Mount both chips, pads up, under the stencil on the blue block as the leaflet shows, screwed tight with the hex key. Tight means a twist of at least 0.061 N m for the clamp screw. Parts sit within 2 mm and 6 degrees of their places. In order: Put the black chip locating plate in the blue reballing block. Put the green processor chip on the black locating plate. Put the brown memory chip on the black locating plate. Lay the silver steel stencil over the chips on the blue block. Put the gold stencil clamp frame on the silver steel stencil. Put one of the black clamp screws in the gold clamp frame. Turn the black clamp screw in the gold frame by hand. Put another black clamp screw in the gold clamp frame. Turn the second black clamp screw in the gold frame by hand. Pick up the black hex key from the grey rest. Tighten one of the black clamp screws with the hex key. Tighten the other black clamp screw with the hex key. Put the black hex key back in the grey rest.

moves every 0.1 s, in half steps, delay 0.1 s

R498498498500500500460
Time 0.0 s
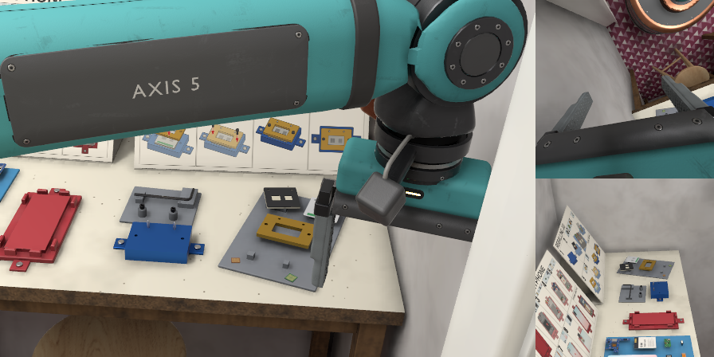C532 R532599365500600500403500526110

R496504511500502500460
R494512531500504500468
R492524560500508500500
R489534584500510500500
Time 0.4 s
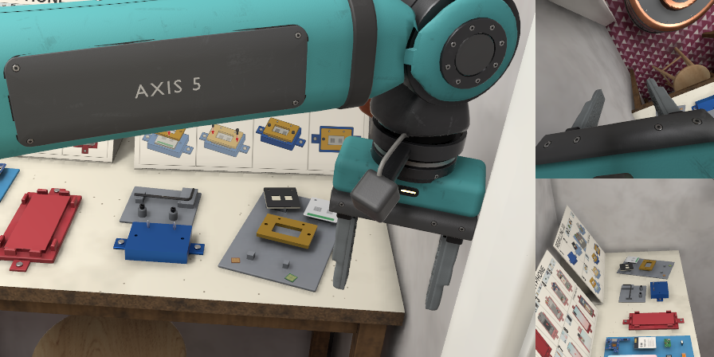C532 R531601370500600500404500528068

R488540602500512500500
R484542609502514500500
R484544611502514500500
R484546611502514498500
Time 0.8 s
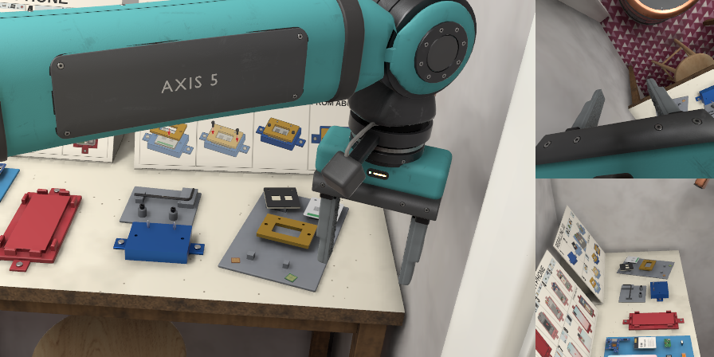C532 R529609388500600499407500536068

R486546611502514498500
R486544611502514498500
R486544611502516500500
R486544611502516500500
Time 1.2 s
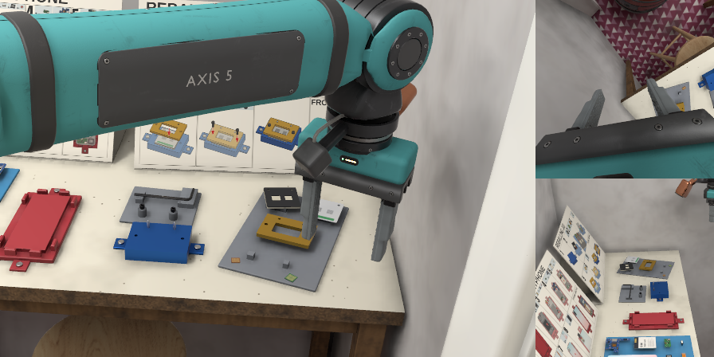C532 R527616406500600499410501543068

R486546611502516500500
R486544613502518500500
R486544613502522500500
R486544613502526500500
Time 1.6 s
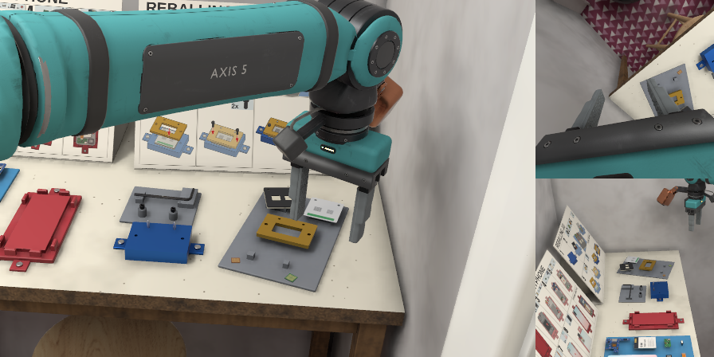C532 R525625426500600500415500552068

R484546611500532500500
R484546611500536500500
R484544611502540498500
R486544611502542498500
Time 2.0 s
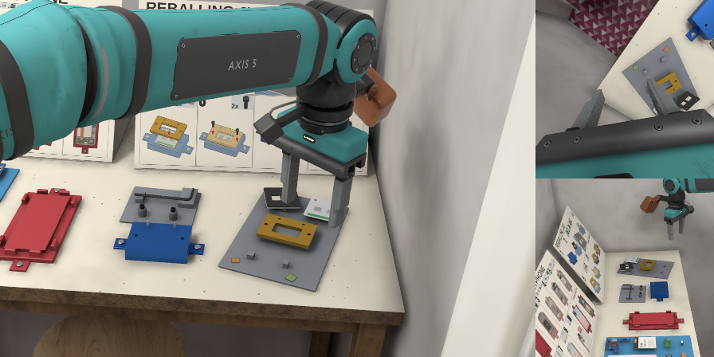C532 R522634449500600499429500571068

R486544609502542500500
R486544611500542500500
R486544611500544500500
R484544611502544500500
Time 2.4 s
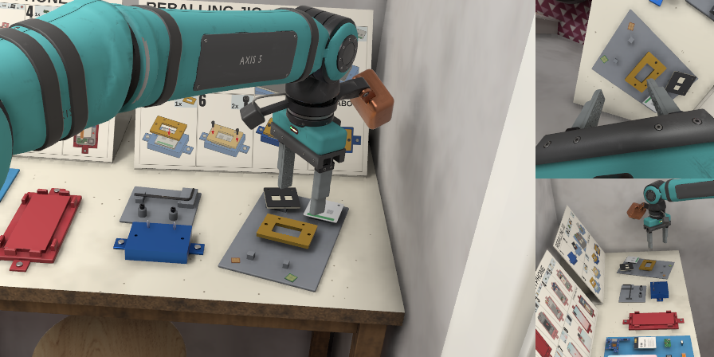C532 R520643469500600499450501587068

R486546611502542500500
R486544611502542498500
R487546607500540498500
R486546599500538500500
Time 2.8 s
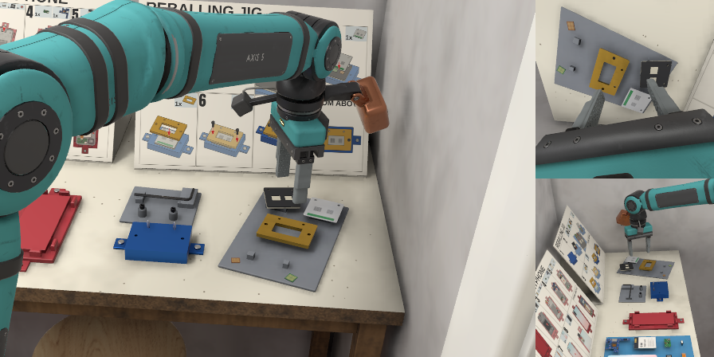C532 R518650486500600500472500596068

R489544575502530500500
R493542546502518500500
R494528519
R497514504500502500500
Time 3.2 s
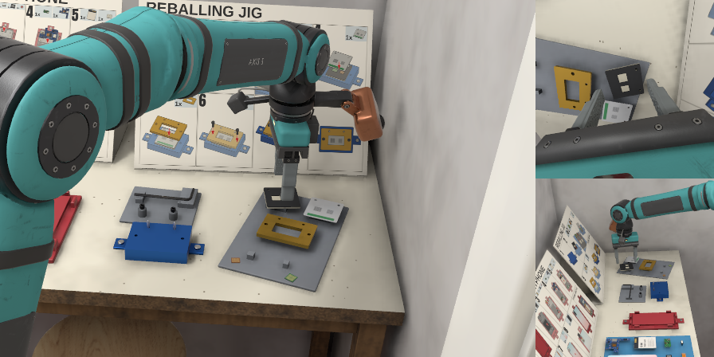C532 R517659499500600500488500599068

hold
hold
R498498500
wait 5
R498494498
hold
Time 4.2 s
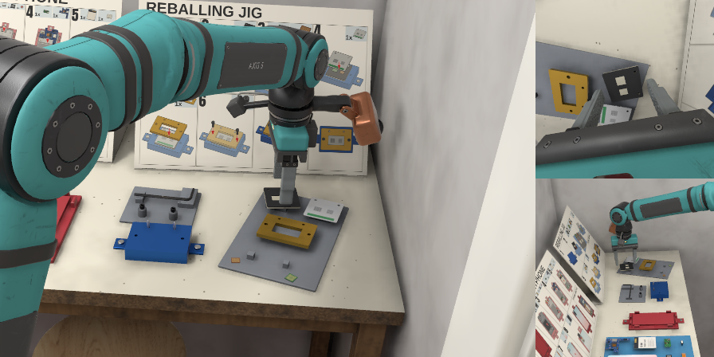C532 R517660499500600500489500599068

R496494497
hold
hold
hold
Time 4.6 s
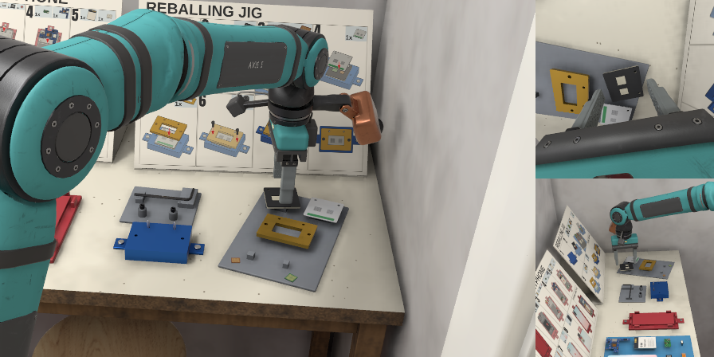C532 R516659499500600500489500599068

R500508498
R500516498
R500522498500502500500
R498518498
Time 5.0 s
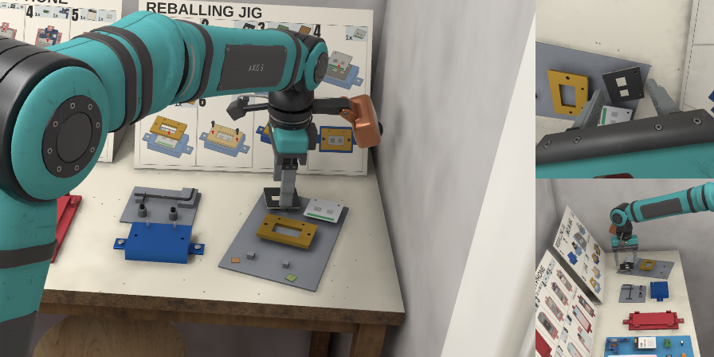C532 R517661499500600500489500599068

R498512498
R498504498
hold
hold
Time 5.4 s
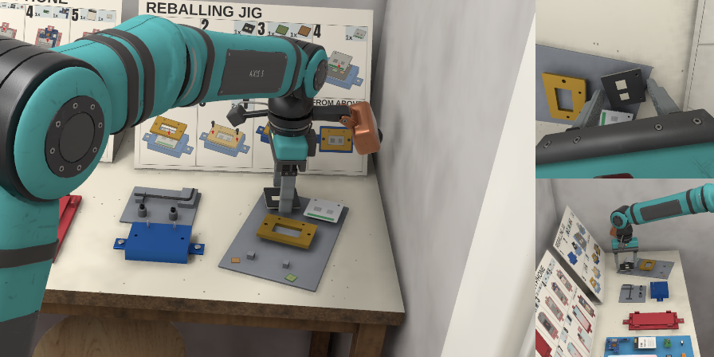C532 R517664499500600500489500599068

hold
R498498500500500500488
hold
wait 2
R496486497
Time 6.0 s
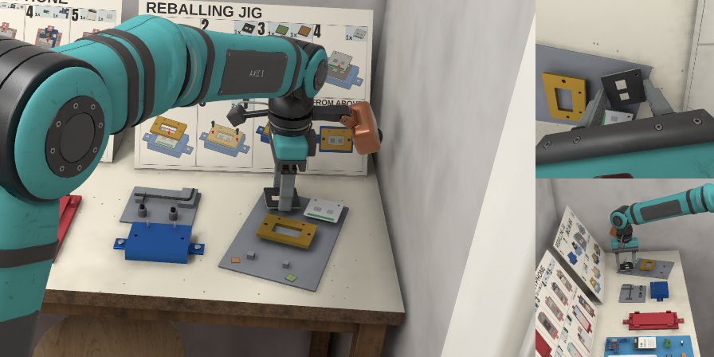C532 R517664499500600500489500599058

R491464492
R472452478502502498500
R443456458502504498500
R416470442500506500500
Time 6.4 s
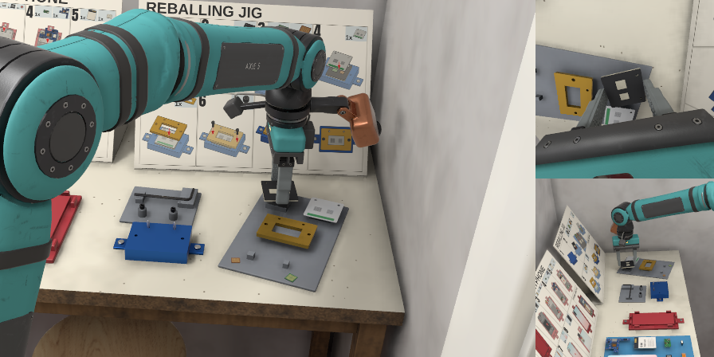C532 R513658496500600500491500600058

R402484431500506500500
R396492428500508500500
R396494426500508500500
R396496428500508500500
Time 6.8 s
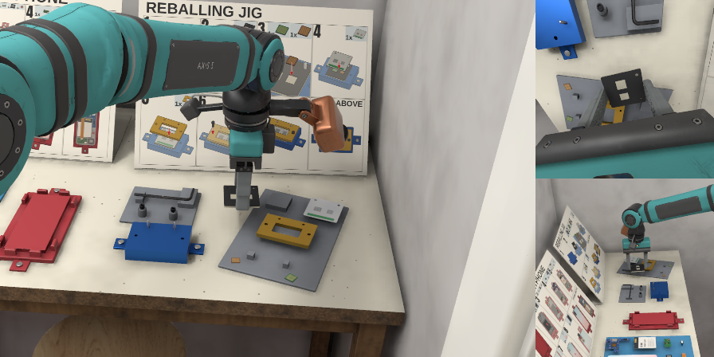C532 R497656485500600501495499600058

R398496427500508502500
R400496429500508502500
R404494430
R418500443498506500500
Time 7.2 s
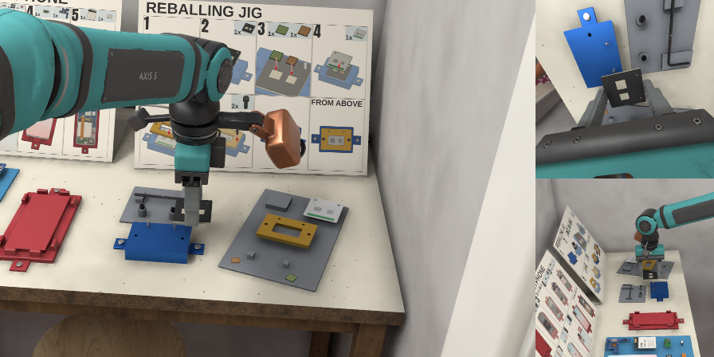C532 R479656473500600501499499600058

R443508458
R468512477
R486508489
hold
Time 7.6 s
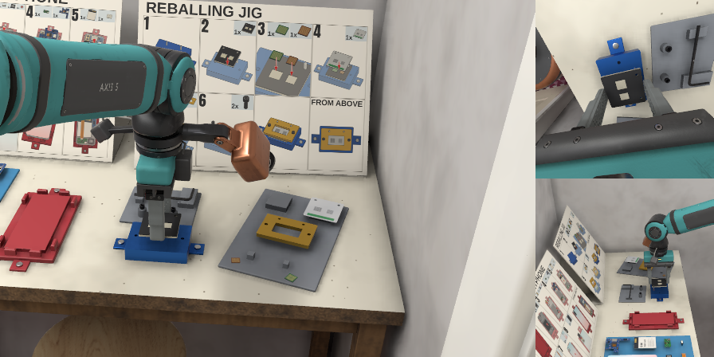C532 R470657466501600500502500600058

hold
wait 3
R500500500500502502500
R500502500
R500504500500502502500
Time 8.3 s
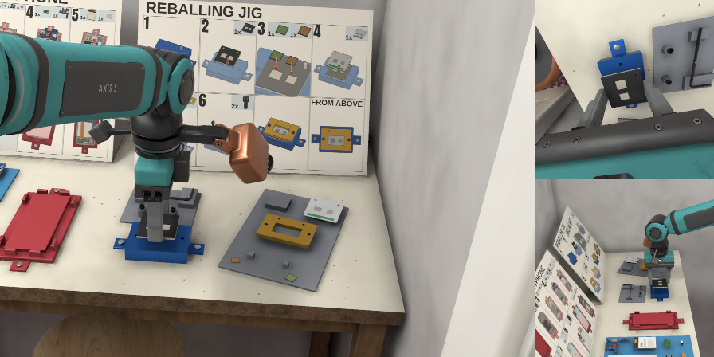C532 R470658466500600500502500600058

R500504500
R500504500
R500506500
R498510498
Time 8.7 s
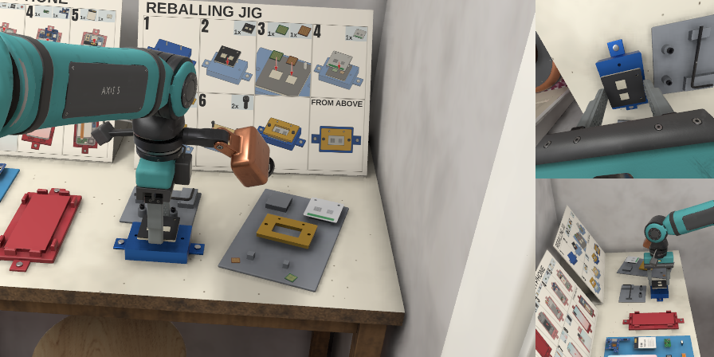C532 R470659466499600499503501600058

R498514498500500500497
R498516498
R500512500
hold
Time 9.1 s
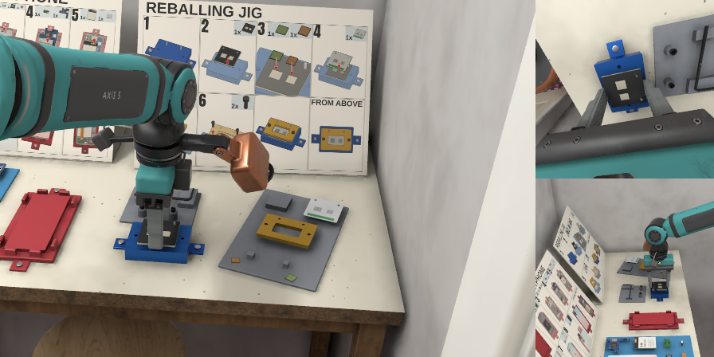C532 R470661466499600499503501600058

hold
hold
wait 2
R500498498502500500510
hold
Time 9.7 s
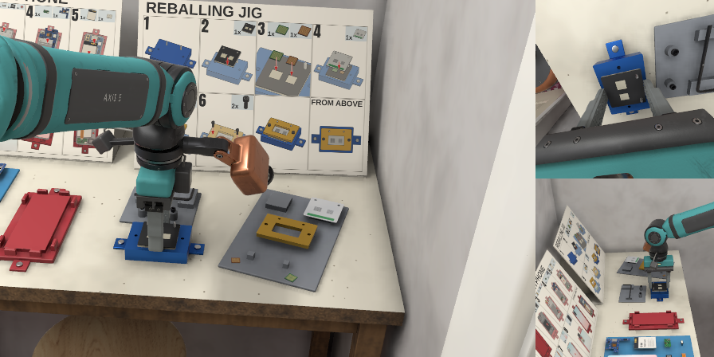C532 R470662466499600499503501600058

hold
R498498500
R498492500
R498480498
R498472498
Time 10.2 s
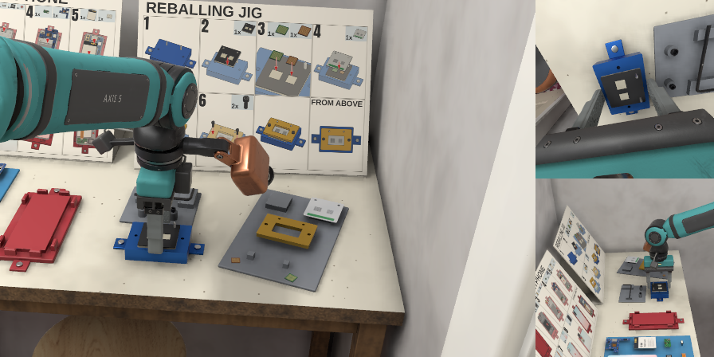C532 R470662466499600500503500600068

R500470498
R500478498
hold
hold
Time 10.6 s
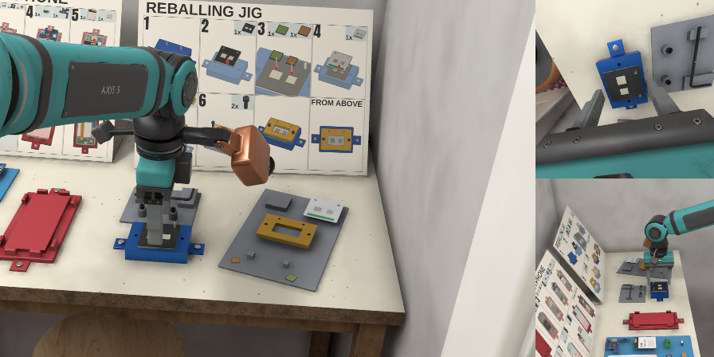C532 R470658466499600500503500600068

hold
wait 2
R513492495500490500460
R533486488500476500460
R561486480500454500462
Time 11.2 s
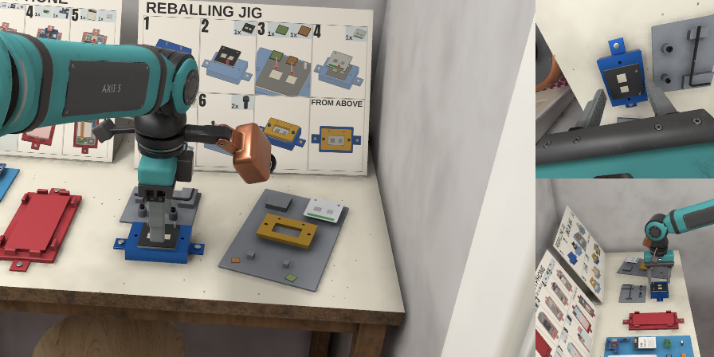C532 R471657465499600500499500600051

R583490472500438500500
R598496467500426498500
R607498464500422498500
R607498462500420498500
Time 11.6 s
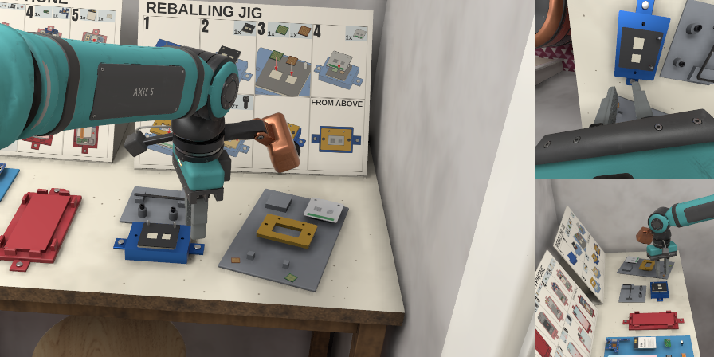C532 R486656461499600499462500593024

R607498462500420500500
R607498462500418500500
R605500464500420498500
R598508467502426498500
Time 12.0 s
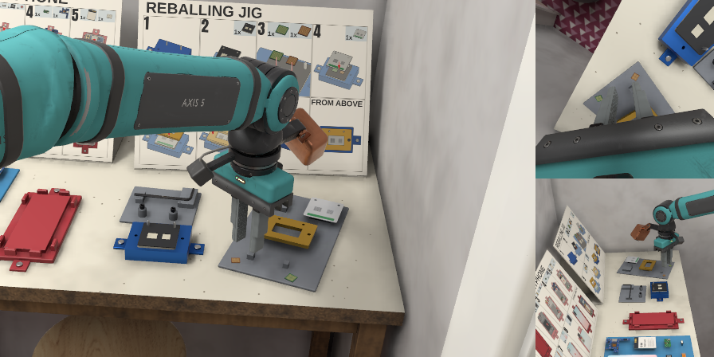C532 R505656455499600499422500563024

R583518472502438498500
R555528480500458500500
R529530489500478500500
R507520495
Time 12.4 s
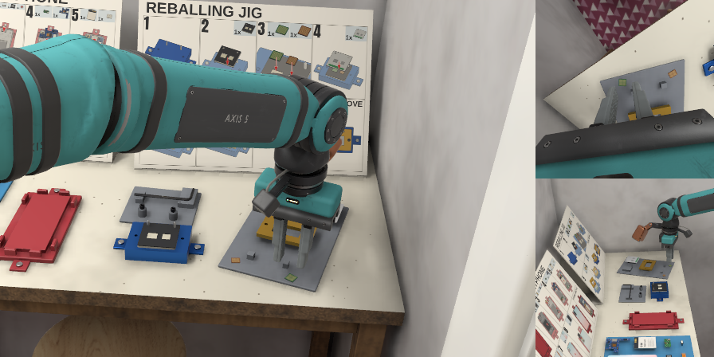C532 R519660450499600500405499533024

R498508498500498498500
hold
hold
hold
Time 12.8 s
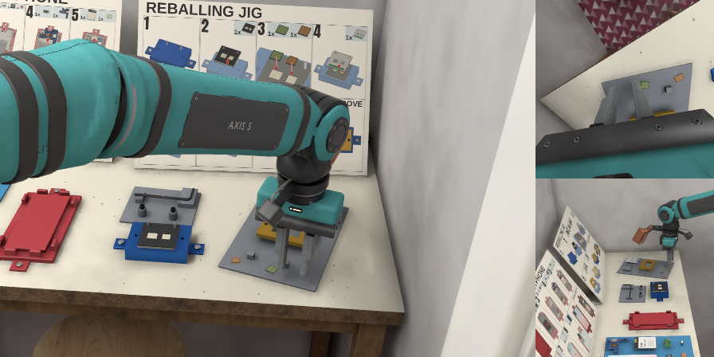C532 R519662450500600500405500531024

hold
R493496503500520500500
R489496506500542500500
R482494511500570500500
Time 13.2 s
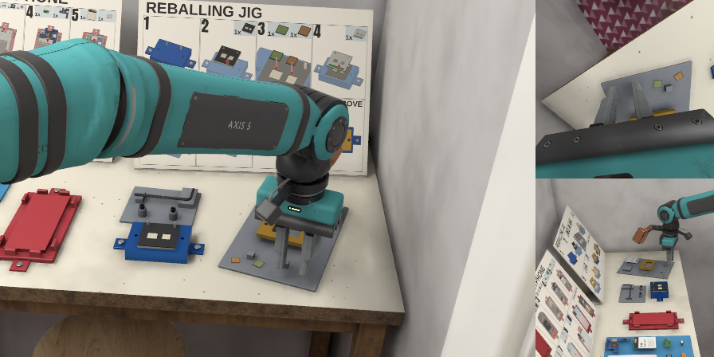C532 R519662450500600500407500537024

R475494511500590500500
R473492513500602500500
R471492515500608500500
R471492515500608500500
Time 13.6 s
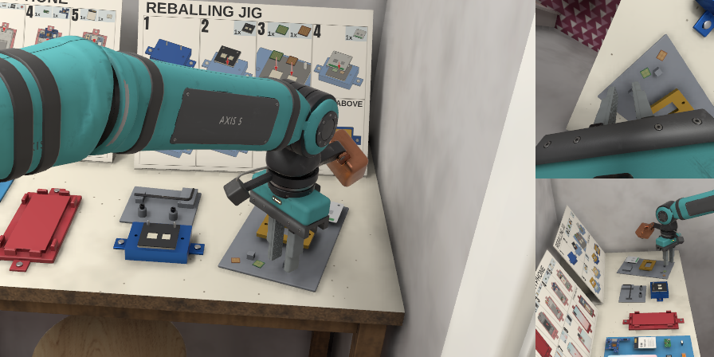C532 R515661453499600500440500580024

R471492515500608498500
R473492515500604498500
R475494513500596500500
R480502510500574500500
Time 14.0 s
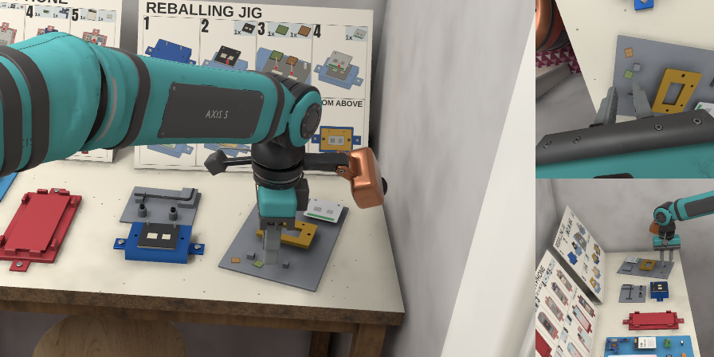C532 R510660455500600500501500600024

R487510505500550500500
R493510503498526500500
hold
hold
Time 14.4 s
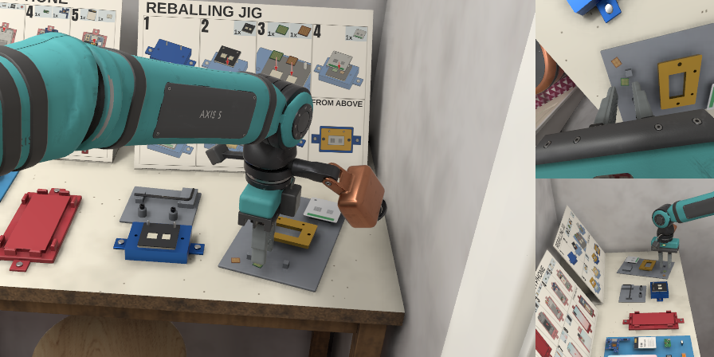C532 R508662457500600500531500595024

hold
hold
R496508499
R494518499502498500500
R494524499
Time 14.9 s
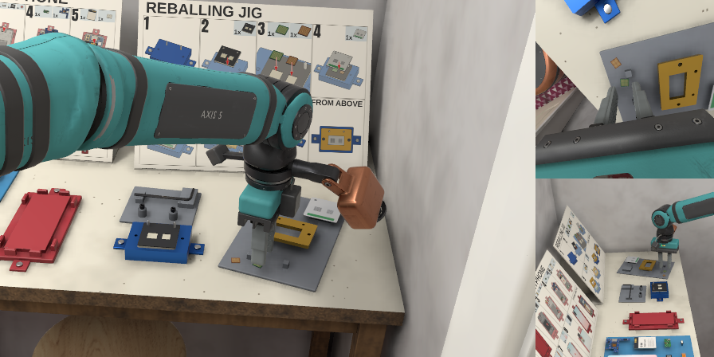C532 R508663457500600500531500595024

R496522499
hold
hold
hold
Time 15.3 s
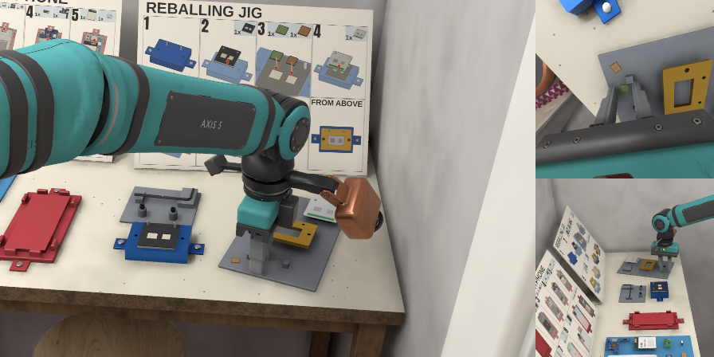C532 R508666457500600500530500595024

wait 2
R496498491
R493498484
R492496478
R493496476
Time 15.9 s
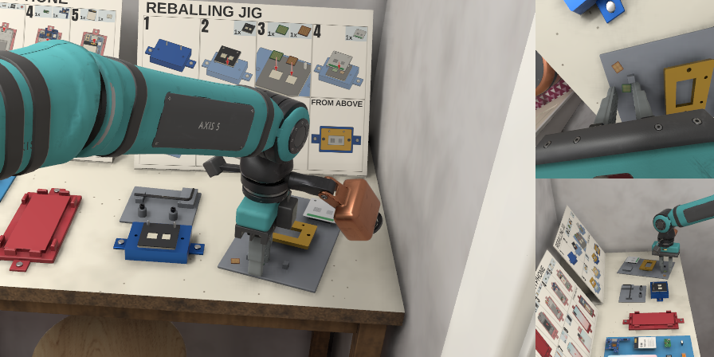C532 R507666455500600500530500595024

R492498478
R493498482
R493498484
R495496487
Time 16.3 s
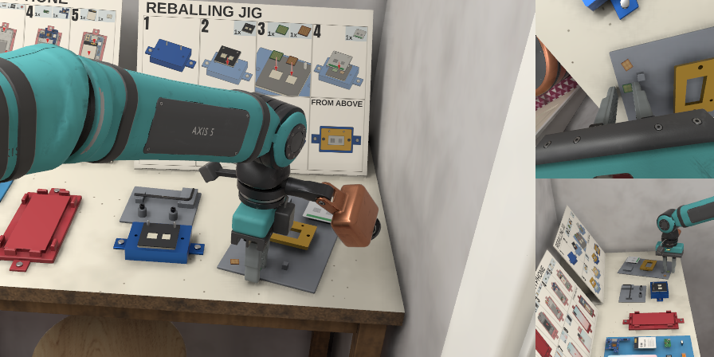C532 R506666452500600500530500595024

hold
hold
hold
hold
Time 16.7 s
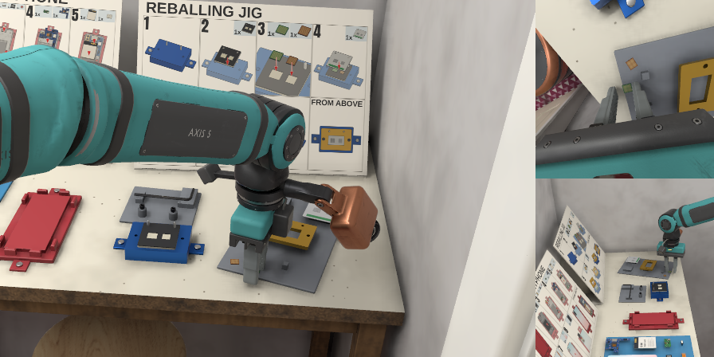C532 R506666451500600500530500595024

R498498498
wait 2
R497498495
R497498493
hold
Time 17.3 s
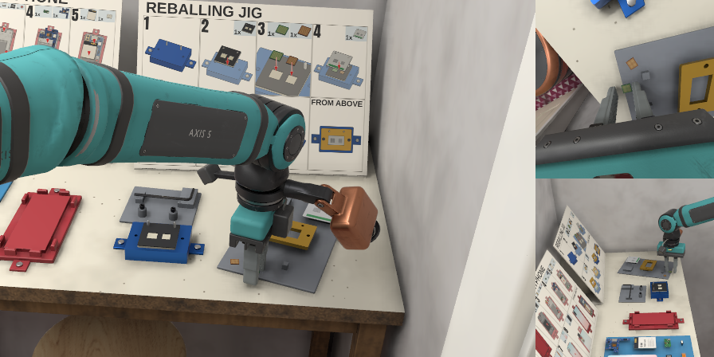C532 R506666451500600500530500595024

hold
hold
R498482500500500500496
R498470502500494500500
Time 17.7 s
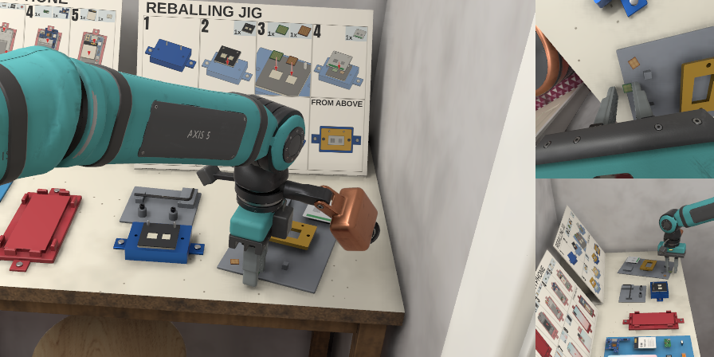C532 R506666450500600500530500595024

R498468500500468500500
R496480497500436500500
R497490493500412500500
R496496491500400500500
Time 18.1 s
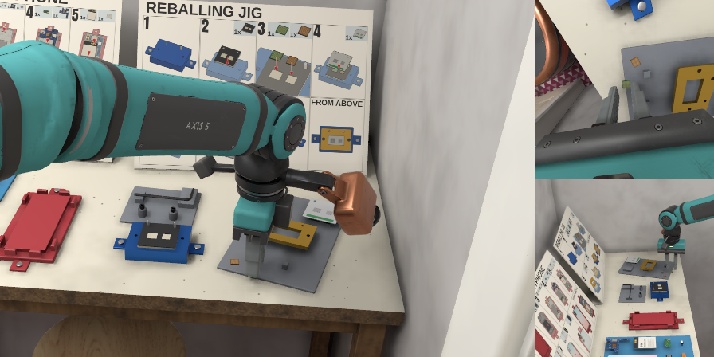C532 R506662450500600500514500599020

R496498491502398498500
R496498491502396500500
R496498491502396500500
R496498491500396500500
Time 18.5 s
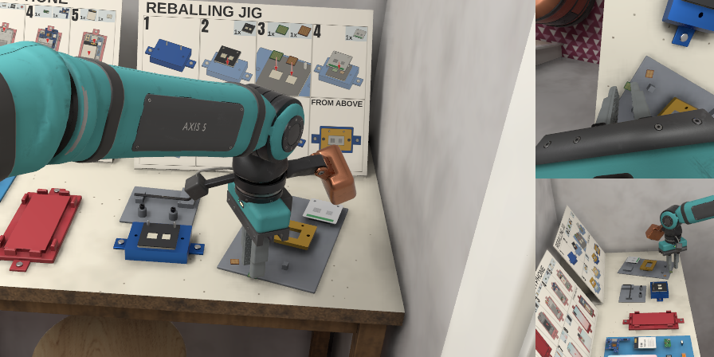C532 R505662449500600500453500588020

R496498491500402498500
R496500491500414500500
R495512493502438500500
R497524495502462500500
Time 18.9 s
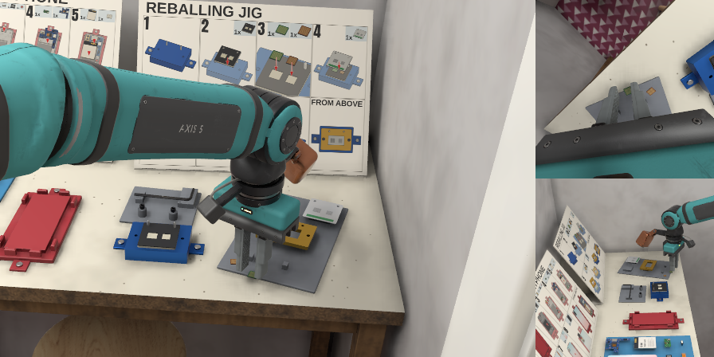C532 R505662447500600500411500545020

R498526500500482500500
R501518504500494500500
R501508506
hold
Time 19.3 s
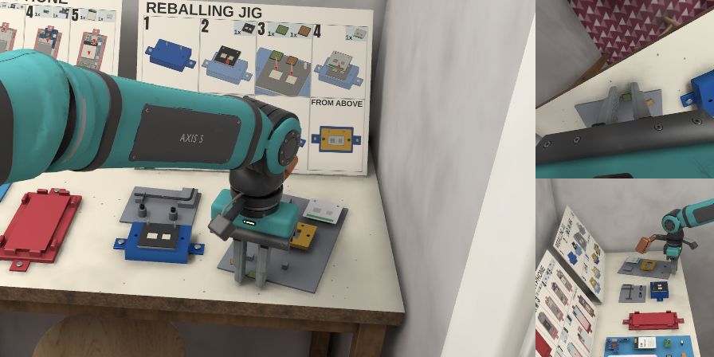C532 R505667448500600500404500529020

hold
hold
hold
R498498498500500500492
hold
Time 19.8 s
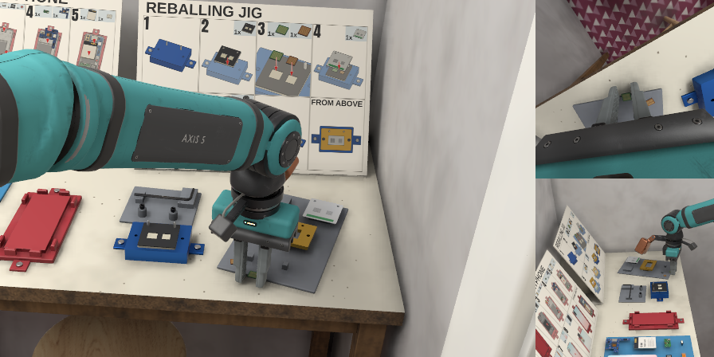C532 R505667448500600500404500529018

hold
hold
R498486500
R494466501
R478448508500496500500
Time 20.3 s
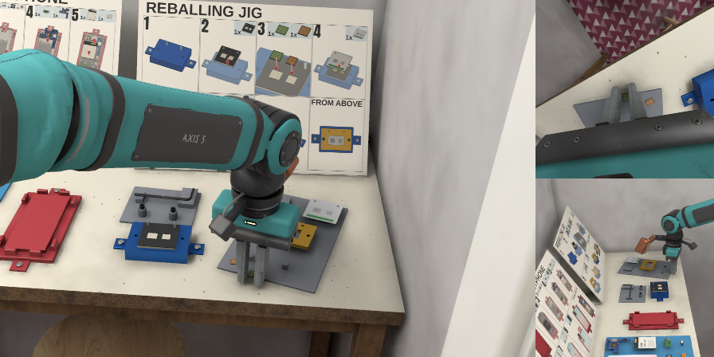C532 R505666448500600500404500529014

R452440517500490500500
R423452527500484500500
R403470536500480500500
R392488540500478500500
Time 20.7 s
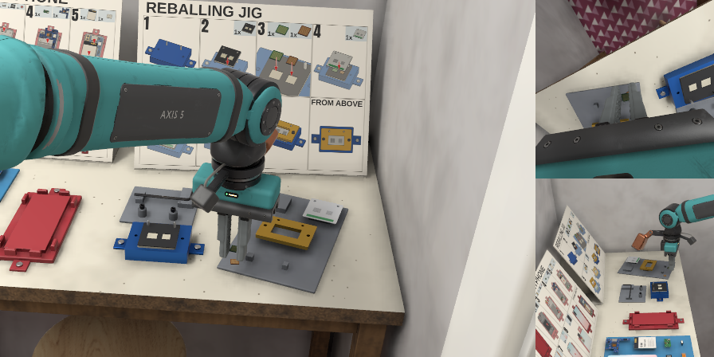C532 R496657451500600500403500523014

R388496541502476500500
R390500539502476500500
R397502537502478502500
R416508530502484502500
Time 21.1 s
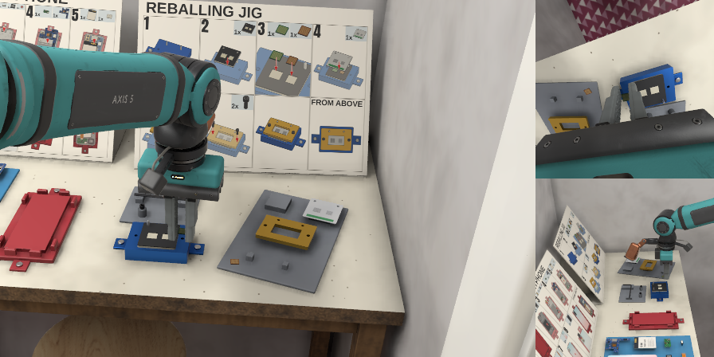C532 R474656459500600500400500507014

R445520520502490502500
R472522509
R489516502
hold
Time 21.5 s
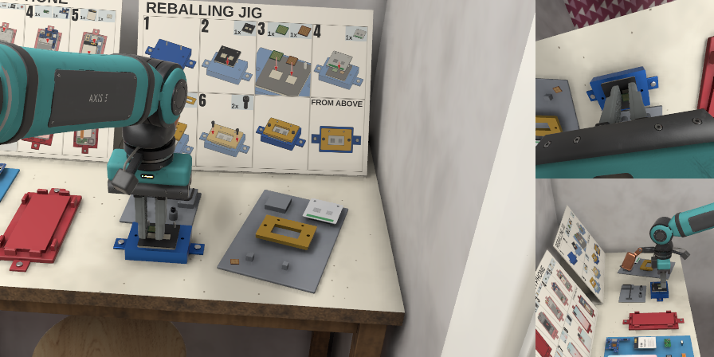C532 R467660462500600501400500503014

R500498500500500500500
hold
hold
hold
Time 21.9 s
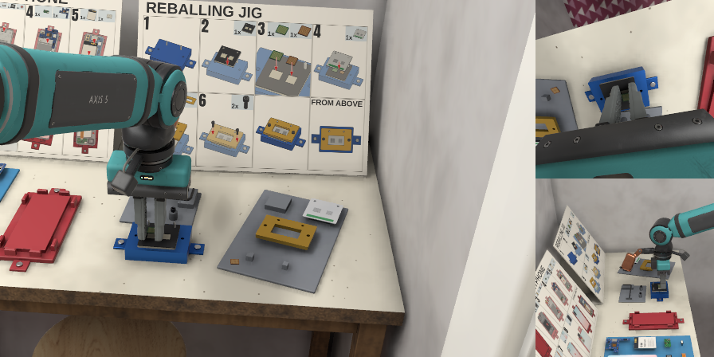C532 R467660462500600501400499503014

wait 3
R500498498
hold
hold
R498504498
R499508496
hold
hold
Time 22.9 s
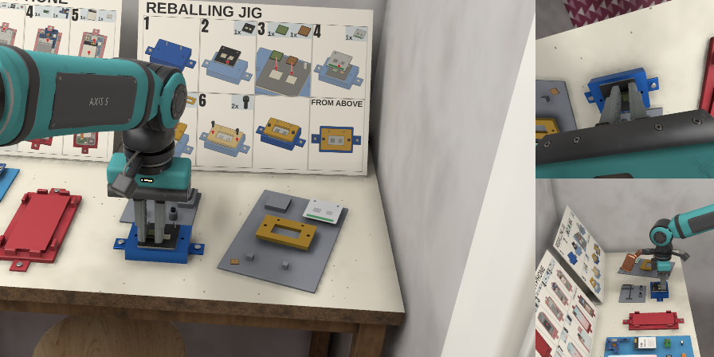C532 R467661462500600501400499503014

hold
hold
hold
R500498500500498500500
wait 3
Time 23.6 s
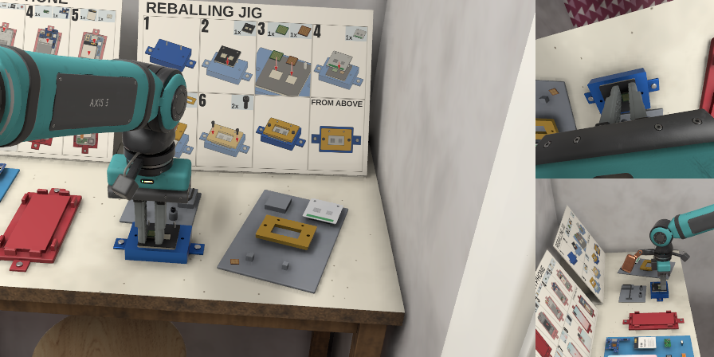C532 R467661462499600500400499502014

hold
R498498498
hold
hold
R498496498498500498500
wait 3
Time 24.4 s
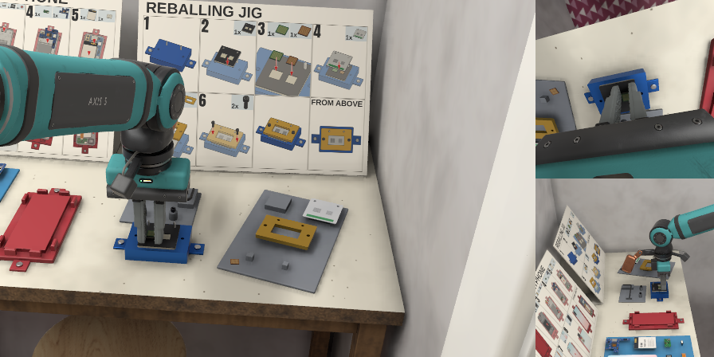C532 R467661462500600500400500502014

R498498500500502500503
hold
hold
R500494498
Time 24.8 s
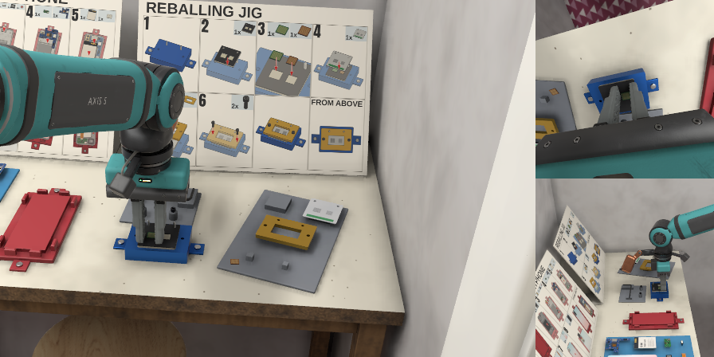C532 R467661462500600500400500503017

R498490500
R487490505
R477496514502500502500
R479502512
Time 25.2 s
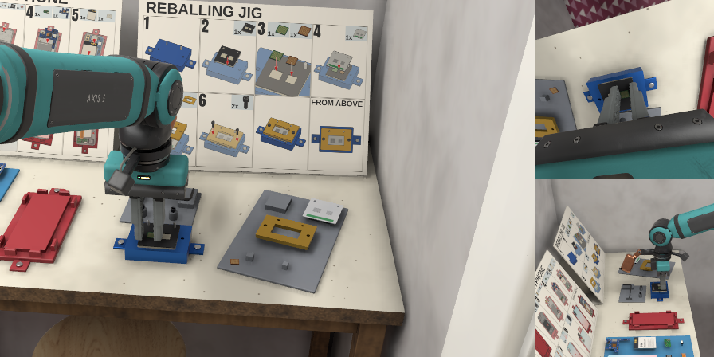C532 R466660463500600500400500503017

R488506508
R496506501500502500500
hold
R500502500
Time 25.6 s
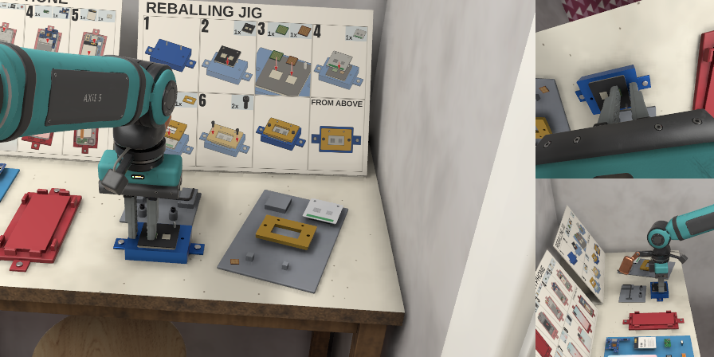C532 R464661464500600500400500503017

R500500502
R502500502
hold
R498500500
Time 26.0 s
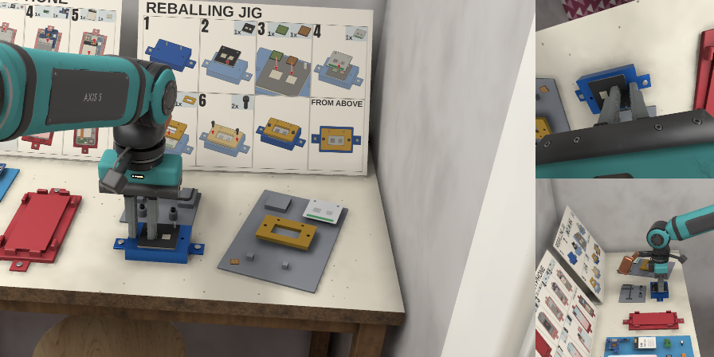C532 R464661465500600500400500503017

R494498499
R494498499
R498492500
R502480500
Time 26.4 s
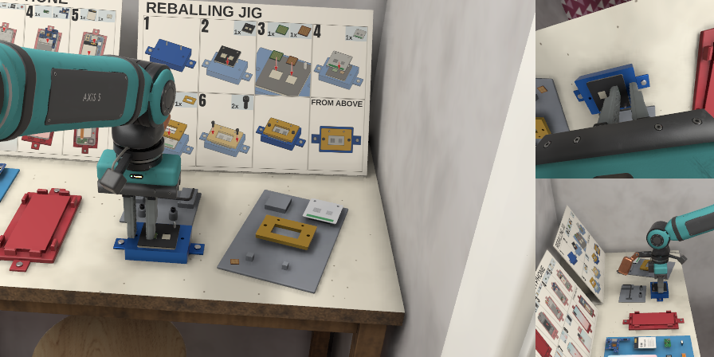C532 R463661465500600500400500503017

R505466507
R514464523500498500500
R525472540
R528484542
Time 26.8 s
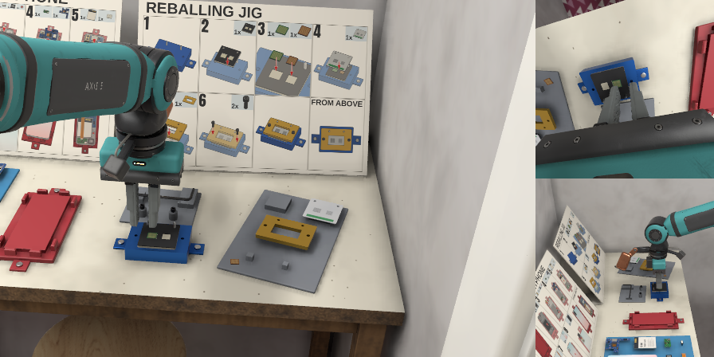C532 R465656469500600500400500503017

R524490533
R511494516
R505496507
hold
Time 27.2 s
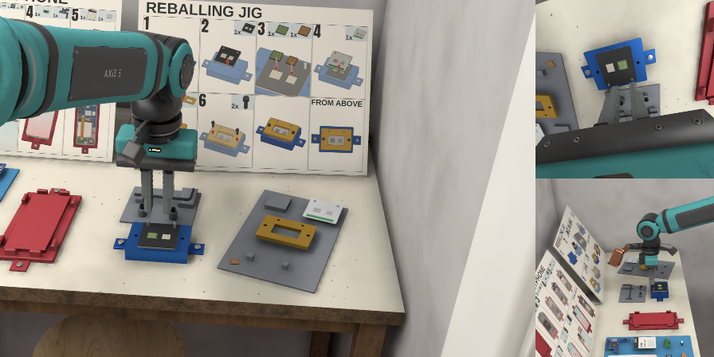C532 R468655473499600500400499503017

hold
hold
R512498490500480500503
R528498483500458500500
R550498473500430500500
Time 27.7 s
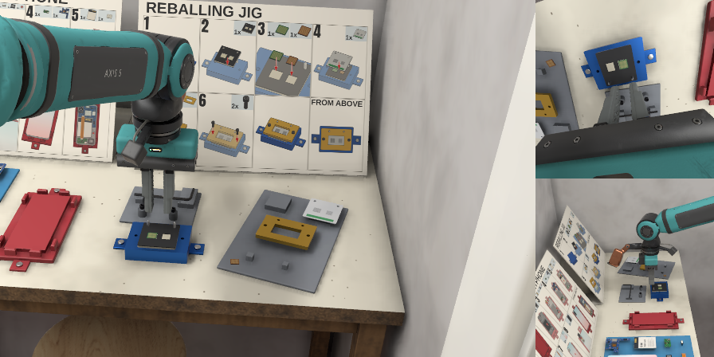C532 R469655473500600500400500500020

R564498468502412500500
R571498463502400498500
R575498462500396498500
R575498462500394498500
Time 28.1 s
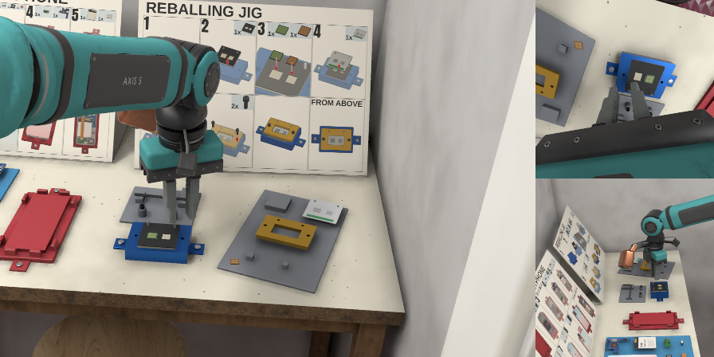C532 R481655467500600501416500446020

R575502464498396500500
R571508463500400500500
R564516466498410500500
R545526476500436498500
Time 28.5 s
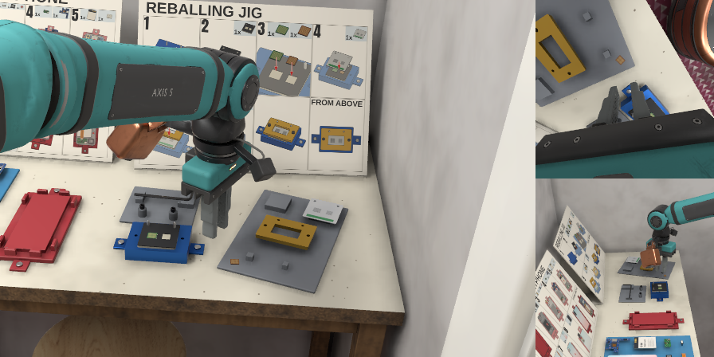C532 R494656461500600501465501406020

R525532487498464498500
R507526495
hold
R498500500500500500500
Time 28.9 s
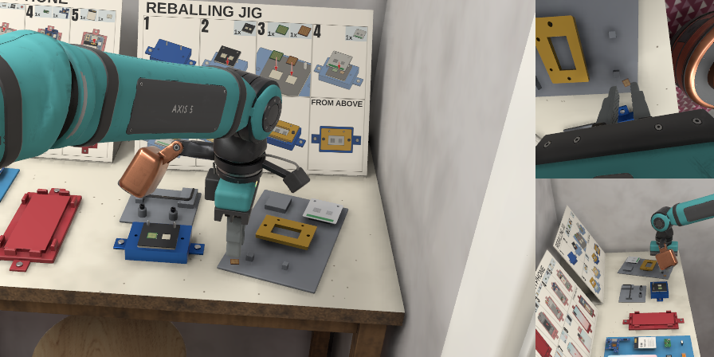C532 R498661459500600500487500401020

hold
hold
R498498498
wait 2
R497508495
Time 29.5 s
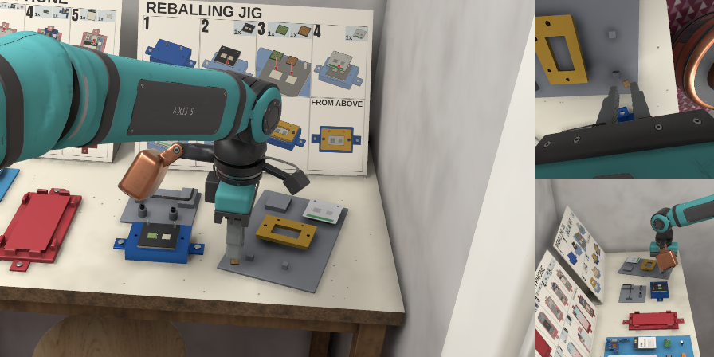C532 R498662459500600500487500401020

R495518493
R495524493500498500500
R497522495
hold
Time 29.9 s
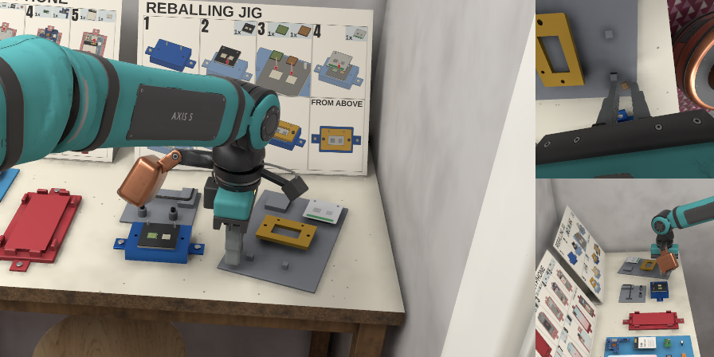C532 R498664458500600500487500401020

hold
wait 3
R499498494500504500500
R498498489500510500500
R498496487500520500500
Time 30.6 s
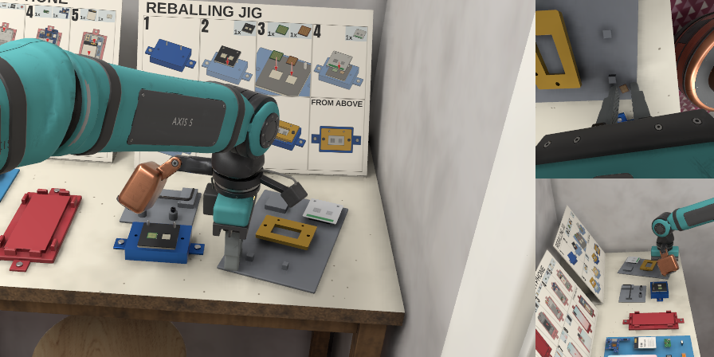C532 R498666458500600500487500401019

R498496489500526500500
R498498489500526500500
R496498489500518500500
R495498487500510500500
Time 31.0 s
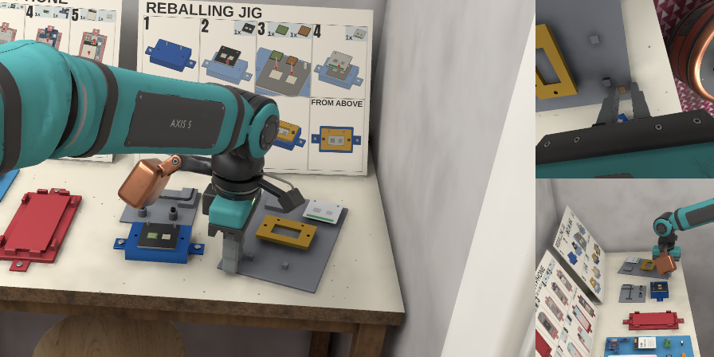C532 R498666456500600500474500403020

R495498485
R495498485
R495498487
R496498491
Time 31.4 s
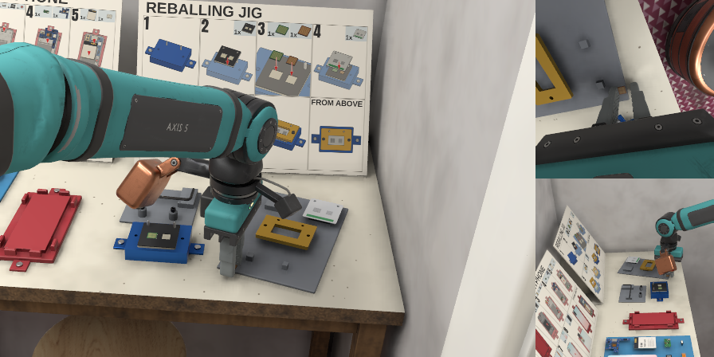C532 R497666453500600500470500405020

hold
hold
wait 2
R500482502
R500470502502508500500
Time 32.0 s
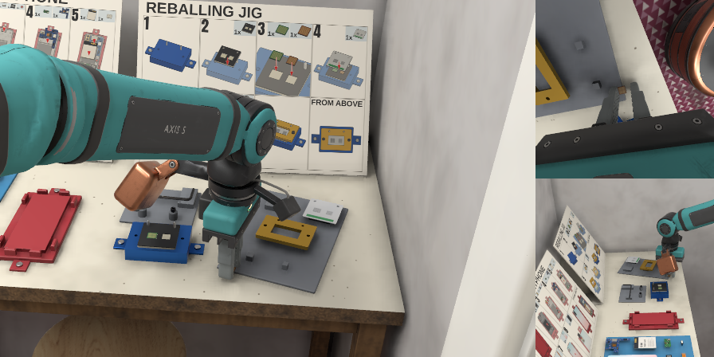C532 R497666453500600500470500405020

R500468500502534498500
R499480496500564500500
R497490493500588500500
R496496491500598500500
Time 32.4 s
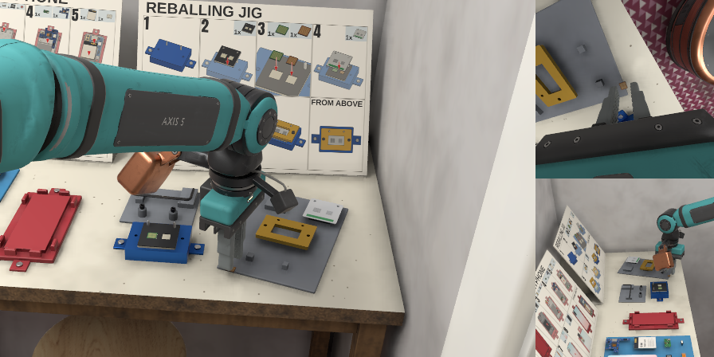C532 R497662453500600500447500415020

R496498489500602500500
R496498489500604500500
R496498491500606500500
R496498491500604500500
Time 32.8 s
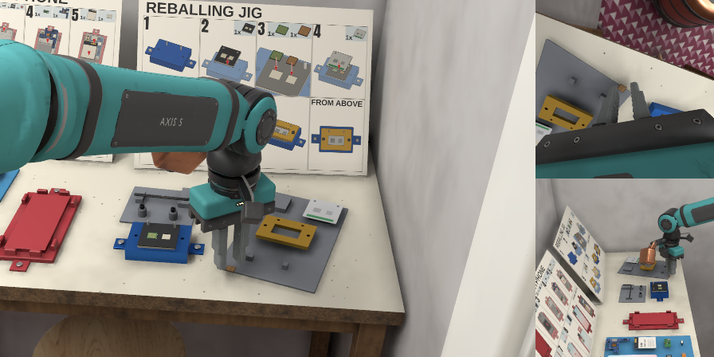C532 R497662451500600500411500455020

R496498491500598500500
R498502491500586498500
R497512493500562498500
R496524497500538498500
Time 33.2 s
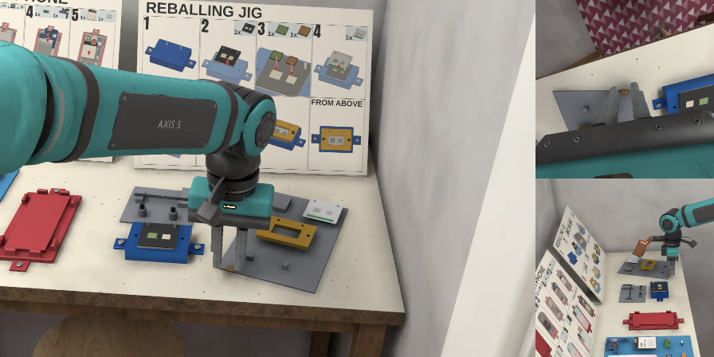C532 R496662450500600500401500515020

R500526502
R501518504500506500500
R501508504
hold
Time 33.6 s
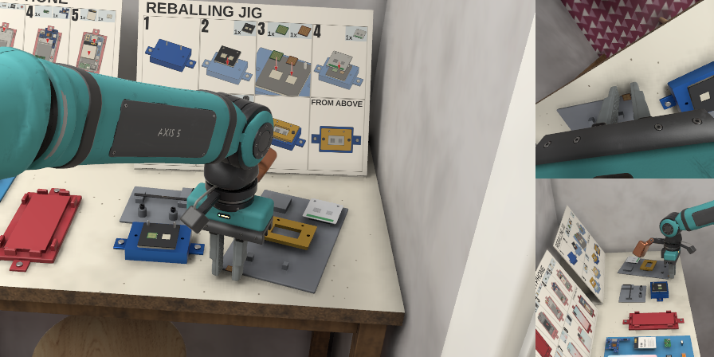C532 R496666450500600500405500532020

hold
hold
hold
R498498498500500500491
hold
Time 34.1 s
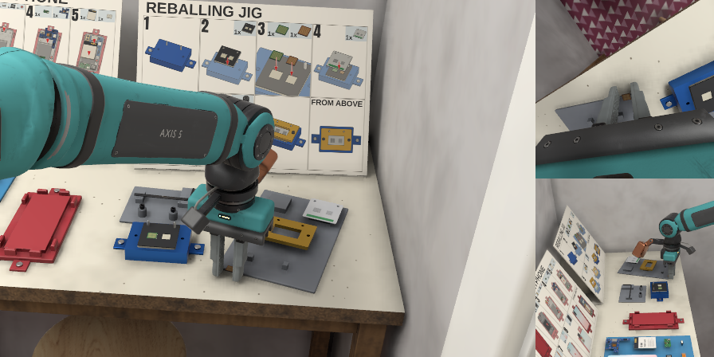C532 R496667451500600500405500532016

hold
hold
R498486500502502500500
R496464501502504500500
R482446507500522500500
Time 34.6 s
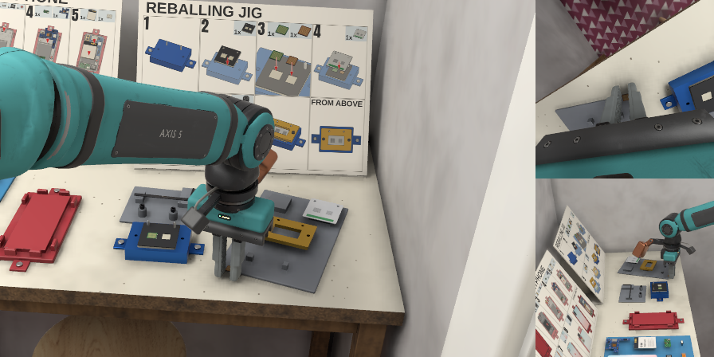C532 R496666451500600500405500532013

R462442519500548500500
R443454529500576500500
R429472537500592500500
R425488540500600500500
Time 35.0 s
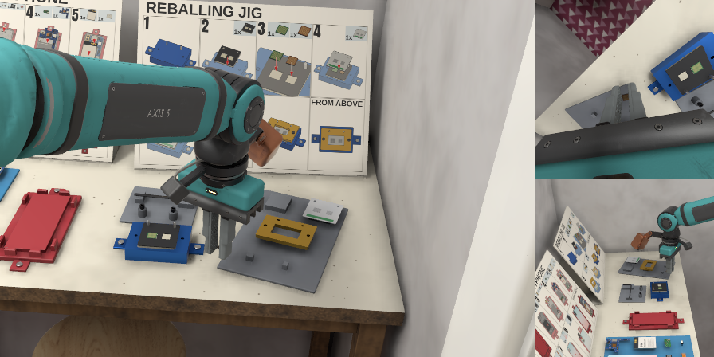C532 R491658454500600500416500554013

R422496542500604500500
R425498540500602500500
R427500536500596500500
R441508531500578500500
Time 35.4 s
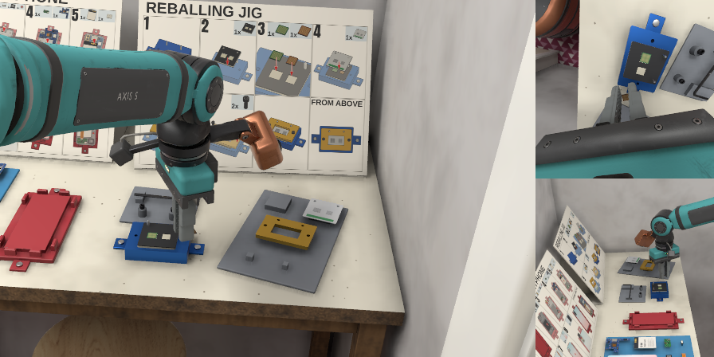C532 R476656462500600500471500596013

R459520520500552500500
R480522510500528502500
R491514502
hold
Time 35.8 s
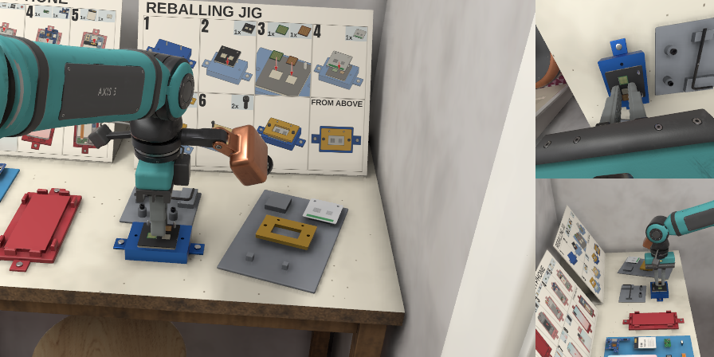C532 R469659465500600500501500600013

hold
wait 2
R498504498
R499508496
hold
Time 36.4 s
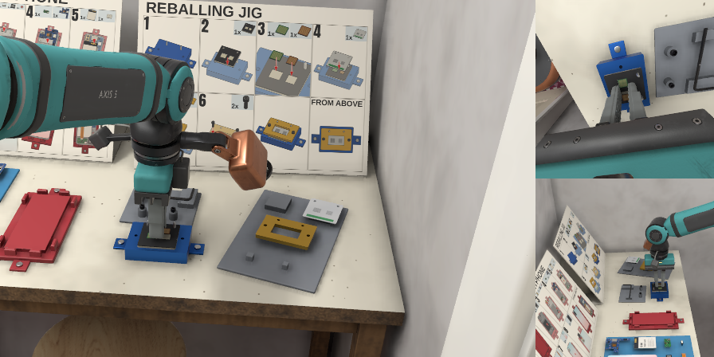C532 R469660465500600500502500600013

R500502498
hold
hold
hold
R500498498500500498503
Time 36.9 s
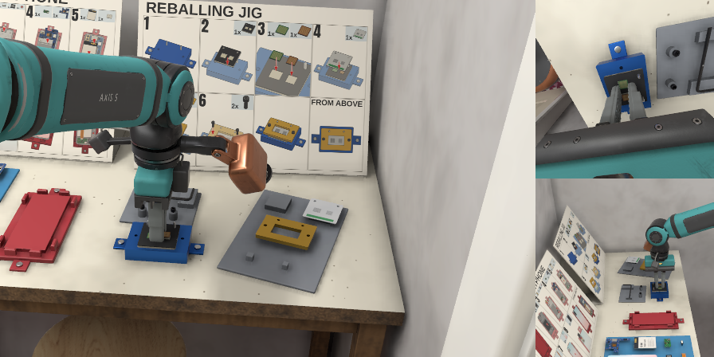C532 R469661465500600500502500600013

hold
R498496498
R498492498
R501490496
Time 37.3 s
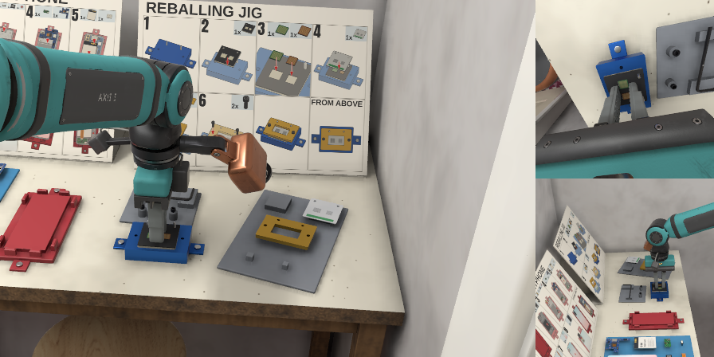C532 R469661465500600500502500600016

R507492487502502500500
R513496478
R511502478
R507504487
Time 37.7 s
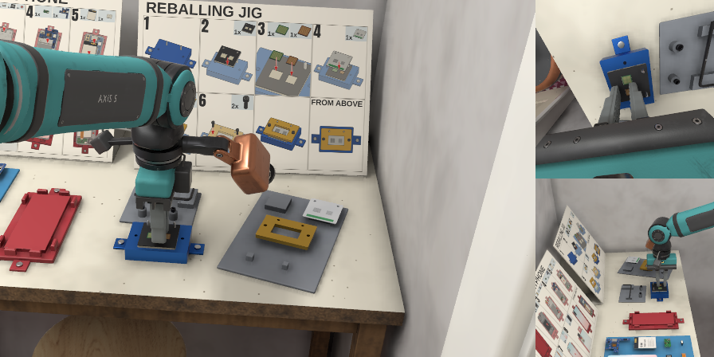C532 R471660462500600501503499600016

R501506494
R500502498
R502500498
R504498499
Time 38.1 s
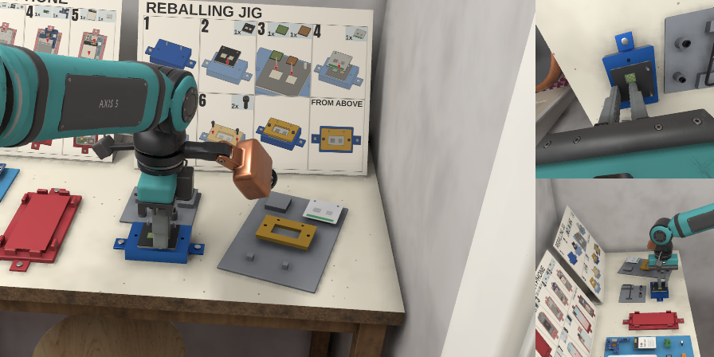C532 R471661462500600501503499600016

R504498501
hold
R500498498
R499498494
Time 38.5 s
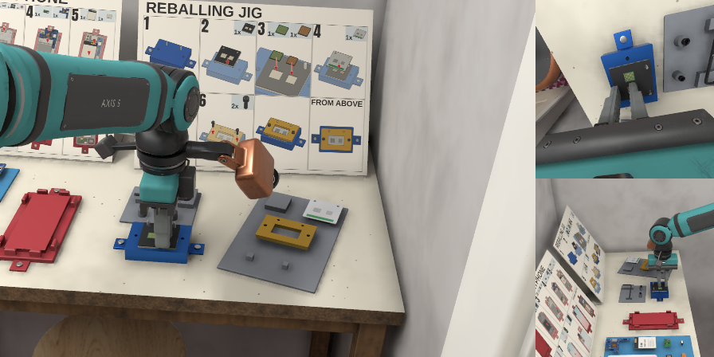C532 R472662462500600501503499600016

hold
R499494496
R502480498
R506466499
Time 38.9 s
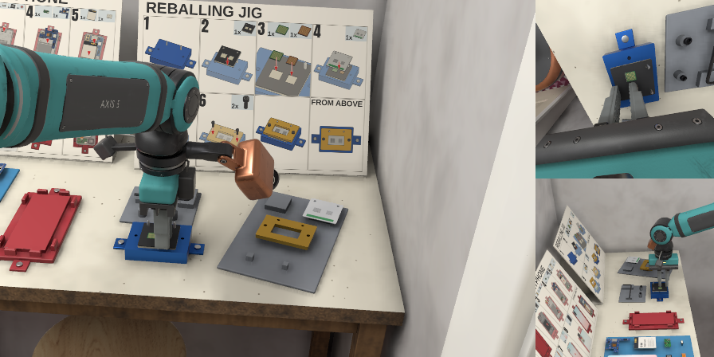C532 R472661462500600501503499600016

R524464505
R541472508
R545482511
R537490509
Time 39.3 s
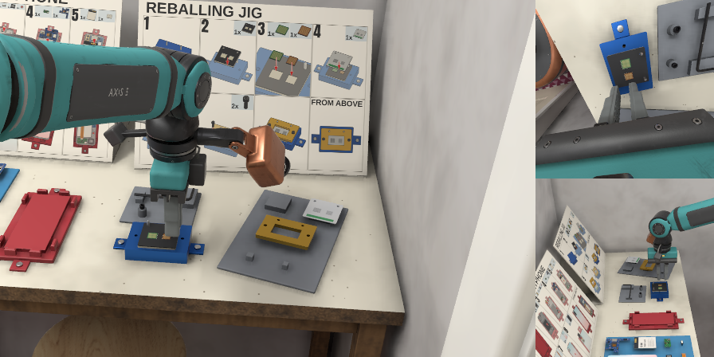C532 R477656463500600501503499600016

R522494504
hold
hold
hold
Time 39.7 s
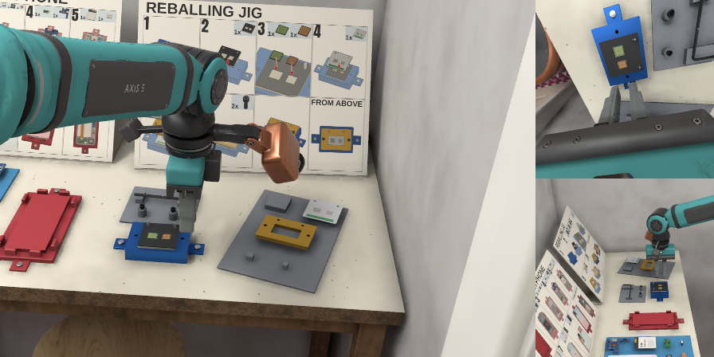C532 R480655464500600501503499600016

hold
R511498506500478500540
R526498513500456500540
R546498524498428500540
R559500530500410500529
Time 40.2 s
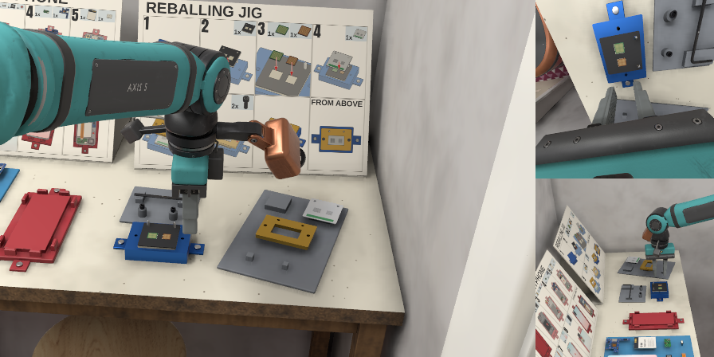C532 R482655465500600501491499600038

R567500534500398500500
R569500534500394500500
R571498534500392500500
R570498536500392500500
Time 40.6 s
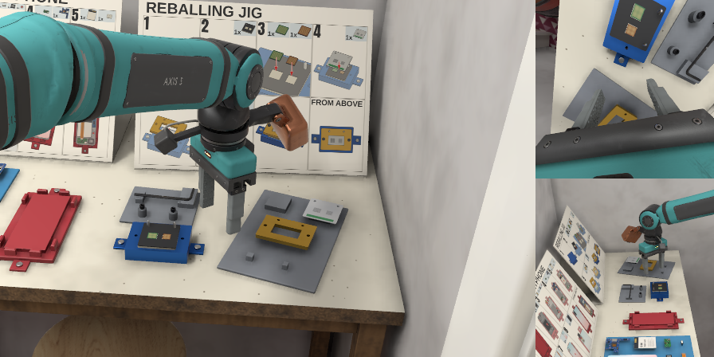C532 R493655471500600500438500578067

R570498536500392500500
R570498536502392500500
R570498536502392500500
R571498534500392500500
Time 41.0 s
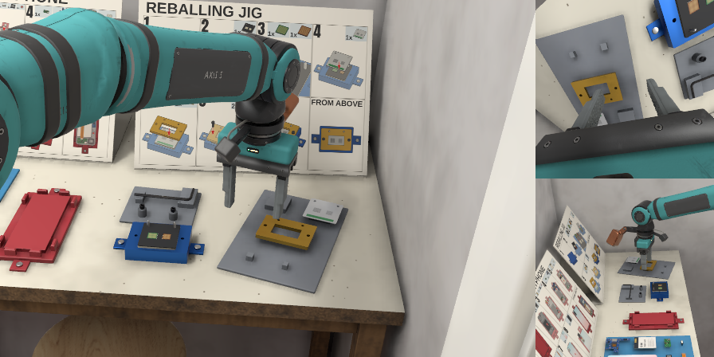C532 R506655478500600499403500522067

R568498536500392500500
R568498536500392500500
R570498536500392500500
R568500536500392500500
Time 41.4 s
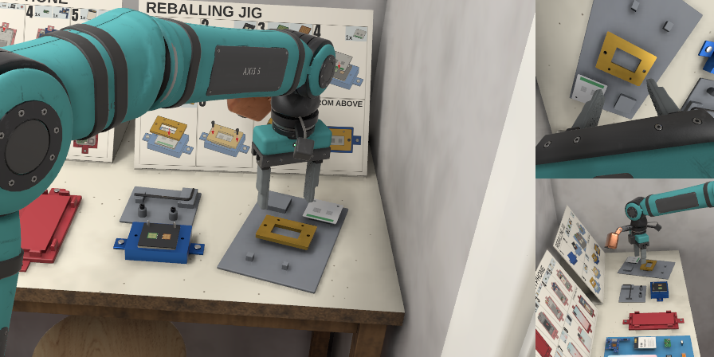C532 R519656484500600499410499457067

R567504534500396500500
R561512531500404500500
R542522523500432500500
R524530513500462498500
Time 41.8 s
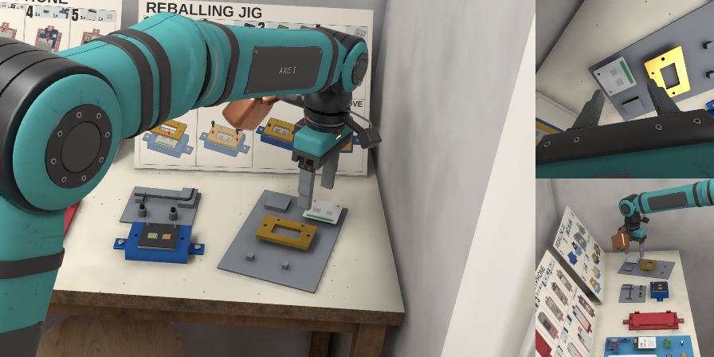C532 R532657491500600499460499409067

R507524504500486498500
hold
hold
R498496500500500500500
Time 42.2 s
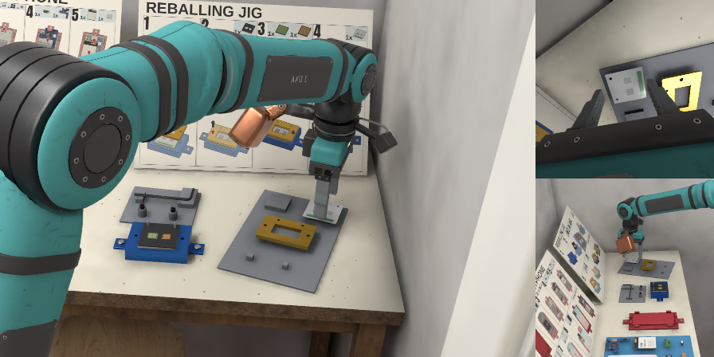C532 R534661492500600499470500405067

hold
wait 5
R496496499
hold
hold
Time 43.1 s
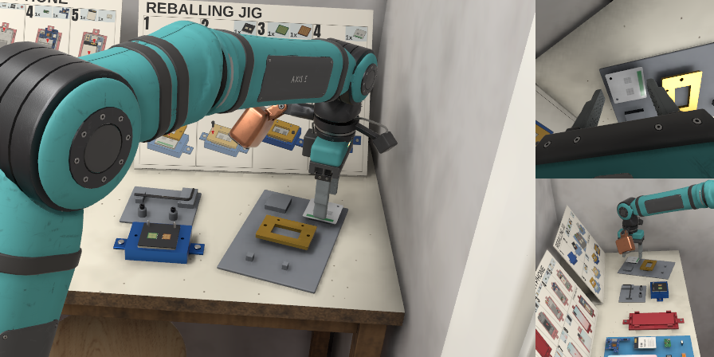C532 R534661492500600499470499405067

hold
R495504495502500500500
R493510493
R496514491
R497514495
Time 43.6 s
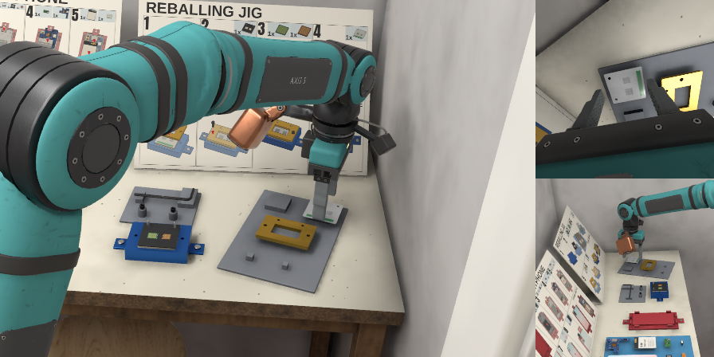C532 R534662492500600500470500405067

hold
hold
hold
hold
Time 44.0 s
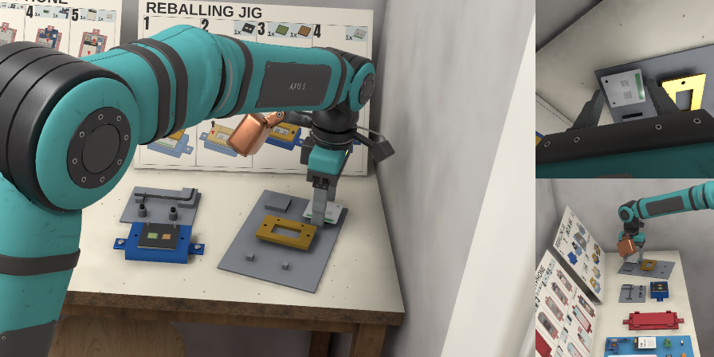C532 R533664492500600500470500405067

R498498498
hold
hold
hold
R498496500500500500489
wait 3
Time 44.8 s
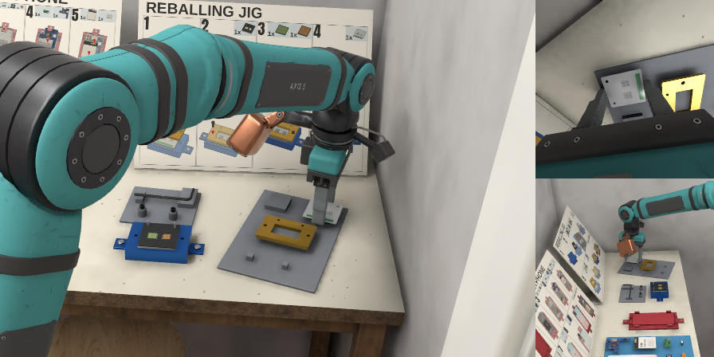C532 R534664491500600500470500405058

R496494497
R493476496
R481456492
R453450480500494500500
R421462468500490500500
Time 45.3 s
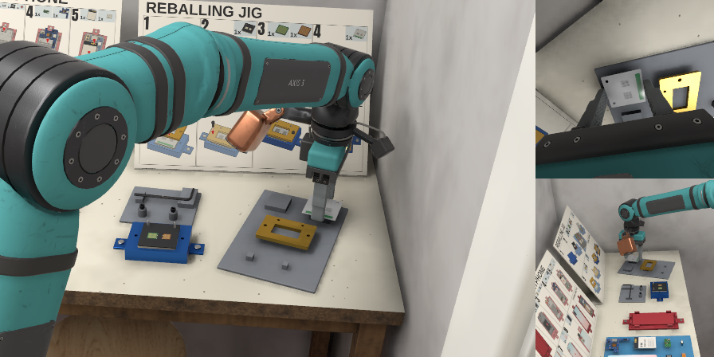C532 R533661491500600500470500405058

R396478459500486498500
R385488455500486500500
R381494452500486500500
R381496452500486502500
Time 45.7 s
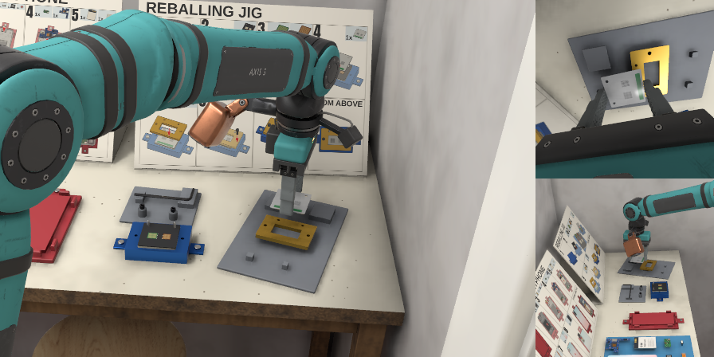C532 R517657485500600500477500403058

R381496454500486500500
R383496454500484500500
R381496454500484500500
R383496452500486502500
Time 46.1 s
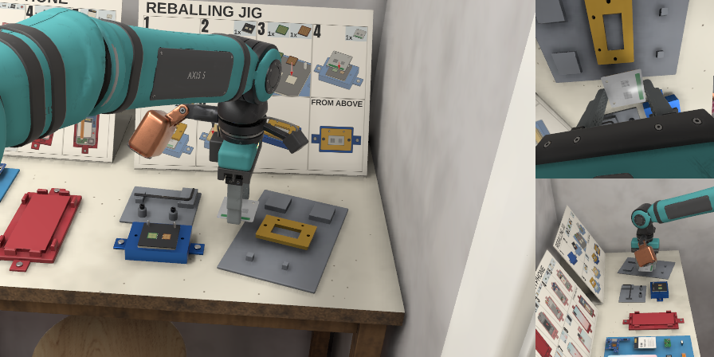C532 R496656477501600500485500401058

R387496453500486502500
R396498457500488502500
R421506468500490502500
R449512480500494502500
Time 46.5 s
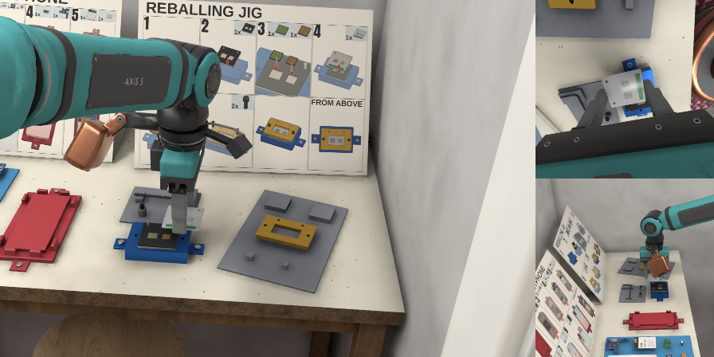C532 R476656468501600500494500400058

R476512489
hold
hold
hold
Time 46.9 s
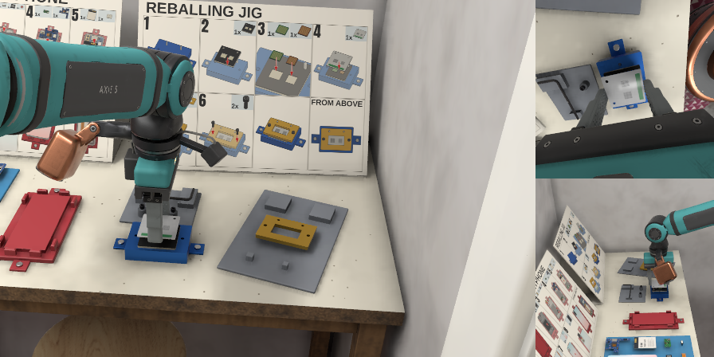C532 R469658466500600500497500400058

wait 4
R500498498
hold
hold
R500498498500498498500
R500500498
R500502498
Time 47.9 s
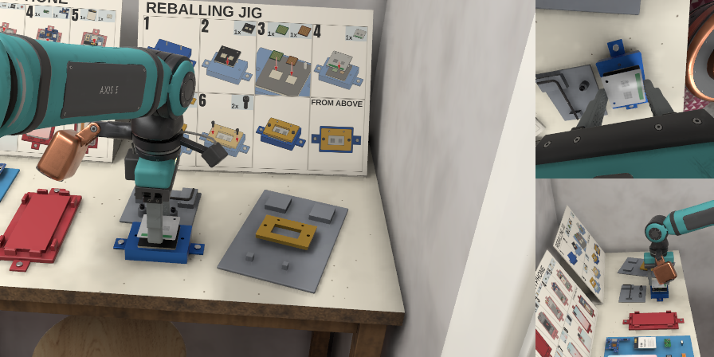C532 R470658466500600500497500400058

R500504498
R500506500
R500506500
R498506500
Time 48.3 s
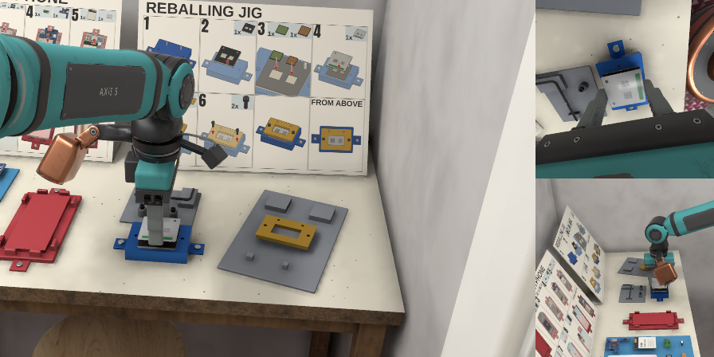C532 R470659466500600500498500400058

R498506498
R500506498
R500504498
hold
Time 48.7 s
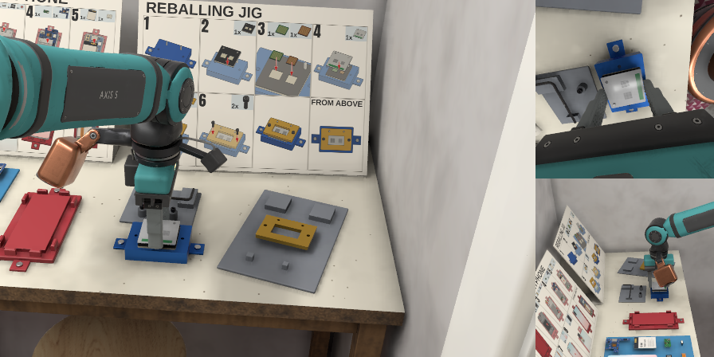C532 R470661466500600500498500400058

hold
hold
R500498498502500500510
hold
hold
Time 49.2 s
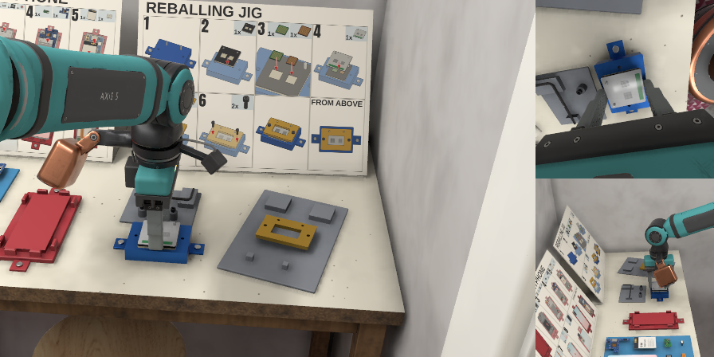C532 R470661466500600500498500400067

R498498500
R498496500
R498486500
R498474498
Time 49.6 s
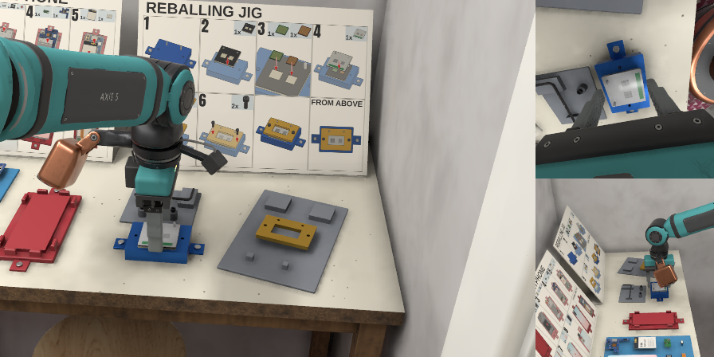C532 R470661466500600501498501400068

R498470498
R500472498
hold
R500492498
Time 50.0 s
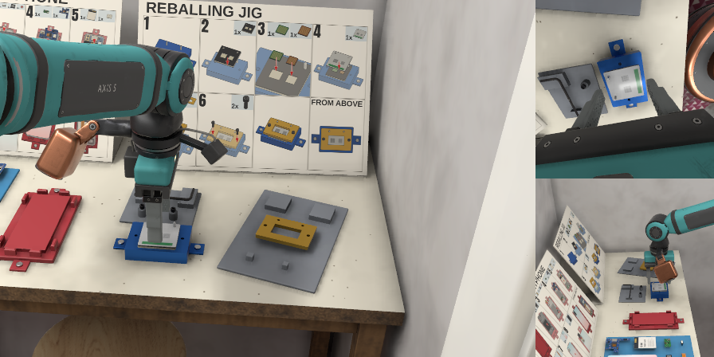C532 R470657466500600501498501400068

hold
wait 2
R520496502500502500500
R546494507500508500500
R579494514500514500500
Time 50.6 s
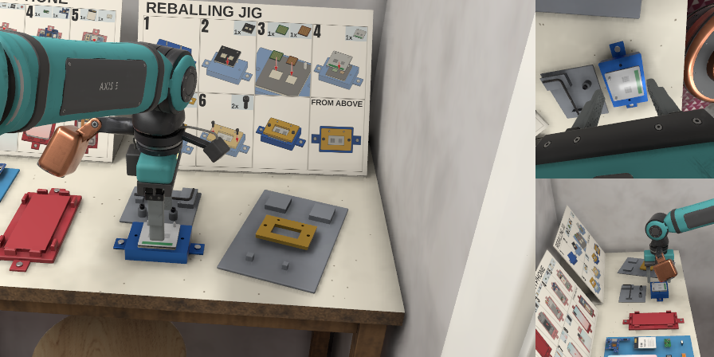C532 R473656466500600501496501400068

R600496518500518500500
R614498521500520500500
R622498522500520500500
R622498522498520498500
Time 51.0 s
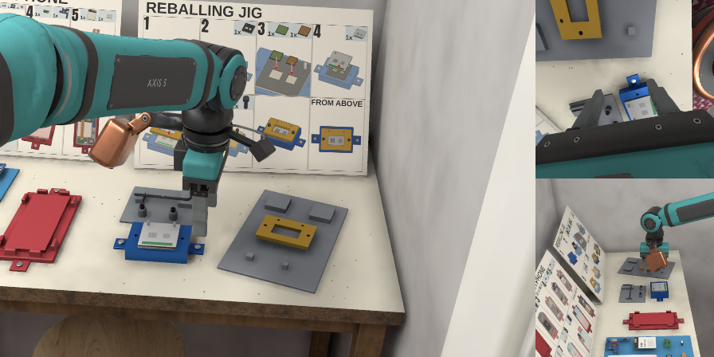C532 R492656470499600501485500401068

R622498520498520498500
R616502521498520498500
R606506519500518498500
R575518513500514498500
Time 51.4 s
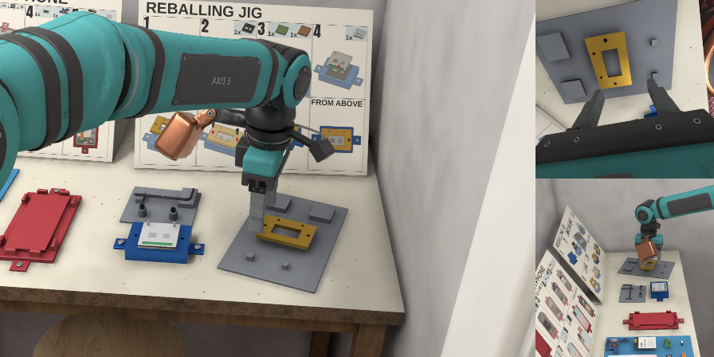C532 R511656474500600500474500403068

R542526506
R514522501
hold
hold
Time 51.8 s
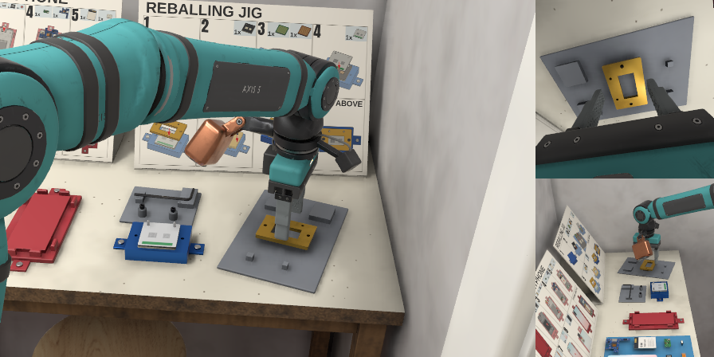C532 R519660475500600500470500405068

R496498499
hold
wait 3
R497510495
R495520493502502500500
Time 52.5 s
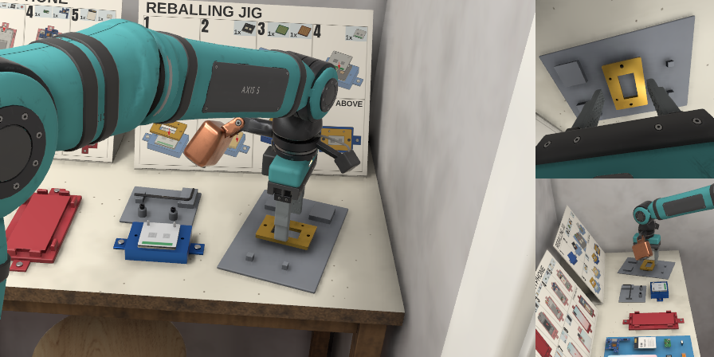C532 R518661475500600500470500405068

R495520493
hold
hold
hold
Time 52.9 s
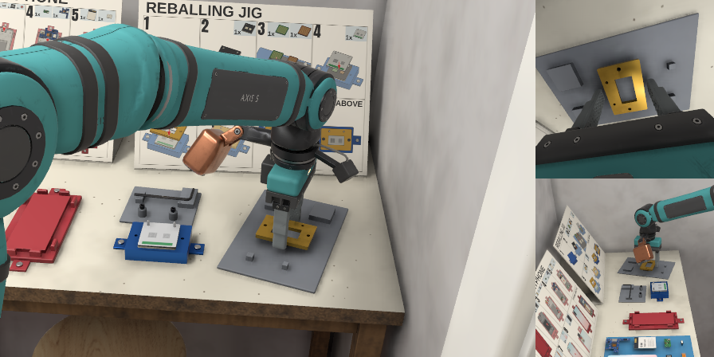C532 R518664475500600501469501405068

hold
R498496500500500500487
hold
hold
hold
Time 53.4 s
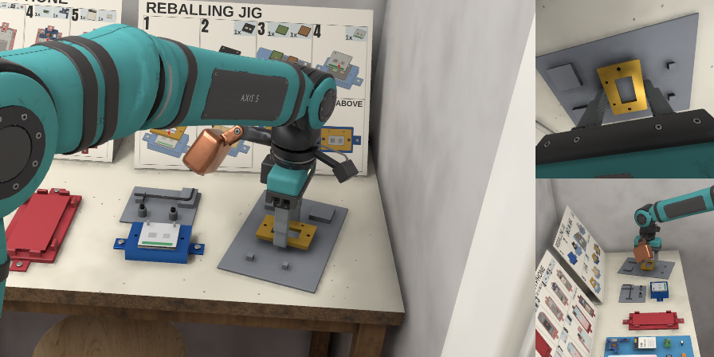C532 R518664475500600500469500405057

R495486497500498500500
R489464496
R463452493500494500500
R427456487500488500500
R394472481500482500500
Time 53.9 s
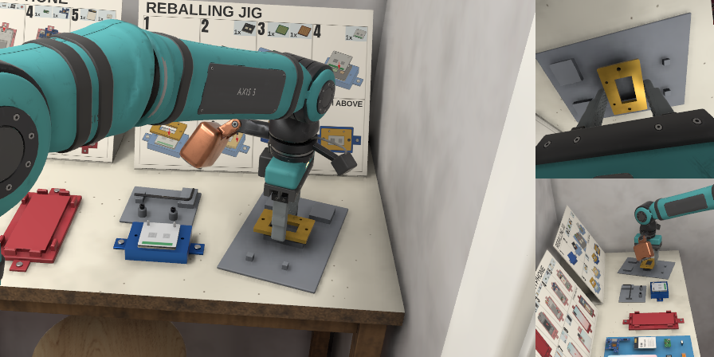C532 R516659474500600500470500405057

R376484477500478500500
R372492477500478500500
R372496477500478500500
R374496477500478502500
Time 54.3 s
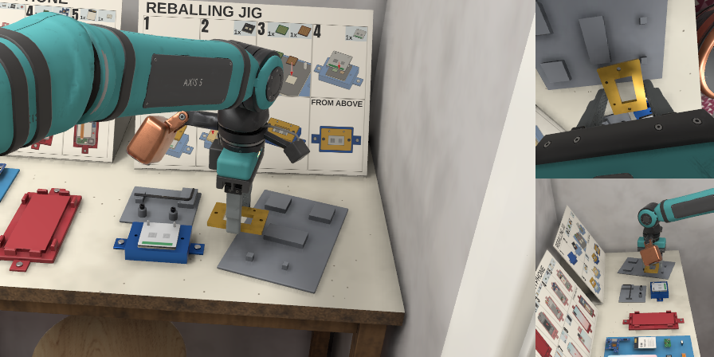C532 R496656471500600500482500402057

R378496478500480502500
R396500479500482502500
R425508485
R457512491500492502500
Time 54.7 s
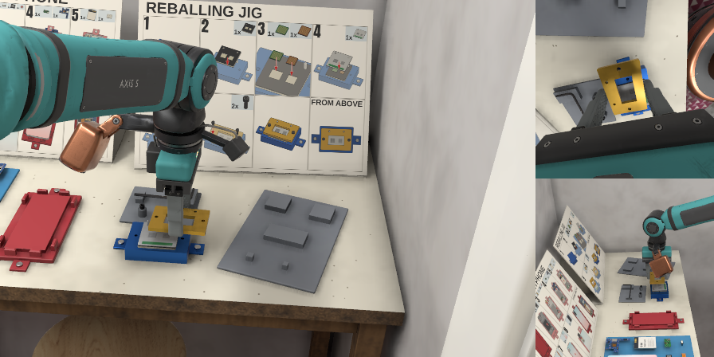C532 R475656467500600500495500400057

hold
hold
R498498498502500500500
hold
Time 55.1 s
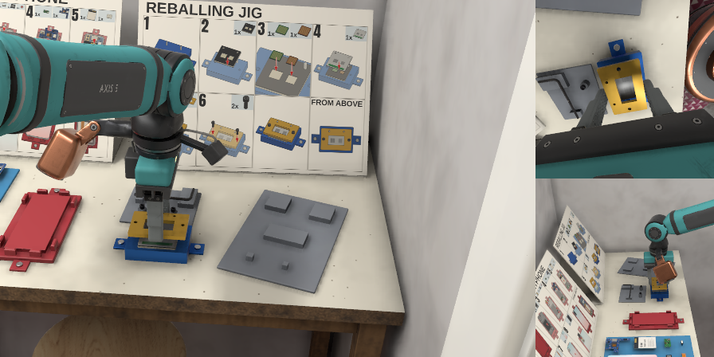C532 R470658466500600500498500400057

hold
hold
hold
R500500498498502500500
R500502498
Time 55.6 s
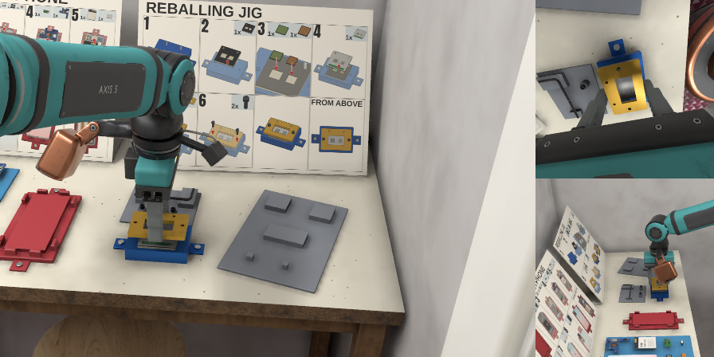C532 R470658466500600501498501400057

R498504498
R498504498
R498506498
R500508498
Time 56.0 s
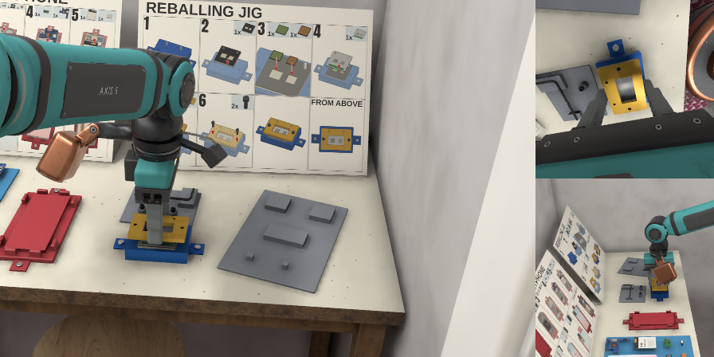C532 R469659466500600500497500400057

R500508498
R500506498
R498504500
hold
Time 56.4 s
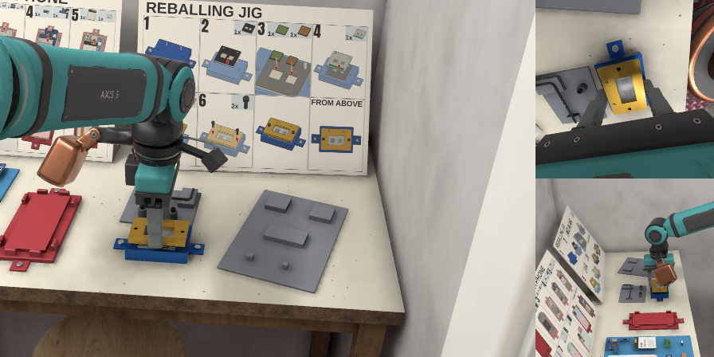C532 R470661466500600500497500400057

hold
R500498498
hold
hold
R498498498500500498509
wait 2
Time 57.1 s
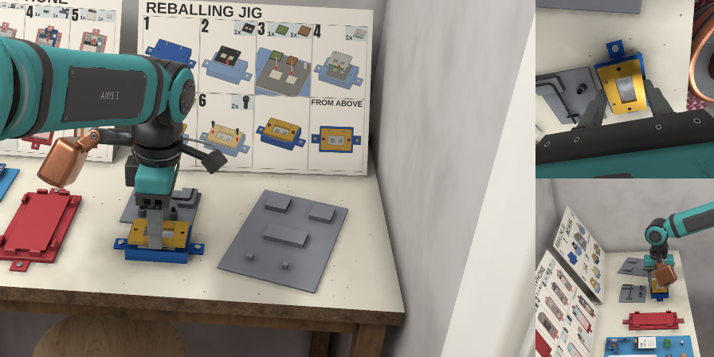C532 R470661466500600500497500400059

hold
R500492498
R500480498
R500472498
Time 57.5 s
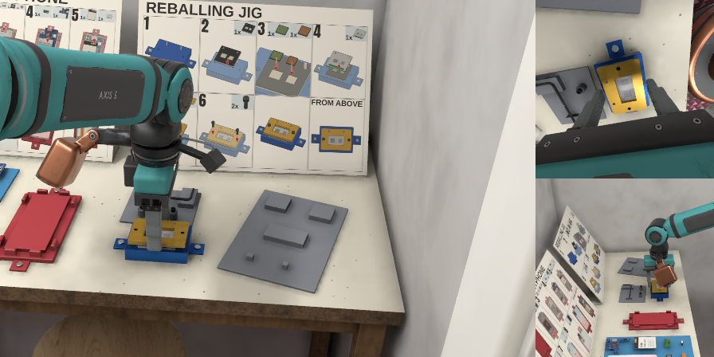C532 R470660466501600500497500400066

R500470500
R500478500
hold
R498494498
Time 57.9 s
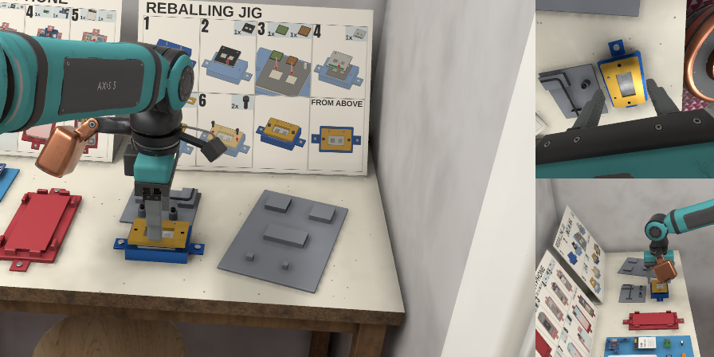C532 R470656466501600500497500400066

hold
hold
hold
R493496513502488500460
R485492532502474500460
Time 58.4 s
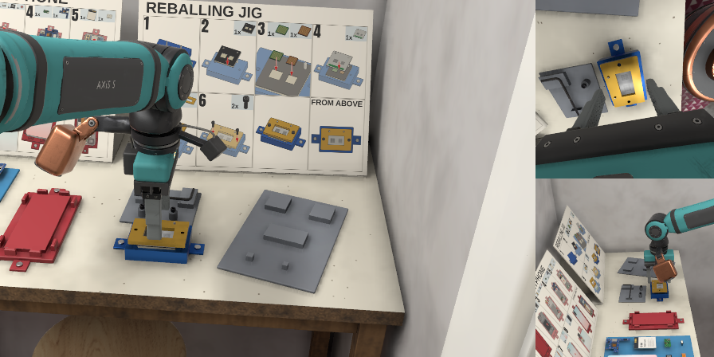C532 R469656466501600500497500400066

R473492556500456502460
R466496571500442502479
R460502576500438502500
R463504572500442500500
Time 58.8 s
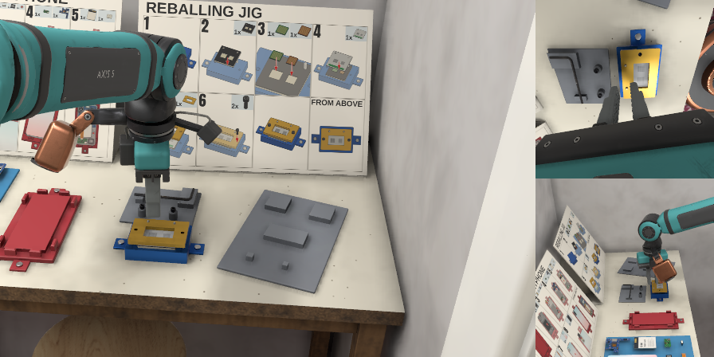C532 R466655474500600500520500402018

R471512551500458500500
R484518527500476500500
R494516509502490500500
hold
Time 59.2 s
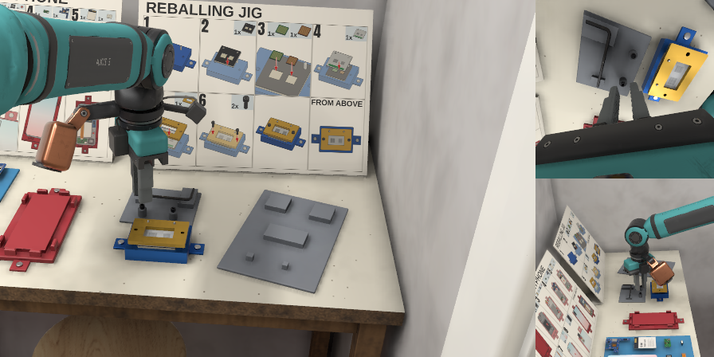C532 R460658484500600500547500412018

hold
hold
hold
R500506498
R500514498
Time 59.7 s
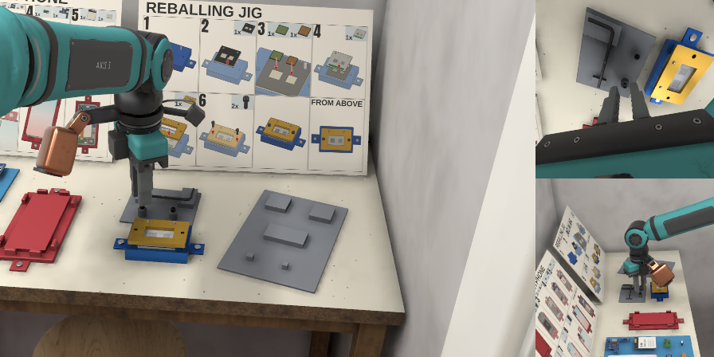C532 R460659485500600501548501412018

R500518498
R498516498
hold
hold
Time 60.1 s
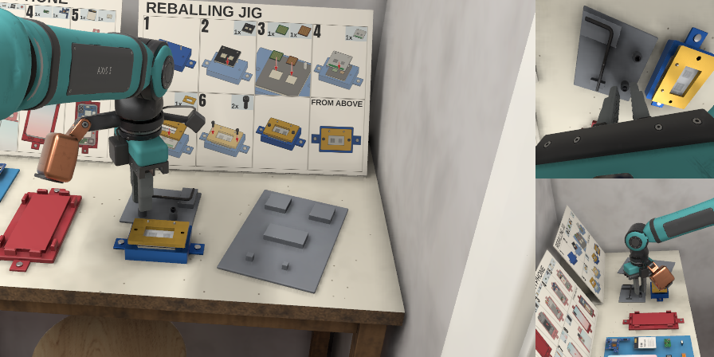C532 R460662485500600501548501412018

R500500500
hold
hold
hold
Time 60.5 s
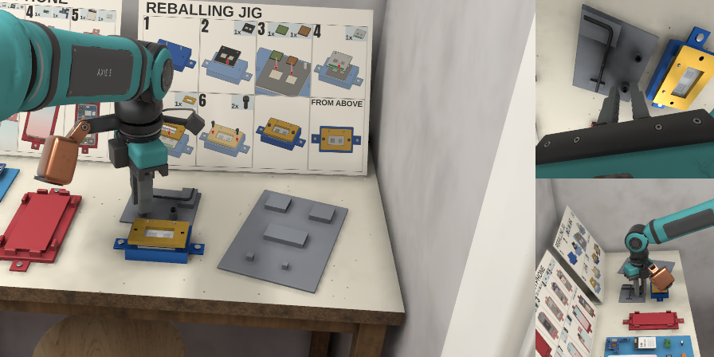C532 R460662485500600501548501412018

R500496498500500500490
hold
hold
R498498498500500500497
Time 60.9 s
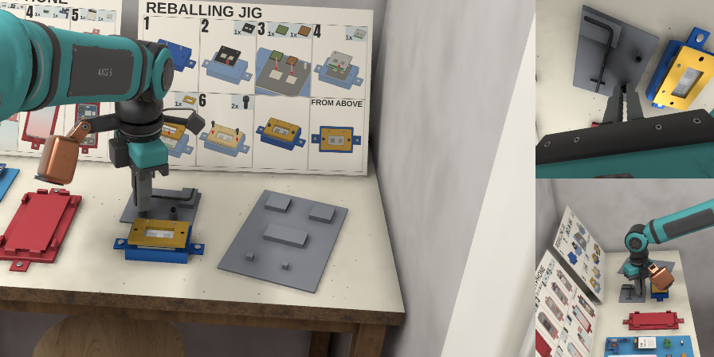C532 R460662485500600500548501412008

hold
hold
R500494498
R500476498
R500454492500496500500
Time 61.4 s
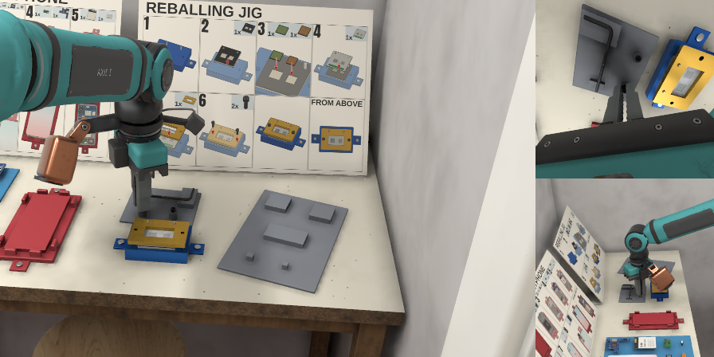C532 R460662485500600500548500412007

R500438469500474500500
R502434441500448500500
R502448417500428500500
R502470411500420500500
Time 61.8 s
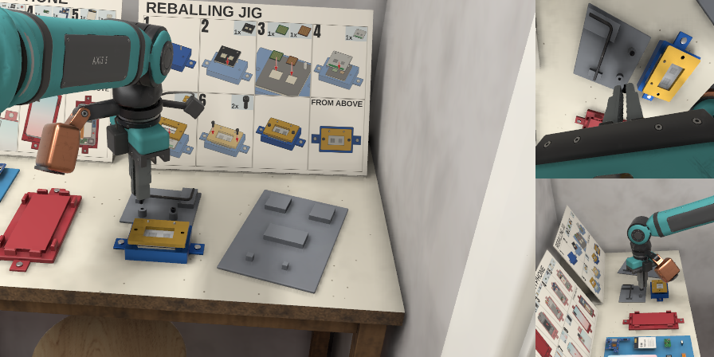C532 R460653480499600500560501420007

R501494425498434498500
R500508449498456498500
R499510473498478500500
hold
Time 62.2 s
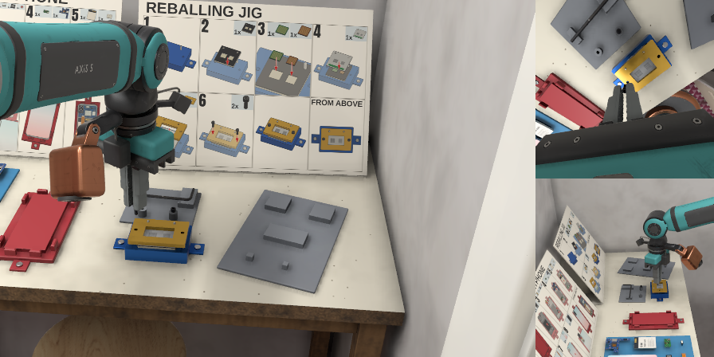C532 R461650467500600500587500450007

R498498498500498500500
hold
hold
R500498498
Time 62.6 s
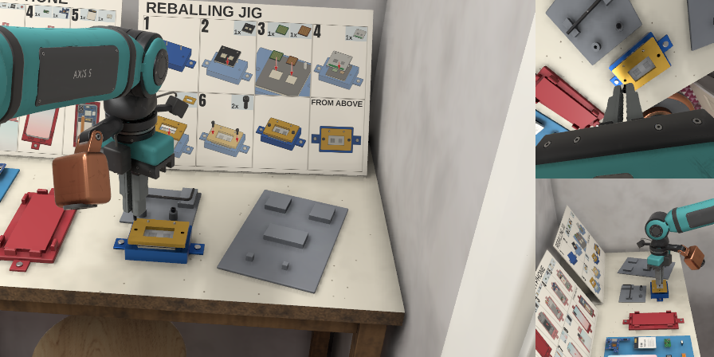C532 R461651466500600500589500454007

hold
hold
R500506498
R500514498
R502520498
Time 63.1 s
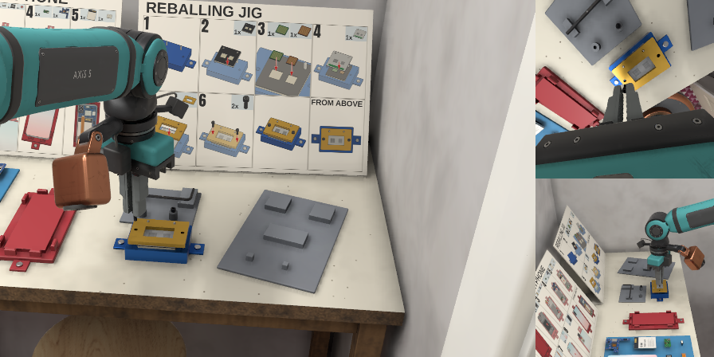C532 R461653466500600500589500454007

R502518500
R500512498
hold
R498500498
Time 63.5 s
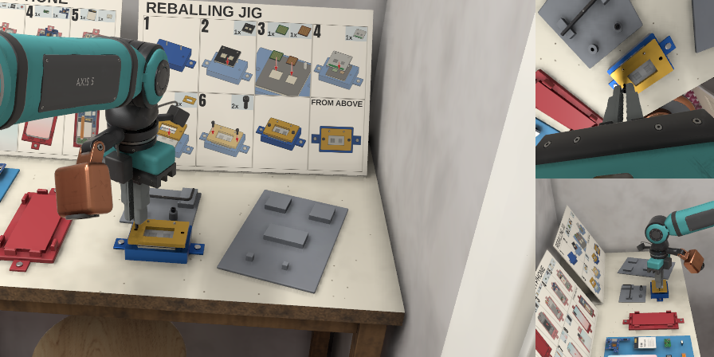C532 R461655466500600500589500454007

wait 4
R500498500
hold
hold
hold
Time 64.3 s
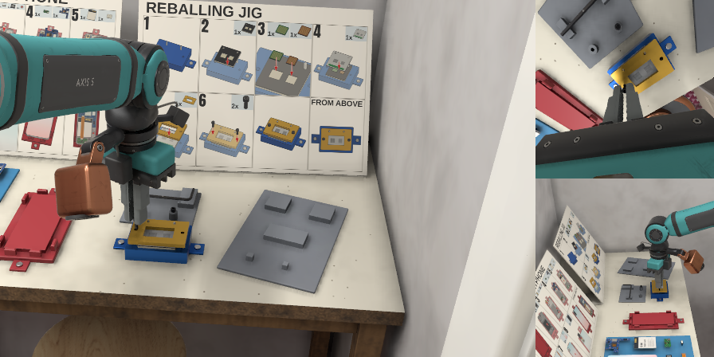C532 R461656466500600500589500454007

R498498498
R498498498502498500500
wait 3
R500500498500502500500
R500504498
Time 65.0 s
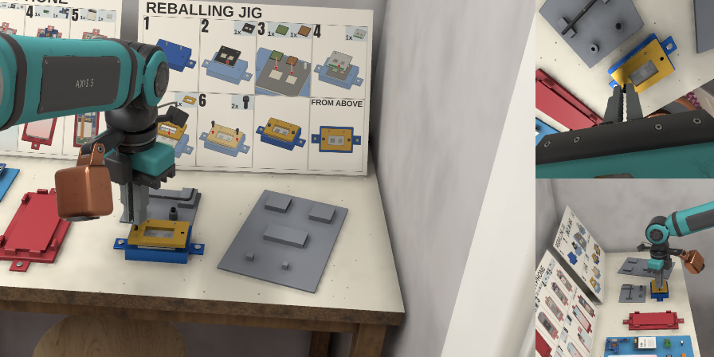C532 R461656466500600501589501454007

R500510498
R498512498
hold
R498502498
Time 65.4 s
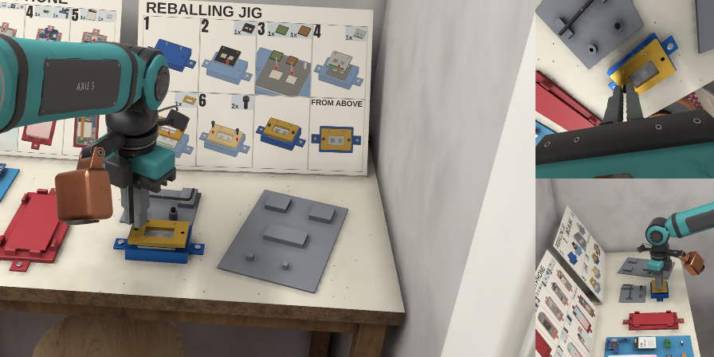C532 R461657466500600500589501454007

hold
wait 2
R500498498500500500506
hold
hold
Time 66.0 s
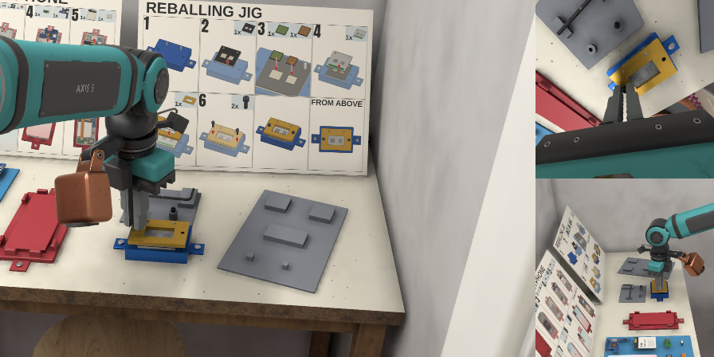C532 R461658466500600500589500454013

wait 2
R498502498
hold
R498502498
hold
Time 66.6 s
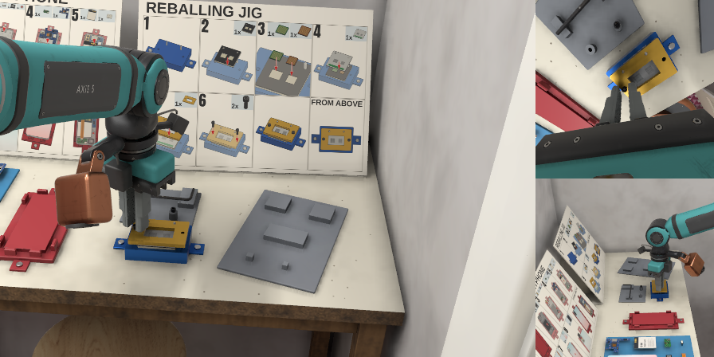C532 R461658466500600500589500454013

hold
hold
R500498500500546500495
R500498500500592500500
R500498498500628500500
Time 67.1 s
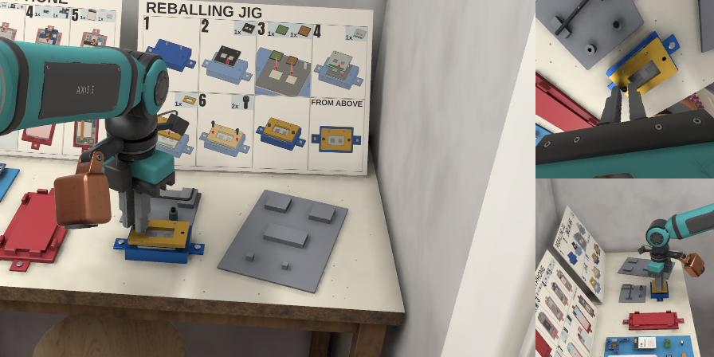C532 R461659466500600500586500449007

R500498498500634500500
R500498498500636500500
R500498498500636502500
R500498498500636500500
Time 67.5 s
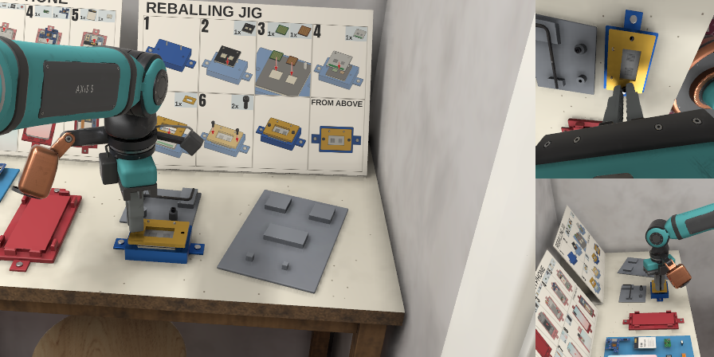C532 R461659466500600500523500403007

R500498498502634500500
R500498498502634500500
R500498498502634500500
R500498498500636500500
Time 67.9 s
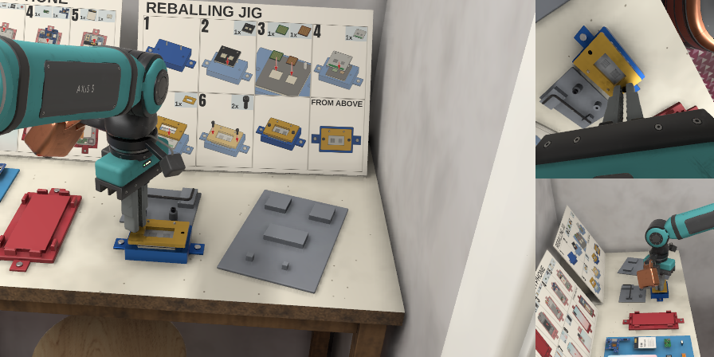C532 R461659466500600500443500418007

R500498498500636500500
R500498498500634500500
R500498498500634498500
R500498498500634498500
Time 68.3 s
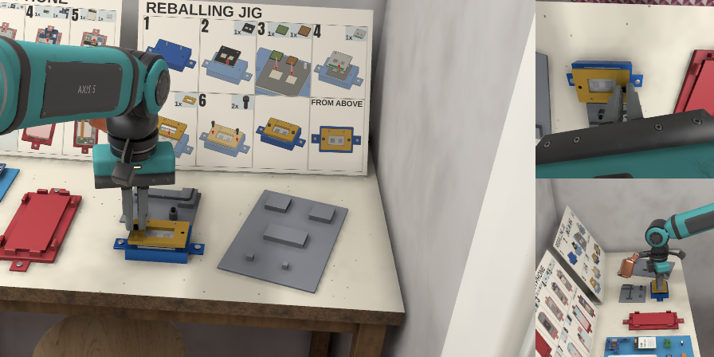C532 R461659466499600500401499488007

R500498498500636498500
R498498498500634500500
R498498498500634500500
R498498498498634500500
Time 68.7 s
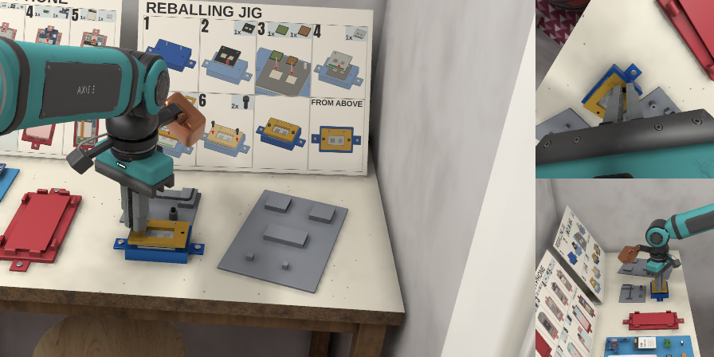C532 R461659466499600500424499565007

R498498498498636500500
R498498498498636500500
R498498498498634500500
R498498498498634500500
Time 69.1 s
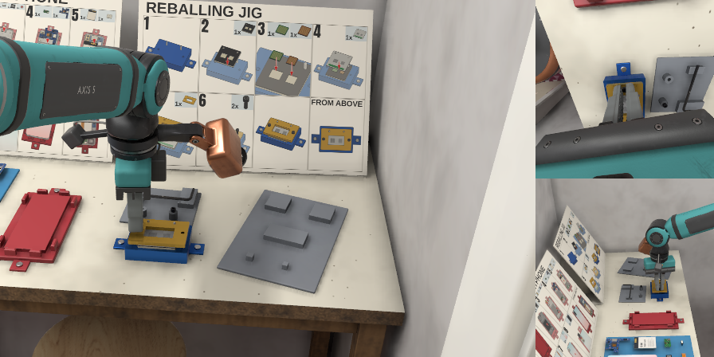C532 R461659466499600500498500600007

R498498498498634500500
R498498498500636500500
R498498498500634500500
R500498498500634502500
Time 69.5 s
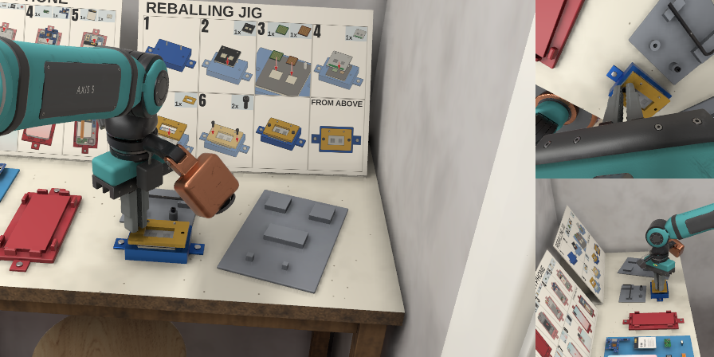C532 R461659466500600500572500569007

R500498498498628502500
R500498498498590502500
hold
hold
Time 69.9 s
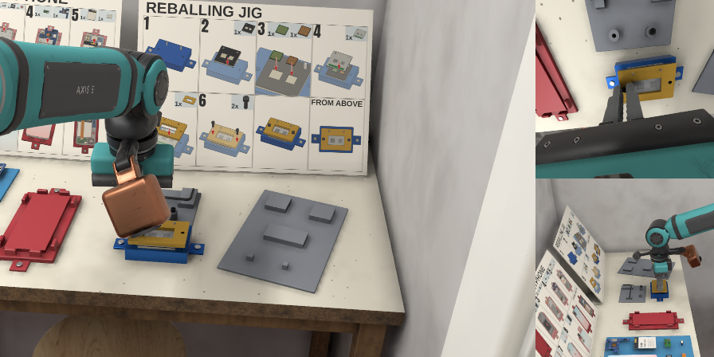C532 R461659466500600500600500500007

hold
hold
R500498498500454500506
R500498498502408500500
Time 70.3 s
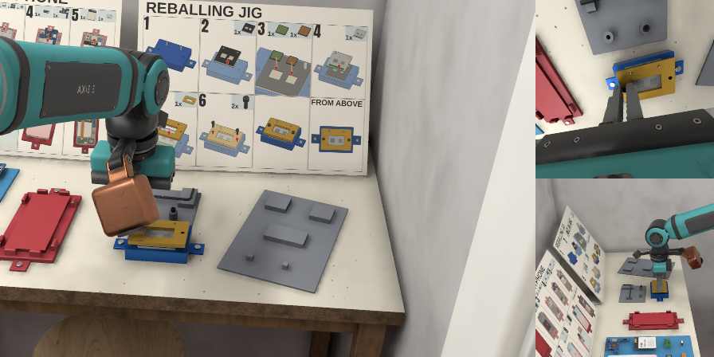C532 R461659466500600500600500495007

R498498498502374500500
R498498500502366500500
R498498500500364498500
R500498500500364498500
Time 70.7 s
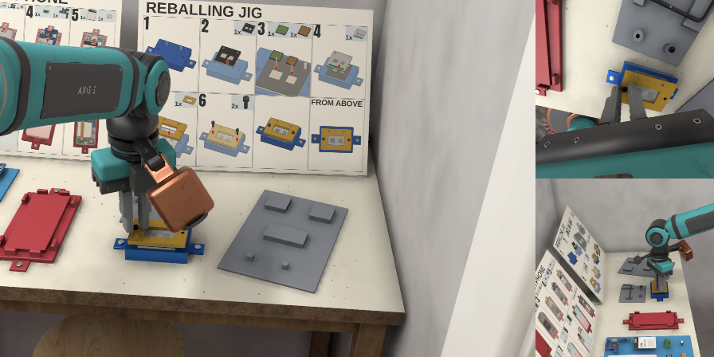C532 R461659466499600500576501565013

R500498498500364498500
R500498498502366500500
R498498498502366500500
R498498498502366500500
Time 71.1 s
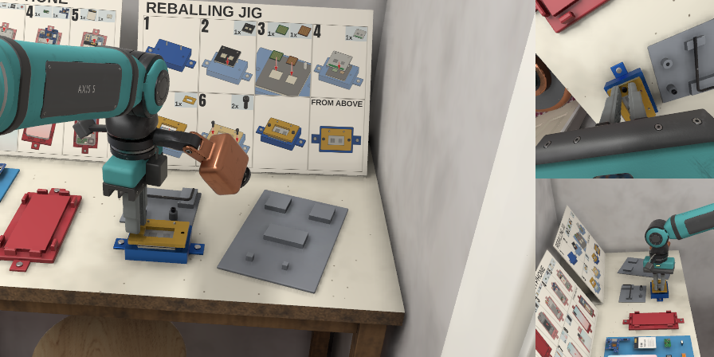C532 R461659466500600499513501599013

R498498498502364500500
R500498498502364500500
R500498498502366500500
R500496498502366500500
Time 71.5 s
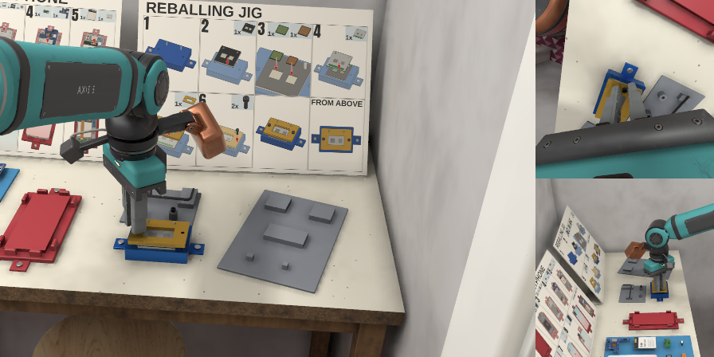C532 R461659466500600500428500569013

R500496498500366500500
R500498498500364500500
R500498498500364500500
R498498498502366500500
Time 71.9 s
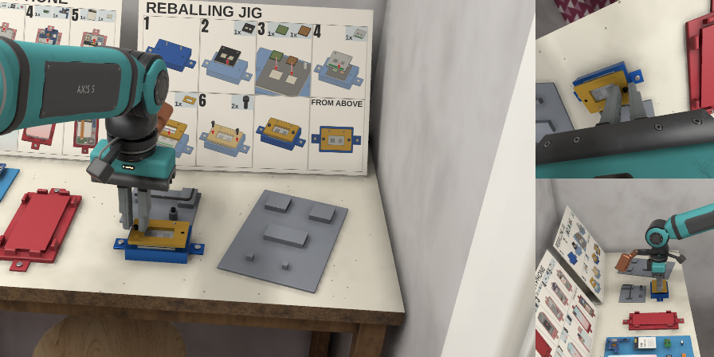C532 R461659466500600500400500503013

R498498498502366500500
R498498498500366500500
R500498500500364500500
R500498500500366502500
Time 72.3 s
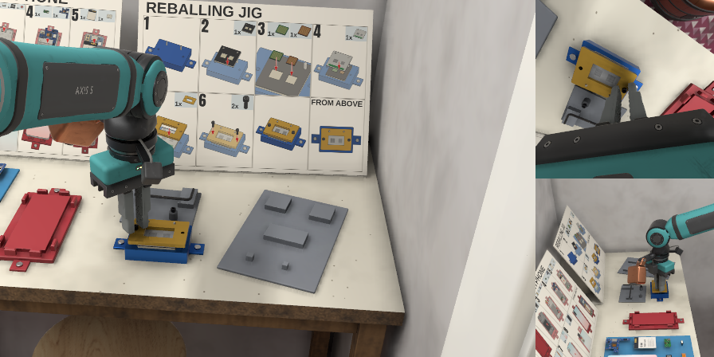C532 R461659466500600501431501428013

R500498500500366502500
R500498498500366500500
R500498498500364500500
R500498498500364498500
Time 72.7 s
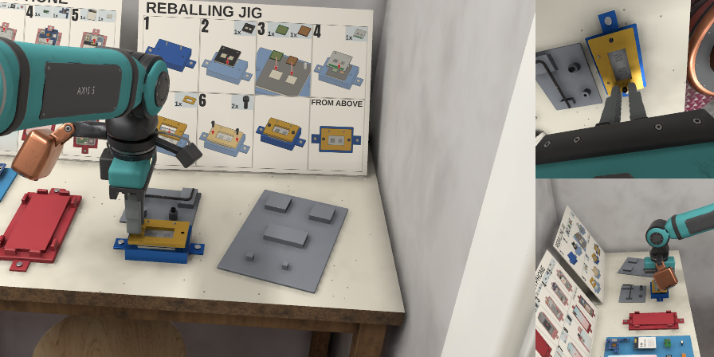C532 R461659466499600501507501400013

R500498498498366498500
R498498498500374498500
R498496498498412500500
R498498500500456500500
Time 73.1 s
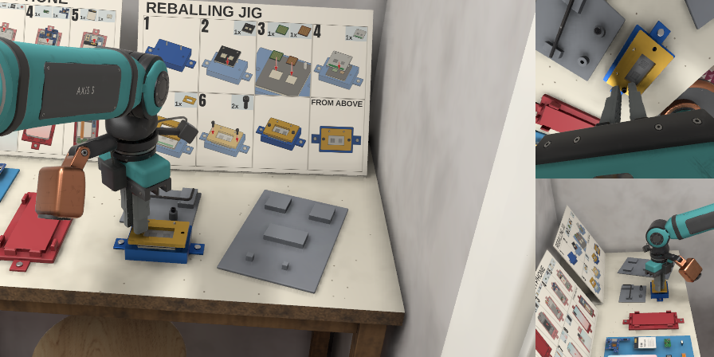C532 R461659466500600501583500444013

R500498500
R500498498500498500500
hold
hold
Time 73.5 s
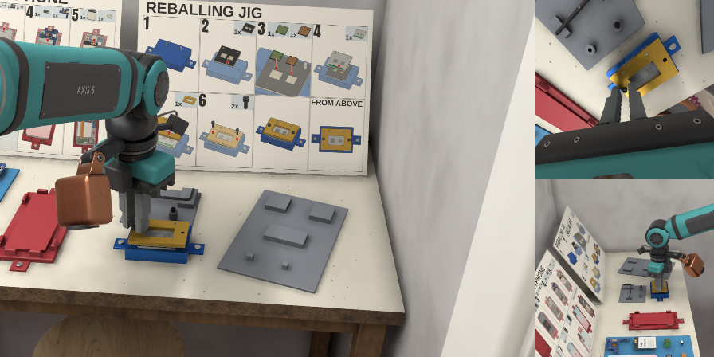C532 R461659466500600500589500454013

R498498500500548500495
R498498500500594500500
R500498498500628500500
R500498498500634500500
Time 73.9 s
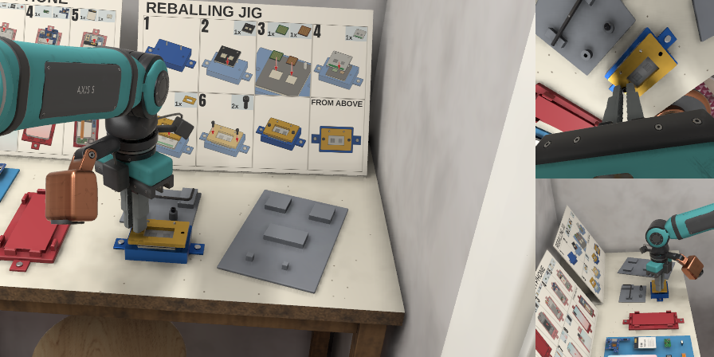C532 R461659466500600500575500434008

R500498498500634500500
R500498498500634500500
R500498498500636500500
R500498498502636500500
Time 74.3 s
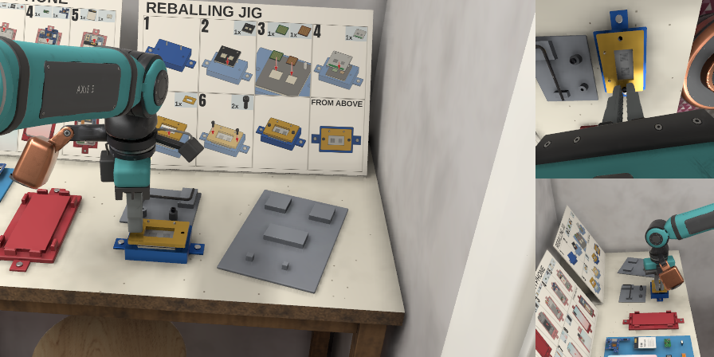C532 R461659466500600500502500400008

R500498498502636500500
R498498498502634500497
R498498498500634500500
R498498498500634500500
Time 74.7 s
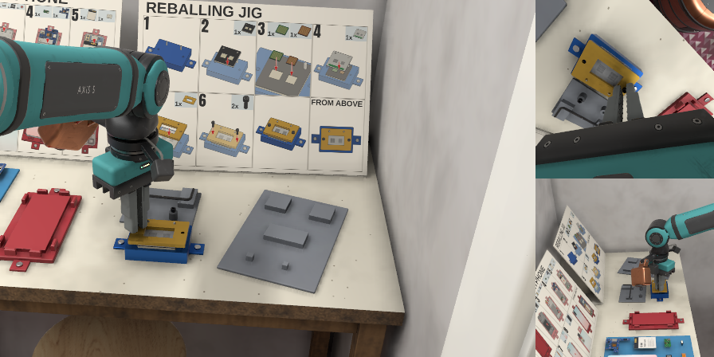C532 R461659466500600500420500440007

R500498498500634500500
R500498498500634498500
R500498500500636498500
R500498500500636498500
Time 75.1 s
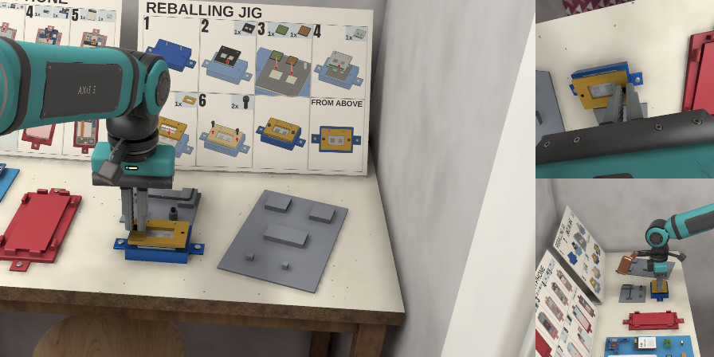C532 R461659466499600500400499508007

R500498500500636500500
R500498498500634500500
R500498498500634498500
R500498498498634498500
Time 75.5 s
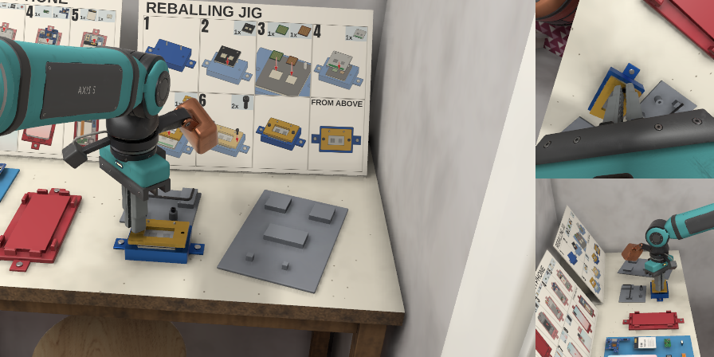C532 R461659466499600500439499580006

R500498498498634498500
R500498498498634500500
R500498498500634500500
R500498498500636500500
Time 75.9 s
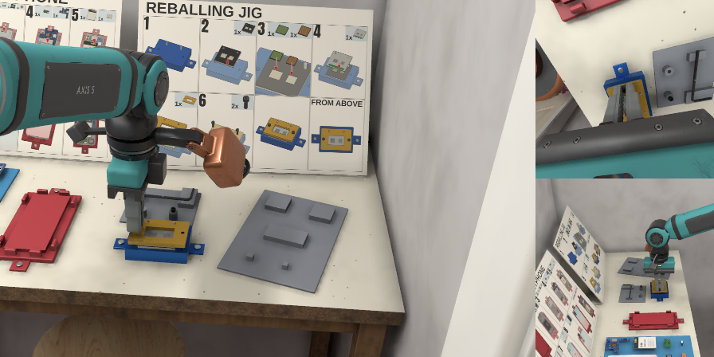C532 R461659466499600500528500596006

R500498498498636500500
R500498498498636500500
R500498498498634500500
R500498498500626500500
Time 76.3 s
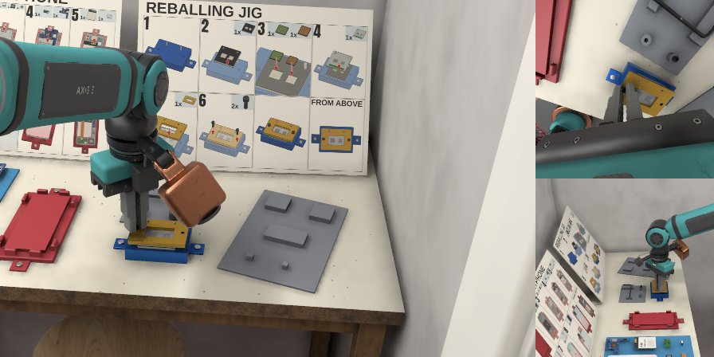C532 R461659466500600501585500552006

R500498498500588502500
R500498498500544502500
hold
hold
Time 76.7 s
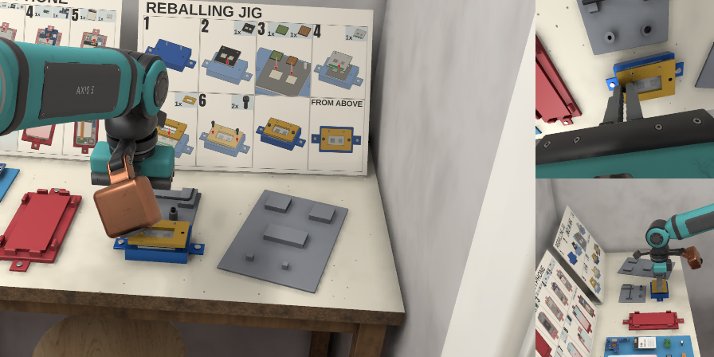C532 R461659466500600501600500496006

hold
R500498498500454500506
R498498498500408500500
R498498498500374500500
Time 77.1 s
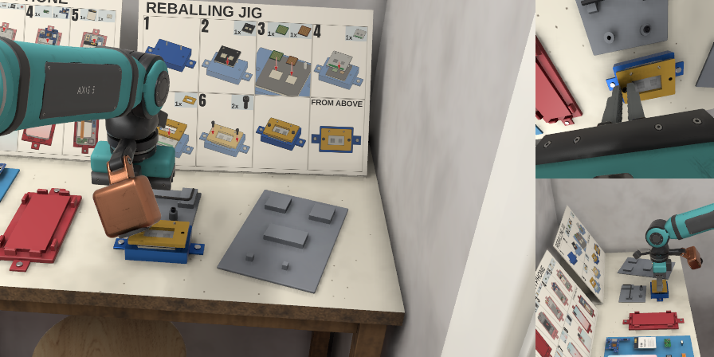C532 R461659466500600500600500501012

R498498498500366498500
R500498498500364498500
R500498498500364498500
R500498498500364500500
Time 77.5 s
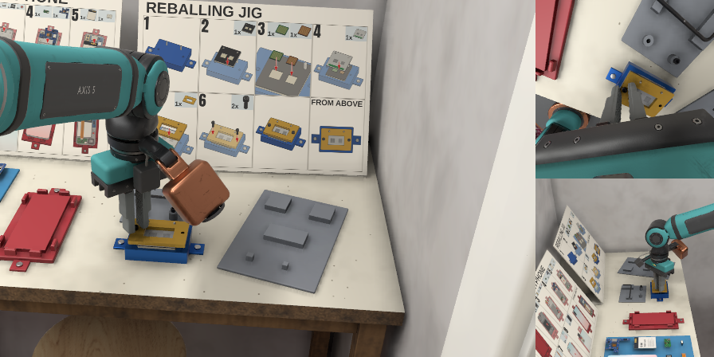C532 R461659466500600500569500572012

R498498498502364500500
R498498498502366500500
R498498498502366500500
R500498498502366500500
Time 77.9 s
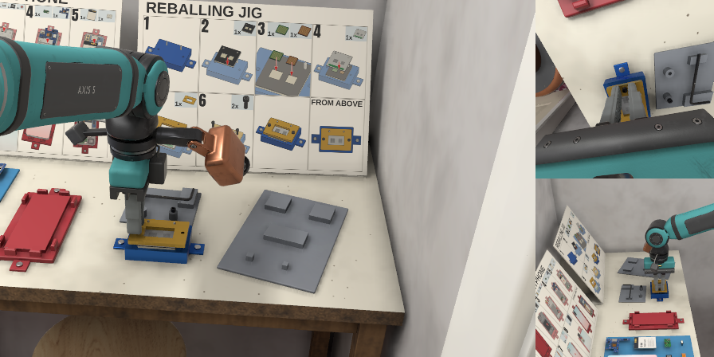C532 R461659466500600500482500598012

R500498498502364500500
R500498498502364500500
R500498498500366500500
R500498500500366500500
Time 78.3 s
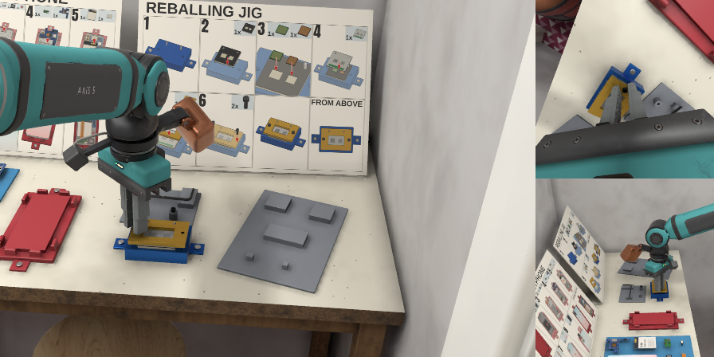C532 R461659466500600500415500552012

R500498500500366500500
R498496498502366500500
R498496498502366500500
R498496498502364500500
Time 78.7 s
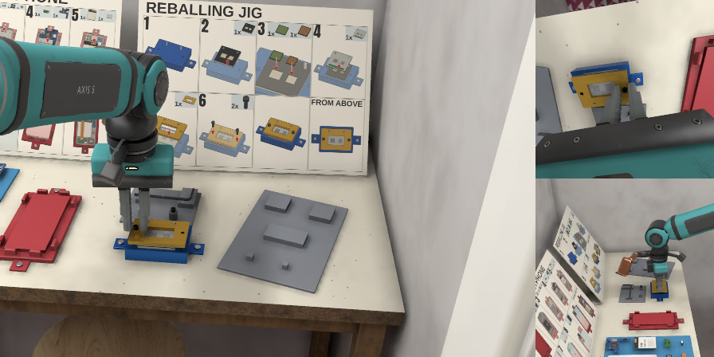C532 R461659466500600500404500473012

R500498498500364500500
R500498498500364500500
R500498498498366500500
R500498500500366500500
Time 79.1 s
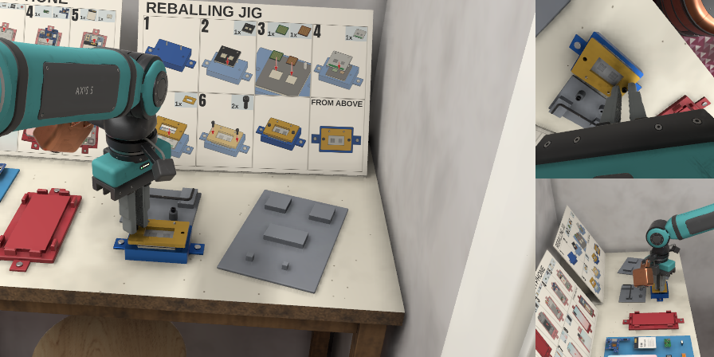C532 R461659466500600501447501415012

R500498500500366500500
R500498498500366500500
R498498498498366500500
R498498498498364500500
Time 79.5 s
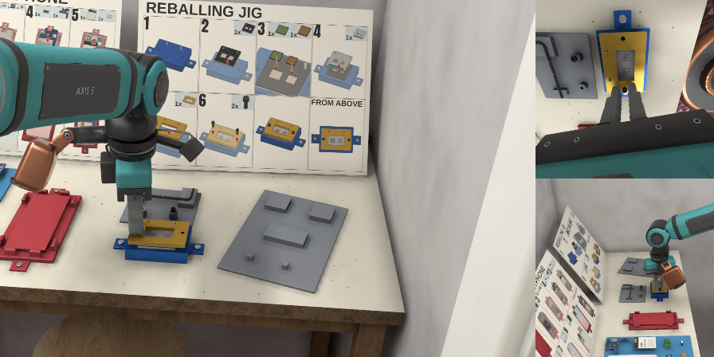C532 R461659466500600501527501404012

R500498500498372500500
R500498498500412500500
R500498498500456500500
hold
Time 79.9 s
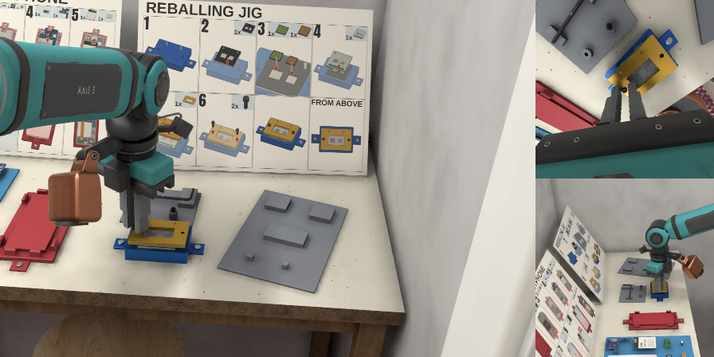C532 R461659466499600500586500449012

hold
hold
R498498500500548500495
R498498498500594500500
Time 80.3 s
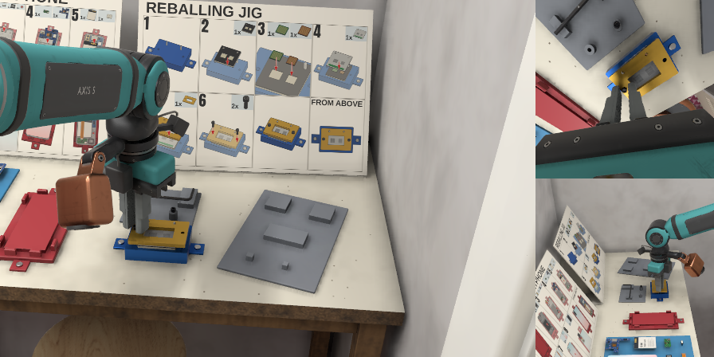C532 R461659466499600500589500454012

R498498498500628500500
R500498498500634500500
R500498500500634500500
R500498500500634500500
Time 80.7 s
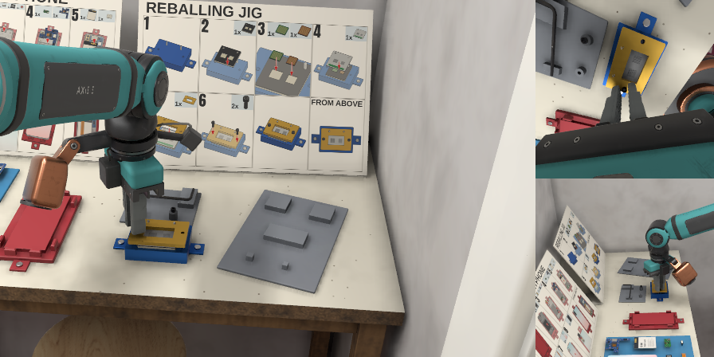C532 R461659466500600500532500405007

R500498498500634500500
R500498498502634500500
R500498498502636500500
R500498498502636500500
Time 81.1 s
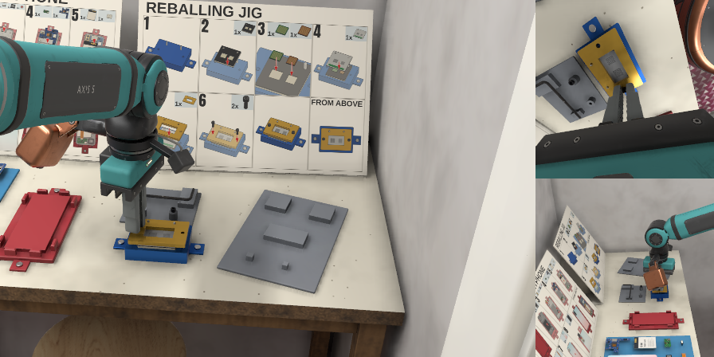C532 R461659466500600499461499408007

R500498498500636500500
R500498498500634500500
R500498498500634498500
R500498498500634498500
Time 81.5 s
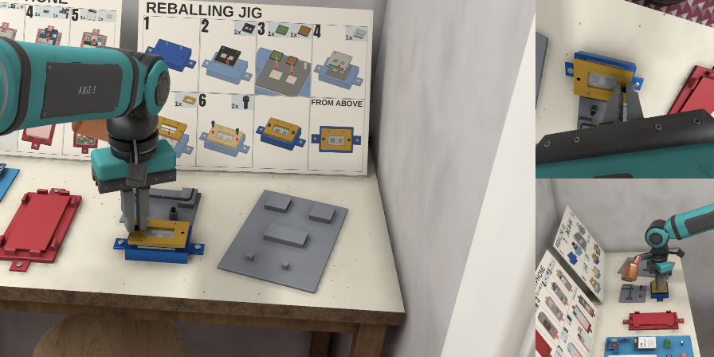C532 R461659466499600500405499467007

R500498498500634498500
R500498498500634500500
R498498498500634500500
R498498498500636500500
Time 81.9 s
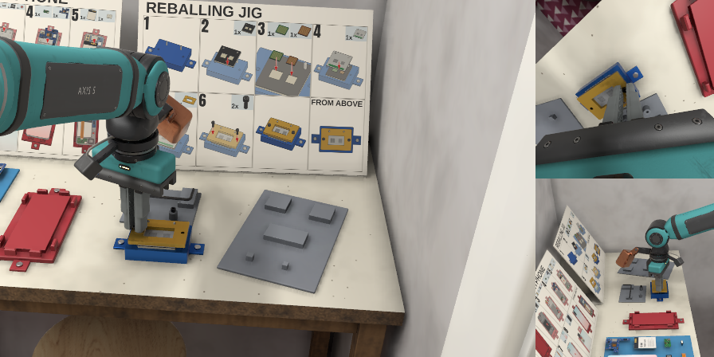C532 R461659466499600500412499548007

R498498498498636498500
R498498498498636498500
R498498498498634500500
R498498498500634500500
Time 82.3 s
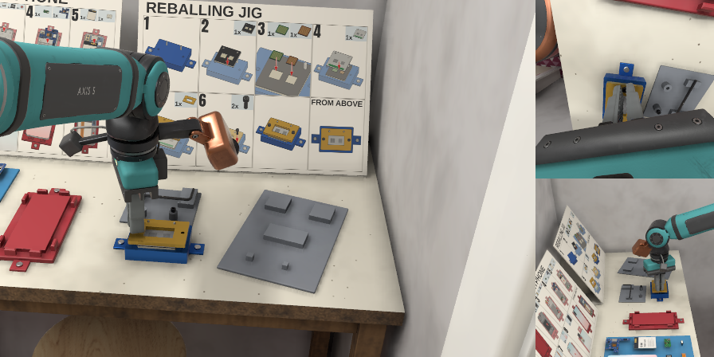C532 R461659466500600500477500597007

R498498498500634500500
R498498498498634500500
R498498498498634502500
R498498498498634502500
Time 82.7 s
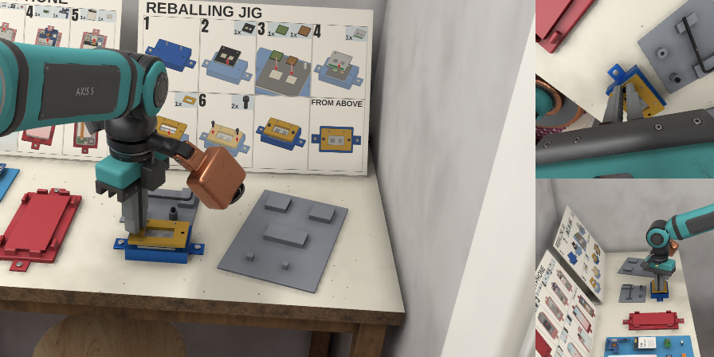C532 R461659466500600501556499583007

R500498498500636502500
R500498498500628500500
R500498498500590500500
hold
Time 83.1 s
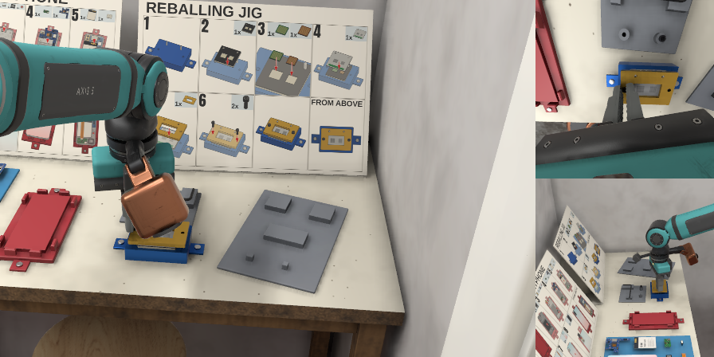C532 R461659466500600501599500514007

hold
R498498498500500502500
hold
hold
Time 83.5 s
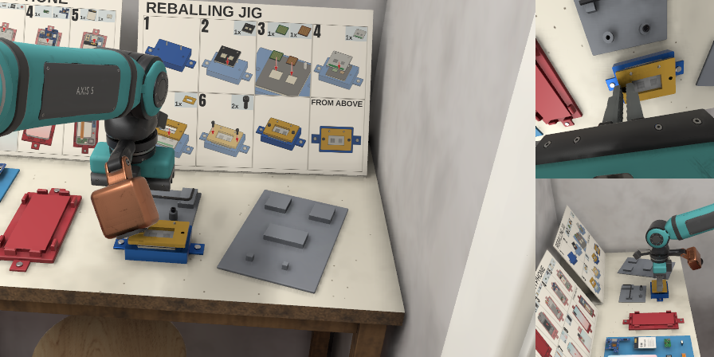C532 R461659466500600500600500495007

R500498498500454500506
R500498498500408500500
R500498498500374500500
R498498500500366500500
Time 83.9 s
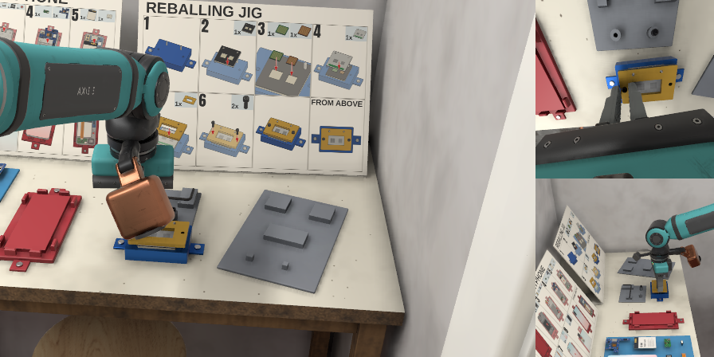C532 R461659466499600500596501528013

R498498500500364498500
R498498498502364498500
R500498498502364500500
R500496498502366500500
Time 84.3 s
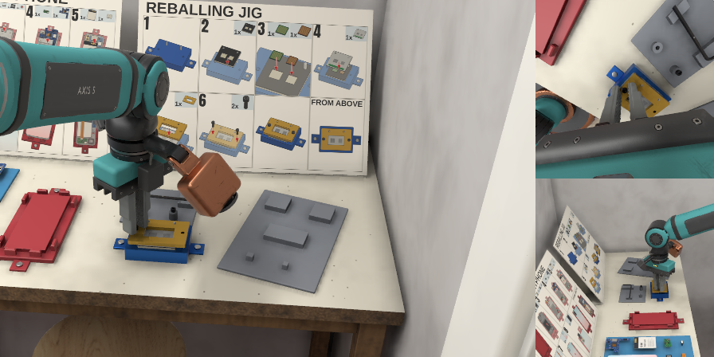C532 R461659466500600500552500585013

R500498498500366500500
R498498498502366498500
R498498498502364498500
R500496498502364500500
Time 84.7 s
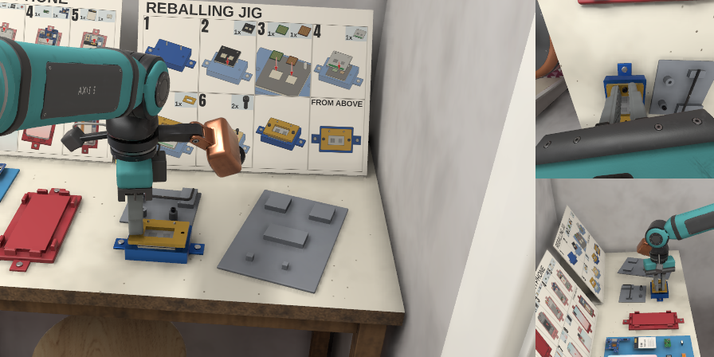C532 R461659466500600500472500596013

R500496498500364500500
R500498500500366500500
R498498500502366500500
R500498498502366500500
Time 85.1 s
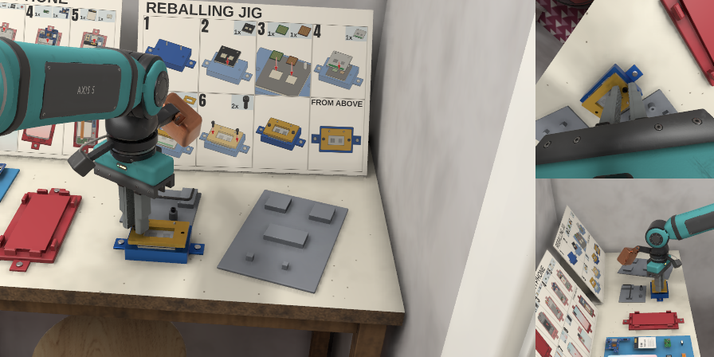C532 R461659466500600500410500543013

R500498498500366500500
R500498498500366500500
R500498498500366502500
R500498498500364502500
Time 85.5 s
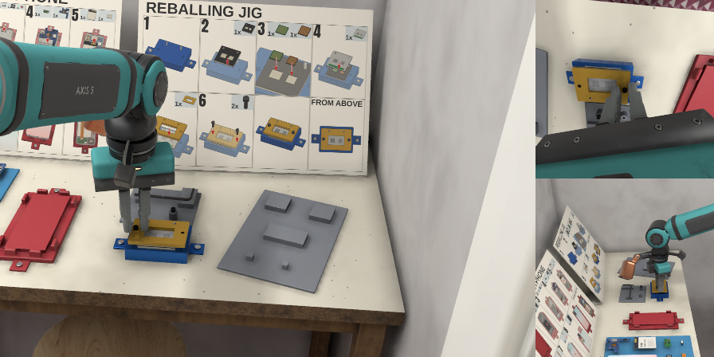C532 R461659466500600500407500463013

R500498498500364500500
R498498500500364500500
R498498498500366500500
R498498498500366500500
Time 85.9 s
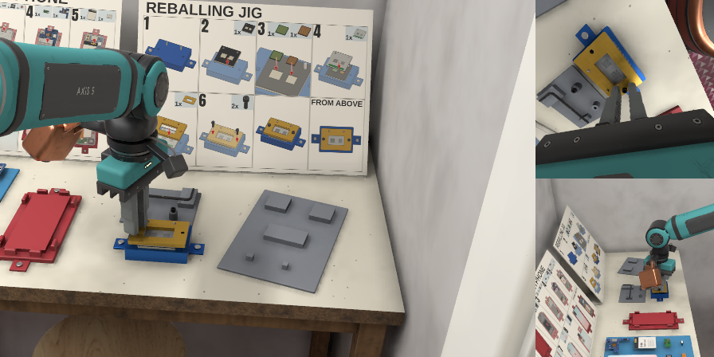C532 R461659466500600500466500406013

R500498498500366500500
R500498500500366500500
R500498500498366500500
R500498500498372500500
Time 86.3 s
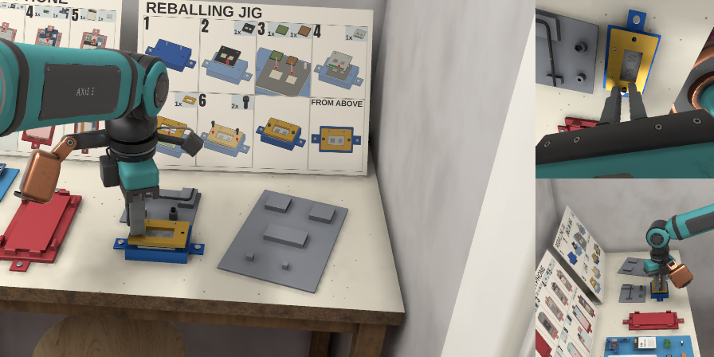C532 R461659466500600501555501417013

R498498498500410500500
hold
hold
hold
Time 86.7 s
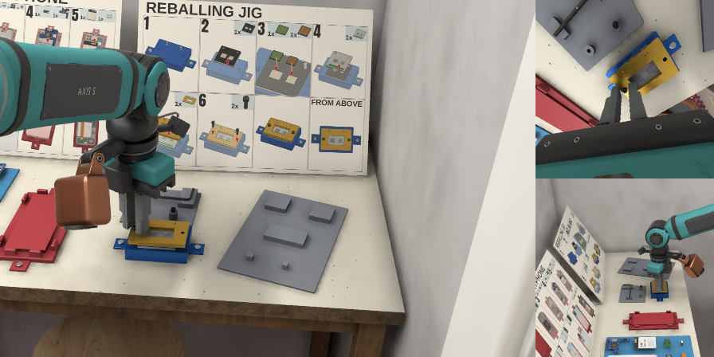C532 R461659466499600500588501453013

hold
R500498498500546500494
R500496498500592500500
R500496498500626500500
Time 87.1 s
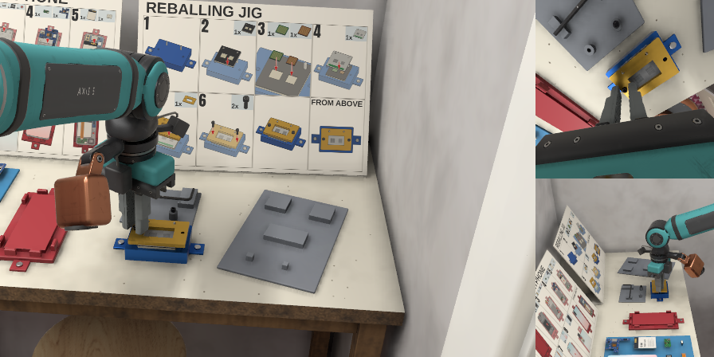C532 R461659466499600500581501442013

R500498500500634500500
R500498500500636500500
R500498498500636500500
R498498498500634500500
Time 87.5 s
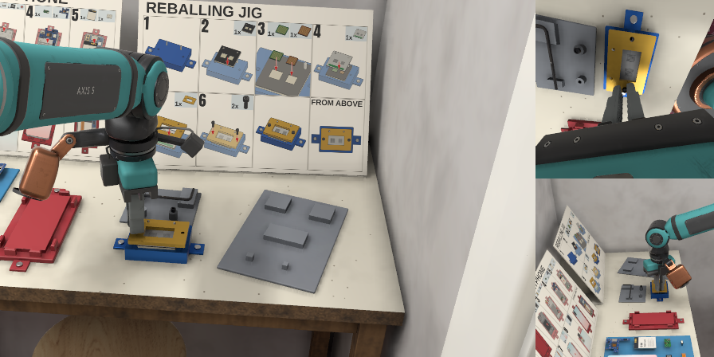C532 R461659466500600500512500401008

R498498498500634500500
R498498498502634500500
R500498498502636500500
R500498498502636500500
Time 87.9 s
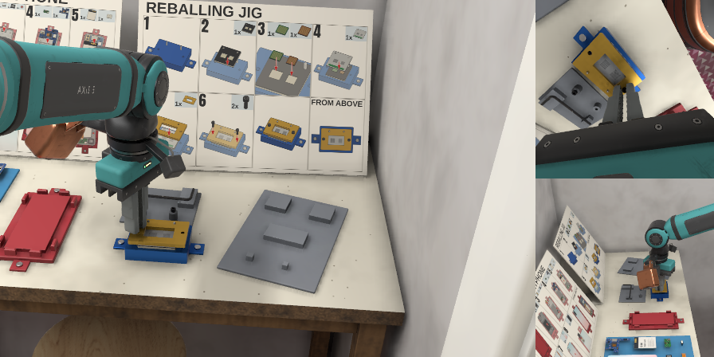C532 R461659466500600499443499418008

R500498498500634500500
R500498498500634500500
R500498498500634500500
R500498498500636498500
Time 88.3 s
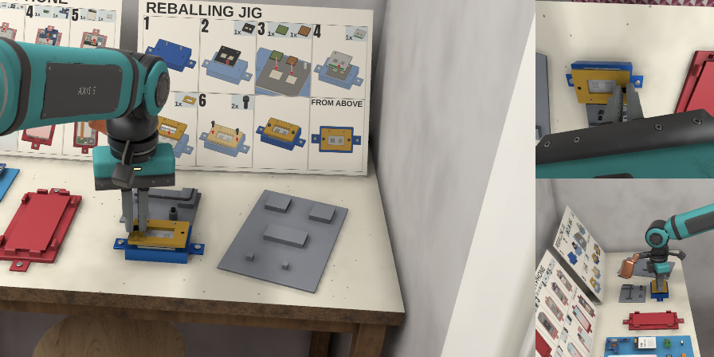C532 R461659466499600500400499498008

R500498498500634498500
R500498498500634498500
R500498498500634500500
R500498498498636500500
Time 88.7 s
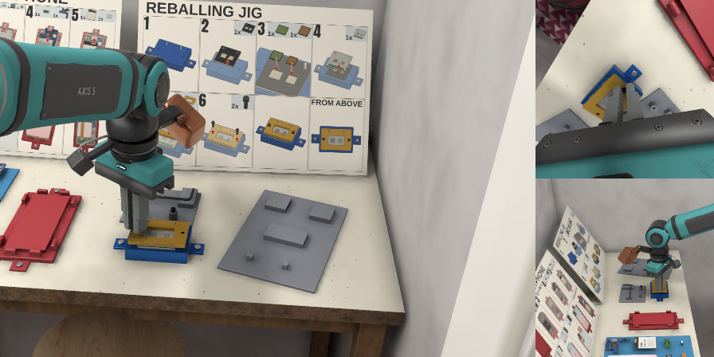C532 R461659466499600500424499565008

R500498498498636500500
R500498498498634498500
R500498498498634498500
R500498498498634500500
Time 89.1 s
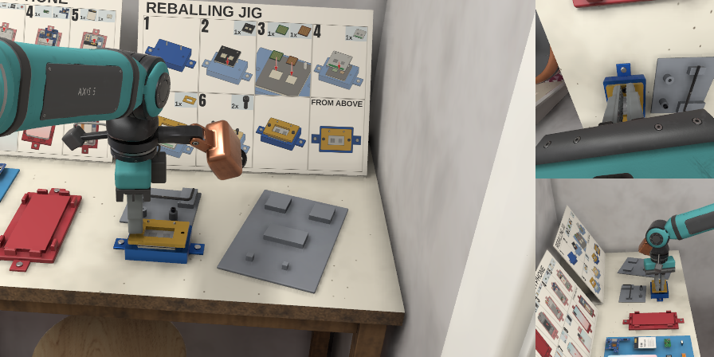C532 R461659466499600500497500600008

R500498498498636500500
R500498498500636500500
R500498498498634500500
R500498498500634500500
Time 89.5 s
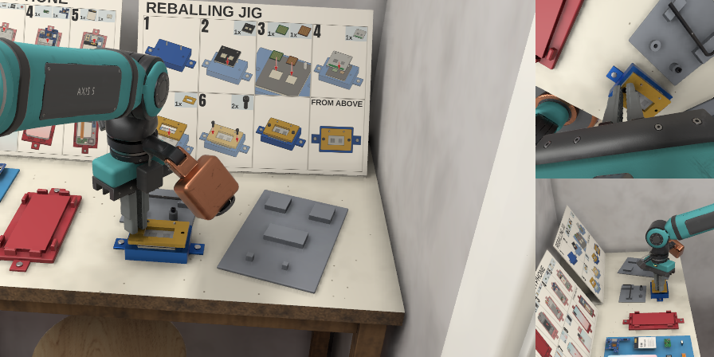C532 R461659466500600501579500561008

R500498498498626502500
R500498498500588500500
R500498498500544502500
R500498498500512500500
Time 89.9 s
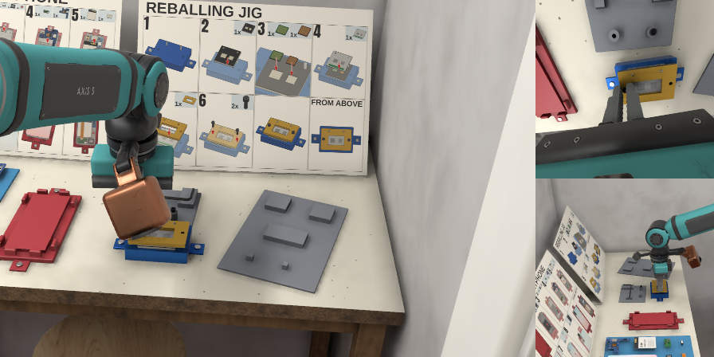C532 R461659466500600500600500501008

hold
hold
R500498498500500500507
hold
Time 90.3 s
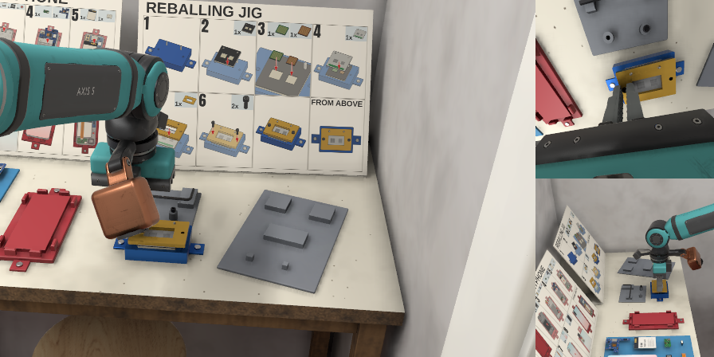C532 R461659466500600500600500495008

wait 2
R498496498
R498486498
R498476498
R498478498
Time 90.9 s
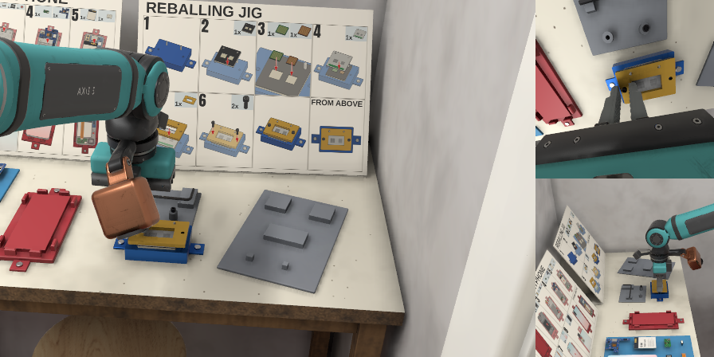C532 R461658466500600500600500495015

hold
R500494500
hold
hold
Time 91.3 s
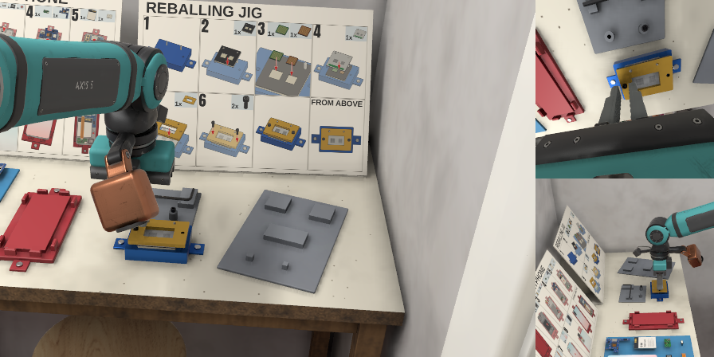C532 R461656466500600500600500495015

hold
R502494502500482500503
R505490507500460500500
R510490512500432500500
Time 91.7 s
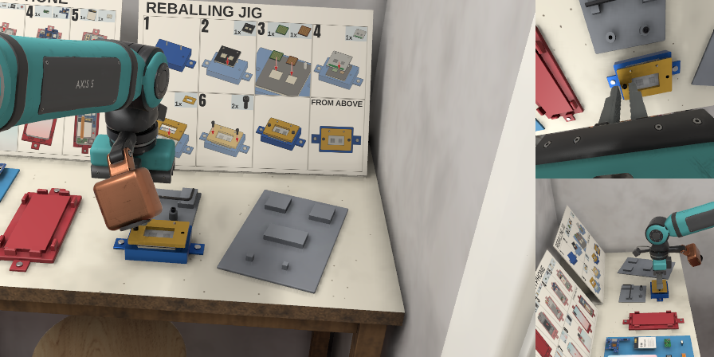C532 R461656467500600500600500505018

R513494517500412500500
R515498519500398500500
R516498522500392500500
R516498522500392500500
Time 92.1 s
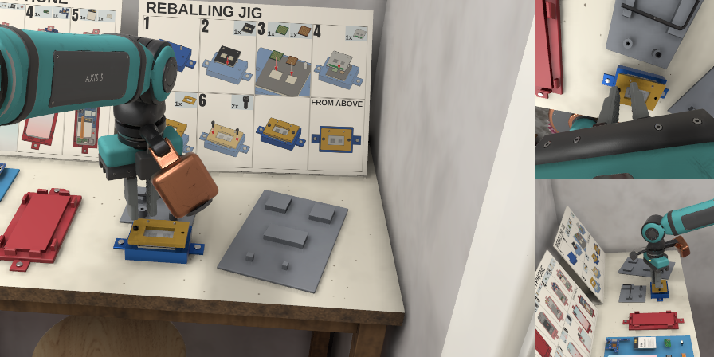C532 R463655470499600500585501552018

R516498522502392498500
R514498521502392498500
R514498521502392500500
R515498519500392500500
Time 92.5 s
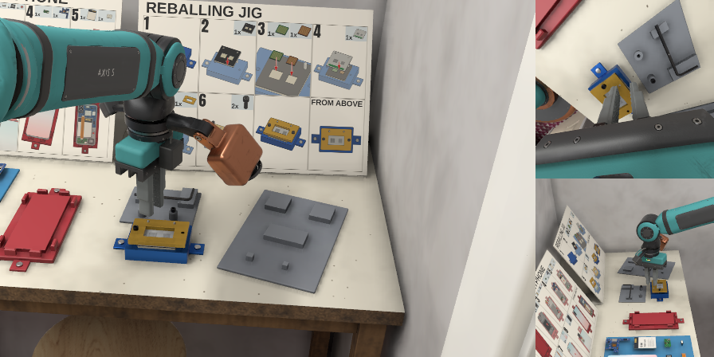C532 R466655474500600500534500594018

R516498522500392500500
R516498522502392498500
R516498522502392500500
R515498519502392500500
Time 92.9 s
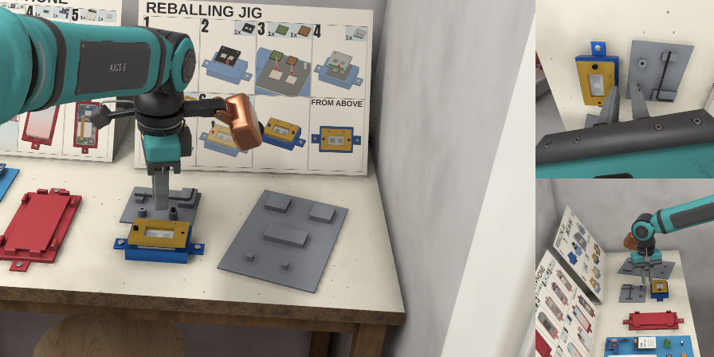C532 R469655478500600499468500595018

R514496521502392500500
R514498521502394500500
R513500519500404500500
R510512512500428500500
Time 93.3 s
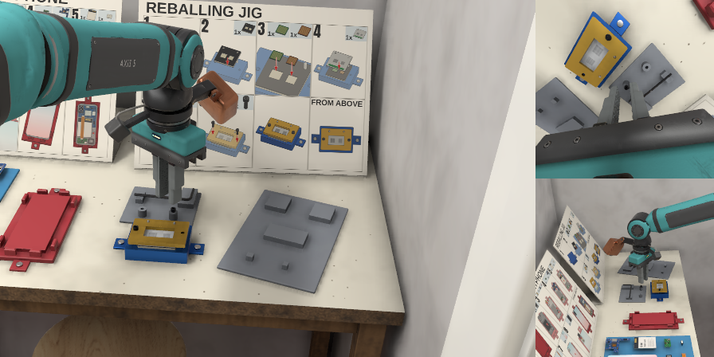C532 R472655482500600500417500555018

R507520507502454500500
R504518503502478500500
hold
hold
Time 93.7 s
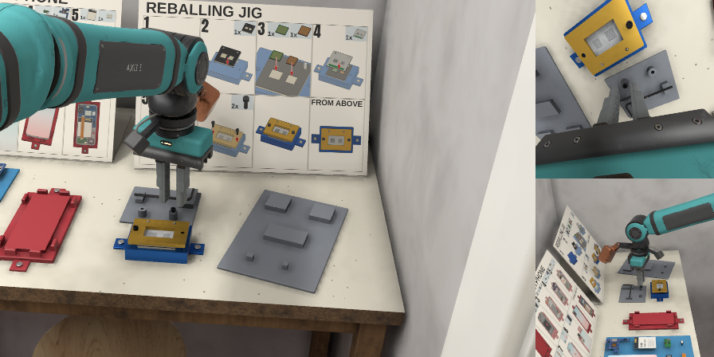C532 R473658483500600500405500530018

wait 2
R498506500
R498516500
R500520500
R500516498
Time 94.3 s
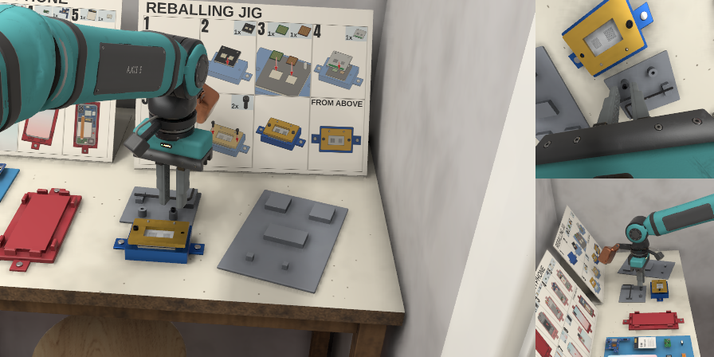C532 R473660484500600500405500530018

R500508498
hold
hold
hold
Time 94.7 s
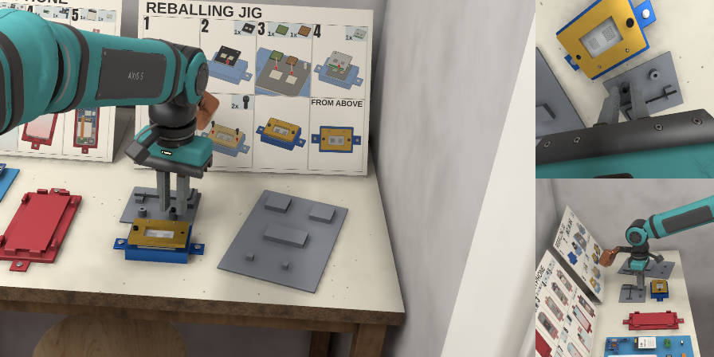C532 R473662484500600500405500530018

hold
R498498498500500500490
hold
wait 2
R500486500
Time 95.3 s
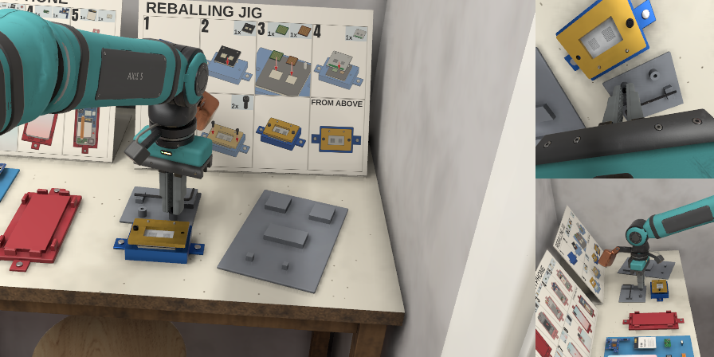C532 R473662484500600500405500530008

R500464500
R501446496500484500500
R502436488500458500500
R504448482500430500500
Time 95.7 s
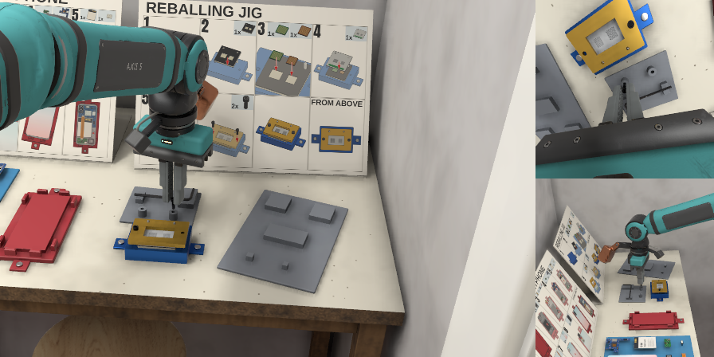C532 R473655483500600500402500521008

R506466479500410500500
R507484475500400500500
R507494475500398500500
R505496475500398500500
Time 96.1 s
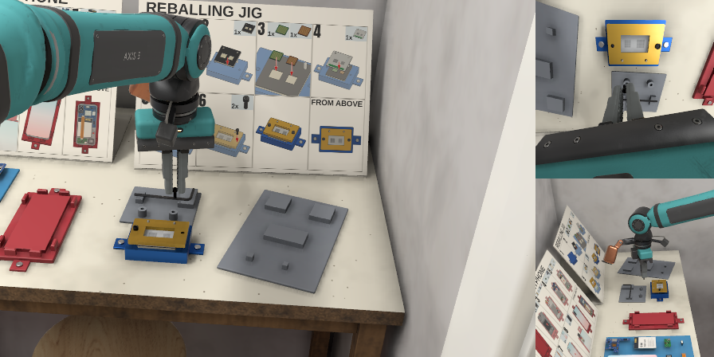C532 R474651480500600500404500471008

R505496476500398500500
R505494476500396500500
R507494475498396500500
R507496475498398500500
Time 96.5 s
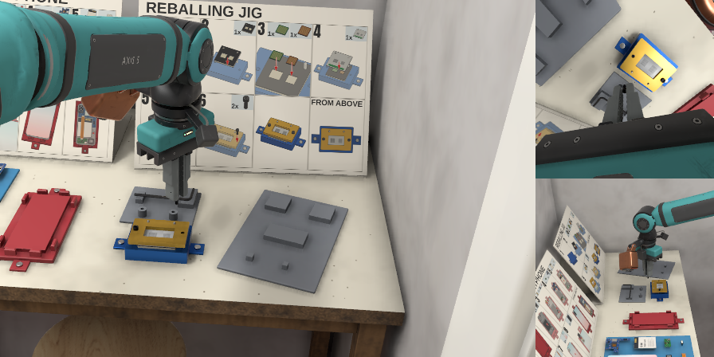C532 R475650476500600500440500420008

R507496475498398500500
R507496477500398502500
R507494477500398502500
R507494477500398500500
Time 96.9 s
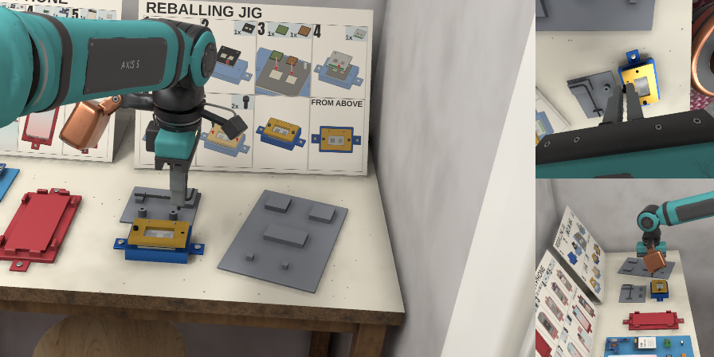C532 R476650472500600500499500400008

R505496475500396500500
R505496475500400500500
R507496477498404500500
R505500483498420498500
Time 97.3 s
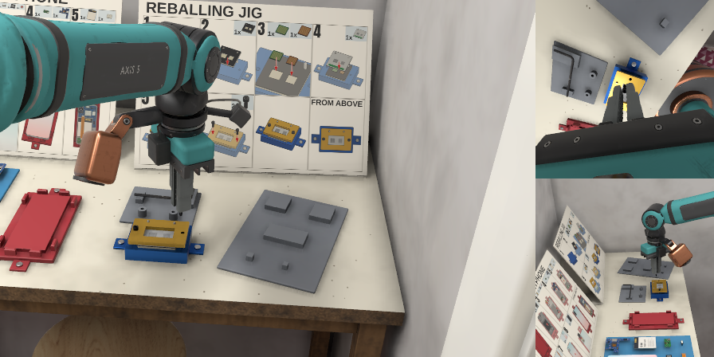C532 R478650468499600500559501419008

R503508486500442498500
R500510492500468500500
R499506494
hold
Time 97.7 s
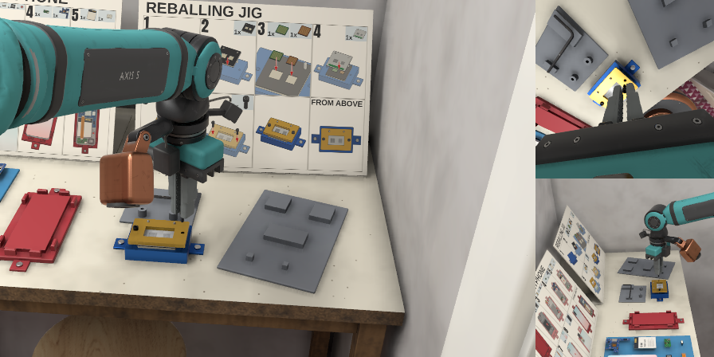C532 R478651466500600500582500443008

hold
R500498498
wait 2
R498506500500498500500
R500516500
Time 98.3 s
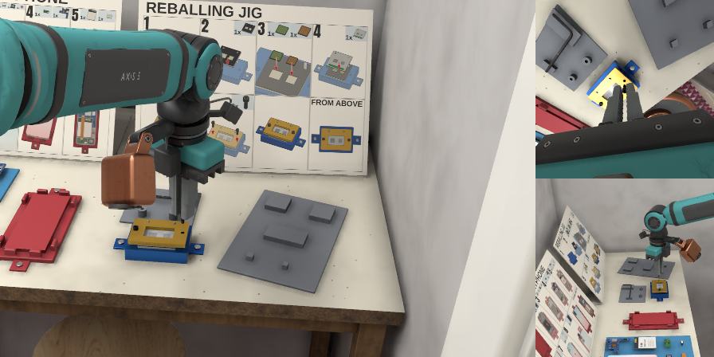C532 R478651466500600500582500443008

R500522500
R500518498
R500510498
hold
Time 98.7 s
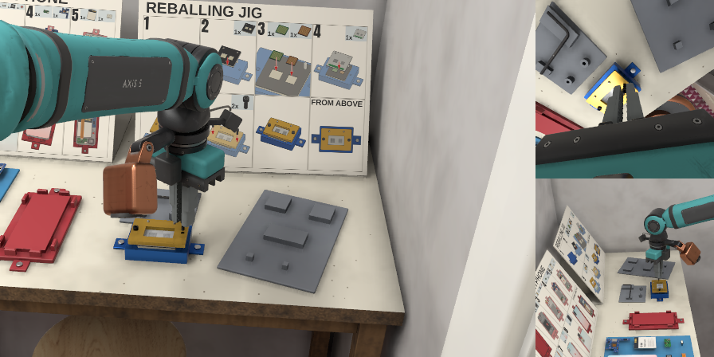C532 R479655466500600500583500444008

hold
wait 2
R498498500502500498500
hold
hold
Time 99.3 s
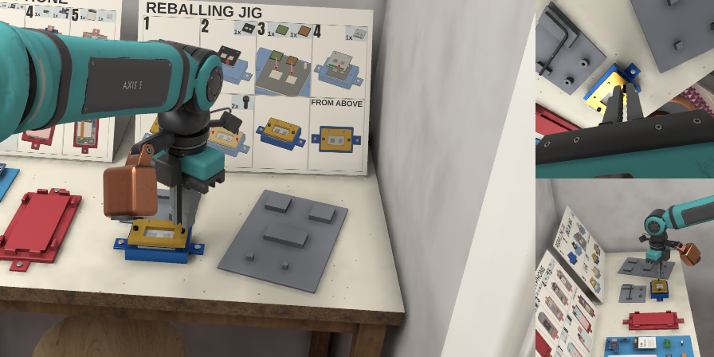C532 R479656466500600500583500444008

R498498498
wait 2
R498500498
R498504498500500502500
R498510498
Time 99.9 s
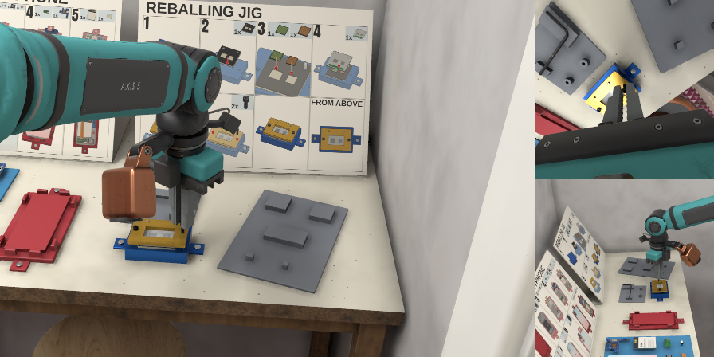C532 R478656466500600501583500444008

R500512498
hold
R498502498
hold
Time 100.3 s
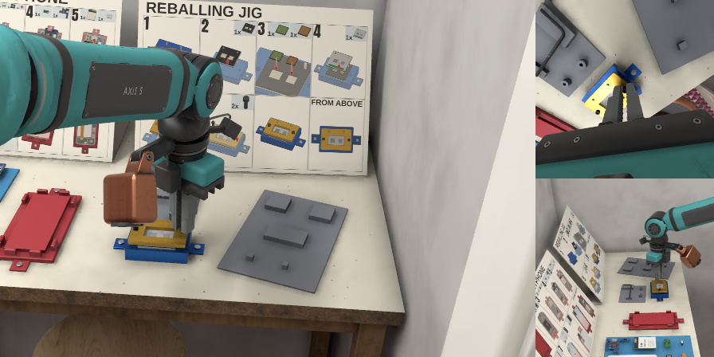C532 R478658466499600500583501444008

hold
hold
R500498500500500500505
hold
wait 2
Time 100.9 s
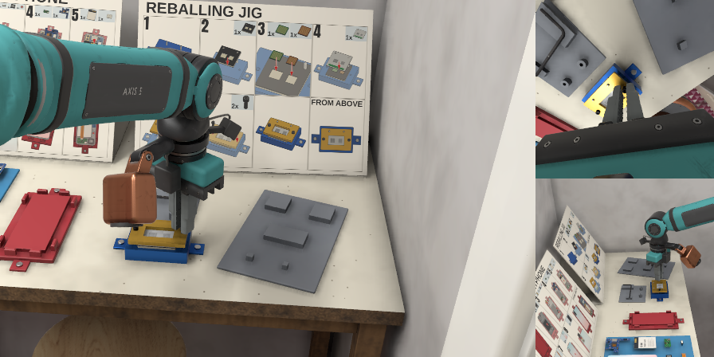C532 R478658466499600500583501444008

hold
hold
hold
R498500498
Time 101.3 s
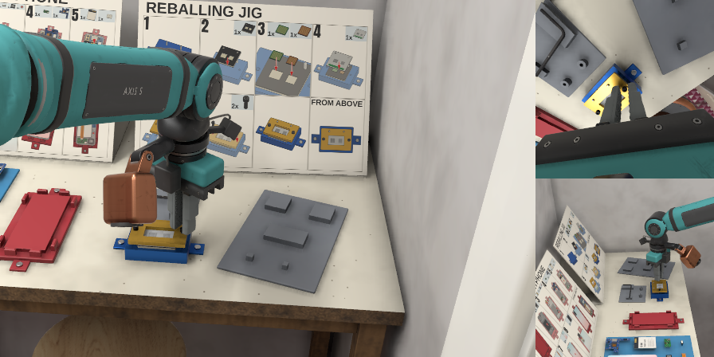C532 R478658466499600500583501444013

R498502498
R498502498
hold
hold
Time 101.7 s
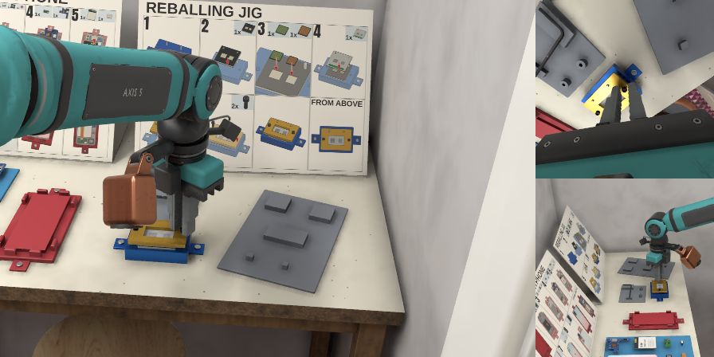C532 R478659465499600500583501444013

hold
R498498498500546500495
R498498498500594500500
R498498498500628500500
R500498498500634500500
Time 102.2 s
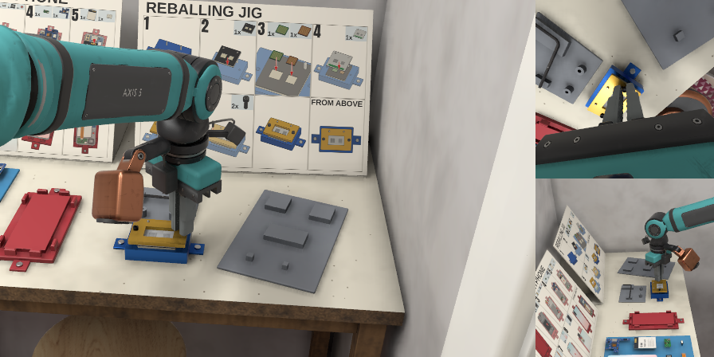C532 R478659466500600500567500426007

R500498498500634500500
R500498498500634500500
R500498498500636500500
R500498498500636500500
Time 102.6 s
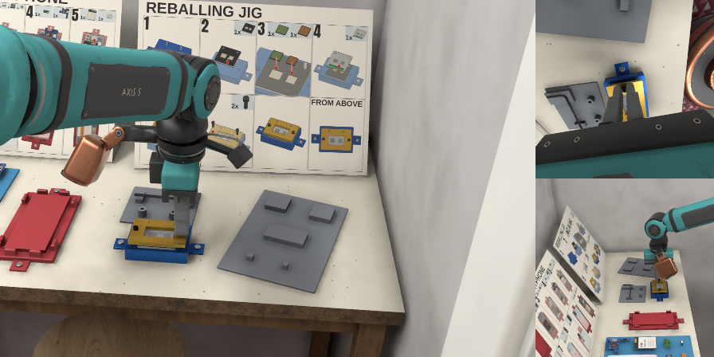C532 R478659466500600500491500400008

R500498498500636500500
R500498498502634500500
R498498498502634500500
R498498498500634500500
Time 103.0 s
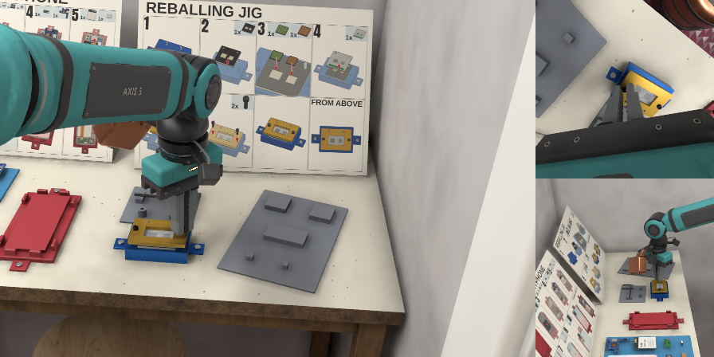C532 R478659466500600500414500449007

R499498496500636500500
R499498496500636500500
R498498498500634498500
R500498498500634500500
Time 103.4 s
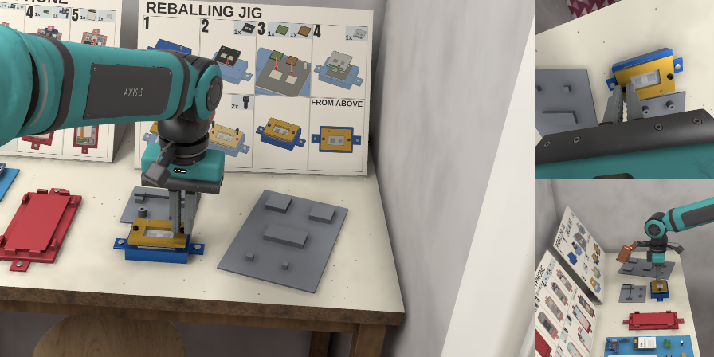C532 R478659466499600500402499520007

R500500498498634500500
R500500498500636500500
R500498498498634500500
R500498498498634498500
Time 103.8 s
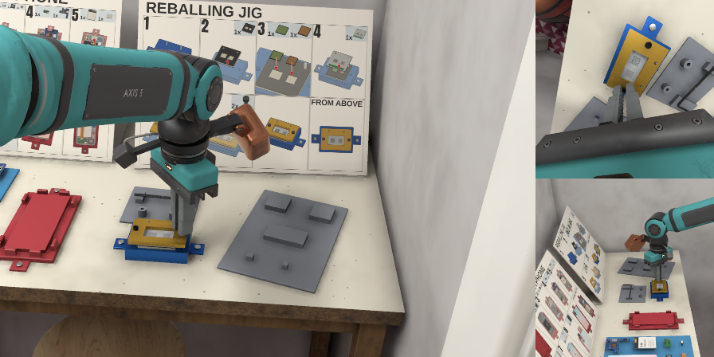C532 R478659466499600501458499591007

R500498498498634500500
R498498498498636500500
R498498498498636500500
R498498498498636500500
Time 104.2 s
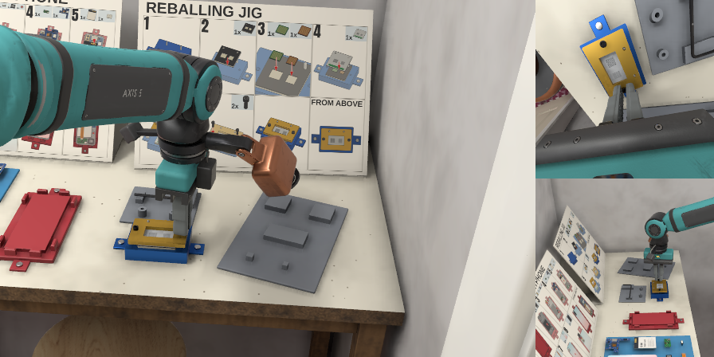C532 R478659466499600501539500592007

R500498498498634500500
R498498498498634500500
R498500498498634502500
R498500498500628502500
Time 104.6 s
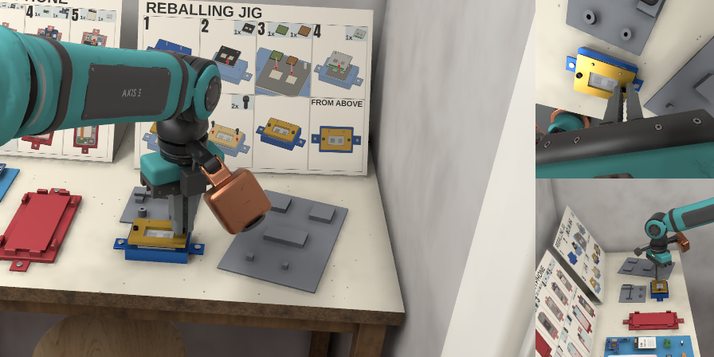C532 R478659466500600500594500533007

R498500498500588502500
R498498498500544500500
hold
hold
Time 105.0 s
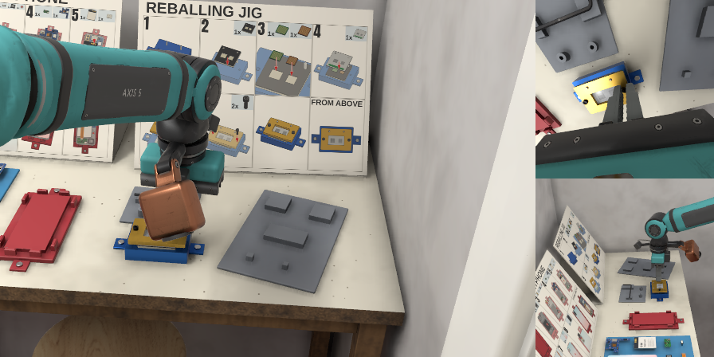C532 R478659466500600501599500484007

hold
R498498498500452502506
R498498498500406502500
R498498498500372500500
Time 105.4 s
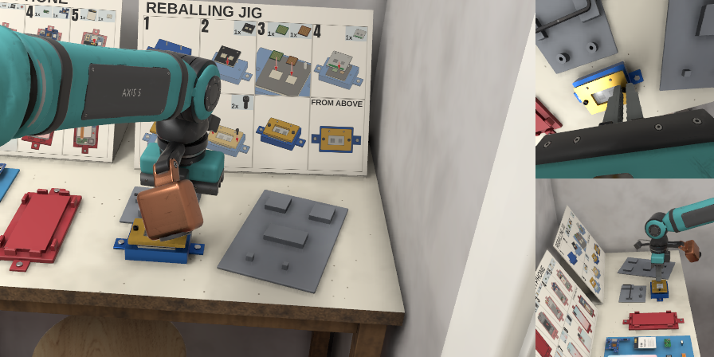C532 R478659466500600501599500489008

R500498498500366498500
R498498498500364498500
R498498498500364500500
R498498498500364500500
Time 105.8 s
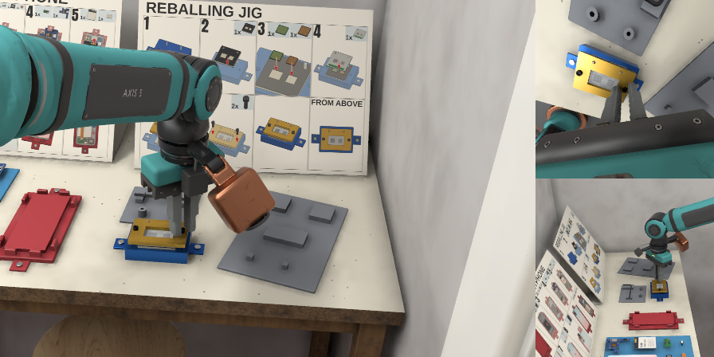C532 R478659465500600500570500572013

R500498498502366500500
R500498498502366498500
R500498498502366498500
R498498500502366498500
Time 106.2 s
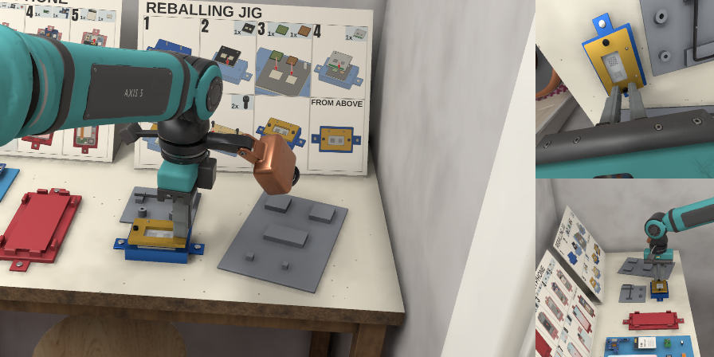C532 R478659465499600500504500600013

R498498500500366500500
R498498498500364500500
R500498498500364500500
R500496498502366500500
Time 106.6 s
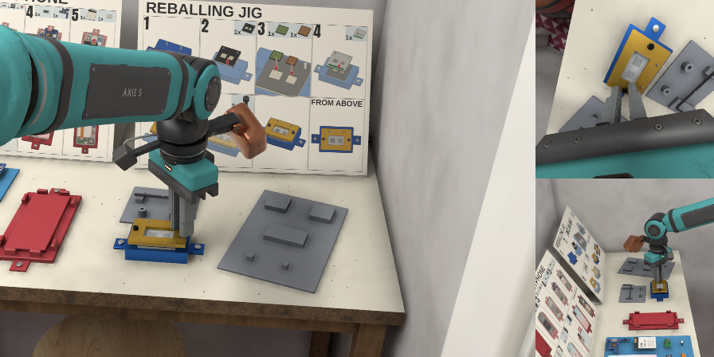C532 R478659466500600500428500570013

R500496498502366500500
R498498498502366500500
R498498498500364500500
R498498500500366500500
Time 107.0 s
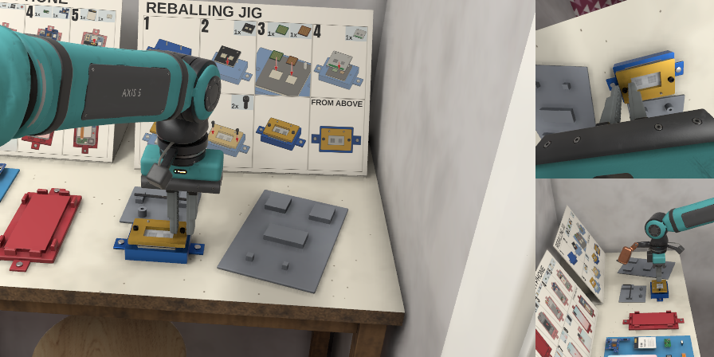C532 R478659465500600500400500494013

R500498500500366502500
R500498500500366502500
R500498498500364500500
R498498498500364500500
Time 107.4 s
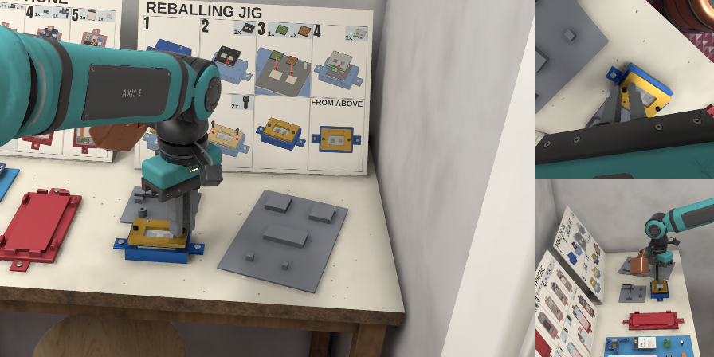C532 R478659466500600500446500416013

R498498498500364500500
R500498500500366500500
R500498500500366500500
R500496498500366500500
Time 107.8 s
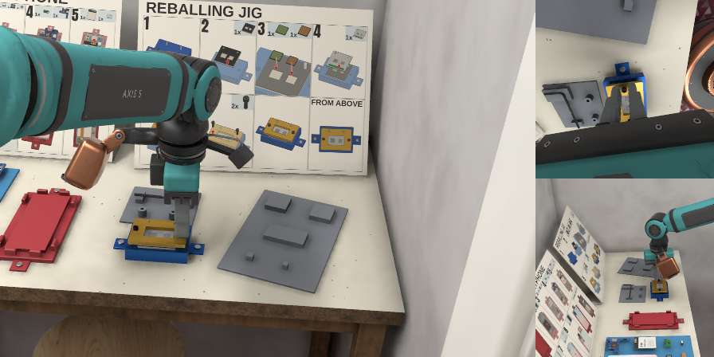C532 R478659466500600501516501401013

R498498498500372500500
R498498498500412498500
R498498498498456498500
hold
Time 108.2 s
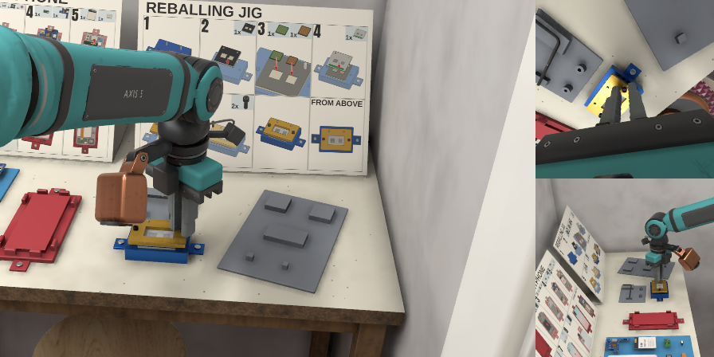C532 R478659465499600501580501440013

hold
hold
R500498500500548500495
R500498500500594500500
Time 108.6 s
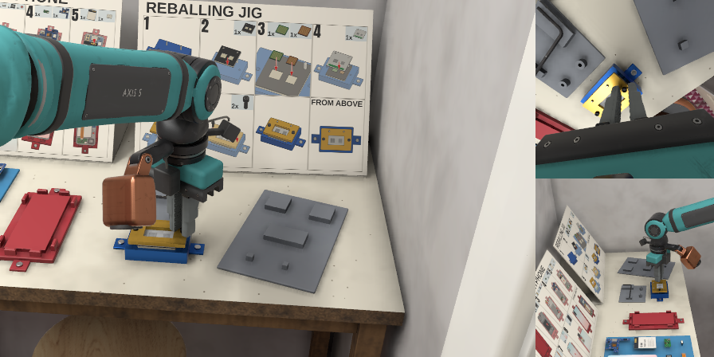C532 R478659465500600500583500444013

R500498500500626500500
R500498498502634500500
R498498498502636500497
R498498498502636500500
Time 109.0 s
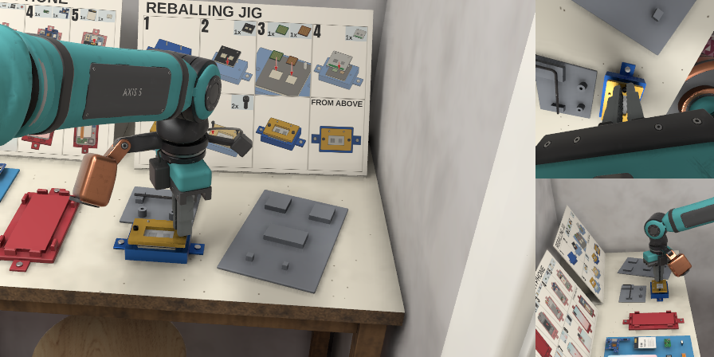C532 R478659466500600500532500405008

R498498498500636500500
R498498498500634500500
R498498498500634500500
R498498498502634500500
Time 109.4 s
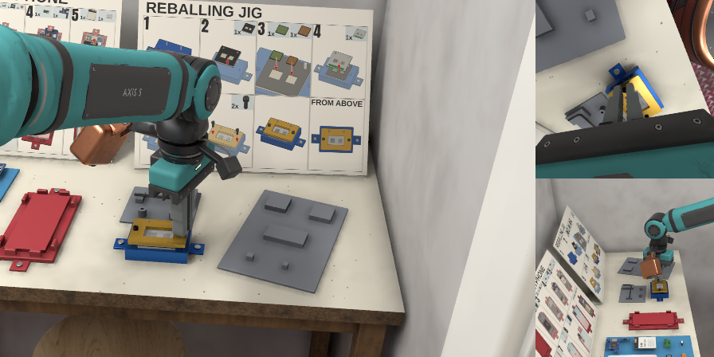C532 R478659466500600500451500413007

R498498498502636500500
R498498498500636500500
R498498498500634500500
R498498498500634500500
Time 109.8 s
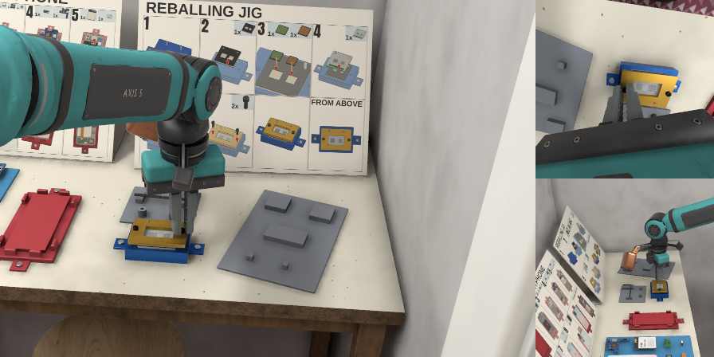C532 R478659466500600500402500478007

R498498498500634500500
R498498498500636500500
R498498498500634500500
R498498498498634498500
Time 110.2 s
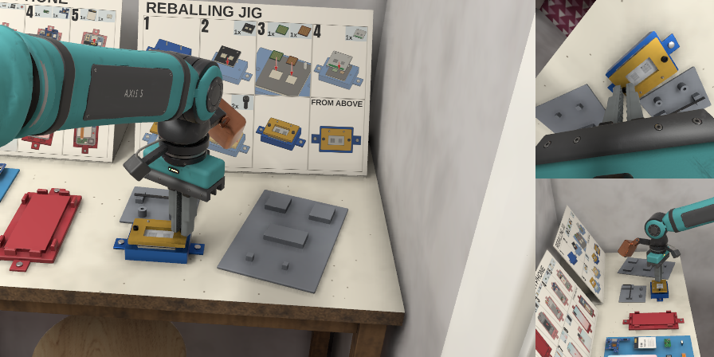C532 R478659466499600500418499558007

R498498498498634500500
R498498498498636500500
R498498498500636500500
R498498498498634500500
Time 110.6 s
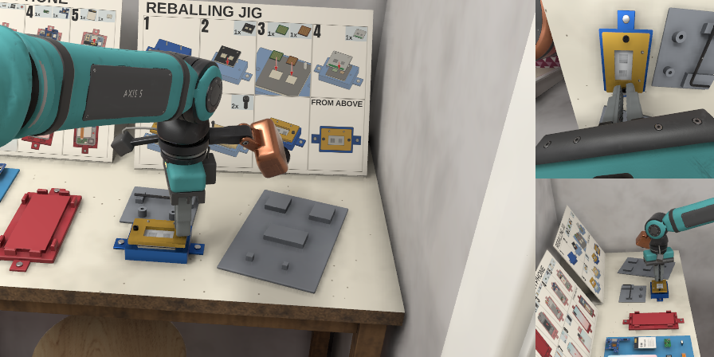C532 R478659466499600501499499600007

R498498498498634500500
R498498498498634500500
R498498498498636500500
R498498498500636502500
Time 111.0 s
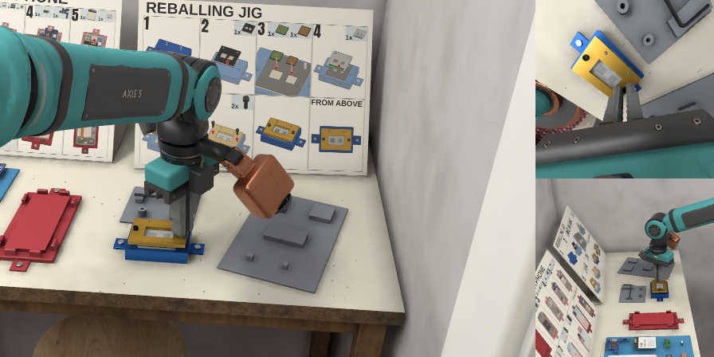C532 R478659466500600501565499576007

R498498498500634502500
R498498498500626502500
R498498498498588502500
hold
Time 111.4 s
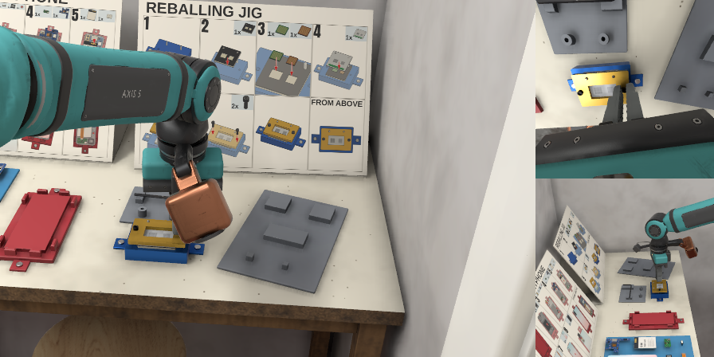C532 R478659466500600501600500503007

R498498498500512502500
hold
R498498498500500500500
hold
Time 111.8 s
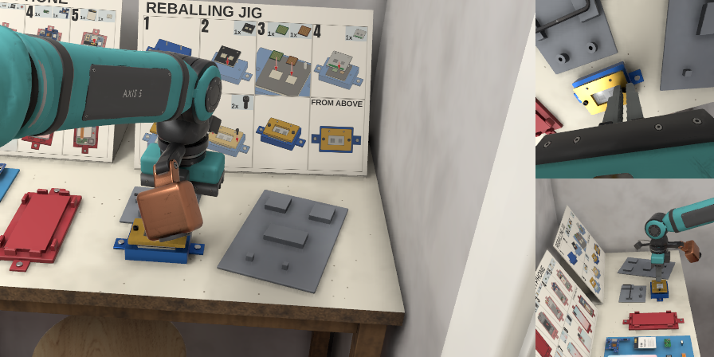C532 R478659466500600501599500483007

hold
R498498498500452500506
R498498498500406500500
R498498498500372500500
R500498498500366500500
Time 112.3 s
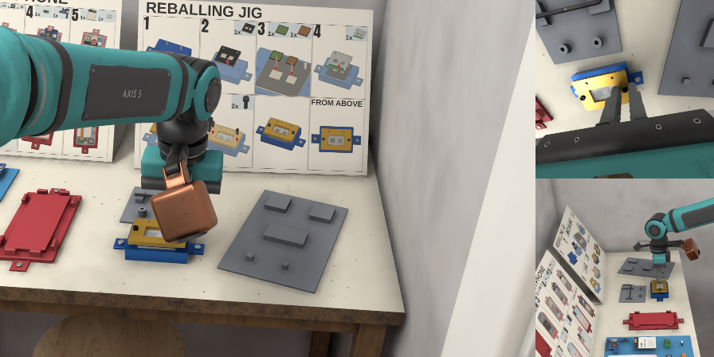C532 R478659465500600500600500507013

R500498498500366500500
R500498498500366498500
R498496500502364498500
R498496500502364498500
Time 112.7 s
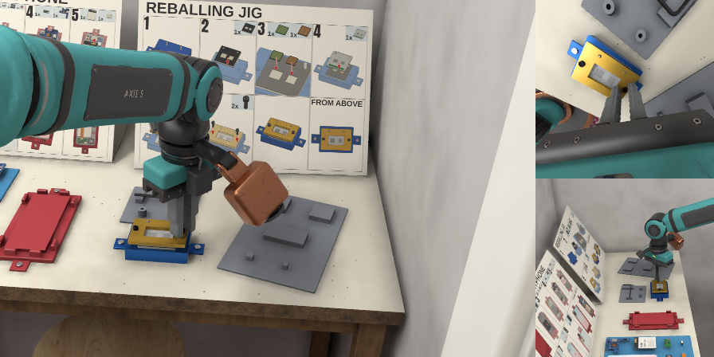C532 R478659465499600500562501578013

R498496498502364500500
R498498498500366500500
R500498498500366500500
R500498500502366500500
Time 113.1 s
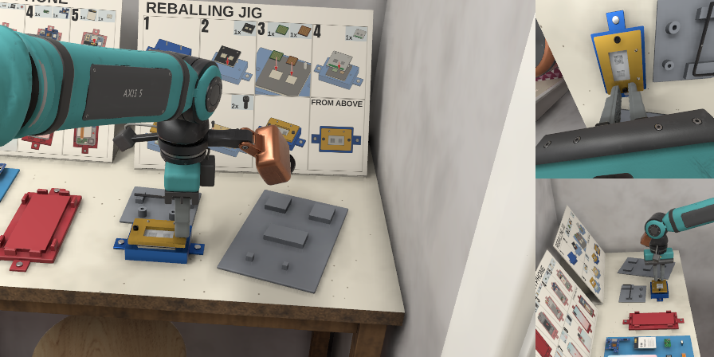C532 R478659465499600500483500599013

R500498498502366500500
R498498498502366500500
R498498498502364500500
R498498500502364500500
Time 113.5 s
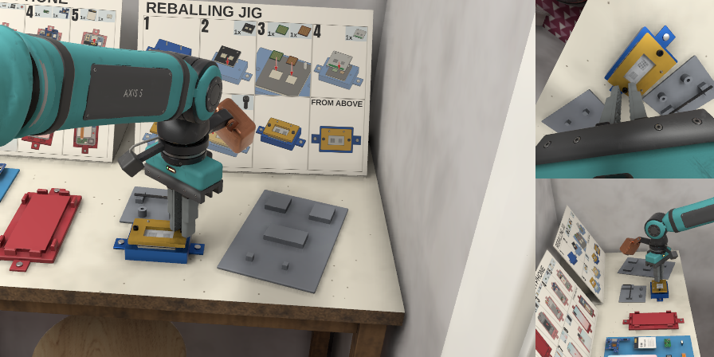C532 R478659465500600500416500554013

R500498498502366500500
R500498498500366500500
R500498498500366500500
R498498500500364500500
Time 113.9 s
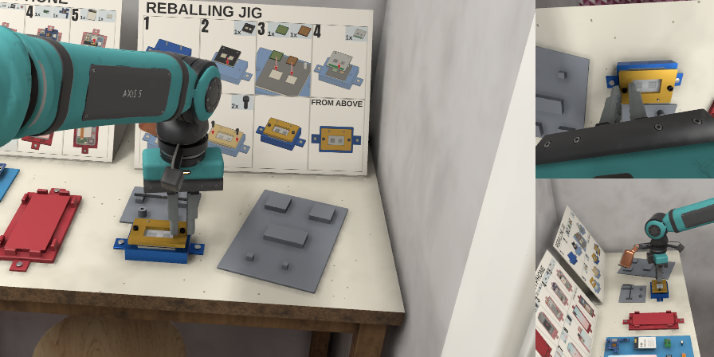C532 R478659465500600500404500473013

R498498500500366500500
R498496498500366500500
R500498498500366500500
R500498498500364500500
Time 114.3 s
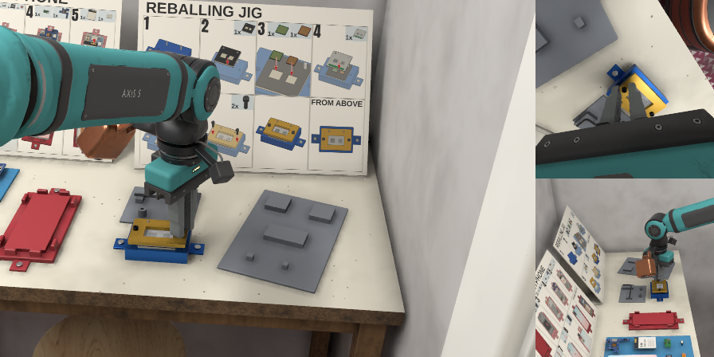C532 R478659466500600500455500411013

R500498500500364500500
R498498500500366500500
R498498498500366500500
R498498498498374500500
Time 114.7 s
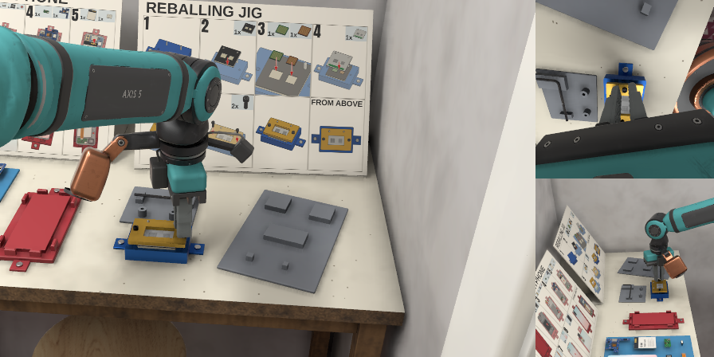C532 R478659466500600501536501407013

R500496498498412500500
R500498500500456500500
hold
R498498498500498500500
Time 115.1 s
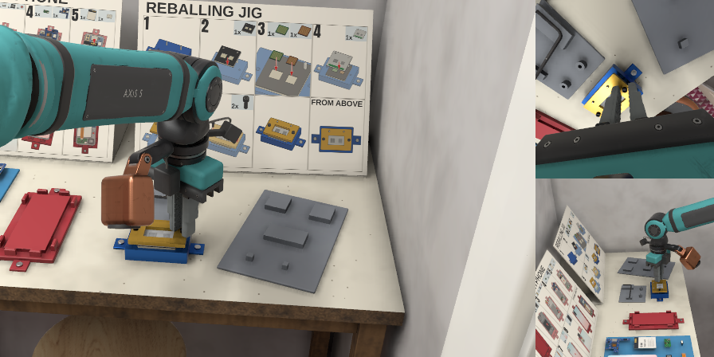C532 R478659466499600500583501444013

hold
hold
R500498498500546498495
R500498498500594500500
R498498498500628500500
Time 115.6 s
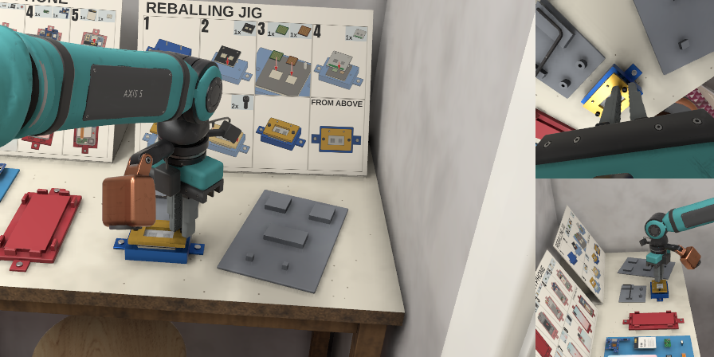C532 R478659465499600500579500439012

R498498498500634500497
R498498498500636500500
R500498498500636500500
R500498498500636502500
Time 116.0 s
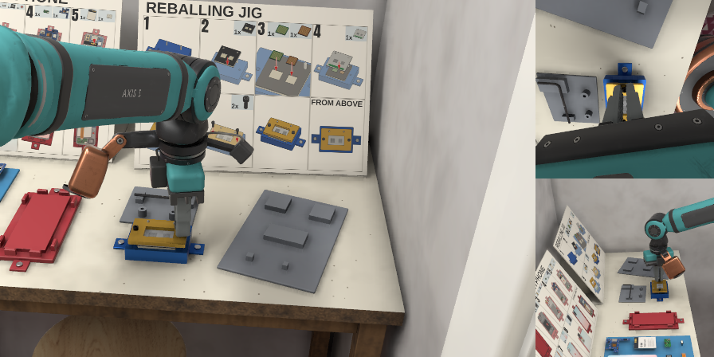C532 R478659466500600500512500401007

R500498498500634500500
R500498498500634500500
R498498498500636500500
R498498498502636500500
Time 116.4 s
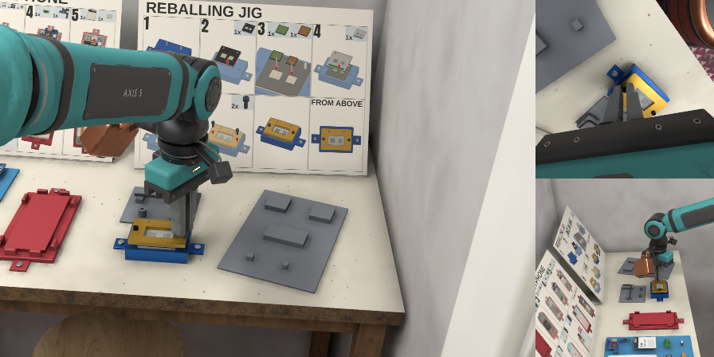C532 R478659466500600500434500425007

R498498498500636500500
R499498496500634500500
R499498496500634500500
R499498496500636498500
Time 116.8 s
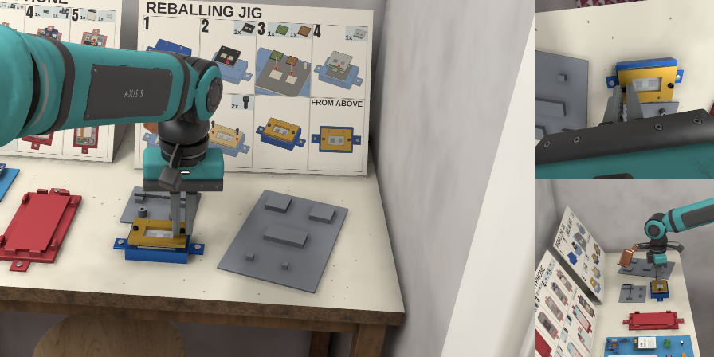C532 R478659466499600500400499499007

R499498496498636500500
R498498498498636500500
R498498498498634500500
R498498498498634500500
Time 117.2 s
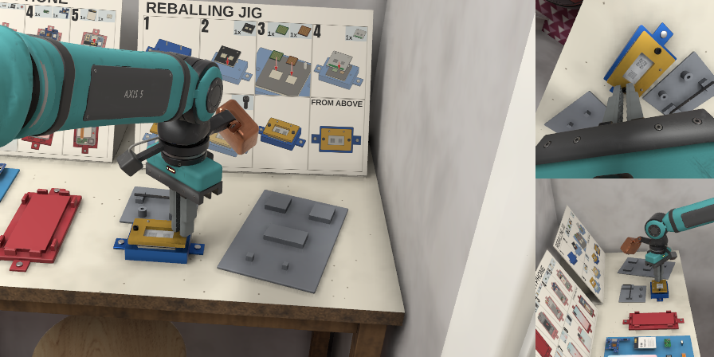C532 R478659466499600500432499573007

R498498498498634500500
R498498498498636500500
R498498498498636500500
R498498498498636500500
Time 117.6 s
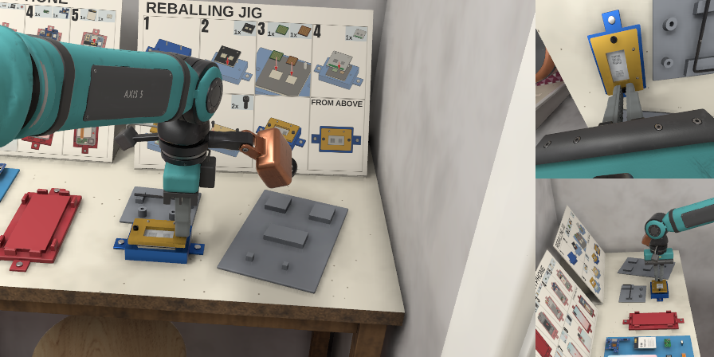C532 R478659466499600500509500600007

R498498498498634500500
R498498498500634500500
R498498498500634500500
R498498498500634502500
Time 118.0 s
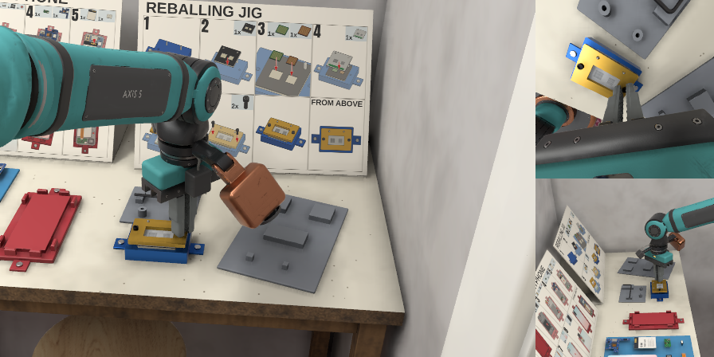C532 R478659466500600500580500560007

R498498498498628502500
R498498498500588502500
R498498498500544502500
hold
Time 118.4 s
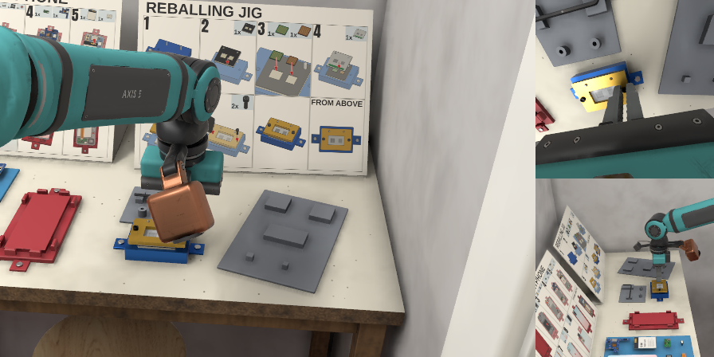C532 R478659466500600500599500489007

hold
hold
R498498498500454500506
R498498498500408500500
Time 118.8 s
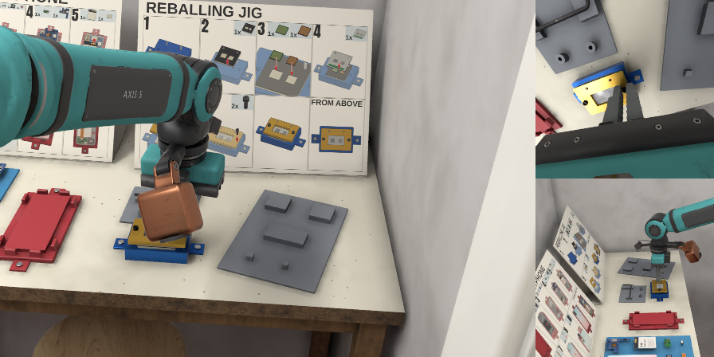C532 R478659466499600501599501484007

R500498500500372500500
R500498500500366498500
R500498500500364498500
R498496498500364498500
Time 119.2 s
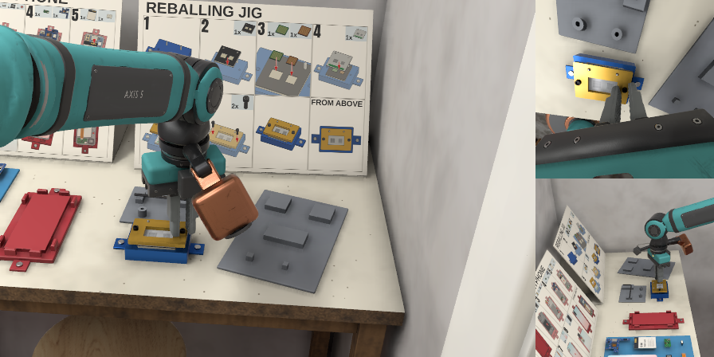C532 R478659466499600500588501547013

R498496498500364500500
R498498498502366500500
R498498498502366500500
R498498498502366500500
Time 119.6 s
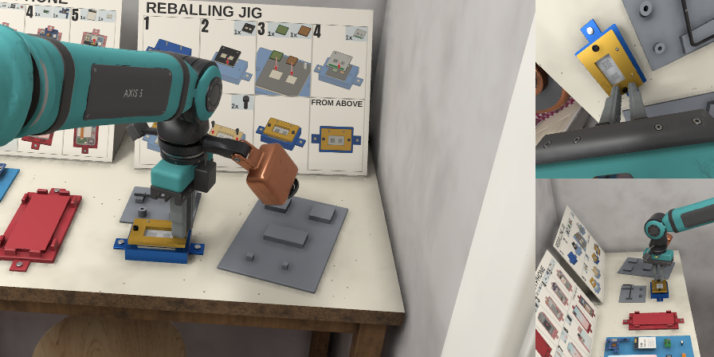C532 R478659466499600499524501597013

R500496498502366498500
R500498500502366500500
R500498498502364500500
R498498498500364500500
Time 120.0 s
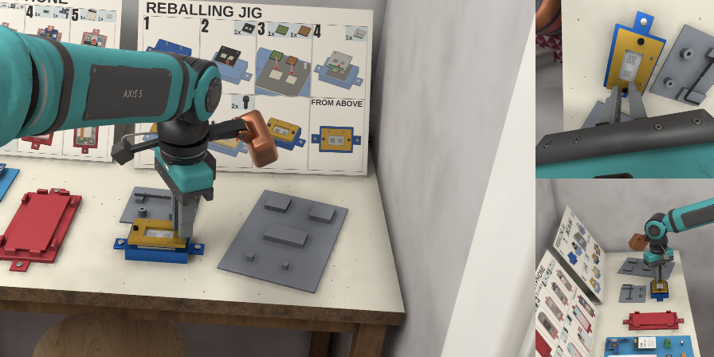C532 R478659466500600500436500577013

R498498498502364500500
R498496498502366500500
R500498500502366500500
R500498500500366500500
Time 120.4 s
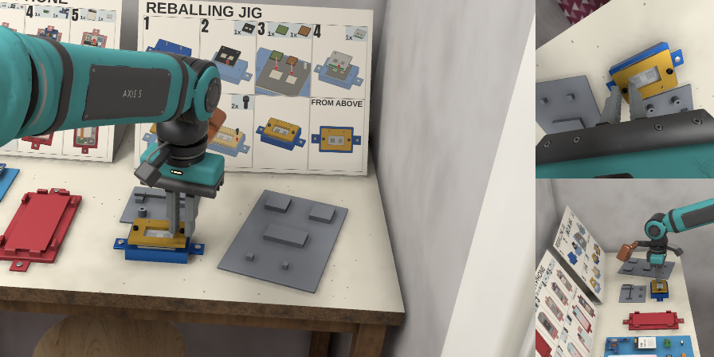C532 R478659465500600500401500514013

R500498500500366500500
R498498498500366500500
R498496498500366500500
R498498498500364500500
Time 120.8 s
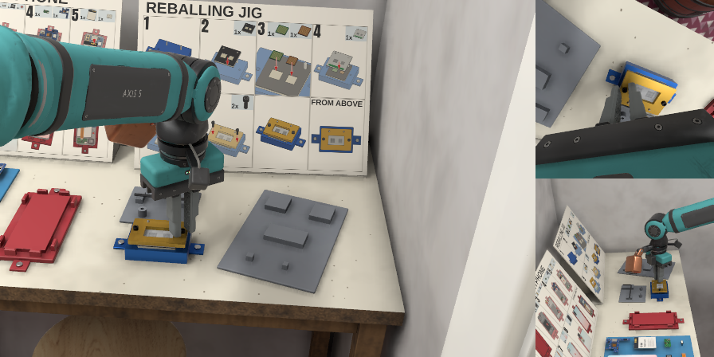C532 R478659466500600500423500437013

R500498498500364500500
R500498498500364502500
R500498498500366500500
R500498500500366500500
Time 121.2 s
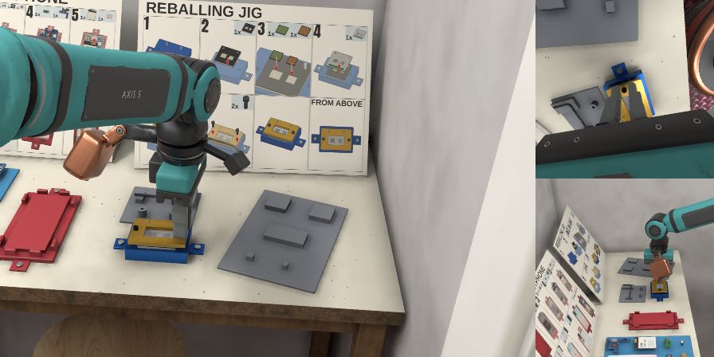C532 R478659465500600501496501400013

R498498500500366500500
R498498500498372500500
R498498498498412498500
R500498498500456498500
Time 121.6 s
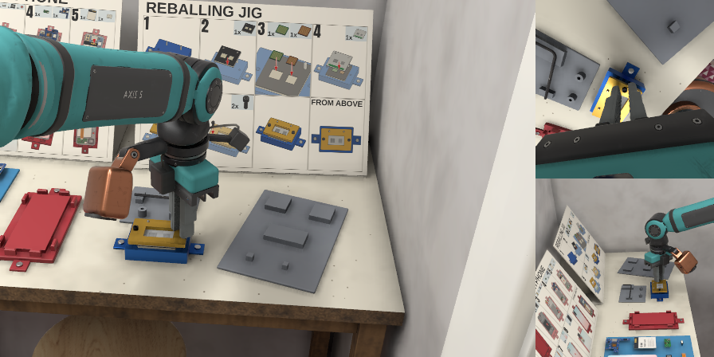C532 R478659466499600500570501429013

hold
hold
hold
R498498500500548500495
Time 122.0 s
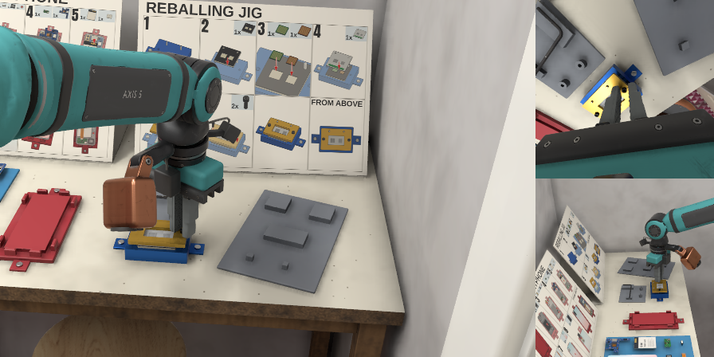C532 R478659465500600500583500444013

R498498500500594500500
R498498498500626500500
R498498498500634502497
R498498498500634502500
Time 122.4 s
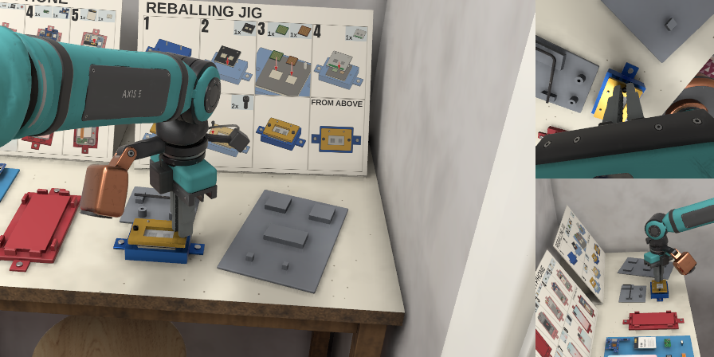C532 R478659466500600500551500414008

R498498498500636502500
R498498498500636500500
R498498498500636500500
R498498498500634500500
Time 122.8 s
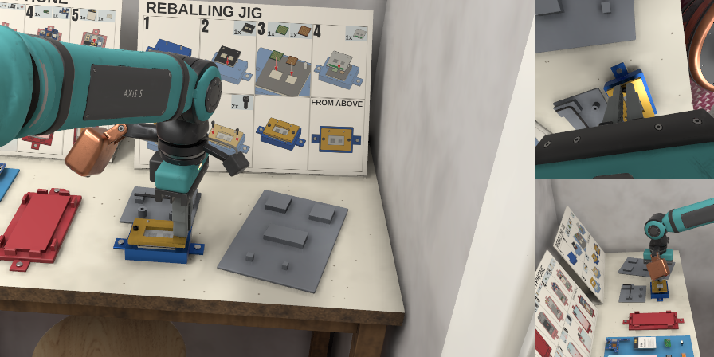C532 R478659466500600500470500405007

R498498498500634500500
R498498498500634500500
R498498498500636500500
R498498498500636500500
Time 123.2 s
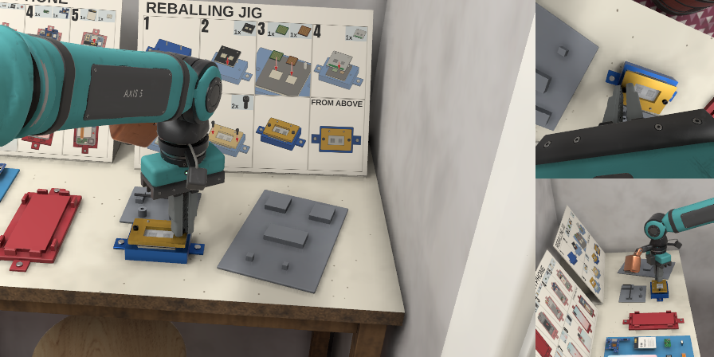C532 R478659466500600500409499458007

R498498498500634498500
R498498498500634498500
R498498498500634500500
R498498498500636500500
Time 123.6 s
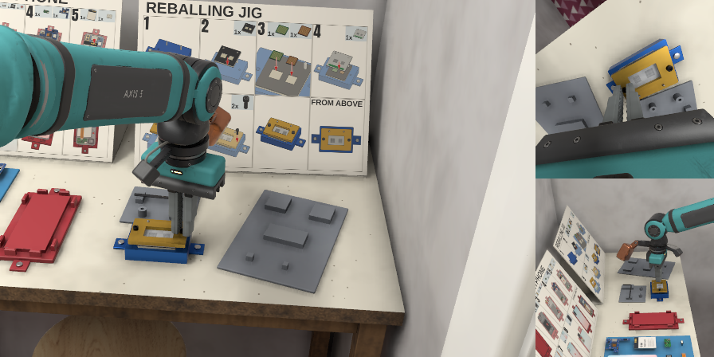C532 R478659466500600500408500539007

R498498498500636500500
R498498498498634500500
R498498498498634500500
R498498498498634500500
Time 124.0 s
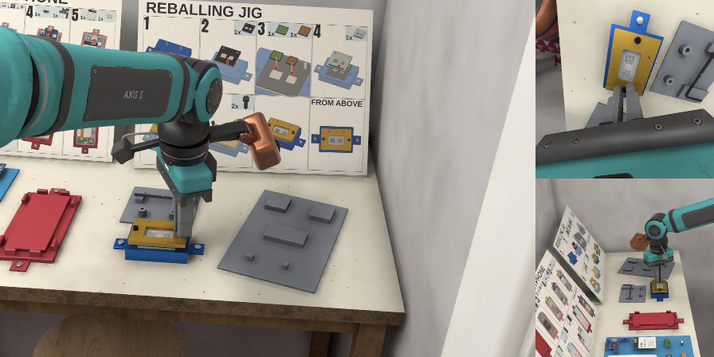C532 R478659466499600501468499595007

R498498498498634500500
R498498498498634500500
R498498498498636500500
R498498498498636500500
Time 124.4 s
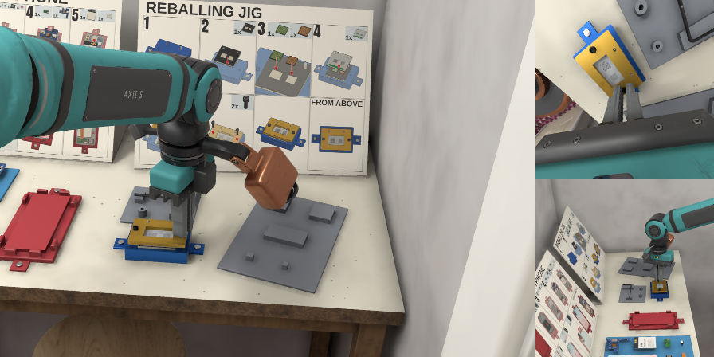C532 R478659466500600500548500588007

R498498498500636500500
R498498498500634502500
R498498498500626502500
R498498498500588502500
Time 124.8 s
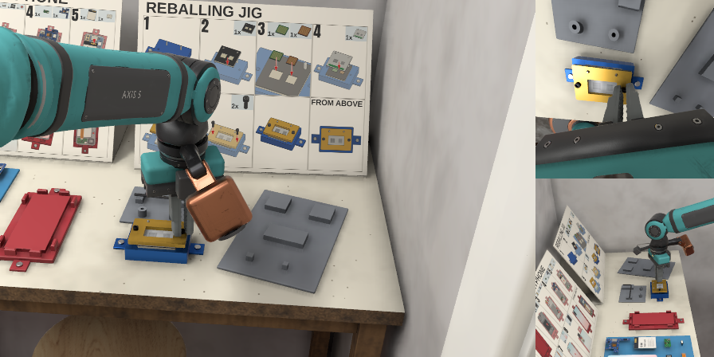C532 R478660466500600501597500523007

hold
hold
hold
R498498498498500500500
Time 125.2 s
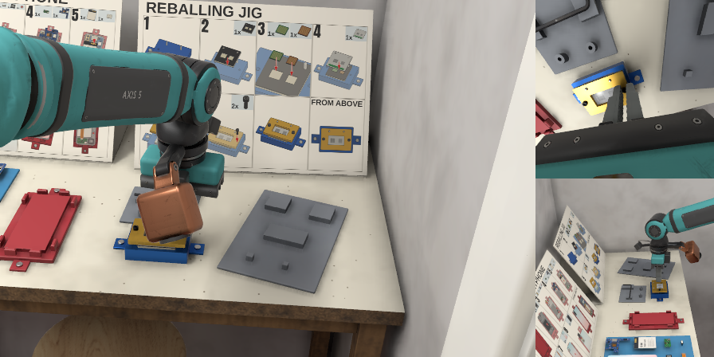C532 R478660466500600501599500484007

hold
hold
hold
R498498498500500502508
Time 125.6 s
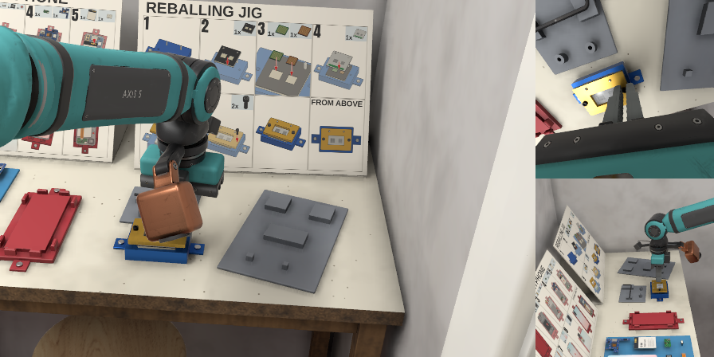C532 R478660466500600500599500484007

hold
hold
hold
R500494500
R500486500
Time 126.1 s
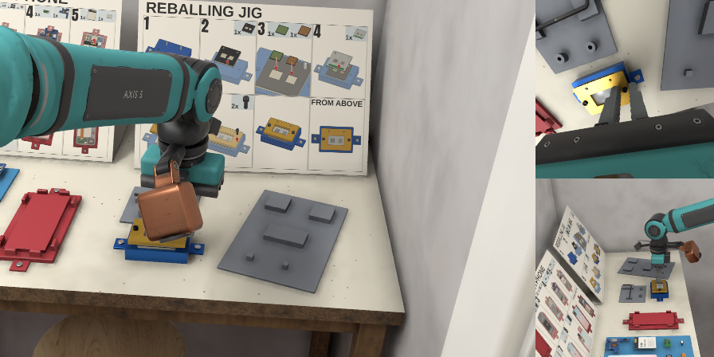C532 R478660465499600500599501484015

R500476498
R498478498
hold
hold
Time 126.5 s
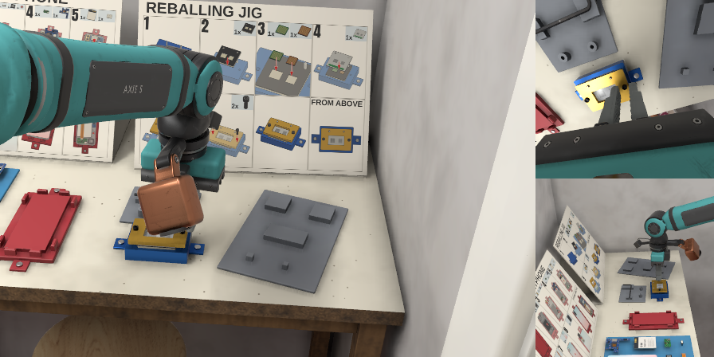C532 R478657465499600500599501484015

hold
hold
R498494508504484499500
R496490522511466498500
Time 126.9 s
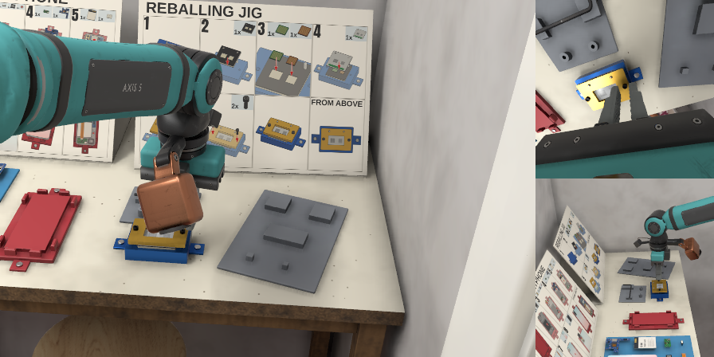C532 R478656466499600500599501484015

R492488539516440499500
R488492551522420502500
R486496560525408505500
R484498562525402507500
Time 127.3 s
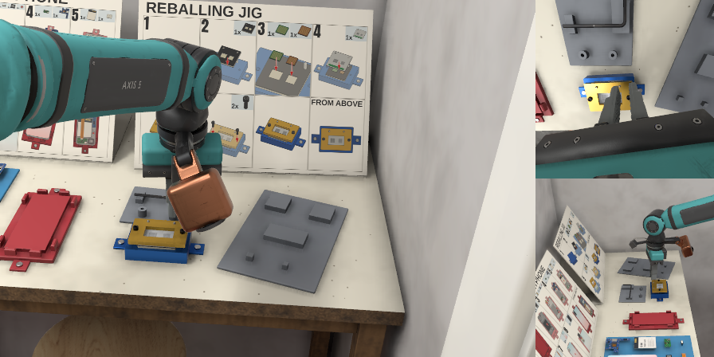C532 R477655473497600509598501522015

R482496562524402511500
R480496559524400515500
R480496557520400520500
R479496555516402522500
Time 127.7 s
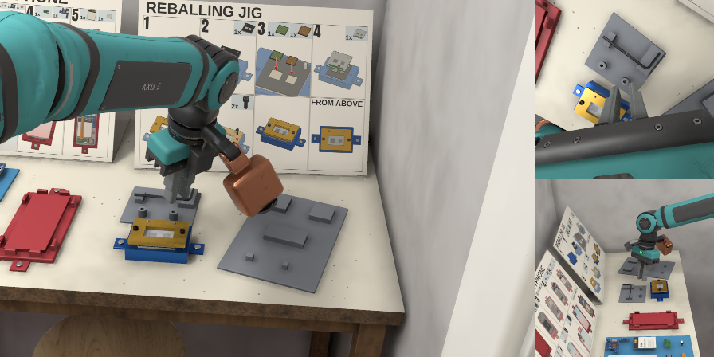C532 R474655484481597517567500574015

R480500551512406523500
R481506543510416520500
R488518530507440516500
R493526515504466509500
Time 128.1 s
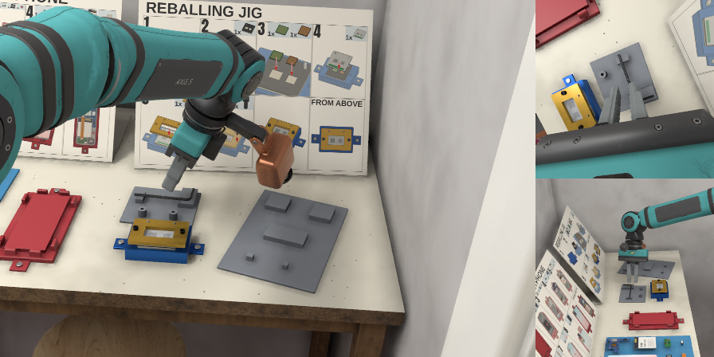C532 R470657494460591506513500599015

R495520503501486504500
R498510500
hold
hold
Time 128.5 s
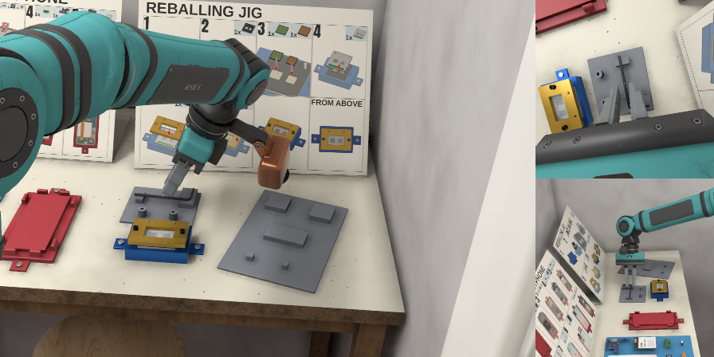C532 R470660494458591504507499600015

hold
R500508498498502500500
R500520498
R500526498
R498524498
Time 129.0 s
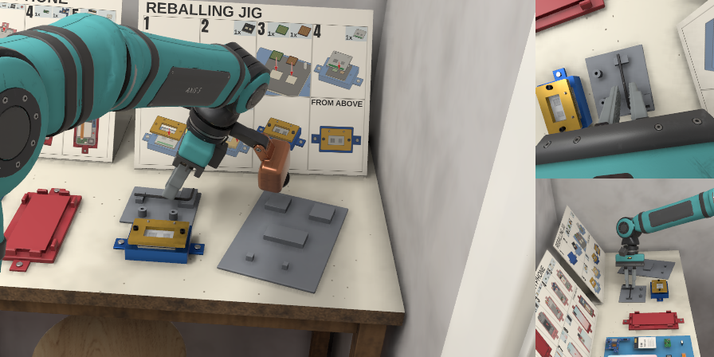C532 R470662494458591503508500600015

hold
R498504500
hold
hold
hold
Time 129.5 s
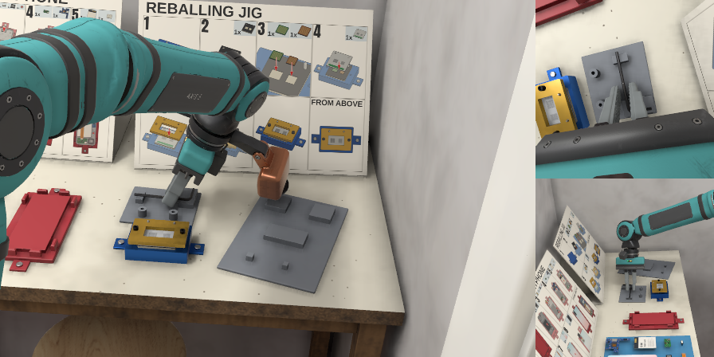C532 R470664494458591503508500600015

R500498498500500500485
hold
hold
hold
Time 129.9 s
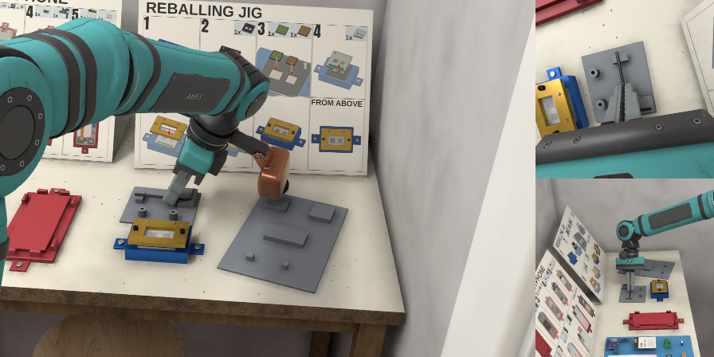C532 R470664494458591503508500600003

R498494500
R498480498499500494500
R501462496499500485500
R502454490498500469500
R503458486497500455500
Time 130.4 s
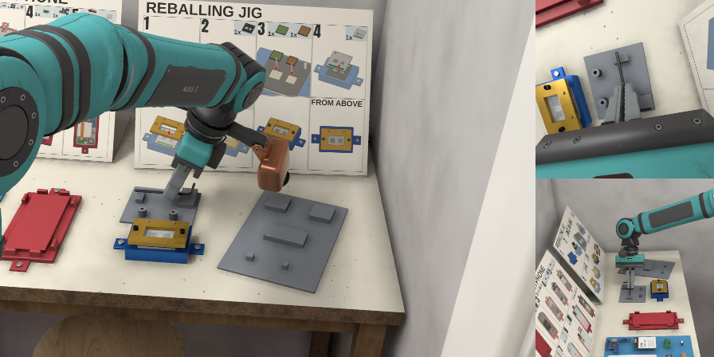C532 R470661494463593502508501600003

R499464484495500442500
R499468484494500438500
R495466483494500436500
R495468485494500436500
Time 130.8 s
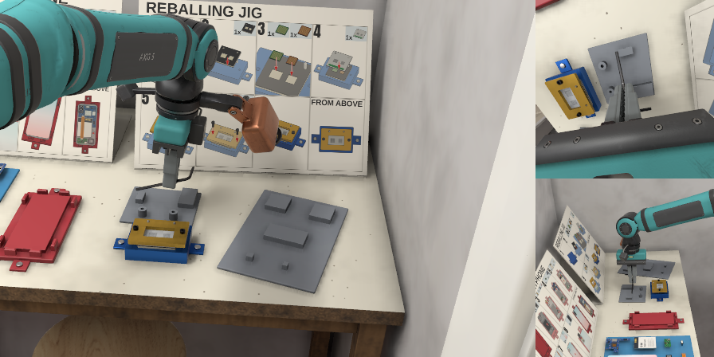C532 R471655491496600500508501600003

R491468484494500436500
R489470484494500436500
R487472483494498436500
R485474485496498436500
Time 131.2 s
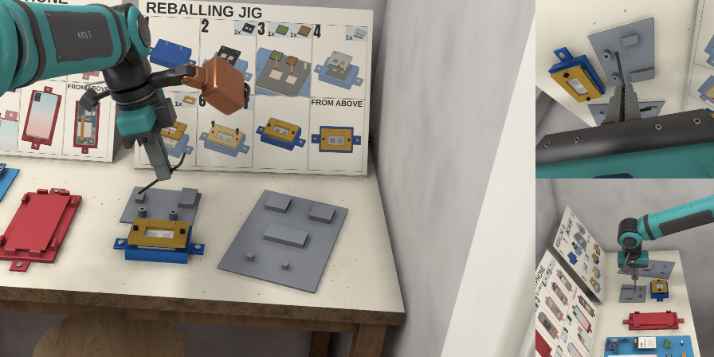C532 R469649488540592496508500600003

R484478487496498440500
R484482489496500446500
R488496489496500458500
R491508492497500473500
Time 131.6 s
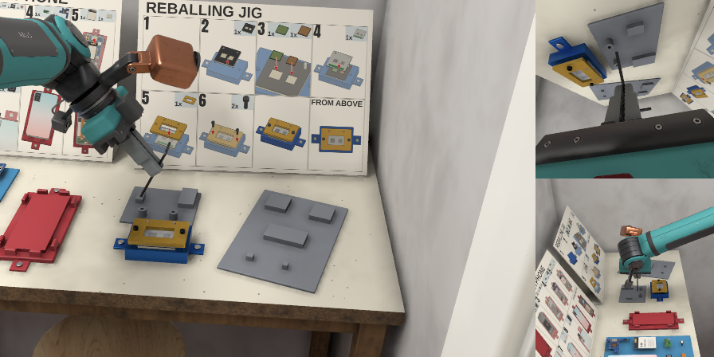C532 R466646486568573495508500600003

R497512495
hold
hold
hold
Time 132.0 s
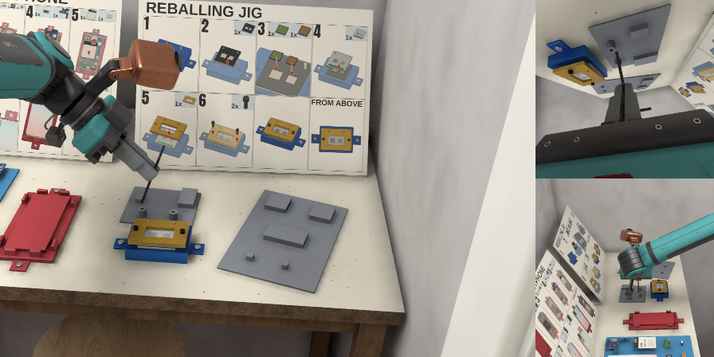C532 R465648486572569494508500600003

hold
R502502490
R501506484
R501508486502498500500
R502508492
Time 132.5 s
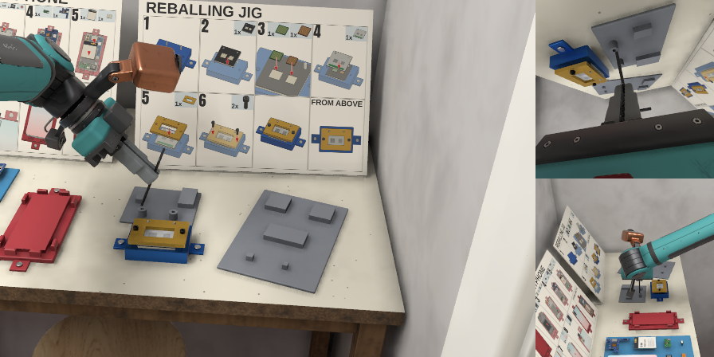C532 R466649485572569494508500600003

R503504496
R505502497500500498500
R500498498499500494500
R496498499498500487500
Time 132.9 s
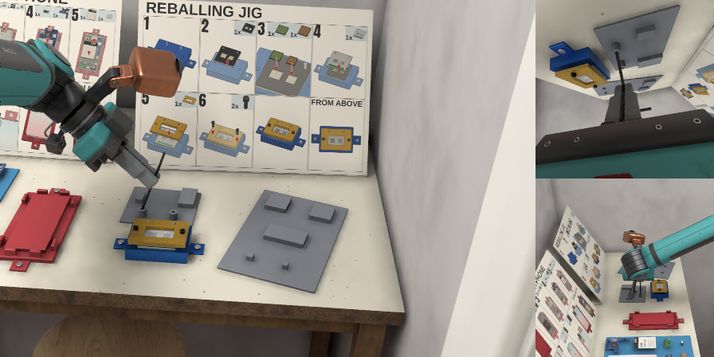C532 R466650484573569495507500600003

R492496500498500481500
R490498500498500477500
R490498498498500479500
R492498498499500485500
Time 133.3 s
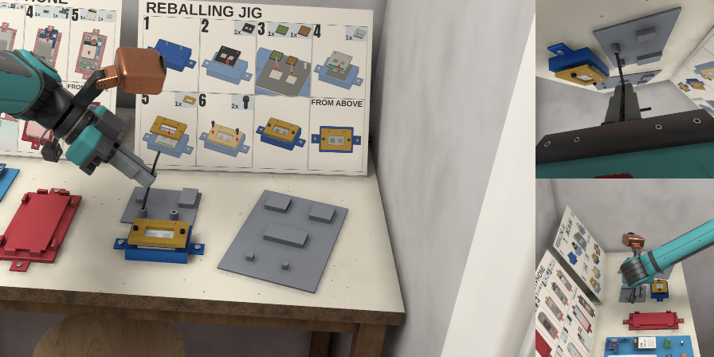C532 R465650484580560495507500600003

R495496497500500492500
hold
hold
hold
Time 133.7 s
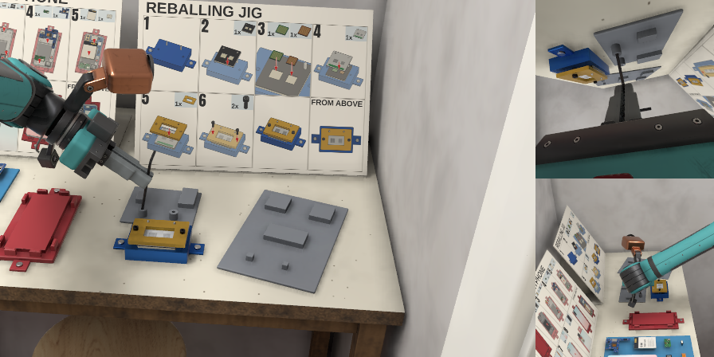C532 R464650484583556494507500600003

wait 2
R498498500500500492500
R492498498499500484500
R488500500498500477500
R488500500497500475500
R492506498
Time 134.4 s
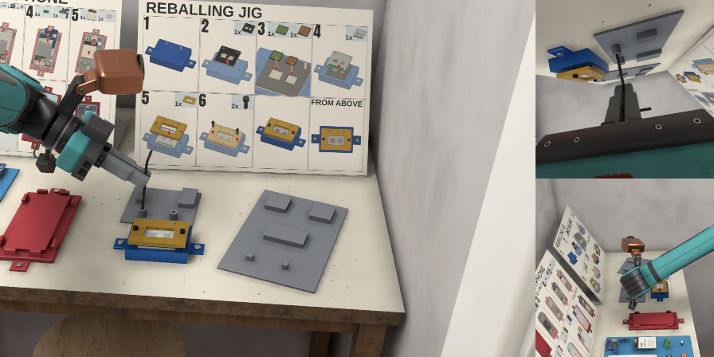C532 R462650484587550494507500600003

R496510497498500489500
R501508496
hold
hold
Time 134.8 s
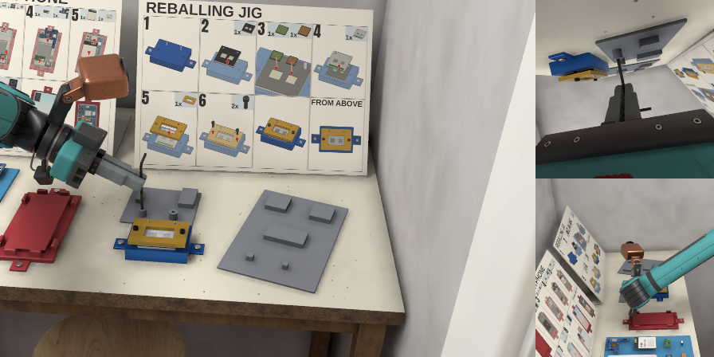C532 R461652484591542494507500600003

hold
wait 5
R502496498502500500530
hold
hold
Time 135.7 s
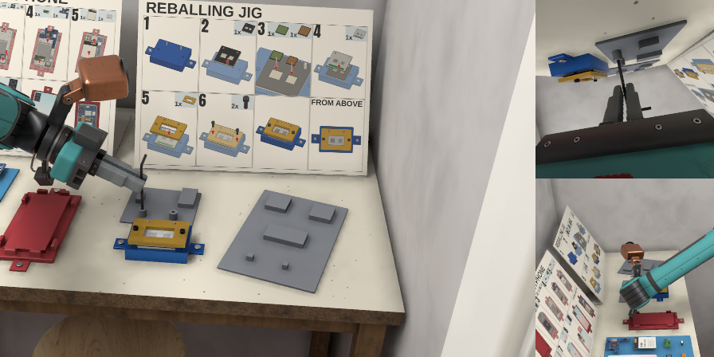C532 R461652485591542494507500600029

R500498498
R490492498500498502500
R473482501499496506500
R464472505500484518500
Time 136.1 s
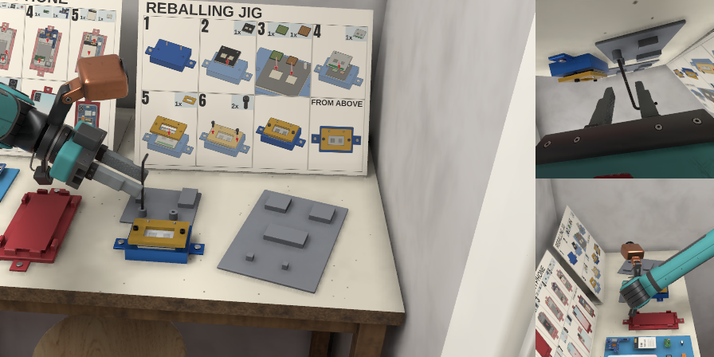C532 R461651485590542494506500600033

R470468508499466536500
R480466506498452553500
R487464505492446562500
R487466505487442563500
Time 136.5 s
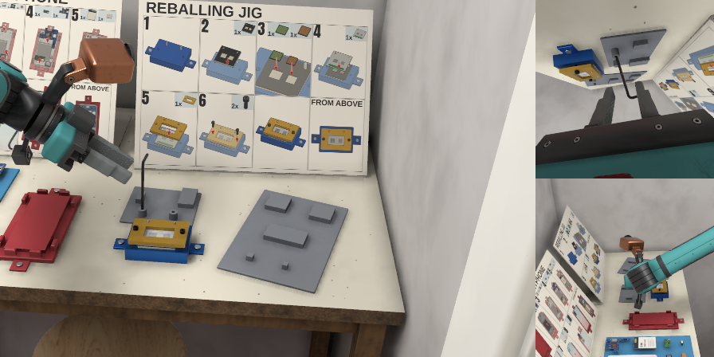C532 R456646486578562510486501599033

R488466508482438562500
R495470507478434557500
R500478508475430552500
R507486505473428546500
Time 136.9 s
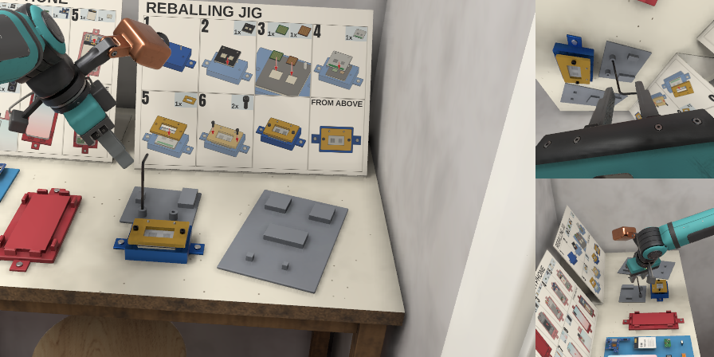C532 R454641487544587523450502587033

R513494505467424540500
R520496504463422533500
R524500501458418528500
R527500499454414526500
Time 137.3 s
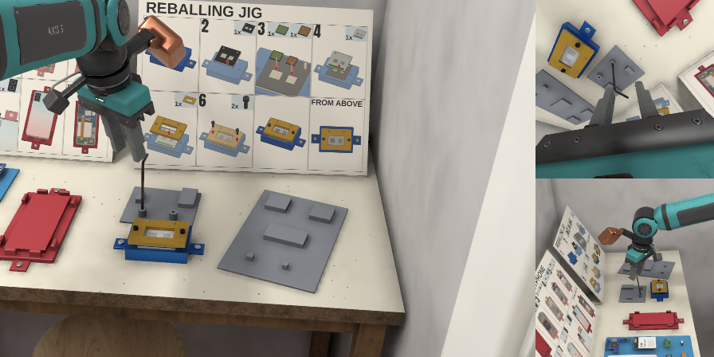C532 R457640489509599513413501549033

R525498497457422520500
R521498496465440511500
R513496495476462505500
R507496495
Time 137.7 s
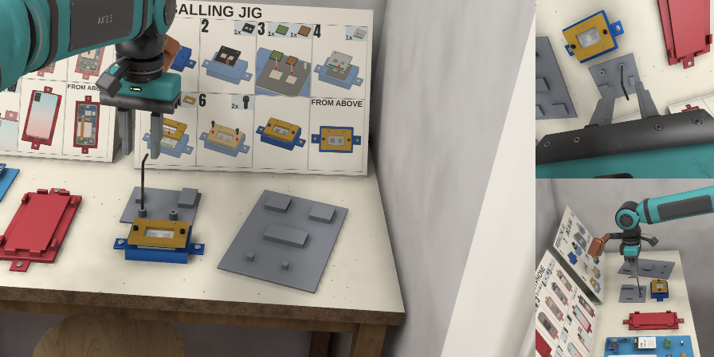C532 R460640488499600494401500513033

hold
R500498498
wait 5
R498498498
hold
hold
hold
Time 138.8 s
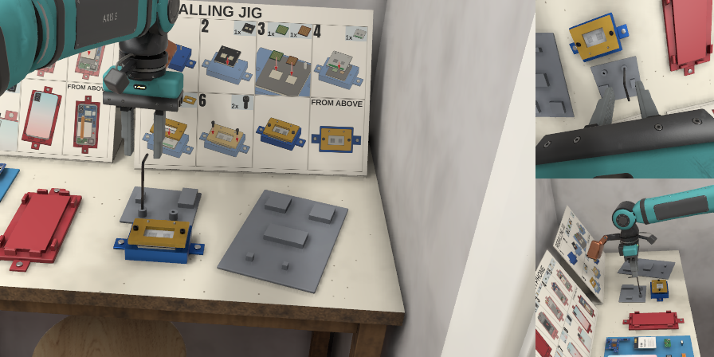C532 R461640488499600490400500508033

R500514498498498500500
R498528498498496500500
R498538498
R499534496
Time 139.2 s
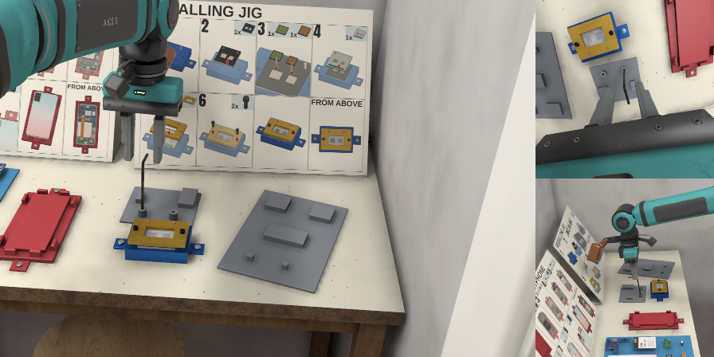C532 R461644488499599489400500507033

R501522496
hold
hold
hold
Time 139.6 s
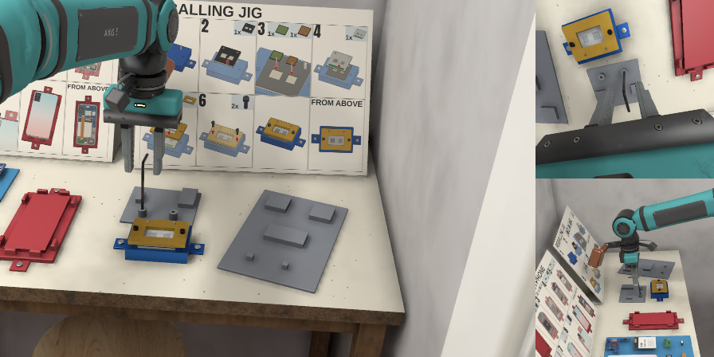C532 R461648488499599489400500507033

hold
R498498498500500500466
hold
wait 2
R500490500
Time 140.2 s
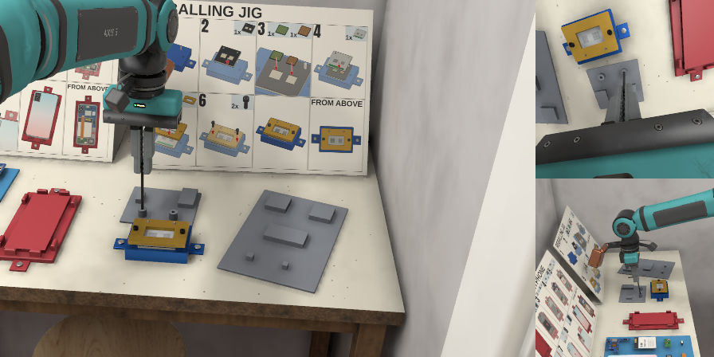C532 R461648488499599489400500507003

R502478502
R502460502
R500446500500498500500
R497444493500480500500
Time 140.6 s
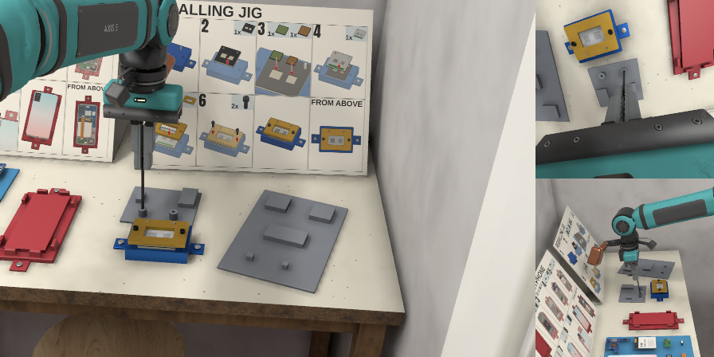C532 R461644488499599489400500506003

R493454482502448500500
R491470474504418501500
R489482465504402501500
R489492463504396503500
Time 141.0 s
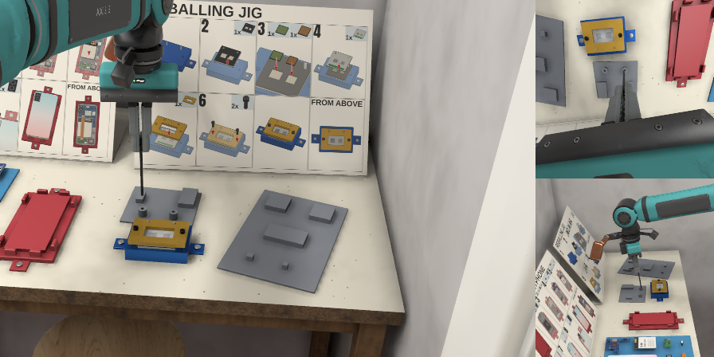C532 R460636485502600491404500473003

R491496462504396503500
R493496462503394505500
R496496460503394505500
R498496461501394504500
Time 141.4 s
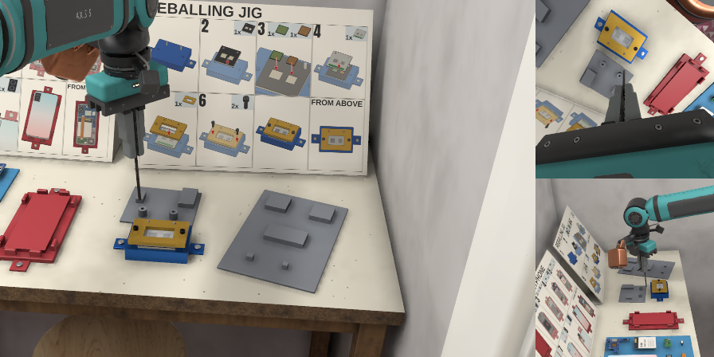C532 R458636480505600495434500425003

R499496463501394504500
R499496463499394504500
R501496464499394504500
R504496462499396504500
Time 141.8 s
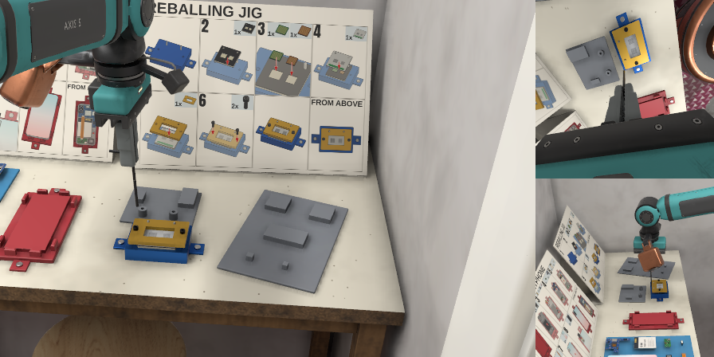C532 R458636473504600500494500400003

R503496464499396506500
R503496466497396505500
R504498468497400504500
R503496474498414502500
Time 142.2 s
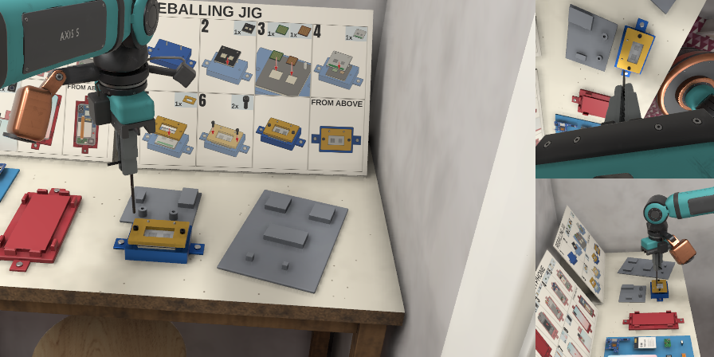C532 R459635467501600501555500417003

R504496480498436502500
R500496488498460500500
R501498494498480500500
hold
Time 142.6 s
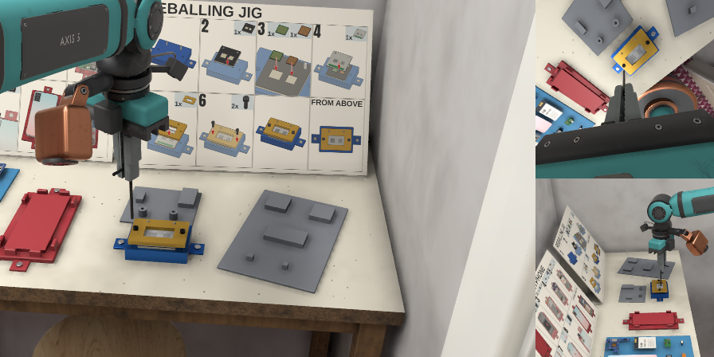C532 R459635464500600500586500448003

hold
hold
hold
R502508502502500500505
R505518507
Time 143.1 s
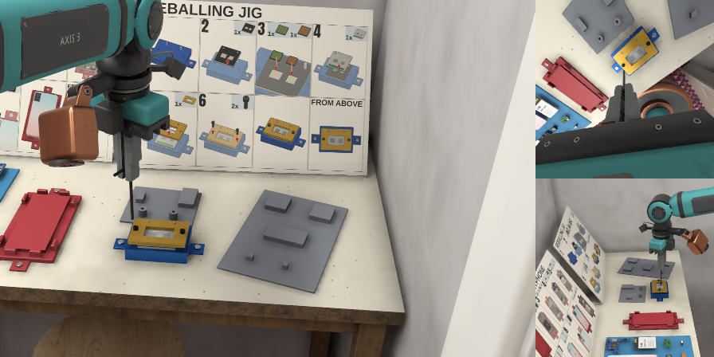C532 R459635463500600499587500451003

R505522507
R503520505500498498500
hold
hold
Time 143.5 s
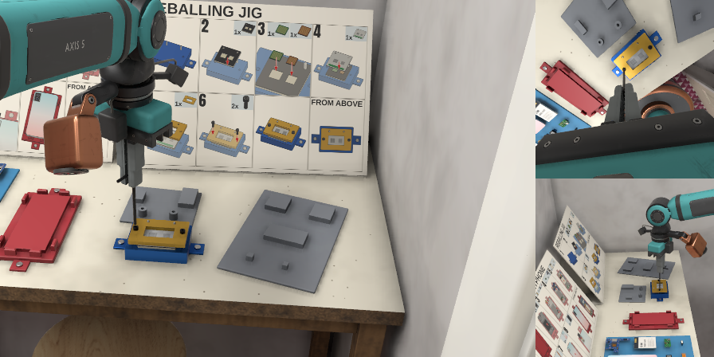C532 R460639465500600500587500451004

hold
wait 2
R500500498500502500490
R500502498
hold
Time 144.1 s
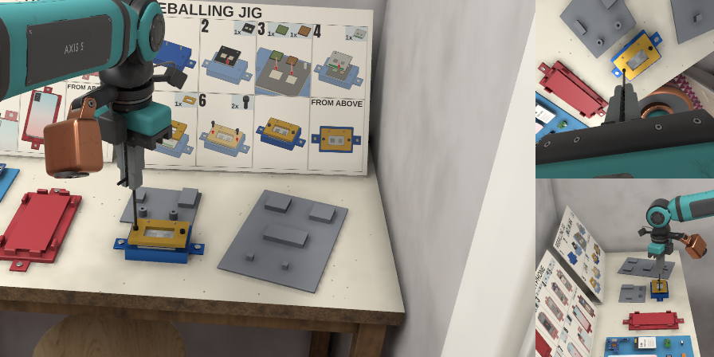C532 R460640465500600500587500451003

R498500498500508502500
R498500500500542500500
R496500501500582500500
R495500503500612500500
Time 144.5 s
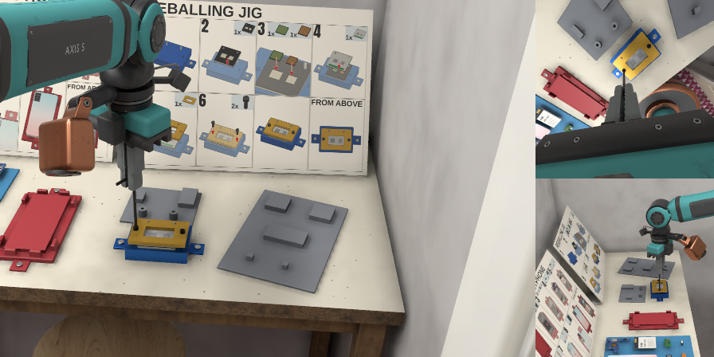C532 R460640465500600500580500439003

R497500504500622502500
R499500504502624502500
R500498502502622502500
R500498502502622500500
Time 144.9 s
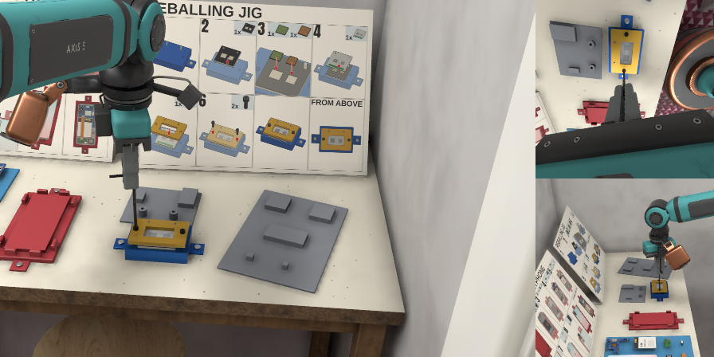C532 R460640466499600499517499402003

R500498502500622500500
R502498502500624500500
R502498502500624500500
R504498503500624500500
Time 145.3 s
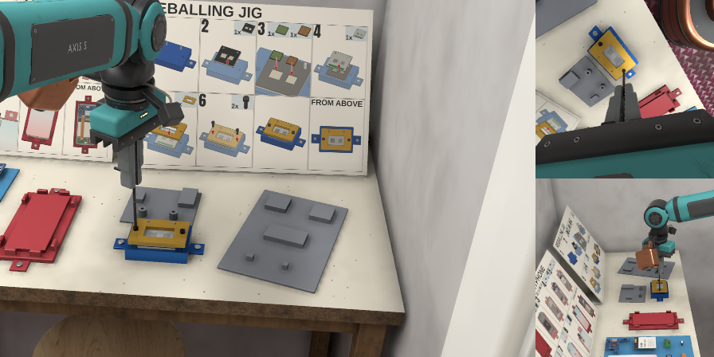C532 R460640467499600500437499423003

R504498501500622500500
R504498501500622500500
R504498499500622500500
R504498499500624500500
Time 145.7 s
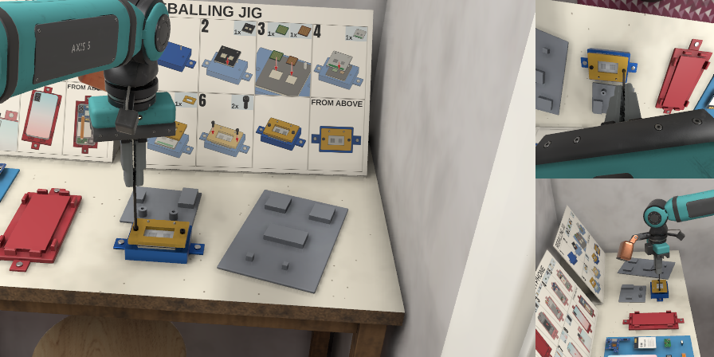C532 R461640467499600500401499487003

R505498497500616500500
R503498496500580498500
R500498498498540498500
hold
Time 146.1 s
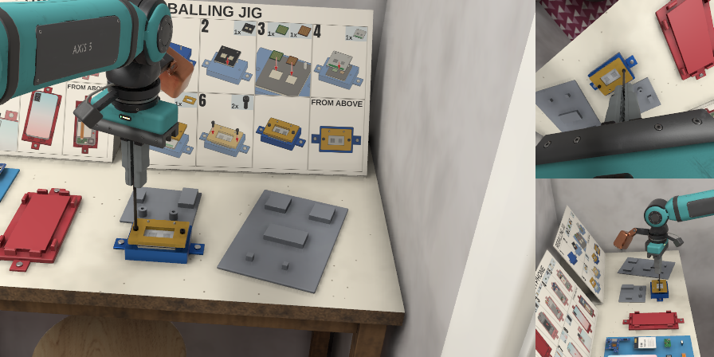C532 R461640467499600501408499539003

hold
hold
hold
R498500498502500500505
R498502498500504502500
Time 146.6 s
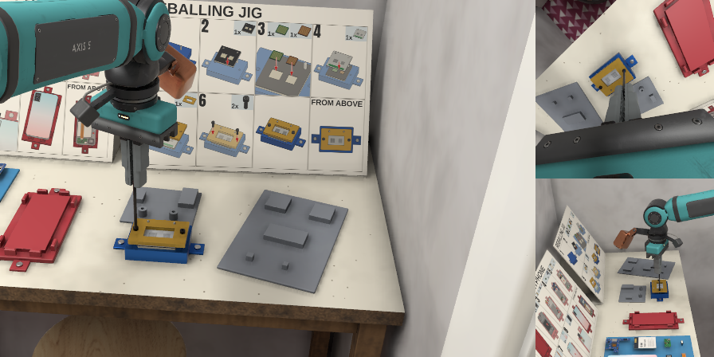C532 R461640467500600500409500541003

R500502498500530502500
R503502496500556502500
R503500496500576500500
R501500494500578500500
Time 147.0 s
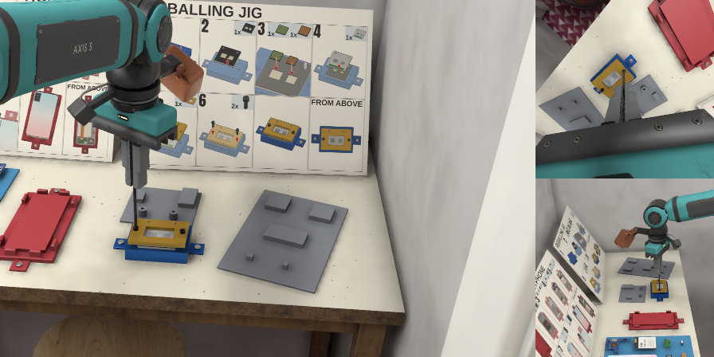C532 R462640467499600500416499555004

R501500496500556500500
hold
hold
hold
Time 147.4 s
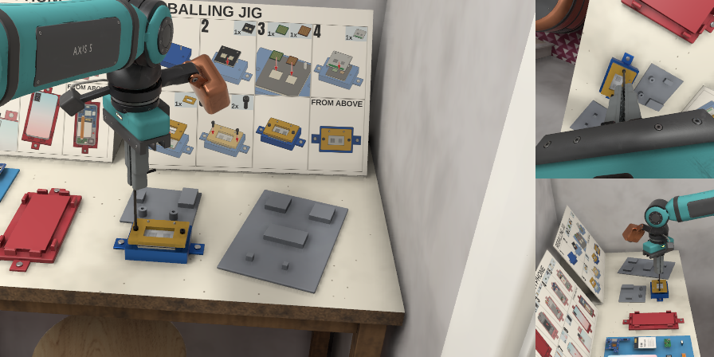C532 R462640467499600501442499581004

hold
R500500498500528500500
R501500496500558500500
R501502496500578500500
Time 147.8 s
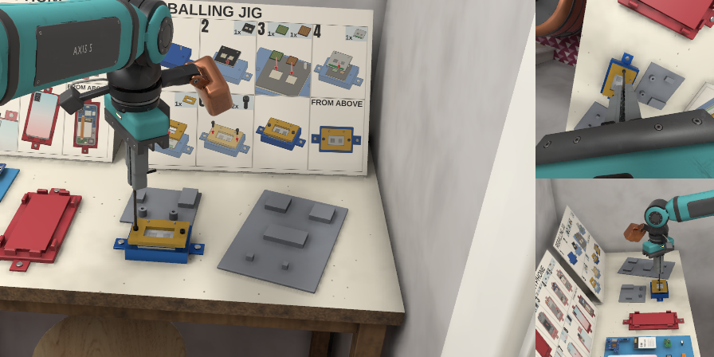C532 R462640467499600501449499586004

R501502494498578500500
R501502496498554500500
R498500498498528500500
R498500498500508500500
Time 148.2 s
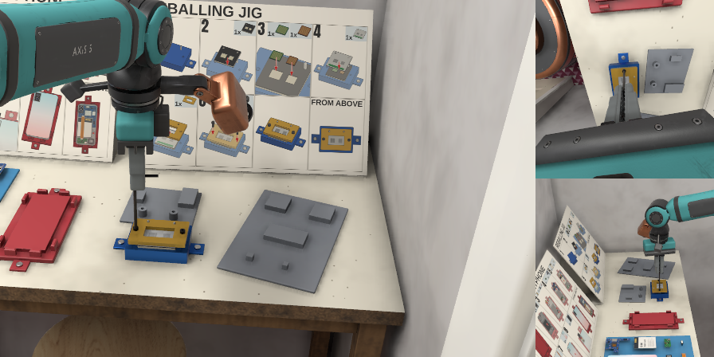C532 R462641466499600501489499599004

hold
hold
hold
R500500498500528500500
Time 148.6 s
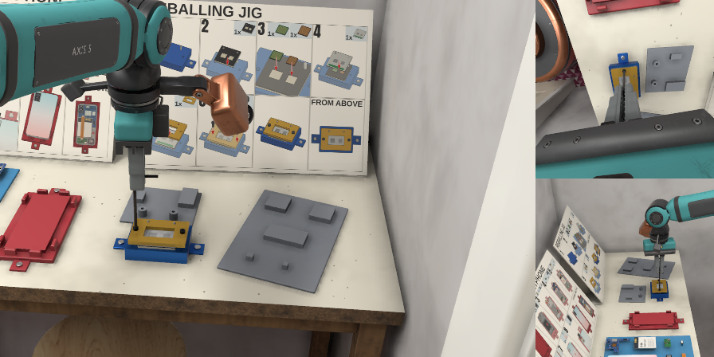C532 R462641466500600501491499600004

R499500496500556500500
R499500496500578500500
R499500496500578500500
R499500496500556500500
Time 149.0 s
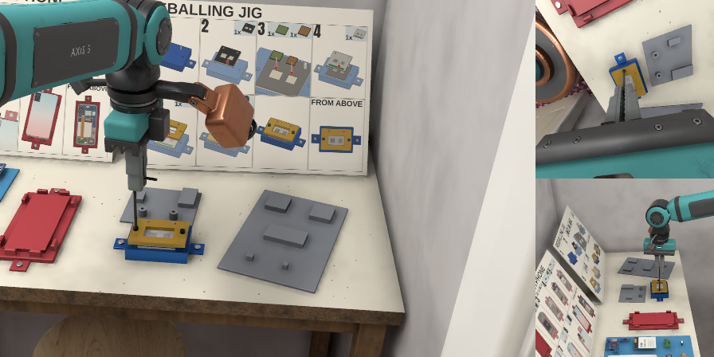C532 R462641466500600501524499597004

hold
hold
hold
hold
R498500498500528500500
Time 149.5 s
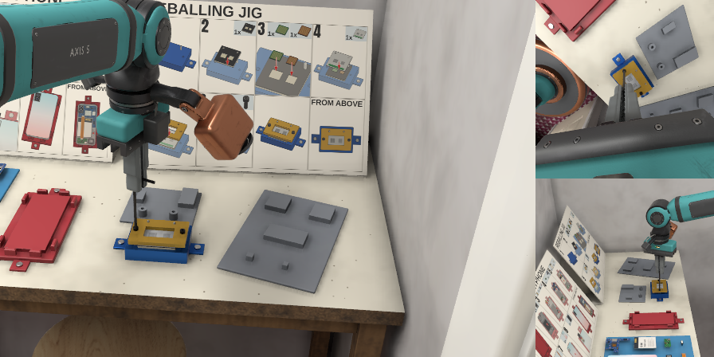C532 R462641465500600501541499591004

R498500498500558500500
R499500496500580500500
R499500496500580502500
R498500498500556502500
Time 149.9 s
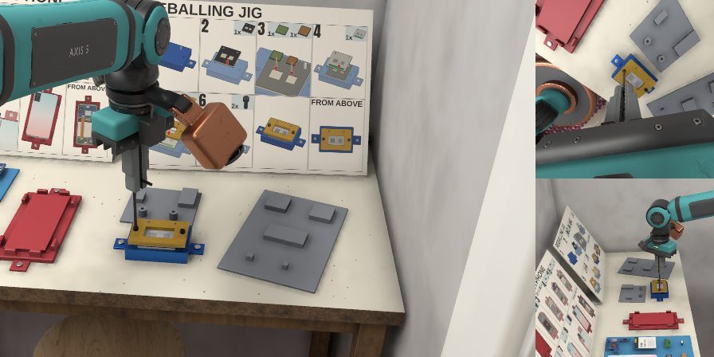C532 R462641465500600501569499572004

R498500498500528500500
hold
hold
hold
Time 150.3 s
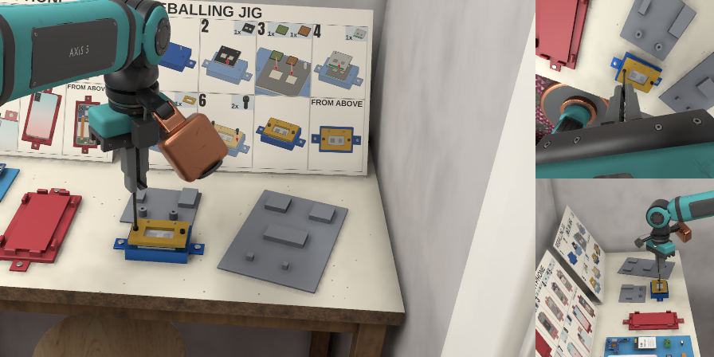C532 R461641465500600500581500559004

R498500498500522500500
R498500498500540500500
R498500498500538500500
hold
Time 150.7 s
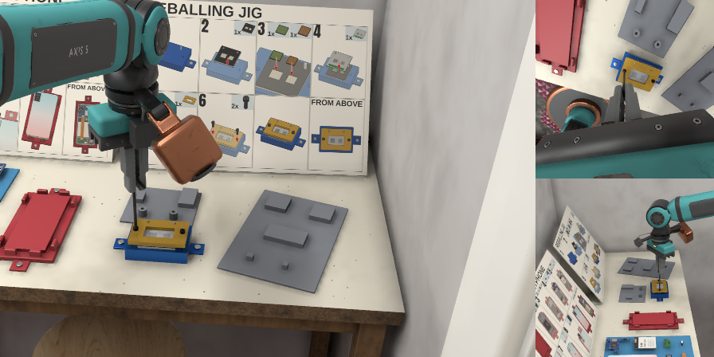C532 R461641465500600500587500550004

R500500498500506500505
hold
hold
hold
hold
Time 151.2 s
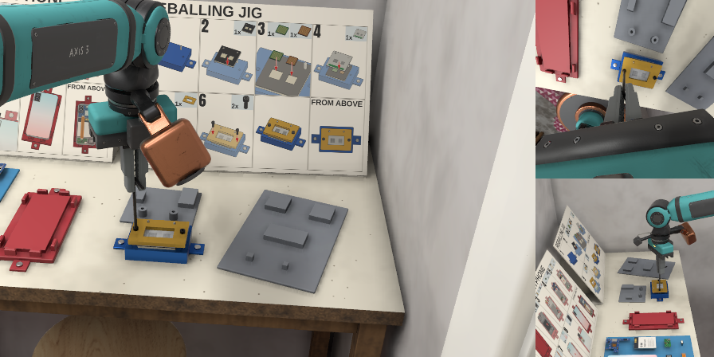C532 R461641465500600500591500542005

R500500500500488498500
R500498500500476498500
R500498500502468500500
R502498498502468500505
R500498498502478500500
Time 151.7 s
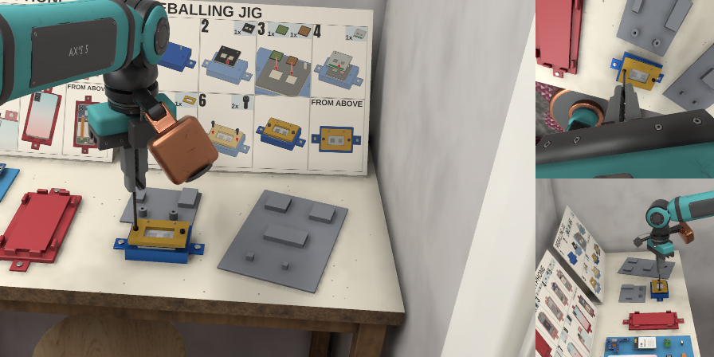C532 R461641465500600500584500554004

R500498498
hold
hold
R500498498500500500505
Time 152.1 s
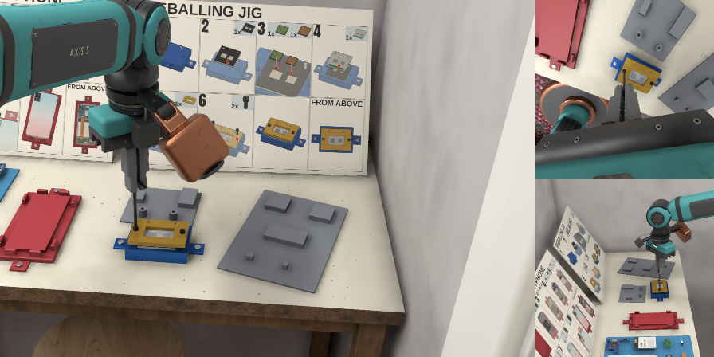C532 R462641465499600501580500560004

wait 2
R500482498500496498490
R500468498500490498500
R504468499500464498500
R508480500500434500500
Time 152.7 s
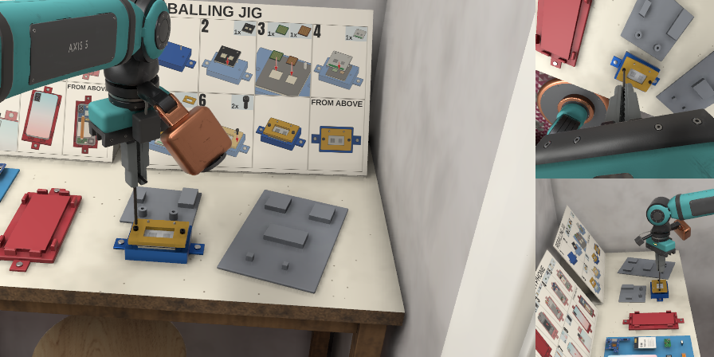C532 R462637465500600501578499563003

R512494500500410500500
R514496501500400500500
R514496501502396500500
R512496502502394498500
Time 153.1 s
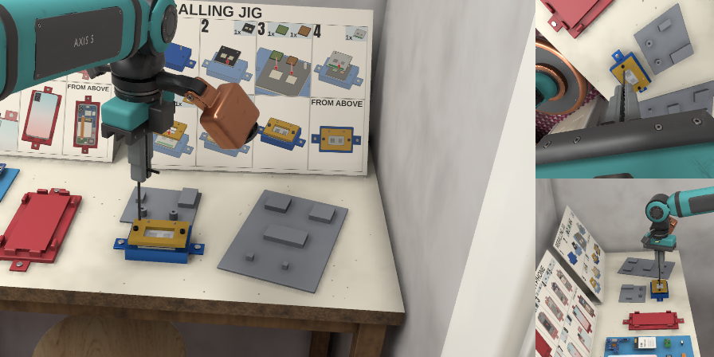C532 R464636465500600500526500596003

R512498502502394498500
R510498502500394498500
R510498500500394500500
R510496500500394500500
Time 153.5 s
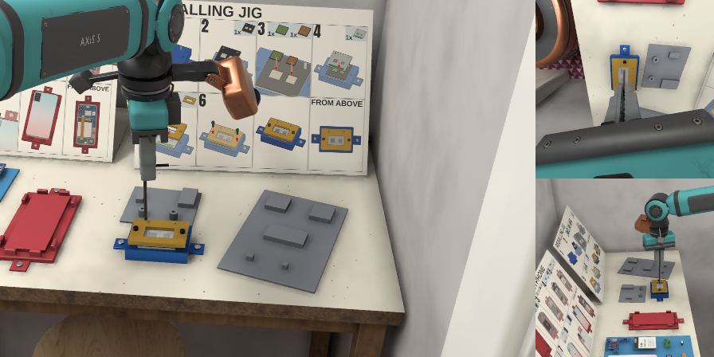C532 R466636466500600500469500595003

R508496500502394500500
R508496500502394500500
R508498500502394500500
R508498500502394500500
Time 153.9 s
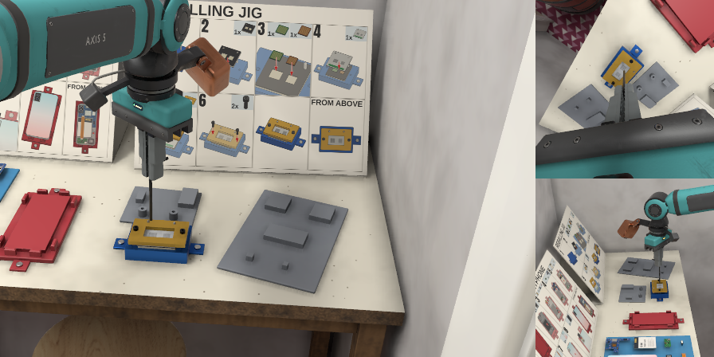C532 R468636466499600501418499557003

R508498500500394500500
R507496497500394500500
R507496495500394500500
R507496495500394500500
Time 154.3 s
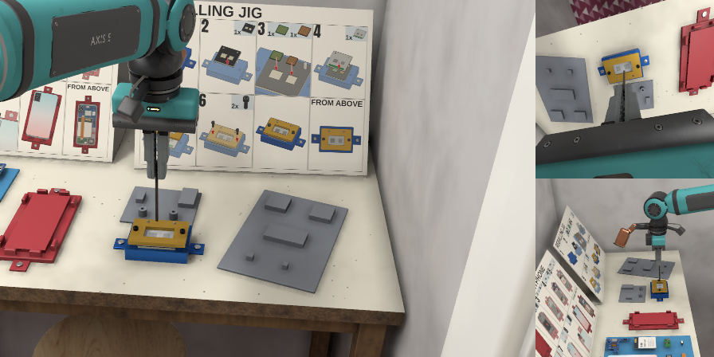C532 R469636466499600500400499494003

R507496495500394500500
R507498495500394500500
R507498493500394500500
R509496494500394500500
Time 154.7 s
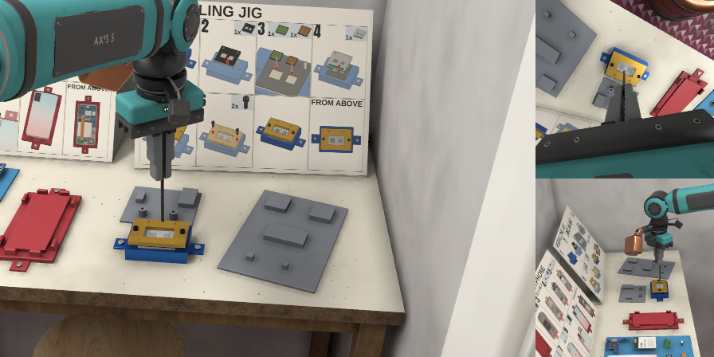C532 R471636466499600500425500434003

R509496494500394500500
R509496494500394500500
R510498492500394500500
R512498492500394500500
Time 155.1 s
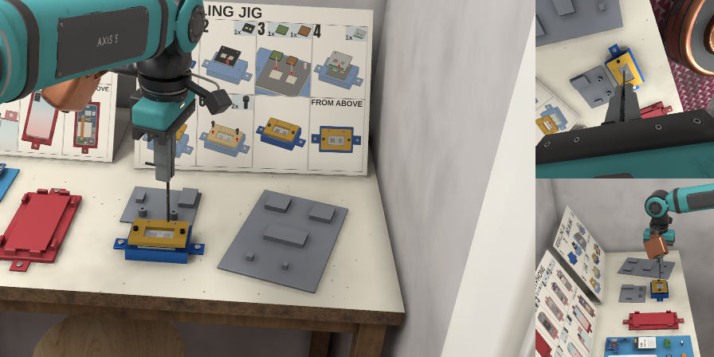C532 R472635465499600500481500402003

R514498493500394500500
R514498493500396500500
R512496492500398500500
R511496494500406498500
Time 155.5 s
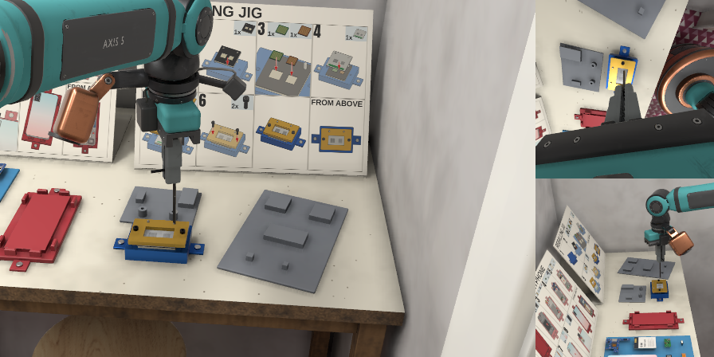C532 R475636464499600500544501410003

R509496496500424498500
R507498495500446498500
R505498497500470500500
hold
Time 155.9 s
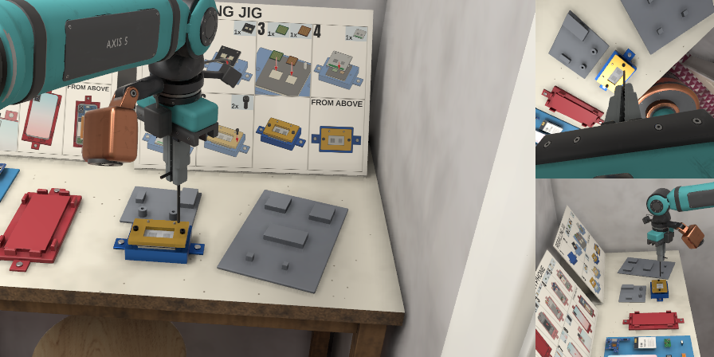C532 R476635463500600500579500438003

hold
hold
hold
R502506502500498498505
R505516507
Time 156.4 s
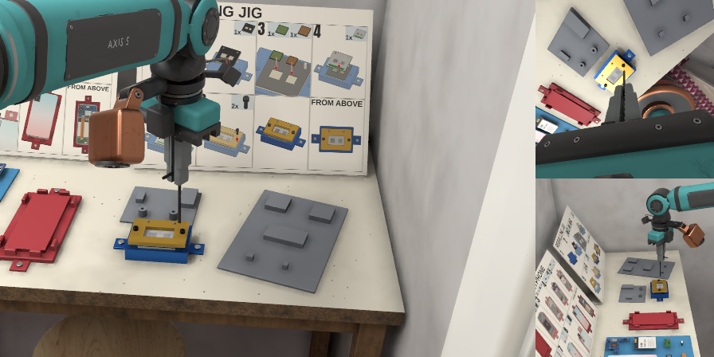C532 R477636463500600500581500441003

R505522507500498498500
R503520505
R500510500
hold
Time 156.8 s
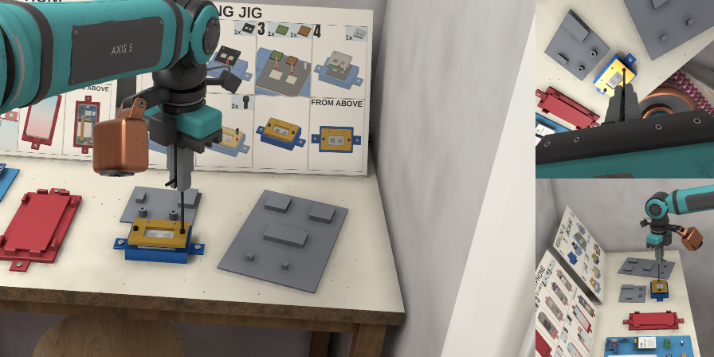C532 R478639464500600500581500441004

hold
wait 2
R500500498502500500490
R500502498
R500502498
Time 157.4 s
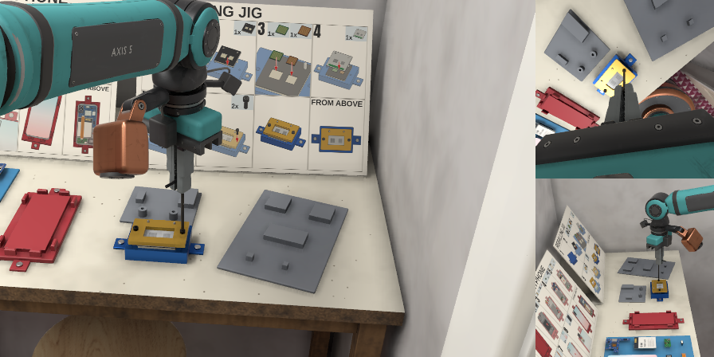C532 R478640465500600501581500441003

R498500500500506500500
R498500500500542500500
R498500502500582500500
R497500504500612500500
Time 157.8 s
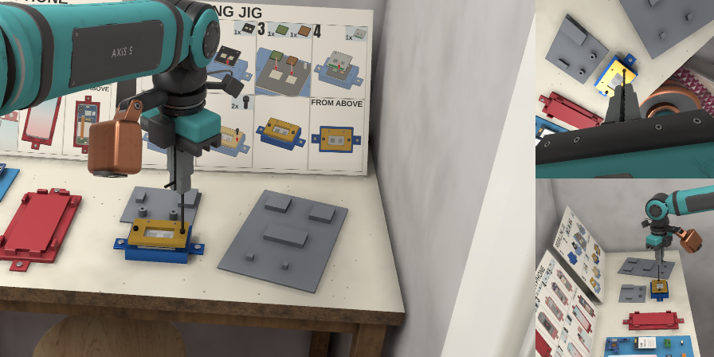C532 R477640465500600500572500431003

R497500504500622500500
R497500504502624500500
R499500504502624500500
R500500502502622500500
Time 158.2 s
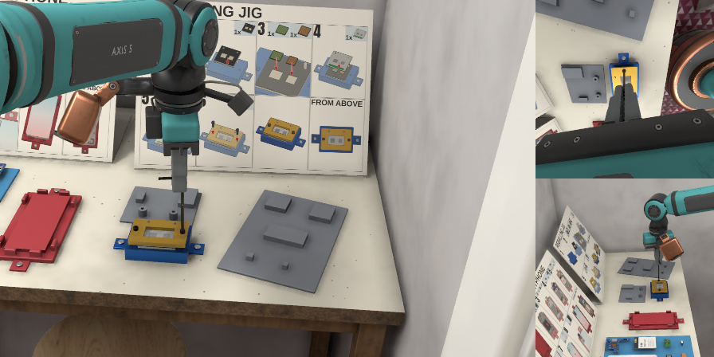C532 R477640465501600500506500400003

R502498502502622500500
R502498502502622500500
R504498503500624500500
R504498503500624500500
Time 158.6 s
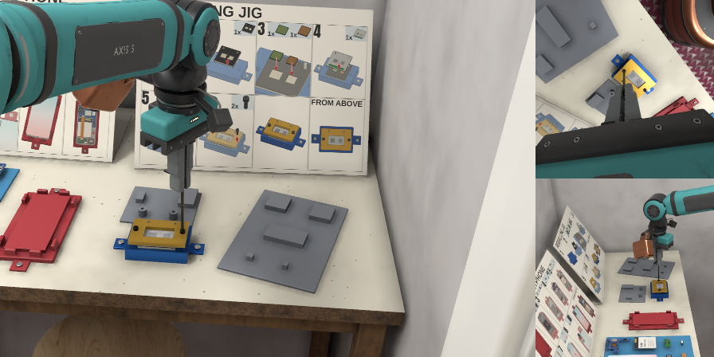C532 R477640466500600500436500423003

R504498501500624500500
R504498499500622498500
R504498499500622498500
R505498497500622498500
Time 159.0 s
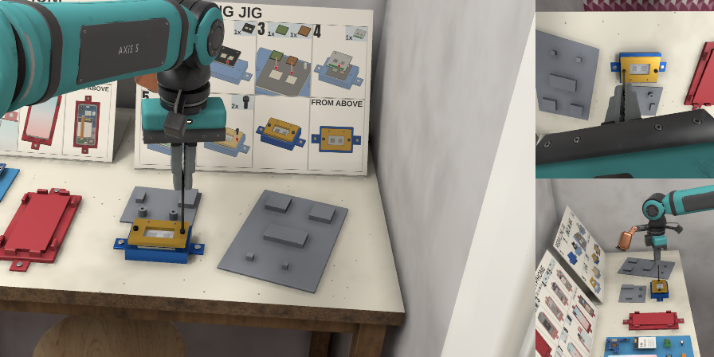C532 R478640467500600500400500498003

R503498496500616500500
R503498496500582500500
hold
hold
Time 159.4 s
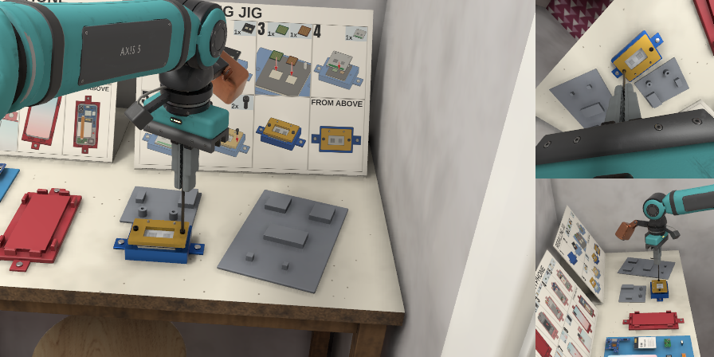C532 R479640467499600500413499549003

hold
hold
R498500498500502500505
R498502498500506500500
R498502498500530500500
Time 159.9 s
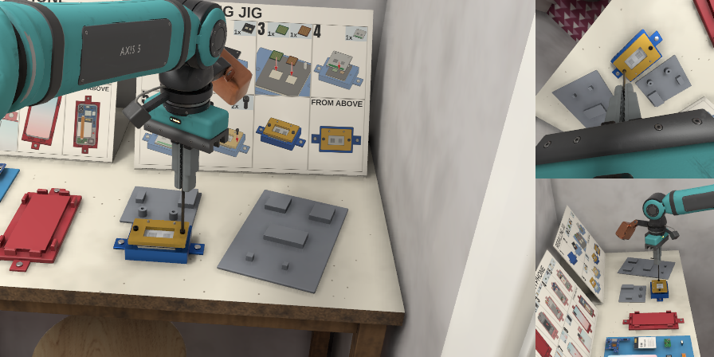C532 R479640467499600500414500551003

R501502496500556500500
R501502496500578500500
R501502496500580500500
R501502496500556500500
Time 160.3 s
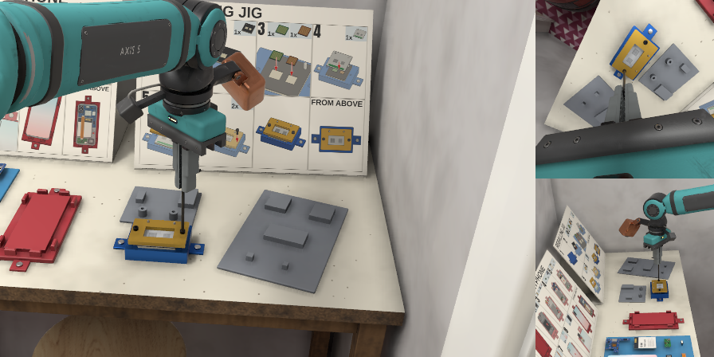C532 R479640466500600500431500572004

R500502498500528500500
R498502498500510500500
R498502500
hold
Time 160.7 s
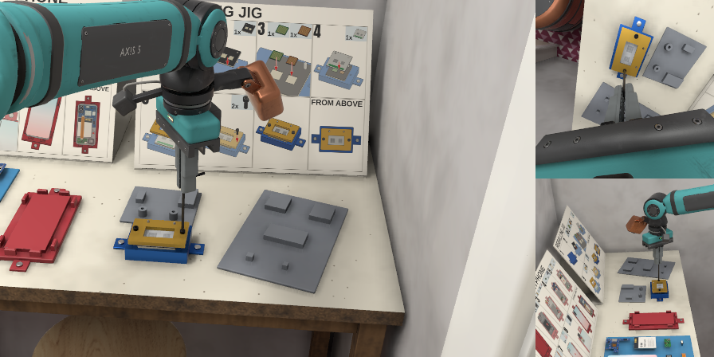C532 R480640466500600500451500587004

hold
hold
R498502498502504502500
R498502498502522502500
R498502498500540500500
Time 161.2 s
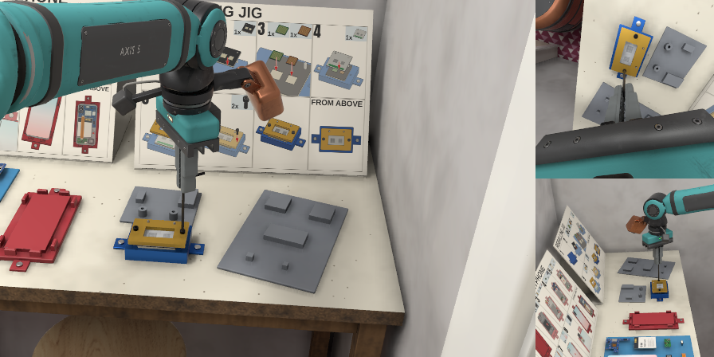C532 R479640466500600500451500587004

R498502498500536500500
hold
R498502498500508500505
hold
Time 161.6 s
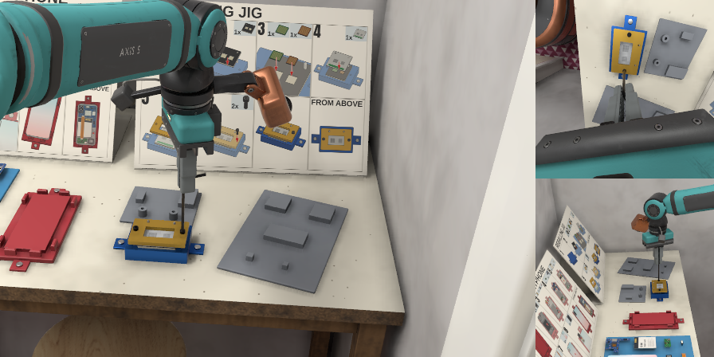C532 R480640466500600500467500595005

hold
hold
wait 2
R498500500500488502500
R498498500500474502500
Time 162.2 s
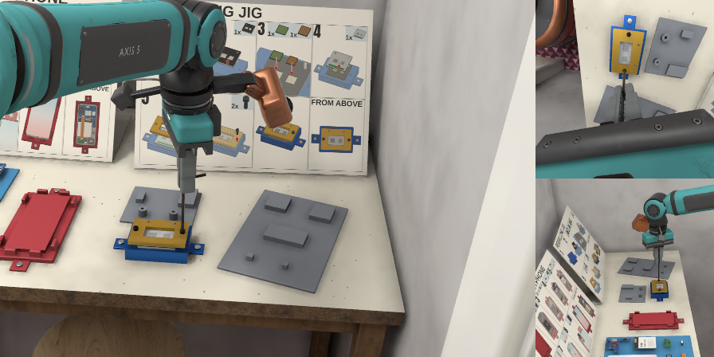C532 R480640466500600500468500595005

R498498500500464502500
R498498500502464500505
R498498500502476500500
R498498500502488500505
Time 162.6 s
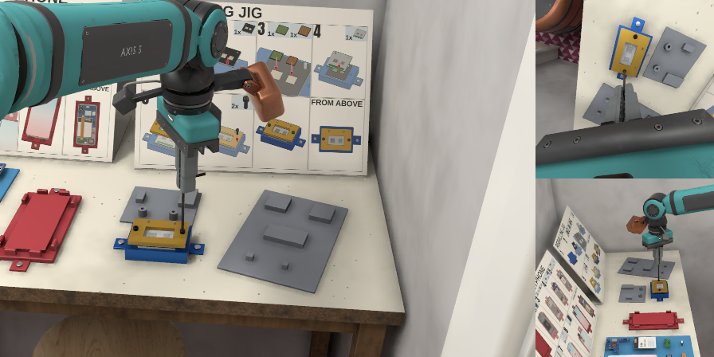C532 R479640466499600500450500586004

hold
hold
hold
R500482498500500500490
R496468501502494500500
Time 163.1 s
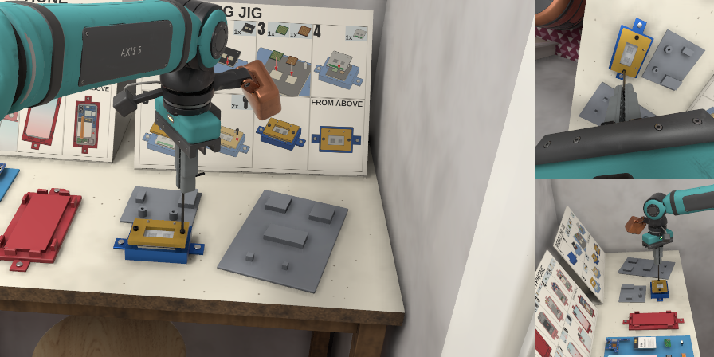C532 R479640466499600500447499585004

R482470519509468506500
R468486538516440513500
R458504559520416520500
R453512570521406527500
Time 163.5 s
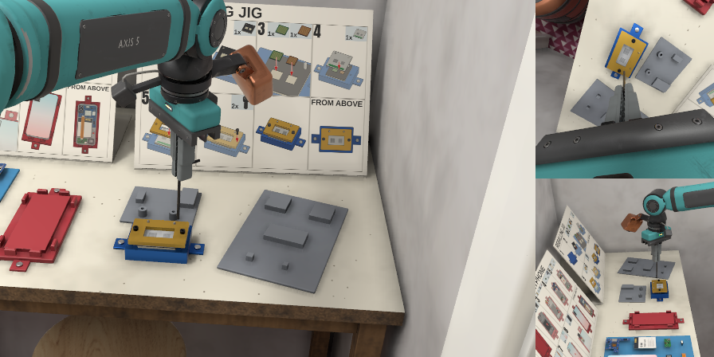C532 R477636469496600504434494575003

R453512574518404530500
R457514573514412531500
R468518557509434526500
R480520539505456517500
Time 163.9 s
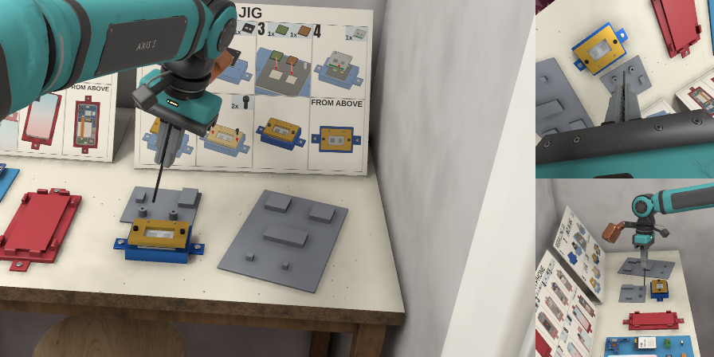C532 R469639482476597506407475526003

R490512518502478509500
R495506505
hold
hold
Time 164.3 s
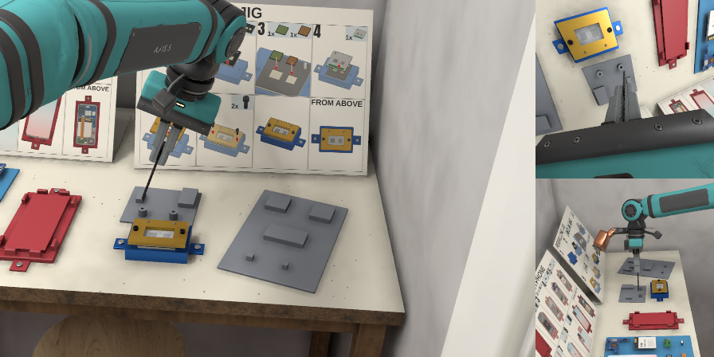C532 R466642487468595502406468507003

hold
R499508494498500502500
R500516490
R500518490
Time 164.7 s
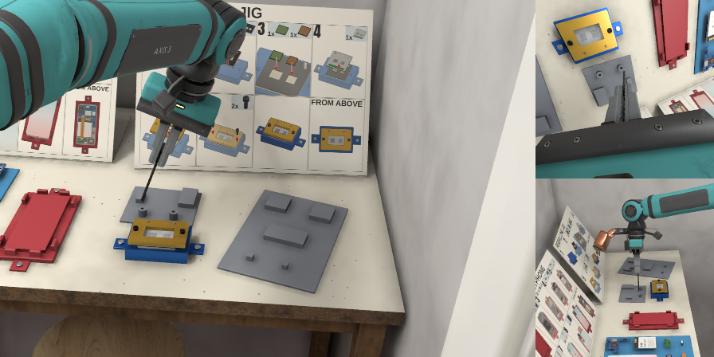C532 R466643487467594502406467507003

R502512492
R501506496
R503502496
hold
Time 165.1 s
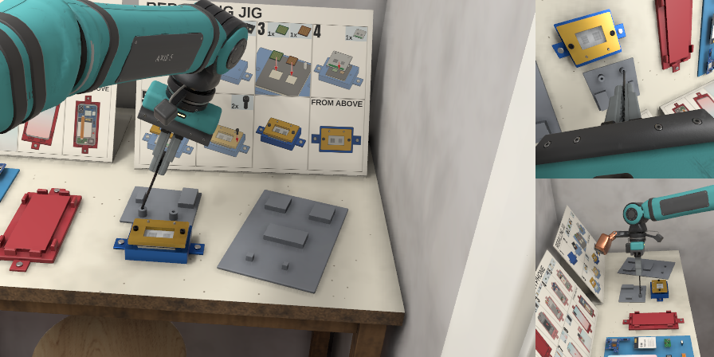C532 R467645486467594502406467507003

R500500498499500496500
R496498499500500492500
R492496500499500485500
R488496500500500482500
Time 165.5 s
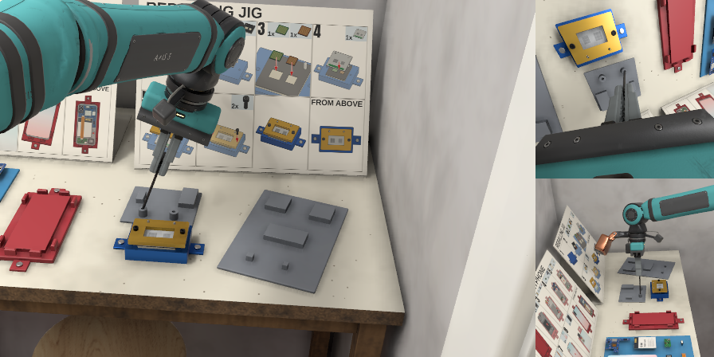C532 R466646486470595501405470507003

R484496499498500479500
R486498499498500481500
R490498500499500485500
R494498501500500492500
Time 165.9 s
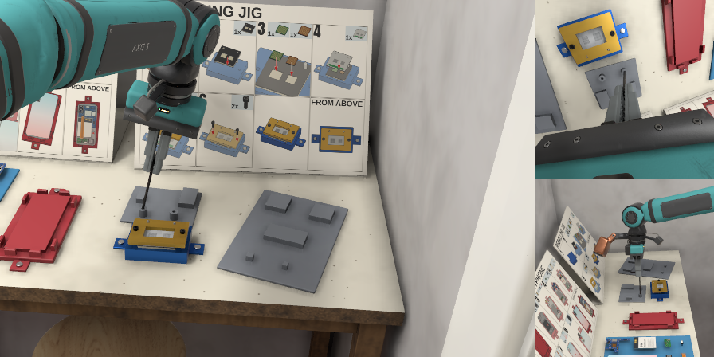C532 R464645486482598500402482508003

hold
R498498498
hold
hold
R494498499500500492500
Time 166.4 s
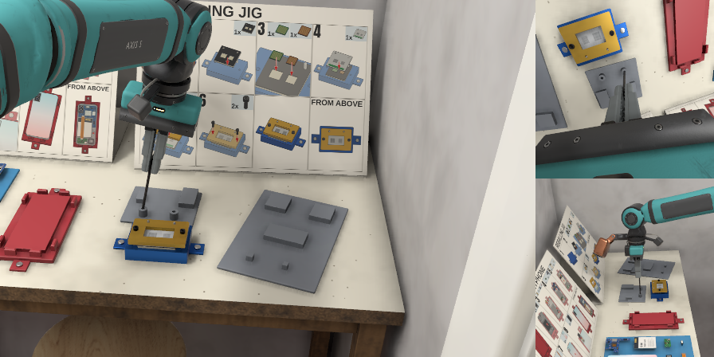C532 R464646486483599500402484508003

R488498500499500484500
R482498498499500475500
R482500498499500475500
R486504499500500482500
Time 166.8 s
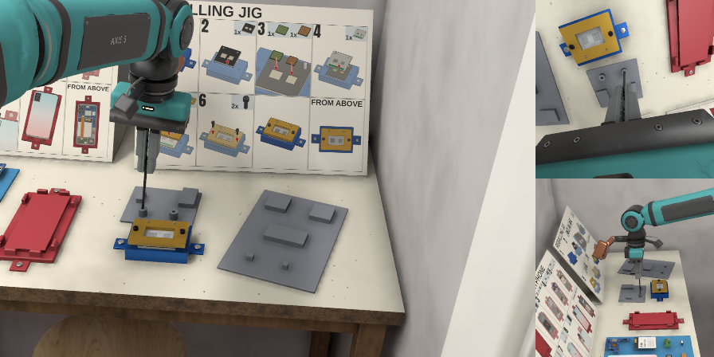C532 R462646486494600499401494508003

R492510498
hold
hold
hold
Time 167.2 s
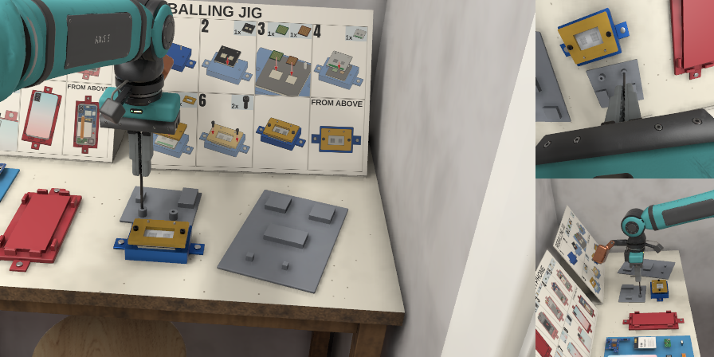C532 R460647486500600499400500508003

hold
hold
R500498498500500500529
hold
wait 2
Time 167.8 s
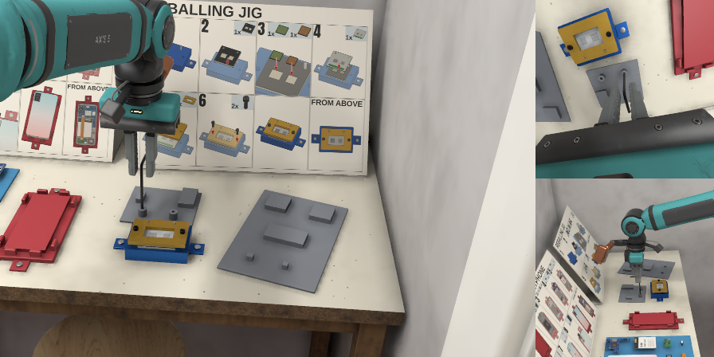C532 R460647486500600499400500508026

R498486500
R498464500500502500500
R492452500511520498500
R481458504528552493500
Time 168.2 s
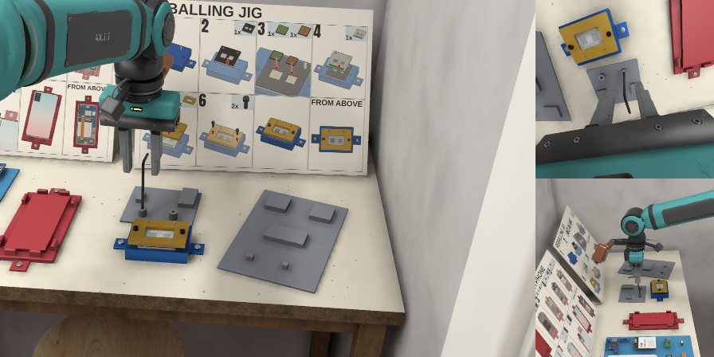C532 R460646486500600499400500508032

R473474505539578487500
R470486506543588480500
R475494505542586476500
R479500504538582471500
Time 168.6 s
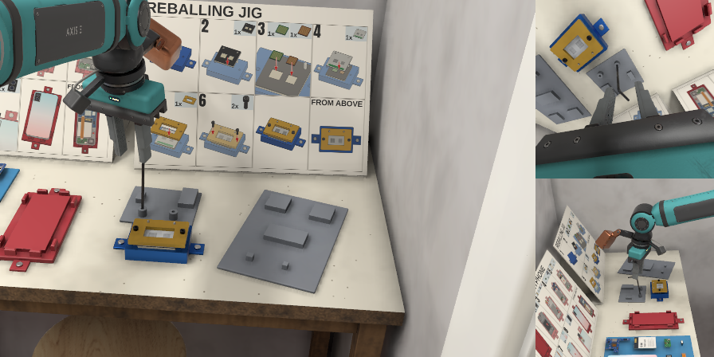C532 R457640487509598516411501546032

R484500501535578468500
R488506500530574461500
R496514497529572455500
R505522495525568446500
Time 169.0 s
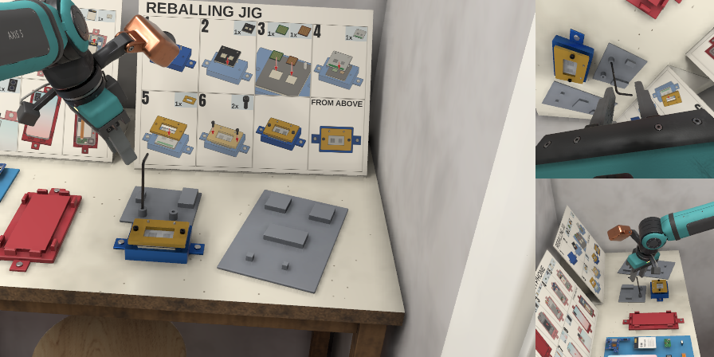C532 R453640488538589525444501583032

R511528494522564441500
R511528494516560440500
R512528492510556441500
R510522492504548448500
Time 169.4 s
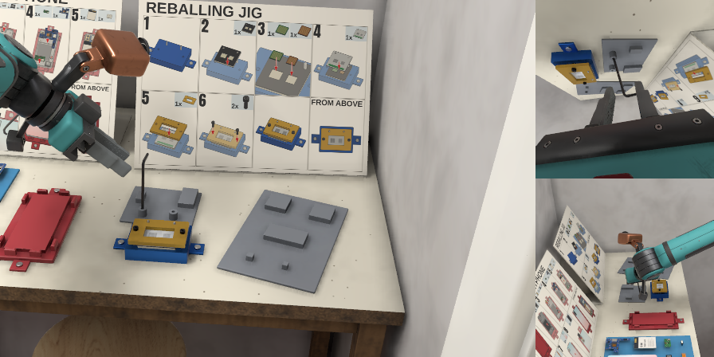C532 R455645487573567514481500598032

R508518491500538459500
R504510493499526473500
hold
hold
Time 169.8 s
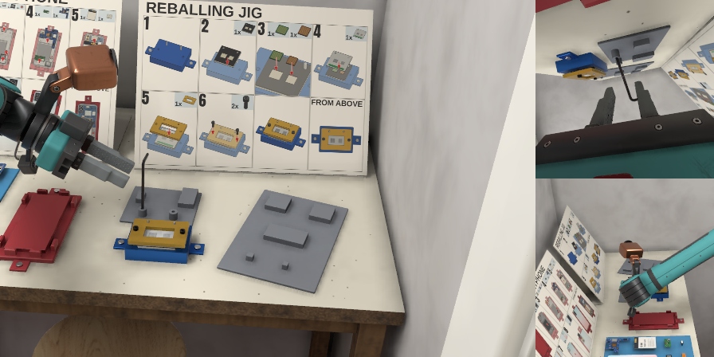C532 R456649486589544495505500600032

hold
hold
R502498498
hold
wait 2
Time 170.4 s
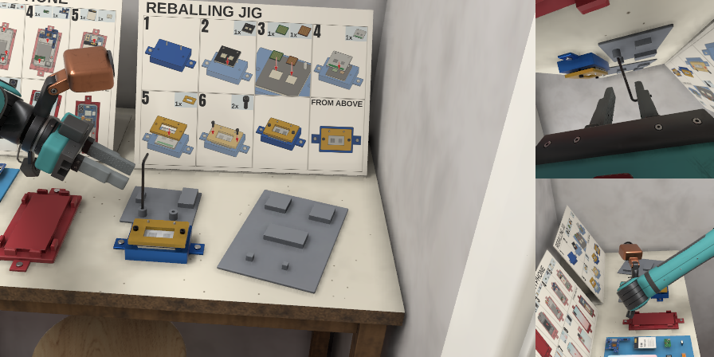C532 R456649486590543493508500600032

hold
hold
R503498496
hold
hold
R502498498
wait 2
R513504495
R524508493
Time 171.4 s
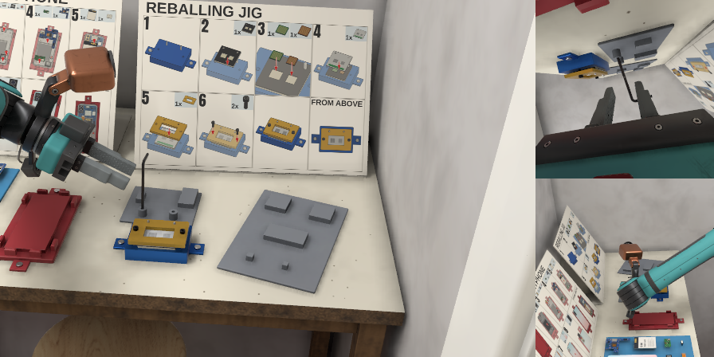C532 R456649486590543493508500600032

R532512492
R528510493
R517506495
hold
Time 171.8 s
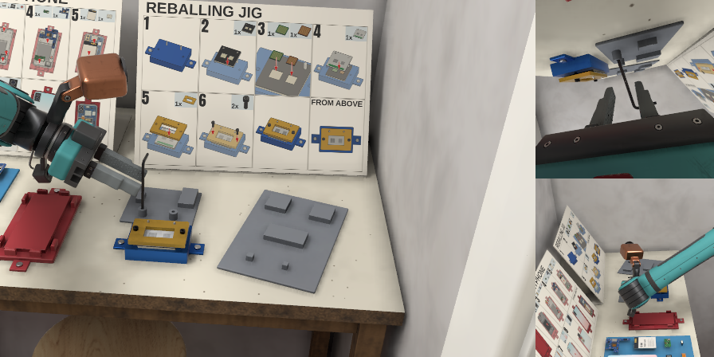C532 R461652485590543493508500600032

hold
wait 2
R502498498500502500468
hold
hold
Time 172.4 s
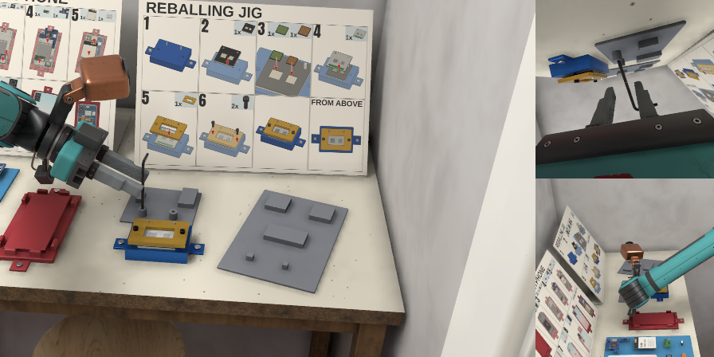C532 R461652485590543493508500600020

hold
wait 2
R500488498
R500468498500500502500
R504458499502500513500
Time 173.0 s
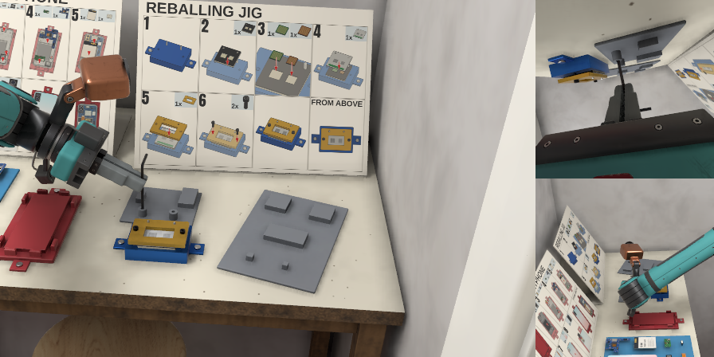C532 R461652485590543492508500600003

R512466502503500527500
R519482506506500544500
R523494509506500554500
R524500511506500560500
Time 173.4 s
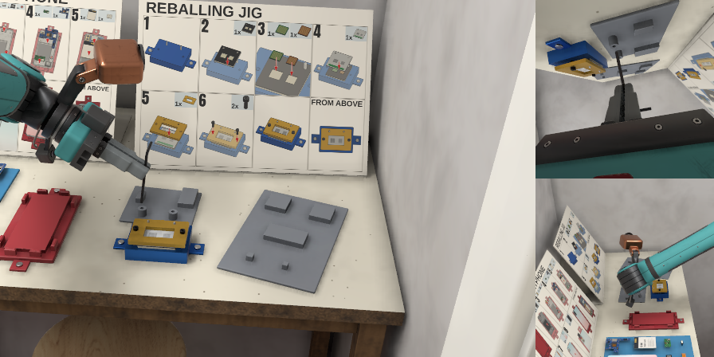C532 R463646486583555492509501600003

R522504511508500563500
R520508512507500565500
R518512512507500565500
R516514511506500564500
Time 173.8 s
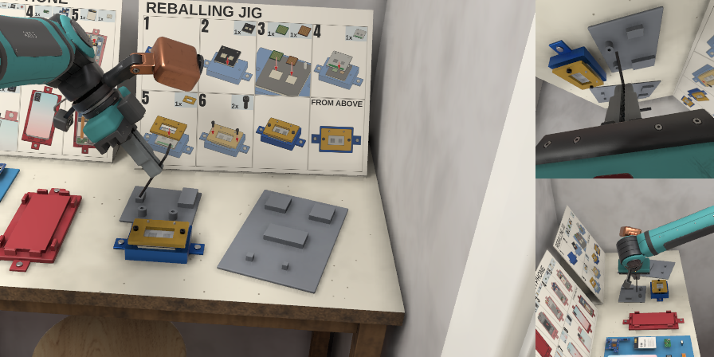C532 R467648488552585495509500600003

R516516511506500562500
R512518513508500563500
R510520512508500563500
R506520511507502565500
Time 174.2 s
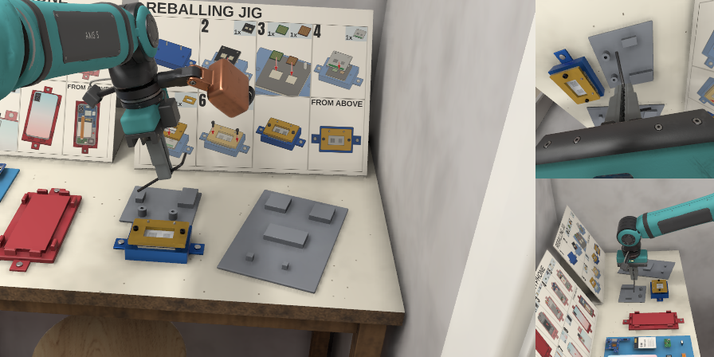C532 R470651490521598498508501600003

R504520513506502564500
R501522515506500562500
R497524514506500560500
R496530509506500550500
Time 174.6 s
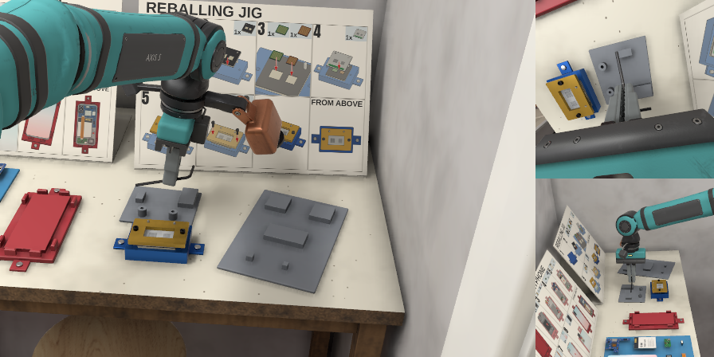C532 R471655493482598501509500600003

R497536505504502533500
R498534502503500517500
R498520500501500506500
hold
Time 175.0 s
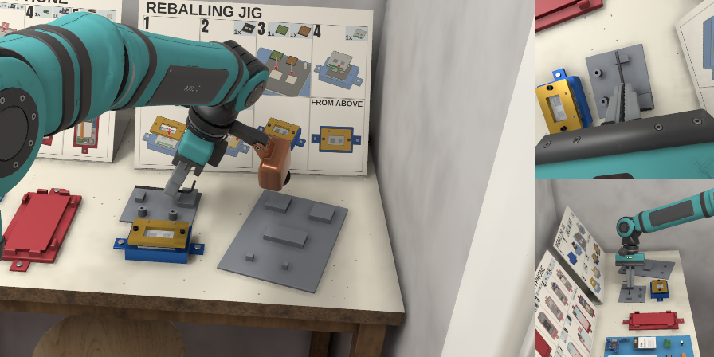C532 R470662494458591504509500600003

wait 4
R498498500
R496498499
hold
hold
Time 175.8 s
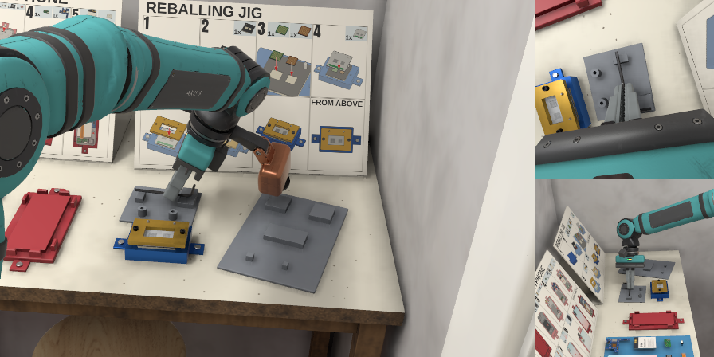C532 R470663495458591504509500600003

hold
R498500500504500499500
R498502500511500498500
R498506498
R498508498506500499500
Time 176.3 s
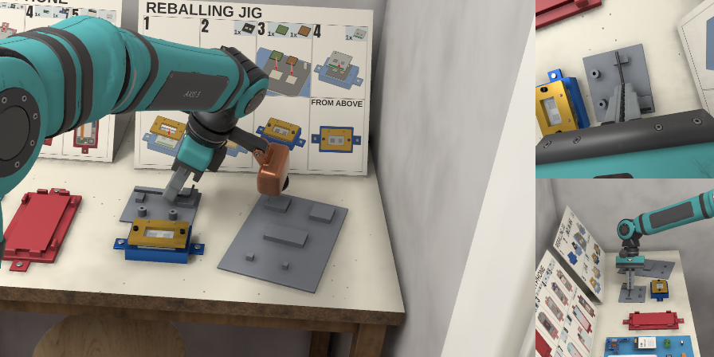C532 R470663495458591506509498600003

hold
hold
hold
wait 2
R498498498502500500514
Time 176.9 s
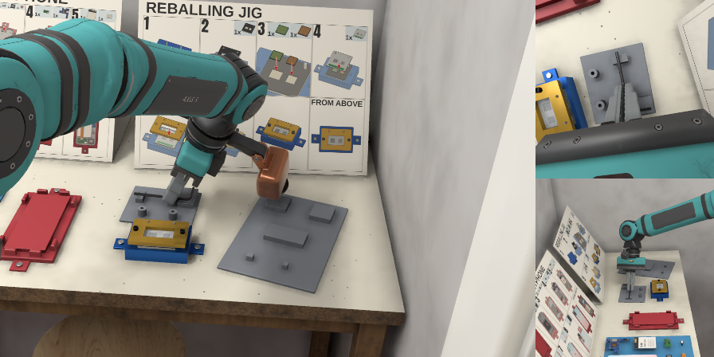C532 R470664495459591508509495599003

hold
hold
hold
R504488499498500498500
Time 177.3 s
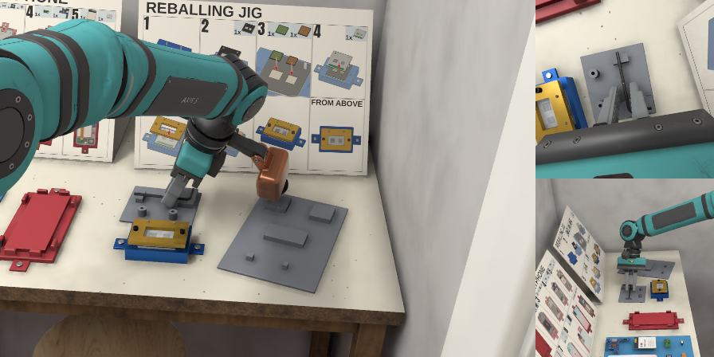C532 R470664494459591509509494599017

R511468496499500496500
R515444497497500483500
R511428496493502466500
R507420497489502453500
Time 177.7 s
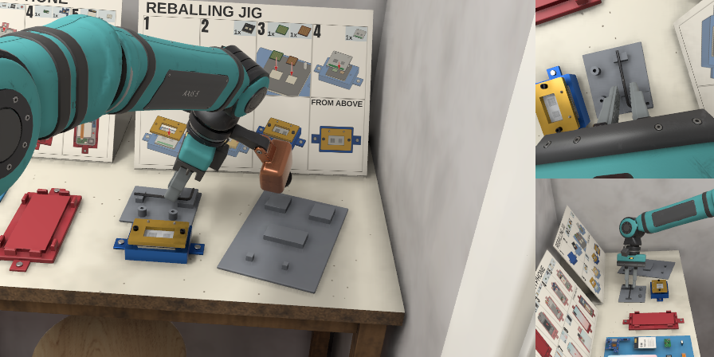C532 R471660494461592508509495599017

R503420496488502449500
R502430498491500453500
R502448498491500464500
R502466498495500476500
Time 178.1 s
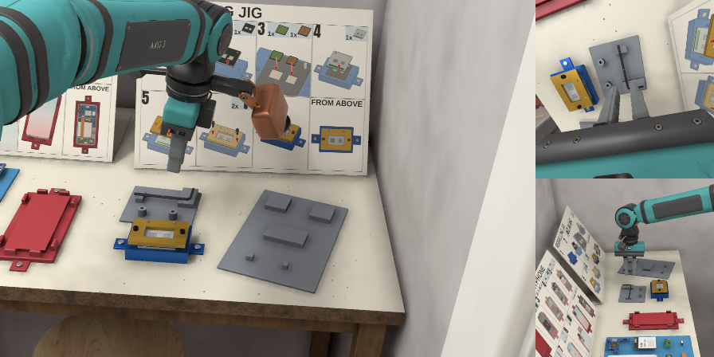C532 R473647494490599502509499600017

R500482498
hold
hold
hold
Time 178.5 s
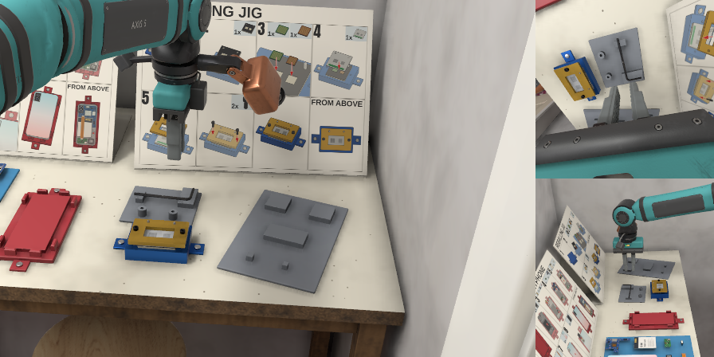C532 R473643494500600500509500600017

hold
hold
hold
hold
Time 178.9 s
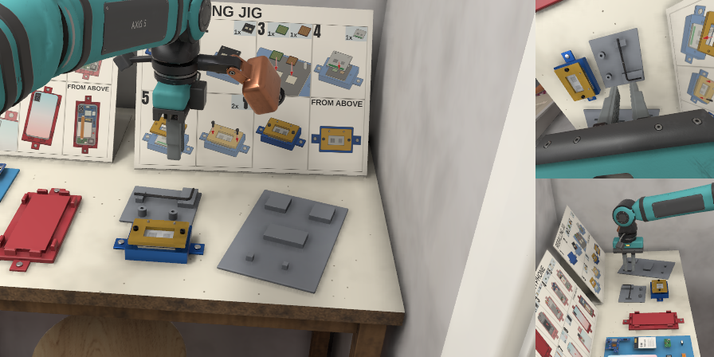C532 R473643494500600500509500600017

hold
hold
hold
hold
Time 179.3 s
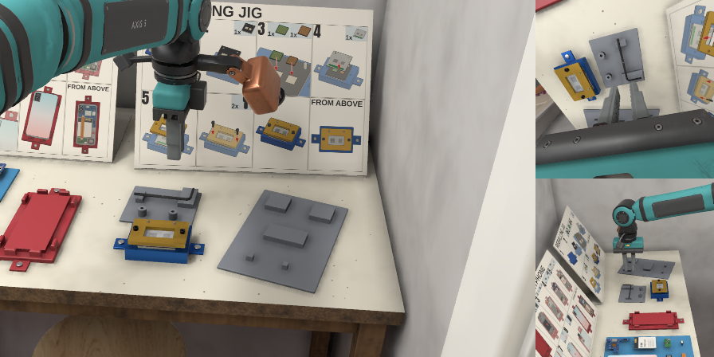C532 R473643494500600500509500600017

done
